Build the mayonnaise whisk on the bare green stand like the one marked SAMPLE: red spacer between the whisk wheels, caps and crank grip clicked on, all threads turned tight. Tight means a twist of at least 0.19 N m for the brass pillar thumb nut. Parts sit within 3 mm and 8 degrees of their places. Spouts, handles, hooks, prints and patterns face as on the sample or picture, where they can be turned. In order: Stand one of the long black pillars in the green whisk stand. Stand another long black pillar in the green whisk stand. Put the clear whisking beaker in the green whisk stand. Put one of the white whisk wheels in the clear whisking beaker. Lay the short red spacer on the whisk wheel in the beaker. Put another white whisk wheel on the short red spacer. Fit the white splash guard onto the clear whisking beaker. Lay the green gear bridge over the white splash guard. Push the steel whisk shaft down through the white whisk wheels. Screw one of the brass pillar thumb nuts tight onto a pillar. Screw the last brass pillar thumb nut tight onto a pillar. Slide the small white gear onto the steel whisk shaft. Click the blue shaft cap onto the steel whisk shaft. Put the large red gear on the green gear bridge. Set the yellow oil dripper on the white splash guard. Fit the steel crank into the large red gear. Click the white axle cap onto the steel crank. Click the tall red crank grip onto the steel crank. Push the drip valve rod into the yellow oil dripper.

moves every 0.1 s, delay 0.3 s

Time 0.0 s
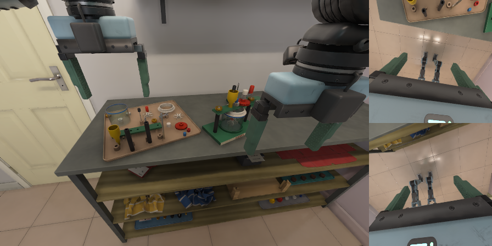C534 R543546294500600501600500508110e615511274 L466530317500600501600500508110e409499269 E495535

hold
L500501500
R500501500
Re501497500 Le498496500
Re502493500 Le498493500
Re502492499 L500501500e497492500
R500502500e502492499 Le497493500
Re502490499 Le497491500
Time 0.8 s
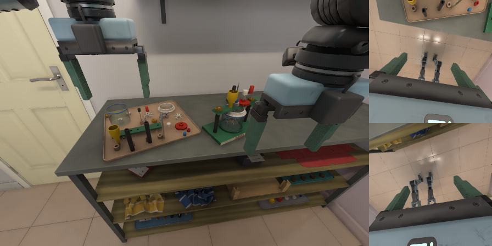C534 R543547294500600501600500508110e615512274 L466532317500600501600500508110e408500269 E495535

R500501500e502489499 Le497489500
Re502489499 Le497488500
Re502488499 L500502500e497488500
Re502487499 Le498488500
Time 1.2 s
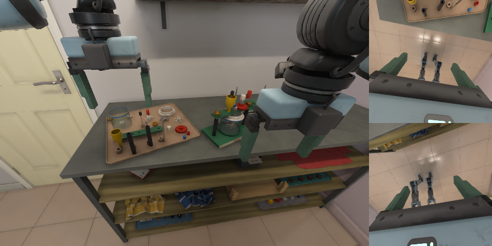C534 R543553296500600501600500508110e616514275 L465538319500600501600500508110e407502271 E495535

R500501500e501486498 Le498487499
Re501486498 Le499487499
Re501486498 Le499486499
Re500483497 Le500485498
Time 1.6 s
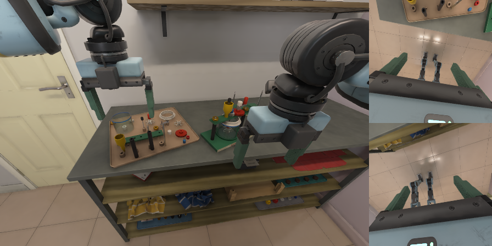C534 R543563300500600501600500508110e617518278 L465548322500600501600500508110e405506274 E495535

R500500499e499481496 L500500501e501483496
Re499483496 L500500500e502485496
R500500500e499487496 Le502489497
Re499491497 L500501500e502492498
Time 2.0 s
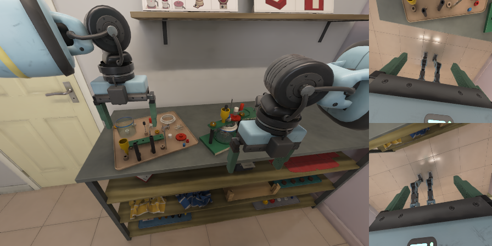C534 R543574305500600501600500508110e616522282 L465558327500600501600500508110e404511278 E495535

R500499500 L500498500e502493497
R500498500 Le500495497
R500498500
hold
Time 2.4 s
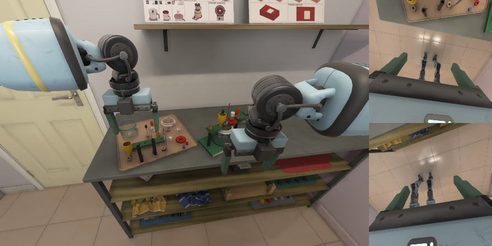C534 R542583311500600501600500508110e615525286 L464568333500600501600500508110e405514283 E495535

hold
hold
L498504504500500500460
L494511509500500500460
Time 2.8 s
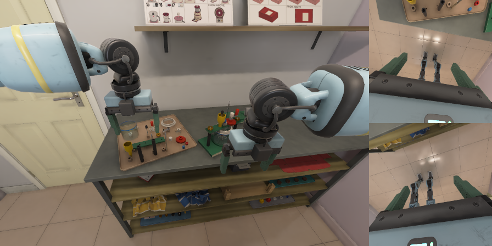C534 R542584312500600500600500508110e615525287 L464569334500600500600500508110e405515284 E495535

L490520516500500500460
L487527522500500500460
L486532526500500500460
L485534527501500500468
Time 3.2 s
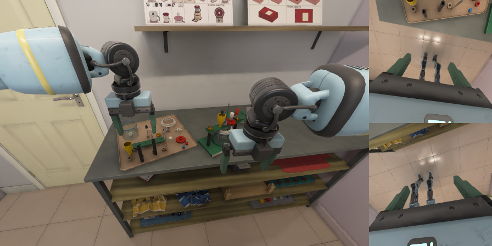C534 R542584312500600501600500508110e615525287 L463571336500600500600500508086e405516284 E495535

L484535527
L484534527
L485532526e510520509
L486530524e512518508
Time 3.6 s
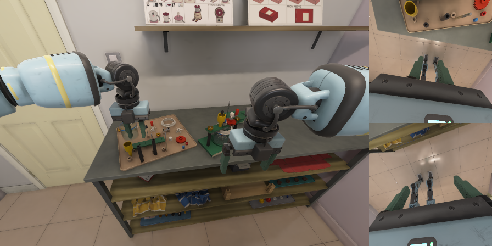C534 R542584312500600501600500508110e615525287 L457585347500600500600500508028e406525288 E495535

L489522518
L493515511
L497507506
hold
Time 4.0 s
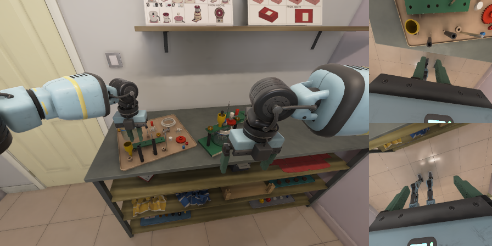C534 R542584312500600501600500508110e615525287 L450600359500600501600500508025e410535293 E495535

hold
hold
hold
hold
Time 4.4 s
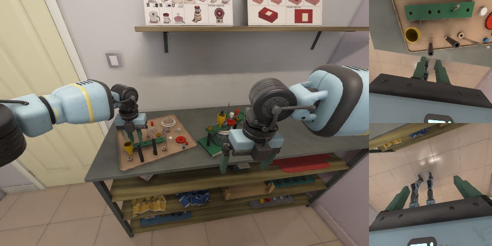C534 R542584312500600501600500508110e615525287 L448604362500600501600500508025e412538294 E495535

L500501500
L500503501
L500506501
L500507501
L499509501
L499510501
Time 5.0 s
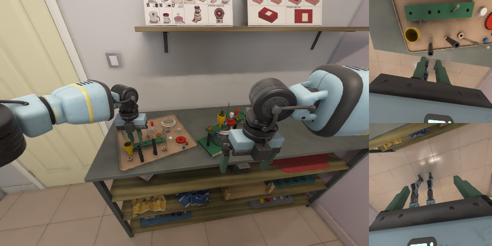C534 R542584312500600501600500508110e615525287 L448605362500600501600500508025e412539294 E495535

L500511501
L500512501
L500515501
L500516500
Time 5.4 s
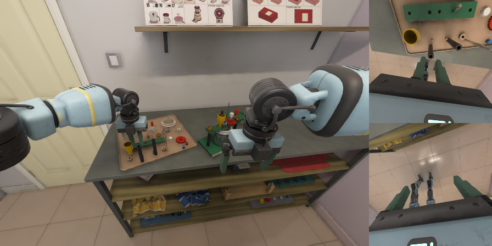C534 R542584312500600501600500508110e615525287 L448608363500600501600500508025e413541295 E495535

L500513500
L500509500
L500505500
hold
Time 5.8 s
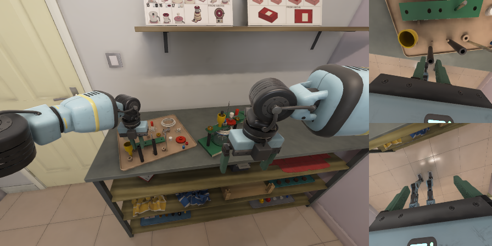C534 R542584312500600501600500508110e615525287 L448615363500600501600500508025e413544295 E495535

hold
L500500500500500500485
hold
hold
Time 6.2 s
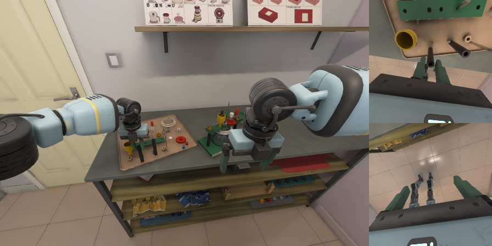C534 R542584312500600501600500508110e615525287 L448617363500600501600500508025e414546295 E495535

hold
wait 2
L500492500500497500490
L500482500499492500500
L500471500500484500500
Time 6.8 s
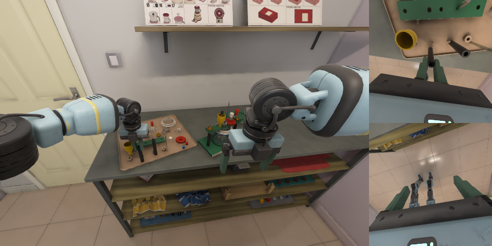C534 R542584312500600501600500508110e615525287 L448617363500600501600500508016e414546295 E495535

L500463499500477500500
L500458500500471500500
L500459500499468500500
L501459500499467500500e506476497
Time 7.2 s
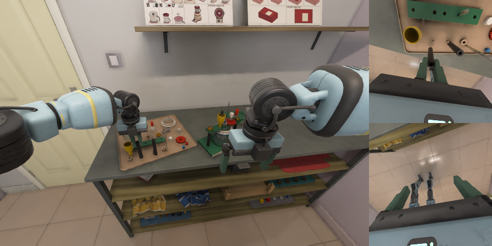C534 R542584312500600501600500508110e615525287 L448608363500600501597500526016e413542295 E495535

L500461500500469500500
L500469500500475500500
L500480500500483500500
L500491500500492500500
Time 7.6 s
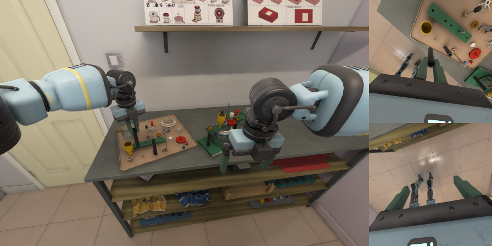C534 R542584312500600501600500508110e615525287 L448589363500600500573500568016e414532293 E495535

hold
hold
hold
L499500499
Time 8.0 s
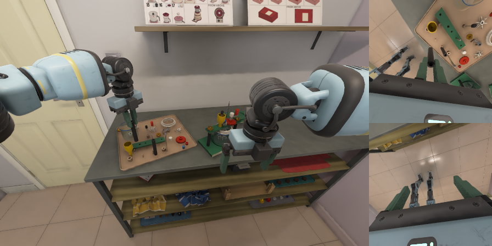C534 R542584312500600501600500508110e615525287 L448582363500600500557500582016e415527292 E495535

L498500498 B501499499
L497500498 B502498499
L497500497500499500500 B503498498
L496500496 B503497497
L494500495 B504497497
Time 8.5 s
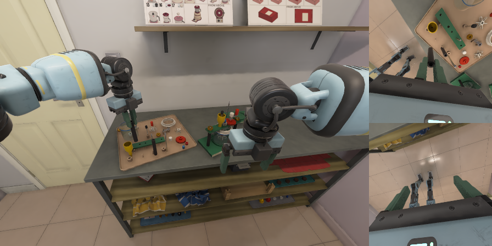C534 R542584312500600501600500508110e615525287 L448582362500600500557500582016e415527292 E495535

L493500494 B505496497
L492500493500499500500 B505496496
L490500492 B506495496
L490500490 B507494495
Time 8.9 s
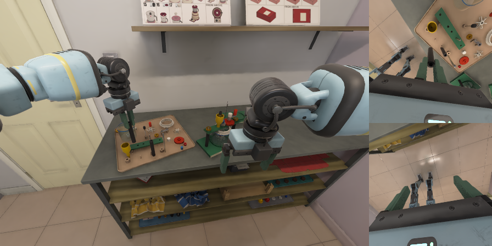C534 R542584312500600501600500508110e615525287 L446582361500600501557500582016e411526291 E495535

L489500490499499500500 B507494495
L489500489499498500500 B507494494
L488500488 B508493494
L487500487500499500500 B509492493
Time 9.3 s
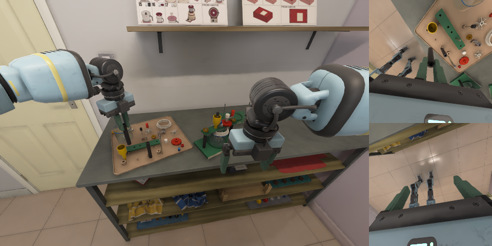C534 R542584312500600501600500508110e615525287 L442582357500600501556499583016e405525288 E495535

L486500487500499500500 B510492493
L486500487500498500500 B510492493
L485500485e483494486 B510491492
L484500484500499500500 B511490492
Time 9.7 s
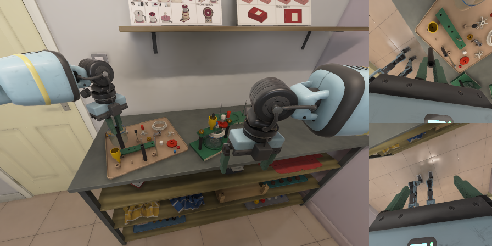C534 R542584312500600501600500508110e616525287 L437582353500600500554500584016e399524285 E495535

L485499483500498500500 B511490492
L485500483499498500500 B511490492
L483500483499498500500 B512490491
L482500482500498500500 B512490491
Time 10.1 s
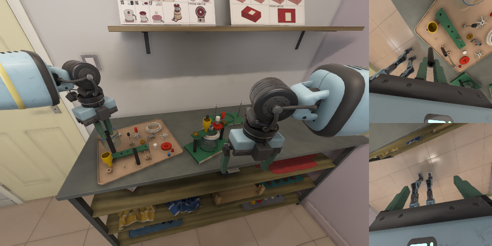C534 R542584312500600501600500508110e615525287 L429582345500600501552499585016e390522278 E495535

L483500482500498500500 B512490491
L483500481 B513490491
L483500480500498500500 B513489490
L483500481 B513489490
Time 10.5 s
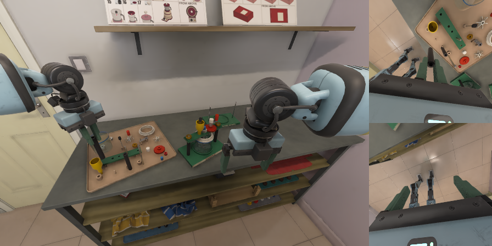C534 R542584312500600501600500508110e615525287 L422582337500600500549500587016e382522271 E495535

L483500480499498500500 B513489491
L483500480499498500500 B513489491
L483500480500498500500e485502479 B513489490
L483500480500498500500e486503478 B513489490
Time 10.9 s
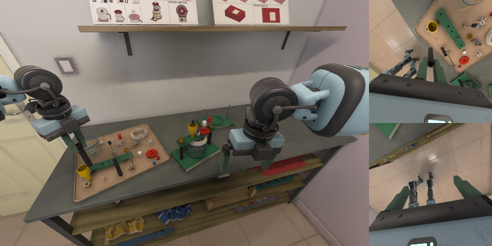C534 R542584312500600501600500508110e616525287 L415582330500600501547499588016e375523263 E495535

L484500480500498500500e487505479 B512489491
Re500500501 L484502479e487507479 B512489491
L485499480500498500500 B512489491
L485500480 B512490491
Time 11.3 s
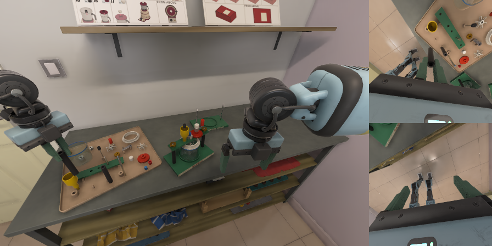C534 R542584313500600501600500508110e615525287 L407582321500600501544499590016e367526253 E495535

L485497481500498500500 B512490491
L485501481 B512490491
L486501482500498500500 B512490491
L487500482 B511491492
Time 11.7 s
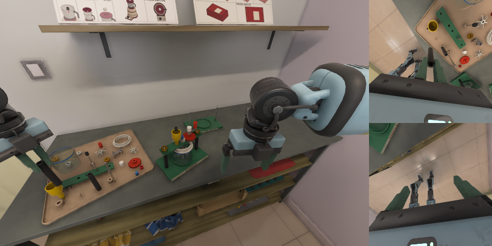C534 R542584311500600501600500508110e616524287 L400582312500600500542499591016e362528244 E495535

L488500483499499500500 B511491493
L487500483499498500500 B510491493
L488500484 B510492492
L490500484500499500500 B509492493
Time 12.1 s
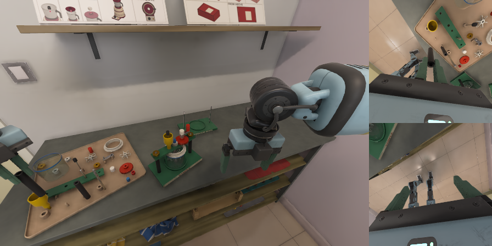C534 R542584312500600501600500508110e615524287 L394582304500600501540499592016e358534234 E495535

L490500486500499500500 B509493494
L491500487500499501500 B508493494
L491500487500499501500 B507493494
L492500488500499500500 B507494495
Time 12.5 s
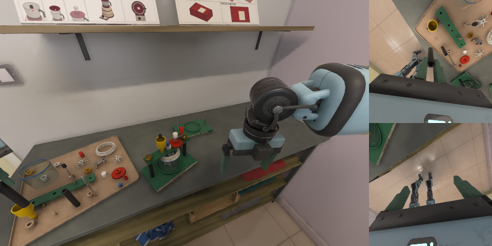C534 R542584312500600501600500508110e615524286 L388582295500600500538500593016e356539226 E495535

L493500489 B507495495
L493500491500499500500 B506495496
L494500492 B505496496
L496500492500499500500 B504497497
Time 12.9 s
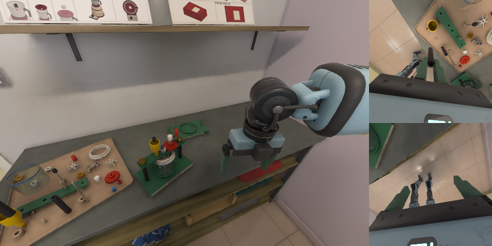C534 R542584312500600501600500508110e615524287 L384582290500600500536500593016e354544220 E495535

L496500493 B503497497
L496500495 B503497498
L498500497 B502498498
L499500498 B502499499
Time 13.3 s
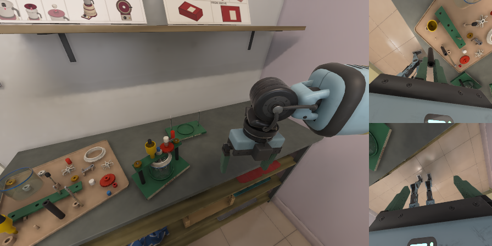C534 R542584312500600501600500508110e615524287 L382582286500600500535500594016e354547216 E495535

hold
hold
hold
hold
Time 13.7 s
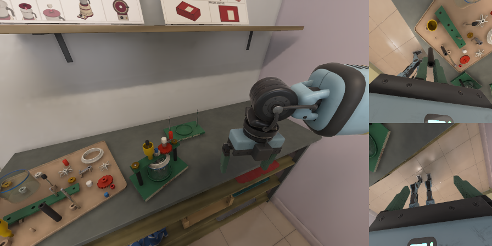C534 R542584312500600501600500508110e615524286 L380582284500600500535500594016e354549214 E495535

hold
hold
E509500
E532501
E563502
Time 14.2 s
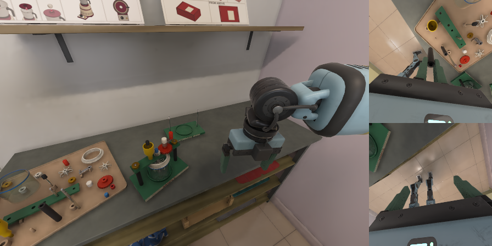C534 R542584312500600501600500508110e615524287 L380582284500600500535500594016e354549214 E495535

E586504
E590504
E572503
hold
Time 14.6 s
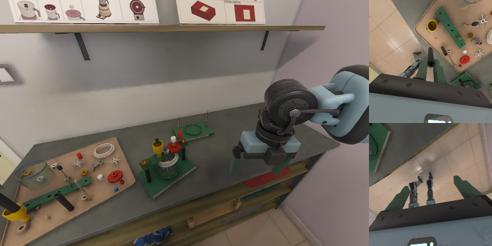C534 R548584308500600501600500501110e619524278 L385582293500600500541500591016e354549225 E499535

hold
hold
hold
hold
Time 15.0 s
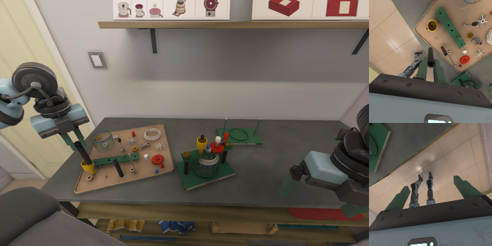C535 R573583287500600501594500466110e629524234 L415582329500600500571500571016e362548276 E520536

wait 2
B501499499
B506495495
B514489490
B521482484
B527477479
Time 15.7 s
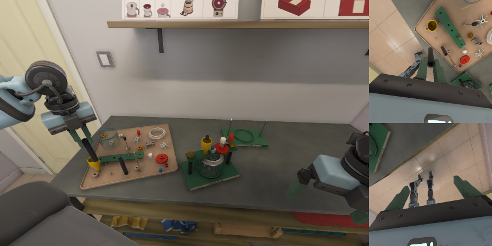C535 R575583284500600501593500463110e629524229 L419582332500600500573500568016e364548282 E522536

B533472475
B537468472
B539466469
B540465468
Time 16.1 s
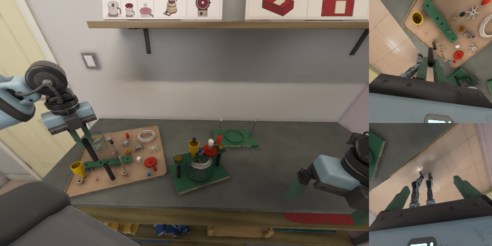C535 R575583284501600501593500462110e632524228 L419582332500600501573499568016e367548284 E522536

B541465468
B540465469
B537468470
B533471473
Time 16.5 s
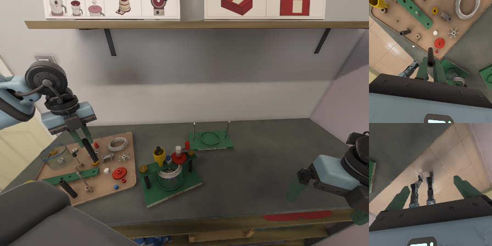C535 R575583284500600501593500463110e629524228 L419582332500600500573500568016e364548281 E522536

B528476478
B523481483
B516487488
B509493493
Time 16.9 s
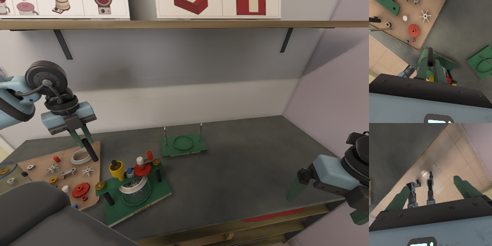C535 R575583284500600500593500463110e631524228 L419581332500600500573500568016e366548283 E522536

hold
hold
hold
hold
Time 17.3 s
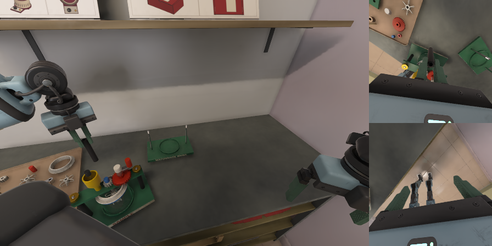C536 R575583284500600500593500463110e628524228 L418581332500600500573500568016e363548281 E522536

hold
hold
hold
hold
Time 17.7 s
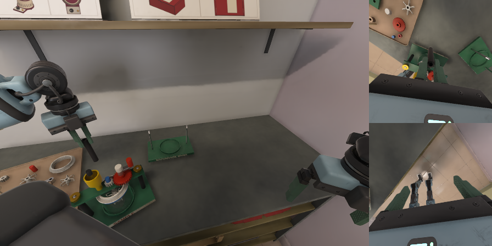C535 R575583284500600501593500463110e629524229 L419582332500600500573499568016e364548282 E522536

E507500
E529500
E561500
E592500
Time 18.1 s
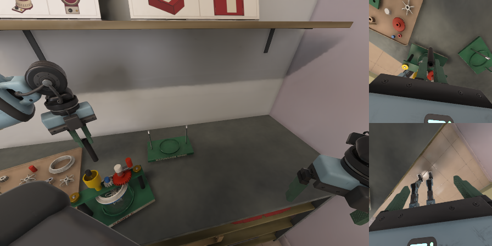C535 R575583284500600501593500463110e629524229 L419582332500600500573500568016e364548281 E522536

E610500
E610500
E592500
E559500
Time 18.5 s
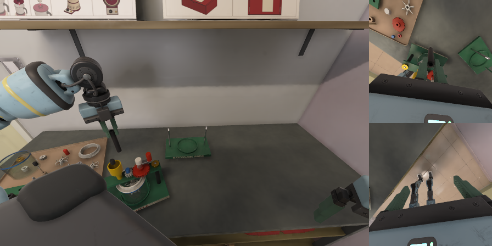C535 R583583271500600500586500449110e628524209 L436582344500600500583500556016e374548302 E531536

hold
hold
hold
hold
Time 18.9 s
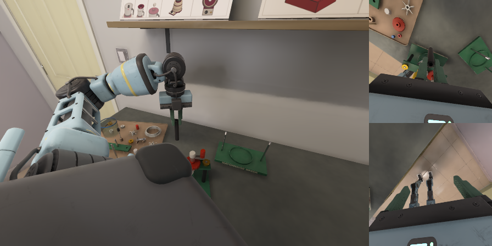C535 R594583231501600500555500416110e606524155 L493582360500600500599500514016e418548349 E557536

hold
hold
L509499502
L521498503
L536497506
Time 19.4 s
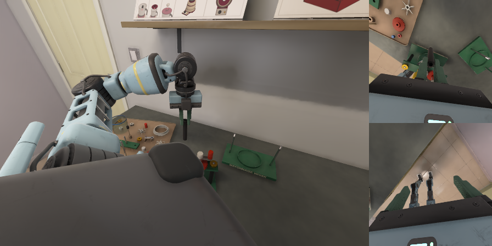C535 R594583225501600500549500413110e602524148 L501582360500600500600500508016e427548354 E560536

L548497508501500500500
L554496509
L555496509
L556496509
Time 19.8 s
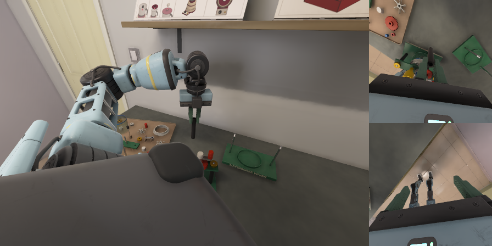C535 R594583225501600500549500413110e602524148 L513581362500600500600500508016e434542357 E560536

L555496509500501499500
L554496509
L552496509
L540496507
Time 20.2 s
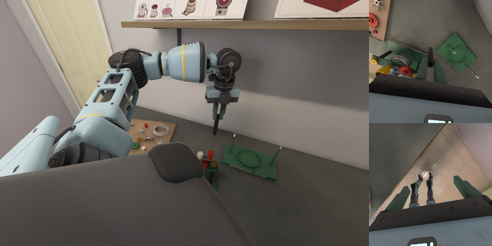C535 R594583225501600500549500413110e602524148 L534579365500600501600500508016e457530360 E560536

L526497505
L512498503
L503499501
L500500500
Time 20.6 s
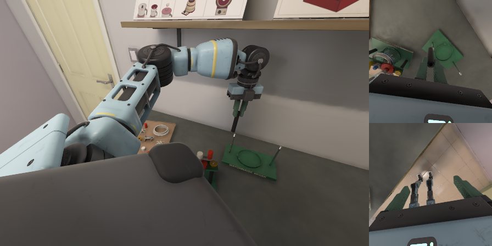C535 R594583225501600500549500413110e601524148 L556578369500600500600500507016e479527358 E560536

hold
hold
L500502499
L499504497
L499504496
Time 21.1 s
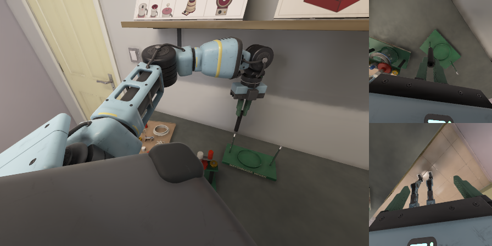C535 R594583225501600500549500413110e601524148 L559577369501600501600499507016e482526357 E560536

L499504496
L500504497
L500505498
L500505499
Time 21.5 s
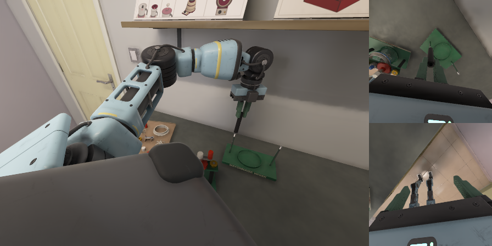C535 R594583225501600500549500413110e602524148 L559579368501600501600499507016e482527357 E560536

L499505500
L499505500
L498506500500500499500
L497507500500500498500
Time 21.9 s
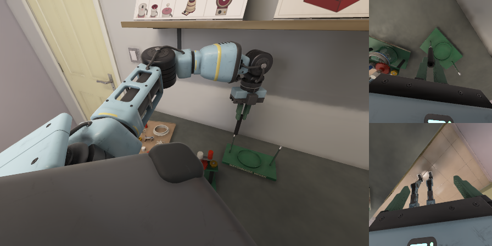C535 R594583225501600500549500413110e601524148 L559581367501600501600499507016e481528357 E560536

L501501501500500501500
L503501501499500502500
hold
hold
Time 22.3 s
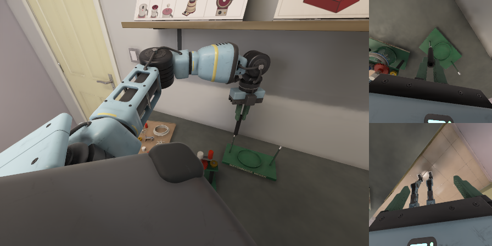C535 R594583225501600500549500413110e602524149 L559581367503600502600497507016e480528358 E560536

hold
hold
L500502501
L500501501
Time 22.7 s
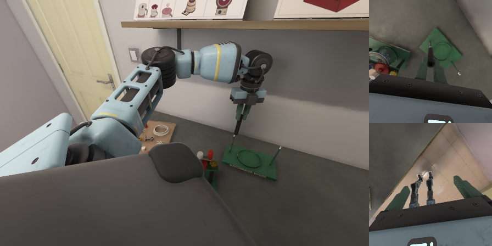C535 R594583225501600500549500413110e602524148 L559581367501600501600499507016e481528358 E560536

L499501502
L499503502
L499505501
L498507501
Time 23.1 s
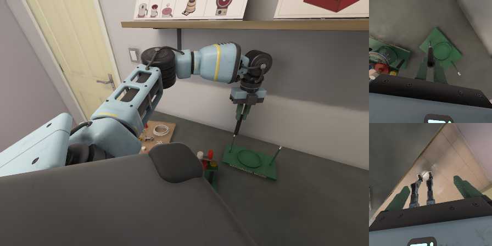C535 R594583225501600500549500413110e602524148 L559581367501600501600499507016e481528358 E560536

L497509501500500499500
L501501501500500500500
hold
hold
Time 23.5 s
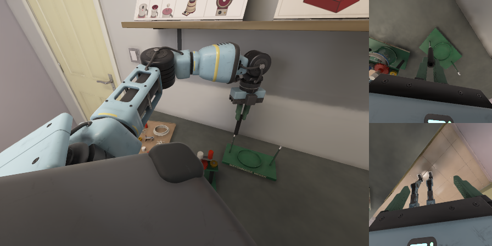C535 R594583225501600500549500413110e602524149 L559581368503600501600497507016e481528358 E560536

hold
hold
hold
L500499501
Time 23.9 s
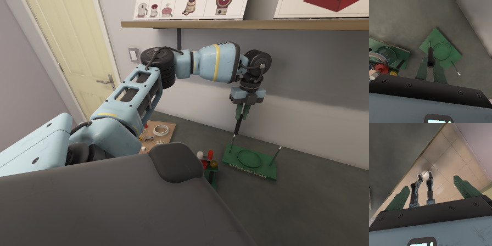C535 R594583225501600500549500413110e601524148 L559581367502600501600498507016e481528358 E560536

L500497501500500501500
L500494503
L500492504499500501500
L499494504
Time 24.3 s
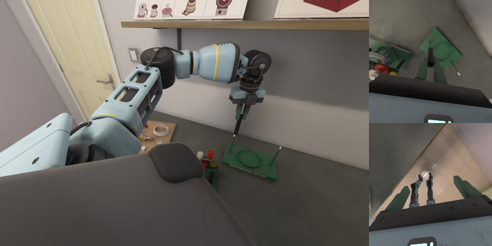C535 R594583225501600500549500413110e601524148 L559581368502600501600498507016e480528358 E560536

L500496504
hold
hold
L500500500
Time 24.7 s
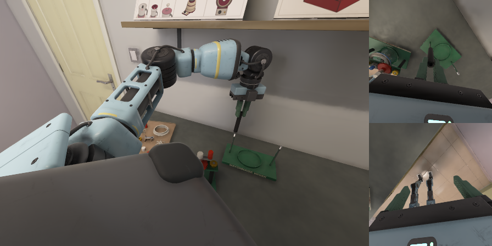C535 R594583225501600500549500413110e601524148 L559578369501600500600499507016e482528357 E560536

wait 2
L500502498
L500503497
L500504496
L500504496
L500504497
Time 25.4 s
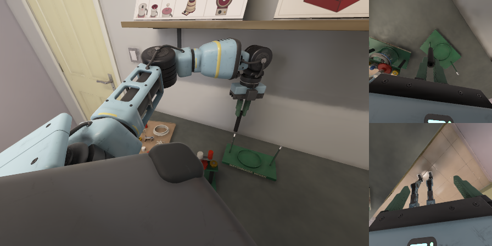C535 R594583225501600500549500413110e602524148 L559578369501600500600499507016e482527357 E560536

L500504498
L500505499
L500506499
L499506500501500500500
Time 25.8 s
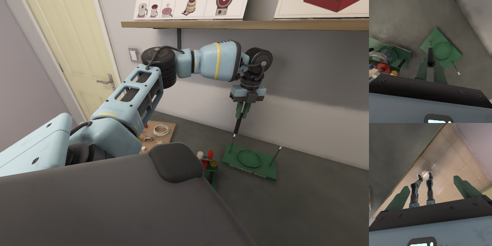C535 R594583225501600500549500413110e601524148 L559580368501600500600499507016e481528358 E560536

L498506500501500499500
L497508500500500498500
L501501501500500501500
L503502501499500502500
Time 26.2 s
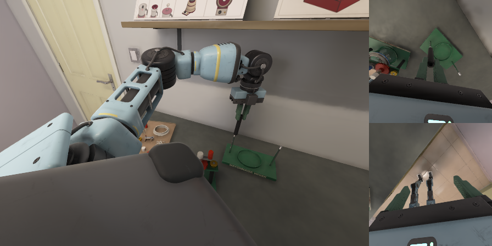C535 R594583225501600500549500413110e602524148 L559581367501600501600499507016e481529358 E560536

hold
hold
hold
hold
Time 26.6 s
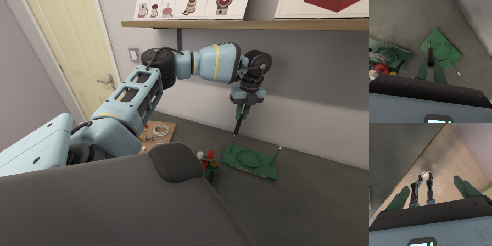C535 R594583225501600500549500413110e602524148 L559581367501600501600499507016e481529358 E560536

hold
L501502500499500500500
L500502500499500501500
L500504500
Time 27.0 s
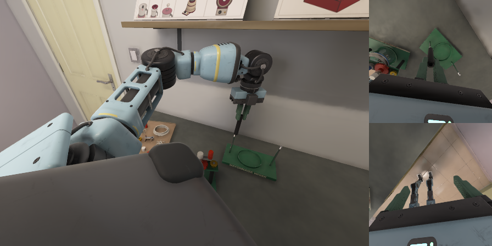C535 R594583225501600500549500413110e602524148 L559581367501600501600499507016e481529358 E560536

L500506500499501500500
L499507500
L500500500500500500500
hold
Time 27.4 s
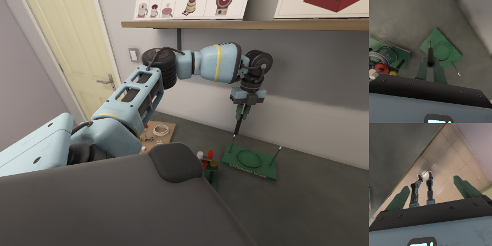C535 R594583225501600500549500413110e602524148 L559581368501600501600499507016e482529358 E560536

hold
hold
hold
hold
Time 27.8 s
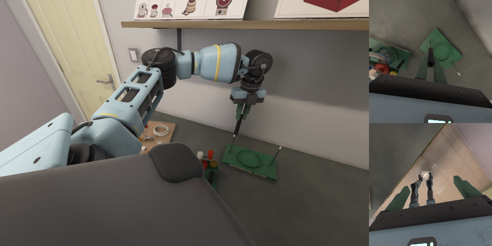C535 R594583225501600500549500413110e602524148 L559581367501600501600499507016e481529358 E560536

L499499500499500501500
L498498499
hold
hold
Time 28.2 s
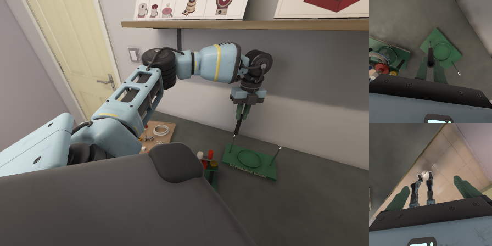C535 R594583225501600500549500413110e602524148 L559581367501600501600499507016e481529358 E560536

hold
L500500502
L500500503
hold
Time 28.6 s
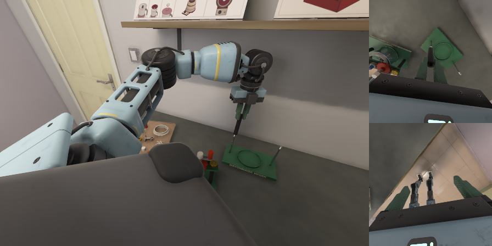C535 R594583225501600500549500413110e602524148 L558580367500600500600500507016e481529358 E560536

hold
hold
L500502500
L499504500501501499500
L499505501
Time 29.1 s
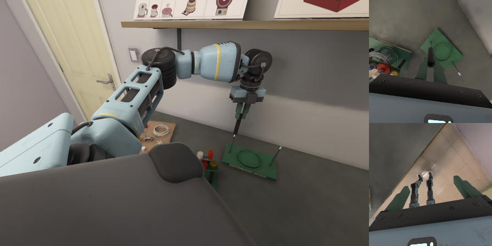C535 R594583225501600500549500413110e602524148 L558580368500600500600500507016e481529358 E560536

L499505500500500499500
L498504500500500498500
L497504500500500497500
L497504500
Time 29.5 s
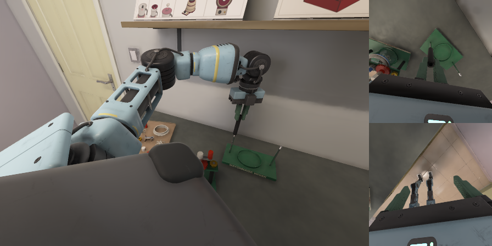C535 R594583225501600500549500413110e602524148 L558582368501600501600499506016e481529358 E560536

L498504500500500499500
L498505500
L498506500500500500500
L499506500500500501500
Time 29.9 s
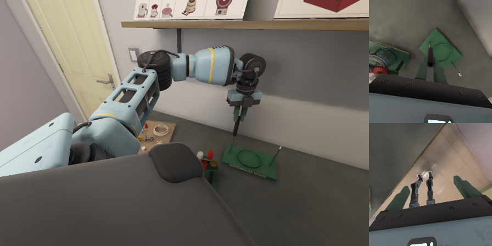C535 R594583225501600500549500413110e602524148 L557584368505600501600495506016e478531359 E560536

L501504500500500503500
L502504500500500504500
L503504500499500504500
L503503500499500503500
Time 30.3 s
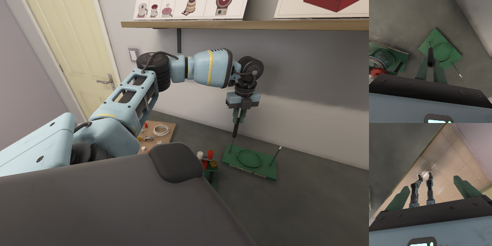C535 R594583225501600500549500413110e602524148 L557586368506600501600494506016e476532359 E560536

hold
hold
hold
L500503500
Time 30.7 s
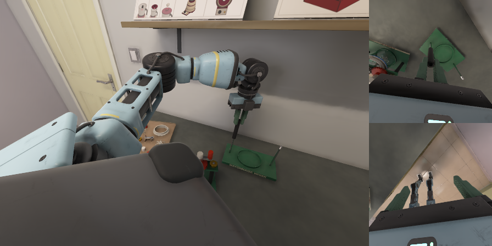C535 R594583225501600500549500413110e601524148 L558587368501600500600499506016e481532359 E560536

L500509500
L500518500
L500525500
L500529500501500500500
L500530500
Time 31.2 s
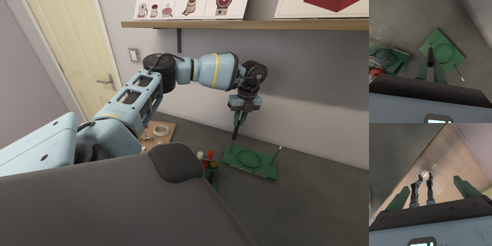C535 R594583225501600500549500413110e602524148 L558589368501600500600499506016e481532359 E560536

L500530500e502509501
L500529500e503507500
L500522500
L500516500
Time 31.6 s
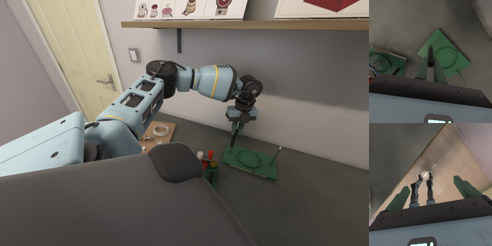C535 R594583225501600500549500413110e601524148 L558603368501600501600499506016e481537359 E560536

L500510500
L500504500
hold
hold
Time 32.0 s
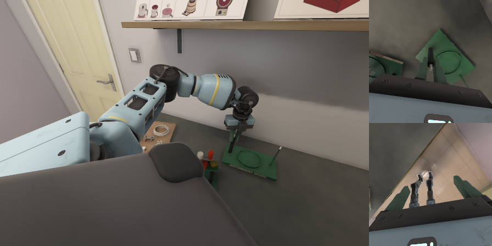C535 R594583225501600500549500413110e602524148 L559612368501600501600499506016e483541360 E560536

L500500500500500500510
hold
hold
hold
hold
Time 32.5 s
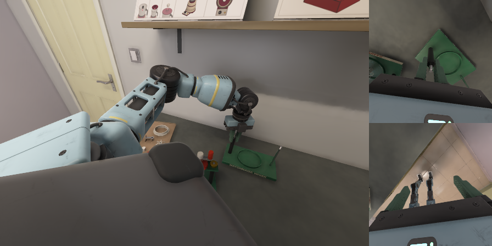C535 R594583225501600500549500413110e602524148 L559613368501600501600499506024e483541360 E560536

hold
L500491500
L500480499
L500466499
L497458500
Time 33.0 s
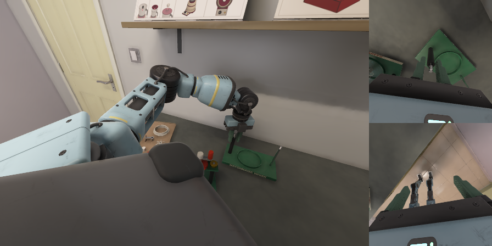C535 R594583225501600500549500413110e602524148 L559613368501600501600499506026e483541360 E560536

L489460500
L479471499
L465485499
L453496499e454502505
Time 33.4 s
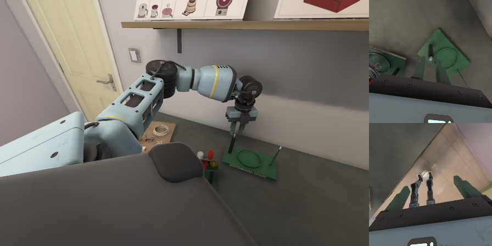C535 R594583225501600500549500413110e602524148 L558599368501600501600499506026e481536360 E560536

L448502499e449508503
L447504498e448512500
L448503498
L448504498499500501500
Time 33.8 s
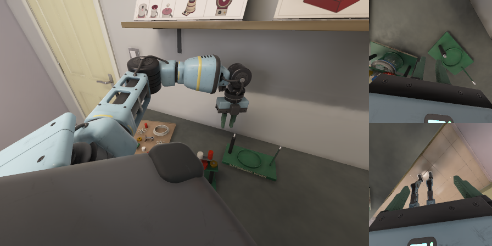C535 R594583225500600500549500413110e601524148 L543591368501600501600499506026e465534361 E560536

L448504498
L447504499
L447504498
L447504498
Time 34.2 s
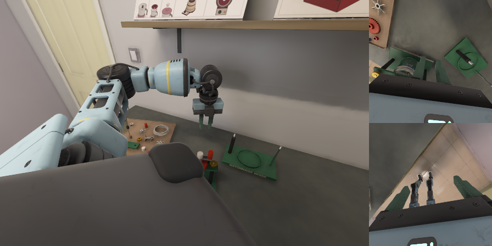C535 R594583225501600500549500413110e601524148 L520592367501600501600499506026e442541360 E560536

L447503498
L448503498e461528471
L448504498e462524468
Re500499500 L448504498e463510465
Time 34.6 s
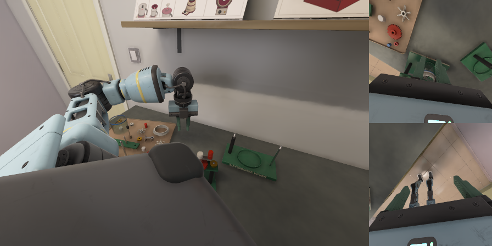C535 R594583225501600500549500413110e602524148 L496594366501600501600499506026e421553351 E560536

L447503499e463498462
L447503498e463490458
L447503498e467482457
L447503498e471479456
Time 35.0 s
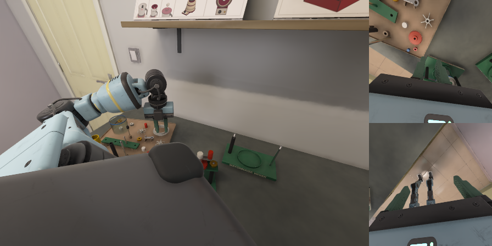C535 R594583225501600500549500413110e601524148 L473596365501600501600499506026e403562337 E560536

L448502499e477486458
L448504499e482497460
L449505498e486503463
L450507498e489504466
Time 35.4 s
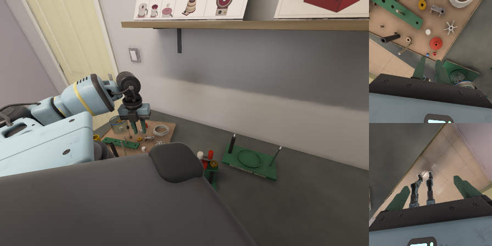C535 R594583225501600500549500413110e601524148 L450597365501600500600499506026e389555318 E560536

L456514498e493505472
L465520499
L479520500
L490516500
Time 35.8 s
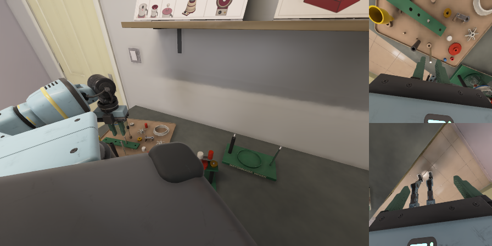C535 R594583225501600500549500413110e601524148 L430599364501600501600499506026e382555301 E560536

L497509500
hold
L500500500
hold
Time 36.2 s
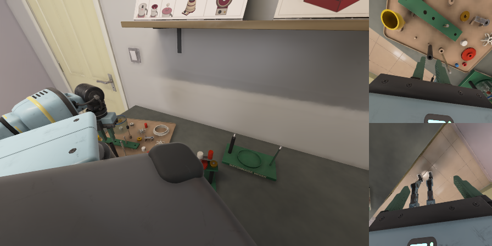C535 R594583225501600500549500413110e601524148 L416607364500600500600500506026e381557294 E560536

hold
L500501500
L500503500
L500507500
L500511501e500507499
L500515501
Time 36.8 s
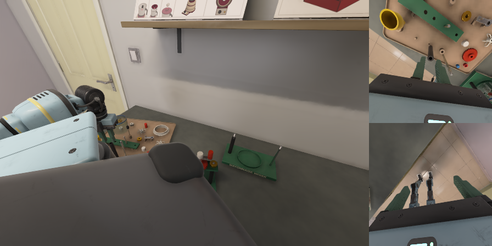C535 R594583225501600500549500413110e601524148 L416608364500600501600500506026e381557294 E560536

L500516500
L500513500
L500508500
L500504500
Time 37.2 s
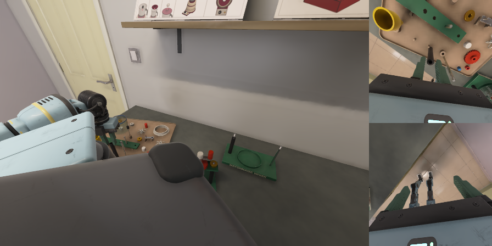C535 R594583225501600500549500413110e601524148 L416613364500600501600500506026e381559294 E560536

hold
hold
hold
L500500500500500500484
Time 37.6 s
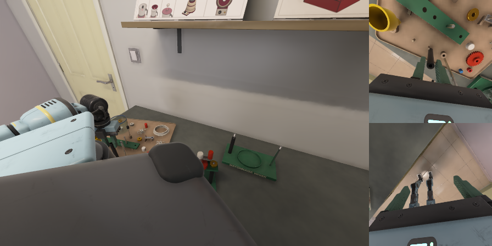C535 R594583225501600500549500413110e601524148 L416617364500600501600500506026e381560294 E560536

hold
hold
hold
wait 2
L500491500
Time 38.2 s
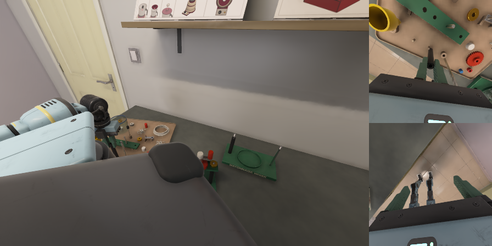C535 R594583225501600500549500413110e601524148 L416617364500600501600500506016e381560294 E560536

L501480500e499496499
L503466499e499493501
L505455499e500488505
L509450499500500500500e500484507
L512449499
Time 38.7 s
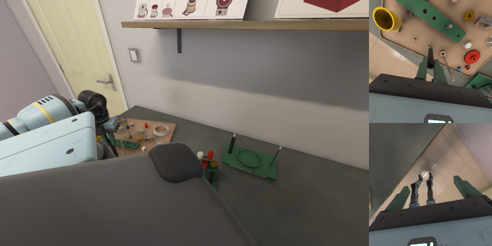C535 R594583225501600500549500413110e601524148 L416611364500600501600500506016e381559294 E560536

L513449499e502469510
L516452499e503469512
L524463499
L533475499500499500500e507479518
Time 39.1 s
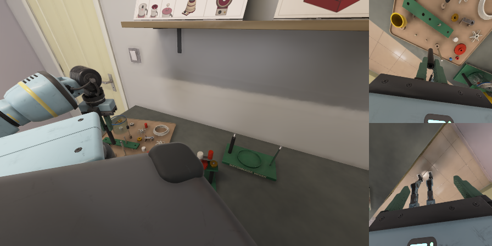C535 R594583225501600500549500413110e601524148 L419592364500600501600500506016e381552297 E560536

L543489498e510477521
L551497497
L553501497
L553502497e518485533
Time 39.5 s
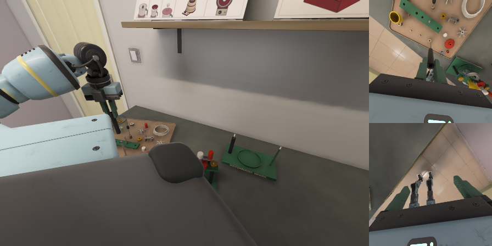C535 R594583225501600500549500413110e601524148 L432575363500600501600500507016e383541304 E560536

L553502497e522485535
L554501497
L554501497
L552501497
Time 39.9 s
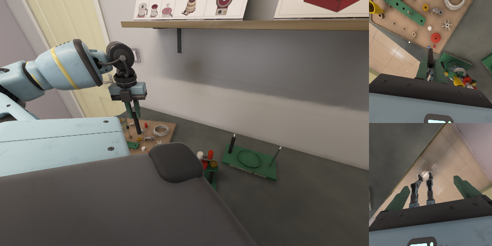C535 R594583225501600500549500413110e602524148 L456575361500600501600500507016e390534317 E560536

L553502497
L553502497
L553501498
L553501497
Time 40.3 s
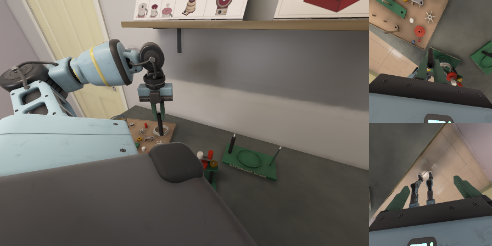C535 R594583225501600500549500413110e601524148 L479575359500600500600500507016e404534336 E560536

L553502497e561531530
L553502497500499500500
L553501497e558514515
L553502496e553503510
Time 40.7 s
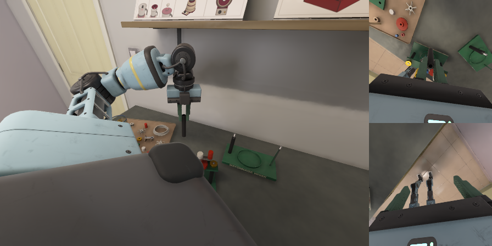C535 R594583225501600500549500413110e601524148 L503576358501600500600499507016e427546354 E560536

L553501496e549494506
L553502496e546489503
L553501497e544484499
L553501497500500499500e543481496
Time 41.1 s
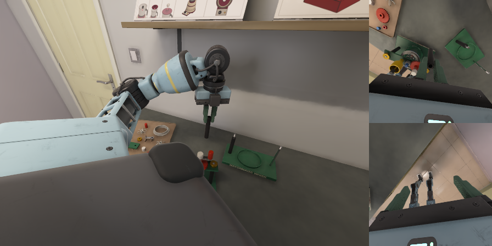C535 R594583225501600500549500413110e601523148 L527577356500600500600500508016e453553362 E560536

L553501497e544483493
L553502497e544486490
L553501497e546486486
L553501497e547490482
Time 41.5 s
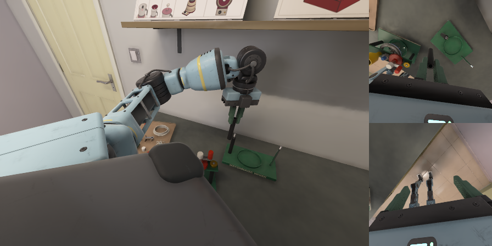C535 R594583225501600500549500413110e601523148 L550577355500600500600500508016e474546362 E560536

L553502497500500499500
L552502497
L549502497
L545502498
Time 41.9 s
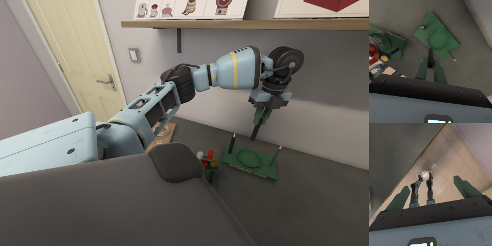C535 R594583225501600500549500413110e601523148 L573577353500600500600500508016e495540355 E560536

L537502498500500499500
L527502498
L516502500
hold
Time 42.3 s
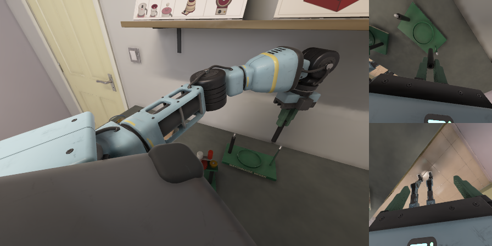C535 R593583225501600500549500413110e601524148 L594577352500600500600500508016e517538341 E560536

hold
hold
L500500500
L500501499
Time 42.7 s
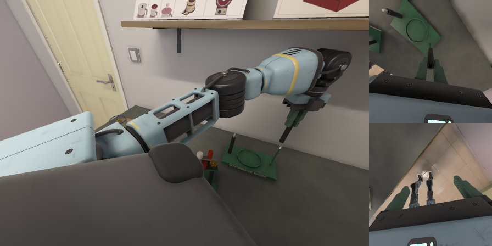C535 R593583225501600500549500413110e601523148 L600578351501600501600499509016e526537332 E560536

L500502497
L500503496
L500504496
L500504496
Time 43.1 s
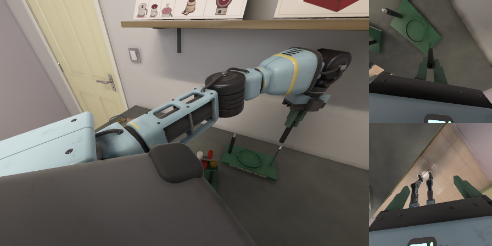C535 R594583225501600500549500413110e601524148 L600578351501600501600499508016e526537332 E560536

L501503496
L501503496
L500505498
L500505500
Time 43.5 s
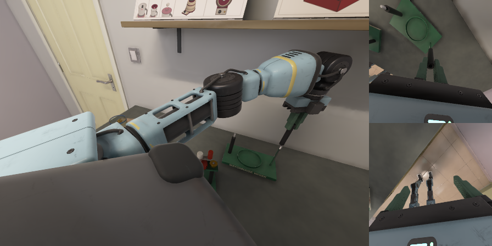C535 R594583225501600500549500413110e601524148 L600580350501600500600499508016e525538333 E560536

L500505500
L499505499
L498504500500500498500
L498503500500500497500
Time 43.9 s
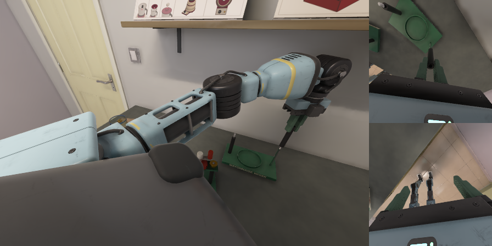C535 R594583225501600500549500413110e601524148 L600582349501600500600499508016e525539334 E560536

L497503500500500497500
L497504500
L498505500500500499500
L499506500
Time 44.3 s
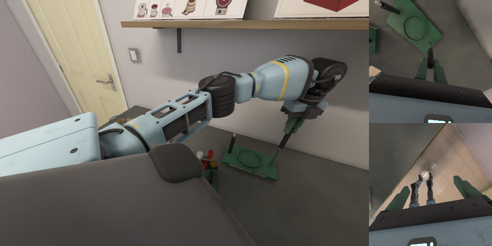C535 R594583225501600500549500413110e601524148 L599583348504600501600496508016e522541337 E560536

L499505500
L500504500
L501504500499500503500
L502504500499500504500
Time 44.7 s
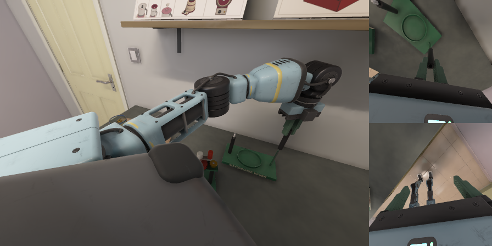C535 R594583225501600500549500413110e601524148 L599586348506600501599494508016e519542340 E560536

L503503499500500504500
L502502500
L501500500500500501500
hold
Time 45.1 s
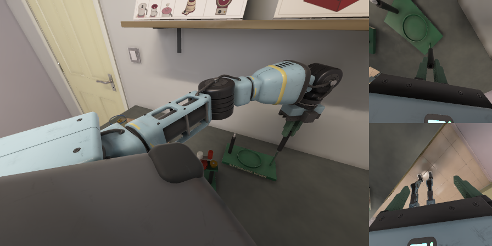C535 R594583225501600500549500413110e601524148 L600587349502600500600498509016e522543337 E560536

hold
L500501500
L500504500
L500509500
L500517500
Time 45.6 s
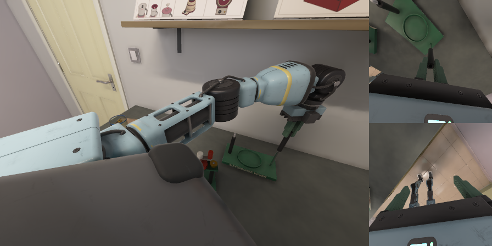C535 R594583225501600500549500413110e601524148 L600588348500600500600500509016e524543335 E560536

L500525500
L500530500
L500530500
L500530500
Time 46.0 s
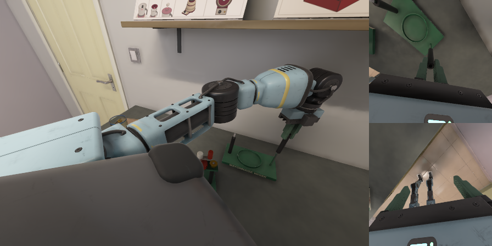C535 R594583225501600500549500413110e601524148 L600590348500600500600500509016e524545335 E560536

L500529500
L500523500
L500516500
L500509500
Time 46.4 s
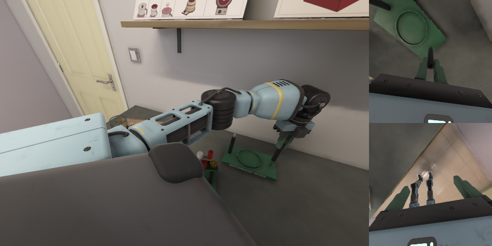C535 R594583225501600500549500413110e601524148 L600605348500600500600500509016e523552336 E560536

L500504500
hold
hold
L500501500501500500510
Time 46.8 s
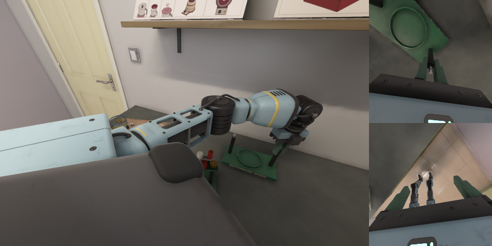C535 R594583225501600500549500413110e601524148 L600613348500600500600500509016e523556336 E560536

hold
hold
hold
hold
hold
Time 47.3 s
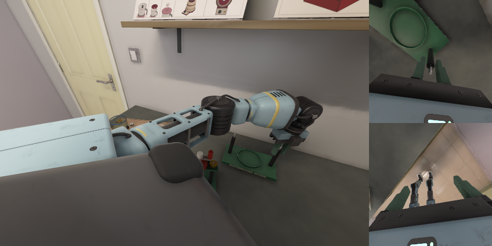C535 R594583225501600500549500413110e601524148 L600613348501600501600499508026e523556336 E560536

L500490500500500500540
L500478500500500500540
L500463500500500500540
L498455501499500500540
L490458503499499500540
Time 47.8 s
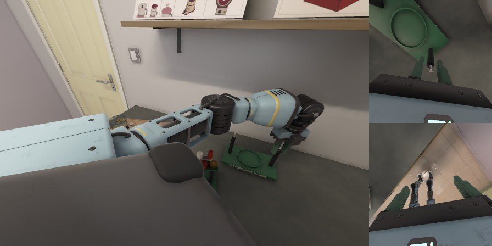C535 R593583225501600500549500413110e601524148 L600610348501600501600499508039e523555336 E560536

L479470507500498500535
L465485513500498500500
L454498517500497500500
L448505518500497500500
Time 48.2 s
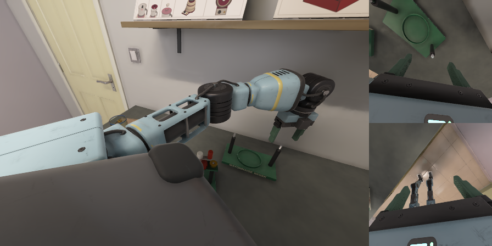C535 R594583225501600500549500413110e601524148 L597593350501600500600499509096e521546338 E560536

L448505517499497500500
L448505517499497500500
L448507518500497501500
L448507518500496501500
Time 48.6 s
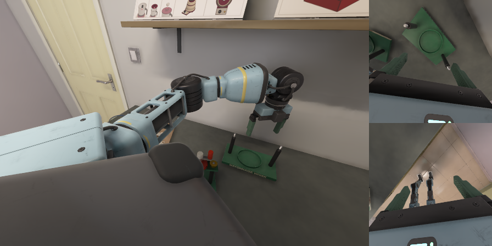C535 R594583225501600500549500413110e601524148 L577591357502600501599498514110e502546352 E560536

L448505518
L448505518499497500500
L448506518499496500500
L449506518500497501500
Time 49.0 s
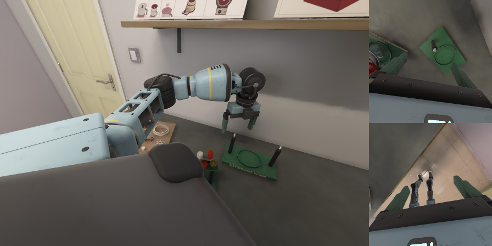C535 R594583225501600500549500413110e601524148 L554594365501600501598499519110e479549361 E560536

L448505518500497501500
L449505518500497500500
L449505518500497500500
L448506518500496501500
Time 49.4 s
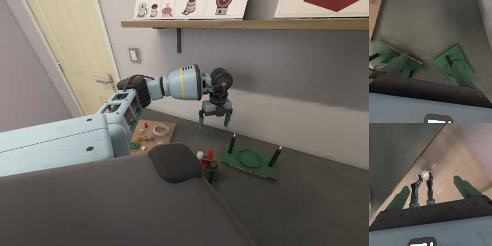C535 R594583225501600500549500413110e601524148 L531597373501600501597499523110e456550362 E560536

L448505518500496501500
L449505517500497500500
L448505517500497500500
L448506518500497500500
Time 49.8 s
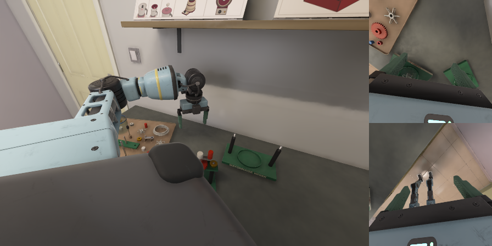C535 R594583225501600500549500413110e601524148 L508599381501600501596499529110e436550358 E560536

L448506518500497500500e470499482
L449505518500497500500e472501481
L449505518500496501500
L448506518500496501500
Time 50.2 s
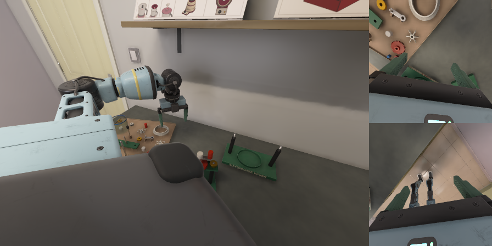C535 R594583225501600500549500413110e601524148 L488601388501600501595499532110e419548350 E560536

L448506518500497500500
L448505518500497500500
L448505518500497501500e489501490
L449505518500497500500e491502491
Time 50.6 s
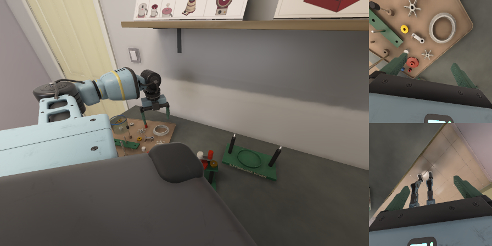C535 R594583225501600500549500413110e601524148 L462604397501600501593499538110e408548342 E560536

L449505518500497500500e494501494
L448506518500496501500e496501495
L448505518501496500500e498501498
L448506518500497500500e503501503
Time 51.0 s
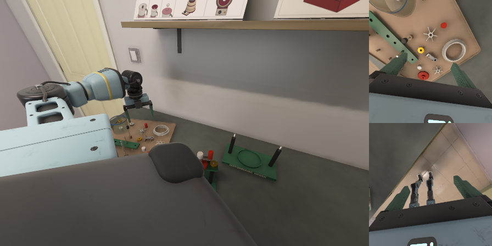C535 R594583225501600500549500413110e601524148 L442606405501600500591499541110e402547337 E560536

L449506518500497501500e507502507
L454507517501497501500e509503509
L459509515501497501500e513505513
L473510510
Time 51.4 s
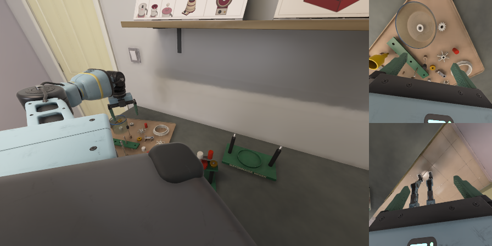C535 R594583225501600500549500413110e601524148 L418609413501600500589499546110e402548337 E560536

L487510505
L496506503
L499502501500500500500
hold
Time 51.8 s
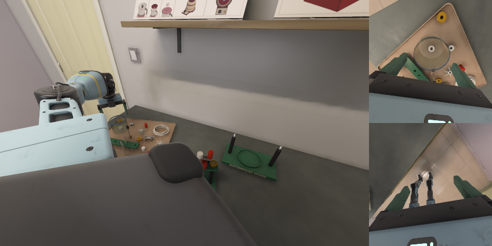C535 R593583225501600500549500413110e601524148 L400613419500600501587500550110e407550341 E560536

hold
L501502500
L501503501
L502507502
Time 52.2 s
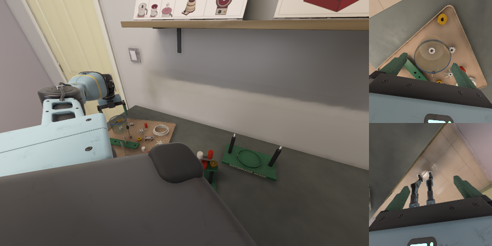C535 R594583225501600500549500413110e601524148 L399614419500600501587499550110e408550342 E560536

L502511502
L502514501
L501516500
L500513500
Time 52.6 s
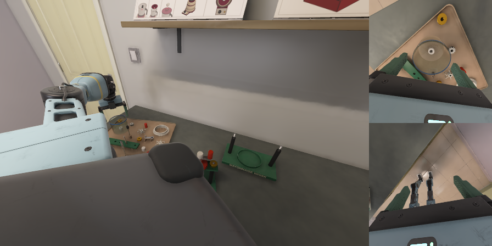C535 R594583225501600500549500413110e601524148 L400616420500600501587500550110e409551343 E560536

L500508500
L500504500
hold
hold
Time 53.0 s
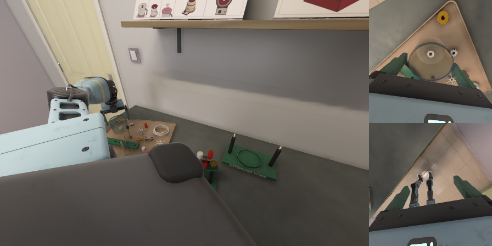C535 R594583225501600500549500413110e601524148 L400622420500600501587500550110e410552344 E560536

L500500500500500500484
hold
hold
hold
hold
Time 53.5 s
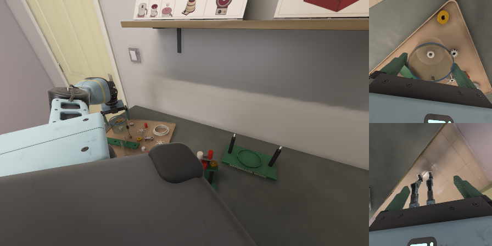C535 R594583225501600500549500413110e601524148 L400623420500600501587500550103e411552344 E560536

L500500500500500500496
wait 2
L500491500
L501480500
L503466498
L508456497
L516453494e489491491
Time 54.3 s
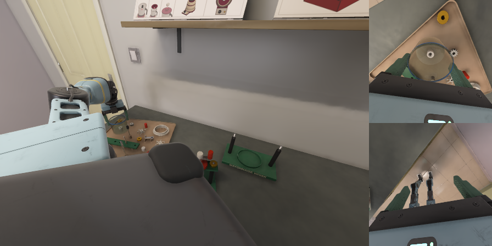C535 R594583225501600500549500413110e601524148 L400621420500600501587499550097e410552344 E560536

L525456492e490494491
L532464490
L538474487
L545484485
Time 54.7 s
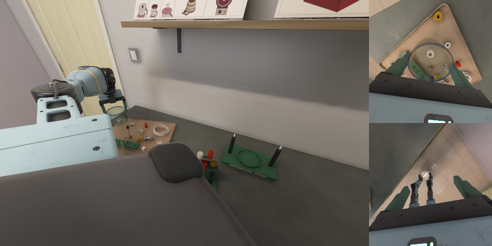C535 R594583225501600500549500413110e601524148 L404604419500600501587500550097e406548341 E560536

L549491484
L551494483e500502500
L551496483e503504503
L551496483e506502506
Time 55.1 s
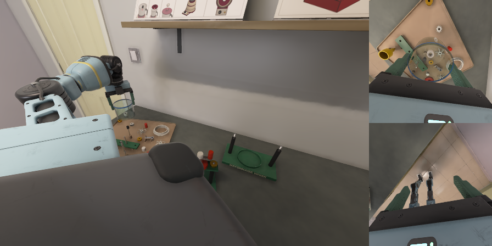C535 R594583225501600500549500413110e602524148 L421592413500600501587500550097e403545337 E560536

L551495483e509501509
L551494483e512501511
L551495483e515502513
L551495483
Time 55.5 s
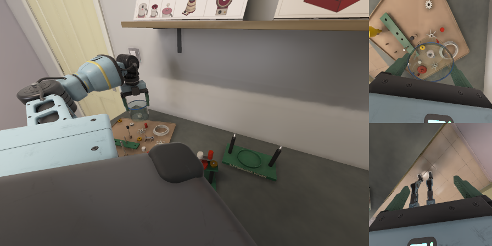C535 R594583225501600500549500413110e601524148 L443590405500600501587499550097e404546338 E560536

L550494483
L550495483
L551495483
L551495483
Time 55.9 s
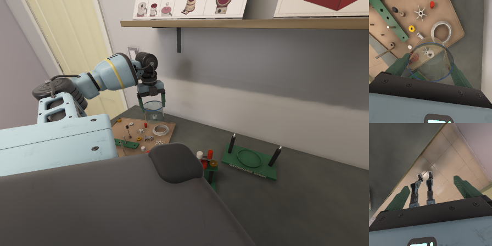C535 R593583225501600500549500413110e601523148 L465587397501600501587499550097e410546344 E560536

L550494484
L550494483
L550495483e538501516
L551495483e540499514
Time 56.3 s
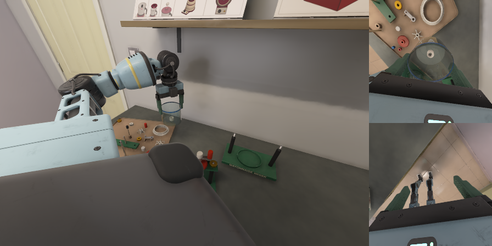C535 R593583225501600500549500413110e601523148 L488584390501600501587499550097e421547352 E560536

L551494483
L550496483
L550494484
L550494483
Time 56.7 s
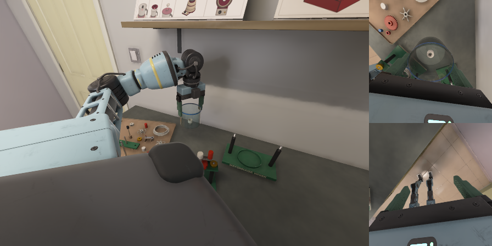C535 R594583225501600500549500413110e601523148 L511583382501600501587499550097e439548359 E560536

L551494483
L551495483
L550495483e547490495
L550495483e545485492
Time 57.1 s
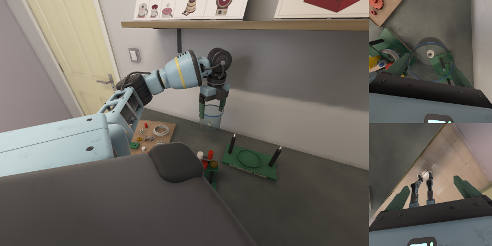C535 R594583225501600500549500413110e601524148 L530581376501600500587499550097e459549363 E560536

L549494483e546487489
L547498484
L543504486
L533519489
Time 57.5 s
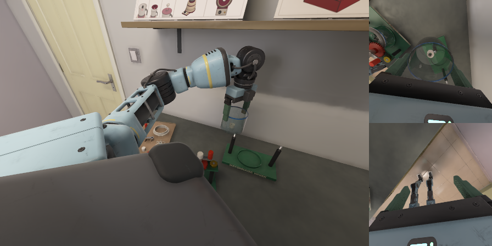C535 R594583225501600500549500413110e601524148 L553578368501600500587499550097e481545360 E560536

L520534493
L511546497
L507551498
L506551498
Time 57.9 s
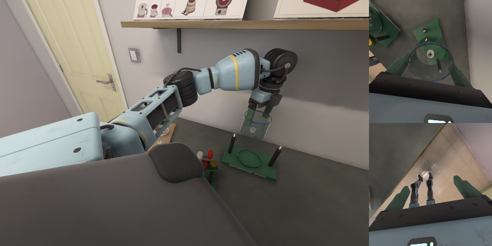C535 R594583225501600500549500413110e601524148 L573579361501600500587499550097e498544354 E560536

L506548498
L504538498
L503524499
L501511500
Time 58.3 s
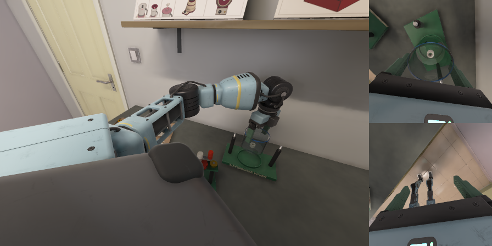C535 R594583225501600500549500413110e601524148 L578600359501600500587499550097e500554353 E560536

hold
hold
L500499500
hold
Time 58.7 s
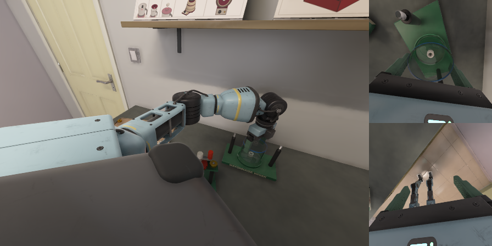C535 R594583225501600500549500413110e601524148 L580615358501600500587499550097e502559352 E560536

L500501500
L500503499
L500505499
L500505500
L500505500
L500505500
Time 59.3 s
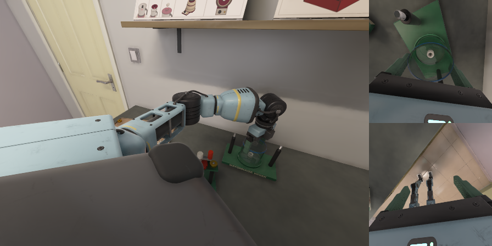C535 R594583225501600500549500413110e601524148 L580615358501600500587499550097e501559352 E560536

L500505500
L500504500
hold
hold
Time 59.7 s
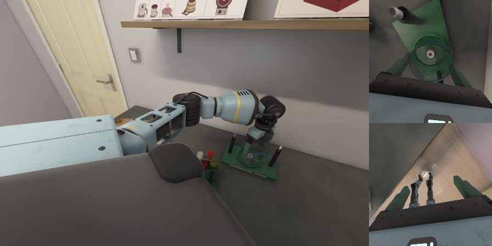C535 R594583225501600500549500413110e601524148 L580617358501600500587499550097e502561352 E560536

L500500500500500501510
L500500500500500500508
L500501500500500500500
hold
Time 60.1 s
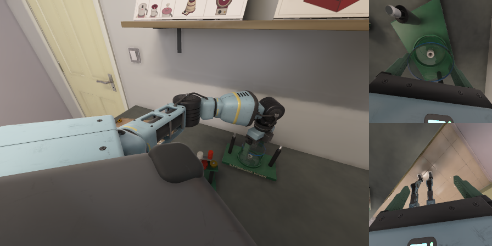C535 R594583225501600500549500413110e601524148 L580619358501600500587499550097e502561352 E560536

L500500500
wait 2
L500493500
L500486500
L500482500
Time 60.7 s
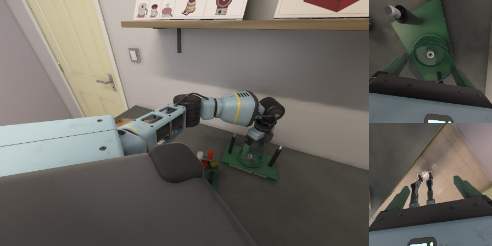C535 R594583225501600500549500413110e601524148 L580619358501600500587499550105e502561352 E560536

L500485500
L500491500
L500497500
hold
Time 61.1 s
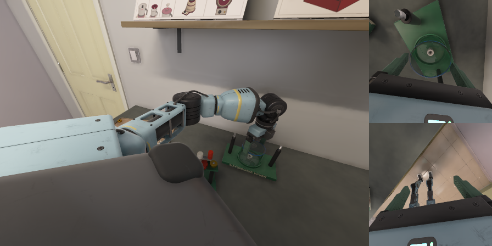C535 R594583225501600500549500413110e601524148 L580615358501600500587499550105e502559352 E560536

hold
L495493502500498500460
L488485504500497500460
L480474507500494500460
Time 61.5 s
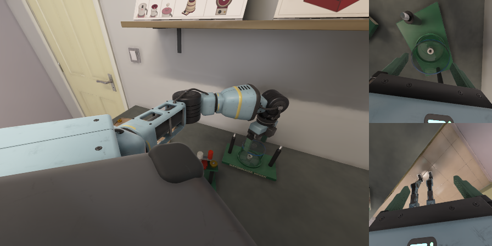C535 R594583225501600500549500413110e601524148 L580612358501600500587499550105e502558352 E560536

L473467510499492500466
L468468513499490500500
L462477514500489500500
L458491516500487500500
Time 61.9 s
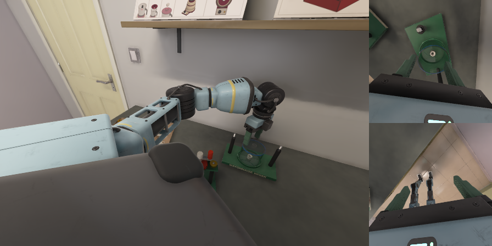C535 R594583225501600500549500413110e601524148 L573603361501600500583499556063e497555355 E560536

L454502518500486500500
L451508518500485501500
L452510518500485501500
L452511518499486500500
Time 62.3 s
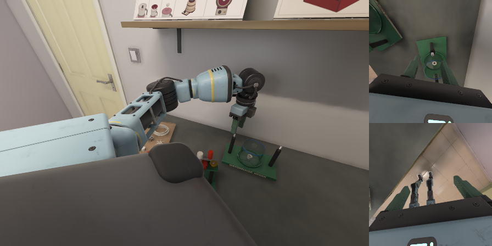C535 R594583225501600500549500413110e601524148 L556595368501600500571499570051e481552361 E560536

L452512518499486500500
L452513518500485500500
L452513518500485500500
L452512518500486501500
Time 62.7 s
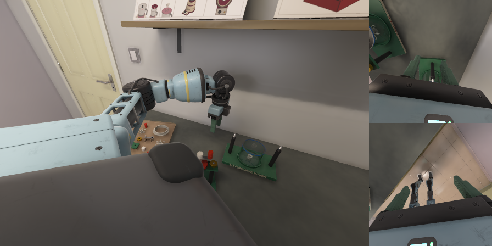C535 R594583225501600500549500413110e601524148 L534600376501600500554499584051e460553363 E560536

L452512518500486501500
L453513518500486500500
L453513518500485500500
L452512518500485500500
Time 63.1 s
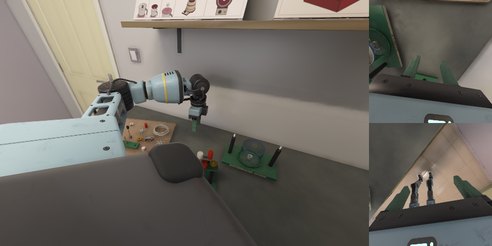C535 R594583225501600500549500413110e601524148 L513606384501600500534500594051e441552360 E560536

L452512518500486500500
L453513518500486500500
L452513518500485500500e477496487
L452512518500485500500
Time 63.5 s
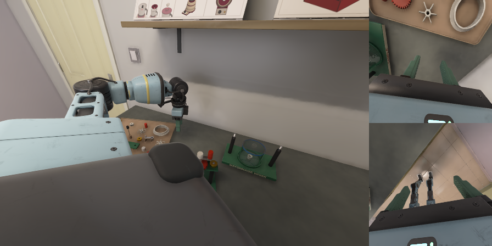C535 R594583225501600500549500413110e601524148 L494611391501600500514500599051e426549354 E560536

L453512518500486500500
L452513518500486501500
L452513518500485501500
L453512518500485500500
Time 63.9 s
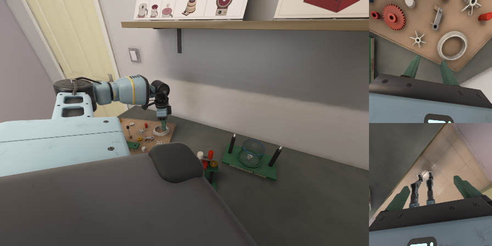C535 R594583225501600500549500413110e601524148 L473617399501600500492500600051e416547348 E560536

L453513518500486500500
L456514517501487500500
L462515514501489500500
L475514509500493500500
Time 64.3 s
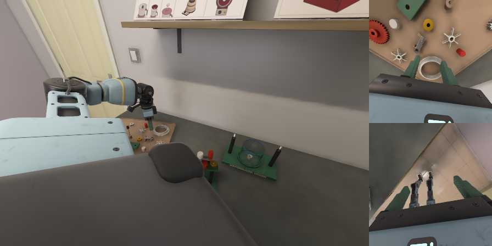C535 R594583225501600500549500413110e601524148 L452622408501600500470501595051e411545345 E560536

L488511505500496501500
L496506502
hold
hold
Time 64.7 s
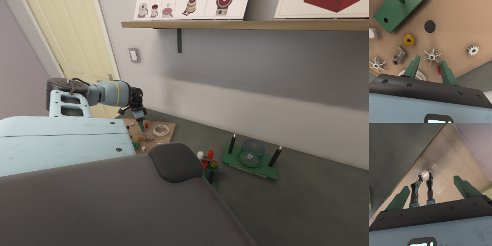C535 R594583225501600500549500413110e602524148 L435629414501600500454500589051e412546345 E560536

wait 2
L501500500500495499500e499503500
L501500500500488499500
L500500499500480500500
L500500499500474500500
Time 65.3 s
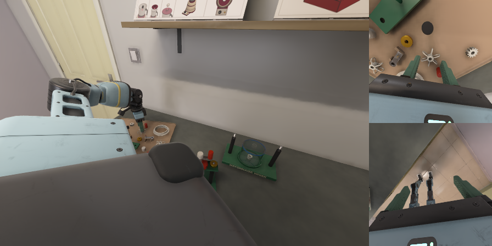C535 R594583225501600500549500413110e601524148 L435630414500600500453500588051e412546346 E560536

L500500500500471500500
L500500500500469500500
L500500500500468500500e499503500
L500500500500469500500
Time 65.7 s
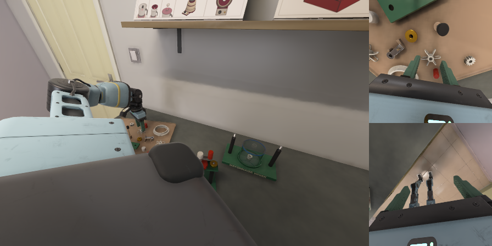C535 R594583225501600500549500413110e601524148 L435630414501600500434500575051e412546345 E560536

L500501500500471500500
L500503499500475500500
L500505500500483500500
L500505500500491500500
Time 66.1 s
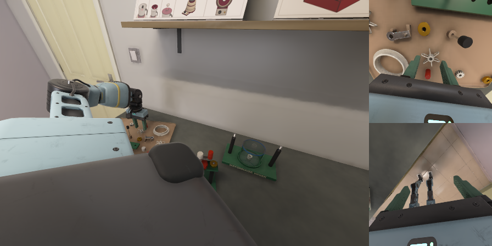C535 R594583225501600500549500413110e601524148 L435630414501600500405501531051e412547345 E560536

hold
hold
hold
L500501500
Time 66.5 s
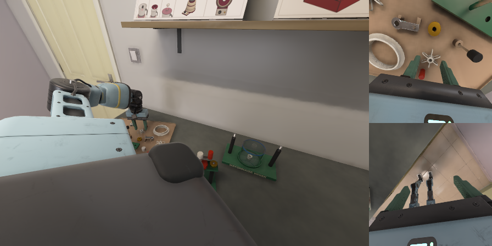C535 R594583225501600500549500413110e601524148 L435632414501600500400501504051e412547346 E560536

L500503500
L500504500
L500505500
L500505500
L500505500
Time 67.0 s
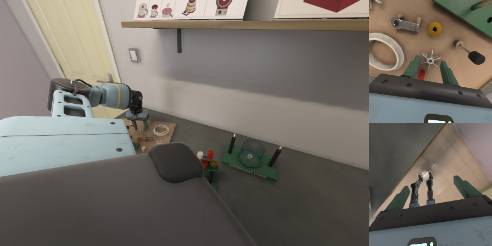C535 R594583225501600500549500413110e601524148 L435633414501600501400501504051e412547346 E560536

L500504500
L500504500
L500504500
hold
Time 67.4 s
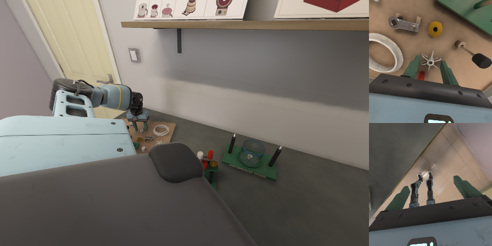C535 R594583225501600500549500413110e601524148 L435635414501600500400501504051e413547346 E560536

hold
hold
L500500500500500500485
hold
hold
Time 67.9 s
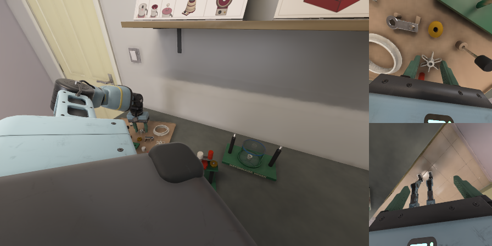C535 R594583225501600500549500413110e601524148 L435636414501600500400501504051e414547347 E560536

hold
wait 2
L500491500500500501507
L501480500
L503469498
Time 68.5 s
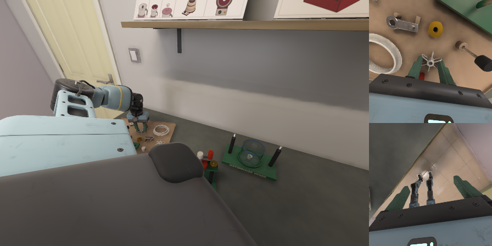C535 R594583225501600500549500413110e601524148 L435636414501600500400501504039e414547347 E560536

L509463496
L522468492
L535478487e496500496
L543484484
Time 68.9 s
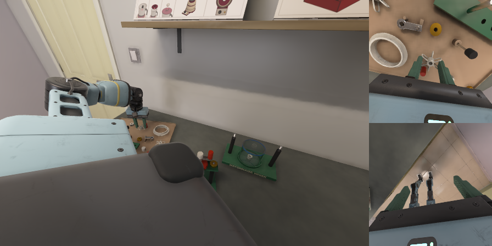C535 R594583225501600500549500413110e601524148 L436628413500600501400500504039e411545345 E560536

L547487483
L548490482
L549490481
L549490482
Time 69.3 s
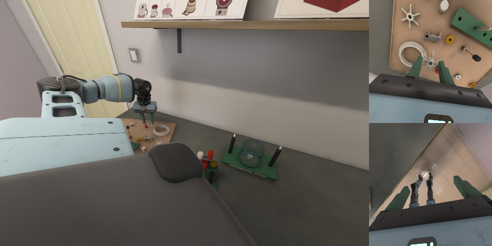C535 R594583225501600500549500413110e601524148 L452616407500600501400500504038e410544343 E560536

L548489482500499499500
L548489482
L548489482
L549490482
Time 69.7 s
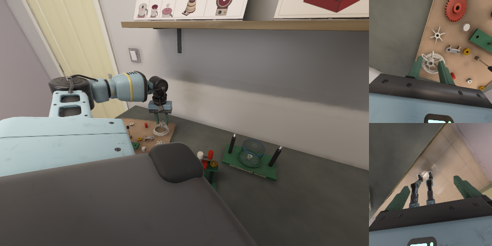C535 R594583225501600500549500413110e601524148 L474611399500600501400500504038e415545347 E560536

L549489482
L548489482
L548489482
L548489482
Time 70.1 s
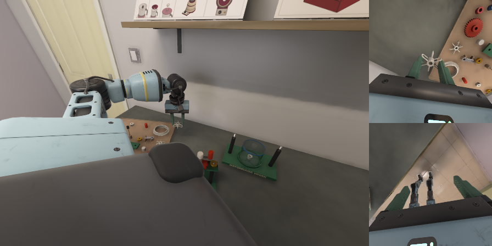C535 R594583225501600500549500413110e601524148 L492607392501600501400501503038e424549353 E560536

L548490482e540504511
L548489482e542501509
L548489482
L549490482
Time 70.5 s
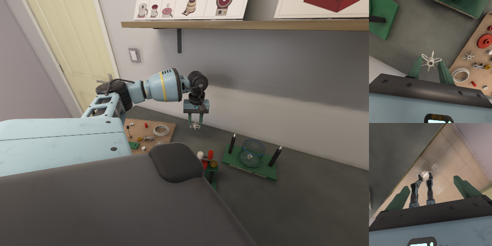C535 R594583225501600500549500413110e601524148 L514602384501600501400501503038e440553359 E560536

L549490482499499500500
L549491482
L549493482500500500500
L548494482
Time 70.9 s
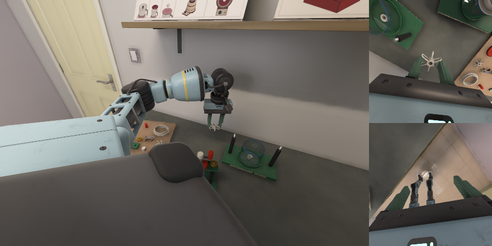C535 R594583225501600500549500413110e602524148 L538597375501600500400501503038e459554362 E560536

L548496482
L544506483
L538517485
L532529488
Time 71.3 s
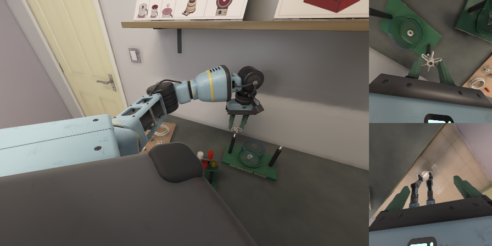C535 R594583225501600500549500413110e601524148 L560594366500600500400500502038e481554361 E560536

L525536492
L517532494
L510521496
L505510498
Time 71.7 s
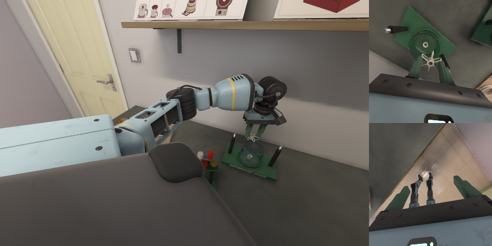C535 R594583225501600500549500413110e601524148 L576603360500600500400500502038e497556355 E560536

hold
hold
Le499496502
Le499490502
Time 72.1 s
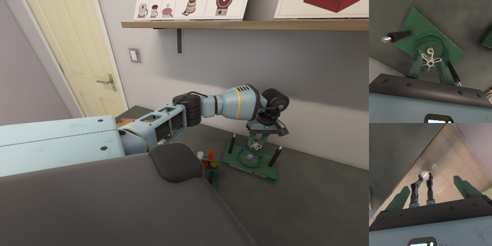C535 R594583225501600500549500413110e601524148 L580611359501600500400501502038e502561352 E560536

Le499486502
Le499483502
Le500485501
L500500500e500484500
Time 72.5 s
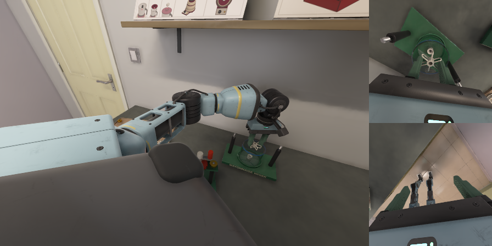C535 R594583225501600500549500413110e601524148 L580611359501600500400501503038e502559352 E560536

Le501483500
Le501485500
Le501487499
hold
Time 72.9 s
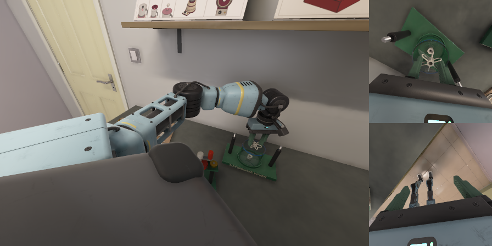C535 R594583225501600500549500413110e601524148 L580611359501600500400501503038e502552353 E560536

hold
hold
hold
hold
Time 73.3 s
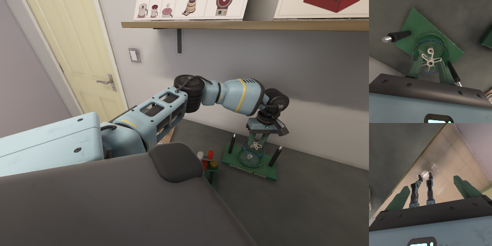C535 R594583225501600500549500413110e601524148 L580611359501600500400501502038e502546353 E560536

L500503499
L500508499
L500516499
L500522499
L500526499
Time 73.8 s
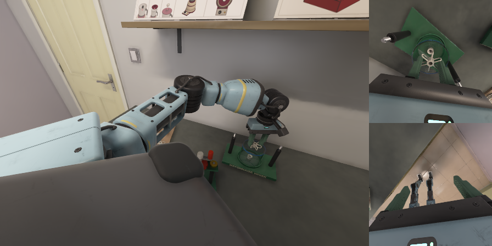C535 R594583225501600500549500413110e601524148 L580611359501600500400501503038e502547352 E560536

L501526500501500499500
L500520500
L500513500
L500507500
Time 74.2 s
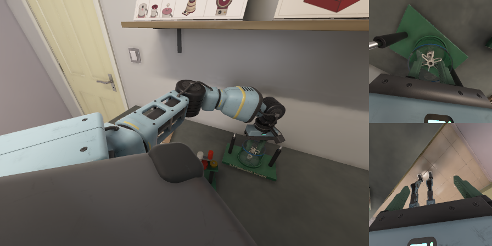C535 R594583225501600500549500413110e601524148 L580620358500600500400500503038e503551352 E560536

L500504500
hold
hold
L500500500
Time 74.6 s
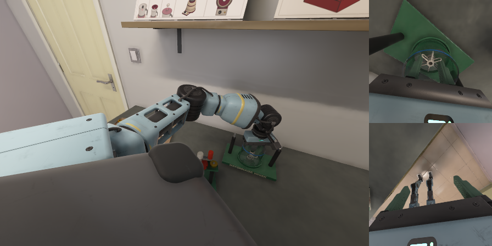C535 R594583225501600500549500413110e601524148 L580627358501600501400501503038e504554352 E560536

hold
L500500500500500500510
L500500500500500500508
hold
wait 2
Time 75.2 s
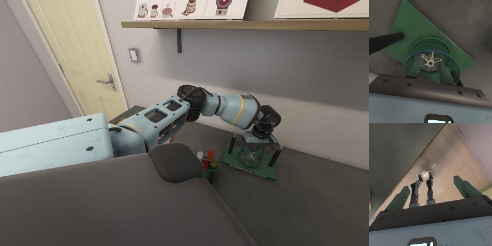C535 R594583225501600500549500413110e601524148 L580627358501600501400501503038e504554352 E560536

hold
L500493500
L500485500
L500474500
L500469500499500501500
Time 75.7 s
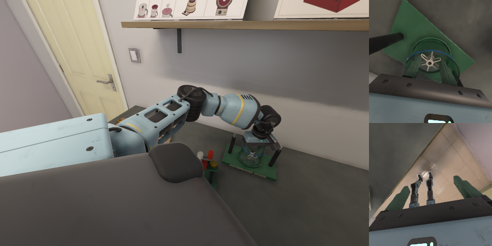C535 R594583225501600500549500413110e601524148 L580627358501600501400501503046e504554352 E560536

L500472500
L500482500
L500491500
L500497500
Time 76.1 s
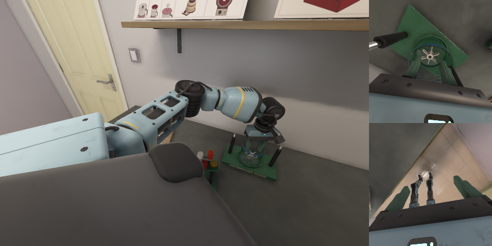C535 R594583225501600500549500413110e602524148 L580617358501600501400501503046e503550352 E560536

hold
hold
L492494500500500500479e492493504
L483487500
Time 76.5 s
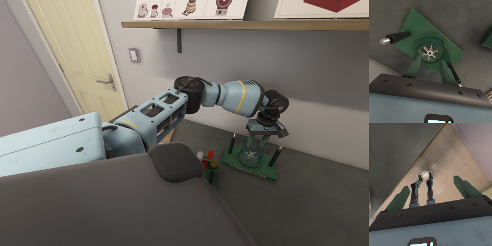C535 R594583225501600500549500413110e601524148 L580612358501600500400501503046e502547352 E560536

L471480499500501499500
L460478498500502500500
L452484499500502500500
L448494499500502500500
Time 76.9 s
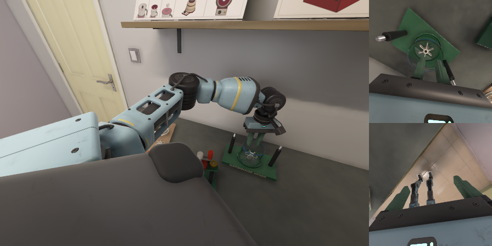C535 R594583225501600500549500413110e601524148 L574608358501600500400501503025e498545354 E560536

L445502498500502501500
L445506498499503501500
L445508498
L445509498500502500500
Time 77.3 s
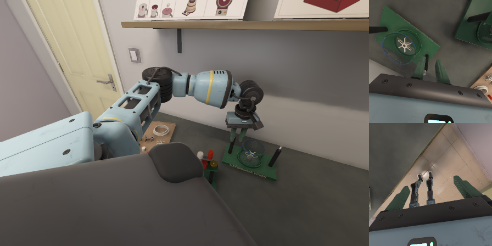C535 R594583225501600500549500413110e602524148 L553603358502600501400502506025e478542361 E560536

L445508498500503500500
L444508498
L445508498500502501500
L445508498500503501500
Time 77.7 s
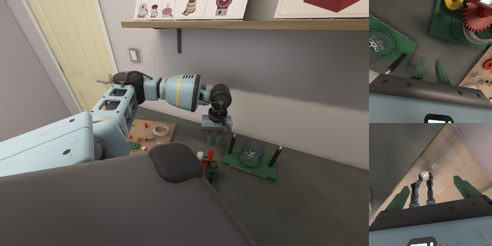C535 R594583225501600500549500413110e601524148 L532606357502600501400501509025e453546362 E560536

L445508498
L446508498500502501500
L446510498500503501500
L447512498e452516462
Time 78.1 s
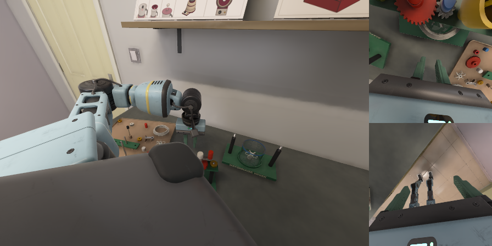C535 R594583225501600500549500413110e601524148 L504610356501600501401501513025e429550355 E560536

L449519498499502500500e457519459
L454526498499502500500
L457530499500502501500
L463530499
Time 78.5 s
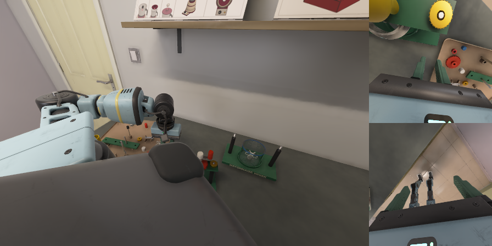C535 R594583225501600500549500413110e601524148 L480615356501600501401501516025e406554341 E560536

L475525499500501500500e487502481
L488518500
L496509500
hold
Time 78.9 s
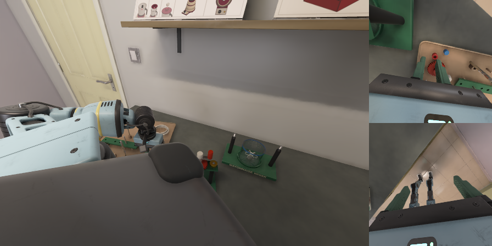C535 R593583225501600500549500413110e601523148 L464626355501600500402500519025e393556325 E560536

hold
L500500500
hold
L501502501
L501504501
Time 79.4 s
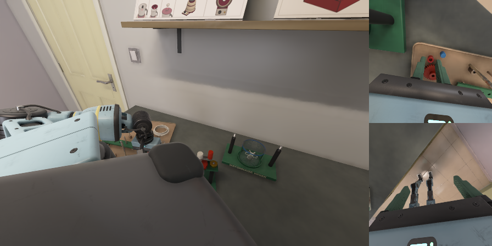C535 R594583225501600500549500413110e601524148 L461631355501600500402501519025e392557323 E560536

L501505501501500500500
L500505501
L500505500
L500505500
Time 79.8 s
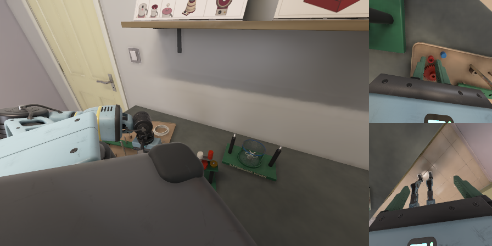C535 R594583225501600500549500413110e601524148 L461632355501600500402501519025e392557324 E560536

L500505500
L500505500
L500505500
L500505500
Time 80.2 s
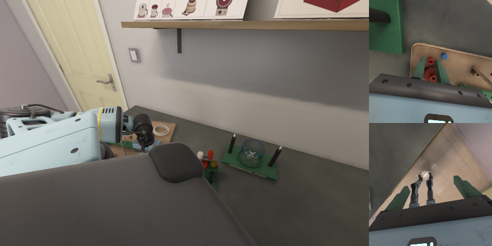C535 R594583225501600500549500413110e601524148 L461635355501600501402500519025e393557324 E560536

hold
L500501500
hold
hold
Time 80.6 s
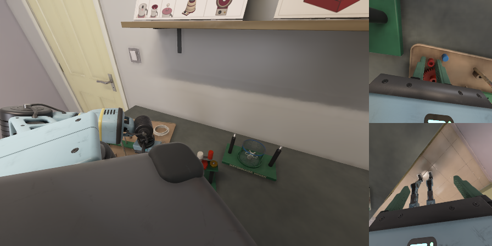C535 R594583225501600500549500413110e601524148 L461637355501600501402500519025e393557325 E560536

L500500500500500500487
hold
hold
hold
hold
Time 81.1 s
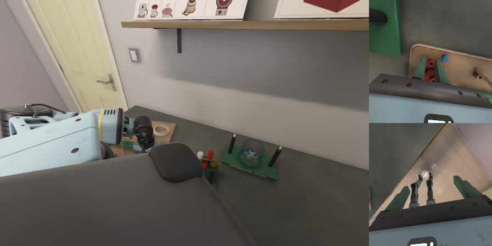C535 R594583225501600500549500413110e601524148 L461637355501600501402500519017e393557325 E560536

L500500500500500500494
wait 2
L500491500e497501496
L501480500e496501494
L504468500e498501496
L509459500e501499501
L520458501e510498514
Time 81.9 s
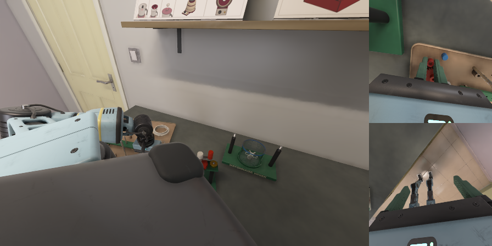C535 R594583225501600500549500413110e601524148 L461634355501600501402501519016e393557324 E560536

L531462501e518499526
L538465501
L541467501
L542468502
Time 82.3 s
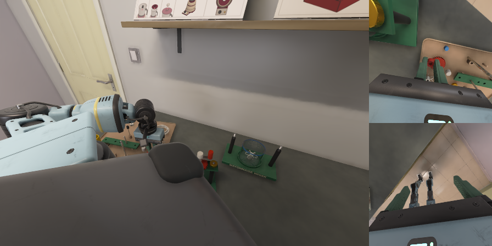C535 R594583225501600500549500413110e602524148 L467617356501600501402501519016e393557326 E560536

L543469502500499500500
L545476501
L547484501
L551491502
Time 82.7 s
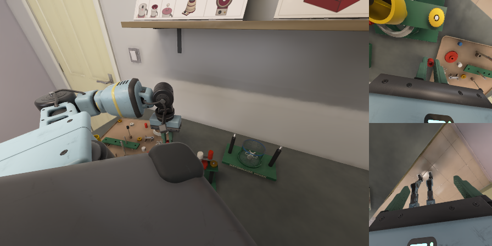C535 R594583225501600500549500413110e601524148 L483604356501600501402500519016e406554341 E560536

L553496502
L553499502500499500500
L553499502e551489515
L553499502e551487510
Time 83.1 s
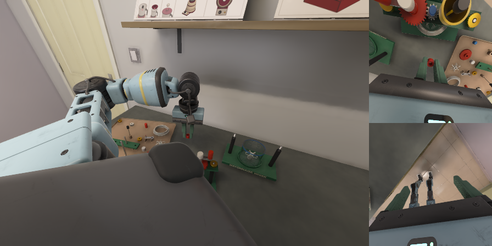C535 R594583225501600500549500413110e602524148 L507595356500600501402500518016e427549355 E560536

L553498502
L552499502
L552501502500499499500
L553499502
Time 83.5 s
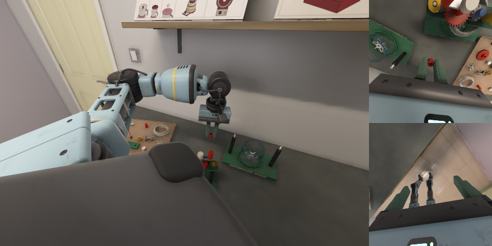C535 R594584225501600500549500413110e602524149 L531595357500600501402500518016e451545362 E560536

L552502502e550495493
L548511502
L544520502
L539528502
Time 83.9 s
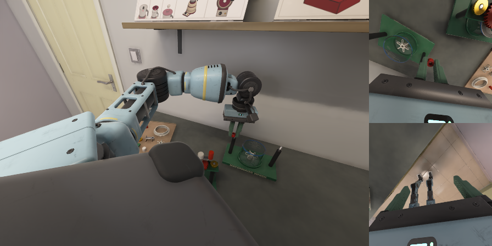C535 R594584225501600500549500413110e602524149 L555595358500600500401500517016e474543362 E560536

L535533502
L526528502
L516519501
L507509501
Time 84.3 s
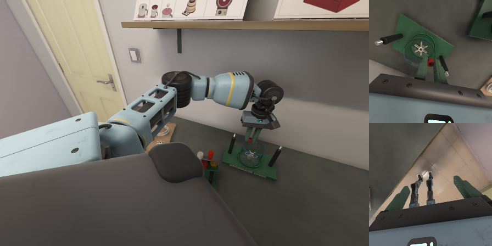C535 R594583225501600500549500413110e601524148 L573605358500600500401500517016e493544357 E560536

L501503501500499500500
hold
L500501500500500500500
hold
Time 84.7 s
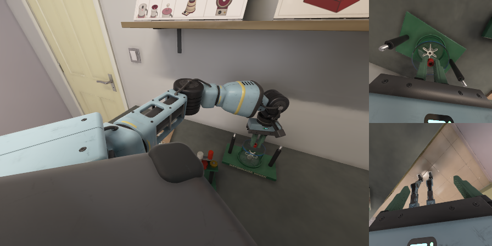C535 R594583225501600500549500413110e601524148 L580611358501600501401501517016e502549353 E560536

L500502499
L500505499
L500512499
L501517499
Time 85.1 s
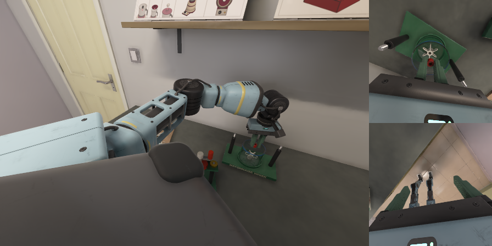C535 R594583225501600500549500413110e601524148 L580612358501600501401501516016e502549353 E560536

L500520500
L500520500
L500515500
L500509499
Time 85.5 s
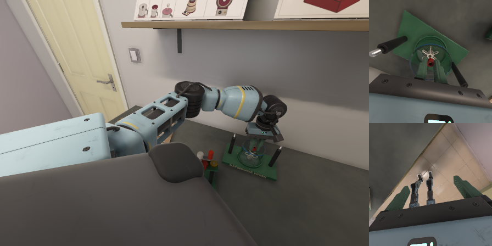C535 R594583225501600500549500413110e601524148 L580618358501600501401501516016e503551352 E560536

L500505500
L500503500
hold
hold
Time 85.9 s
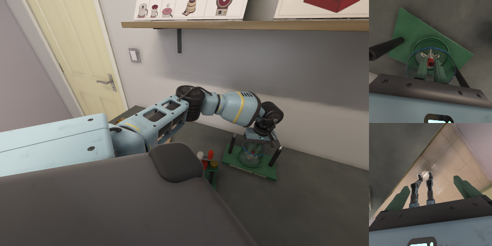C535 R594583225501600500549500413110e601524148 L580623358501600501401501516016e503555352 E560536

L500501500500500500510
hold
hold
hold
hold
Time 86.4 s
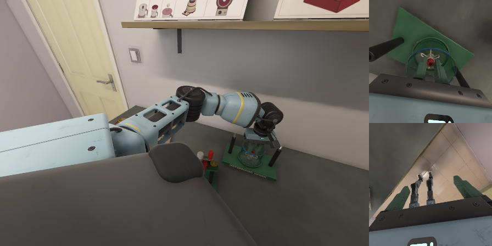C535 R594583225501600500549500413110e602524148 L580624358501600501401501516026e503555352 E560536

hold
L500491500500500500524
L500480500
L500465500
L498455500
L491453502500502500500
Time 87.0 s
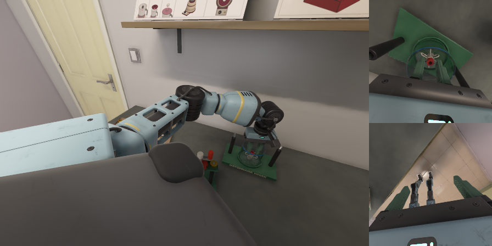C535 R594583225501600500549500413110e601524148 L580623358501600501401501516027e503554352 E560536

L481459505500505500500
L468470508500508500500e469483513
L457482511500510501500
L451492513500511501500
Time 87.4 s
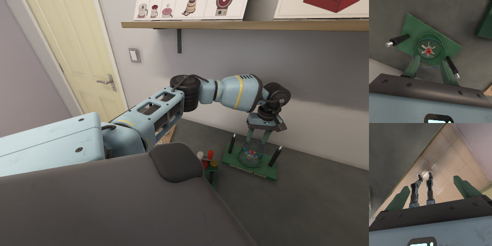C535 R594583225501600500549500413110e601524148 L577602359501600501402501519050e500546354 E560536

L450499513499512500500
L449504513499513500500
L449507513500513501500
L451511512500512501500
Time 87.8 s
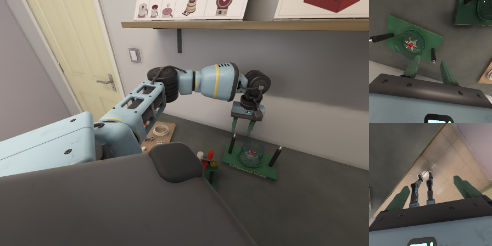C535 R594583225501600500549500413110e602524148 L558595364501600501406500533050e483542360 E560536

L451515512500511500500
L452518512500511500500
L452519512500512501500
L452519512500512501500
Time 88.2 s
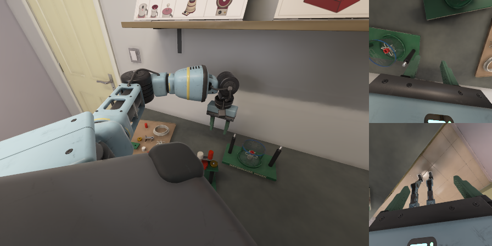C535 R594583225501600500549500413110e601524148 L536599369501600501414500551050e460545363 E560536

L452519513499511500500
L452519512499511500500
L452519512500512500500
L452519512500512500500
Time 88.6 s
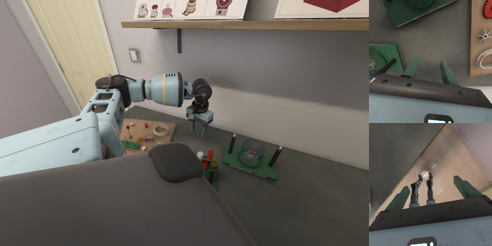C535 R594583225501600500549500413110e601524148 L514608375501600501425500566050e440549360 E560536

L452519512500511501500e466504482
L452519512501511501500e469505482
L453519512500512500500e472504481
L456519512500511499500e476502482
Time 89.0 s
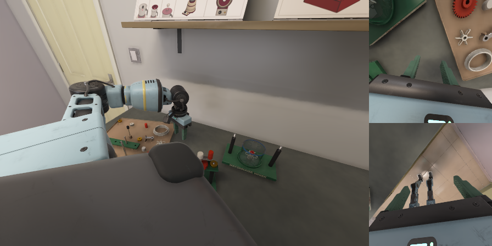C535 R594583225501600500549500413110e601524148 L493616380501600500437500578050e423551352 E560536

L461522510500509500500
L475517506500506501500
L488512503500503501500
L496507502
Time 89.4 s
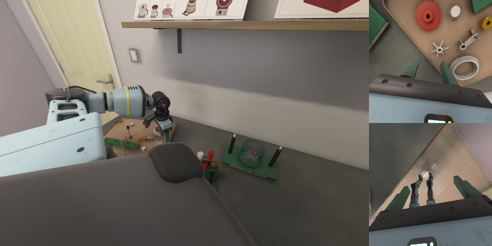C535 R594583225501600500549500413110e601523148 L473625386501600501451500587050e410552344 E560536

L499502501
hold
hold
L500501500
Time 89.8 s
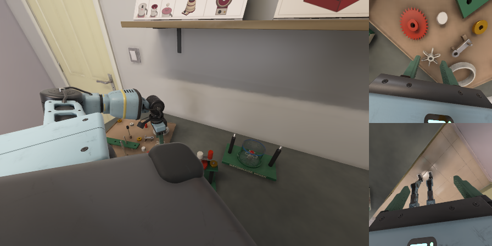C535 R594583225501600500549500413110e601524148 L467630387500600501455500589050e408552342 E560536

L500503500
L501505500
L501506500
L500506499
L499505499
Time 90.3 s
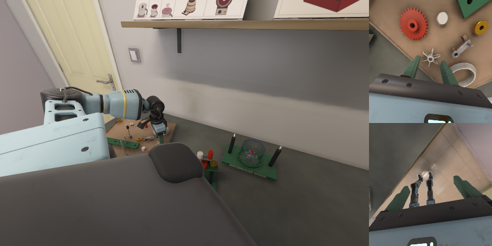C535 R594583225501600500549500413110e601524148 L467630387500600501455499589050e408552342 E560536

L500505500501500499500
L500505501
L500505500500500500500
L500505500
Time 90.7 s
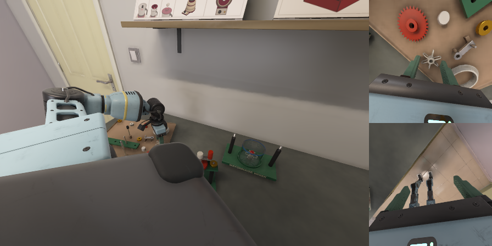C535 R594583225501600500549500413110e601524148 L467633387500600501455499589050e408552343 E560536

L500504500
L500502500
hold
hold
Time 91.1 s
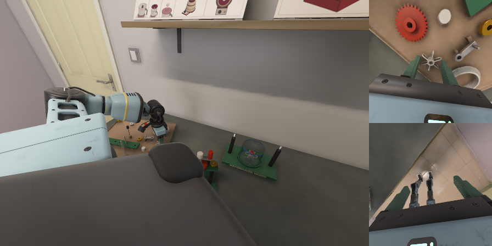C535 R594583225501600500549500413110e601524148 L467635387501600501455499589050e409552343 E560536

L500500500500500500485
hold
hold
hold
hold
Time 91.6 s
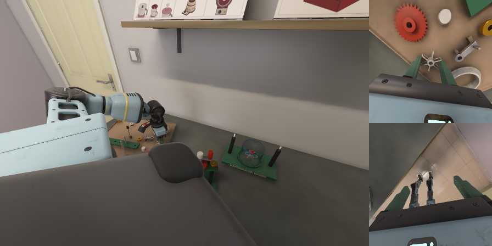C535 R594583225501600500549500413110e601524148 L467636387501600501455499589040e409552343 E560536

hold
L500491500500500500507
L501481500
L503470499e493502494
L508462497e497504497
L521465495
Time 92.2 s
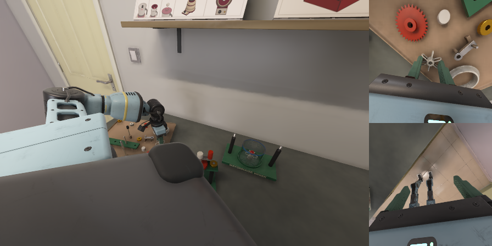C535 R594583225501600500549500413110e601524148 L467633387501600501455499589039e408552343 E560536

L533473492
L543480490
L547483489
L548484488
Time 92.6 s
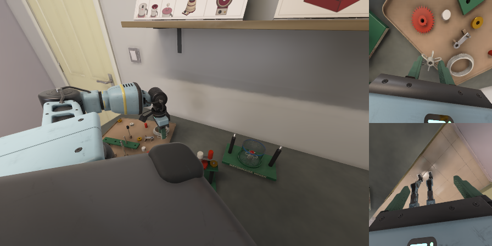C535 R594583225501600500549500413110e602524148 L474618385501600501455499589038e408552342 E560536

L547484488
L548484488
L548484488
L548484488
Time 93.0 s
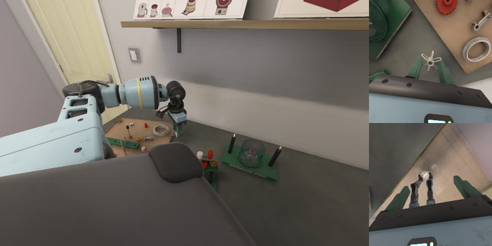C535 R594583225501600500549500413110e601524148 L494610380500600501455499589038e419551351 E560536

L548484488500499500500e541491513
L548484488
L548483489
L548485488
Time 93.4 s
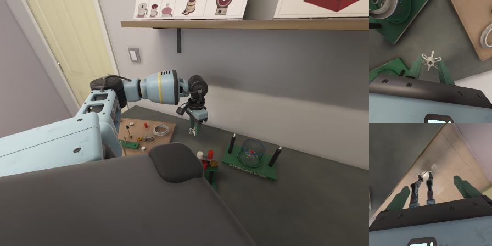C535 R594583225501600500549500413110e601524148 L516603374500600501455499589038e437549358 E560536

L549485488
L549489488
L549492487
L549495487e548492493
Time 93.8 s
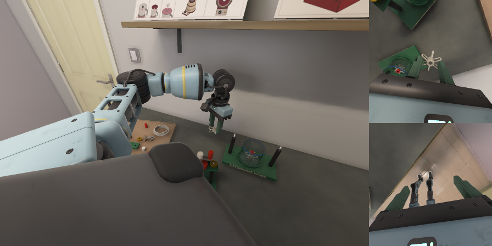C535 R594583225501600500549500413110e601524148 L537596369500600501454499589038e457545362 E560536

L549498488
L545507490500499499500
L539517490
L531530492
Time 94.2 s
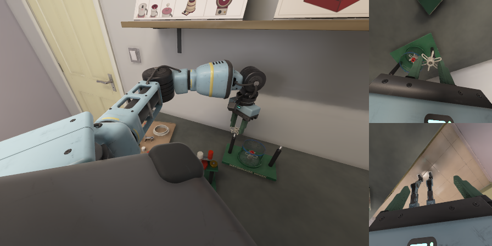C535 R594583225501600500549500413110e601523148 L559592363500600501454499589038e479542361 E560536

L525536494
L517531497
L511521498
L505510499
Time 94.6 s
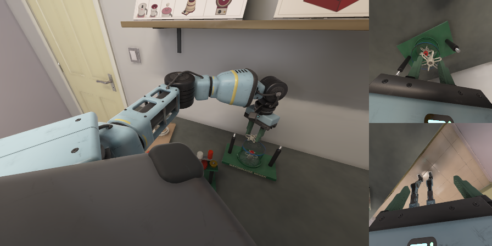C535 R593583225501600500549500413110e601523148 L575602359500600500453500589038e496544355 E560536

hold
L500500500
R500500500
L500501500
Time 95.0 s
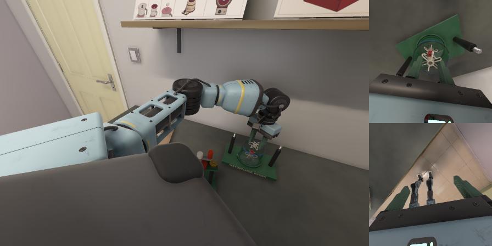C535 R593583225501600500549500413110e601524148 L579610358501600501453500589038e502549353 E560536

L500503500
L499507500
L499513500
L499517500
L500516499
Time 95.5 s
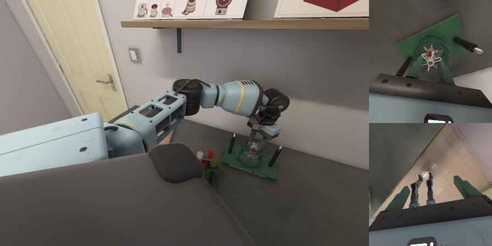C535 R594583225501600500549500413110e601523148 L579611358501600501453500589038e502549353 E560536

L500512500
L500507500
L500504500
hold
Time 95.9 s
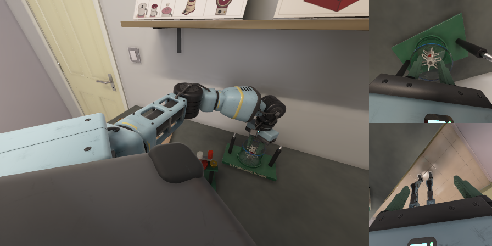C535 R593583225501600500549500413110e601524148 L579617358501600500454500589038e502552353 E560536

hold
L500500500500500500514
hold
hold
hold
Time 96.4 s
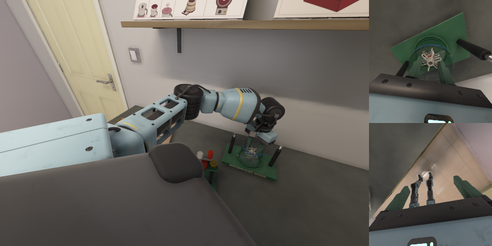C535 R594583225501600500549500413110e601523148 L579619358501600501454500589038e502553353 E560536

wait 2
L500493500
L500486500
L500483500
L500485500
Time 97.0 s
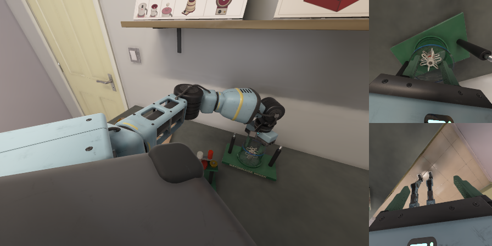C535 R593583225501600500549500413110e601523148 L579619358501600501454500589052e502553353 E560536

L500491500
hold
L500500500
hold
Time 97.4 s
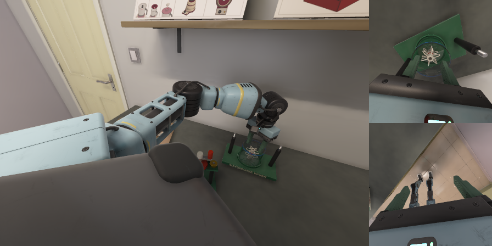C535 R594583225501600500549500413110e601523148 L579612358501600501453500589052e501550353 E560536

L500499500500500500540
L496493502500500500540
L491484504500500500534
L484472508
L477465511500501500500e478481509
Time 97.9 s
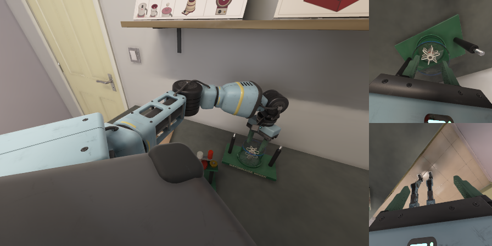C535 R593583225501600500549500413110e601524148 L579611358501600501453500589059e501550353 E560536

L471469515
L465479517
L459492520500501501500
L456499523
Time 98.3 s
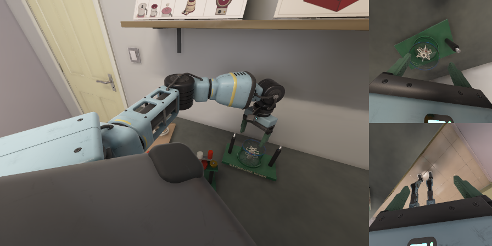C535 R594583225501600500549500413110e601524148 L572600361501600501454500589093e494545356 E560536

L454504524500501500500
L454506523
L454510522500501501500
L455514522500501501500
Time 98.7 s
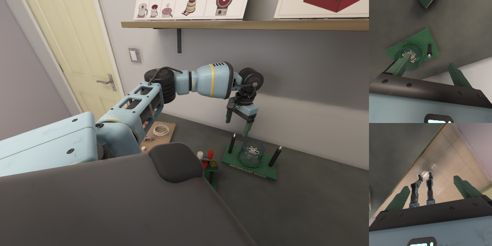C535 R594583225501600500549500413110e601524148 L558595369501600501455499589093e477543361 E560536

L456516523500501500500
L456516523500501500500
L455516522
L456516522500501500500
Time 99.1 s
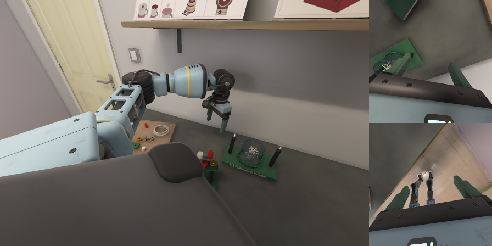C535 R594583225501600500549500413110e601524148 L535600380500600501457499590093e459546363 E560536

L456516522
L455516522500501500500
L455516522
L456516522500501500500
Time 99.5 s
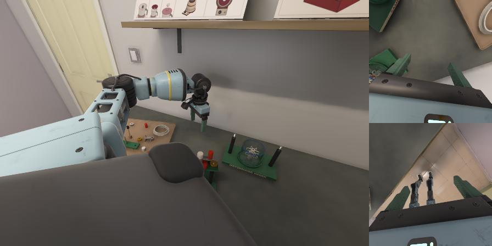C535 R594583225501600500549500413110e601524148 L518606389501600501458499591093e443549360 E560536

L456516522
L456515522500501501500
L456516522
L457517522500501500500
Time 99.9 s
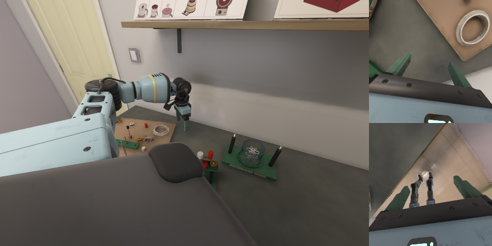C535 R594583225501600500549500413110e601524148 L495614401501600501459499591093e431551356 E560536

L459517520
L465517517501501500500
L478515512
L489512506
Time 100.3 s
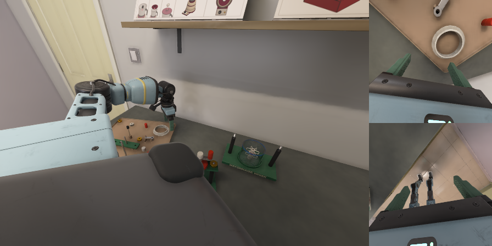C535 R594583225501600500549500413110e601524148 L476621411500600501461500592093e425551354 E560536

L496507502
hold
hold
hold
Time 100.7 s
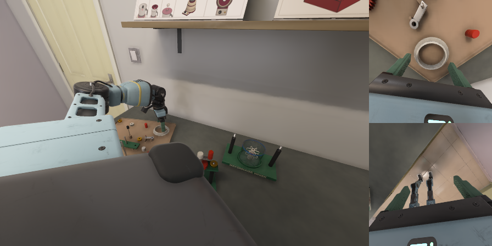C535 R594583225501600500549500413110e601524148 L465628416500600501462499592093e424551353 E560536

hold
hold
hold
L501499500
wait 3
L500500500499505500500
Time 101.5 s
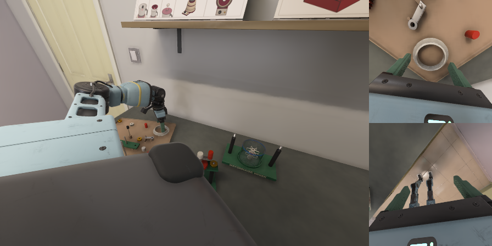C535 R594583225501600500549500413110e601524148 L465629416500600501462499592093e424551353 E560536

L499501500499510500500
L499503500500515500500
L500505500500517500500
L500506500500512500500
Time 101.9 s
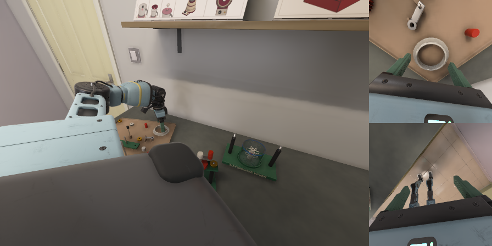C535 R594583225501600500549500413110e601524148 L465629416500600501466500594093e424551353 E560536

L500506500500506500500
hold
L500501499
hold
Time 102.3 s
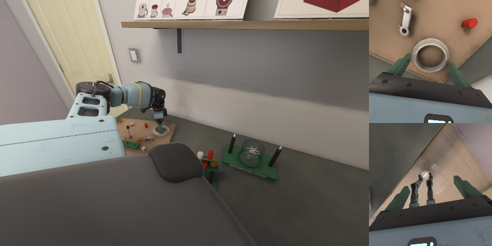C535 R594583225501600500549500413110e601524148 L465631416500600501486499599093e425552353 E560536

hold
hold
L500502500
L500503500
L500504500
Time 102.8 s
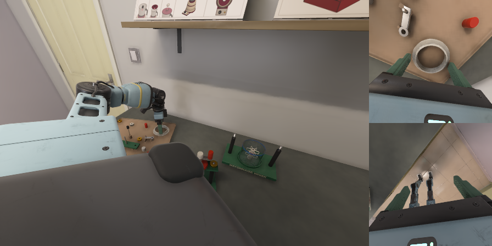C535 R594583225501600500549500413110e601524148 L465631416500600501487499599093e425552354 E560536

L500505500
L500505500
L500504500
L500504500
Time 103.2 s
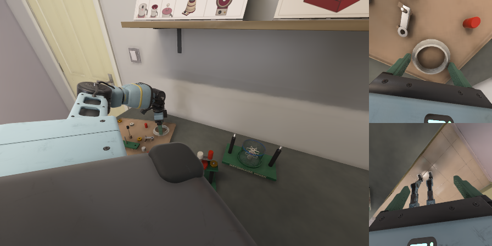C535 R594583225501600500549500413110e601524148 L465633416500600501487499599093e425552354 E560536

L500504500
L500503500
hold
hold
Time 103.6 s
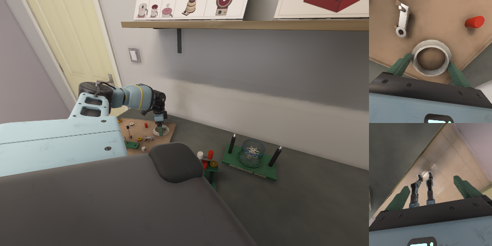C535 R594583225501600500549500413110e601524148 L465634416500600501487499599093e426552354 E560536

hold
L500500500500500500485
hold
hold
hold
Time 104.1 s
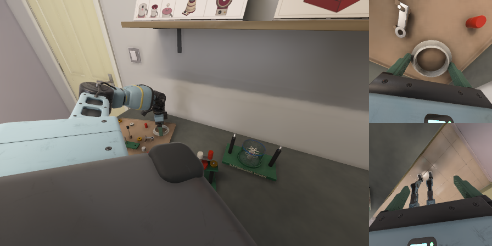C535 R594583225501600500549500413110e601524148 L465635416500600501487499599093e426552354 E560536

hold
L500500500500500500495
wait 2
L500490501
L500480500
L503469498
L509462495
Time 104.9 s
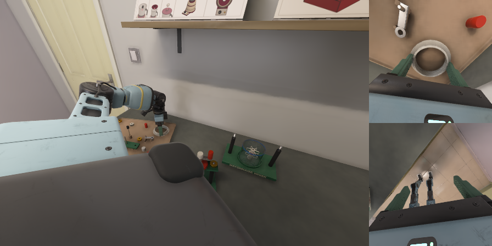C535 R594583225501600500549500413110e601524148 L465635416500600500487500599082e426552354 E560536

L521465490
L533474484
L541480480
L545483478
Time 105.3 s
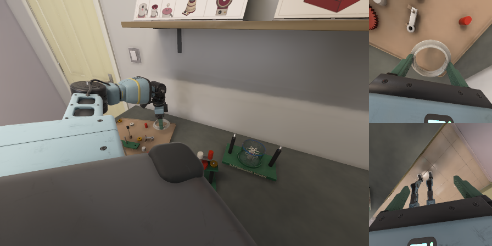C535 R594583225501600500549500413110e602524148 L468620414500600501486499599082e423550353 E560536

L546484478
L546484478
L545484478
L545484478
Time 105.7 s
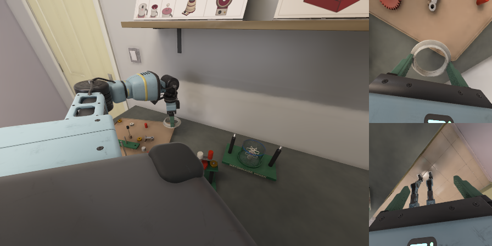C535 R594583225501600500549500413110e601524148 L486612405500600501487499599082e426550354 E560536

L545485477e526496509
L545484477
L546483478500501499500
L545485478
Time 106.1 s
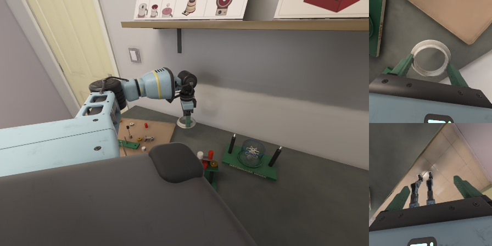C535 R594583225501600500549500413110e601524148 L506604395500600501486499599082e435551358 E560536

L545485478
L546485477
L547488477
L546492477
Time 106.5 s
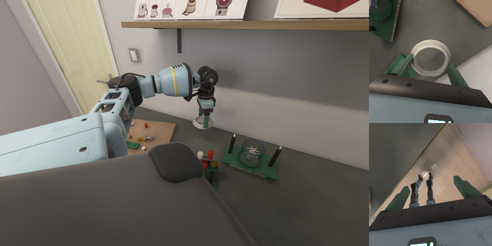C535 R594583225501600500549500413110e601524148 L526597385501600501487499599082e449549362 E560536

L547495477
L547496477
L547497477e545494491
L547498477
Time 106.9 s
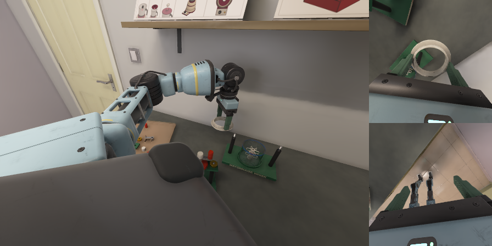C535 R594583225501600500549500413110e601524148 L547592375501600501487500599082e467547362 E560536

L543504479
L537514481
L527526487
L518536491
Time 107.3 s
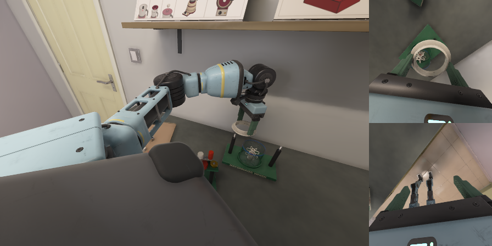C535 R594583225501600500549500413110e602524148 L565591366501600500487500599082e488546359 E560536

L511534495
L506523497
L503511498
hold
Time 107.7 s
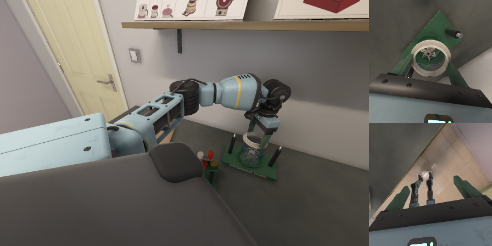C535 R594584225501600500549500413110e602524149 L578602359501600500487500599082e500550354 E560536

hold
hold
hold
L500502501
L500503501
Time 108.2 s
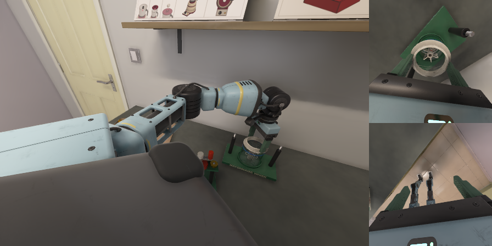C535 R594583225501600500549500413110e602524148 L580609358501600501487500599082e502553353 E560536

L500504500
L500504500
L500505500
L500505500
L500505500
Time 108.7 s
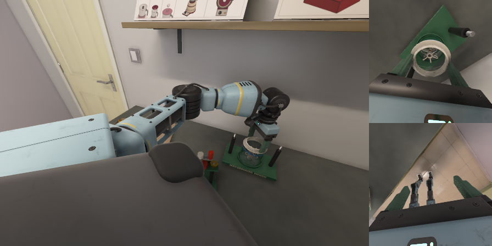C535 R594584225501600500549500413110e602524148 L580610359501600500487500599082e502554353 E560536

L500500500
hold
hold
hold
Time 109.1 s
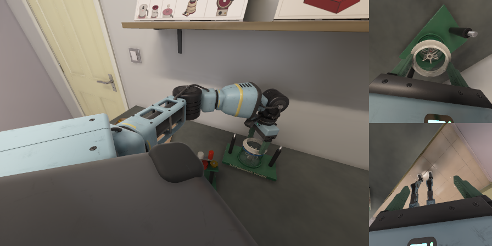C535 R594584225501600500549500413110e602524149 L580611359501600500487500599082e502554353 E560536

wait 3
L500498500
L499496500
L499495500
L500496499500500501500
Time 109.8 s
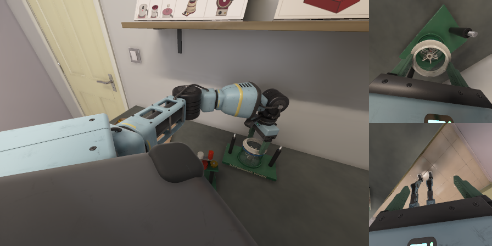C535 R594584225501600500549500413110e602524148 L580611359501600500487500599082e502554353 E560536

hold
L500499500
hold
hold
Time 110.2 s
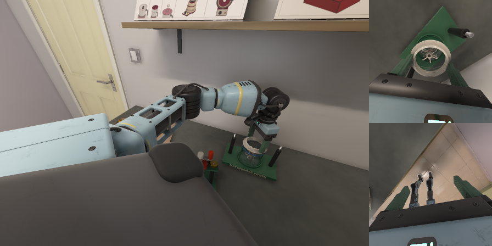C535 R594584225501600500549500413110e602524148 L579609359501600501487500599082e502553353 E560536

hold
hold
L500501500
hold
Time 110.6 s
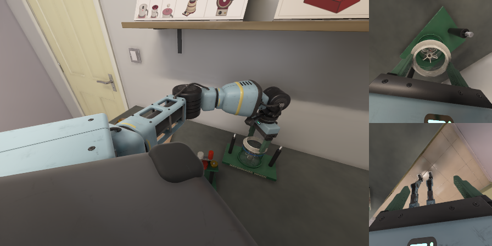C535 R594584225501600500549500413110e602524148 L580609358500600501487500599082e502553353 E560536

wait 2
L500501500
L501503499
L501504499
L501504500
L500504501
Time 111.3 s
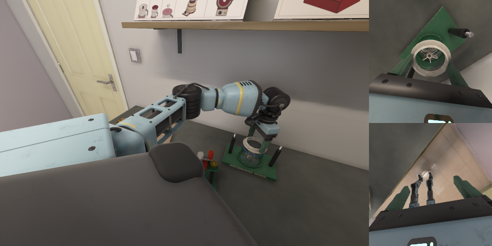C535 R594584225501600500549500413110e602524148 L579609358500600501487500599082e502553353 E560536

L500504500
L500505500
L500507500500500500500
L500500500
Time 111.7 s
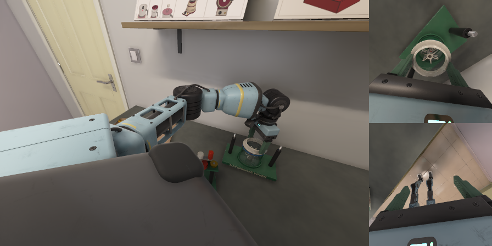C535 R594584225501600500549500413110e602524148 L580611358500600501487500599082e502554353 E560536

hold
hold
hold
hold
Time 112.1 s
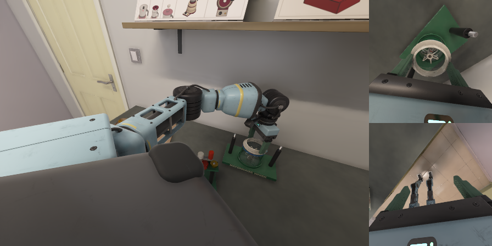C535 R594584225501600500549500413110e602524149 L580611358501600500487500599082e502554353 E560536

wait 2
L499500501
L499500502
hold
L500501500
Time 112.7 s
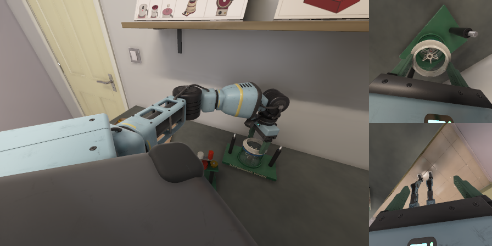C535 R594584225501600500549500413110e602524148 L580611358501600500487500599082e502554353 E560536

L500503500
L500504500
L500504500
L500503500
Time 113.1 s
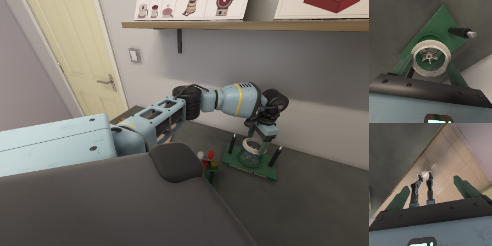C535 R594584225501600500549500413110e602524148 L580611359501600500487500599082e502554353 E560536

hold
hold
L500501500500500500510
L500501500500500500508
hold
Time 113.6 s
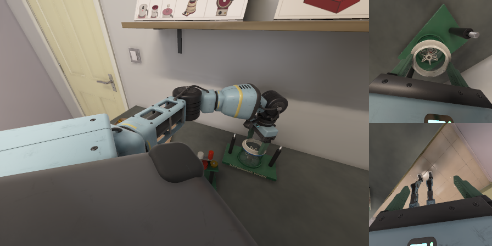C535 R594584225501600500549500413110e602524148 L580612359501600500487500599082e502555353 E560536

hold
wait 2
L500496500
L500492500
L500490500
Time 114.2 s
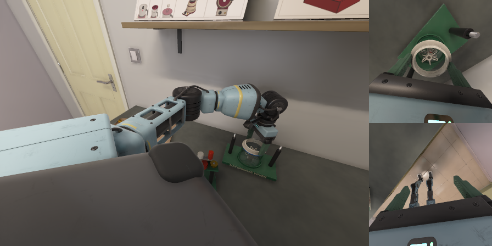C535 R594584225501600500549500413110e602524148 L580613359501600500487500599090e502555353 E560536

L500492500
L500495500
hold
hold
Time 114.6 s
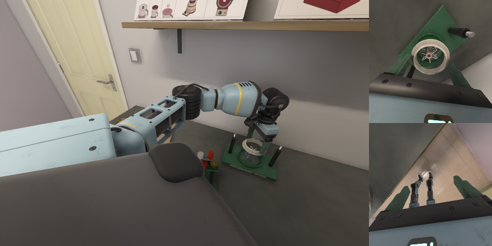C535 R594584225501600500549500413110e602524148 L580609359501600501487500599090e502554353 E560536

hold
L494494501500499500460
L487486502500498500460
L478476503500496500460
L469472504500494500460
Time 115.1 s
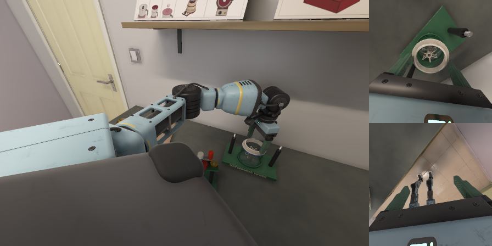C535 R594584225501600500549500413110e602524148 L580609359501600500487500599090e501553353 E560536

L460478506500492500466
L455489507499490500500
L451499508499489501500
L449505508500490501500
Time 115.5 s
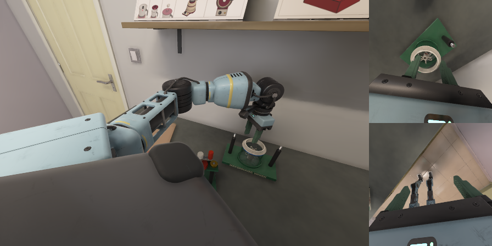C535 R594584225501600500549500413110e602524148 L570599360501600501481499598040e492550357 E560536

L449507508500490500500
L449506508500489500500
L448506508499489501500
L449506508499490501500
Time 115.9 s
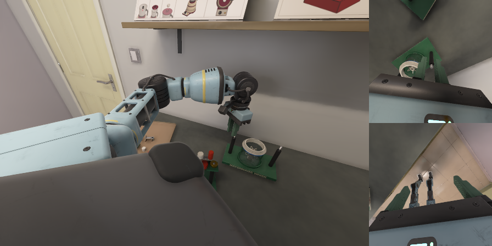C535 R594584225501600500549500413110e602524148 L552597363501600501468500595021e471550362 E560536

L449506508500490500500
L448507507500489500500
L448507508500489500500
L449506508500489501500
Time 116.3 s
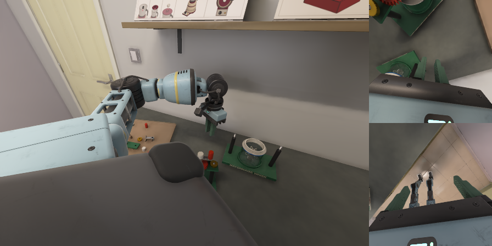C535 R594584225501600500549500413110e602524148 L526600367501600501451500587021e448550361 E560536

L449506508499490501500
L449507508499490500500e458499477
L448507508500489500500e461498474
L449506508500489500500e464498473
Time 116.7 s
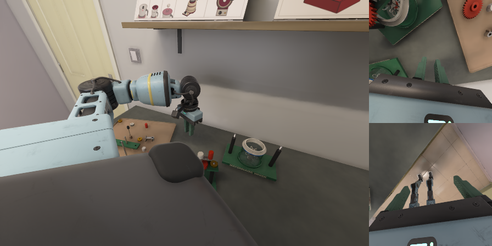C535 R594584225501600500549500413110e602524148 L506603371501600501439500579021e427549355 E560536

L448506507500490501500
L449506508500490500500
L449507508500489500500
L449506508500489500500e476499471
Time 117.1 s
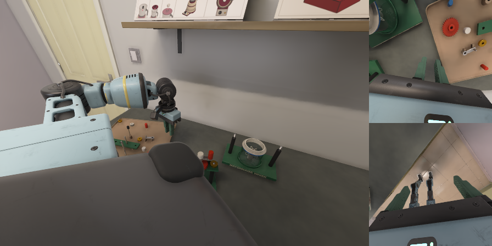C535 R594584225501600500549500413110e602524148 L480606375501600500425500567021e409548343 E560536

L449506508500490501500e479500473
L448506508500490501500e482499474
L449506508500489500500e484499475
L450508508500489500500e487500478
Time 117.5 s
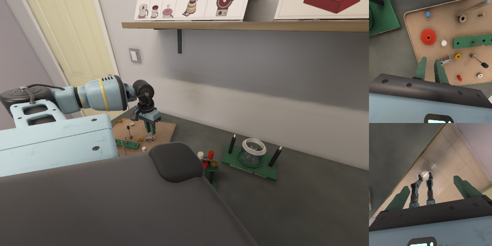C535 R594584225501600500549500413110e602524148 L457609378501600501416501554021e396547330 E560536

L453508508501490500500e490500482
L460510506500492501500e493501487
L474510504500495501500
L487510502
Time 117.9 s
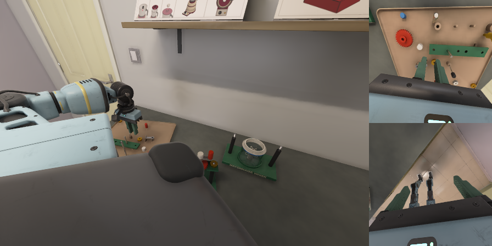C535 R594584225501600500549500413110e602524148 L435612382501600501408500539021e389547319 E560536

L495506501500499500500
hold
hold
hold
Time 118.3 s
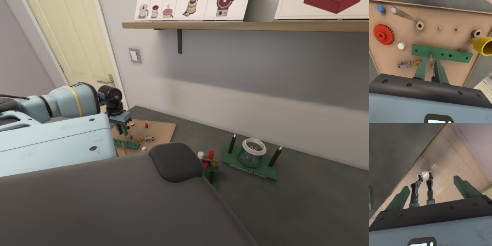C535 R594584225501600500549500413110e602524148 L422617384500600501405500531021e388547316 E560536

hold
L501501501
L501503502
L501506502
L501509503
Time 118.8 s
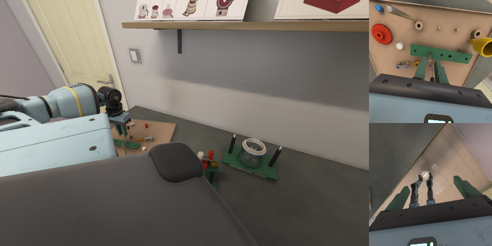C535 R594584225501600500549500413110e602524149 L422617384500600501405500531021e387548316 E560536

L500514502
L500517501
L500518501
L500517500e501507502
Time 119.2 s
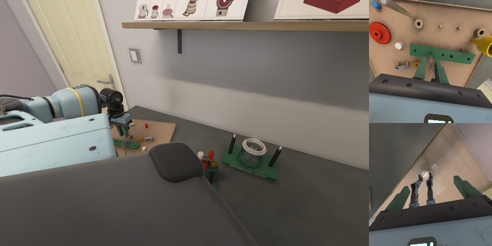C535 R594584225501600500549500413110e602524149 L422620385500600500405500531021e388548317 E560536

L500513500
L500509500
hold
hold
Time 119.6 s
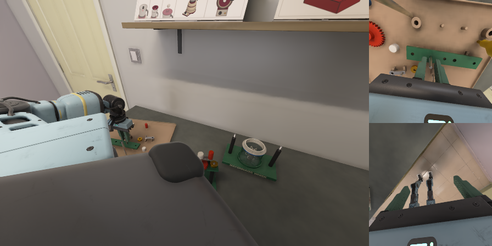C535 R594584225501600500549500413110e602524148 L422627385500600500405500531021e389550318 E560536

hold
L500500500500500500479
hold
hold
hold
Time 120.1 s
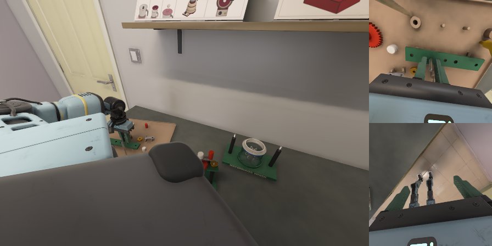C535 R594584225501600500549500413110e602524149 L422630386500600501405500531021e389551319 E560536

hold
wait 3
L500491500
L502481499
L509471498e498494496
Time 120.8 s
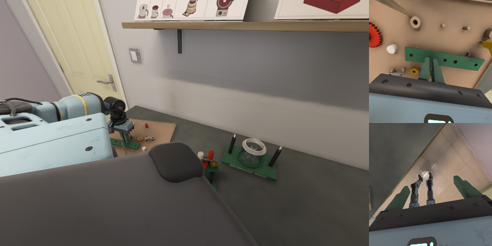C535 R594584225501600500549500413110e602524149 L422630386500600501405500531007e389551319 E560536

L518464496e499494498
L529465494500501501500e502494503
L539470492500502500500
L545474491500502500500
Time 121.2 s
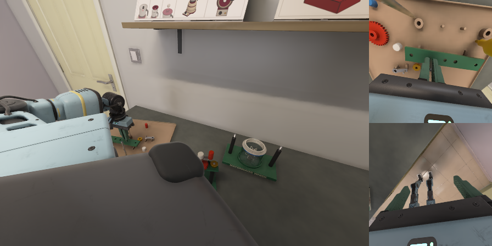C535 R594584225501600500549500413110e602524148 L424622385500600501405500531007e389549318 E560536

L546476491500502500500
L547481491e513501521
L549486490500501500500e516504524
L551491490500502500500e520503527
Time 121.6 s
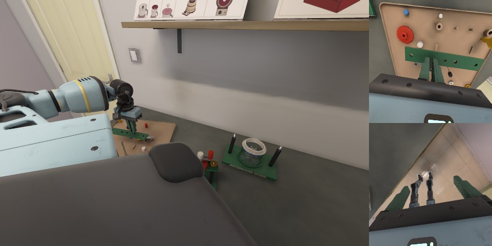C535 R594583225501600500549500413110e602524148 L437609382500600501405500532007e390546321 E560536

L552494490500502500500
L552494490500502500500
L551494489500502500500
L551494489
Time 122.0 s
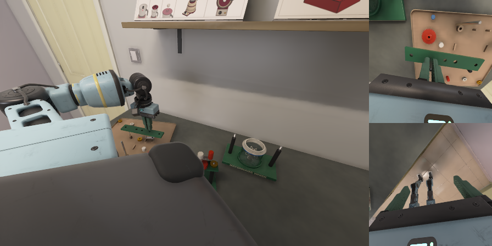C535 R594583225501600500549500413110e602524148 L458602378500600501406500534007e398546332 E560536

L551493490500502500500
L551493490
L552494489500502499500
L552494489500502499500
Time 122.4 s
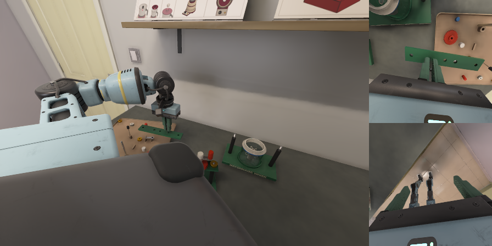C535 R594583225501600500549500413110e602524148 L482599373500600501407500537007e411547345 E560536

L551494490500502500500
L551494490e548500516
L552494489500502500500
L552493489
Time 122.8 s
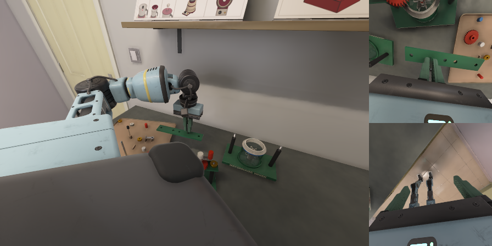C535 R594583225501600500549500413110e602524148 L507596367501600500408501540007e430549356 E560536

L551494489500502500500
L551493490
L551495490501502500500
L551497490501502500500
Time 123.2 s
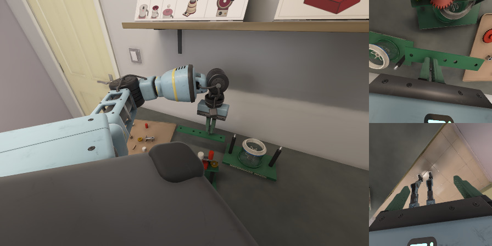C535 R594584225501600500549500413110e602524149 L528594363500600500409500542007e453550362 E560536

L552498489
L551499489500502499500e550495488
L551501489
L550503490501502500500
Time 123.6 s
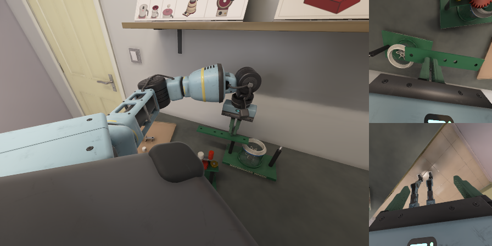C535 R594584225501600500549500413110e602524149 L551592358500600500410500544007e477550361 E560536

L547506491
L536506493
L523504496500501499500
L511501499
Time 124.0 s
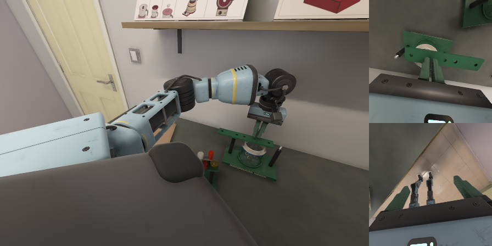C535 R594584225501600500549500413110e602524148 L573592353501600500411500546007e499548354 E560536

hold
hold
hold
L500500500
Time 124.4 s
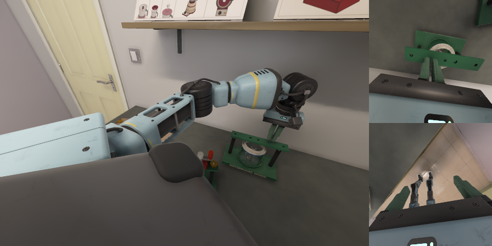C535 R594584225501600500549500413110e602524149 L587594350501600501412500548007e510549348 E560536

L501500502
L501501504
L502501504
L502501504
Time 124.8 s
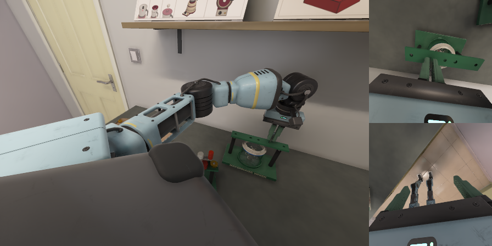C535 R594584225501600500549500413110e602524148 L588594351501600501412501548007e510549348 E560536

L502500504
L501501504
L501501504
L501502503
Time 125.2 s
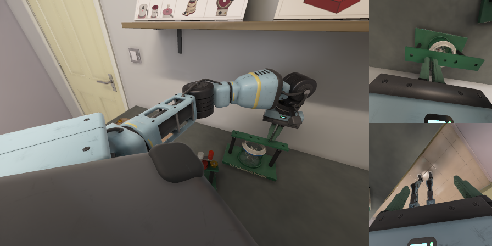C535 R594584225501600500549500413110e602524148 L588595352501600500412501548007e511549347 E560536

L501503501
L500505500501500501500
L500505500502500500500
L499507500503500499500
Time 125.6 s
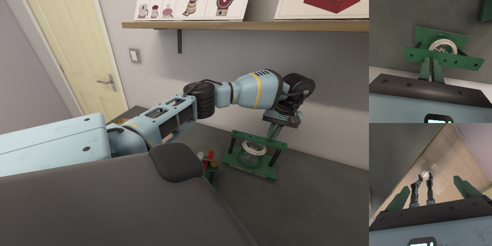C535 R594584225501600500549500413110e602524148 L589596354501600500412501548007e511549347 E560536

L501500501500500500500
L501500501
hold
hold
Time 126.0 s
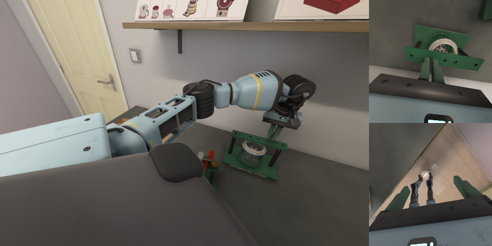C535 R594584225501600500549500413110e602524149 L589596354502600504412500548007e511549348 E560536

hold
hold
hold
L499499500
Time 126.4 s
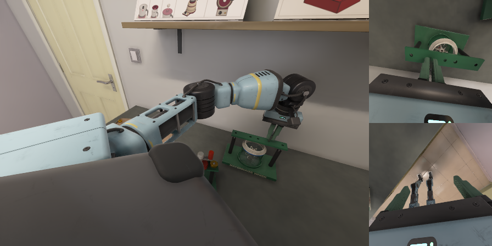C535 R594584225501600500549500413110e602524148 L589596354501600502412500548007e512549347 E560536

L499498499499500501500
L499499500498500501500
L499502500
L499504500501500500500
L499506499503500499500
L499507499504500499500
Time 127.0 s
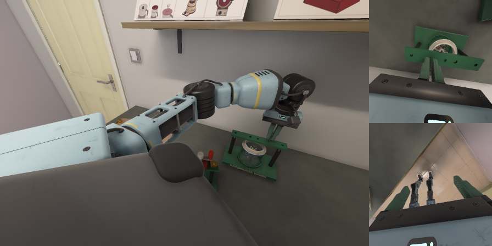C535 R594584225501600500549500413110e602524148 L589596354501600500412500548007e512549347 E560536

L500500500500500500500
L501500501
hold
hold
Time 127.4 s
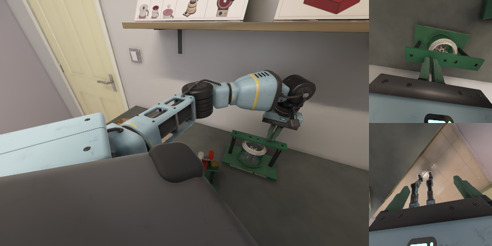C535 R594584225501600500549500413110e602524149 L589596354503600505412500548007e511549348 E560536

hold
hold
L499498499499500501500
L498496498498500501500
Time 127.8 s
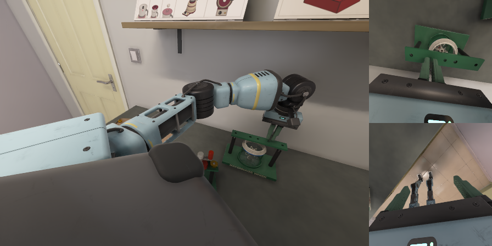C535 R594584225501600500549500413110e602524148 L589596354502600503412500548007e511549347 E560536

L497494495498500501500
L496494493499500501500
L496496492
L497497494
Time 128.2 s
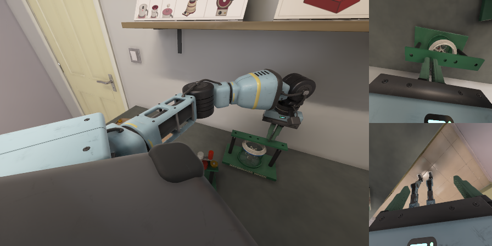C535 R594584225501600500549500413110e602524148 L588595353501600501412500548007e511549347 E560536

hold
L500499499
hold
hold
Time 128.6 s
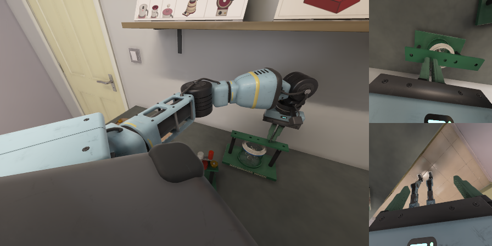C535 R594584225501600500549500413110e602524148 L587594350501600501412500548007e510548348 E560536

L500500500
L500501502
L501501504
L502501505
L503501504
L502501504
L502501504
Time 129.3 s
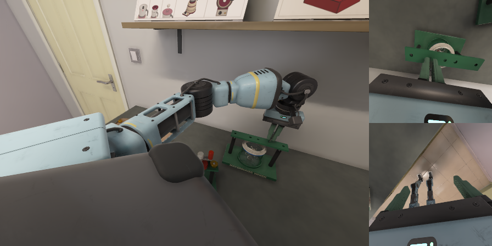C535 R594584225501600500549500413110e602524148 L587594351501600500412500548007e510549348 E560536

L502502505
L501502504
L501503502
L500504500
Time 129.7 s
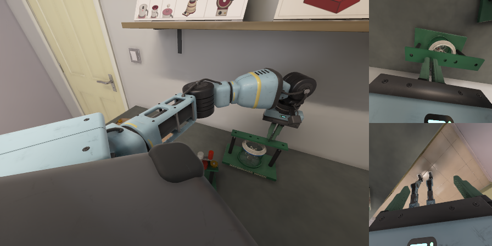C535 R594584225501600500549500413110e602524148 L588595353501600500413500548007e511549347 E560536

L500505500501500500500
L499505499502500499500
L499505498503500499500
L499503498504500498500
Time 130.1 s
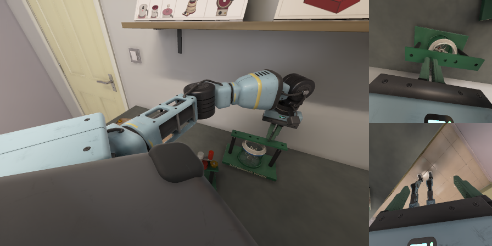C535 R594584225501600500549500413110e602524148 L589596354501600500413500548007e512549347 E560536

L499504497504500498500
L499504498503500499500
L499505498
L499505498499500501500
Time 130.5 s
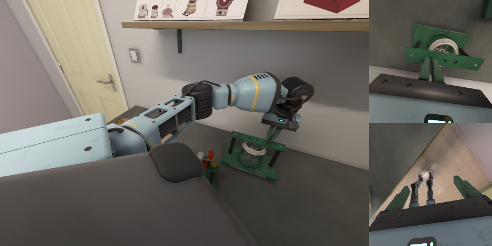C535 R594584225501600500549500413110e602524148 L589598354503600506412500548007e510550348 E560536

L500504499497500502500
L500503500494500503500
L500503500494500503500
L500503500496500502500
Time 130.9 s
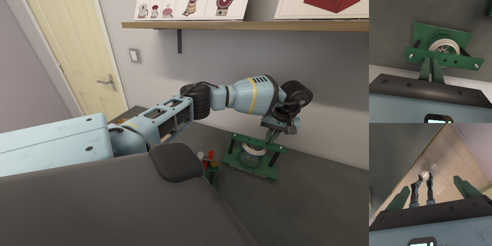C535 R594584225501600500549500413110e602524148 L589601354505600509412500548007e508551349 E560536

L500501500498500501500
hold
hold
L500500500
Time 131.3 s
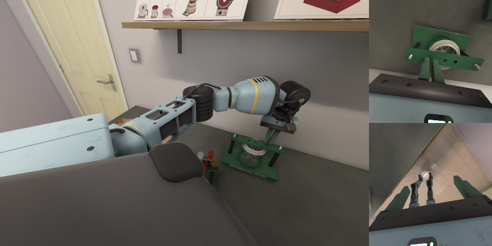C535 R594584225501600500549500413110e602524148 L589602354501600502413500548007e511552347 E560536

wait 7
L500499500500500500513
L500500500
hold
hold
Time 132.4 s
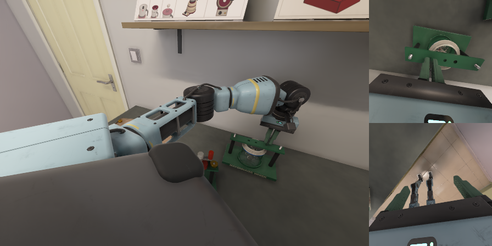C535 R594584225501600500549500413110e602524148 L589602354501600501413500548007e511552347 E560536

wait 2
L500492500
L500481500
L500467500
L497459500
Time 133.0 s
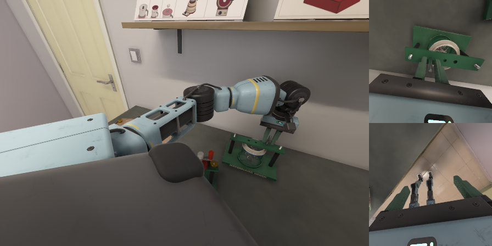C535 R594584225501600500549500413110e602524148 L589602354501600501413500548020e511552347 E560536

L488462500
L476475500
L462489502
L452500502
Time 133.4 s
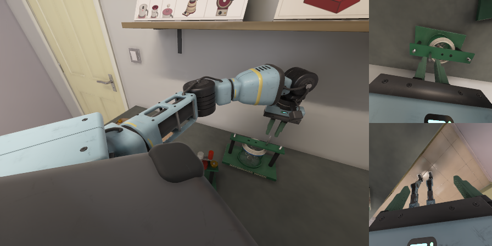C535 R594584225501600500549500413110e602524148 L589591354501600501413500548020e511546347 E560536

L447506502
L447506501
L447506501
L447507501499500501500
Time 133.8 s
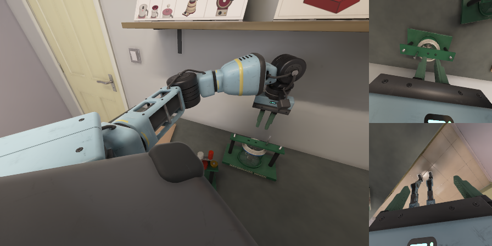C535 R594584225501600500549500413110e602524148 L576582355501600501412500548020e496545355 E560536

L447507502
L447506502
L447506501
L447506501
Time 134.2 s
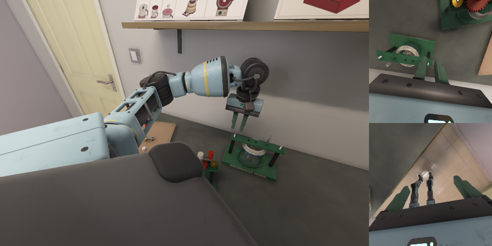C535 R594584225501600500549500413110e602524148 L550585355501600501412500548020e473548362 E560536

L447507502
L447506502
L447505501
L448506501
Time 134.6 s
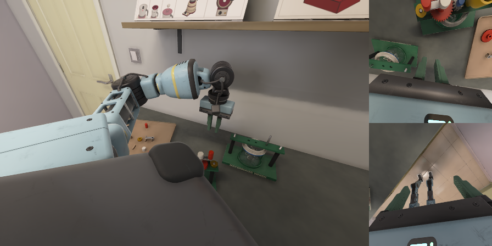C535 R594584225501600500549500413110e602524148 L529587356501600501412500548020e450549362 E560536

L448506502
L447506502e451499470
L447506502e453502466
L448506502
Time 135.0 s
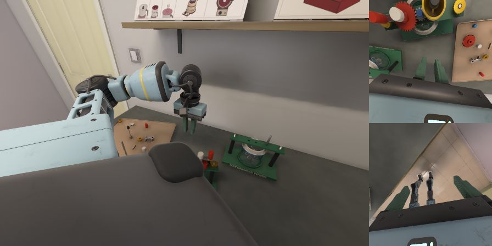C535 R594584225501600500549500413110e602524148 L503590357501600501412500548020e426548354 E560536

L448505501
L448506501
L447506502e467501455
L447505502e472503455
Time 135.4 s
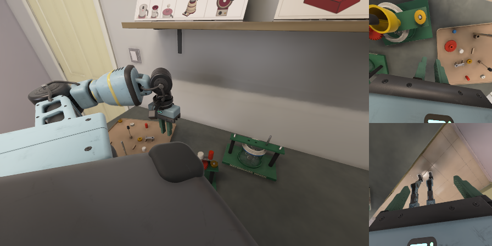C535 R594584225501600500549500413110e602524148 L479593358501600501412500548020e404548339 E560536

L448505502e476502456
L449506502e481502458
L452508502e485502462
L458510501e490503469
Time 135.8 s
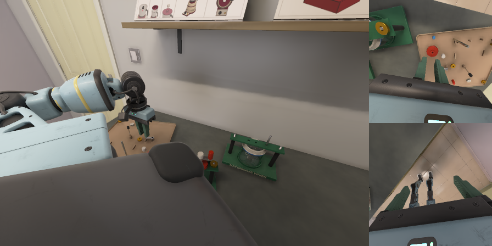C535 R594584225501600500549500413110e602524148 L456596359500600501413500548020e389548319 E560536

L473510501
L487510501
L496506500
hold
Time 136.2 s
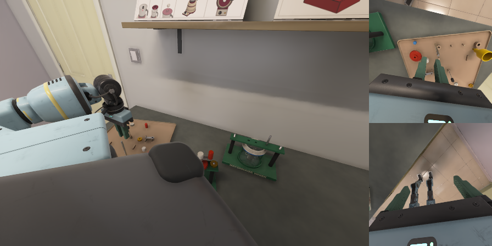C535 R594583225501600500549500413110e602524148 L435599360501600501413500548020e382549302 E560536

hold
L500501500
L500503500
L500507500
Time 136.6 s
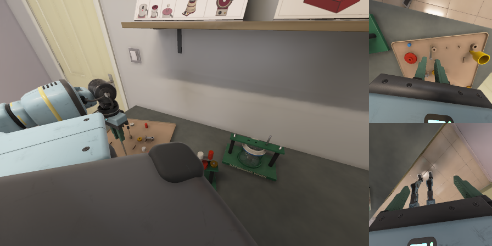C535 R594584225501600500549500413110e602524148 L431602360500600501413500549020e382549299 E560536

L500510500
L500513501
L500514500
L500512500
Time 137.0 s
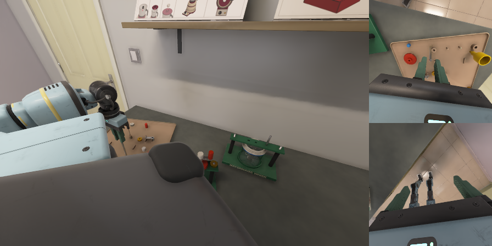C535 R594584225501600500549500413110e602524148 L431604360500600501413500548020e382549299 E560536

L500508500e500505500
hold
hold
L500500500
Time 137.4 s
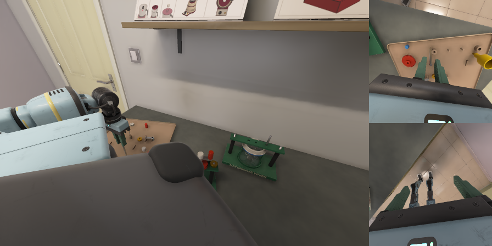C535 R594584225501600500549500413110e602524148 L431609360500600501413500548020e382550300 E560536

hold
L500500500500500500480
hold
hold
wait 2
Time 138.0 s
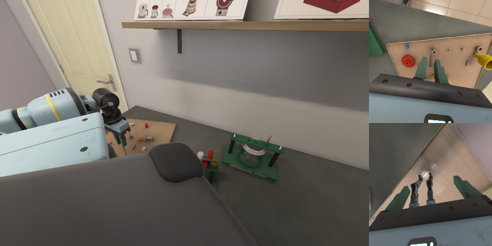C535 R594584225501600500549500413110e602524148 L431610360500600501413500548020e382551300 E560536

hold
L500492500
L501483500
L506474500
L514469500e503495511
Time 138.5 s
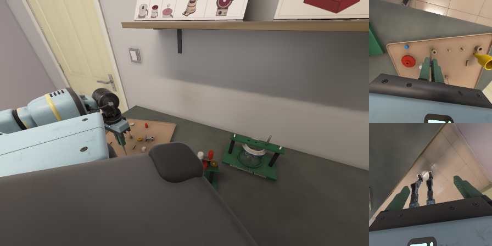C535 R594584225501600500549500413110e602524148 L431610360500600501413500548006e382551300 E560536

L528475501e507497523
L542484502e511497533
L549489502500499500500e517496541
L552490502e521497544
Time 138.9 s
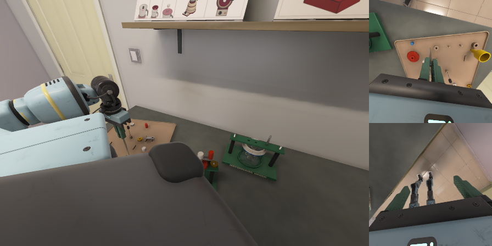C535 R594584225501600500549500413110e602524149 L436598360500600501412500548006e382549302 E560536

L552491502e525498545
L552492502500499499500e530499545
L553491503e535498545
L552491503e539499543
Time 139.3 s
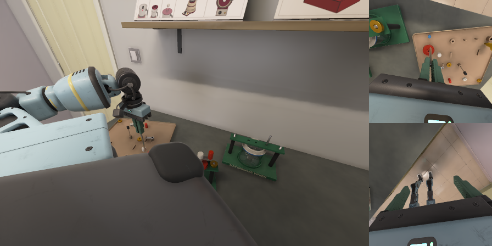C535 R594583225501600500549500413110e602524148 L457593361500600501412499548006e389547319 E560536

L552491502e541503540
L552491502500499500500
L552491502
L552492501
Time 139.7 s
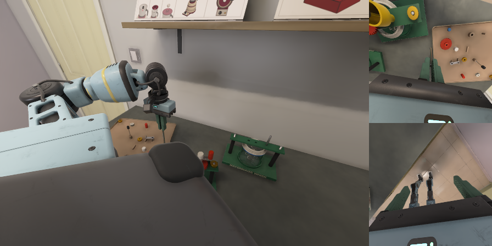C535 R594584225501600500549500413110e602524148 L478589362500600501412500547006e404547339 E560536

L552491499
L552491497
L552492493500499499500
L551492490
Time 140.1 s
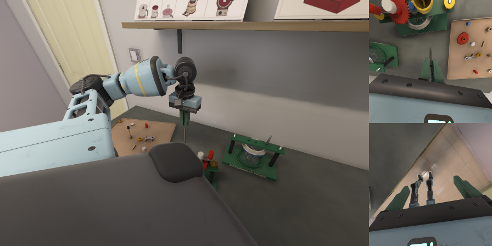C535 R594584225501600500549500413110e602524148 L501586362500600500411500546006e425548354 E560536

L551491488
L551492487e553495504
L550492487e553493500
L550492488e551492497
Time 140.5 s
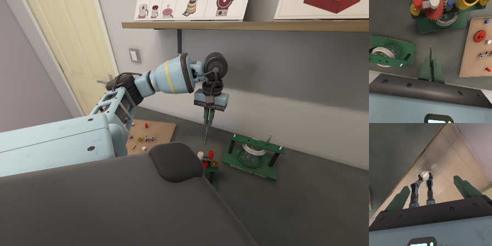C535 R594584225501600500549500413110e602524148 L527581358501600500411501545006e449549362 E560536

L550494490e548488494
L549493493e545487491
L545494501e543490488
L542498510e539495487
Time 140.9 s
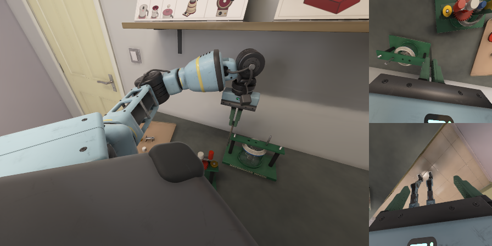C535 R594584225501600500549500413110e602524149 L547578353500600500411500545006e473546362 E560536

L539500515e536495486
L535503517
L528500514
L518500509
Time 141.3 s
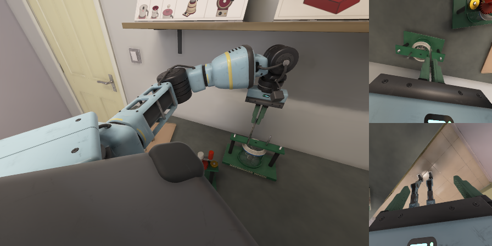C535 R594584225501600500549500413110e602524149 L567576354501600500411501545006e492542357 E560536

L508500505
hold
hold
hold
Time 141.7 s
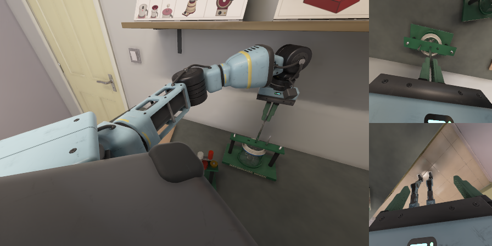C535 R594584225501600500549500413110e601524149 L579576359501600500411500545006e504540351 E560536

hold
L499500498
L498501497
L498503497
L499504498
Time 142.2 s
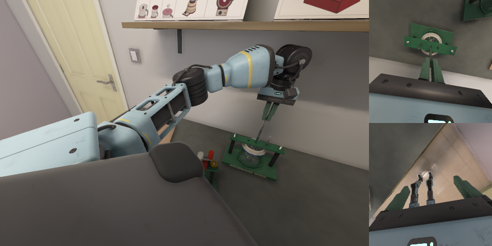C535 R594584225501600500549500413110e602524148 L580576359501600501411501545006e505540351 E560536

L500505500
L500505500
L500506500
L500506500
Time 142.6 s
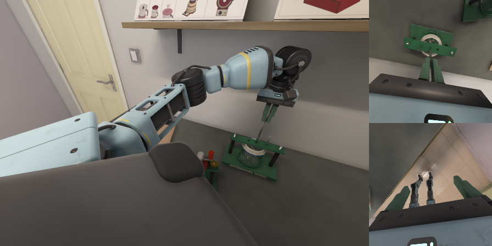C535 R594584225501600500549500413110e602524148 L579577358501600501411501545006e504541351 E560536

L500505500
L500505500
L500505500499500501500
L500505501
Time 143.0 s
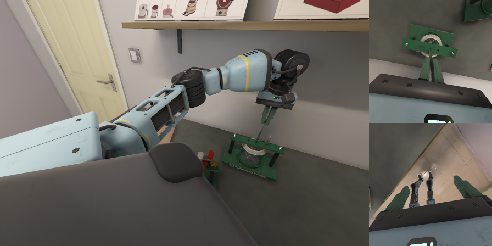C535 R594584225501600500549500413110e602524148 L579580358501600501411501545006e503542352 E560536

L500505501498500500500
L500505501
L500505501498500500500
L500505501498500500500
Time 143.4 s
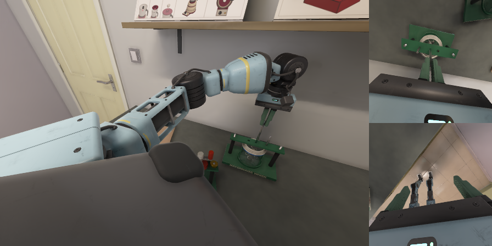C535 R594584225501600500549500413110e602524148 L579582358500600500411500545006e504543352 E560536

L500505501498500500500
L500505501
L500505501498500500500
L500505501
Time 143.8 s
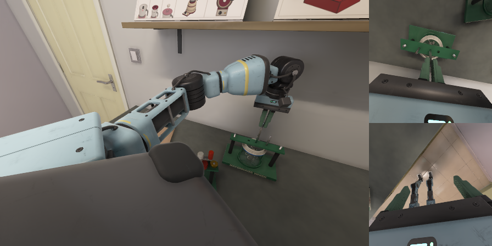C535 R594584225501600500549500413110e602524148 L580584359500600497411502545006e504544352 E560536

L500505501498500500500
L500505501
hold
hold
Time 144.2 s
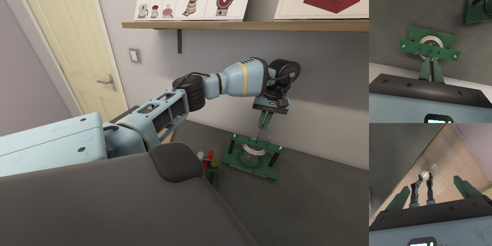C535 R594584225501600500549500413110e602524148 L580587359500600494411503545006e504546352 E560536

hold
L500501500
L500503500
L500505499
L500505499501500500500
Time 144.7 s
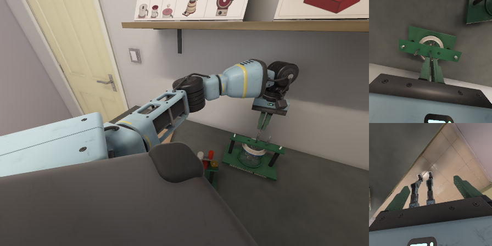C535 R594584225501600500549500413110e602524148 L580588360500600493411503545006e504546352 E560536

L499505499502500499500
L499505498502500498500
L499505498502500498500
L499504499502500498500
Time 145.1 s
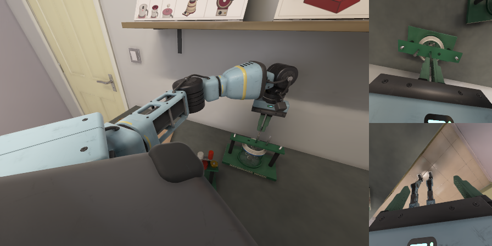C535 R594584225501600500549500413110e602524148 L580590359500600494411503545006e503547352 E560536

L499505499502500499500
L500505499
L500505500
L500505500
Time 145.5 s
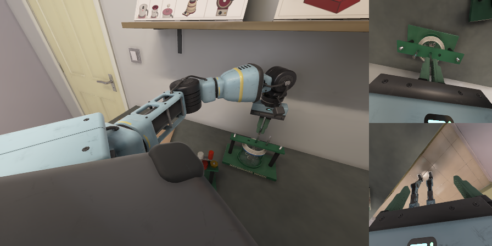C535 R594584225501600500549500413110e602524148 L579592359503600497411504545006e501548354 E560536

L500506500
L500505500501500499500
L500505500
L500505500
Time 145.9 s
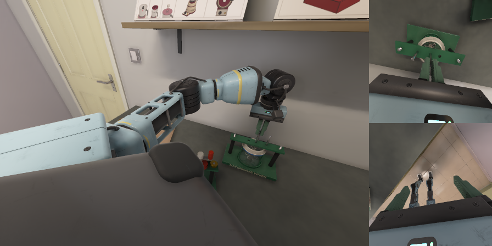C535 R594584225501600500549500413110e602524148 L579595359503600498411504545006e500549354 E560536

L500506500
L500506500
L500505500500500501500
L501505499501500502500
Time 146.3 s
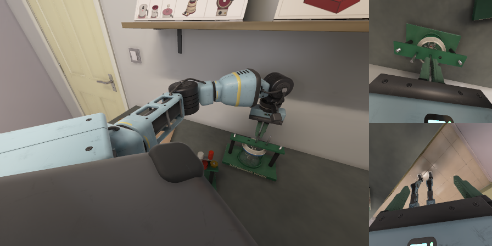C535 R594584225501600500549500413110e602524148 L579597358504600499411504545006e500551354 E560536

L501505499502500502500
L500505499
L500505500501500501500
L500505500
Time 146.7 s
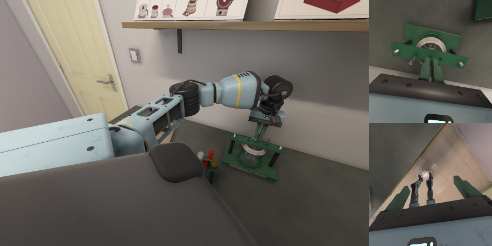C535 R594584225501600500549500413110e602524148 L579599358503600499411503545006e501552354 E560536

L501505500
L500506500
L500506500
L500505500
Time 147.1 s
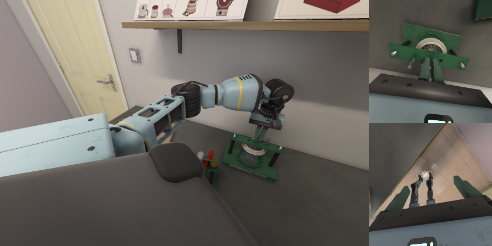C535 R594584225501600500549500413110e602524148 L579602358501600501411501545006e501552353 E560536

L500504500
hold
hold
L500500500500500500510
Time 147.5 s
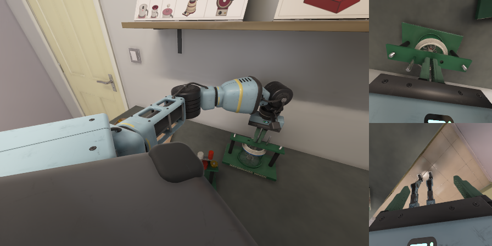C535 R594584225501600500549500413110e602524148 L580604358501600501411501545006e501553353 E560536

hold
hold
hold
hold
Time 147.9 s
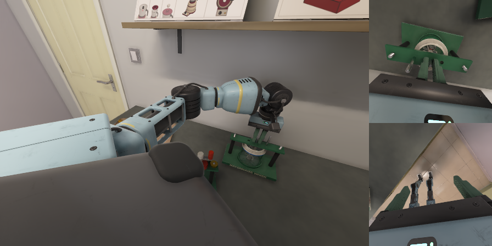C535 R594584225501600500549500413110e602524148 L580605358501600501411501545016e501554353 E560536

hold
L500491500500500500519
L499481500
L495472501500498500500
L488470503499494500500
L475481507499487500500
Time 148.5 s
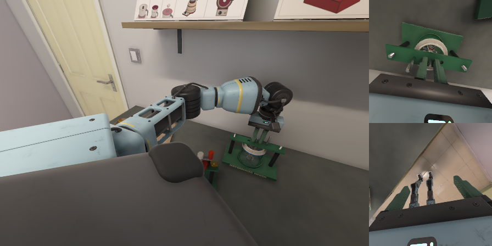C535 R594584225501600500549500413110e602524148 L579604358501600501411501545016e501553353 E560536

L462496510500481501500
L454506512500478501500
L451509513499476500500
L450511513499476500500
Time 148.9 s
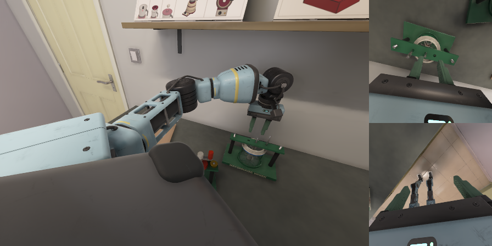C535 R594584225501600500549500413110e602524149 L576593359502600500408501539035e496549356 E560536

L449512513500476500500
L450512513500476500500
L450513513499475501500
L451513513499475501500
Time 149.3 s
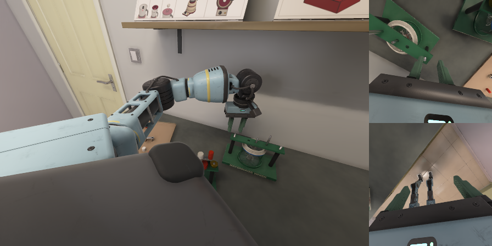C535 R594584225501600500549500413110e602524148 L552596365501600500400501501035e475551362 E560536

L451513512500476500500
L451513512500476500500
L450513513500476500500
L450514513500476501500
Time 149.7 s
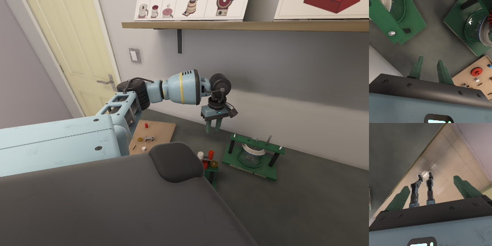C535 R594584225501600500549500413110e602524148 L533601371501600500405501468035e453552362 E560536

L451514513499476501500
L451513513499476500500
L451513513500476500500
L450513513500476500500e466494480
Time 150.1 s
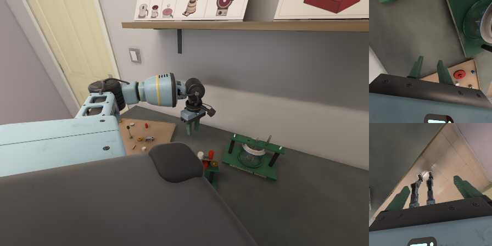C535 R594584225501600500549500413110e602524148 L511607376501600501424501435035e432551357 E560536

L451513513500476500500e470496480
L451513513500476500500
L450514513500476501500
L451514513500476501500
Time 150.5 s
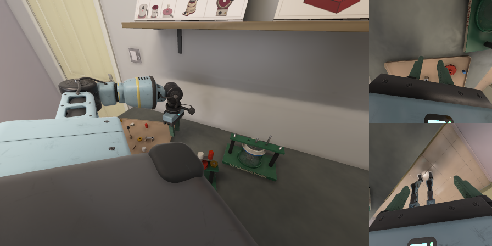C535 R594584225501600500549500413110e602524148 L486614383501600500457500410035e417548349 E560536

L451513513500476500500
L450513513500476500500e484498484
L451513512500476500500e487501487
L456515511501479500500
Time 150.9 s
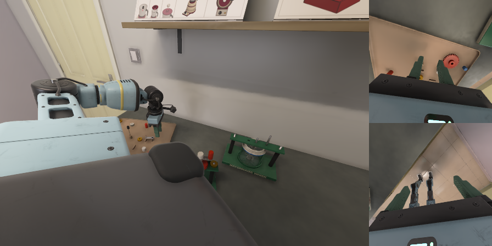C535 R594584225501600500549500413110e602524148 L467619388500600500488500401035e406545341 E560536

L463517510501482500500
L477516506500488501500
L489512503500495501500
L497507501
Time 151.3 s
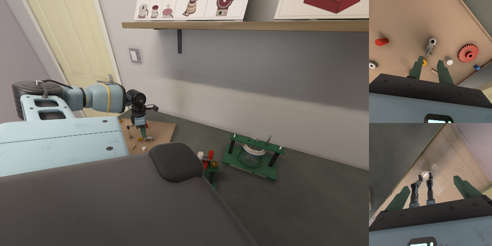C535 R594584225501600500549500413110e602524148 L443626395501600500528500404035e401544335 E560536

hold
L500500500500500500500
hold
L501500500500501500500
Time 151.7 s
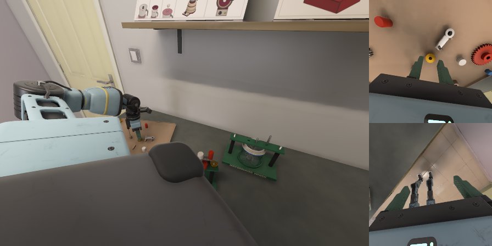C535 R594584225501600500549500413110e602524148 L436632396500600500539500408035e401544335 E560536

L501502500500507500500
L500504500500513500500
L500505500500512500500
L500505500500508500500
L500505500
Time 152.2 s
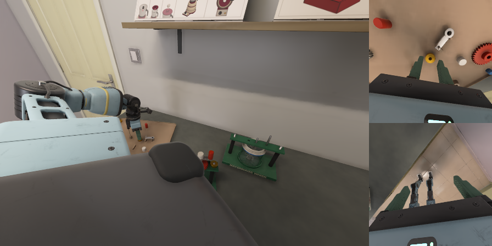C535 R594584225501600500549500413110e602524148 L436632396500600500535500406035e401544335 E560536

L500505500
L500505500
L500505500
L500505500
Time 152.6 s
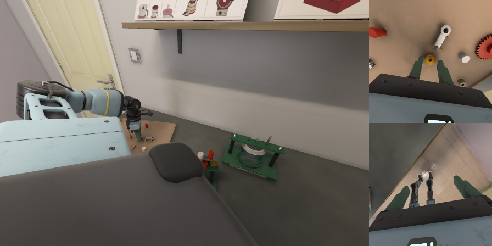C535 R594584225501600500549500413110e602524148 L436634396500600500522500403035e401545336 E560536

L500505500
hold
L500501500
hold
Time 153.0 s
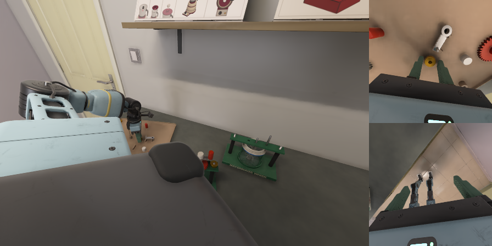C535 R594584225501600500549500413110e602524148 L436637396500600500523500403035e402545337 E560536

hold
L500500500500500500486
hold
hold
hold
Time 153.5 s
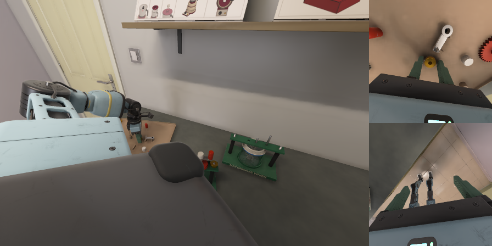C535 R594584225501600500549500413110e602524149 L436637396500600500523500403035e402545337 E560536

hold
L500500501500500500492
hold
L500500500
hold
L500498500
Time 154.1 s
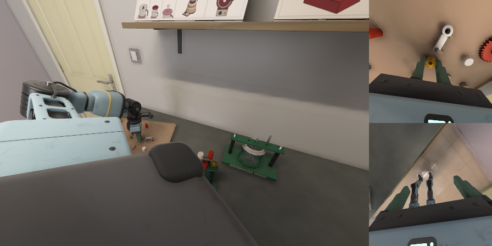C535 R594584225501600500549500413110e602524149 L436637397500600500523500403026e403545337 E560536

L500490500e496502496
L501481499
L504469498500501500500
L510462497500502500500
L524468493500503500500
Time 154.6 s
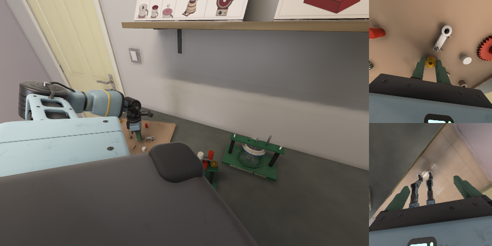C535 R594584225501600500549500413110e602524148 L436634396500600500523500403026e402545336 E560536

L538477489500504500500e504502505
L547484487500505500500
L551486486500506499500
L551488485499506500500
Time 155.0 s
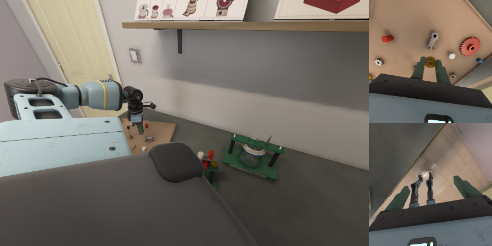C535 R594584225501600500549500413110e602524149 L444620394500600501519501402026e400542334 E560536

L550488486499506500500
L550488486500506500500
L551487485500506500500
L551487485500506499500
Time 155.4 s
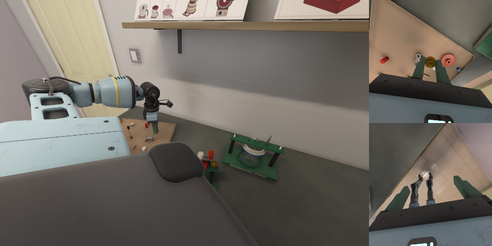C535 R594584225501600500549500413110e602524149 L466614388500600500510500401026e405544339 E560536

L551488486500506499500
L550488486500506500500
L551487486500506500500
L551487486500506500500
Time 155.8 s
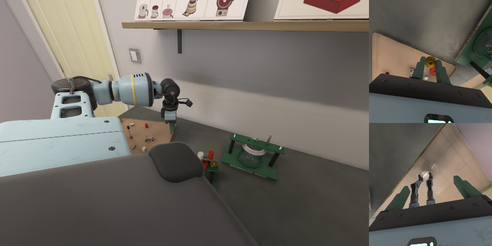C535 R594584225501600500549500413110e602524149 L489608381501600501501501400026e416546348 E560536

L550488485500506500500
L551488485500506500500e545503514
L551487486500506500500
L551486486500506499500
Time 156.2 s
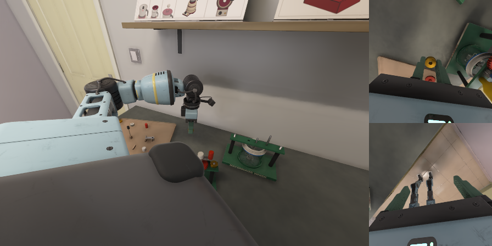C535 R594584225501600500549500413110e602524149 L511603374501600500492501400026e432551357 E560536

L550488485500506499500
L550488486500506500500
L550487486500506500500
L551487485500506500500
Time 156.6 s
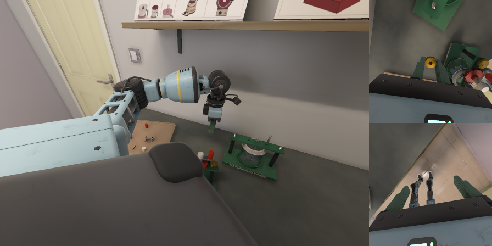C535 R594584225501600500549500413110e602524148 L534597368501600500483500402026e454552362 E560536

L551488485500506499500
L550488485500506499500
L550487486501506500500
L551488486501506500500
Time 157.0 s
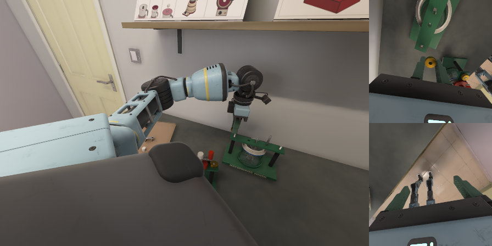C535 R594584225501600500549500413110e602524148 L556591361501600500474500404026e477551361 E560536

L551490485500506500500
L549496486500505499500
L546504487501505499500
L540517489501505499500
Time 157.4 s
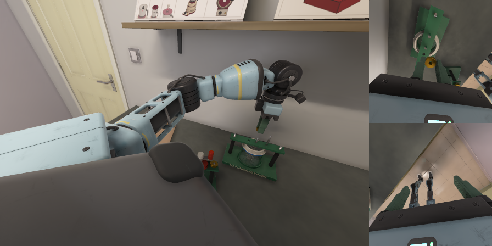C535 R594584225501600500549500413110e602524148 L579586354500600500465500406026e500548354 E560536

L533528491501504499500
L523529494500503500500
L515521497
L507511500
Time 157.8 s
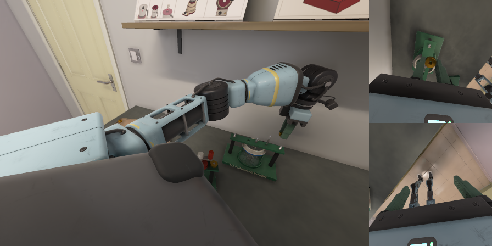C535 R594584225501600500549500413110e602524149 L598590349501600500458501409026e520546340 E560536

hold
hold
hold
L500501500
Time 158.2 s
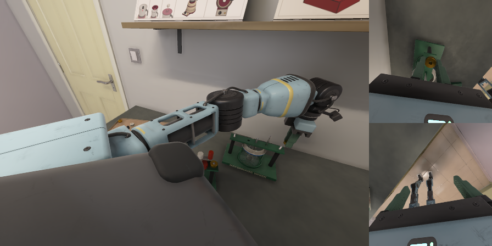C535 R594584225501600500549500413110e602524149 L603597347500600500456500410026e527549332 E560536

L499502500
L497503501
L496504502
L496504503
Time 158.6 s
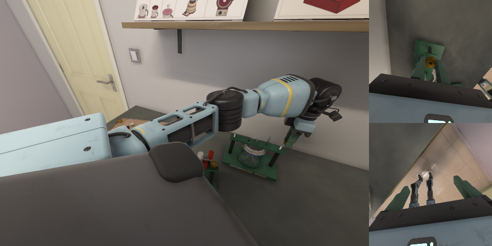C535 R594584225501600500549500413110e602524148 L603598347501600500456501410026e527549332 E560536

L497504502
L497504502
L497504502
L498504501
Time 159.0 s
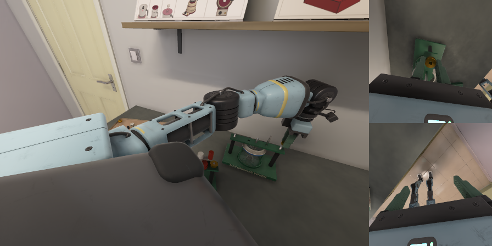C535 R594584225501600500549500413110e602524148 L602599348501600500456501410026e526550334 E560536

L499504501
L500505500
L500505500
L500505500
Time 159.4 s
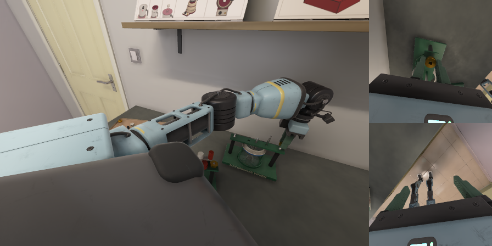C535 R594584225501600500549500413110e602524148 L601601349501600500456500410026e524552335 E560536

L500505500
L500505500
L500505500
L500506500
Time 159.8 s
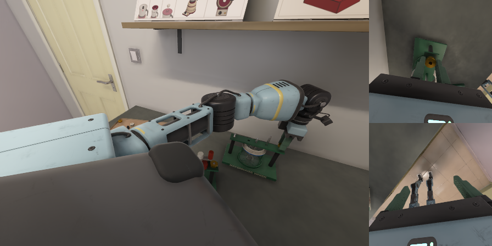C535 R594584225501600500549500413110e602524148 L601603349501600500456500410026e524553336 E560536

L500500500
hold
hold
hold
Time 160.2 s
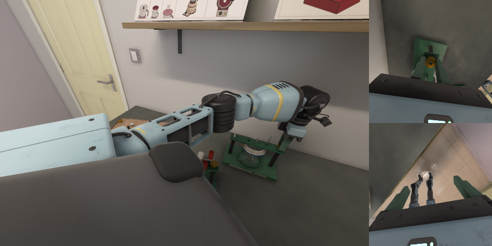C535 R594584225501600500549500413110e602524149 L601604349501600500456501410026e525553336 E560536

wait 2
L500500500501500500500
L500500500501504500500
L500500500501522500500
L500500500501541500500
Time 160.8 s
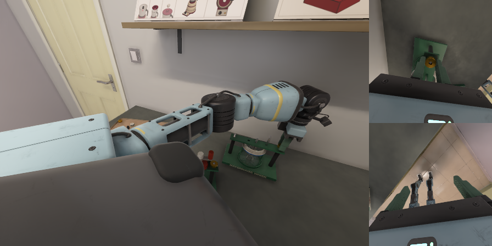C535 R594584225501600500549500413110e602524148 L601604349501600500456500410026e524553336 E560536

L500500500501550500500
L500500500501552500500
L500500500500551500500
L500500500500552500500
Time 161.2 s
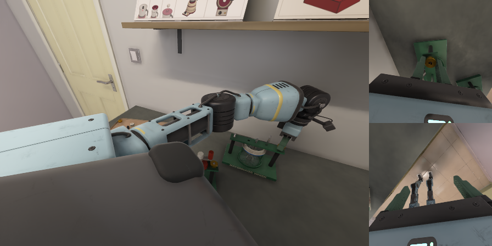C535 R594584225501600500549500413110e602524148 L601604349501600501423501436026e524553336 E560536

L500500500500552500500
L500500500500551500500
L500500500500552500500
L500500500500552500500
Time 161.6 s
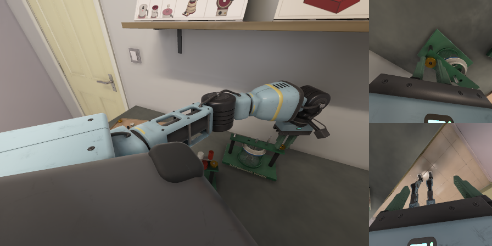C535 R594584225501600500549500413110e602524148 L601604349501600501401501510026e524553336 E560536

L500500500501551500500
L499500500500552500500
L499500500500552500500
L500500500501552500500
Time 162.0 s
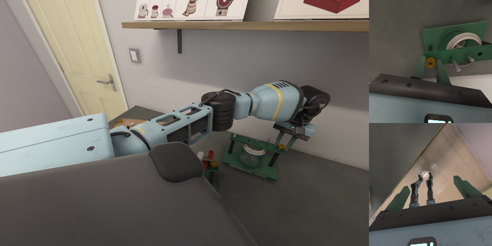C535 R594584225501600500549500413110e602524148 L601604349501600501430500571026e524552336 E560536

L500500500501551501500
L500500500501551500500
L500500500501552500500
L499500500501552500500
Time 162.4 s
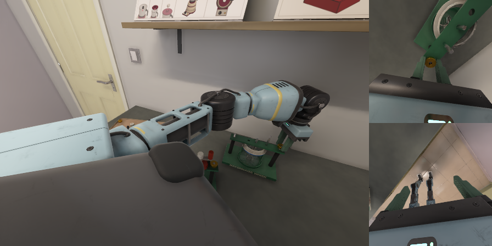C535 R594584225501600500549500413110e602524148 L601604349501600501511499599026e523552336 E560536

L500500500501552500500
L500500500501552500500
L500500500501551500500
L500500500500551500500
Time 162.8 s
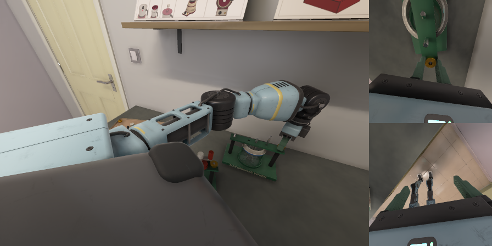C535 R594584225501600500549500413110e602524148 L601604349501600501571499570026e523552336 E560536

L500500500500552500500
L500500500501552500500
L500500500500551500500
L500500500500552501500
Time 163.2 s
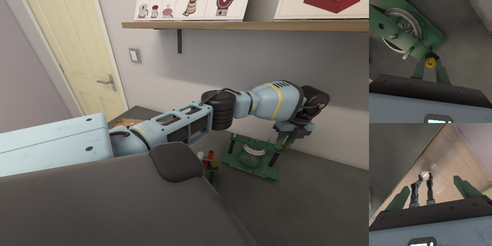C535 R594584225501600500549500413110e602524148 L601604349501600501599499489026e524551336 E560536

L500500500501552501500
L500500500501548501500
L500500500501530501500
hold
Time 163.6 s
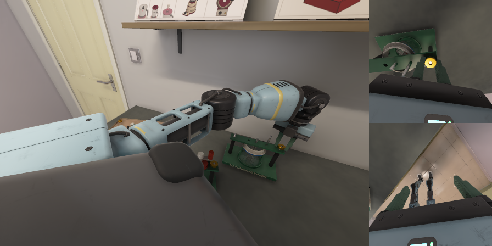C535 R594584225501600500549500413110e602524148 L601604349501600501570500428026e524551336 E560536

hold
hold
L500500500501500500510
L499500500501500500507
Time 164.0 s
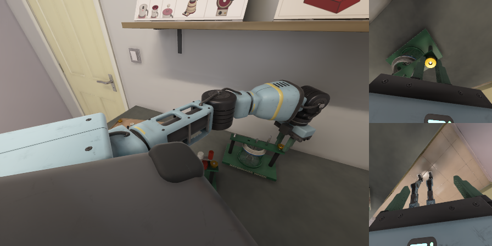C535 R594584225501600500549500413110e602524148 L601604349501600500530500405026e524551336 E560536

hold
hold
L500500500500488500500
L500500500500466500500
L500500500500450500500
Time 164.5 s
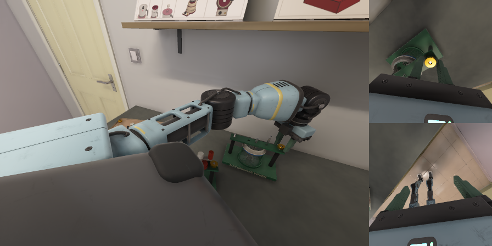C535 R594584225501600500549500413110e602524148 L601604349501600501530501405033e523551337 E560536

L500500500500446500500
L500500500500446499500
L500500500500446499500
L500500500499446500500
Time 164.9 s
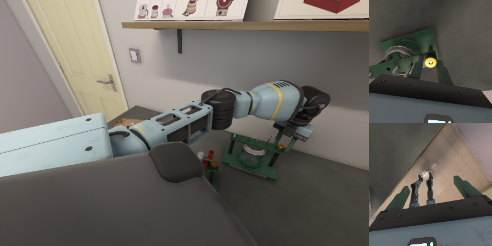C535 R594584225501600500549500413110e602524148 L601604349501600501569500427033e524551336 E560536

L500501500499445500500
L500501500500445500500
L500500500501446499500
L500499500500446499500
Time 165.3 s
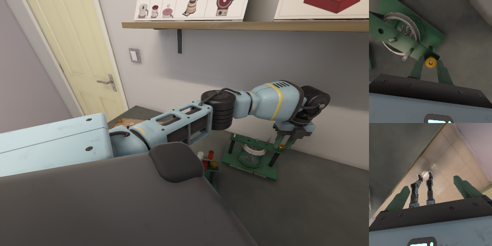C535 R594584225501600500549500413110e602524148 L601604349501600501600499501033e524551336 E560536

L500500500500446500500
L500500500500446500500
L500500500500446499500
L500500500500446499500
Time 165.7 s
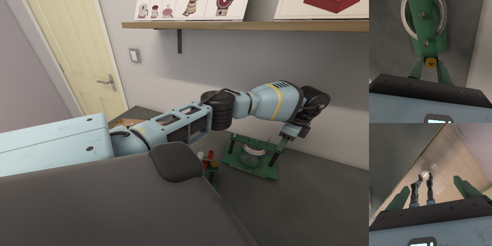C535 R594584225501600500549500413110e602524148 L601604349501600501566498575033e523552337 E560536

L500500500500445500500
L500500500500445500500
L500500500500446499500
L500500500500446499500
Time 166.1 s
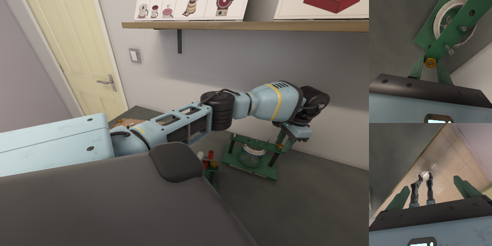C535 R594584225501600500549500413110e602524149 L600604349501600501500499600033e523552337 E560536

L500500500500446500500
L500500500499446500500
L500500500500445500500
L500500500500445500500
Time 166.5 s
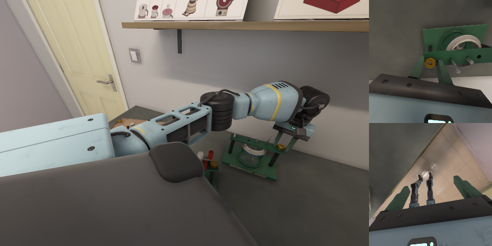C535 R594584225501600500549500413110e602524149 L600604349501600501426500568033e523553337 E560536

L500500500500446499500
L500500500500446499500
L500500500500446500500
L500500500499446500500
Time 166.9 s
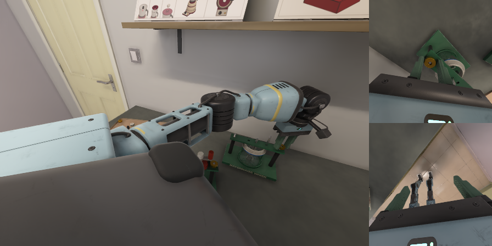C535 R594584225501600500549500413110e602524148 L601604349501600501402501481033e524553336 E560536

L500500500499446500500
L500500500500458500500
L500500500500480500500
L500500500500495500500
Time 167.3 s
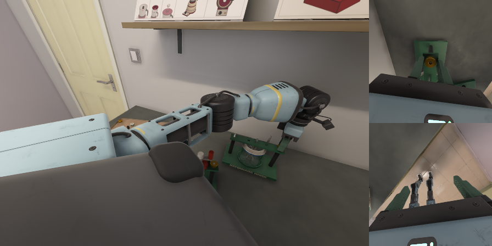C535 R594584225501600500549500413110e602524148 L601604349501600501439502421033e524553336 E560536

hold
hold
L500500500500501500488
L500500500500504500500
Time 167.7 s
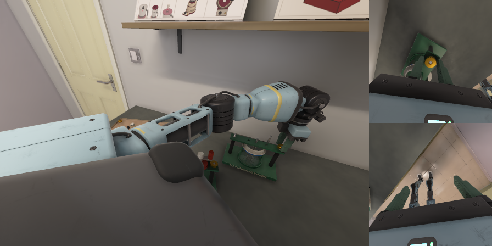C535 R594584225501600500549500413110e602524148 L601604349501600501484501401033e524554336 E560536

L500500500500521500500
L500500500500540500500
L500500499500550500500
L500500499500551500495
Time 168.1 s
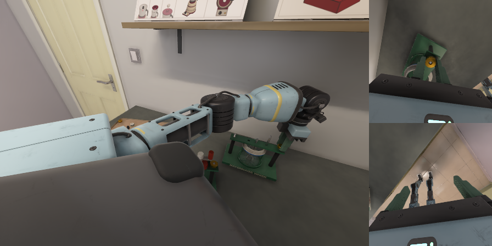C535 R594584225501600500549500413110e602524148 L601604349501600501477501403025e524554336 E560536

L500500499500551500500
L500500499500551500500
L500500499500551500500
L500500499501551500500
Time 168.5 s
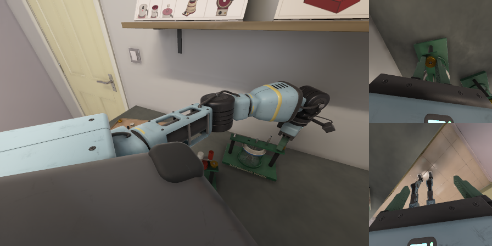C535 R594584225501600500549500413110e602524148 L601604349501600501417501444025e524553336 E560536

L499500499501551500500
L499500499500551501500
L499500499500550501500
L499500499500551501500
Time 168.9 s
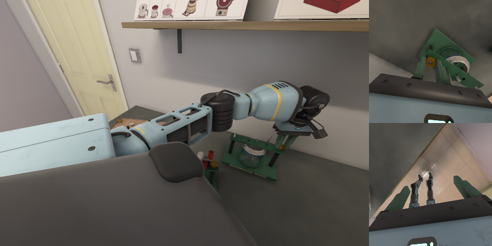C535 R594584225501600500549500413110e602524148 L601604349501600501402501518025e523553336 E560536

L499500499500551501500
L499500499501551501500
L499500499501551501500
L499500499501551501500
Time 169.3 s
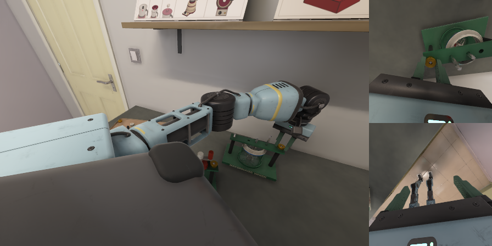C535 R594584225501600500549500413110e602524148 L601604349501600501434500575025e523552336 E560536

L499500500501551500500
L499500500501551500500
L499500500501551501500
L499500500501550501500
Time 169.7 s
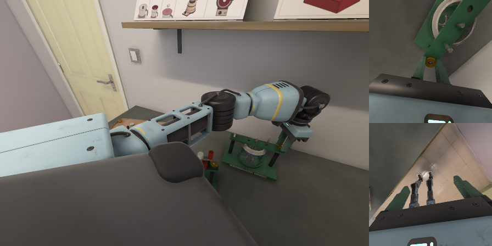C535 R594584225501600500549500413110e602524148 L601604349501600501506499600025e524552336 E560536

L499500500500551500500
L499500500500551500500
L499500500501551500500
L499500500500551500500
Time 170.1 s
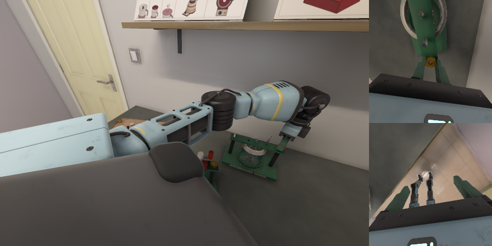C535 R594584225501600500549500413110e602524148 L601604349501600501580499560025e524552336 E560536

L499500500500551501500
L499500500501551501500
L499500500500550500500
L500500500500550501500
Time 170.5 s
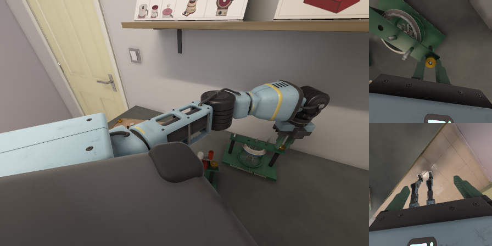C535 R594584225501600500549500413110e602524148 L601604349501600501599499486025e523552336 E560536

L500501500501551501500
L500501500501548500500
L500500500500529500500
L500500500500510500500
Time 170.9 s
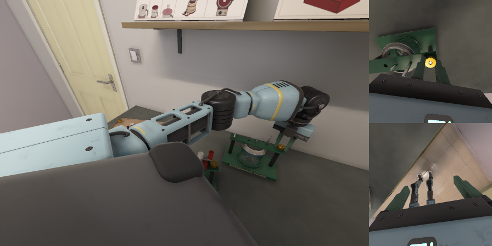C535 R594584225501600500549500413110e602524148 L601604349501600500569500427025e524551336 E560536

hold
hold
L500500500501500500510
L500500500501496500509
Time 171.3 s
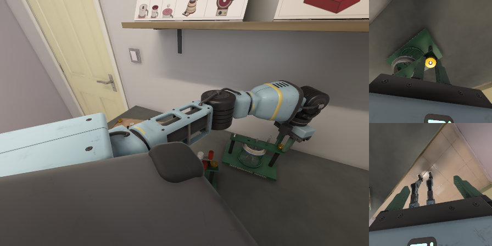C535 R594584225501600500549500413110e602524148 L601605349501600500529500404025e523551337 E560536

L500500500500477500500
L500500500500456500500
L500500500500447500500
L500500500500446500500
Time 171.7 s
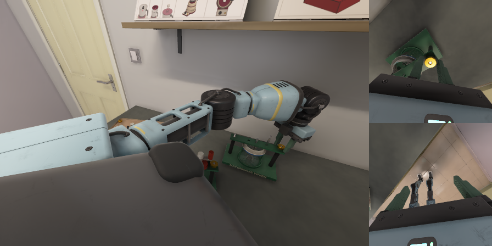C535 R594584225501600500549500413110e602524148 L601605349501600501531501405034e523551337 E560536

L500500500500446500500
L500501500500446499500
L500500500500446499500
L500500500500445500500
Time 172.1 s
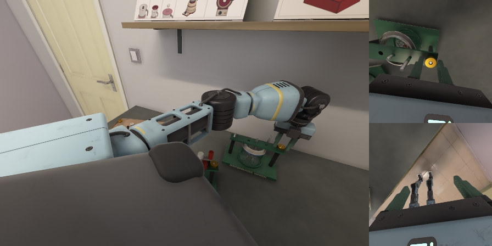C535 R594584225501600500549500413110e602524148 L601604349500600501592500460034e524551336 E560536

L500500500500445500500
L500500499500446499500
L500500500500446499500
L500500501500446500500
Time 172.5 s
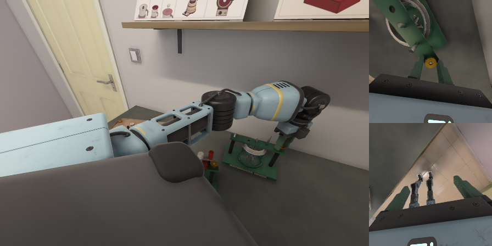C535 R594584225501600500549500413110e602524148 L601605349500600501591499541034e524552336 E560536

L500500500500446500500
L500500499500446499500
L500500500500446499500
L500500501500445500500
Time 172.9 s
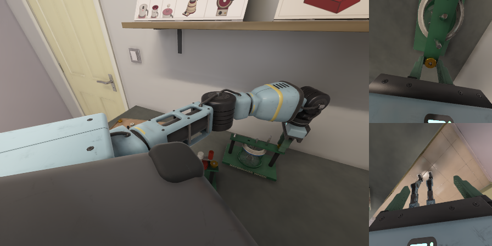C535 R594584225501600500549500413110e602524148 L601605349500600501532499595034e524552336 E560536

L500500500500446500500
L500500499500446500500
L500500500500446499500
L500500500500446499500
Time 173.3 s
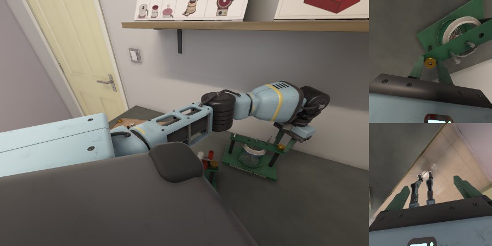C535 R594584225501600500549500413110e602524148 L601605349501600501461499592034e524552336 E560536

L500500500500445500500
L500500500500445500500
L500500500500446500500
L500500500500446500500
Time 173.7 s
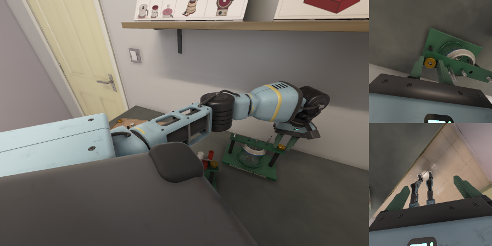C535 R594584225501600500549500413110e602524148 L601605349501600501406501534034e523553336 E560536

L500501500500445500500
L500501500500446499500
L500500500500446499500
L500499500500449500500
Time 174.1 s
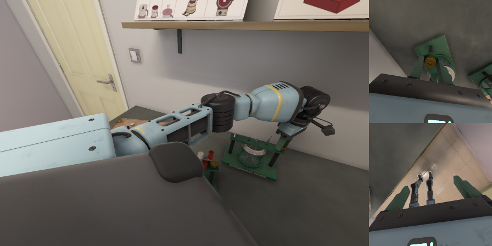C535 R594584225501600500549500413110e602524148 L601605349501600501417501444034e524553336 E560536

L500500500500469500500
L500500500500490500500
hold
hold
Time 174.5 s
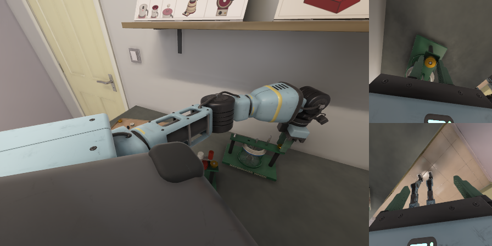C535 R594584225501600500549500413110e602524148 L601605349501600501474501404034e524554336 E560536

L500500500499500500487
L500500500499504500500
L500500499500523500500
L500500499500543500500
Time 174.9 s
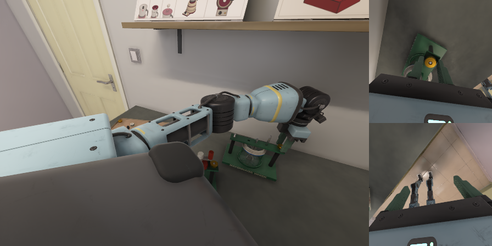C535 R594584225501600500549500413110e602524148 L601605349501600501482501402034e524554336 E560536

L500500499500552500500
L500500499500555500492
L500500499500555500500
L500500499500554500500
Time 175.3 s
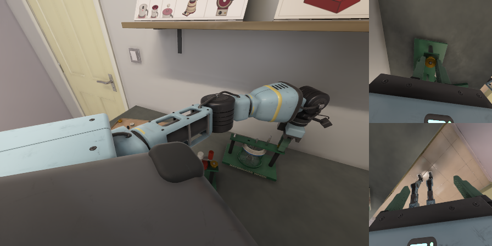C535 R594584225501600500549500413110e602524148 L601605349501600501442501418026e524554336 E560536

L500500499500554500500
L499500499500555500500
L499500499500555500500
L499500499500555500500
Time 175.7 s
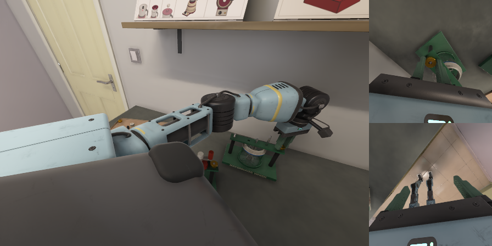C535 R594584225501600500549500413110e602524148 L601605349501600501401501488026e524553336 E560536

L499500499500554500500
L499500499500554500500
L499500499500555500500
L499500499500554500500
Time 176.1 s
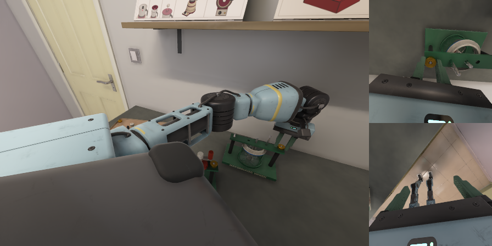C535 R594584225501600500549500413110e601524148 L601605349501600500424500565026e523553336 E560536

L499500499500554500500
L499500499501554500500
L499500499501555500500
L499500500500555501500
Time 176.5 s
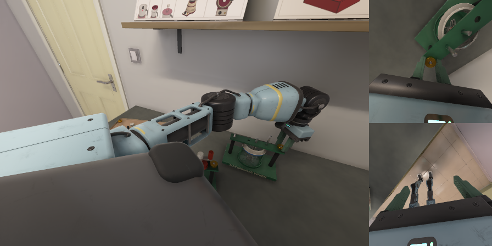C535 R594584225501600500549500413110e602524148 L601605349501600500497500600026e524552336 E560536

L499500500500554501500
L499500500501554500500
L499500500500554500500
L499500500500554500500
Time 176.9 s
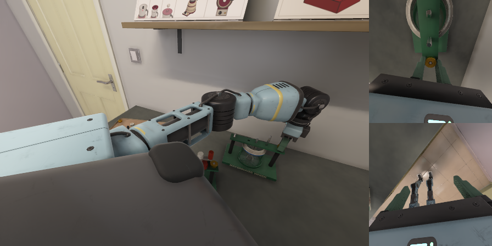C535 R594584225501600500549500413110e602524148 L601605349501600500572499570026e524552336 E560536

L499500500501555500500
L499500500500555500500
L499500500500554500500
L500500500500554500500
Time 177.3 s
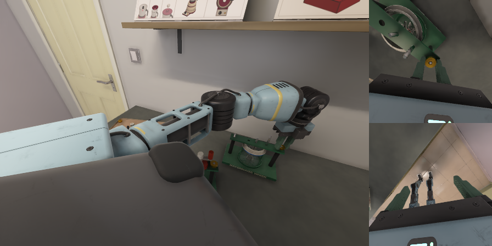C535 R594584225501600500549500413110e602524148 L601605349501600500600499494026e523552336 E560536

L500500500500555500500
L500500500500550500500
L500500500500531500500
L500500500500511500500
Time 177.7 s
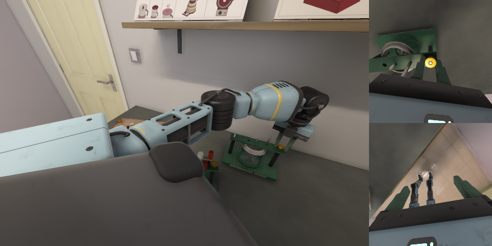C535 R594584225501600500549500413110e602524148 L601605349501600500570500429026e523552336 E560536

hold
hold
L500500500500500500510
L500500499501496500507
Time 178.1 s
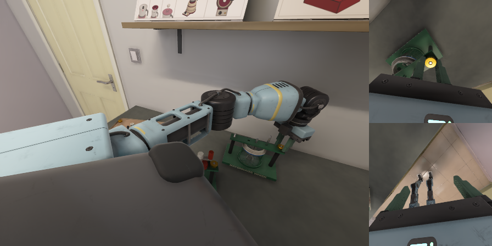C535 R594584225501600500549500413110e602524148 L601605349501600500529500404026e523552336 E560536

L500500500500477500500
L500499500500456500500
L500500500500447500500
L500500500500446500500
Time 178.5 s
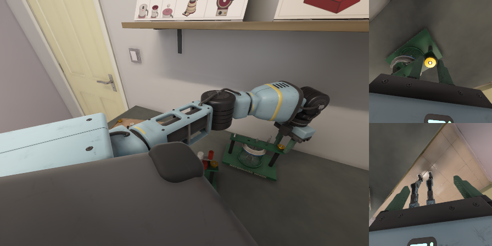C535 R594584225501600500549500413110e602524148 L601605349501600501535500406033e523552337 E560536

L500500500500446500500
L500500500500445500500
L500500500500446500500
L500500500500446500500
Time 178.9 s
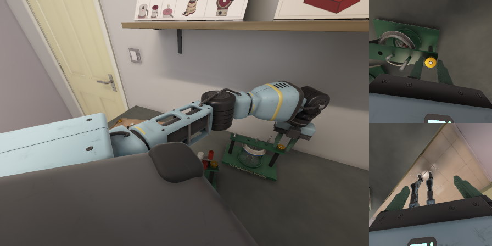C535 R594584225501600500549500413110e602524148 L601605349501600501592500460033e524552336 E560536

L500500500500445499500
L500500500500446499500
L500500500500446500500
L500500500500446500500
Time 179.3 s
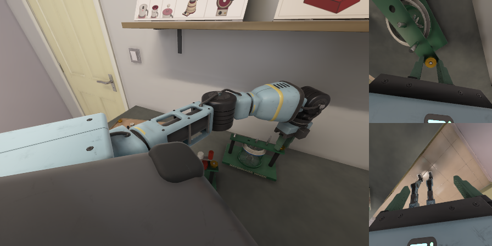C535 R594584225501600500549500413110e602524148 L601605349500600501591499541033e524552336 E560536

L500500500500446500500
L500500500500446499500
L500500500500446499500
L500500500500446500500
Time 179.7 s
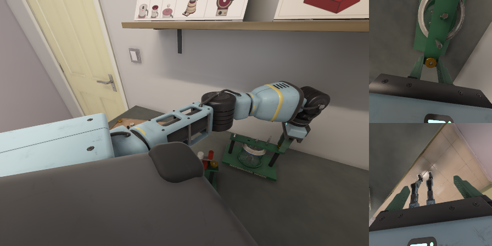C535 R594584225501600500549500413110e602524149 L601605349500600501532499595033e524552336 E560536

L500500500500445500500
L500500500500445500500
L500500500500445500500
L500500500500446500500
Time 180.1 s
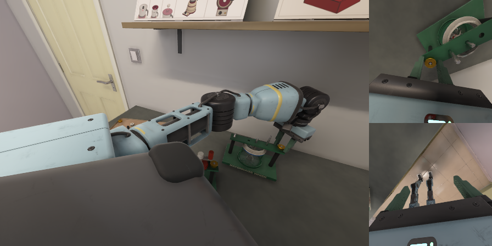C535 R594584225501600500549500413110e602524148 L601605349501600501461500592033e524553336 E560536

L500500500500446500500
L500500500500446500500
L500501500500446500500
L500501500500445500500
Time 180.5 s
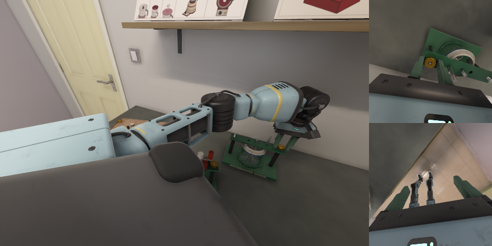C535 R594584225501600500549500413110e602524148 L601605349501600501403500523033e524553336 E560536

L500500499500445500500
L500499499500446500500
L500500500500446500500
L500500500500450500500
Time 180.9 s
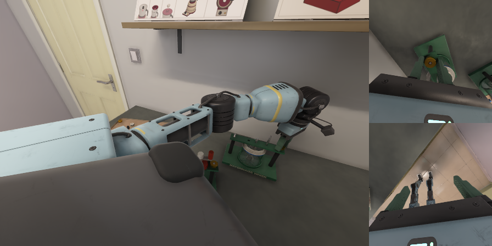C535 R594584225501600500549500413110e602524148 L601605349501600501417501444033e524554336 E560536

L500500500500469500500
L500500500500489500500
hold
hold
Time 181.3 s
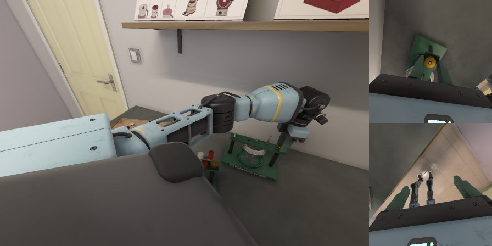C535 R594584225501600500549500413110e602524148 L601605349500600501473501404033e524554336 E560536

L500500500500501499488
L500500501500504499500
L499500500500523500500
L499500500500544501500
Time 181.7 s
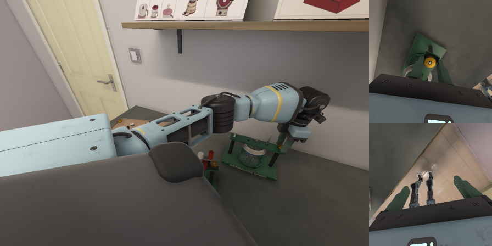C535 R594584225501600500549500413110e602524148 L601605349500600501483501401030e524554336 E560536

L500500500500553501493
L500500500500554500504
L499500500500554500500
L499500500500554500500
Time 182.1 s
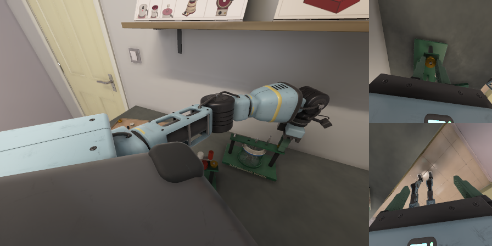C535 R594584225501600500549500413110e602524148 L601605349501600501441501419026e524554336 E560536

L499500500500554500500
L499500500500555500500
L499500500500554500500
L499500500501554500500
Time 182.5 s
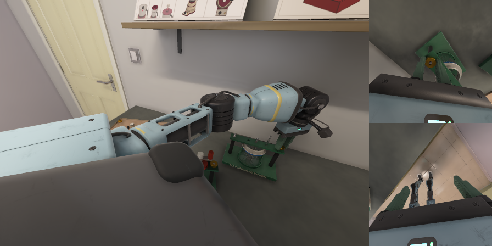C535 R594584225501600500549500413110e602524148 L601605349501600500403501478026e523553336 E560536

L499500500501555500500
L499500500500555501500
L499500500500554501500
L499500500500554500500
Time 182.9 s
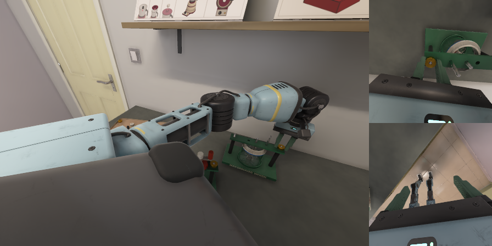C535 R594584225501600500549500413110e601524148 L601605349501600501418501557026e523553336 E560536

L499500500501554500500
L499500500501554500500
L499500500500555501500
L499500500501555501500
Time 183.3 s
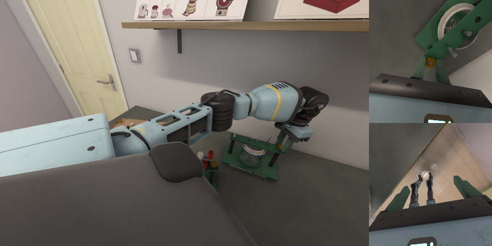C535 R594584225501600500549500413110e601524148 L601605349501600500487500599025e523553336 E560536

L499500500500554500500
L499500500500554500500
L499500500500554500500
L499500500500554500500
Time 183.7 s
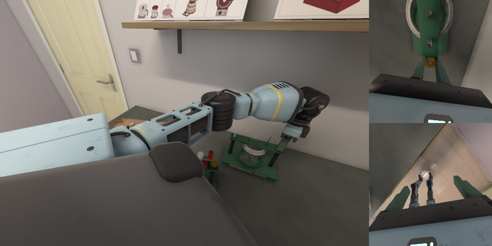C535 R594584225501600500549500413110e602524148 L601605349501600501572499569025e524552336 E560536

L499500500500555500500
L499500500500555500500
L499500500500554501500
L499500500501554501500
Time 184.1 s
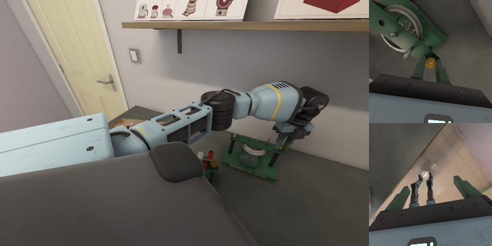C535 R594584225501600500549500413110e602524148 L601605349501600501600499494025e523552336 E560536

L499500500501554500500
L499500500500551500500
L499500500500532501500
hold
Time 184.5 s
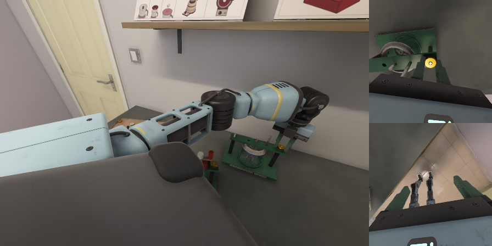C535 R594584225501600500549500413110e602524148 L601605349501600501563500422025e523552336 E560536

hold
L500500500500500500500
hold
L499500500500500500510
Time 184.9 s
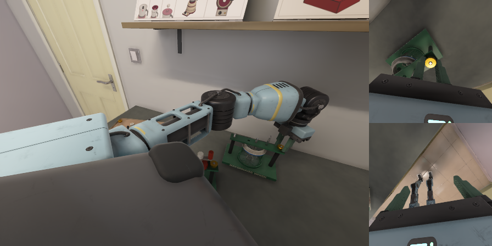C535 R594584225501600500549500413110e602524148 L601605349501600500529500404025e523552336 E560536

L499500500500500500508
L500500500500496500500
L500500500500476500500
L500500500500456500500
L500500500500447500500
L500500500500446500500
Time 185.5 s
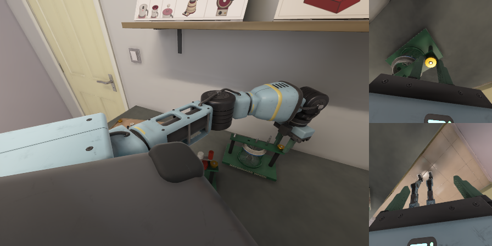C535 R594584225501600500549500413110e602524148 L600605349501600500529500404033e523552336 E560536

L500500500500446500500
L500500500500446500500
L500500500500445500500
L500500500500445500500
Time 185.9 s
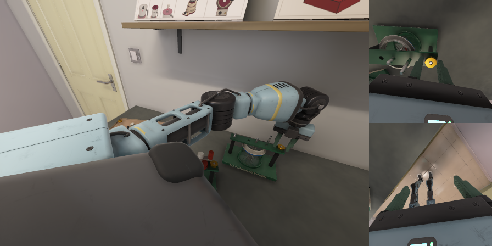C535 R594584225501600500549500413110e602524148 L600605349501600501587500451033e523552336 E560536

L500500500500446500500
L500500500500446499500
L500500499500446499500
L500500500500446500500
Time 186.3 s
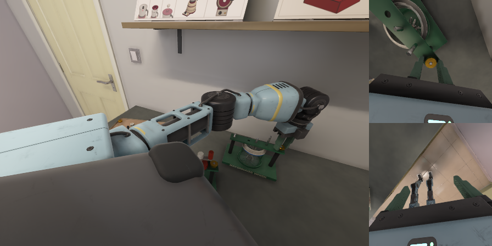C535 R594584225501600500549500413110e602524148 L600605349500600501595499531033e524552336 E560536

L500500500500446500500
L500500500500446500500
L500500500500445500500
L500500500500445500500
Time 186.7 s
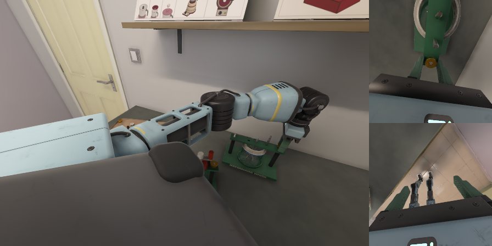C535 R594584225501600500549500413110e602524148 L600605349501600501542499591033e524552336 E560536

L500500500500446500500
L500500500500446500500
L500500500500446500500
L500500500500445500500
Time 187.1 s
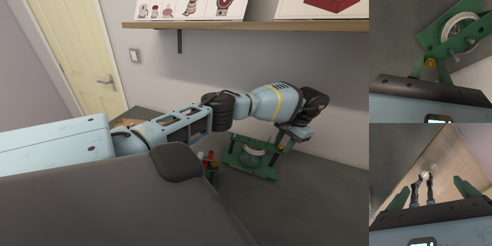C535 R594584225501600500549500413110e602524148 L600605349501600501470500596033e524553336 E560536

L500500500500446500500
L500500500500446500500
L500500500500445500500
L500500500500445500500
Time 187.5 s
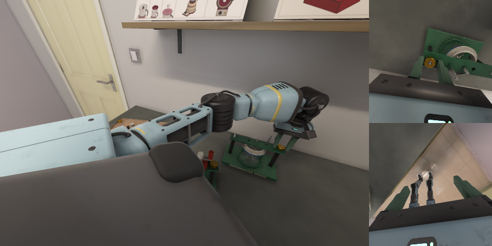C535 R594584225501600500549500413110e602524148 L600605349500600500406500533033e524553336 E560536

L500500500500446500500
L500500500500446500500
L500500500500446500500
L500500499500450500500
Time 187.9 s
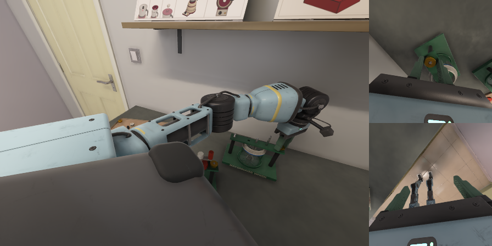C535 R594584225501600500549500413110e602524148 L600605349501600500412501452033e524554336 E560536

L500500500500469500500
L500500500500489500500
L500500500
hold
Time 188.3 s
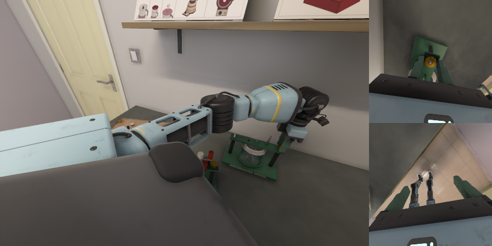C535 R594584225501600500549500413110e602524148 L601605349501600500473501404033e524554336 E560536

L500500500500500500487
hold
hold
L500500500
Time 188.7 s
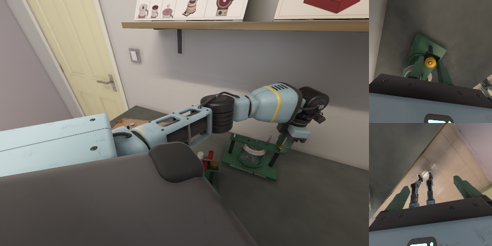C535 R594584225501600500549500413110e602524148 L600605349501600500483501401033e524554336 E560536

L500500500500504500500
L500500500500522500493
L500500500500542500504
L500500500500550500500
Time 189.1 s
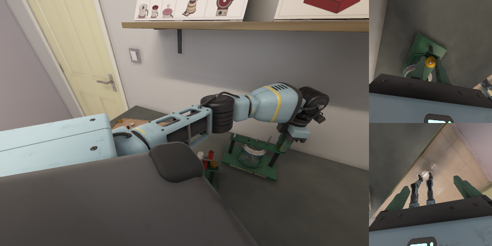C535 R594584225501600500549500413110e602524148 L601605349501600501482501402026e524554336 E560536

L500500500500551500500
L500500500500551500500
L500500499500552500500
L500500499500552500500
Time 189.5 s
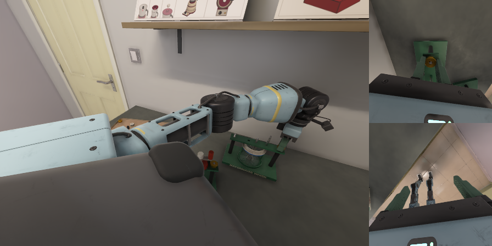C535 R594584225501600500549500413110e602524148 L601605349501600500429501430026e524554336 E560536

L500500499500552500500
L499500499501552500500
L499500499501552500500
L499500499500552501500
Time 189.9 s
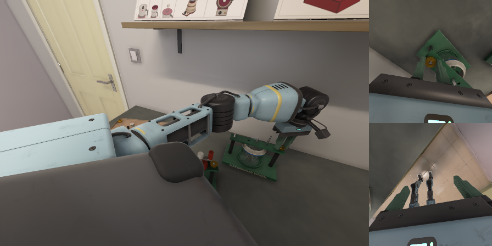C535 R594584225501600500549500413110e602524148 L601605349501600500400501501026e524553336 E560536

L499500499500551501500
L499500499500551501500
L499500500500552501500
L499500500500551501500
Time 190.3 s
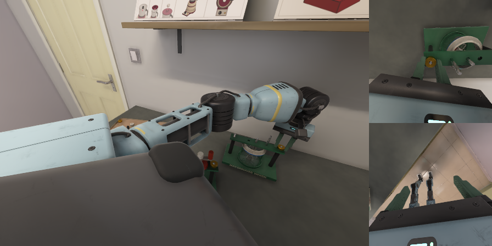C535 R594584225501600500549500413110e602524148 L601605349501600501430500572026e523553336 E560536

L498500500500551501500
L498500500500552501500
L499500500500552501500
L499500500501551500500
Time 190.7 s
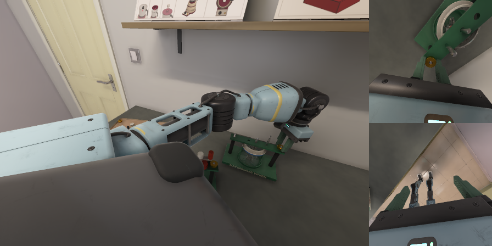C535 R594584225501600500549500413110e602524148 L601605349501600501501499600026e524553336 E560536

L499500500501551500500
L499500501500551501500
L499500501500551501500
L499500501500552500500
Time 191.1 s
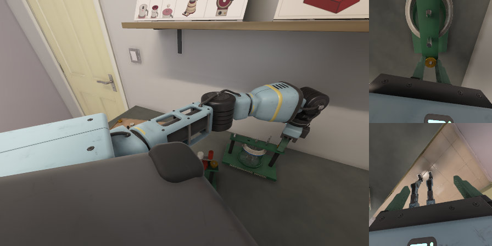C535 R594584225501600500549500413110e602524149 L601605349501600501565499576026e524552336 E560536

L499500501500549500500
L499500501500529500500
L499500501500510500500
hold
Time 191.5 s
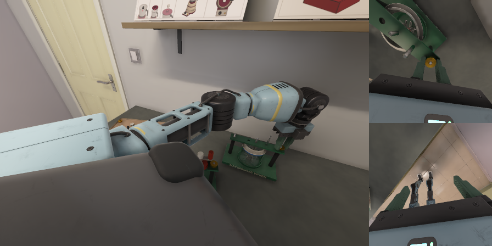C535 R594584225501600500549500413110e602524149 L601605349501600501600499508025e523552336 E560536

hold
L500500501501512500500
L500500501501524500500
L500500501500529500500
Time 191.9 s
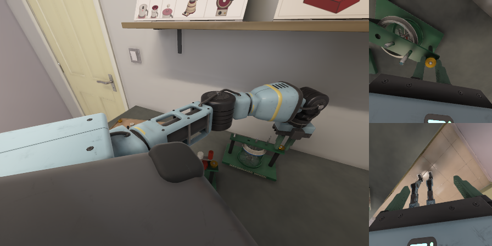C535 R594584225501600500549500413110e602524149 L601605349501600500598499481025e523552337 E560536

L500500501500530500500
L500500501500530500500
L500500500500529501500
L499500500500529501500
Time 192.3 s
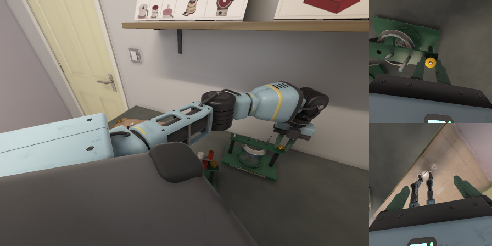C535 R594584225501600500549500413110e602524149 L601605349501600500585499448025e524552336 E560536

L499500500501528500500
L499500500501518500500
L500500500500492500500
hold
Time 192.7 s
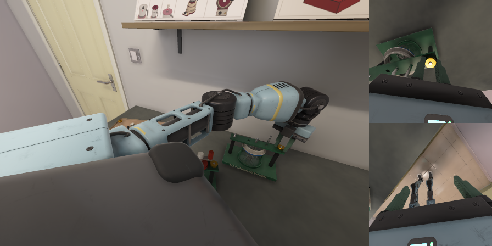C535 R594584225501600500549500413110e602524149 L601605349501600500559500419025e524552336 E560536

hold
hold
hold
L500500500499504500490
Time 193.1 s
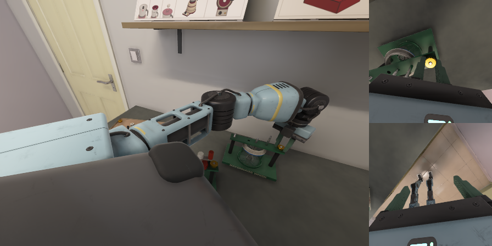C535 R594584225501600500549500413110e602524148 L601605349501600501556500417025e524552336 E560536

L500500500499508500500
L500500500500507500500
hold
hold
hold
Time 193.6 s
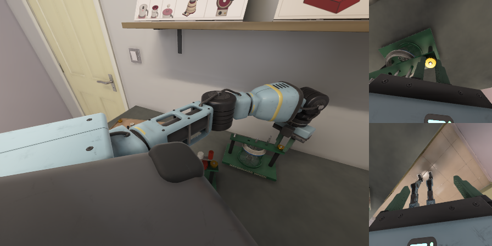C535 R594584225501600500549500413110e602524149 L601605349501600501552500415024e524552336 E560536

hold
L500500500500502500512
hold
hold
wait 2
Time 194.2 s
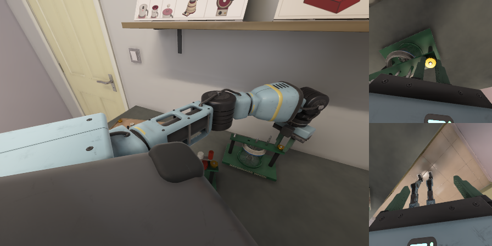C535 R594584225501600500549500413110e602524148 L601605349501600501550500413030e524552336 E560536

hold
L499490500500499500500
L498479501
L494465503499498500500
L489457504499496501500
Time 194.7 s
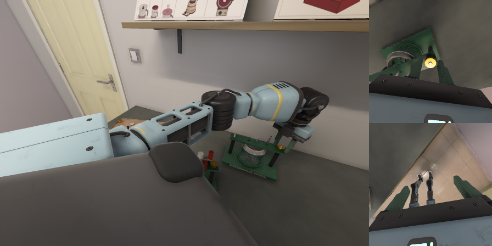C535 R594584225501600500549500413110e602524148 L601605349501600501549500413036e524552336 E560536

L479462507500492501500
L469477510500489500500
L458492515500485500500
L451502516500482500500
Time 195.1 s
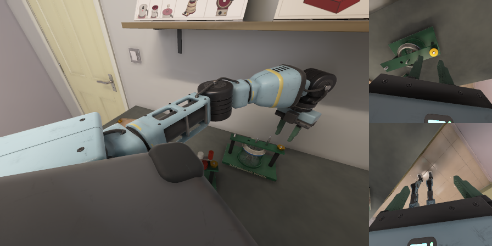C535 R594584225501600500549500413110e602524149 L597589350501600500553500415036e521545338 E560536

L448507517499481500500
L448507517499481501500
L448508517499481501500
L448508517500481500500
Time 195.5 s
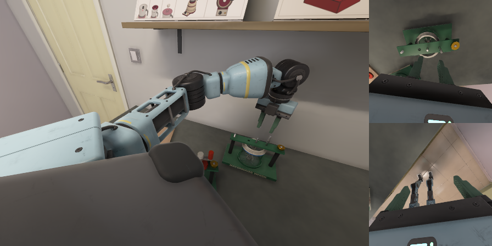C535 R594584225501600500549500413110e602524148 L578586357501600501572500431036e504544352 E560536

L448508517500481500500
L448507517499481501500
L448507517499481501500
L448507517500481501500
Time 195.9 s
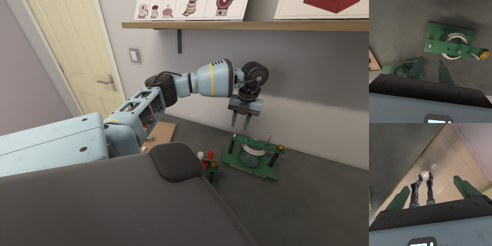C535 R594584225501600500549500413110e602524148 L555590364501600501589499455036e480547361 E560536

L448507517500482500500
L448507517500482500500
L448507517500481500500
L449507517500481500500
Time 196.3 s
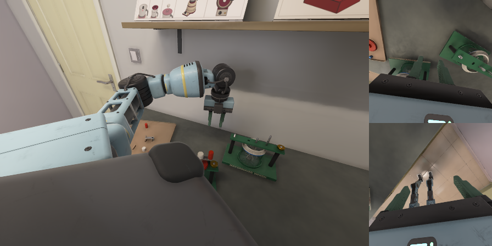C535 R594584225501600500549500413110e602524148 L535592371500600500598500479036e458549363 E560536

L449507517500481501500
L448507517499481501500
L448507518500481500500
L448508518500481500500
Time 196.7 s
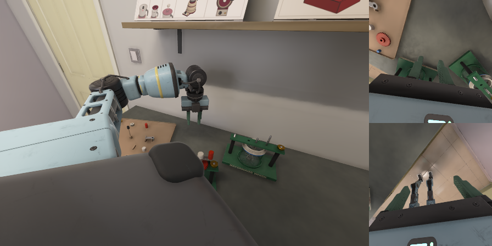C535 R594584225501600500549500413110e602524148 L509596380501600500599499512036e436549358 E560536

L448507517500482500500e468500481
L448507517500482501500
L449507517500481501500
L448508517500481501500
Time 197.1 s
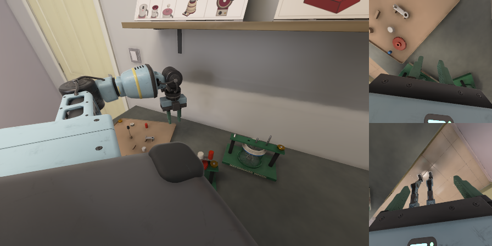C535 R594584225501600500549500413110e602524148 L485599388501600500592499540036e419548351 E560536

L448507517500481500500
L449506517500481500500e483501484
L449507517500481500500e486502486
L449507517500481500500e490500490
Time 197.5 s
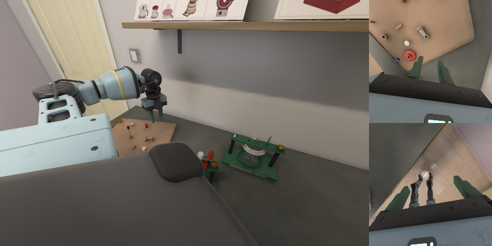C535 R594584225501600500549500413110e602524148 L465602395500600500579500562036e408548342 E560536

L448507517501481501500e491500490
L448507517501482501500
L449508517500482500500
L450510517500482500500
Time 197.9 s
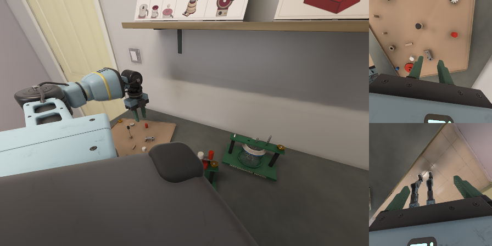C535 R594584225501600500549500413110e602524148 L439606403501600500554500584036e402548336 E560536

L454518515500483501500
L459527514501485501500
L464535513501487501500e510512510
L469537511500489500500
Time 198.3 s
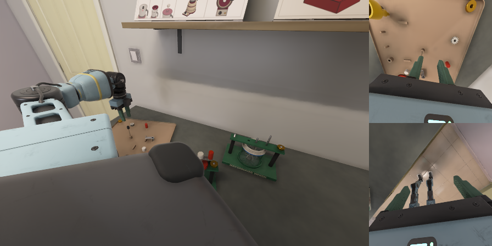C535 R594584225501600500549500413110e602524148 L417610411501600500529500596036e401548335 E560536

L477530508500492500500
L484520505501494501500
L492509503
L498502501
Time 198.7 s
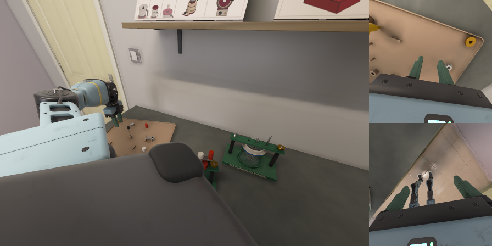C535 R594584225501600500549500413110e602524148 L403623416500600500511500599036e405552340 E560536

L500500500500500500500
hold
hold
hold
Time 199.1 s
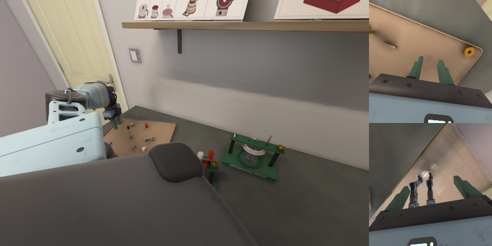C535 R594584225501600500549500413110e602524148 L398628417500600500506500600036e408554343 E560536

B497504498
B492511494
B487518489
B482524486
B479529484
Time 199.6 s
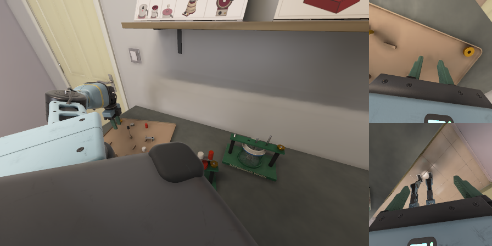C535 R594584225500600500549500413110e601524149 L398628417499600500506500600036e408554343 E560536

B477532482
B477532482
B478531483
B480527484
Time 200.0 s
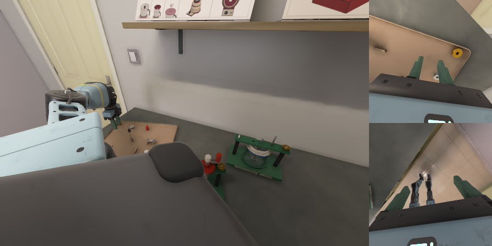C535 R594584225501600500549500413110e602524149 L398628417499600500506500600036e408554343 E560536

B484522487
B489515491
B494508495
hold
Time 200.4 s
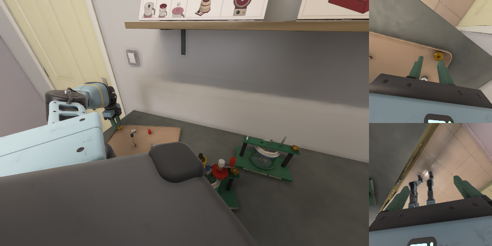C535 R594584225501600500549500413110e602524148 L398629417500600500506500600036e409554342 E560536

L502499499
hold
hold
hold
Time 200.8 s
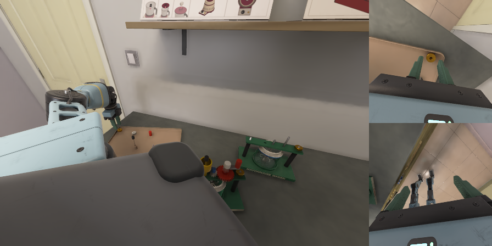C535 R594584225501600500549500413110e602524148 L398629417500600500506500600036e409554342 E560536

hold
hold
hold
L500501500
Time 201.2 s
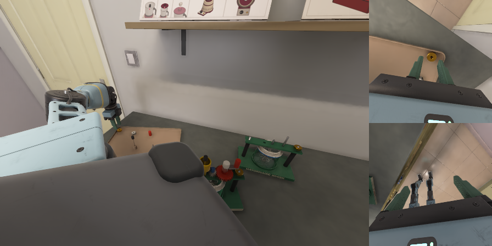C535 R594584225501600500549500413110e602524148 L398629417500600500506500600036e408554342 E560536

L500503501
L501505502
L501506502
L501505501
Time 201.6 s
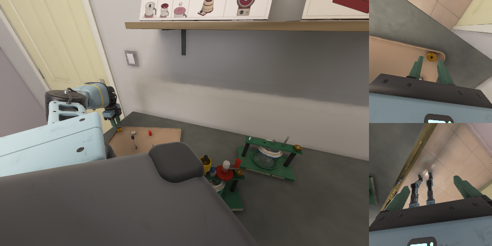C535 R594584225501600500549500413110e602524149 L398629417499600500506500600036e408554343 E560536

L501505501
L501505501
L501505501
L500506500
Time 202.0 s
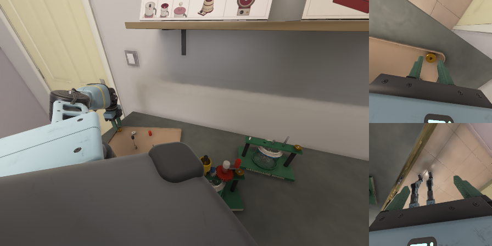C535 R594584225501600500549500413110e602524148 L399631418500600500506500600036e410555344 E560536

L500506500
L500505500
L500505500
L500506500
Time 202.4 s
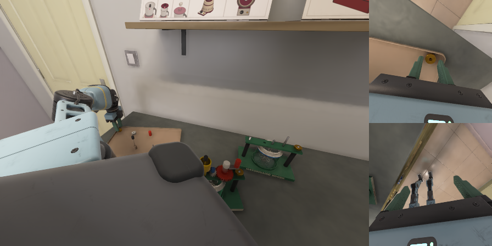C535 R594584225501600500549500413110e602524148 L399633418500600500506500600036e411555345 E560536

L500506500
L500504500
hold
hold
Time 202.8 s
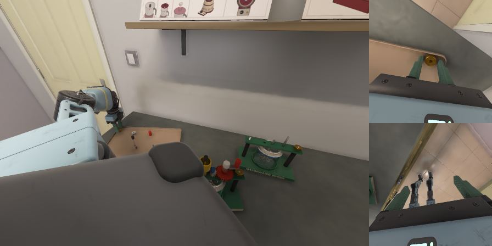C535 R594584225501600500549500413110e602524148 L399636418500600500506500600036e412556346 E560536

L500500500501500500485
hold
L499500500500500500500
hold
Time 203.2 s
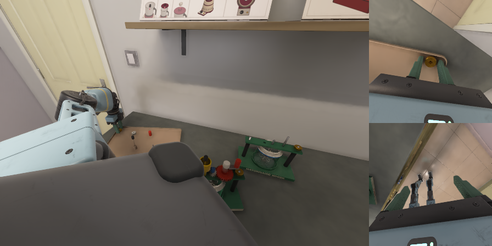C535 R594584225501600500549500413110e602524148 L399637418500600500506500600036e413556346 E560536

hold
L500500500500500500494
hold
hold
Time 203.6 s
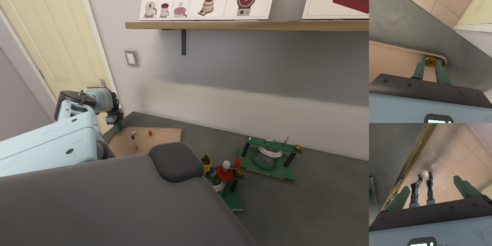C535 R594584225501600500549500413110e602524148 L399637418500600501506499600025e413556346 E560536

L501491500
L502480499
L504469497499498500500e486494489
L510462496499495500500
L524469493500489500500
L538480489500484500500
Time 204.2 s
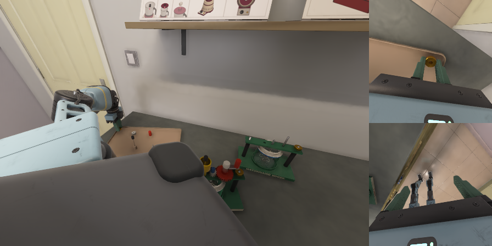C535 R594584225501600500549500413110e602524148 L399634418500600501506499600025e410555344 E560536

L548487486500480500500
L552491484500478499500e493497493
L552493484500477499500e497499497
L552493484500477499500e501500502
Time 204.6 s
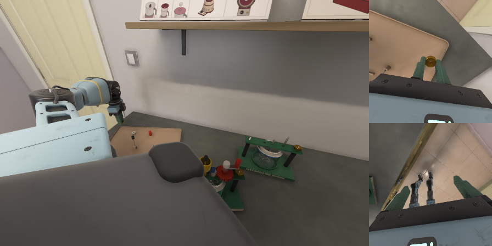C535 R594584225501600500549500413110e602524149 L409620415499600501491499600025e404550338 E560536

L552492484499477499500e503499503
L553492484499477500500e507499507
L553493484500477500500e510500510
L552493484500477500500
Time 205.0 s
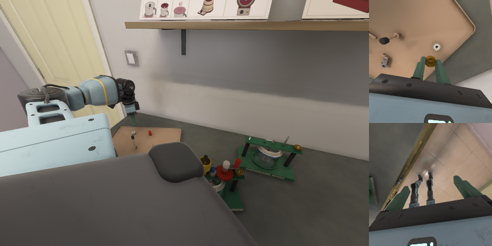C535 R594583225501600500549500413110e602524148 L429616408500600501462499592025e402549336 E560536

L552492484500477499500
L552493484500478499500
L552493484499477500500
L552492485499477500500
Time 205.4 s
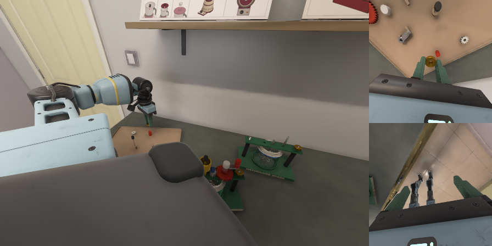C535 R594584225501600500549500413110e602524148 L456612400500600501429499571025e406549340 E560536

L552492485500477500500
L552493484500477500500
L552493484500477500500
L552492484500478499500
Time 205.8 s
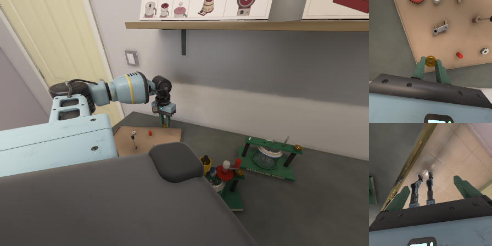C535 R594584225501600500549500413110e602524148 L479609393500600501410500543025e415549348 E560536

L551492484500478499500
L552492485500477500500
L552493485500477500500e544497513
L552493485500477500500
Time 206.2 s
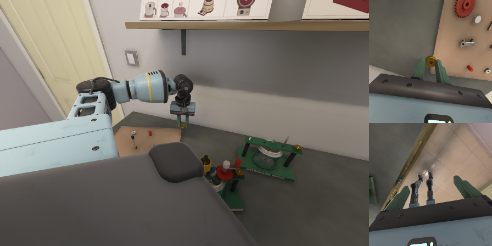C535 R594584225501600500549500413110e602524148 L502606386501600501400500510025e430550356 E560536

L552491484500477499500
L551492484500478499500
L551493484500478500500
L552493484500477500500e550493498
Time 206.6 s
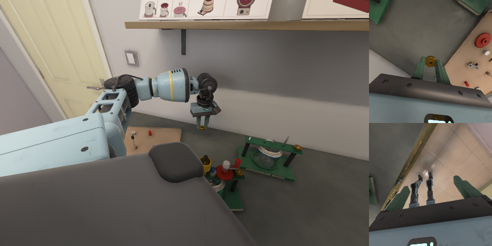C535 R594584225501600500549500413110e602524148 L522603380500600501402501479025e449549361 E560536

L552493484500477500500e550491494
L552493485500478499500
L551497485500478500500
L548500485500479500500
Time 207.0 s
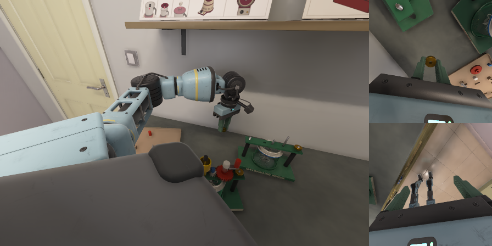C535 R594583225501600500549500413110e602524148 L548599371500600500417500444025e471548362 E560536

L537500488501484499500
L524501493501489499500
L511501497
L503500499500499500500
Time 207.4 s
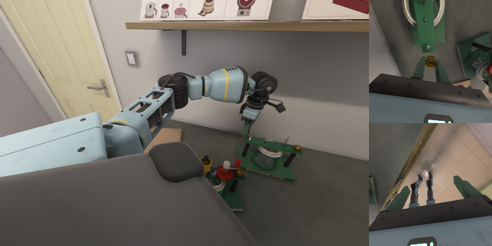C535 R594584225501600500549500413110e602524149 L571598365500600500441500419025e493547357 E560536

hold
hold
hold
L499502501
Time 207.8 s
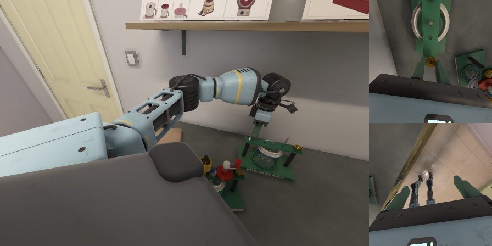C535 R594584225501600500549500413110e602524149 L577598362501600501449501414025e500547354 E560536

L497503502
L496503502
L496503502
L496504502
L497504502
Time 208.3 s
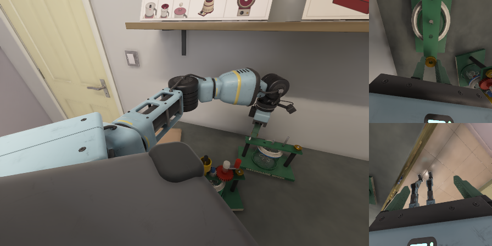C535 R594584225501600500549500413110e602524149 L577599363501600501449501414025e499547354 E560536

L497503502
L498503501
L499504500
L500505500
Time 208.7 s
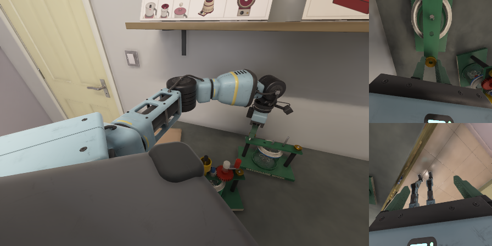C535 R594584225501600500549500413110e602524149 L575600364501600501449501414025e498548355 E560536

L500505500
L500505500
L500505500
L500505500
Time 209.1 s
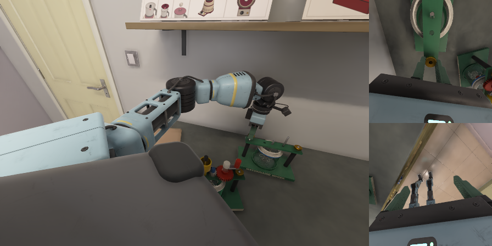C535 R594584225501600500549500413110e602524149 L575602364501600501449501414025e497548355 E560536

L500505500
L500505500
hold
L500500500
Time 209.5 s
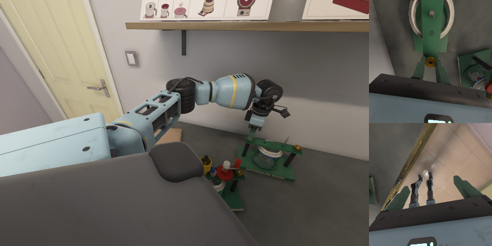C535 R594584225501600500549500413110e602524149 L575604364501600501449501414025e497549356 E560536

hold
hold
hold
hold
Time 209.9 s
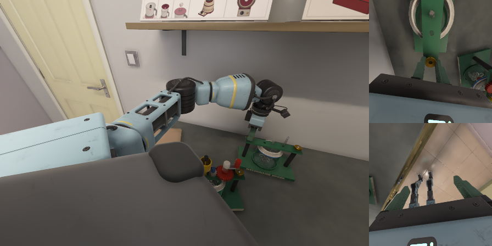C535 R594584225500600500549500413110e602524149 L575604364501600501449501414025e497549355 E560536

hold
L501500500
L501500500500503500500
L501500500500521500500
L500500500500541500500
L500500500500550500500
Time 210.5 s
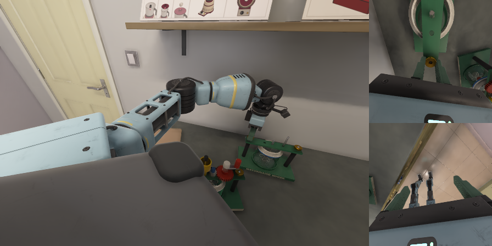C535 R594584225501600500549500413110e602524149 L575604364501600501448501414025e497549355 E560536

L500500500500552500500
L500500500500551500500
L500500500500551500500
L500500500500552500500
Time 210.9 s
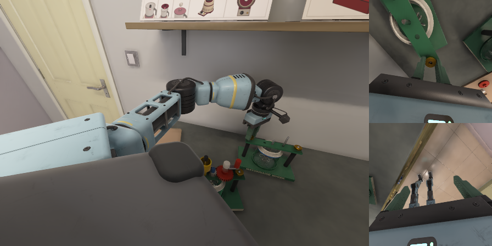C535 R594584225501600500549500413110e602524149 L575604364501600500409501459025e497550355 E560536

L500500500500552500500
L500500500500551500500
L500500500500551500500e500497500
L500500500500551500500
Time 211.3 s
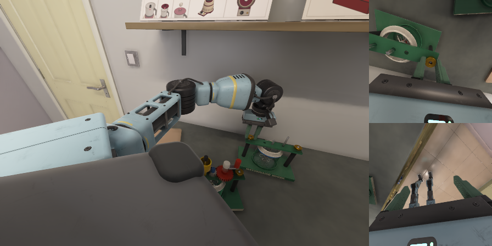C535 R594584225501600500549500413110e602524149 L575604364501600500404501527025e497550355 E560536

L500500500500552500500
L499500500500552500500
L499500500500552500500
L499500500500551500500
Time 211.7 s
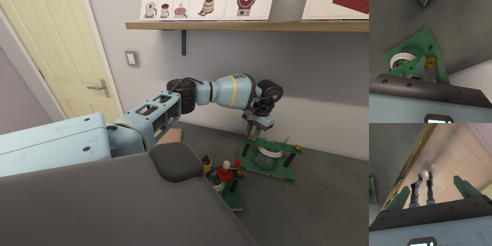C535 R594584225501600500549500413110e602524149 L575604364501600500459500591025e497550355 E560536

L499500500500551500500
L499500501500551500500
L500500501500552500500
L500500501500552500500
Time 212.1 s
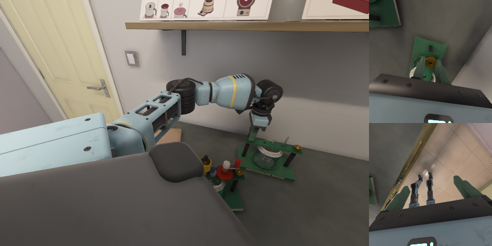C535 R594584225501600500549500413110e602524149 L575604364501600500536499593025e497550355 E560536

L500500501500551500500e500496500
L500500501500551500500
L500500501500552500500
L500500501500551500500
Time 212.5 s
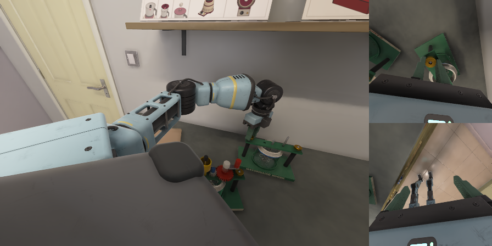C535 R594584225501600500549500413110e602524149 L575604364501600500592499540025e497551355 E560536

L500500501500551500500
L500500501500552500500
L500500501500552500500
L500500501500552500500
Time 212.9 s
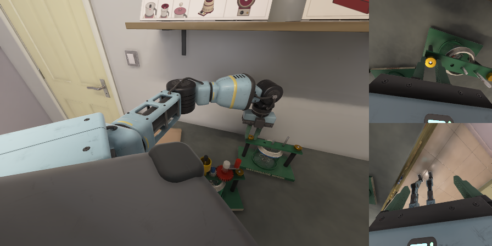C535 R594584225501600500549500413110e602524149 L575604364501600500596499473025e497550355 E560536

L500500501500548500500
L501500501500529500500
L501500501500510500500
hold
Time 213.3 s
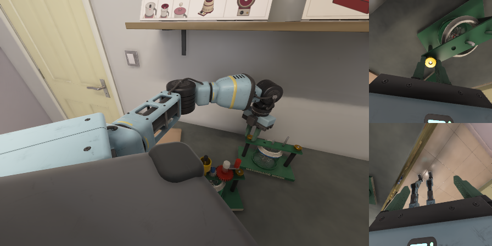C535 R594584225501600500549500413110e602524149 L575604364500600500540500408025e497550355 E560536

hold
L500500500500500499510
L501500500500496499509
L501500500500476500500
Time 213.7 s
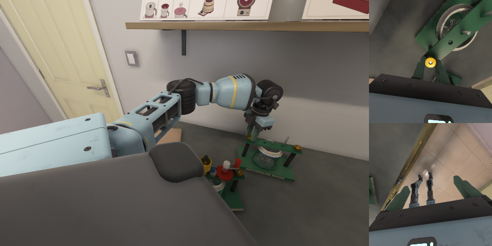C535 R594584225501600500549500413110e602524149 L575604364500600500524500403025e497550355 E560536

L500500500500456500500e501497500
L500500500500447500500
L500500500500446500500
L499501499500446500500
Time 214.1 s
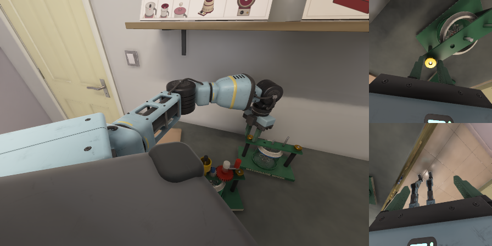C535 R594584225501600500549500413110e602524148 L575604364501600500547500412034e497550355 E560536

L500500500500446500500
L500500500500446500500
L500500500500446500500
L500500500500445500500
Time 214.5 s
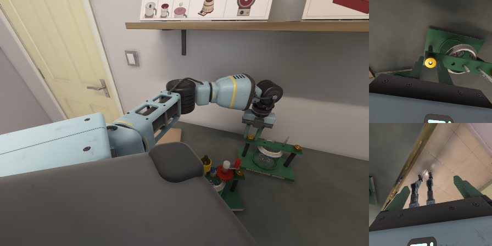C535 R594584225501600500549500413110e602524149 L575604364501600501593500464034e497550355 E560536

L500500500500445500500e500497500
L500500500500446500500
L500499500500446499500
L500501500500446500500
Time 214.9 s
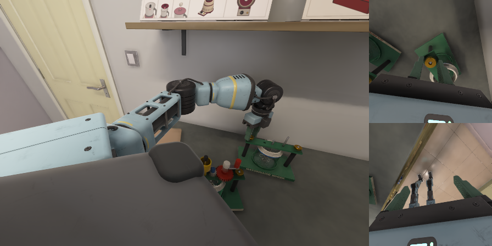C535 R594584225501600500549500413110e602524149 L575604364500600500584499554034e497550355 E560536

L500501500500445500500
L500500500500446500500
L500499500500446500500
L500499500500446500500
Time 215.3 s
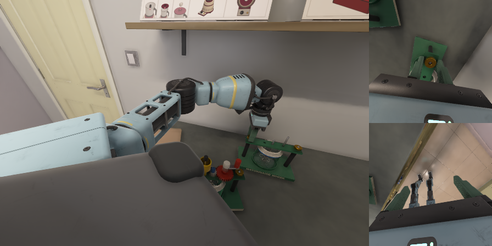C535 R594584225501600500549500413110e602524149 L575605364501600500517500599034e497550355 E560536

L500500500500446500500e500497500
L500501500500445500500
L500500500500445500500
R500500500 L500500500500446500500
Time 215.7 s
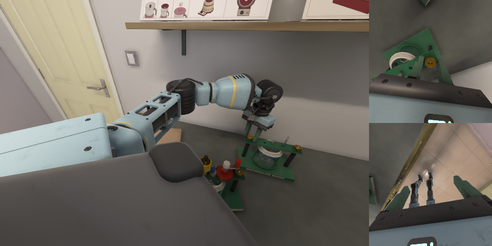C535 R594584225501600500549500413110e602524149 L575604364501600500439500579034e497550355 E560536

L500500500500446500500
L500500500500446500500
L500500500500446500500
L500500500500446500500
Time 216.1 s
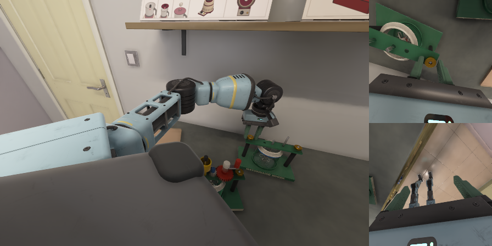C535 R594584225501600500549500413110e602524149 L575604364501600500400501508034e497550355 E560536

L500500500500445500500
L500500500500445500500e500497500
L500500500500450500500
L500499500500469500500
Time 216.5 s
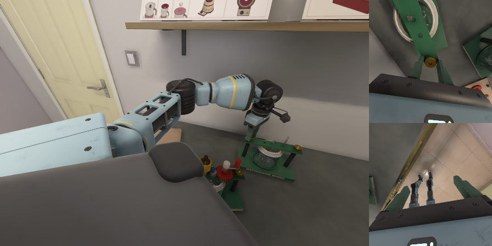C535 R594584225501600500549500413110e602524149 L575604364501600501427501432034e497550355 E560536

hold
hold
L500501500500500500500
hold
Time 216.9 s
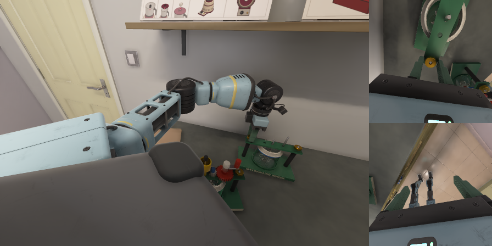C535 R594584225501600500549500413110e602524149 L575604364501600501477501403034e497550355 E560536

L500500500
L500499500500500500487
hold
hold
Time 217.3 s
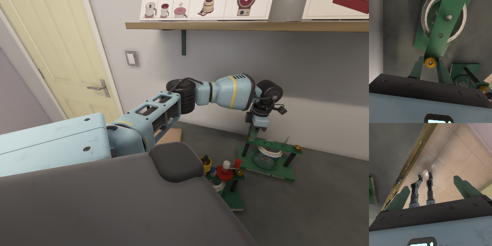C535 R594584225501600500549500413110e602524149 L575605364501600501477501403034e497550355 E560536

hold
L500500500500504500500
L500500500500522500492
L500500500500541500500
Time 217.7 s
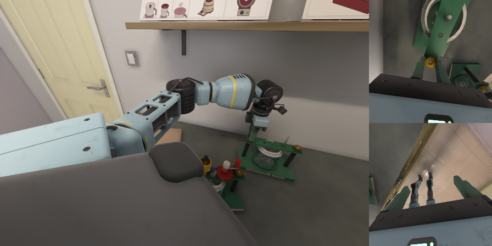C535 R594584225501600500549500413110e602524149 L575604364501600501478501403026e497550355 E560536

L500500500500549500500
L500500500500550500500
L500500500500550500500
L500500500500551500500
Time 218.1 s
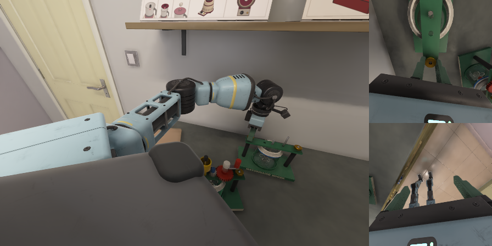C535 R594584225501600500549500413110e602524149 L575604364501600501439501420026e497550355 E560536

L500500500500551500500
L500500500500551500500
L500500500500551500500e500496500
L500500500500551500500
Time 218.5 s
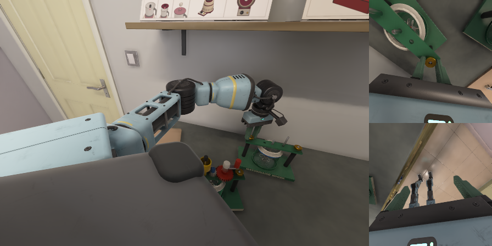C535 R594584225501600500549500413110e602524149 L575604364501600500401501485026e497550355 E560536

L500500500500550500500
L500500500500550500500
L500500500500551500500
L500500500500551500500
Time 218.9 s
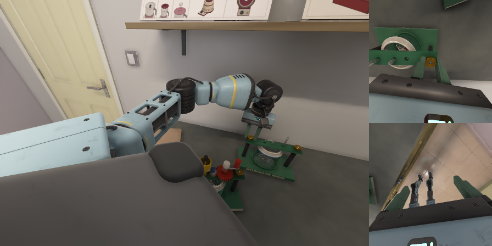C535 R594584225501600500549500413110e602524149 L575604364501600500419501559026e497550355 E560536

L499500500500551500500
L499500500500551500500
L500500500500550500500
L500500500500550500500
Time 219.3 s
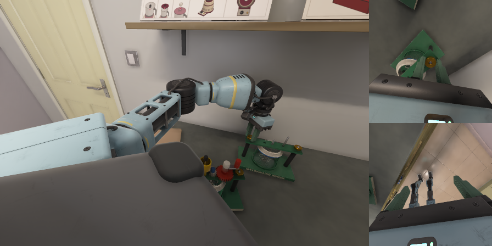C535 R594584225501600500549500413110e602524149 L575604364501600500474500597026e497550355 E560536

L500500500500551500500
L500500500500551500500e499497500
L500500500500551500500
L500500500500551500500
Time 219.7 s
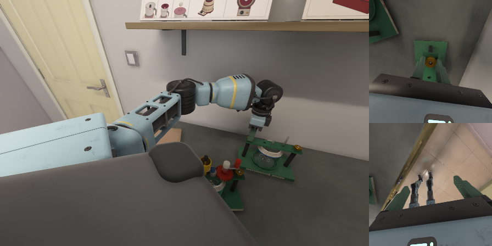C535 R594584225501600500549500413110e602524149 L575604364500600500557500582026e497550355 E560536

L500500500500551499500
L500500500500550499500
L500500500500551500500
L500500500500551500500
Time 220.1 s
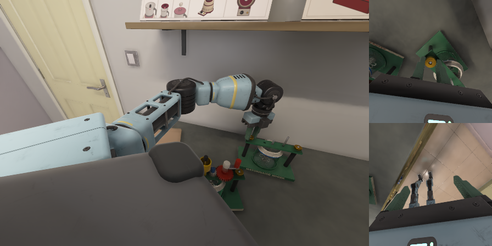C535 R594584225501600500549500413110e602524149 L575604364500600500598500518026e497550355 E560536

L500500500500551499500
L500500500500551500500
L500500500500551500500e499497500
L500500500500547500500
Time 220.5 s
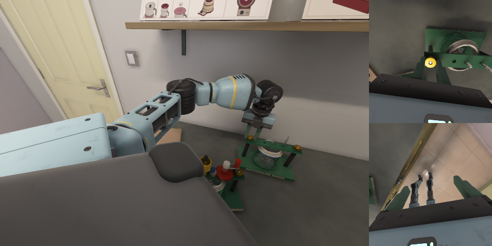C535 R594584225501600500549500413110e602524149 L575605364500600500583500444026e497550355 E560536

L500500500500529500500
hold
hold
hold
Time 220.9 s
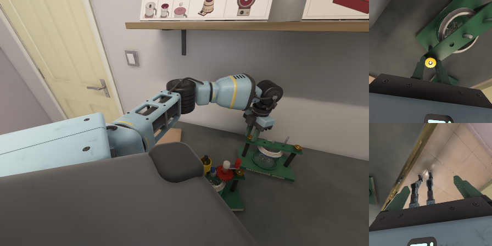C535 R594584225501600500549500413110e602524149 L575605364500600501527500404026e497550355 E560536

L500500500500500500510
L500500500500500500507
hold
hold
L500500500500488500500
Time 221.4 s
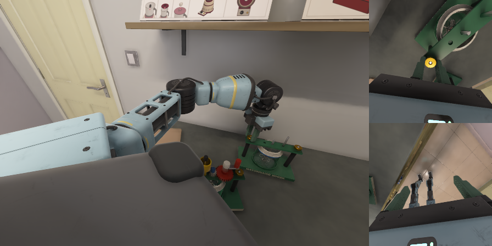C535 R594584225501600500549500413110e602524149 L575605364501600501523500403030e497550355 E560536

L500500500500466500500
L500500500500451500500
L500500500500446500500
L500500500500445500500
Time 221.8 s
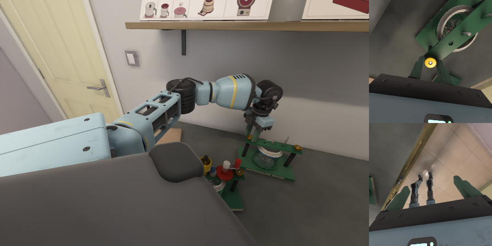C535 R594584225501600500549500413110e602524149 L575605364501600501530500405033e497550355 E560536

L500500500500446499500
L500500500500446499500e499497500
L500500500500445500500
L500499500500445500500
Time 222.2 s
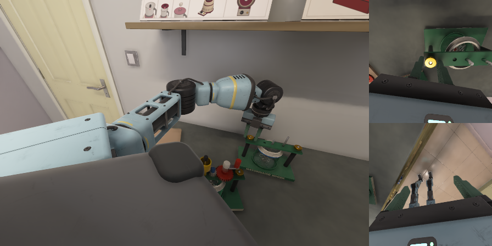C535 R594584225501600500549500413110e602524149 L575605364500600501584500445033e497550355 E560536

L500502499499446500500
L500500500500446500500
L500499500500446500500
L500500500500445500500
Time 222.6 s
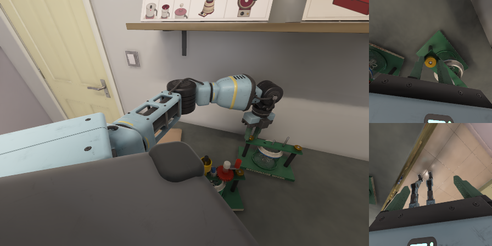C535 R595584225501600500549500413110e602524149 L575605364501600501594499535033e497550355 E560536

L500500500500446500500
L500500500500446500500
L500500500500446500500e500497501
L500501500500445500500
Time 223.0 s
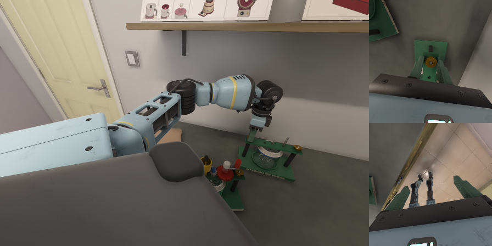C535 R595584225501600500549500413110e602524149 L575605364501600500537499593033e497551355 E560536

L500500500500445500500
L500498500500446500500
L499500500500446500500
L500501500500446500500
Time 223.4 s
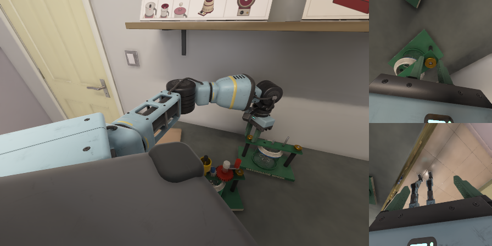C535 R594584225501600500549500413110e602524149 L575605364501600500467500594033e497550355 E560536

L500500500500445500500
L500500500500446500500
L500500500500446500500e500497499
L500500500500445500500
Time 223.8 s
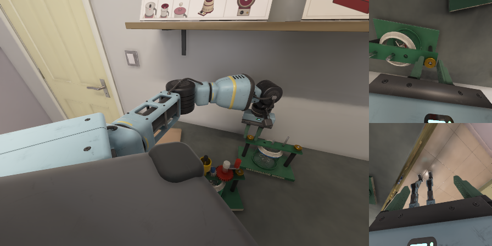C535 R594584225501600500549500413110e602524149 L575605364501600500404501529033e497550356 E560536

L501499500500446500500
L500502500499446500500
L500500500500446500500
L499500500500458500500
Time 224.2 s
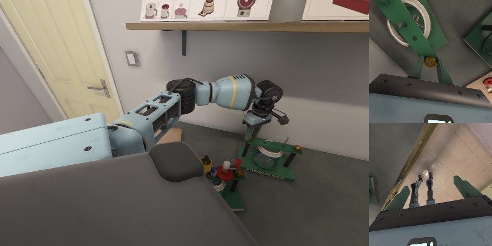C535 R595584226501600500549500413110e602524149 L575605364501600501414501449033e497550355 E560536

L500500500500480500500
hold
hold
hold
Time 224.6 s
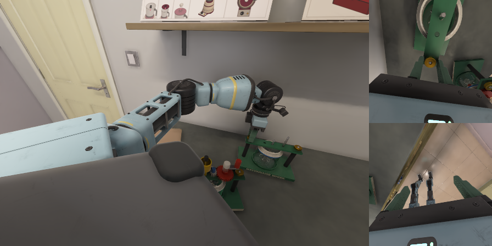C535 R595584225501600500549500413110e602524149 L575605364501600501472501404033e497551355 E560536

L500500500500500500488
hold
hold
hold
L500499499500513500500
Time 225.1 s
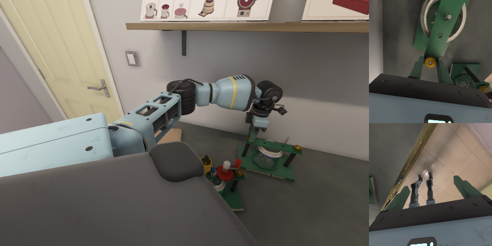C535 R595584225501600500549500413110e602524149 L575605364501600501477501403032e497551355 E560536

L500500499500535500494
L500500499500549500500
L500500499500553500500
L500500499500554500500
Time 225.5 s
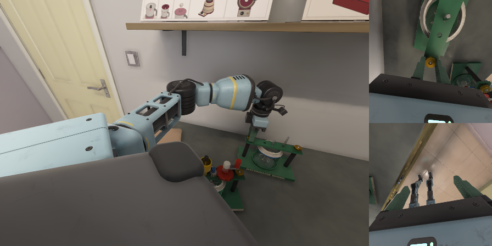C535 R595584225501600500549500413110e602524149 L575605364501600501469501405025e497551355 E560536

L500500499500555500500e500496501
L500500499500555500500
L500500499500555500500
L499500499500555500500
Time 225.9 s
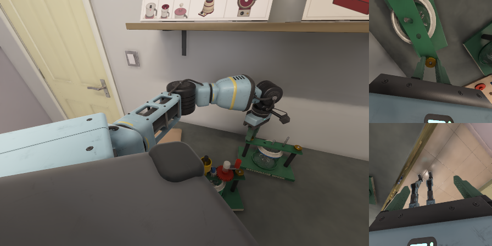C535 R595584225501600500549500413110e602524149 L575605364501600501411501454025e497551355 E560536

L499500499500554500500
L499500499500554500500
L500500499500555500500
L499500499500555500500
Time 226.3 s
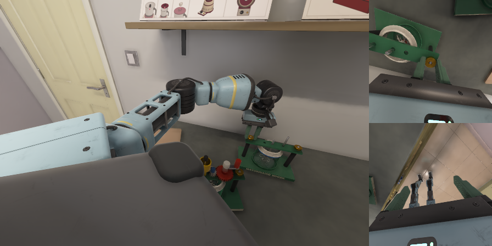C535 R594584225501600500549500413110e602524148 L575605364501600501406501535025e497550355 E560536

L499500499500554500500
L499500499500554501500
L499500499500554500500e501497500
L499500499500554500500
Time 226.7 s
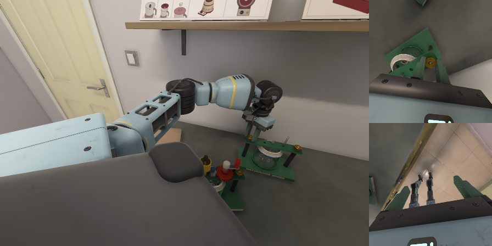C535 R594584225501600500549500413110e602524148 L575605364501600500463500593025e497550355 E560536

L499500500500555500500
L499500500500555500500
L499500500500554500500
L499500500500554500500
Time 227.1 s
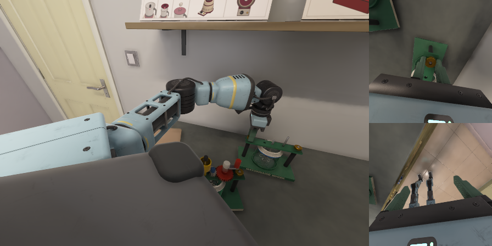C535 R594584225501600500549500413110e602524148 L575605364501600500543499590025e497550355 E560536

L499500500500554500500
L500500500500554500500
L500500500500554500500
L500500500500555499500
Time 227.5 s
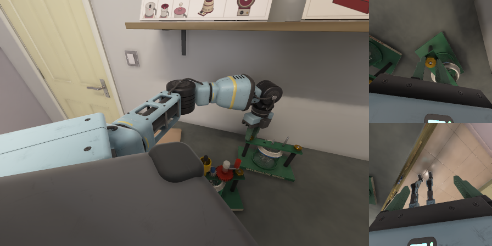C535 R594584225501600500549500413110e602524149 L575605364501600500592499539025e497550355 E560536

L500500500500555499500e499497500
L500500500500554500500
L500500500500554500500
L500500500500542500500
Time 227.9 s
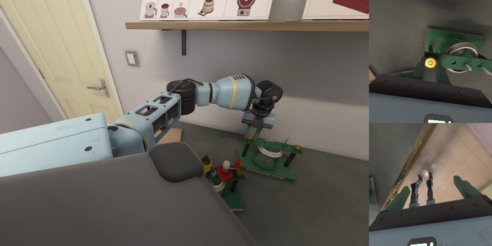C535 R594584225501600500549500413110e602524149 L575605364500600500591500458025e497551355 E560536

L500500500500520500500
hold
hold
L500500499500500500510
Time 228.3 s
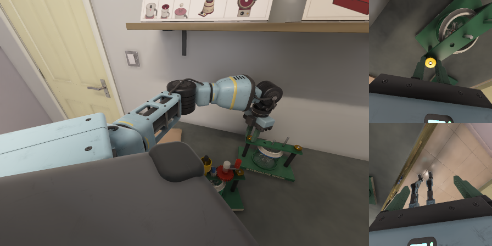C535 R595584225501600500549500413110e602524149 L575605364501600500533500406025e497550355 E560536

L500499499500496500508
L500499499500477500500
L500500500500456500500
L499501501500447500500
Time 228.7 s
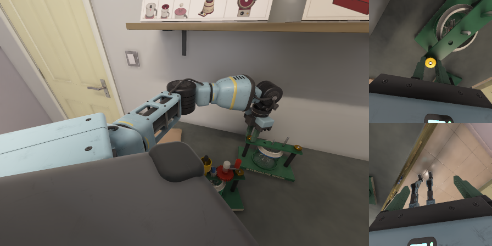C535 R595584225501600500549500413110e602524149 L575605364501600500523500403028e497551355 E560536

L499500501500446500500
L500500500500446500500
L500500499500445500500e501497500
L500500500500445500500
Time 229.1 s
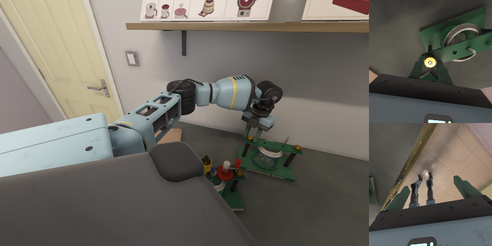C535 R595584225501600500549500413110e602524149 L575605364501600500563500423033e497551356 E560536

L500500500500446500500
L500500500500446500500
L500500500500446500500
L500500500500446500500
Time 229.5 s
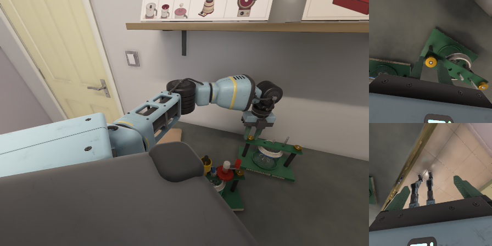C535 R595584225501600500549500413110e602524149 L575605364501600501600499505033e497550356 E560536

L500500500500446500500
L500500500500446500500
L500500500500446500500e500497501
L500500500500445500500
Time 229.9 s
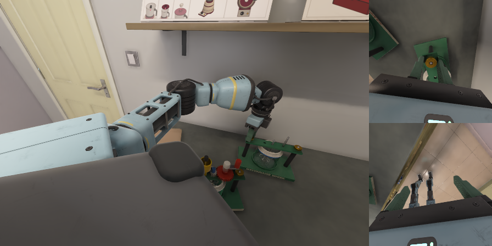C535 R595584225501600500549500413110e602524149 L575605364501600500564499577033e497551355 E560536

L500500500500445500500
L501499500500446500500
L500500500500446500500
L500500500500446500500
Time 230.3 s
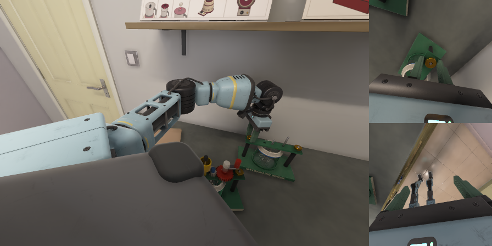C535 R594584225501600500549500413110e602524149 L574605363500600500487500599033e497550355 E560536

L500500500500446500500
L500500500500445500500
L500500500500446500500e500497500
L500500500500446500500
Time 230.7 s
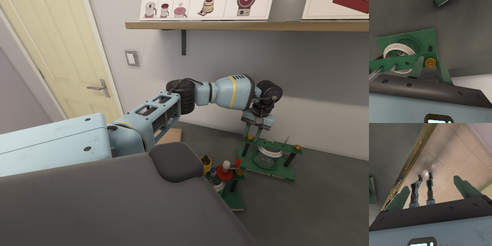C535 R594584225501600500549500413110e602524149 L575605364501600500418501557033e497550355 E560536

L500500500500446500500
L500501500500445500500
L500500500500446500500
L500499500500446500500
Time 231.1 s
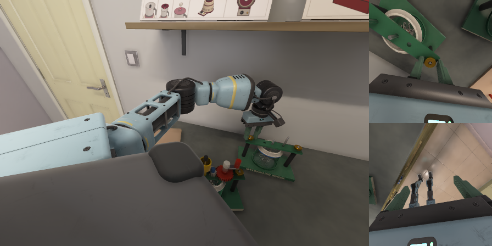C535 R594584225501600500549500413110e602524149 L575605364501600500401501488033e497550356 E560536

L500500500500450500500
L500500500500468500500
hold
hold
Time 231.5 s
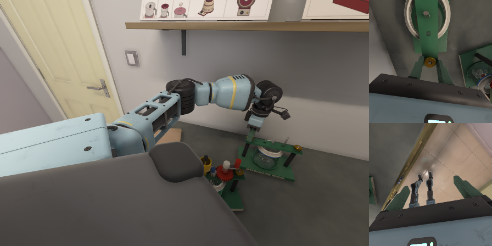C535 R594584225501600500549500413110e602524149 L575605364501600501451501413033e497550356 E560536

hold
L500500500499500500488
L500500500499503500500
L500501500500522500500
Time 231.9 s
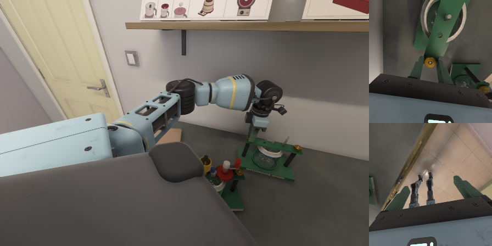C535 R594584225501600500549500413110e602524149 L575605364501600501477501403033e497551356 E560536

L500501499500541500500
L500501499500549500500e500497500
L500501499500551500493
L500501499500551500504
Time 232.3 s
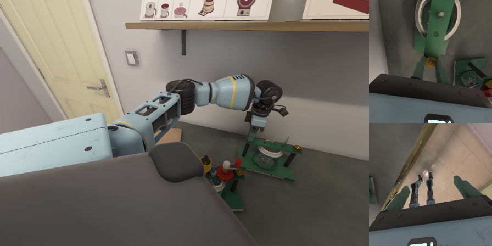C535 R594584225501600500549500413110e602524149 L575605364501600500463501407026e497551355 E560536

L500501499500551500500
L500501499500551500500
L500501499500551500500
L499501499500551500500
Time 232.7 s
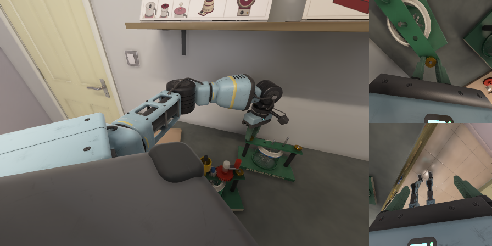C535 R594584225501600500549500413110e602524149 L575605364501600500409501458026e497550355 E560536

L499501499500551500500
L499501499500551500500
L499501499500551500500
L499501499500551500500e499497500
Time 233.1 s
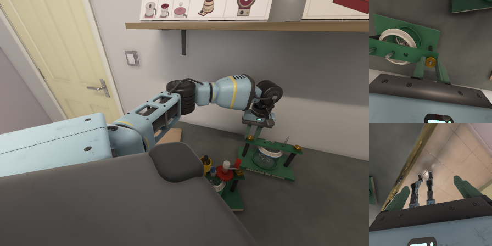C535 R594584225501600500549500413110e602524148 L575605364500600500409500542026e497550355 E560536

L499501499500551500500
L499501499500551500500
L499501499500551500500
L499501499500551500500
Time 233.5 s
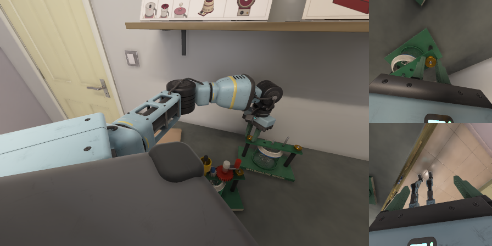C535 R594584225501600500549500413110e602524149 L575605364501600501465500594026e497550355 E560536

L499501499500551501500
L499501500500551501500
L499501500500551500500
L499501500500551500500
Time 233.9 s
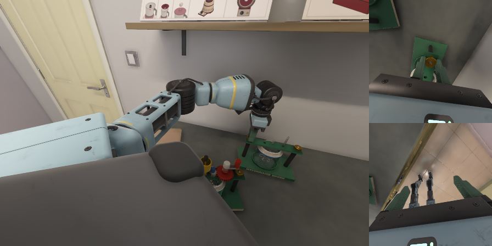C535 R594584225501600500549500413110e602524149 L575605364501600500541499591026e497550355 E560536

L499501500500551500500
L499501500500551500500
L499501500500550500500
L499501500500551500500e500497500
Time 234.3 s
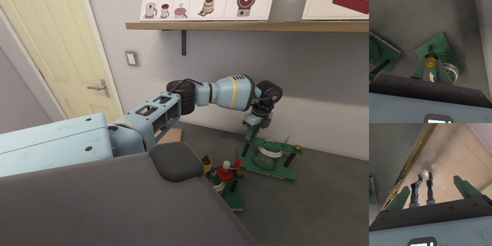C535 R594584225501600500549500413110e602524149 L575605364501600500589499546026e497551355 E560536

L499501500500551500500
L500501500500551500500
L500501500500551500500
L500501500500551500500
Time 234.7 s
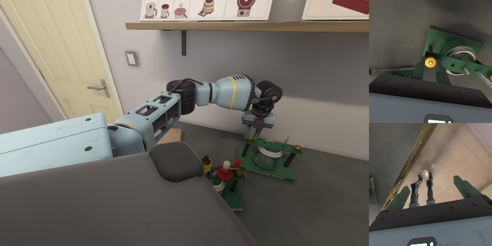C535 R594584225501600500549500413110e602524149 L575605364501600500592499461026e497551356 E560536

L500501500500547500500
L500501500500529500500
hold
hold
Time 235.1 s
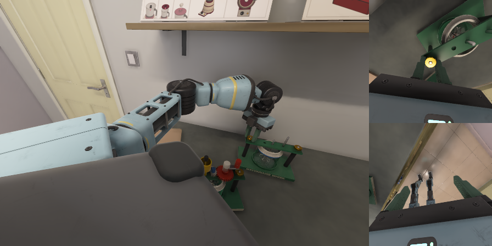C535 R594584225501600500549500413110e602524149 L575605364501600500539500408026e497551355 E560536

L500501500500500500500
hold
L500501500500500500510
L500501500500499500507
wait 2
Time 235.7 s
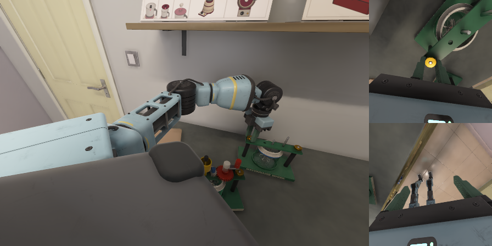C535 R594584225501600500549500413110e602524149 L575605364500600500522500403026e497551355 E560536

L500499500500496500500
L500500500500477500500
L500500500500457500500
L500500500500448500500
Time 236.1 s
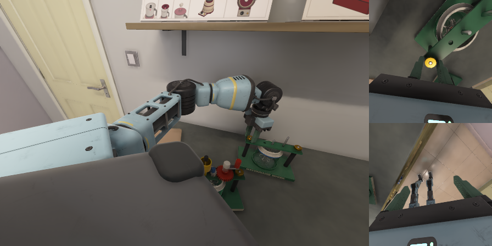C535 R594584225501600500549500413110e602524149 L575606364500600500523500403033e497551355 E560536

L500500500500446500500e499497501
L500500500500445500500
L500500500500445500500
L500499500500446500500
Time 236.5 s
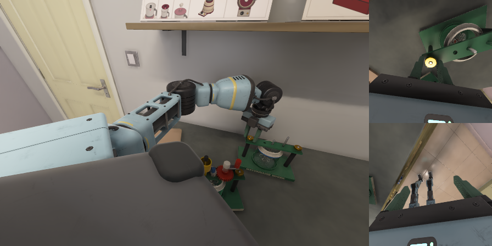C535 R594584225501600500549500413110e602524149 L575605364501600500570500429033e497551355 E560536

L500501499500446500500
L500500500500445500500
L500500500500446500500
L500500500500446500500
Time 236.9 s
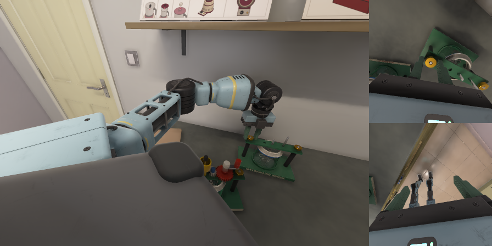C535 R594584225501600500549500413110e602524149 L574605364501600500600499504033e497550356 E560536

L500500500500446500500
L500500500500446500500e500497500
L500501500500445500500
L500500500500446500500
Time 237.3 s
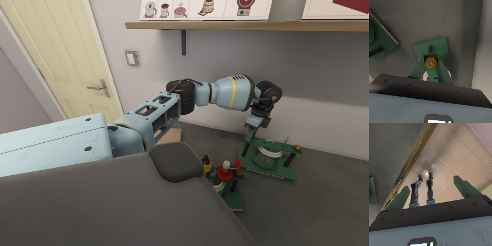C535 R594584225501600500549500413110e602524149 L574605364501600500564499576033e497551356 E560536

L500500500500446500500
L500500500500446500500
L500500500500446500500
L500500500500446500500
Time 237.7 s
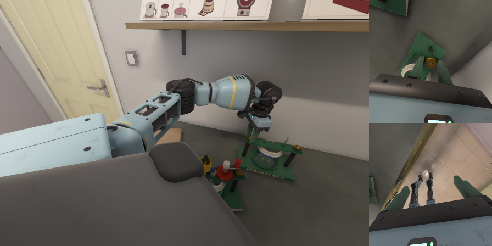C535 R594584225501600500549500413110e602524149 L574605364501600500487500599033e497550356 E560536

L500500500500445500500
L500500500500446500500e501497500
L500500500500446500500
L500500500500446500500
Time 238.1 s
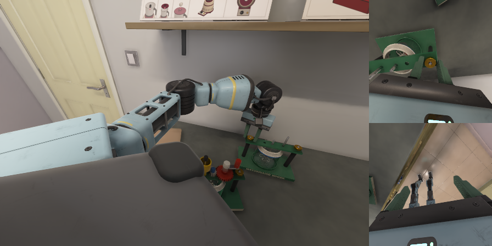C535 R594584225501600500549500413110e602524149 L575605364501600500425500566033e497551356 E560536

L500500500499446500500
L500500500500445500500
L500500500500445500500
L500500500500446500500
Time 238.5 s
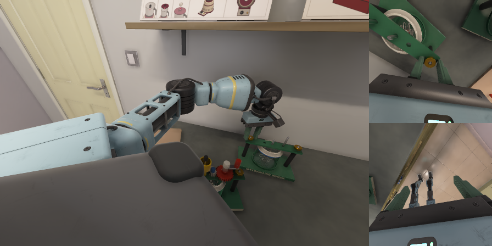C535 R594584225501600500549500413110e602524149 L575605364501600501402501479033e497550356 E560536

L500500500500449500500
L500500499499469500500
L500500499499489500500
hold
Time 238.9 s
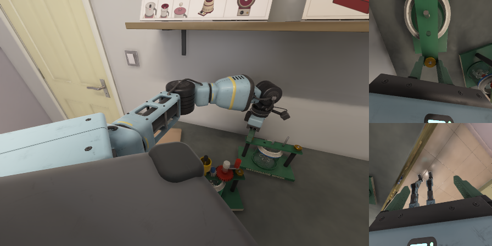C535 R594584225501600500549500413110e602524149 L575605364501600501450501413033e497551356 E560536

hold
L500501500500501500488
L500501501500504500500
L500500501501522500500e501496500
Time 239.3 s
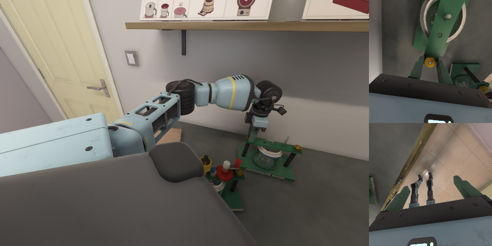C535 R594584225501600500549500413110e602524149 L575605363501600500477500403033e497551356 E560536

L500500500500542500500
L500500500500551501500
L500500500500553500493
L500500499500553500500
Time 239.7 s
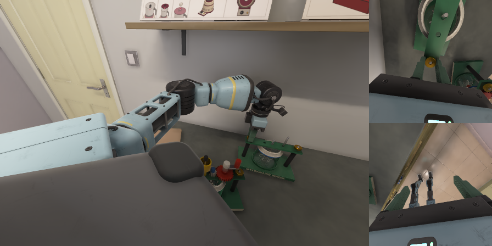C535 R594584225501600500549500413110e602524149 L575605364501600500470501405026e497550356 E560536

L500500499500553500500
L500500499500553500504
L500500499500553500500
L500500499500553500500
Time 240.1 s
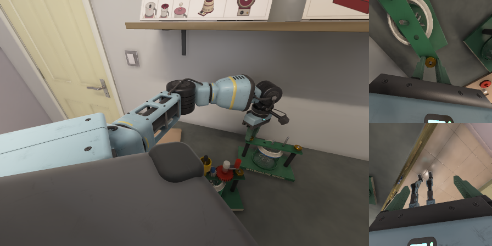C535 R594584225501600500549500413110e602524149 L575605364501600500408501461026e497551355 E560536

L499500499500553500500e500497500
L499500499500553500500
L499500499500553500500
L499500499500553500500
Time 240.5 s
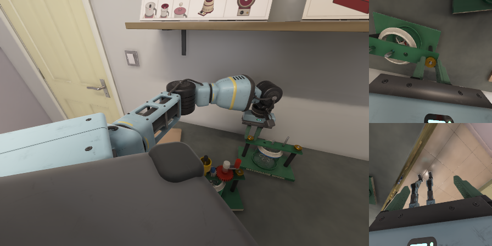C535 R594584225501600500549500413110e602524148 L575605364501600500405500531026e497551355 E560536

L499500500500553500500
L499500500500553500500
L499500500500552500500
L499500500500552500500
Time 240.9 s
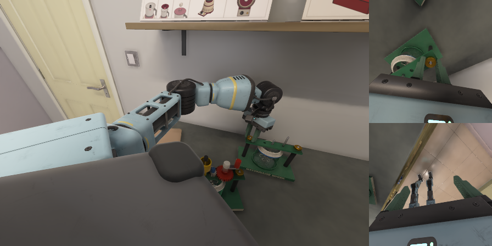C535 R594584225501600500549500413110e602524149 L575606364501600500456500590026e497551355 E560536

L499500500500553500500
L499500500500553500500
L499500500500548500500e500497500
L499500500500530500500
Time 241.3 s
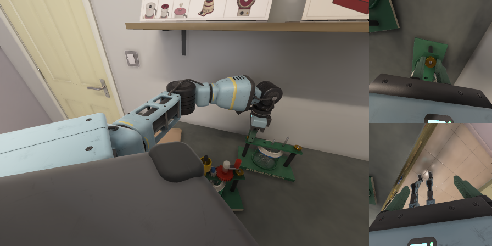C535 R594584225501600500549500413110e602524149 L575606364501600500534499594026e497551355 E560536

L499500500500511500500
hold
hold
L500500500500512500500
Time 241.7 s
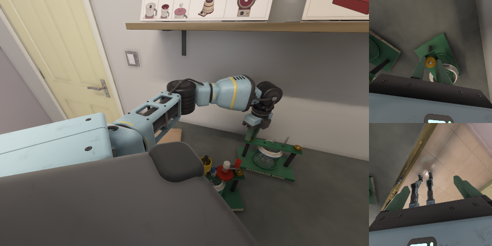C535 R595584225501600500549500413110e602524149 L575606364501600500590499544026e497550355 E560536

L500500500500525500500
L500500501500529500500
L500500501500529500500
L500500501500529500500
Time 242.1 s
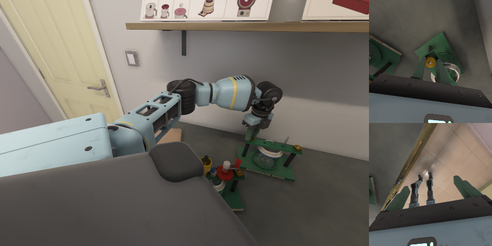C535 R594584225501600500549500413110e602524149 L575606364501600500594499535026e497551355 E560536

L500500501500530500500
L500500500500530500500
L500500500500529500500
L500500500500529500500
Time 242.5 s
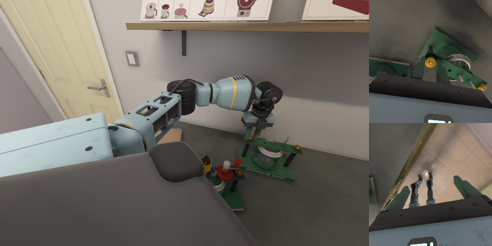C535 R595584225501600500549500413110e602524149 L575606364501600500600499491026e497551355 E560536

L500500501500530500500
L500500501500530500500
L500500500500529500500
L500500500500530500500
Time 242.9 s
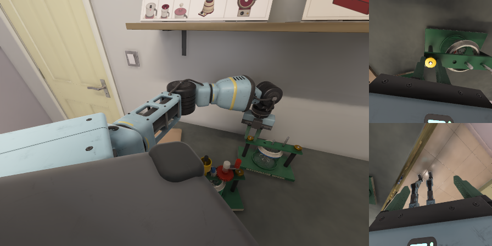C535 R595584225501600500549500413110e602524149 L575606364501600500586500448026e497551355 E560536

L500500500500528500500
L500500500500495500500
hold
hold
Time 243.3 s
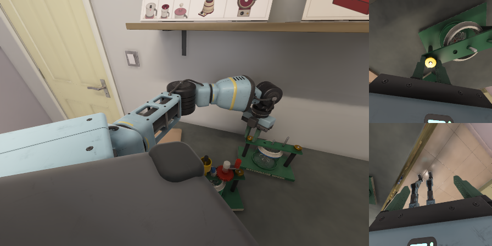C535 R595584225501600500549500413110e602524149 L575606364500600500560500420026e497551355 E560536

hold
hold
L500500500500504500490
L500500500500508500500
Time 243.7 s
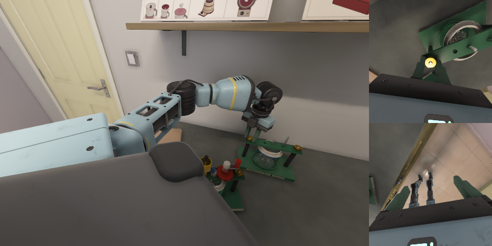C535 R595584225501600500549500413110e602524149 L575606364500600500558500419026e497551355 E560536

L500500500500507500500
hold
hold
hold
hold
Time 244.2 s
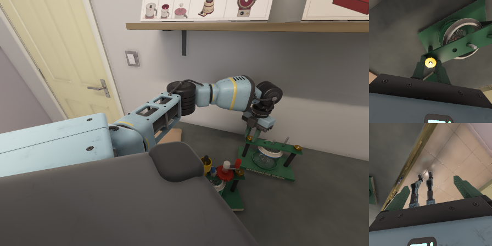C535 R595584225501600500549500413110e602524149 L575606364500600500553500415026e497551355 E560536

L500500500500502500510
L500500500500502500508
hold
hold
hold
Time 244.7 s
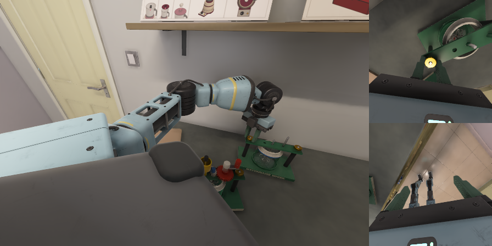C535 R595584225501600500549500413110e602524149 L575606364500600500552500415034e497551355 E560536

hold
L500491500
L498481501500499500500
L490477503500497500500
L479480506500495500500
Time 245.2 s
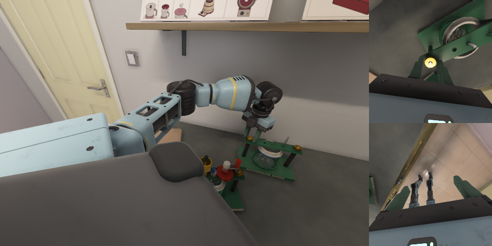C535 R595584225501600500549500413110e602524149 L575606364500600500551500414034e497551355 E560536

L466491510500493500500
L455503514500490500500
L450510516500488500500
L449511515499488500500
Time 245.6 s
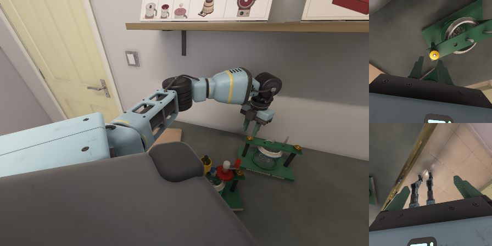C535 R594584225501600500549500413110e602524149 L570597365501600501555500416034e493548357 E560536

L449512515499488500500
L450511515500489500500
L449511515500488501500
L450511515500488501500
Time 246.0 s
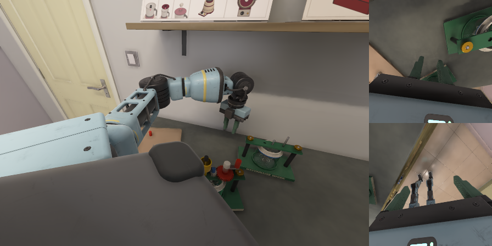C535 R595584225501600500549500413110e602524149 L549600372501600500568500427034e471550362 E560536

L450512516500489500500
L449512516500489500500
L449511515500488500500
L450511515500488500500
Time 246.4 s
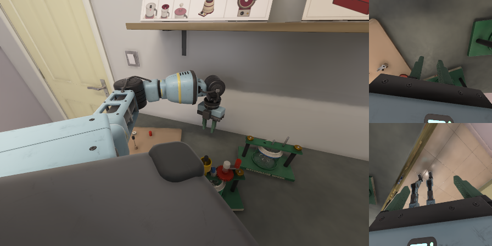C535 R595584225501600500549500413110e602524149 L530604378501600501579500439034e450551362 E560536

L450511515499488500500
L450511515499488500500
L449512516500489501500
L449512516500489501500e471499484
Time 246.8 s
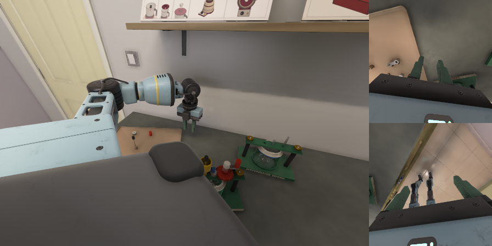C535 R595584225501600500549500413110e602524149 L504610386501600501590500456034e431551357 E560536

L449512515500488500500
L450511515500488500500
L449511515500488500500
L450511515500488500500
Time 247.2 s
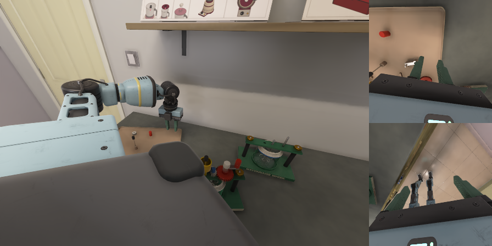C535 R595584225501600500549500413110e602524149 L484615392500600500595500470034e418549350 E560536

L450511516501488500500
L449512516501489501500e488501489
L449512515500489501500
L451512515500488500500
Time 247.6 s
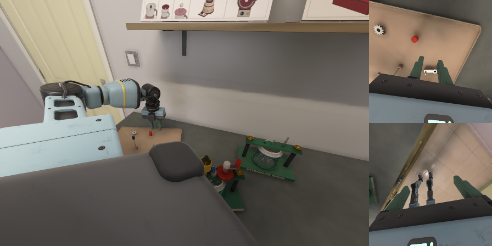C535 R595584226501600500549500413110e602524149 L462620399501600500599499488034e409548343 E560536

L453512514500489500500
L459514512500491500500
L474514508500494500500
L487511504500497501500
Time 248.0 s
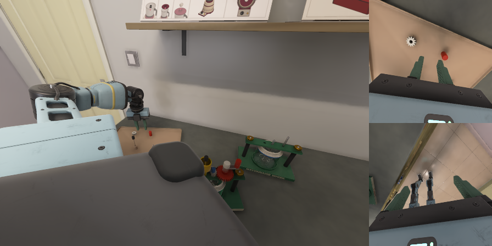C535 R594584225501600500549500413110e602524149 L437626407500600500600500509034e405548339 E560536

L496506502
hold
L500500500501500500500
hold
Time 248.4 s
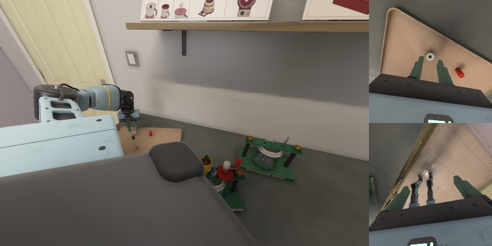C535 R594584225501600500549500413110e602524149 L424631410501600500598499518034e406549340 E560536

hold
L501500500500500500493
L501502501
L501504501
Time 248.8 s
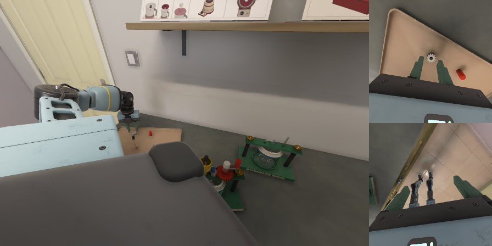C535 R594584225501600500549500413110e602524149 L423632411500600501598500518034e406549340 E560536

L501505501
L501505501
L500506500
L500506500
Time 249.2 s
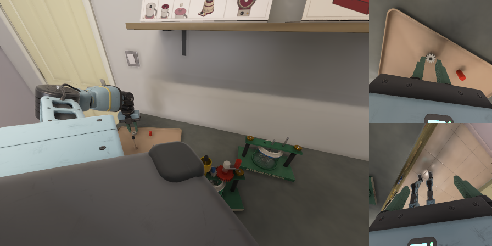C535 R594584225501600500549500413110e602524149 L424633411500600501598500518027e406549341 E560536

L500505500
L500505500
L500506500
L500505500
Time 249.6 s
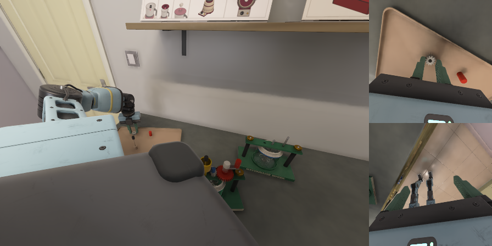C535 R594584225501600500549500413110e602524149 L424635411500600501598500518027e407549341 E560536

L500503500
hold
hold
hold
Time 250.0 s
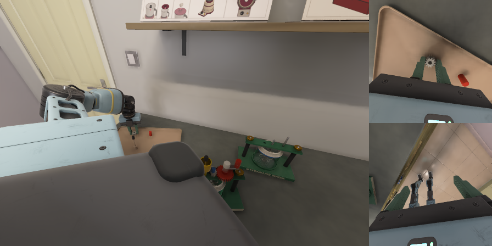C535 R594584225501600500549500413110e602524149 L424638411500600501598500518027e408550342 E560536

L500500500500500500486
hold
hold
hold
hold
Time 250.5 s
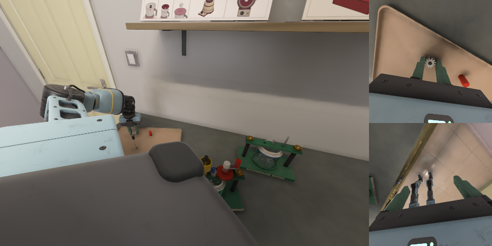C535 R594584225501600500549500413110e602524149 L424638411500600501598500518020e408550342 E560536

L500500500500500500492
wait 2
L500490500e495503496
L501480500e492501493
L504469498
L509463496499500500500
L523468492
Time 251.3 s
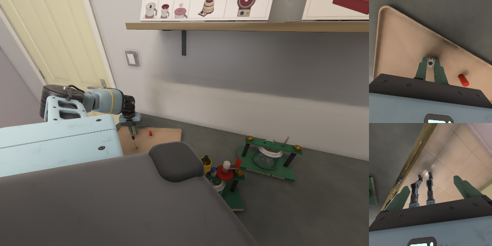C535 R594584225501600500549500413110e602524149 L424637411500600501598500518018e407550341 E560536

L537479488500501500500
L546487486
L548491484499501499500
L550491483e507503507
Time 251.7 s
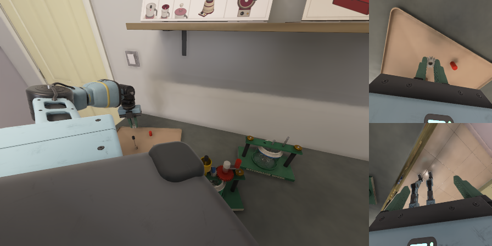C535 R595584225501600500549500413110e602524149 L429623409500600500598500518018e404548338 E560536

L551491483500501500500e510504509
L550492484500502500500e513503512
L550492483
L551490484500501499500
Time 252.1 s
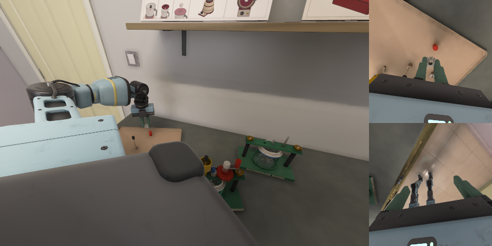C535 R595584226501600500549500413110e602524149 L450618402501600500599499517018e406547340 E560536

L550493483
L551491484500502500500
L550491483
L550491483
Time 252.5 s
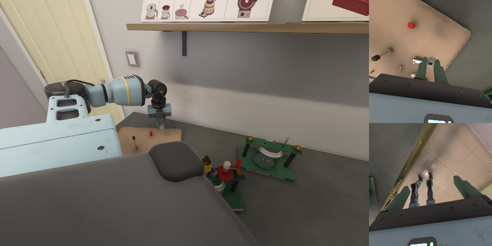C535 R595585226501600500549500413110e602524149 L473614395501600500599499515018e413548346 E560536

L549491484500501499500
L549492484500502499500
L550491483
L550491483500501500500
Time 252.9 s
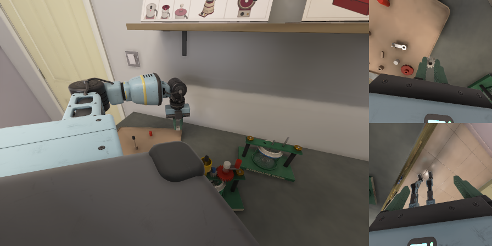C535 R595585226501600500549500413110e602524149 L495610387500600500599500513018e425550354 E560536

L550491484500501500500
L550491484500502500500e545499509
L550491483e545497506
L550491483500501500500e547498503
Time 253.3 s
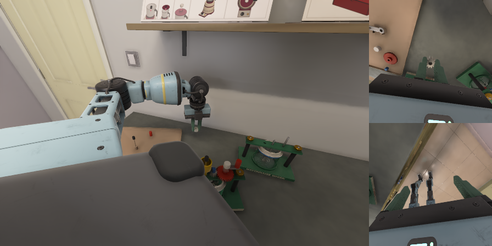C535 R595585226501600500549500413110e602524149 L518606379501600500599499511018e442551360 E560536

L550491484e548498500
L550492483500502500500e549498497
L550492483e549497494
L550492484500501499500
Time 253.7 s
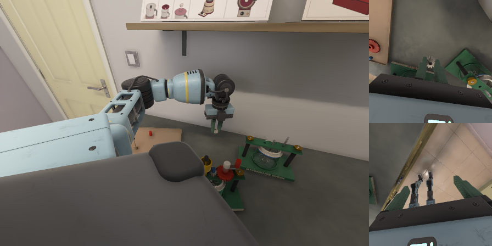C535 R595584226501600500549500413110e602524149 L540601372501600500600499509018e462551363 E560536

L550494483500501499500
L550495483
L547498484501502500500
L536499488
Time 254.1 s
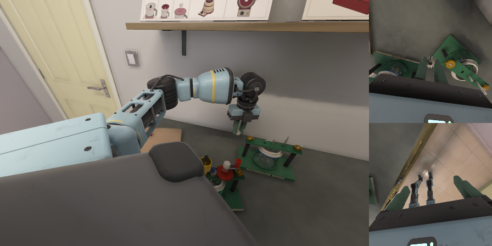C535 R594584225501600500549500413110e602524149 L562598364500600500600500507018e484549360 E560536

L523499492
L511500497
hold
hold
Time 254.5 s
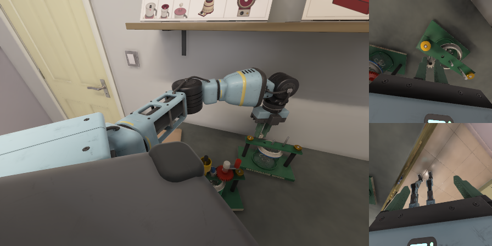C535 R594584225501600500549500413110e602524149 L581596357500600500600500505018e504548352 E560536

hold
hold
B503496503
B508489508
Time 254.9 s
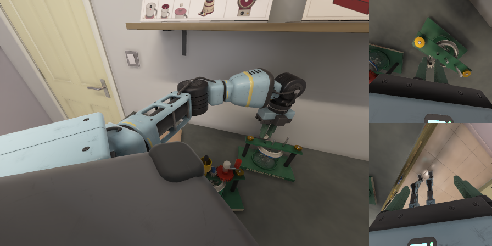C535 R594584225501600500549500413110e602524149 L584596356501600501600499505018e507548350 E560536

B513482513
B518476518
B522472521
B524469523
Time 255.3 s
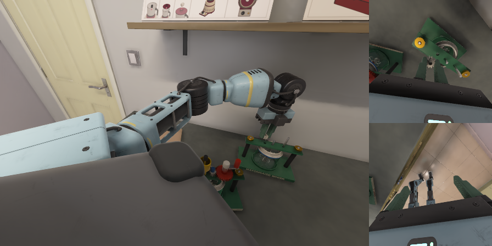C536 R595584225501600500549500413110e601524148 L585596356501600500600499505018e507548350 E560536

B524468524
B522470523
B520474520
B517478517
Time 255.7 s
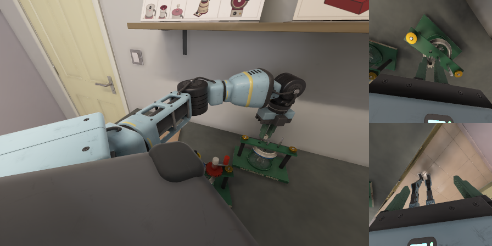C535 R594584225501600500549500413110e599524148 L584596356501600500600499505018e506548351 E560536

B512484512
B507491507
hold
hold
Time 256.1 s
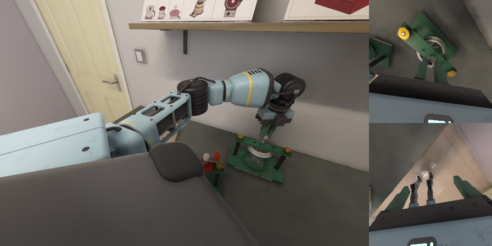C535 R594584225500600500549500413110e600524149 L584596356501600501600499505018e506548351 E560536

hold
hold
hold
hold
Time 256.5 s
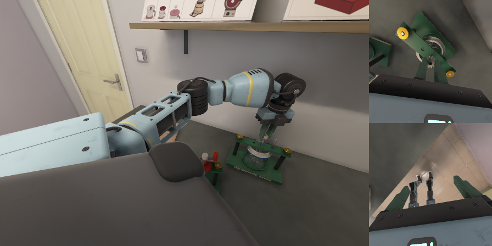C535 R595584225501600500549500413110e602524149 L584596356501600500600499505018e507548350 E560536

hold
hold
L500501500
L500503499
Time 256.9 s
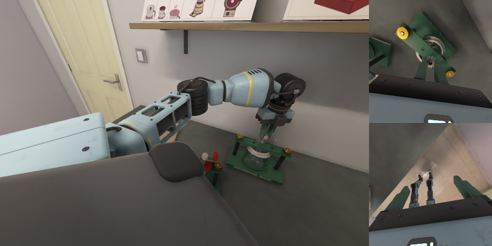C535 R594584225501600500549500413110e602524149 L584596356501600500600499505018e506548351 E560536

L500505498
L500505498
L500505499
L501505499
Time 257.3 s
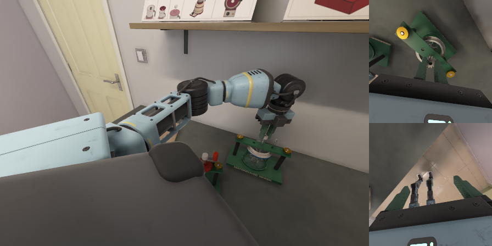C535 R594584225501600500549500413110e602524149 L584597356501600500600499505018e506548350 E560536

L501505499
L500505500
L500505500
L500505500
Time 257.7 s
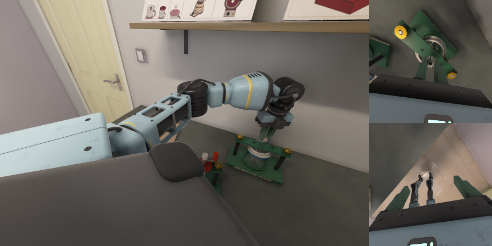C535 R594584225501600500549500413110e602524149 L584599355501600500600499505018e507550350 E560536

L500505500
L500505500
L500505500
L500505500
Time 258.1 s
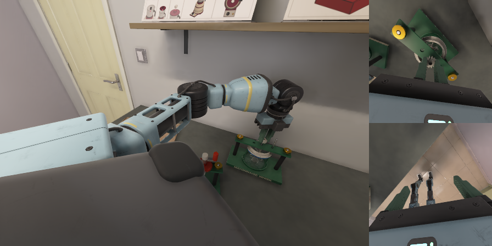C535 R594584225501600500549500413110e602524149 L584602355501600500600499505018e507551350 E560536

L500505500
L500505500
L500505500
L500505500
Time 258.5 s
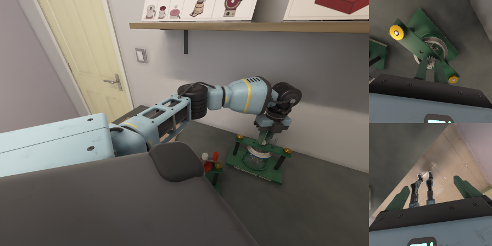C535 R594584225501600500549500413110e602524149 L584604355501600500600499505018e506552350 E560536

L500504500
hold
hold
L500500500500500500510
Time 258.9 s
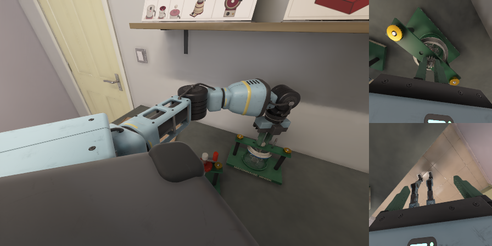C535 R594584225501600500549500413110e602524149 L584606355501600500600499505018e506553350 E560536

L500500500500500500508
hold
hold
hold
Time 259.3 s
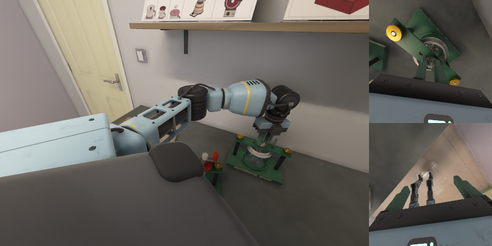C535 R594584225501600500549500413110e602524149 L584606356501600500600499505026e506553350 E560536

hold
L500491500
L499481500
L496469500
L491464499
L477472499500501500500
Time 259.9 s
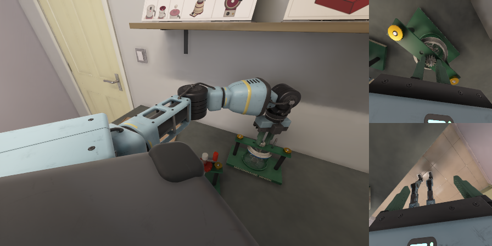C535 R594584225501600500549500413110e602524149 L584604355501600500600499505026e506552350 E560536

L462486499500503501500
L452495500500503501500
L448499499500503500500
L447501498499503500500
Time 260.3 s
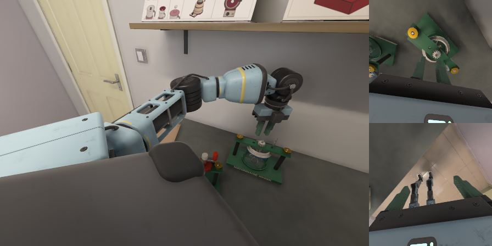C535 R594584225501600500549500413110e602524149 L577591355501600501600499504026e501547353 E560536

L447501498499503500500
L446502499499503501500
L446502499500503501500
L446502498500503501500
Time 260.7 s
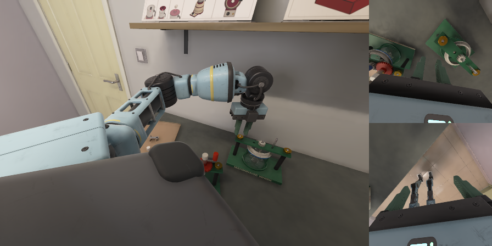C535 R594584225501600500549500413110e602524149 L555591355501600501600499499026e480548361 E560536

L446501498499504501500
L447501499499504500500
L447502499500503500500
L447502498500503501500
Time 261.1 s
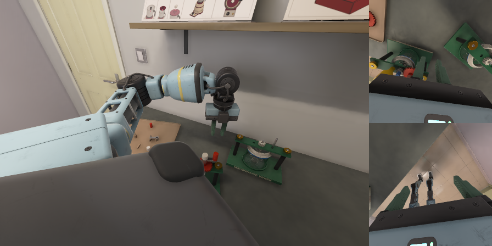C535 R594584225501600500549500413110e602524149 L531591354501600501600499494026e457549363 E560536

L448503498499503501500
L450510499499503500500
L454518499500503500500e453502473
L458526499500502501500
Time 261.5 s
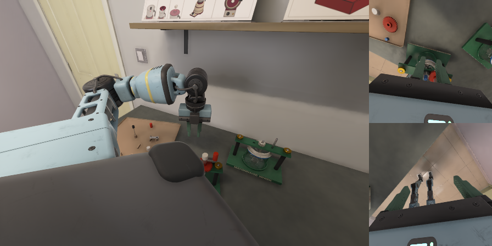C535 R594584225501600500549500413110e602524149 L510592354501600501599499490026e433549357 E560536

L460532499500502501500
L460535499500502500500
L461535499500502500500
L461535499500503500500e475497471
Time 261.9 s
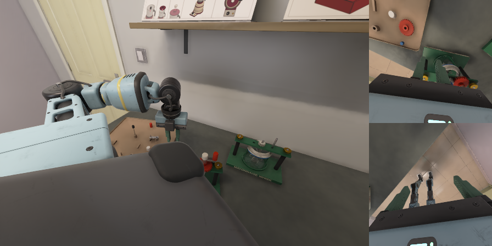C535 R594584225501600500549500413110e602524149 L487601353501600500599499485026e412549345 E560536

L462536499500503500500e477498472
L465535499500502500500e483496476
L469533499e488496482
L479525500500501500500e494498490
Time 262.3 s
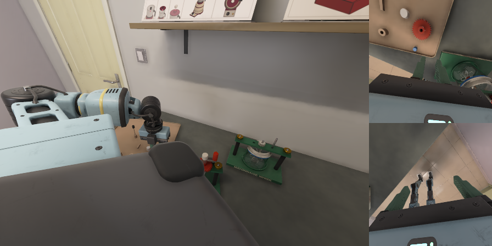C535 R594584225501600500549500413110e602524149 L472615353501600500598499482026e398547332 E560536

L490516500e499499498
L496509500e500501500
hold
hold
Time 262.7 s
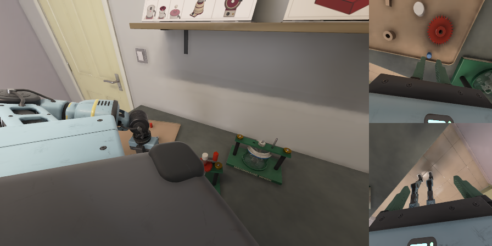C535 R594584225501600500549500413110e602524149 L459629353501600500598499479026e392545324 E560536

hold
L501501501
L501503502
L501504502
L501505501
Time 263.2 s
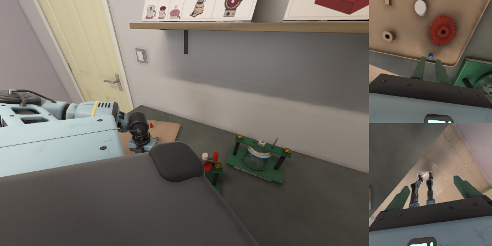C535 R595584225501600500549500413110e602524149 L458632353501600500598499479026e392546324 E560536

L500505501
L500505500
L500505500
L500505500
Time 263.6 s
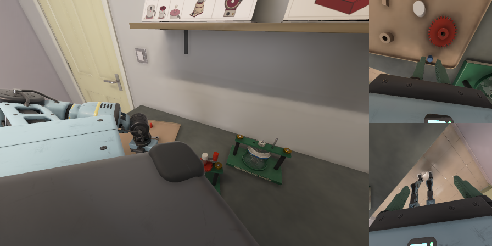C535 R595584225501600500549500413110e602524149 L458634353501600500598499479026e393546325 E560536

L500505500
L500505500
L500505500
L500505500
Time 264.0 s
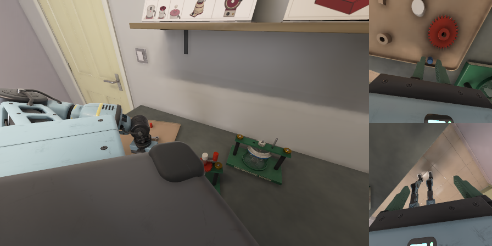C535 R595584225501600500549500413110e602524149 L458636354501600500598499479026e394546326 E560536

L500504500
hold
hold
hold
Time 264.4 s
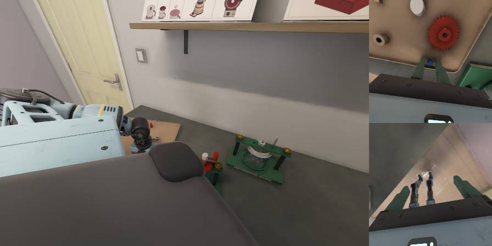C535 R595584225501600500549500413110e602524149 L458638354501600500598499479026e394546327 E560536

L500500500500500500474
hold
hold
hold
hold
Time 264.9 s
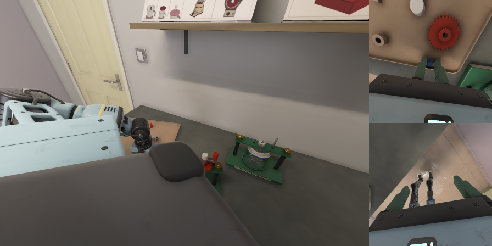C535 R595584225501600500549500413110e602524149 L458638354501600500598499479015e395546327 E560536

hold
L500491500
L501479500e494499491
L504467499e494498490
L510459500e496498494
L521459501e505501507
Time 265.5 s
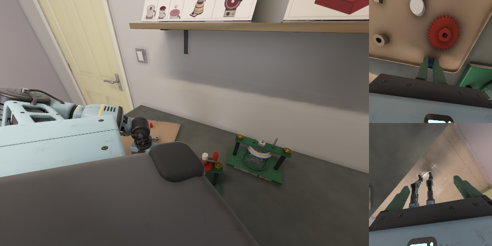C535 R594584225501600500549500413110e602524149 L458637354501600500598499479013e394546326 E560536

L533463501500500501500e513504521
L541467501
L544468501500500500500
L544468501
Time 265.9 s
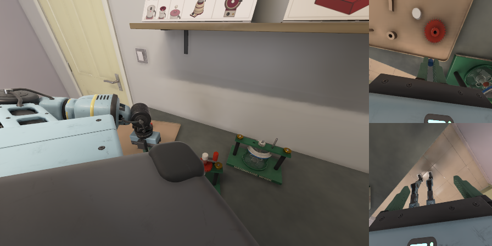C535 R595584226501600500549500413110e602524149 L463620354501600500598499479013e393546325 E560536

L544468501
L544470501500499500500
L545473501
L547481501
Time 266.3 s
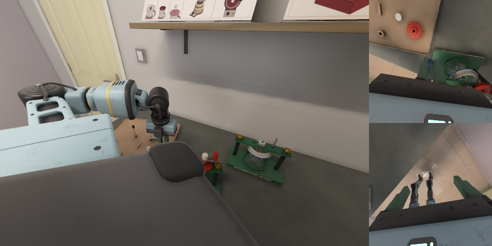C535 R594584225501600500549500413110e602524149 L481605354500600501598500479013e405547339 E560536

L550489501
L551498501
L553503501e552501517
L554504502e553500513
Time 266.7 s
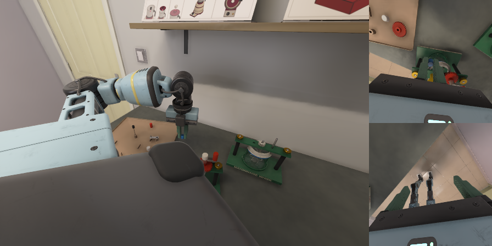C535 R594584225501600500549500413110e602524149 L502594354500600500598500480013e424548353 E560536

L554504502501499499500e552500509
L554506501
L554503501
L553504501
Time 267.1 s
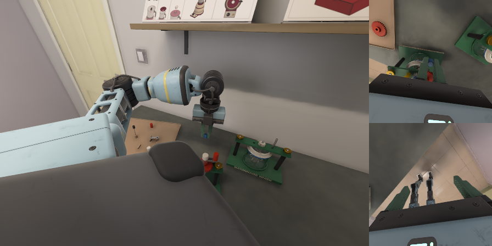C535 R595584226501600500549500413110e602524149 L525594355500600500598500480013e449549362 E560536

L553505502
L553505502
L553504502
L553504501
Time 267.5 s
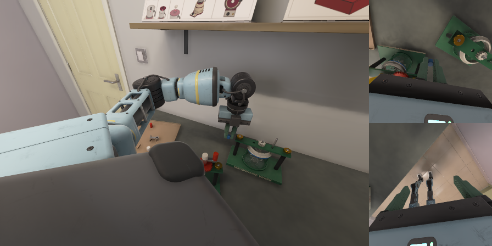C535 R595584225501600500549500413110e602524149 L549595355500600501598500481013e472550362 E560536

L550504501500499499500
L538503502
L525502502
L511501502
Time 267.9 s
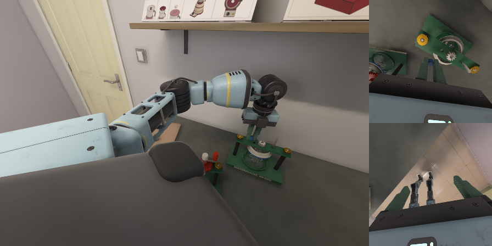C535 R595584225501600500549500413110e602524149 L573597355500600500598500481013e495551356 E560536

hold
L500500501
hold
hold
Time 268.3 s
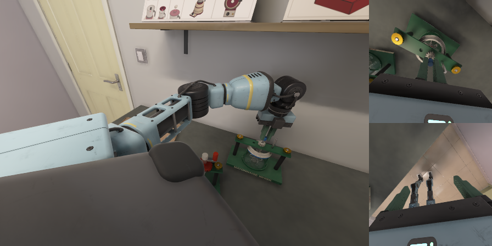C535 R595584225501600500549500413110e602524149 L585598355500600500598500482013e507551350 E560536

L499502501
L499504501
L499506501
L500506500
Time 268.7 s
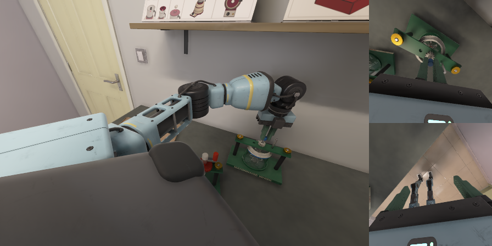C535 R595584225501600500549500413110e602524149 L585598355501600500598499482013e507551350 E560536

L500505500
L500505500
L500506500
L500505500
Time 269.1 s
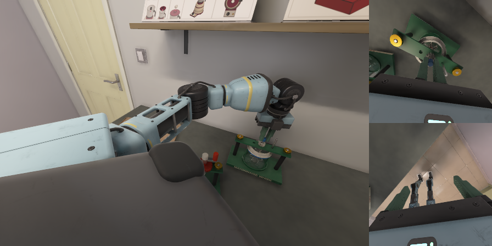C535 R595584225501600500549500413110e602524149 L585600356501600500598499482013e507552350 E560536

L500503500
hold
hold
L500504500
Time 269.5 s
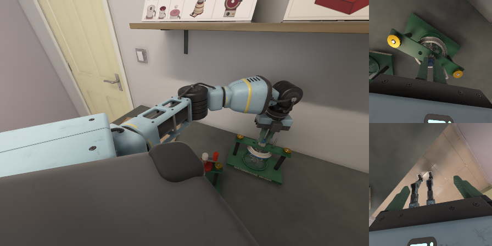C535 R595584226501600500549500413110e602524149 L585603356501600501598499482013e507553350 E560536

L500506500
L500508500
L499510500500500501500
L499513501
L500515501
L499517501
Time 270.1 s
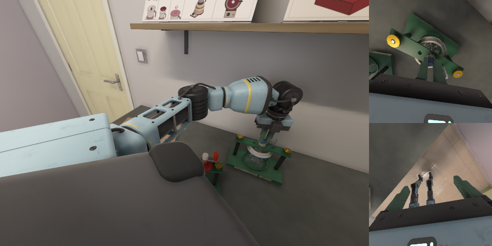C535 R595584226501600500549500413110e602524149 L585603356501600501598499482013e507553350 E560536

L499520501
L499521501
L499523501
R502501502 L502502502500500500500
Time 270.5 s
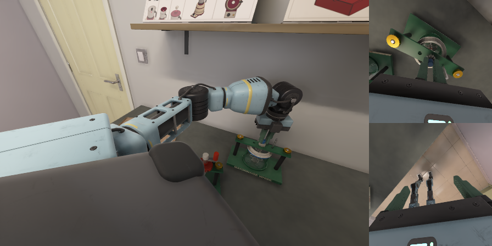C535 R595585226501600500549500413110e603524149 L586603356502600501598499482013e508553351 E560536

L501502501500500501500
hold
hold
hold
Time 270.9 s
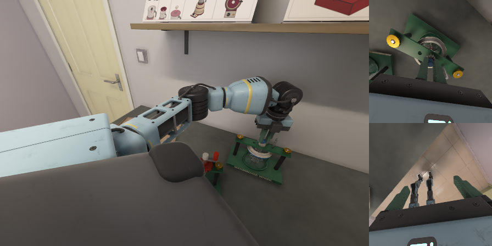C535 R594585225500600500549500413110e602524149 L585603356501600501598499482013e507553350 E560536

hold
L501501500
hold
hold
hold
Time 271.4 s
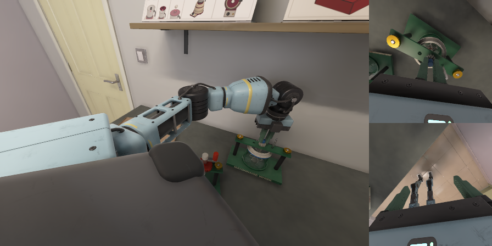C535 R595584225501600500549500413110e602524149 L585603356501600501598499482013e507553350 E560536

L500500500
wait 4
L500501500500500500517
hold
hold
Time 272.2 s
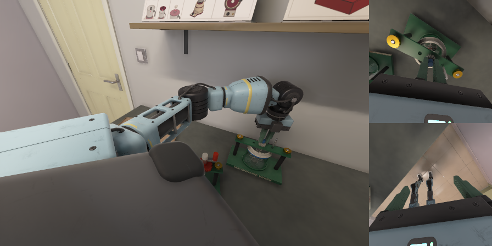C535 R595584225501600500549500413110e602524149 L585603356501600501598499482013e507553350 E560536

hold
L500500500
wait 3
L500493500
L498485500499500501500
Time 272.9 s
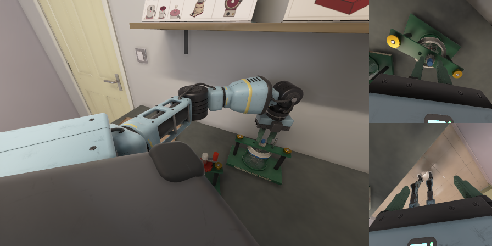C535 R595584225501600500549500413110e602524149 L585603356501600501598499482030e507553350 E560536

L491479500499499501500
L481479502500498500500
L468488504500496500500
L456500505499494500500
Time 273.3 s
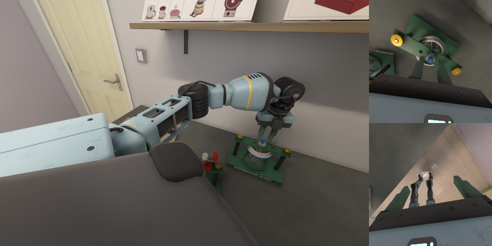C535 R595584225501600500549500413110e602524149 L585599356500600501598500482030e507551350 E560536

L450507505499494500500
L449509505500494501500
L449509505500494501500
L450509505499494500500
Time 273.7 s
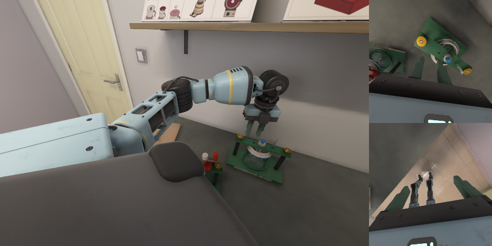C535 R595585225501600500549500413110e602524149 L571594357501600500599499488030e494550357 E560536

L449509505499494500500
L449509505500493501500
L449509505500493501500
L450509505500494500500
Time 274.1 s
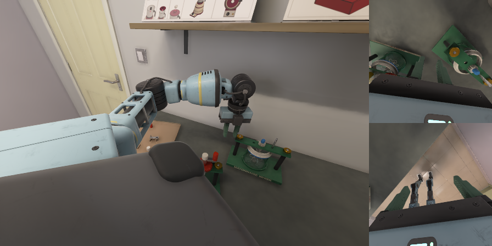C535 R595585225501600500549500413110e602524149 L546598360501600500600499498030e471552362 E560536

L450508505500494500500
L449508505499494500500
L449509506499494501500
L450509506500494501500
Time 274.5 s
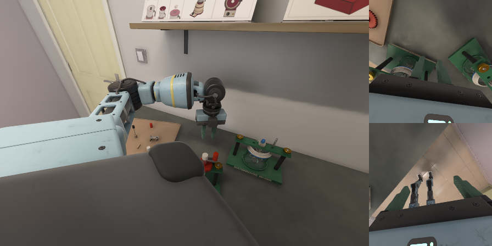C535 R595585225501600500549500413110e602524149 L524602362501600501600499508030e448552362 E560536

L449508505500493500500
L450509505500494500500e457492475
L452513505500494500500e462494474
L454519504500494500500e467494474
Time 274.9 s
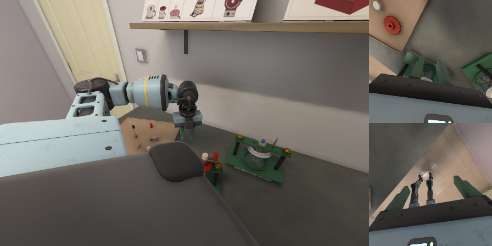C535 R595585225501600500549500413110e602524149 L501606365500600500598500518030e426549354 E560536

L457525504500495501500
L460530504500495501500
L465532504500495500500
L470532503500496500500
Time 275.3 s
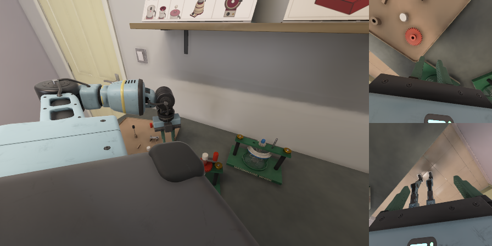C535 R595585225501600500549500413110e602524149 L480613367501600500596499527030e409546343 E560536

L480525502
L490516501
L497508501
Le498504499
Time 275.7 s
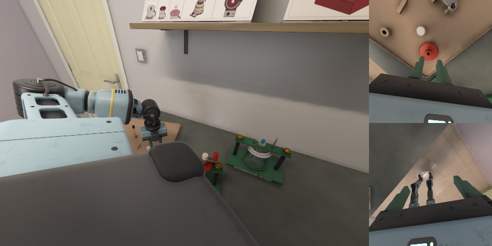C535 R595585225501600500549500413110e602524149 L465627368500600500594500533030e402543336 E560536

hold
hold
hold
L500502500
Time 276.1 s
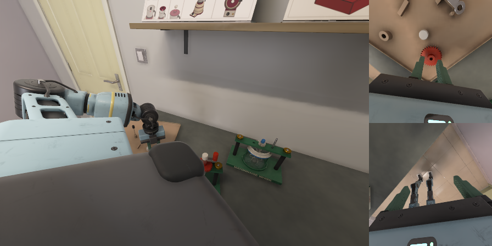C535 R595585225501600500549500413110e602524149 L464630369500600500594500533030e401543335 E560536

L501504500
L501506500
L501506500
L501505500
L500505500
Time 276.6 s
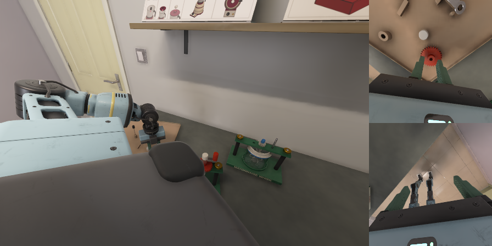C535 R595585225501600500549500413110e602524149 L464631369500600500594500533030e401544336 E560536

L500505500
L500505500
L500506500
L500505500
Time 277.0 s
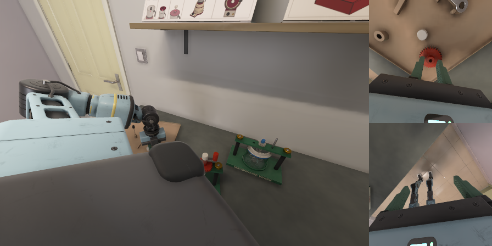C535 R595585225501600500549500413110e602524149 L464634369500600500594500533030e402544337 E560536

L500503500
hold
hold
hold
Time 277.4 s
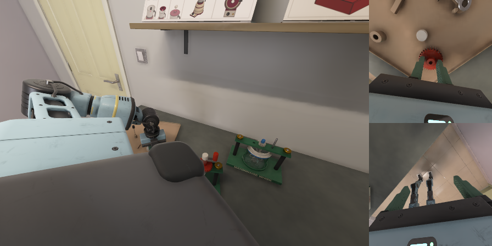C535 R595585225501600500549500413110e602524149 L464636369500600500594500533030e403544337 E560536

L500500500500499500485
hold
hold
hold
hold
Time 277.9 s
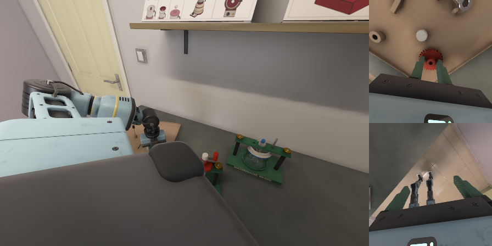C535 R595585225501600500549500413110e602524149 L464636369500600500594500533030e403544338 E560536

L500500500500500500493
L500500500500500500504
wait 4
L500490500
L501479500
L505467499
R500500500 L511459498e494500494
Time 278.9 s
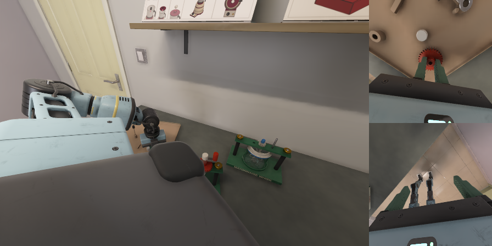C535 R595585225501600500549500413110e602524149 L464636369500600500594500534020e403544338 E560536

L523461497
L535467496
L543472495
L547475494500499499500
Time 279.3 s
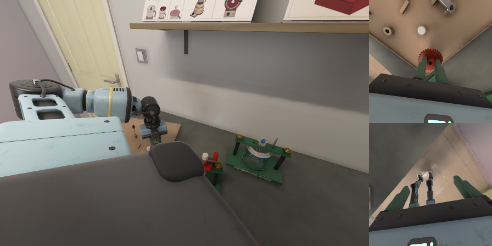C535 R595585226501600500549500413110e602524149 L468620368500600500594500534020e401543335 E560536

L550480493
L551484493500499500500
L552486494
L553486494
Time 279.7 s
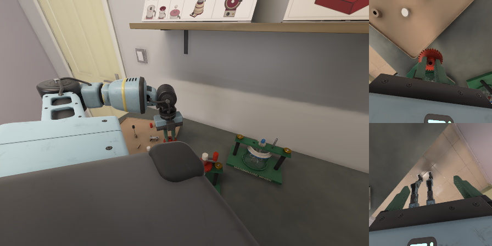C535 R595585225501600500549500413110e602524149 L487608366501600500594499535020e410546344 E560536

L553487493500499500500
L552487493
L552487493e551502514
L552486493500499499500
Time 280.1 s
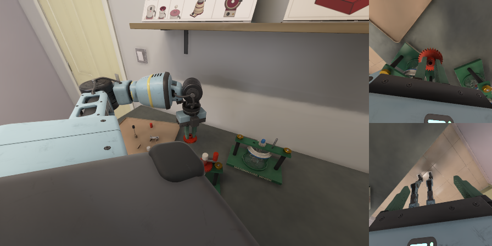C535 R595585225501600500549500413110e602524149 L510602362500600500593500536020e429550356 E560536

L552486493
L552486493
L552487493501499500500
L552487493
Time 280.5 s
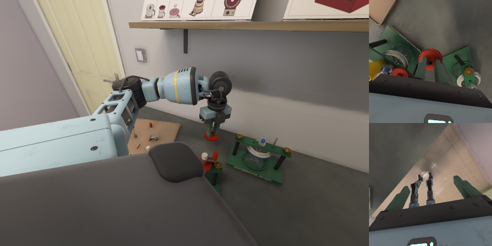C535 R594584225501600500549500413110e602524149 L530596359500600500593500537020e452551362 E560536

L552487493
L552488493500499499500
L552490494
L551492494
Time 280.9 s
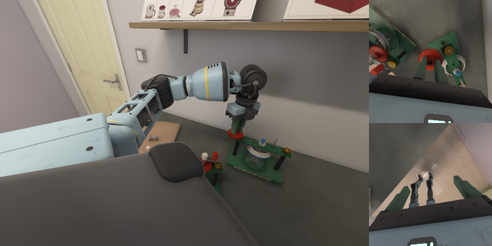C535 R594584225501600500549500413110e602524149 L556589356500600500592500538020e477550361 E560536

L551500493501499500500
L548507494
L537508496
L524506498
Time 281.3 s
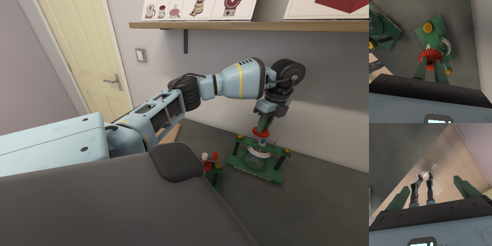C535 R594584225501600500549500413110e602524149 L579585352500600500592500539020e500547354 E560536

L511504500500500499500
L503502500
hold
hold
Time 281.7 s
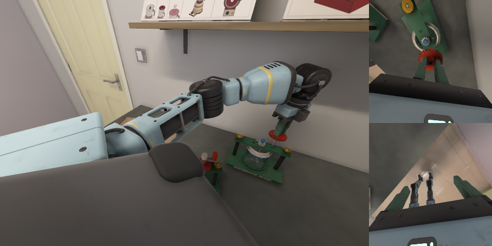C535 R594584225501600500549500413110e602524149 L593588351500600501592500540020e516546343 E560536

hold
L499502501
L499504501
L500505500
L500505500
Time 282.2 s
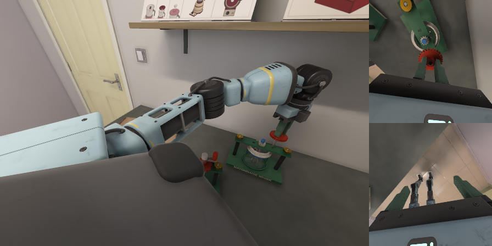C535 R594584225501600500549500413110e602524149 L593588351500600500592499540020e517546343 E560536

L500505500
L500504500
L500503500
hold
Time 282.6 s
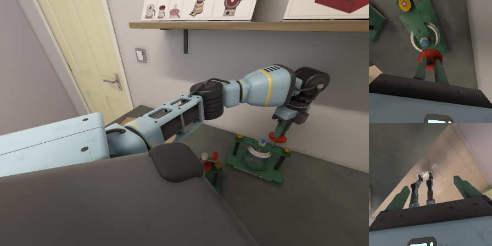C535 R594584225501600500549500413110e602524149 L593591351500600500592499540020e517547343 E560536

hold
L500502500
L500506500
L500513500
L500518500
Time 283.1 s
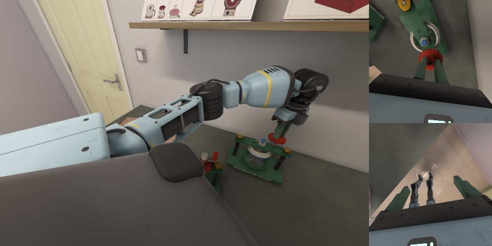C535 R594584225501600500549500413110e602524148 L593591351500600500592499540020e517548343 E560536

L500519500
L500518500
L500515500
L500510500
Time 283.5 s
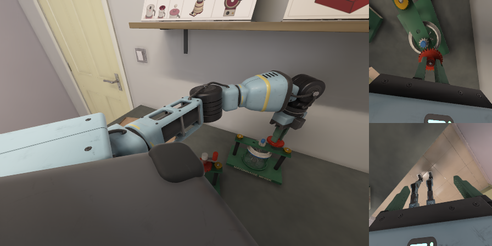C535 R594584225501600500549500413110e602524149 L593597351500600500592500540020e516550343 E560536

L500505500
L500502500
L500501500
hold
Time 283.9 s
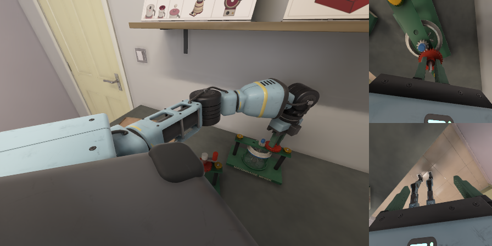C535 R594584225501600500549500413110e602524148 L593603351500600500592499540020e516553343 E560536

hold
L500500500500500500510
hold
hold
hold
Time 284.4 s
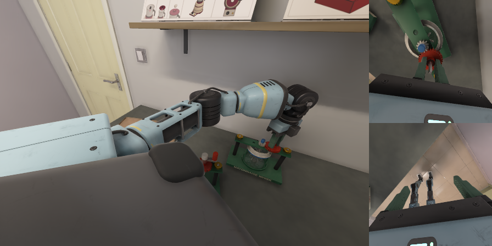C535 R594584225501600500549500413110e602524149 L593604351500600500592499540020e516554344 E560536

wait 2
L500490500500500500519
L500478500
L500463500
L497456500
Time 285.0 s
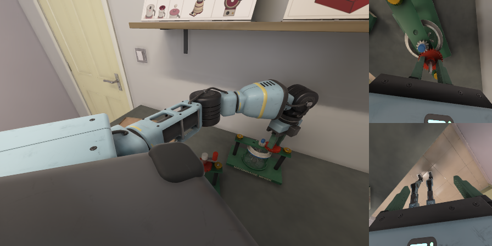C535 R594584225501600500549500413110e602524149 L593604351500600500592499540030e516554344 E560536

L487460502
L475474504
L461490506500500500500
L451502508
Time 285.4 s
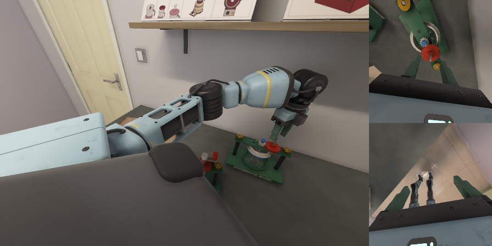C535 R594584225501600500549500413110e602524148 L593592351501600500592499540049e516547343 E560536

L446507508500501500500e446506527
L445508508e445505522
L445508508
L445509507499501501500
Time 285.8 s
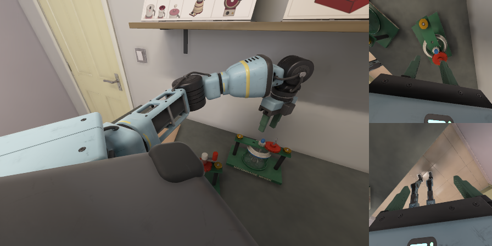C535 R594584225501600500549500413110e602524149 L580583353501600501592499540049e501546354 E560536

L445509508
L445509508
L445509508
L446508508499501500500
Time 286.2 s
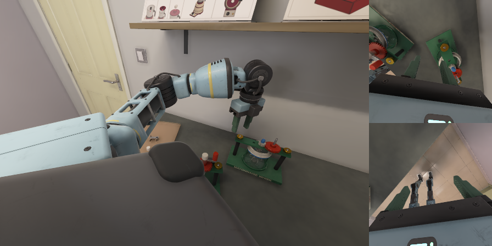C535 R594584225501600500549500413110e602524149 L556586357501600501592498539049e477549362 E560536

L446508508
L446507508500501501500
L446507508
L446508508
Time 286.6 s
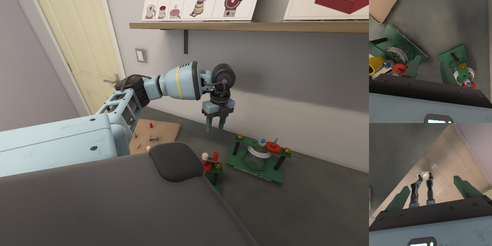C535 R594584225501600500549500413110e602524149 L529591361501600500593499538049e452550362 E560536

L445508508500501500500
L445508508
L446508508e456496470
L447507508
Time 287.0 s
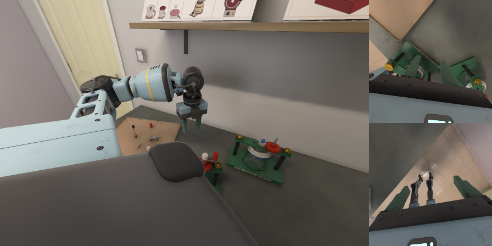C535 R594584225501600500549500413110e602524149 L505594364501600501593499537049e428549355 E560536

L447507508499501500500
L445508508
L445508508e470497464
L446508508501501501500e475499466
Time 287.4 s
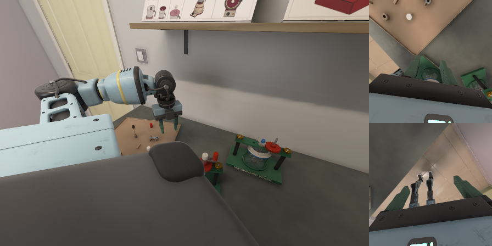C535 R595584225501600500549500413110e602524149 L484597368501600501593499536049e407546341 E560536

L447507508e478499467
L446507508e481498468
L446508508e485499472
L446507508500501500500e488500475
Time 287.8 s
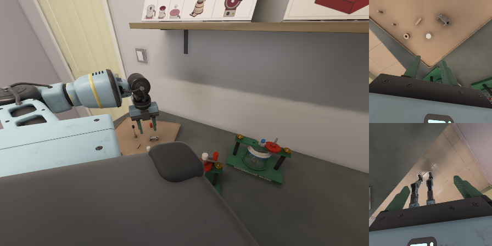C535 R594584225500600500549500413110e602524149 L459601371501600500594499535049e393544325 E560536

L446507508e490501478
L446508508e493502481
L446507508500501501500e495502485
L447508508e496503489
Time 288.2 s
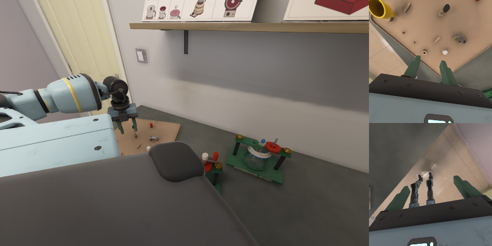C535 R595585226501600500549500413110e602524149 L433605376501600501594499534049e386544313 E560536

L450509508e497504493
L456512506
L471512504
L485510502
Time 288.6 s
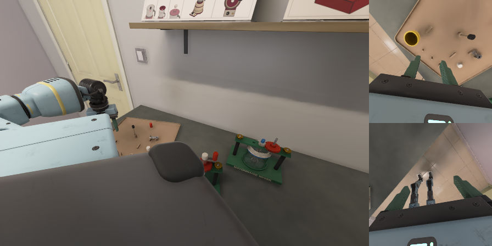C535 R594584225501600500549500413110e602524149 L411607379500600500595499532049e383545305 E560536

L495506501500501500500
hold
hold
hold
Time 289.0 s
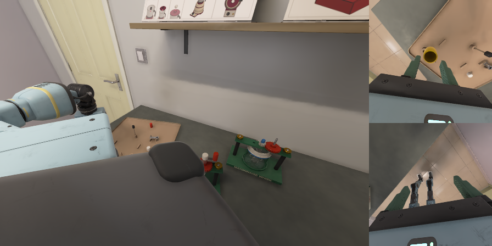C535 R595585225501600500549500413110e602524149 L395613381500600500595500532049e383547305 E560536

hold
L500501501500501500500
L500503501500503500500
L501507501500505500500
L501511501501506501500
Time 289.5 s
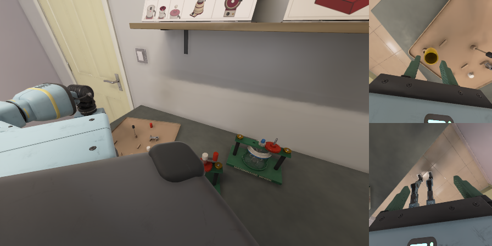C535 R595584225501600500549500413110e602524149 L394613381500600500595500532049e383547305 E560536

L501514501
L500515501500502500500
L500512500
L500508500e500506500
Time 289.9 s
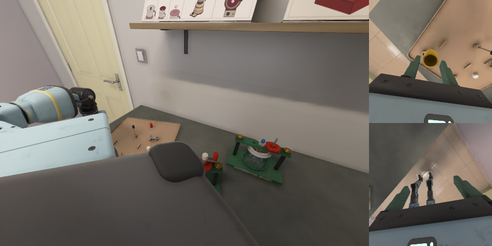C535 R594584225501600500549500413110e602524149 L394616382500600501597500525049e384548305 E560536

hold
hold
L500500500
hold
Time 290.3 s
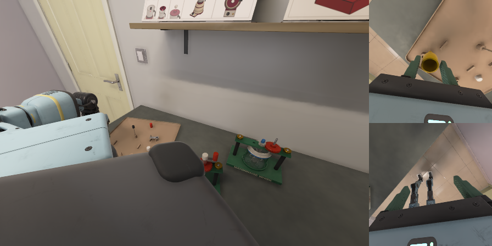C535 R595584225501600500549500413110e602524149 L395622382500600501597500523049e384550306 E560536

L500500500500500500485
hold
hold
hold
hold
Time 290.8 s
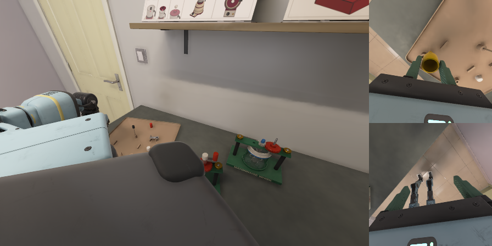C535 R595585225501600500549500413110e602524149 L394622382500600501597500523038e384551306 E560536

L500500500500500500494
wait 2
L500490500
L501479500
L505468499e499489497
L511462499e500488497
L525468497e501489500
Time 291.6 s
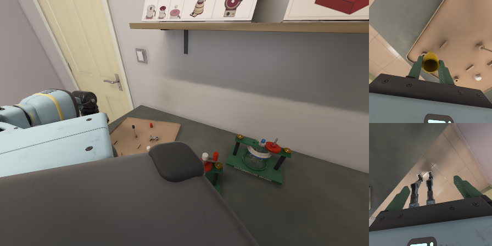C535 R595585225501600500549500413110e602524149 L394620382500600501597500523038e384550306 E560536

L540480495500501500500e502492504
L549487495e503494508
L553491494499501499500e504497513
L555492494499502499500e506498516
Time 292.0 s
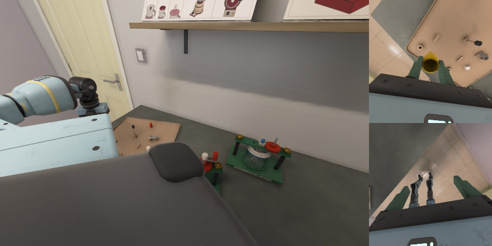C535 R594584225501600500549500413110e602524149 L402605381499600501597500523038e383545305 E560536

L555492494e508498519
L554493493500501500500e510499522
L554491494e512500525
L554492494500502499500e515500528
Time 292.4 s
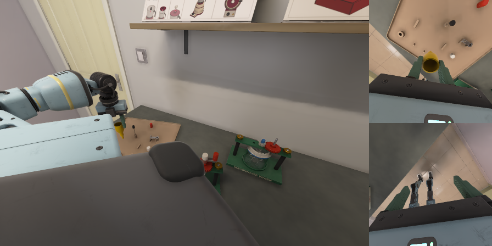C535 R594585225501600500549500413110e602524149 L426601378500600501598500521038e385543310 E560536

L555492494e519501531
L554492494500501500500e523502534
L554492494500501500500e526504535
L555491494500501499500e529505535
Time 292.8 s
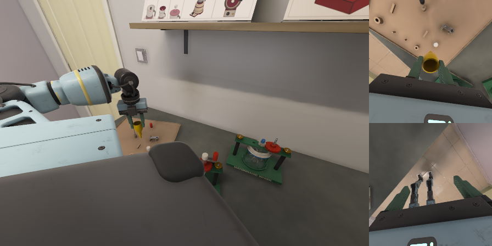C535 R594584225501600500549500413110e602524149 L450597375500600501598499519038e391542321 E560536

L554492494499502500500e534507536
L554492494
L555492494500501499500
L554492493500501499500
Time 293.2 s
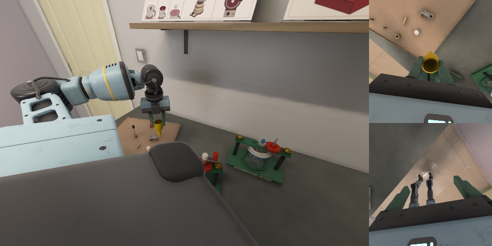C535 R594584225501600500549500413110e602524149 L472593373500600501598499518038e402544337 E560536

L554492493500501500500
L554492494501502500500
L554492494
L554491494500501499500
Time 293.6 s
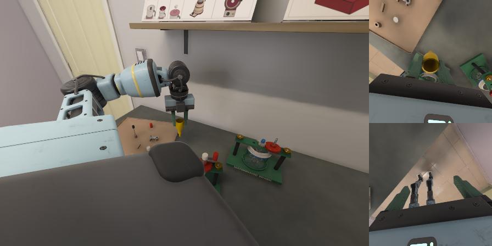C535 R595585225501600500549500413110e602524149 L499589369501600500599499516038e421547351 E560536

L554491494e555502512
L554492494500501500500e555499508
L554492494501502500500
L554492494
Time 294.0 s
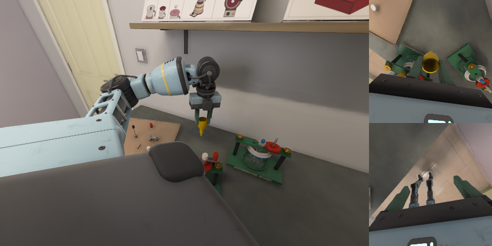C535 R594584225501600500549500413110e602524149 L523586366501600500599499514038e444550361 E560536

L554493494500501500500e553492495
L554495493e551487491
L554498494501502499500
L551509494
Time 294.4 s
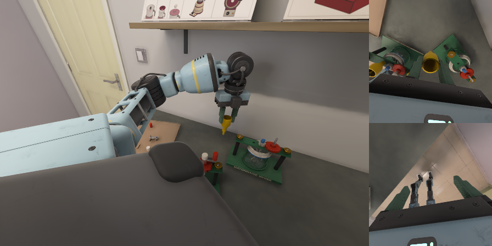C535 R594584225501600500549500413110e602524149 L547582363500600500599500512038e469550363 E560536

L545517495500501499500
L534518497
L522514498
L510508500
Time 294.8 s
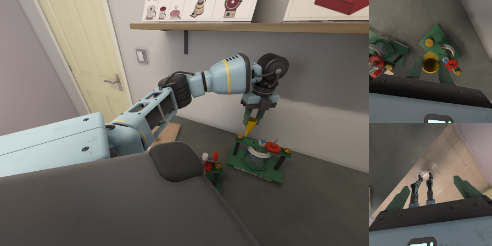C535 R595585226501600500549500413110e602524149 L570584360500600501599500510038e492547358 E560536

hold
hold
hold
hold
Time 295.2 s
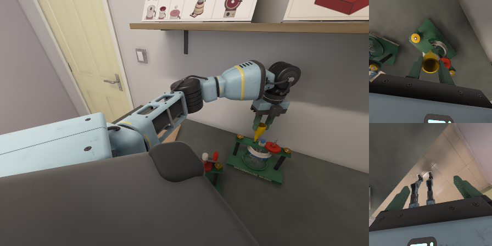C535 R595585226501600500549500413110e602524149 L578588360501600501600499510038e502548353 E560536

L499502499
L499503498
L499504498
L500504499
L500505500
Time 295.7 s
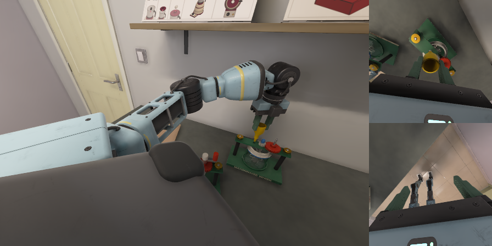C535 R595585226501600500549500413110e602524149 L578589360501600500600499510038e502549353 E560536

L500505500
L500505500
L500505500
L500505500
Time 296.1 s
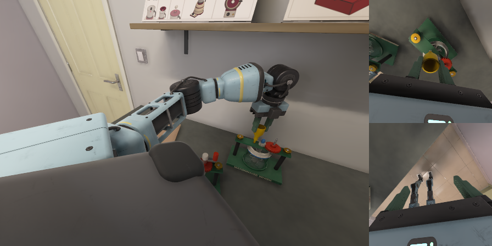C535 R595585226501600500549500413110e602524149 L578591359501600500600499510038e501549354 E560536

L500505500
L500504500
L500504500
L500505500
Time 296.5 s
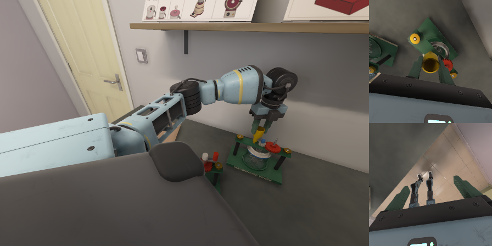C535 R595585226501600500549500413110e602524149 L578593359501600500600499510038e501551354 E560536

L500505500
hold
hold
hold
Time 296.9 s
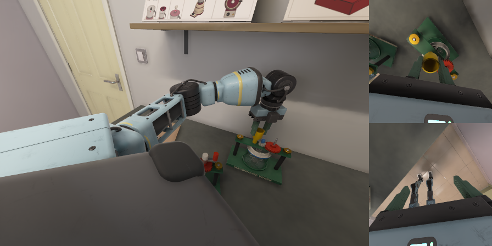C535 R595585226501600500549500413110e602524149 L578595359501600500600499510038e501551354 E560536

L500500500500500500510
L500500500500500500508
hold
hold
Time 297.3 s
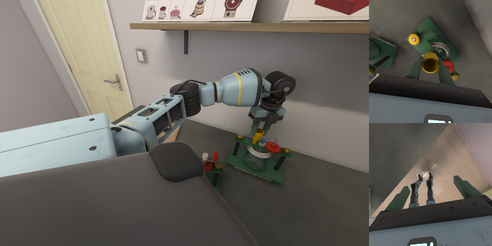C535 R595585226501600500549500413110e602524149 L578596359501600500600499510039e501552354 E560536

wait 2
L500494500
L500488501
L500485500
L500486500
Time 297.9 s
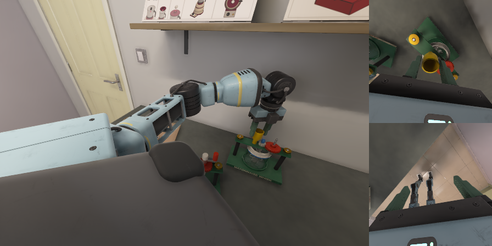C535 R595585226501600500549500413110e602524149 L578596359501600500600499510046e501552354 E560536

L500491500
hold
hold
L492497502500498500483
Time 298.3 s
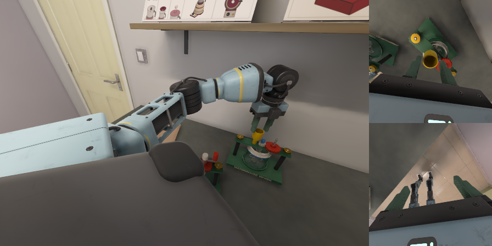C535 R595585226501600500549500413110e602524149 L578590359501600501600499510046e501549354 E560536

L483494505500494500500
L470490511500489500500
L459489514500486500500
L453496516500484500500
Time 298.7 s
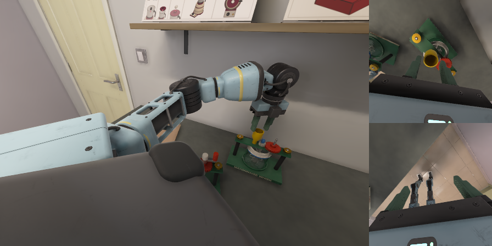C535 R595585226501600500549500413110e602524149 L577589359501600501599499511041e500549354 E560536

L453505515500484501500
L454513515500484501500
L454517516500484500500
L453519516499483500500
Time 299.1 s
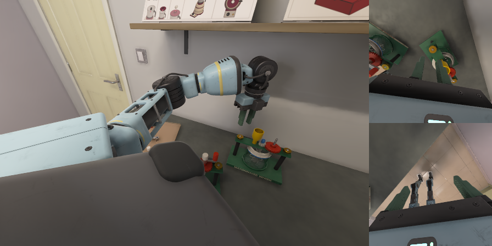C535 R595585226501600500549500413110e602524149 L560585365501600501595499531029e484549360 E560536

L453519515499483500500
L454519515500484500500
L454519515500484500500
L454519515500484501500
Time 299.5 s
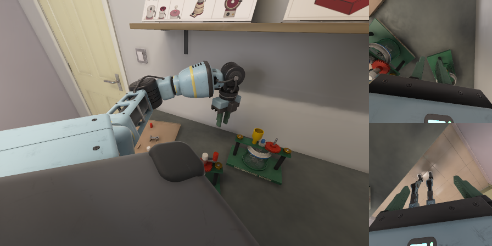C535 R595585226501600500549500413110e602524149 L542591371501600501586499551029e463552363 E560536

L453519516500484501500
L453520516500484500500
L454519515500484500500
L454519515500484500500
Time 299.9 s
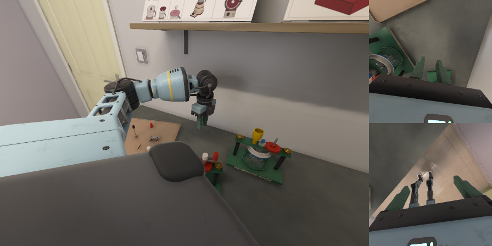C535 R595585226501600500549500413110e602524149 L519601379500600501568499573029e444552361 E560536

L454519515500484500500
L454519516500484500500
L454519516500484500500e474496485
L454519515500484500500
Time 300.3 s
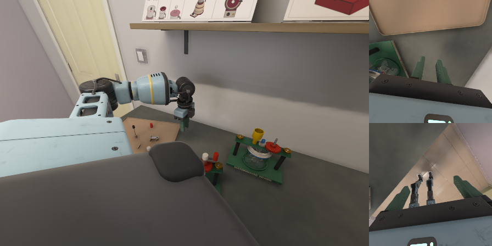C535 R595585226501600500549500413110e602524149 L498610386500600501548499588029e427550355 E560536

L455519515500484500500
L457520514500485500500
L463520512500487500500
L476517508500492500500
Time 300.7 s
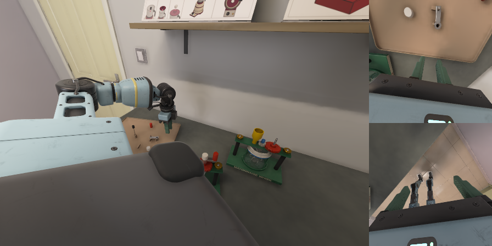C535 R594585225500600500549500413110e602524149 L480617392500600500528499596029e416547348 E560536

L489513504500496500500
L496507501
hold
L500500500
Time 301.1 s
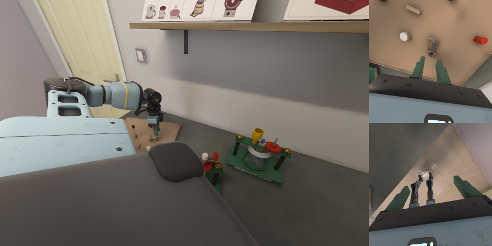C535 R594584225501600500549500413110e602524149 L463626398500600500507500600029e411545345 E560536

hold
hold
L501502500
L501504500
L500505500
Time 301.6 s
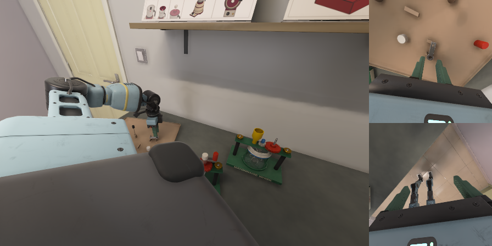C535 R594584225501600500549500413110e602524149 L461628398501600500505500600029e412545345 E560536

L500506500501499500500
L500506500
L501505499
L501505500
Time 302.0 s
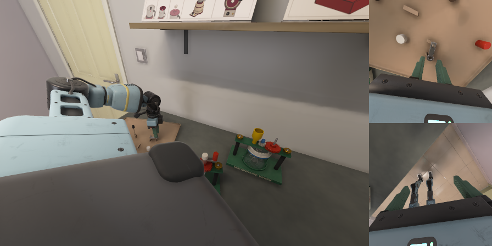C535 R594584225501600500549500413110e602524149 L461630399500600500505500600029e412545345 E560536

L501505500
L500505500
L500506500
L500506500
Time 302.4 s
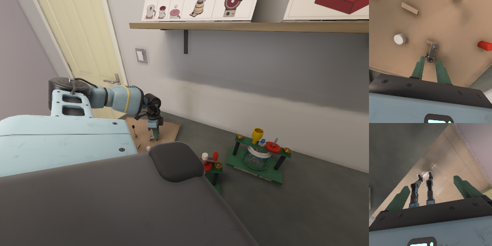C535 R594584225501600500549500413110e602524149 L461633398500600501504499600029e413546346 E560536

L500505500
L500505500
L499506500
L500500500
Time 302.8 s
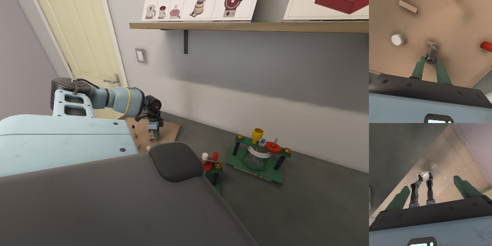C535 R594584225501600500549500413110e602524149 L461635398500600501504499600029e413546346 E560536

hold
hold
hold
hold
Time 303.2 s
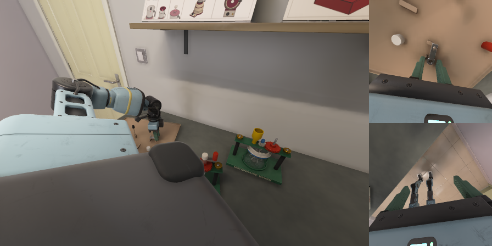C535 R594585225501600500549500413110e602524149 L462635398500600501504499600029e414546347 E560536

hold
L499500500500500500483
hold
L500500500
hold
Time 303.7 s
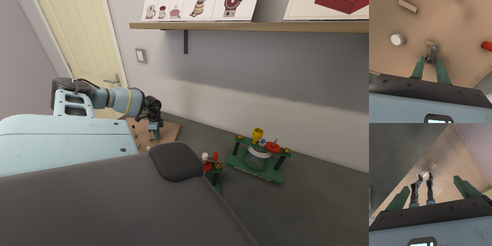C535 R594584225501600500549500413110e602524149 L461635398500600501504499600029e414546347 E560536

hold
hold
L500491500500500501490
L501480500500499501500
L505467499500497500500
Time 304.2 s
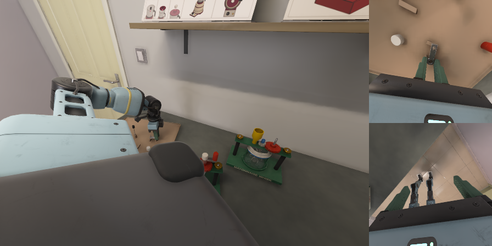C535 R594584225501600500549500413110e602524149 L461635398500600501504499600018e414546347 E560536

L510460496499494500500
L522464492499487500500
L536473488500480500500
L545479485500475500500
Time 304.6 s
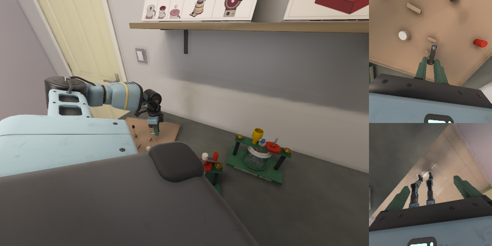C535 R594584225501600500549500413110e602524149 L463624398500600501501499600018e412545345 E560536

L548481484500472500500
L549482483500471500500
L548483483500472500500
L548483483500472500500
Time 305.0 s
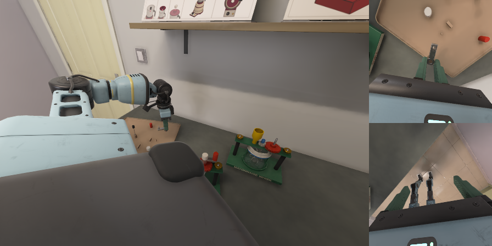C535 R594584225501600500549500413110e602524149 L476614393500600500474500597018e415545347 E560536

L548482483500471500500
L549482483500471500500
L548482484500471500500e540504514
L548482484500471500500e542502512
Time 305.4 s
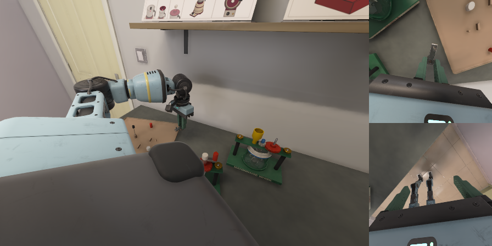C535 R594584225501600500549500413110e602524149 L498606386500600500436500577018e426549354 E560536

L548481484500472500500
L548483483500472500500
L549482483501471499500
L548483483501471500500
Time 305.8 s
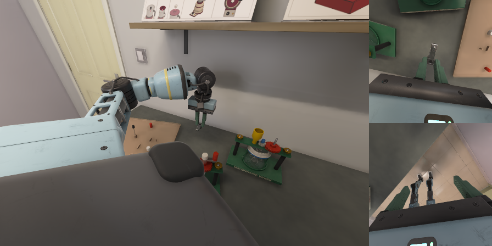C535 R594584225501600500549500413110e602524149 L522596377500600500407500537018e444552361 E560536

L548482483500472500500
L548482483500472500500
L548483483500471500500e548487492
L549486483500471500500e546483488
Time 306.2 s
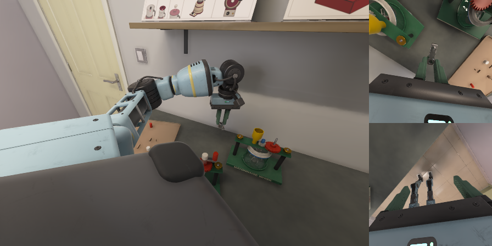C535 R594584225501600500549500413110e602524149 L541589370500600501400500500018e465552363 E560536

L549490483501471499500e546487485
L550496483501471499500
L550503483500471500500
L548509483500472500500
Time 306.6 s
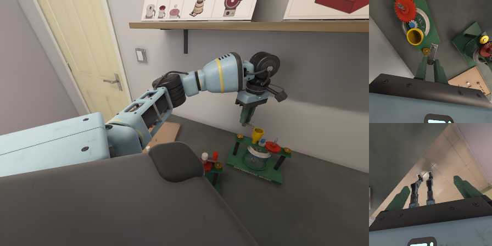C535 R594584225501600500549500413110e602524149 L565581362500600500412500452018e487547359 E560536

L543515485501474499500
L531516489501481499500
L519514494500488499500
L508509498
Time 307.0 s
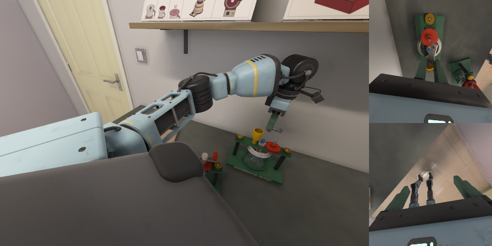C535 R594584225501600500549500413110e602524149 L586583354500600500440500420018e509545349 E560536

L502503500500499500500
hold
hold
hold
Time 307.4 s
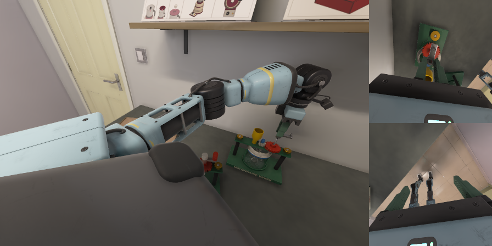C535 R594584225501600500549500413110e602524149 L594588351500600500454501411018e517547342 E560536

L498500498500499500500
L497502497500498499500
L498504498
L500505500
L501505500
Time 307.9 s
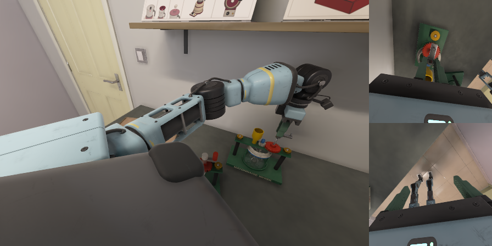C535 R594584225501600500549500413110e602524149 L593588351500600501454501411018e517547342 E560536

L500505500
L500505500
L500505500
L500505500
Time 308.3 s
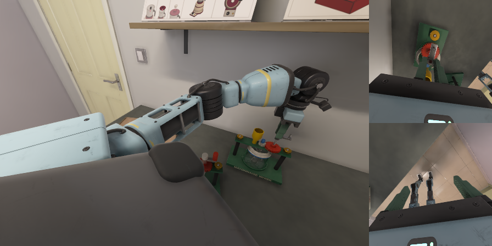C535 R594584225501600500549500413110e602524149 L593590351501600500455501411018e516548343 E560536

L500505500
L500505500
L500505500
L500505500
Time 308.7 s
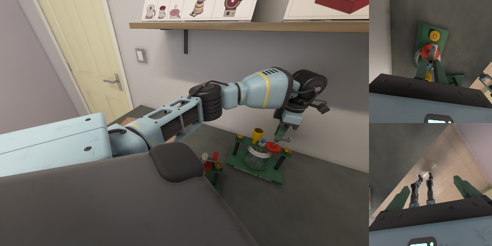C535 R594584225501600500549500413110e602524149 L593592351501600500455501411018e516549344 E560536

L500505500
L500505500
L500505500
L500505500
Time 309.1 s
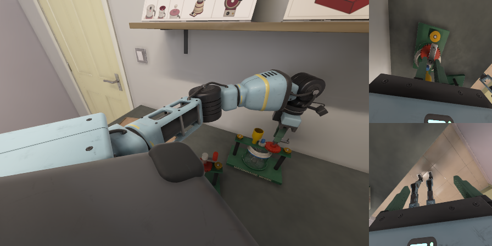C535 R594584225501600500549500413110e602524149 L593595351501600501455501411018e516550344 E560536

L500504500
hold
hold
L500500500
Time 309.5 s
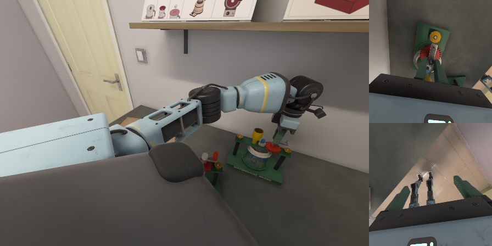C535 R594584225501600500549500413110e602524149 L593597351501600500455501411018e516551344 E560536

hold
L500500500500500500512
hold
hold
hold
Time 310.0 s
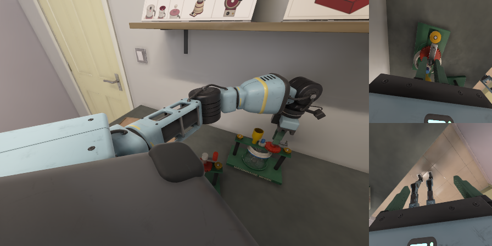C535 R594584225501600500549500413110e602524149 L593598351501600500455501411019e516552344 E560536

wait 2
L500491500
L499481500
L494472501500501500500
L487469502500503501500
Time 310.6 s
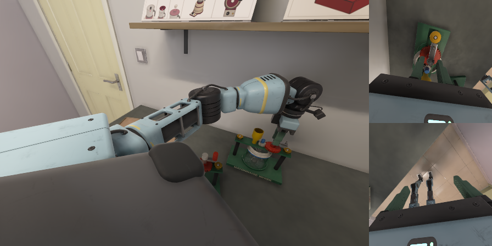C535 R594584225501600500549500413110e602524149 L593597351501600500455501411030e516552344 E560536

L474477505500505500500
L460489508500508500500
L451497511499509501500
L449499510499510500500
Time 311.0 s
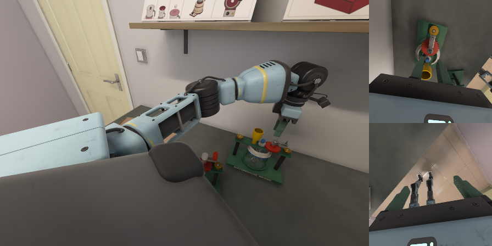C535 R594584225501600500549500413110e602524149 L589585351501600501452501412030e514547345 E560536

L449504509500510500500
L450508509500510501500
L451512509499510501500
L451517509499509501500
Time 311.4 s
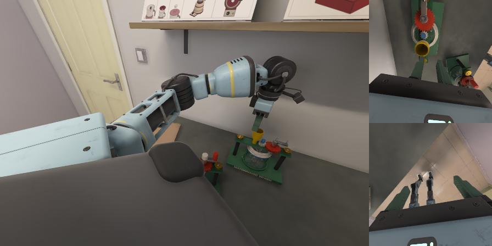C535 R594584225501600500549500413110e602524148 L571584355501600501442501418030e495548356 E560536

L451519509500509500500
L452519509500509500500
L453518509500509501500
L452518509499510501500
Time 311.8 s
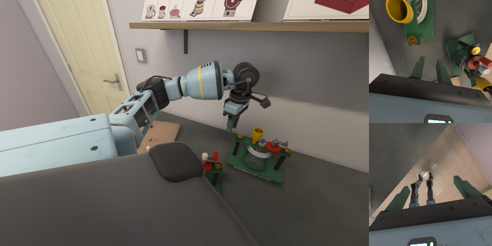C535 R594584225501600500549500413110e602524149 L549589359501600500431501428030e473551362 E560536

L452519510499510500500
L452519510500509500500
L453519509500509500500
L453519509500509500500
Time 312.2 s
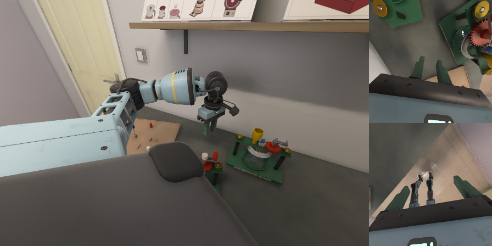C535 R594584225501600500549500413110e602524149 L525598364501600500420501440030e450553362 E560536

L452519509500509500500
L452518509500509500500
L452518509500509500500e464490478
L452519509500509501500e468492478
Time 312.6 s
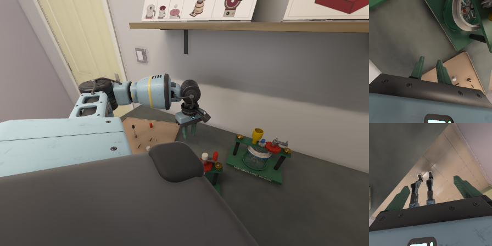C535 R594584225501600500549500413110e602524149 L504607368501600500412501452030e429550356 E560536

L452519509500510500500
L453519509500510500500
L452519509500509500500
L453519509500509500500
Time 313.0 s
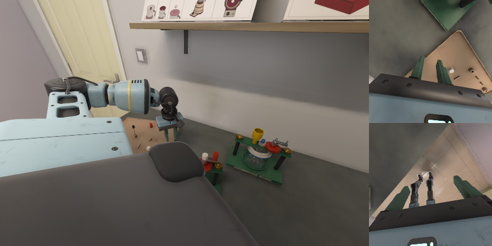C535 R594584225501600500549500413110e602524149 L482616373501600500406501465030e413546346 E560536

L456519509500509500500e485495483
L463519507500507501500e489498488
L476517505500505501500
L489513503
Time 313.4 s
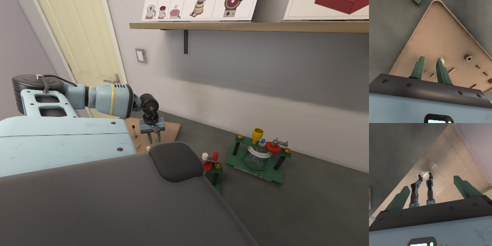C535 R594584225501600500549500413110e602524149 L461624377501600500402501479030e402540336 E560536

L496508501
hold
hold
hold
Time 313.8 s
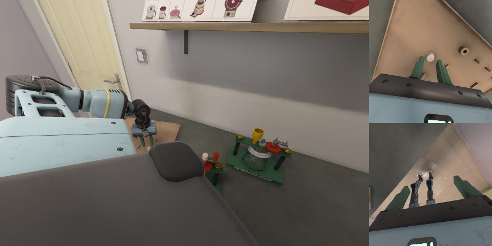C535 R595585225501600500549500413110e602524149 L452631379500600500401500485030e400540333 E560536

L501502500
L501504500
L500505500
L500505500
L501505500
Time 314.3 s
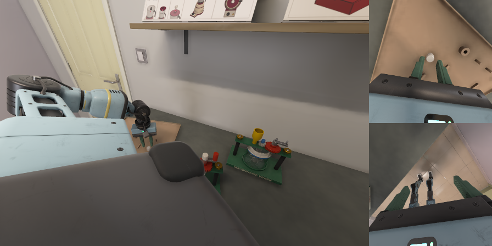C535 R595585225501600500549500413110e602524149 L452632379500600500401500485030e400540334 E560536

L500505500
L500505500500500499500
L500505500
L500505500
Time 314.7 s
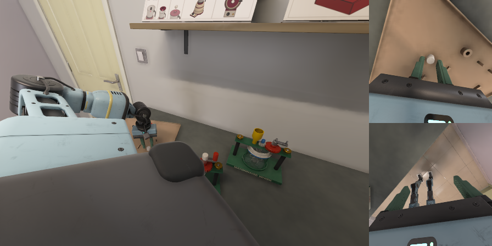C535 R595585225501600500549500413110e602524149 L453634379500600500401500485030e401541335 E560536

L500505500
L500505500
L500505500
L500503500
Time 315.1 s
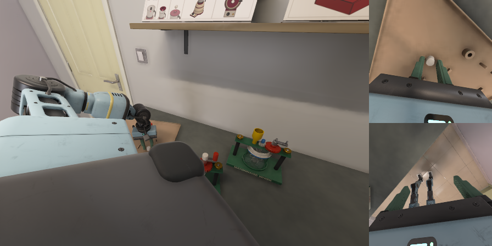C535 R595585225501600500549500413110e602524149 L453636379501600500401501485030e402541335 E560536

L500501500
hold
hold
L500500500500500500477
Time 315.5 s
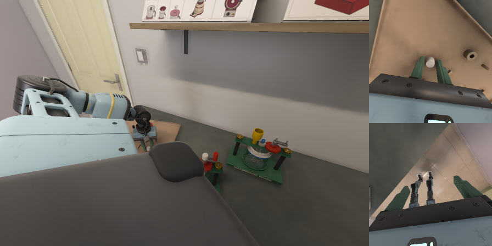C535 R595585225501600500549500413110e602524149 L453638379501600500401501485030e402541336 E560536

hold
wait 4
L500490500
L501479500
L505467499e492497490
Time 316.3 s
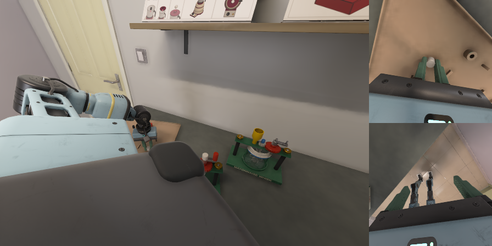C535 R595585225501600500549500413110e602524149 L453638379501600500401501485020e402541336 E560536

L511460497e493498491
L525465495e501500501
L539474493500500501500e510504513
L548480491
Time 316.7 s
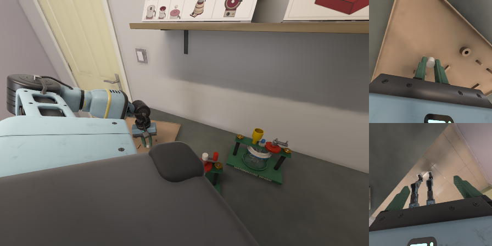C535 R595585225501600500549500413110e602524149 L453629379501600500401501485020e400540333 E560536

L551482491
L551483490
L552482490
L552483490
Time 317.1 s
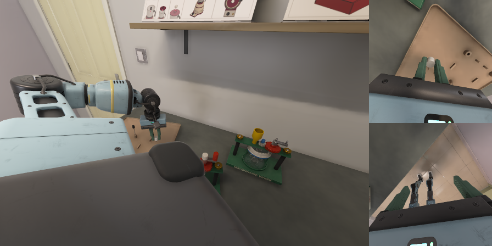C535 R594584225501600500549500413110e602524149 L466617376500600501401500485020e404541338 E560536

L552483490
L551483490
L552482490
L551482490
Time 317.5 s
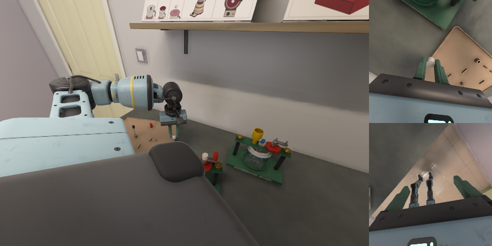C535 R594584225501600500549500413110e602524149 L492608371500600500401500485020e417546349 E560536

L551483491
L552483491e551503512
L551483490
L551482490501501499500
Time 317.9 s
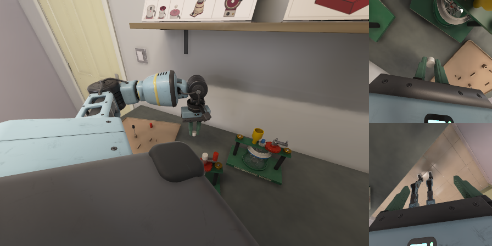C535 R594584225501600500549500413110e602524149 L512601367500600500401500485020e437552359 E560536

L551483490
L552482490
L552483490500500500500
L552486490e553490490
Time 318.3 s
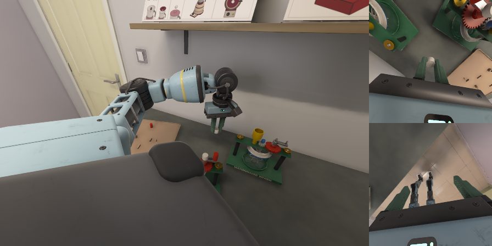C535 R595585226501600500549500413110e602524149 L537593362500600500401500486020e461553363 E560536

L552489490e549483486
L552494490e549485482
L553499490
L550510491
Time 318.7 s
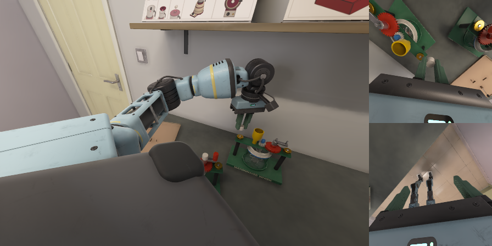C535 R594584225501600500549500413110e602524149 L560585357500600500401500486020e485550360 E560536

L546514492
L534517494
L521516497
L509509500
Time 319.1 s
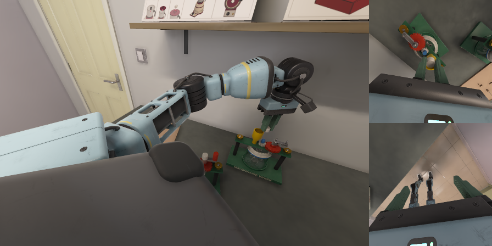C535 R594585225501600500549500413110e602524149 L580584353500600500401500486020e507546350 E560536

hold
hold
L499501500
hold
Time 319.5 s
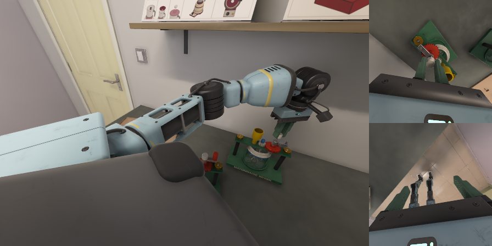C535 R594584225501600500549500413110e602524149 L594590351500600501401500486020e517547343 E560536

hold
L500502500
L500504500
L500505500
L500505500
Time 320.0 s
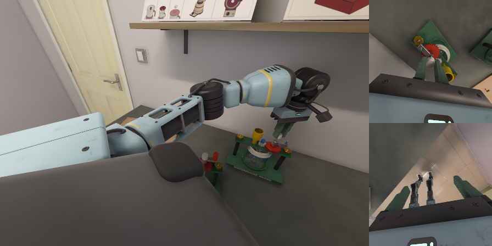C535 R594584225501600500549500413110e602524149 L594591351501600501401501486020e517547343 E560536

L500505500
L500504500
L500504501
L500505500
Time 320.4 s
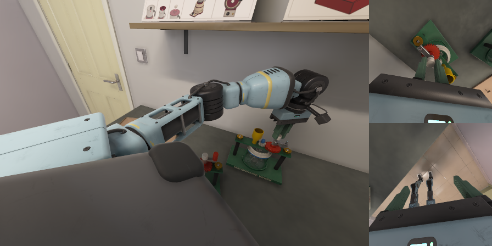C535 R594584225501600500549500413110e602524149 L594592351500600501401501486020e517548343 E560536

L500505500
L500504500
hold
hold
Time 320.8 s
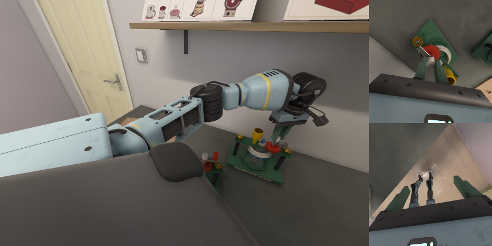C535 R594584225501600500549500413110e602524149 L594594351500600501401501486020e517549343 E560536

L500503500
L500505500
L500507500
L500509500
L500512500
L500514500
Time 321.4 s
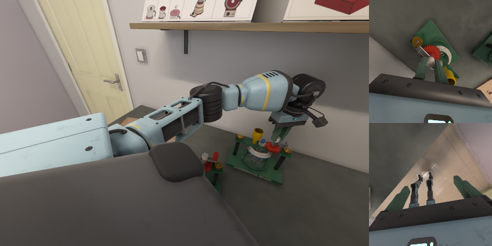C535 R595584225501600500549500413110e602524149 L594595351501600501401501486020e517550343 E560536

L500516500
L500518501
L500521501
L500523501
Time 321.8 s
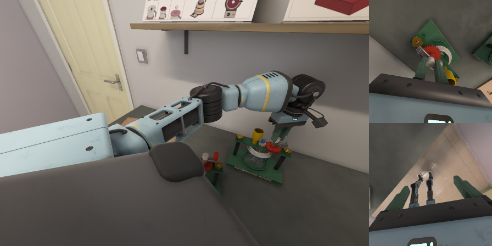C535 R595585226501600500549500413110e602524149 L594596351501600501401502486020e517550344 E560536

R502501502 L502502502500500500500
L501502501499500501500
hold
hold
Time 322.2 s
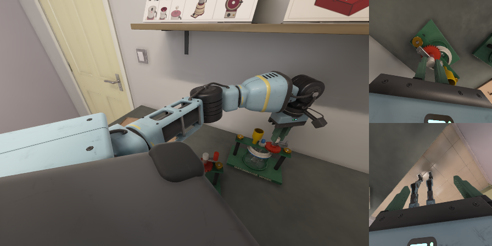C535 R595585226501600500549500413110e603524150 L595596352502600501401502486020e517550344 E560536

hold
hold
L500501500
L500500500
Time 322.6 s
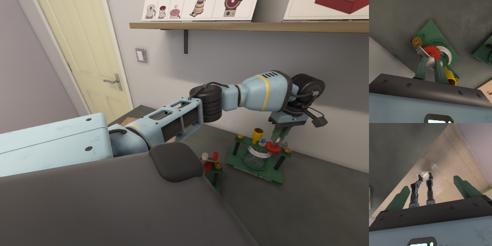C535 R594584225501600500549500413110e602524149 L594595351501600500401501486020e517550344 E560536

hold
hold
L500500500500500501510
L500500500500500501508
L500500500
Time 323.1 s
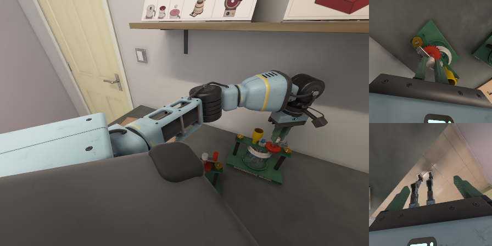C535 R594585225501600500549500413110e602524149 L594595351501600500401501486020e516550344 E560536

hold
hold
hold
L500491500
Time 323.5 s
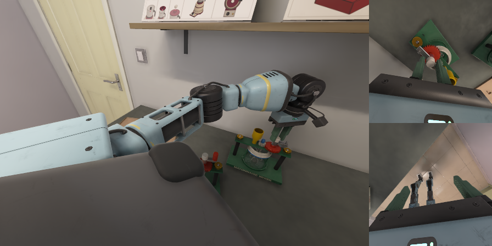C535 R594585225501600500549500413110e602524149 L594595351500600500401500486028e517550343 E560536

L498482501500501500500
L491475504500503500500
L482475509500505500500
L469483517500509500500
L458494523500513500500
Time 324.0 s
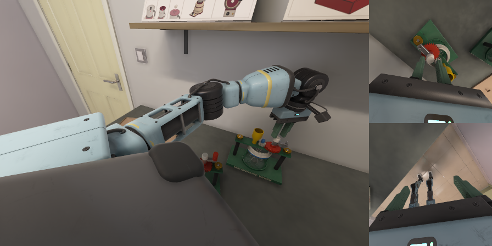C535 R594585225501600500549500413110e602524149 L593591351501600500401501487028e516548343 E560536

L453501525500514501500
L452502525500515501500
L453504524500515500500
L453507524499514500500
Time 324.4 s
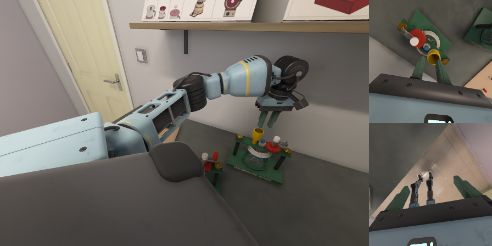C535 R594585225501600500549500413110e602524149 L581584358501600501400501500028e504545352 E560536

L453511525499514501500
L454514525500514501500
L455515524500514500500
L455515524500514500500
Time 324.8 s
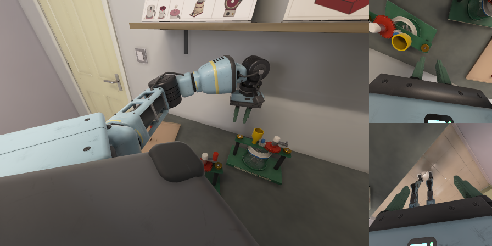C535 R594585225501600500549500413110e602524149 L559585369501600501403501522028e484548360 E560536

L455515524500514500500
L454516524500514501500
L454516524500514500500
L454516524500514500500
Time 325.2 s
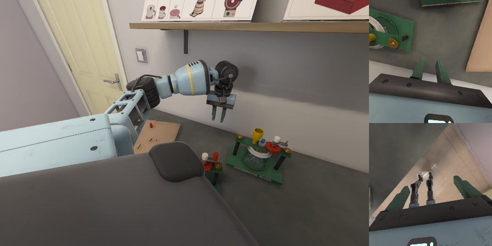C535 R594585225501600500549500413110e602524149 L537593381501600501411500546028e464551363 E560536

L454515524500514500500
L455515524500514500500
L455515524500514501500
L455516524500514501500
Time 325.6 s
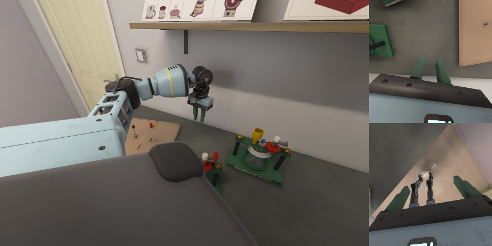C535 R594585225501600500549500413110e602524149 L516600392501600501423500564028e447552361 E560536

L454516524500514500500
L454515524500514500500
L454515524500514500500
L455515524500514500500
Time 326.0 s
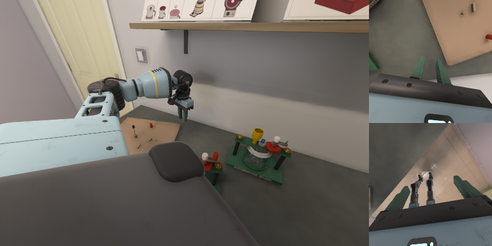C535 R594585225501600500549500413110e602524149 L496607403500600501438499579028e434551358 E560536

L455515524500514500500
L454516524500514500500
L455515524500514500500
L456515524500514500500
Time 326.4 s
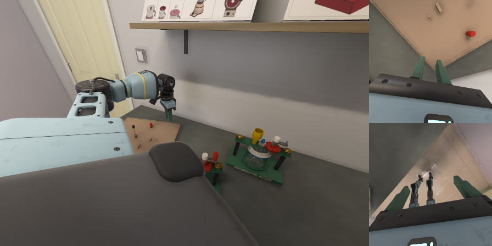C535 R594585225501600500549500413110e602524149 L476614414500600500456500590028e426550354 E560536

L459517522501513501500
L464518519501512501500
L476515512500508500500
L488512506500504500500
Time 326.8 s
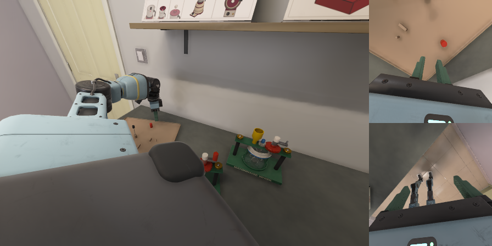C535 R594585225501600500549500413110e602524149 L455621425500600500476500597028e426550354 E560536

L495507502
hold
hold
hold
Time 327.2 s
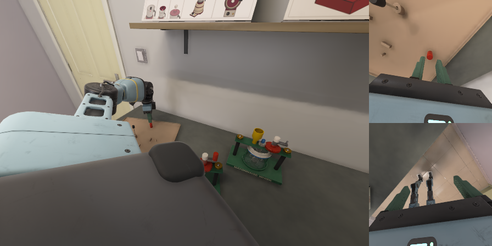C535 R594585225501600500549500413110e602524149 L446627429500600500486500599028e429553356 E560536

hold
L501500501
hold
L501499500
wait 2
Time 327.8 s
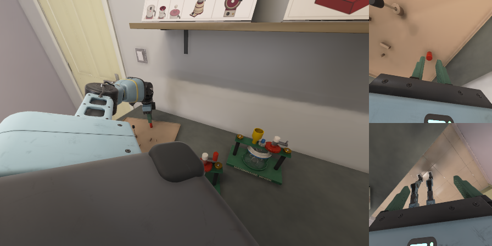C535 R594585225501600500549500413110e602524149 L446627429500600500486500599028e429553356 E560536

hold
L500502500
L500504499
L500505498
L500505499
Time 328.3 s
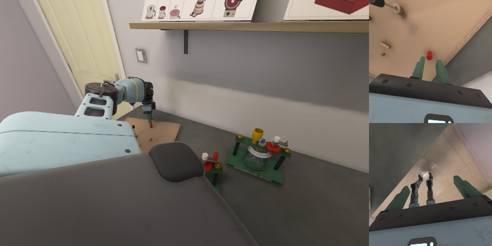C535 R594585225501600500549500413110e602524149 L446627429500600500486500599028e429553356 E560536

L500505499
L500505499
L500505499
L500505499
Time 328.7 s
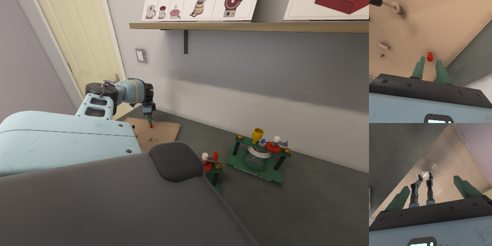C535 R594585225501600500549500413110e602524149 L446629429500600500486500599028e429553356 E560536

L500505500
L500506500
L500506500
L500505500
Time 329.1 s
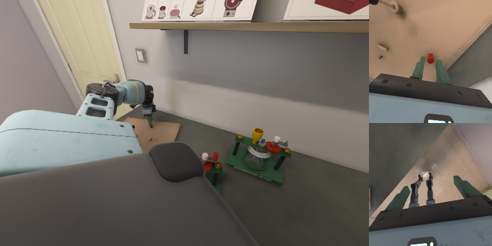C535 R594585225501600500549500413110e602524149 L446631428500600500486500599028e430554356 E560536

L500505500
L500505500
L500505500
L500505500
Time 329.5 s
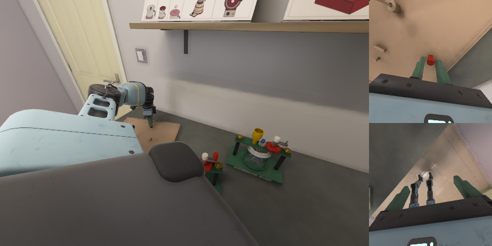C535 R594585225501600500549500413110e602524149 L446634428500600500486500599028e431555356 E560536

L500504500
hold
hold
hold
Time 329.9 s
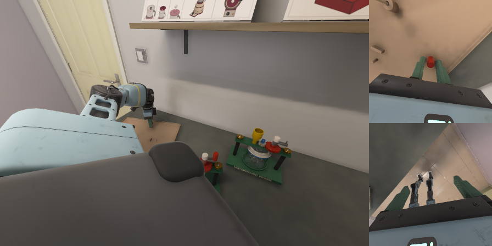C535 R594585225501600500549500413110e602524149 L446636428500600500486500599028e431556356 E560536

L500500500500500500472
hold
hold
hold
hold
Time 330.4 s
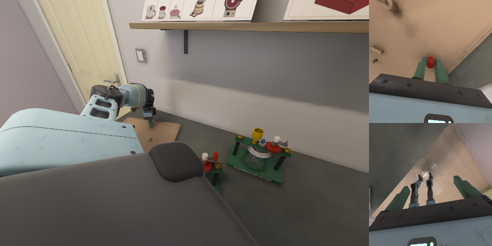C535 R594585225501600500549500413110e602524149 L446636428500600500486500599017e431556356 E560536

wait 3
L500501500
hold
hold
L500492500
L500481499
L503469498
L508462495500500499500
L520465489
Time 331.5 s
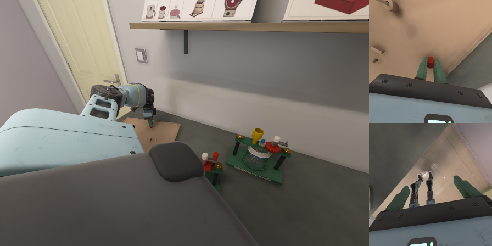C535 R594585225501600500549500413110e602524149 L446635428500600500486500599016e431555356 E560536

L532474483
L540482479
L543485477500501500500
L545486476
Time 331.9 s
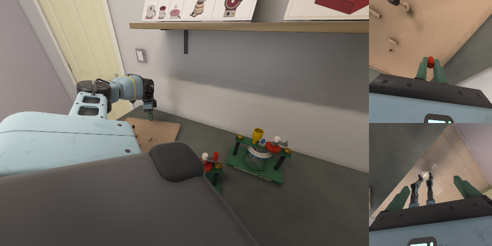C535 R594585225501600500549500413110e602524149 L449622427500600501486499599016e425550354 E560536

L545485476
L545486477
L546486476
L545486476
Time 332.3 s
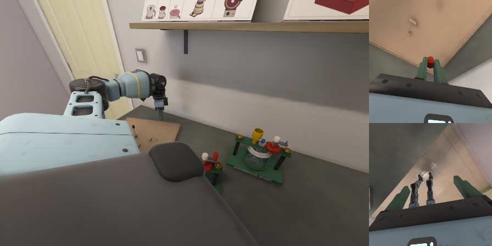C535 R594585225501600500549500413110e602524149 L470613416500600501487499599016e423548353 E560536

L545485477
L545485476
L545486476
L545486477499501500500e528502509
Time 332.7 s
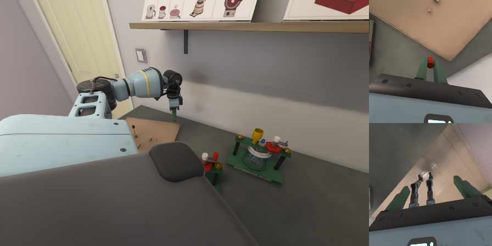C535 R594585225501600500549500413110e602524149 L487607406501600501487499599016e429550355 E560536

L545486477
L545484476
L544486476
L544486476
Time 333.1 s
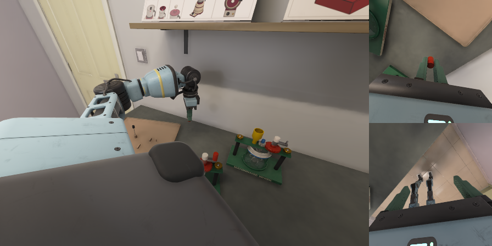C535 R594585225501600500549500413110e602524149 L510600394501600500488500599016e440552360 E560536

L545486476
L546485476
L545485477
L544486477
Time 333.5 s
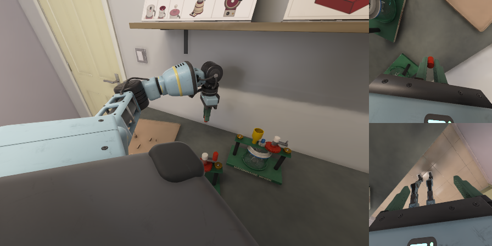C535 R594585225501600500549500413110e602524149 L529593384501600500488500599016e456553362 E560536

L545486476500501499500e542489494
L545487476e541485491
L545489476e543487488
L545493476
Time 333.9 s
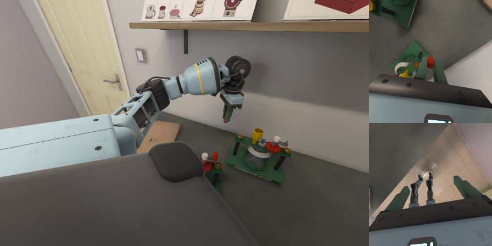C535 R594585225501600500549500413110e602524149 L549586373501600500488500599016e475552362 E560536

L546498476
L546501476501501500500
L546505475
L544509476
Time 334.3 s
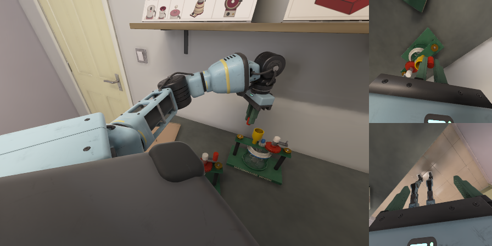C535 R595585225501600500549500413110e602524149 L570582362501600500488500599016e494547357 E560536

L541512479
L531511484
L520508489
L510504495
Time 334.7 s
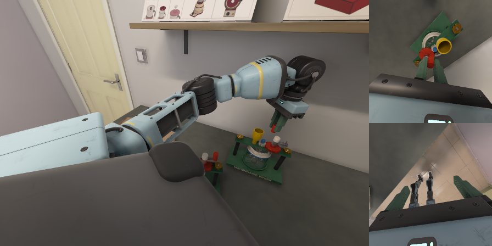C535 R594585225501600500549500413110e602524149 L587583352500600500489500599016e514546345 E560536

hold
hold
hold
L500501500
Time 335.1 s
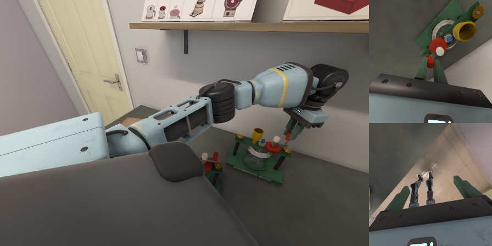C535 R594585225501600500549500413110e602524149 L600587346501600501489499599016e523546337 E560536

L501502501
L503503502
L504503502
L504503501
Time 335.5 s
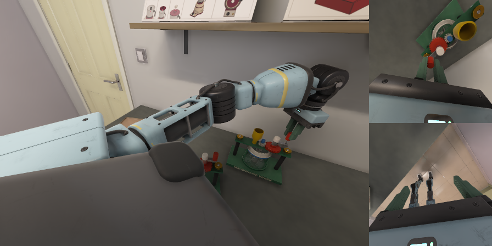C535 R594585225501600500549500413110e602524149 L600587346501600501489499599016e523546337 E560536

L503504501
L503504501
L502505501
L500505500
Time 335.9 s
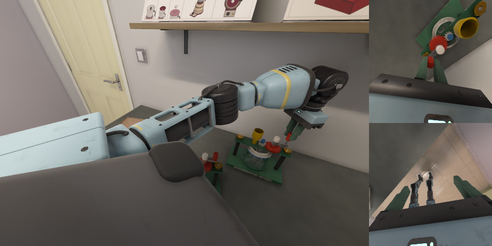C535 R594585225501600500549500413110e602524149 L601589347501600501489499599016e525546335 E560536

L500506500
L500505500
L500506500
L500505500
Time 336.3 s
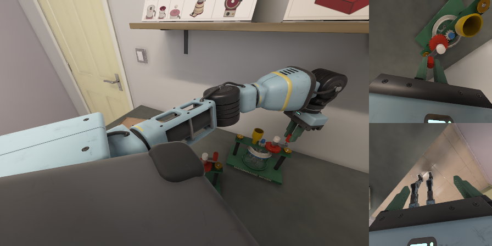C535 R594585225501600500549500413110e602524149 L602590347501600501489499599016e526547334 E560536

L500505500
L500505500
hold
hold
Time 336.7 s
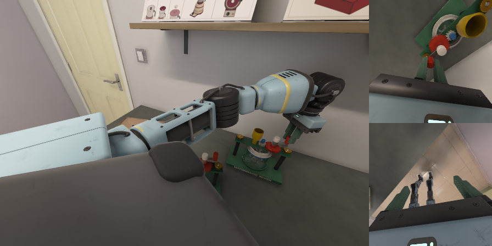C535 R594585225501600500549500413110e602524149 L602593347501600501489499599016e525548335 E560536

L500503500
L500505500
L500507500
L500510500
L500512501
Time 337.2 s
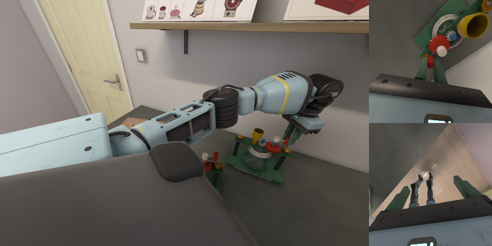C535 R595585225501600500549500413110e602524149 L602594347501600501489499599016e525549335 E560536

L500514501499500501500
L500516501
L500518501
L500520501
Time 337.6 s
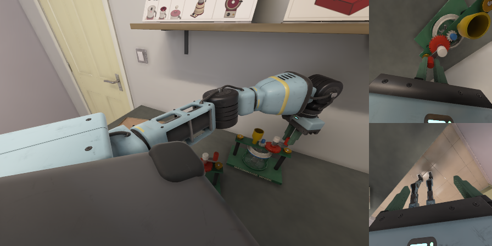C535 R595585226501600500549500413110e603524149 L602595347501600501489499599016e526549335 E560536

L500523501
L500525501
R502501502 L501502502
L501501502499500501500
L501502501
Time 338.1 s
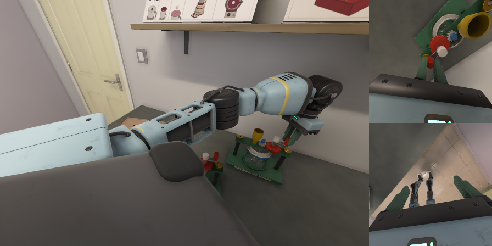C535 R595585226501600500549500413110e603524150 L603595347501600501489499599016e526549335 E560536

hold
hold
hold
L500501500
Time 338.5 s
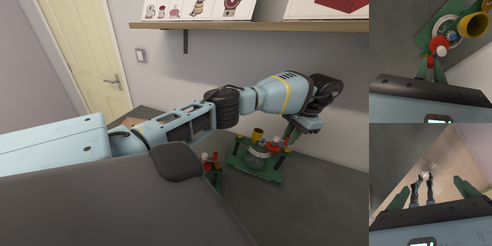C535 R594585225501600500549500413110e602524149 L602594347500600500489500599016e526549334 E560536

L500499499
hold
L500499500
hold
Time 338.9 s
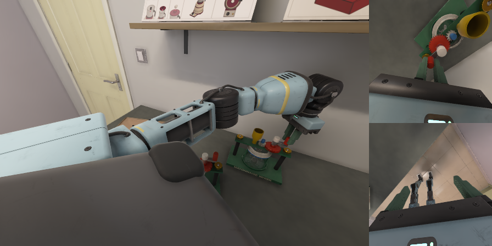C535 R594585225501600500549500413110e602524149 L602594347501600501490499599016e525549335 E560536

hold
L500500500500500501510
hold
hold
hold
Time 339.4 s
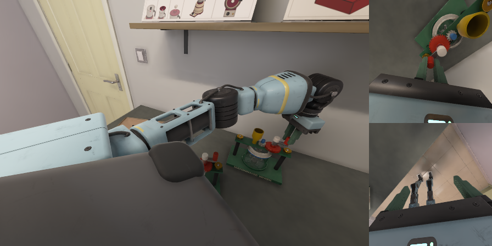C535 R594585225501600500549500413110e602524149 L602594347501600500489500599016e525549335 E560536

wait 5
L500501500
hold
hold
hold
L500491500
L499480500
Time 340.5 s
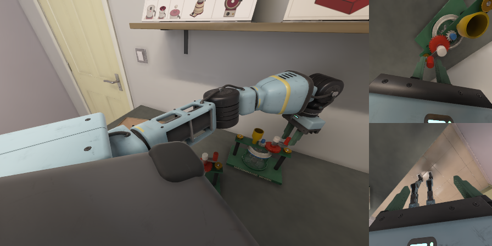C535 R594585225501600500549500413110e602524149 L602594347500600500489500599026e526549334 E560536

L494471501
L486470504
L472480510
L459495514
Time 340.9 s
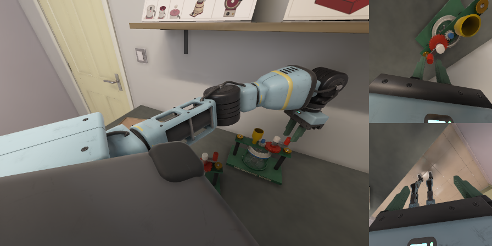C535 R594585225501600500549500413110e602524149 L602590347500600501489500599026e526546334 E560536

L451505516
L448507517
L448508517
L448509516
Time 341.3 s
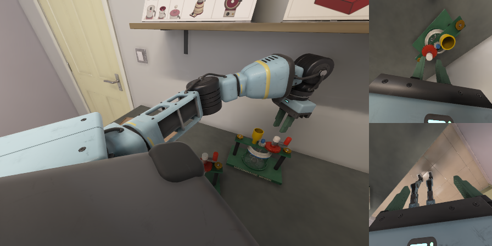C535 R594585225501600500549500413110e602524149 L588581352501600501489499599026e515544345 E560536

L448510516
L448510517
L448509517
L448510516
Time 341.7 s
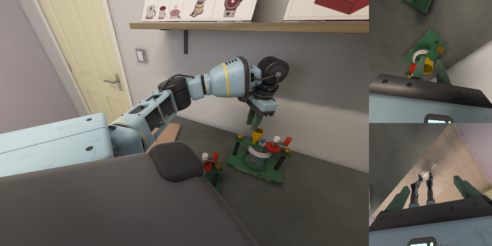C535 R594585225501600500549500413110e602524149 L565585359501600501489499599026e492549358 E560536

L448510516
L448510517
L449509517
L449509516
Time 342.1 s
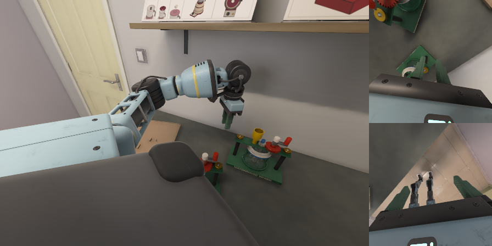C535 R594585225501600500549500413110e602524149 L545588366501600501489499599026e468552363 E560536

L449509516
L449509516
L448510517
L449510517
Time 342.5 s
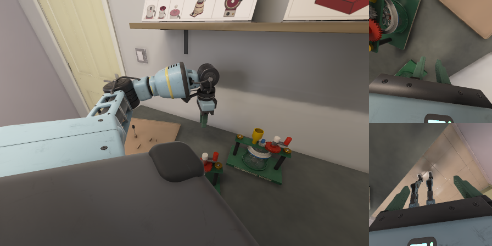C535 R594585225501600500549500413110e602524149 L519593374501600501489500599026e445552361 E560536

L449509516
L448509516
L448509517e468493479
L449510517
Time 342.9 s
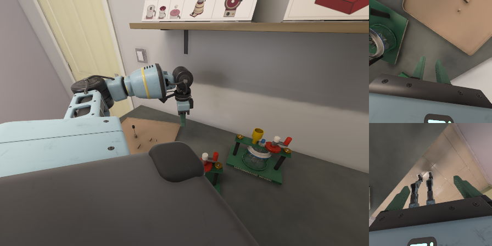C535 R594585225501600500549500413110e602524149 L496598382500600500490500599026e426548354 E560536

L449509517
L448510516
L449509516
L449509516e485498485
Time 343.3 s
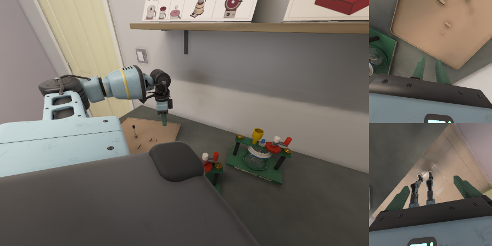C535 R595585225501600500549500413110e602524149 L473602389501600500490500599026e411545345 E560536

L448509517e487499486
L450510517e490499489
L453511515e493500492
L459512513e496502496
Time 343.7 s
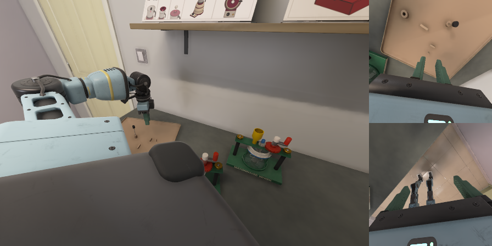C535 R595585225501600500549500413110e602524149 L450606397500600500490500599026e403542337 E560536

L472513509
L486511505
L495506502
hold
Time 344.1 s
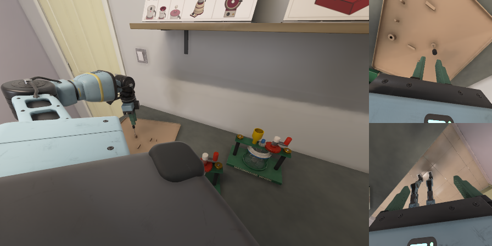C535 R595585225501600500549500413110e602524149 L431612403500600500490500599026e399543333 E560536

hold
hold
hold
L501500500
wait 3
L500501500
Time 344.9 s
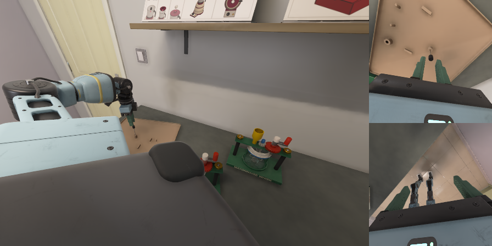C535 R595585225501600500549500413110e602524149 L428614404500600500490500599026e399543333 E560536

L501502500
L501506501
L501509501
L500512501
L500514500
L500511500
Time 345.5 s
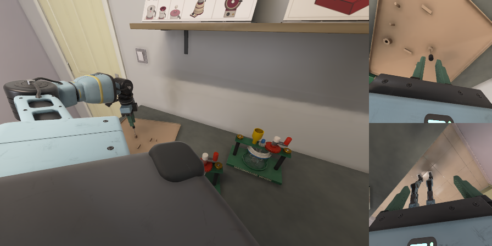C535 R595585225501600500549500413110e602524149 L429615404500600500490500599026e400543334 E560536

L500507500
hold
L500501500
hold
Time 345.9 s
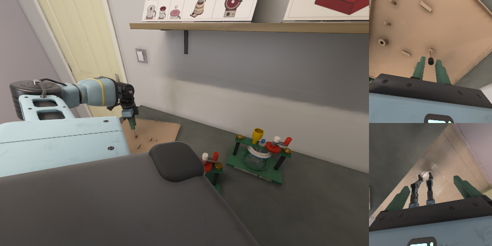C535 R595585225501600500549500413110e602524149 L429620404500600500490500599026e401544335 E560536

hold
L500500500500500500483
hold
hold
hold
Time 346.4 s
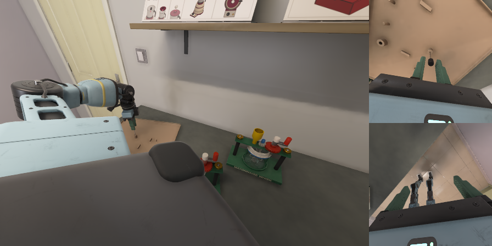C535 R595585225501600500549500413110e602524149 L429621404500600500490500599026e401544335 E560536

hold
L500500500500500500496
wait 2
L499491500
L500480500
L504468499e496497495
L510461497e496497495
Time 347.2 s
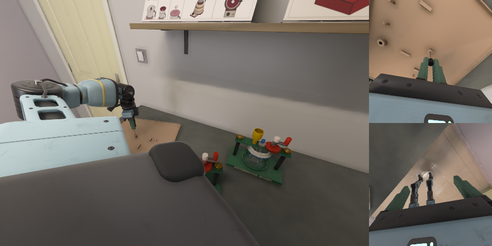C535 R595585225501600500549500413110e602524149 L429621404500600500490500599012e401544335 E560536

L523466492501498499500
L535476488501497498500
L544483486502497498500
L549486484502496498500
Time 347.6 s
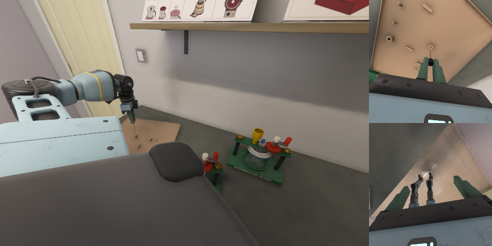C535 R595585225501600500549500413110e602524149 L431608404500600501490499599012e399542333 E560536

L550487483502496498500e508503509
L550487484502497498500e510507512
L550486484502497498500
L551486484502496498500
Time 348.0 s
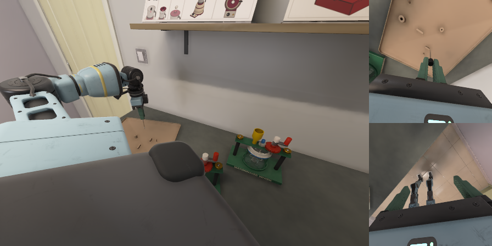C535 R595586225501600500549500413110e602524149 L449599398503600504484496599012e400541334 E560536

L550488483502496498500
L549487484502496498500
L550487484502496498500
L550487483502497498500
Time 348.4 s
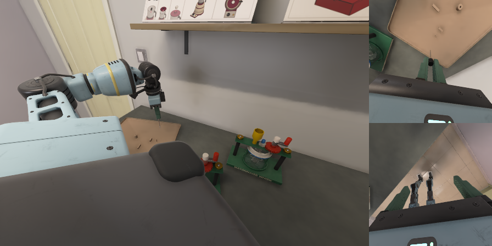C535 R595585226501600500549500413110e602524149 L469594391505600507479494598012e406543340 E560536

L550487483502497498500
L550487484502496498500
L550487484502496498500
L549486484502497498500
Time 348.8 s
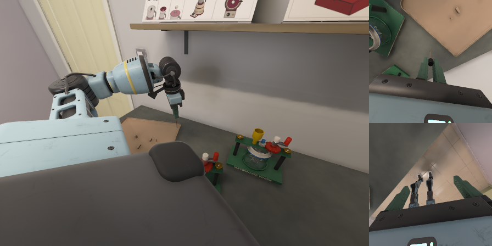C535 R595586225501600500549500413110e602524149 L491588383507599511473491596012e418545349 E560536

L549486484502497498500
L550487484502496498500e550502513
L550487484503496498500
L550486483503497498500
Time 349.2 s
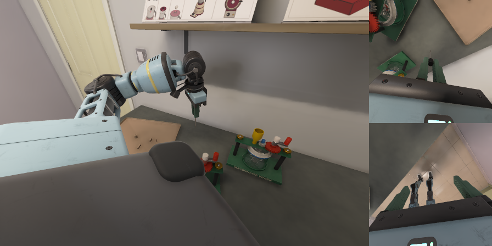C535 R595586225501600500549500413110e602524149 L516581375510598515467489594012e436549359 E560536

L549486483502497498500
L549487484502496498500e548488498
L550487484503496498500e546479494
L549488484503497497500e546481491
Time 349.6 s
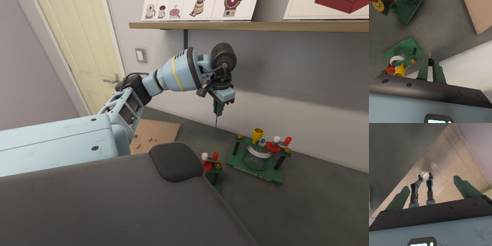C535 R594585225501600500549500413110e602524149 L537574367512597519462487591012e459549363 E560536

L548495484502497498500e543484489
L544501486501497498500e538487488
L534504490500497498500e528494490
L522507494
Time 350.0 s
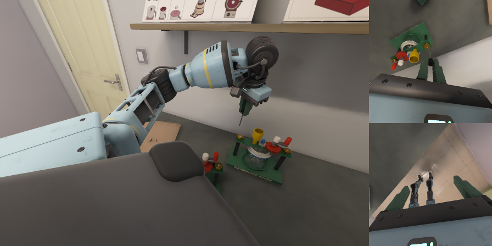C535 R595586226501600500549500413110e602524149 L560569360513596523456485589012e481543361 E560536

L510506497
hold
hold
hold
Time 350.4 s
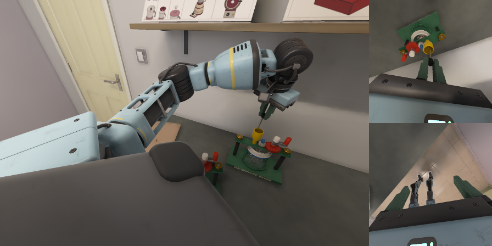C535 R595586225501600500549500413110e602524149 L575571355514596524452485587012e494540356 E560536

L501504500
L501508501
L502513503497500502500
L503516505492499504500
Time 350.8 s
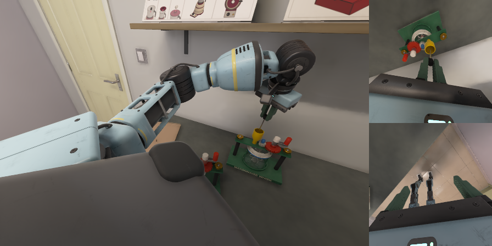C535 R595585225501600500549500413110e602524149 L576571355514596524452485587012e495540356 E560536

L504517507488499505500
L504513508487499505500
L503509507489499505500
L502506504493500503500
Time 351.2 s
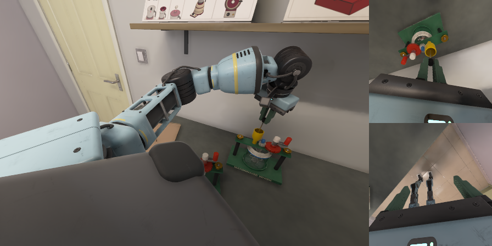C535 R595585225501600500549500413110e602524149 L577575356512597521453487587012e496542356 E560536

L501503502497500501500
hold
hold
hold
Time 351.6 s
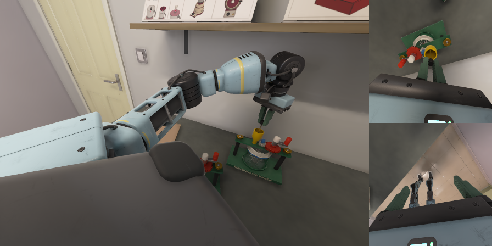C535 R595585225501600500549500413110e602524149 L578581359504600502452500588012e500544354 E560536

L501501500
L501503500500500501500
L500505500
L500506500
L500506500
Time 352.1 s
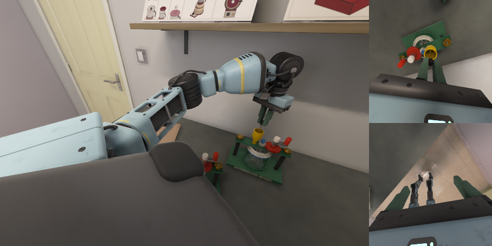C535 R595585225501600500549500413110e602524149 L578581359504600502452500588012e501545354 E560536

L500506500
L500505500
L500505500
L500504500
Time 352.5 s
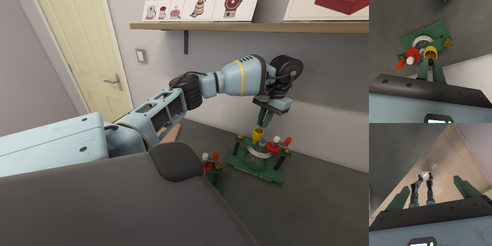C535 R595585225501600500549500413110e602524149 L578584359503600502452500588012e501546353 E560536

hold
hold
hold
L500500500499500500500
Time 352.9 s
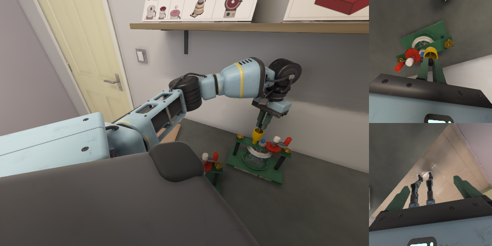C535 R595585225501600500549500413110e602524149 L578586359503600502452500588012e501547354 E560536

L500501500
L500502501498500501500
L501503501497500502500
L501503501497500502500
L501503501497500501500
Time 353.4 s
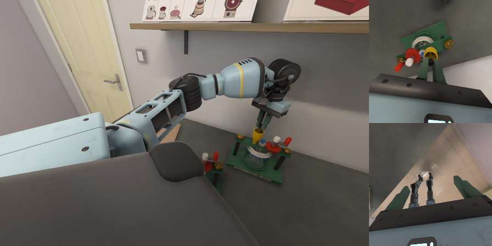C535 R595585225501600500549500413110e602524149 L578586359503600501452500588012e501547354 E560536

L501503502497500501500
L501503501497500502500
L501502501497500501500
L500501500498500501500
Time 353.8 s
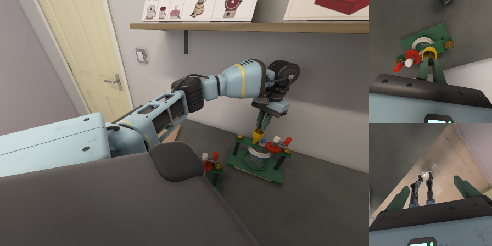C535 R595585225501600500549500413110e602524149 L579587360500600497452503587012e503547353 E560536

hold
L500500500
L500500500
hold
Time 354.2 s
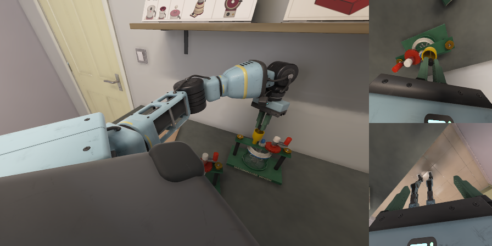C535 R595585225501600500549500413110e602524149 L579588360499600493451506587012e505548352 E560536

L500500500500500500512
hold
hold
hold
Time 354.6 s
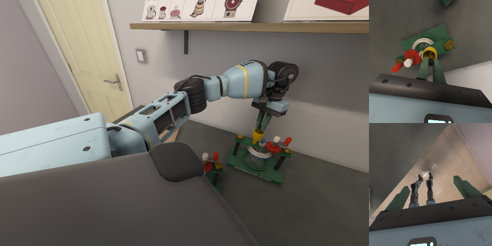C535 R595585225501600500549500413110e602524149 L579589360498600493451506587012e505548352 E560536

hold
hold
L500495500
L500490500
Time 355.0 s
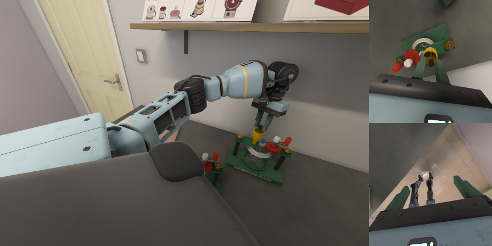C535 R595585225501600500549500413110e602524149 L579588360498600492452506587024e505548352 E560536

L499484500
L496480498
L488481492
L479487486e477493512
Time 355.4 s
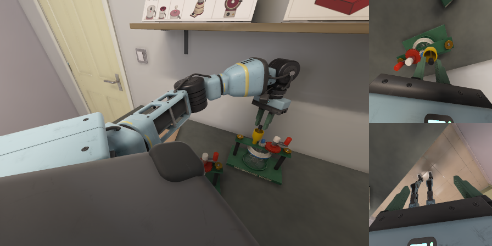C535 R595585225501600500549500413110e602524149 L579586360498600492451506587024e505547351 E560536

L473491481e471491514
L472493479
L478495483
L486498489
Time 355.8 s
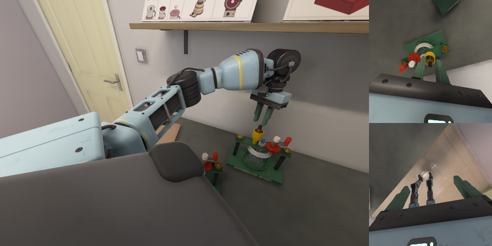C535 R594585225500600500549500413110e602524149 L572578356498600493451505587024e500543354 E560536

L493500494
L498500498
hold
hold
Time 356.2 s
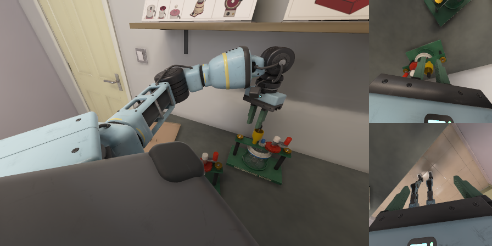C535 R594585225501600500549500413110e602524149 L564576350498600493451505587024e490542358 E560536

hold
hold
hold
hold
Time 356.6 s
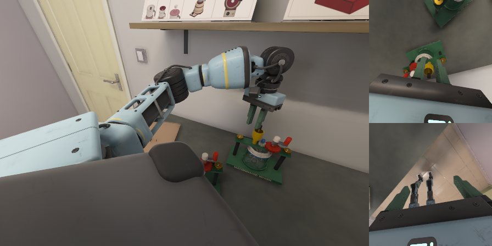C535 R594585225501600500549500413110e602524149 L563576349498600492451506587024e489542358 E560536

hold
hold
hold
hold
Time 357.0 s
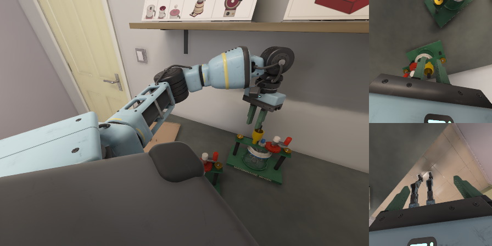C535 R594585225501600500549500413110e602524149 L563576349498600492451506587024e490542358 E560536

hold
hold
hold
hold
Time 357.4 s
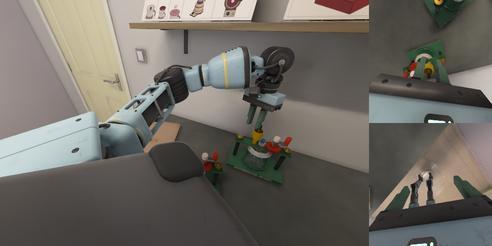C535 R594585225501600500549500413110e602524149 L563576349498600492451506587024e490542358 E560536

done
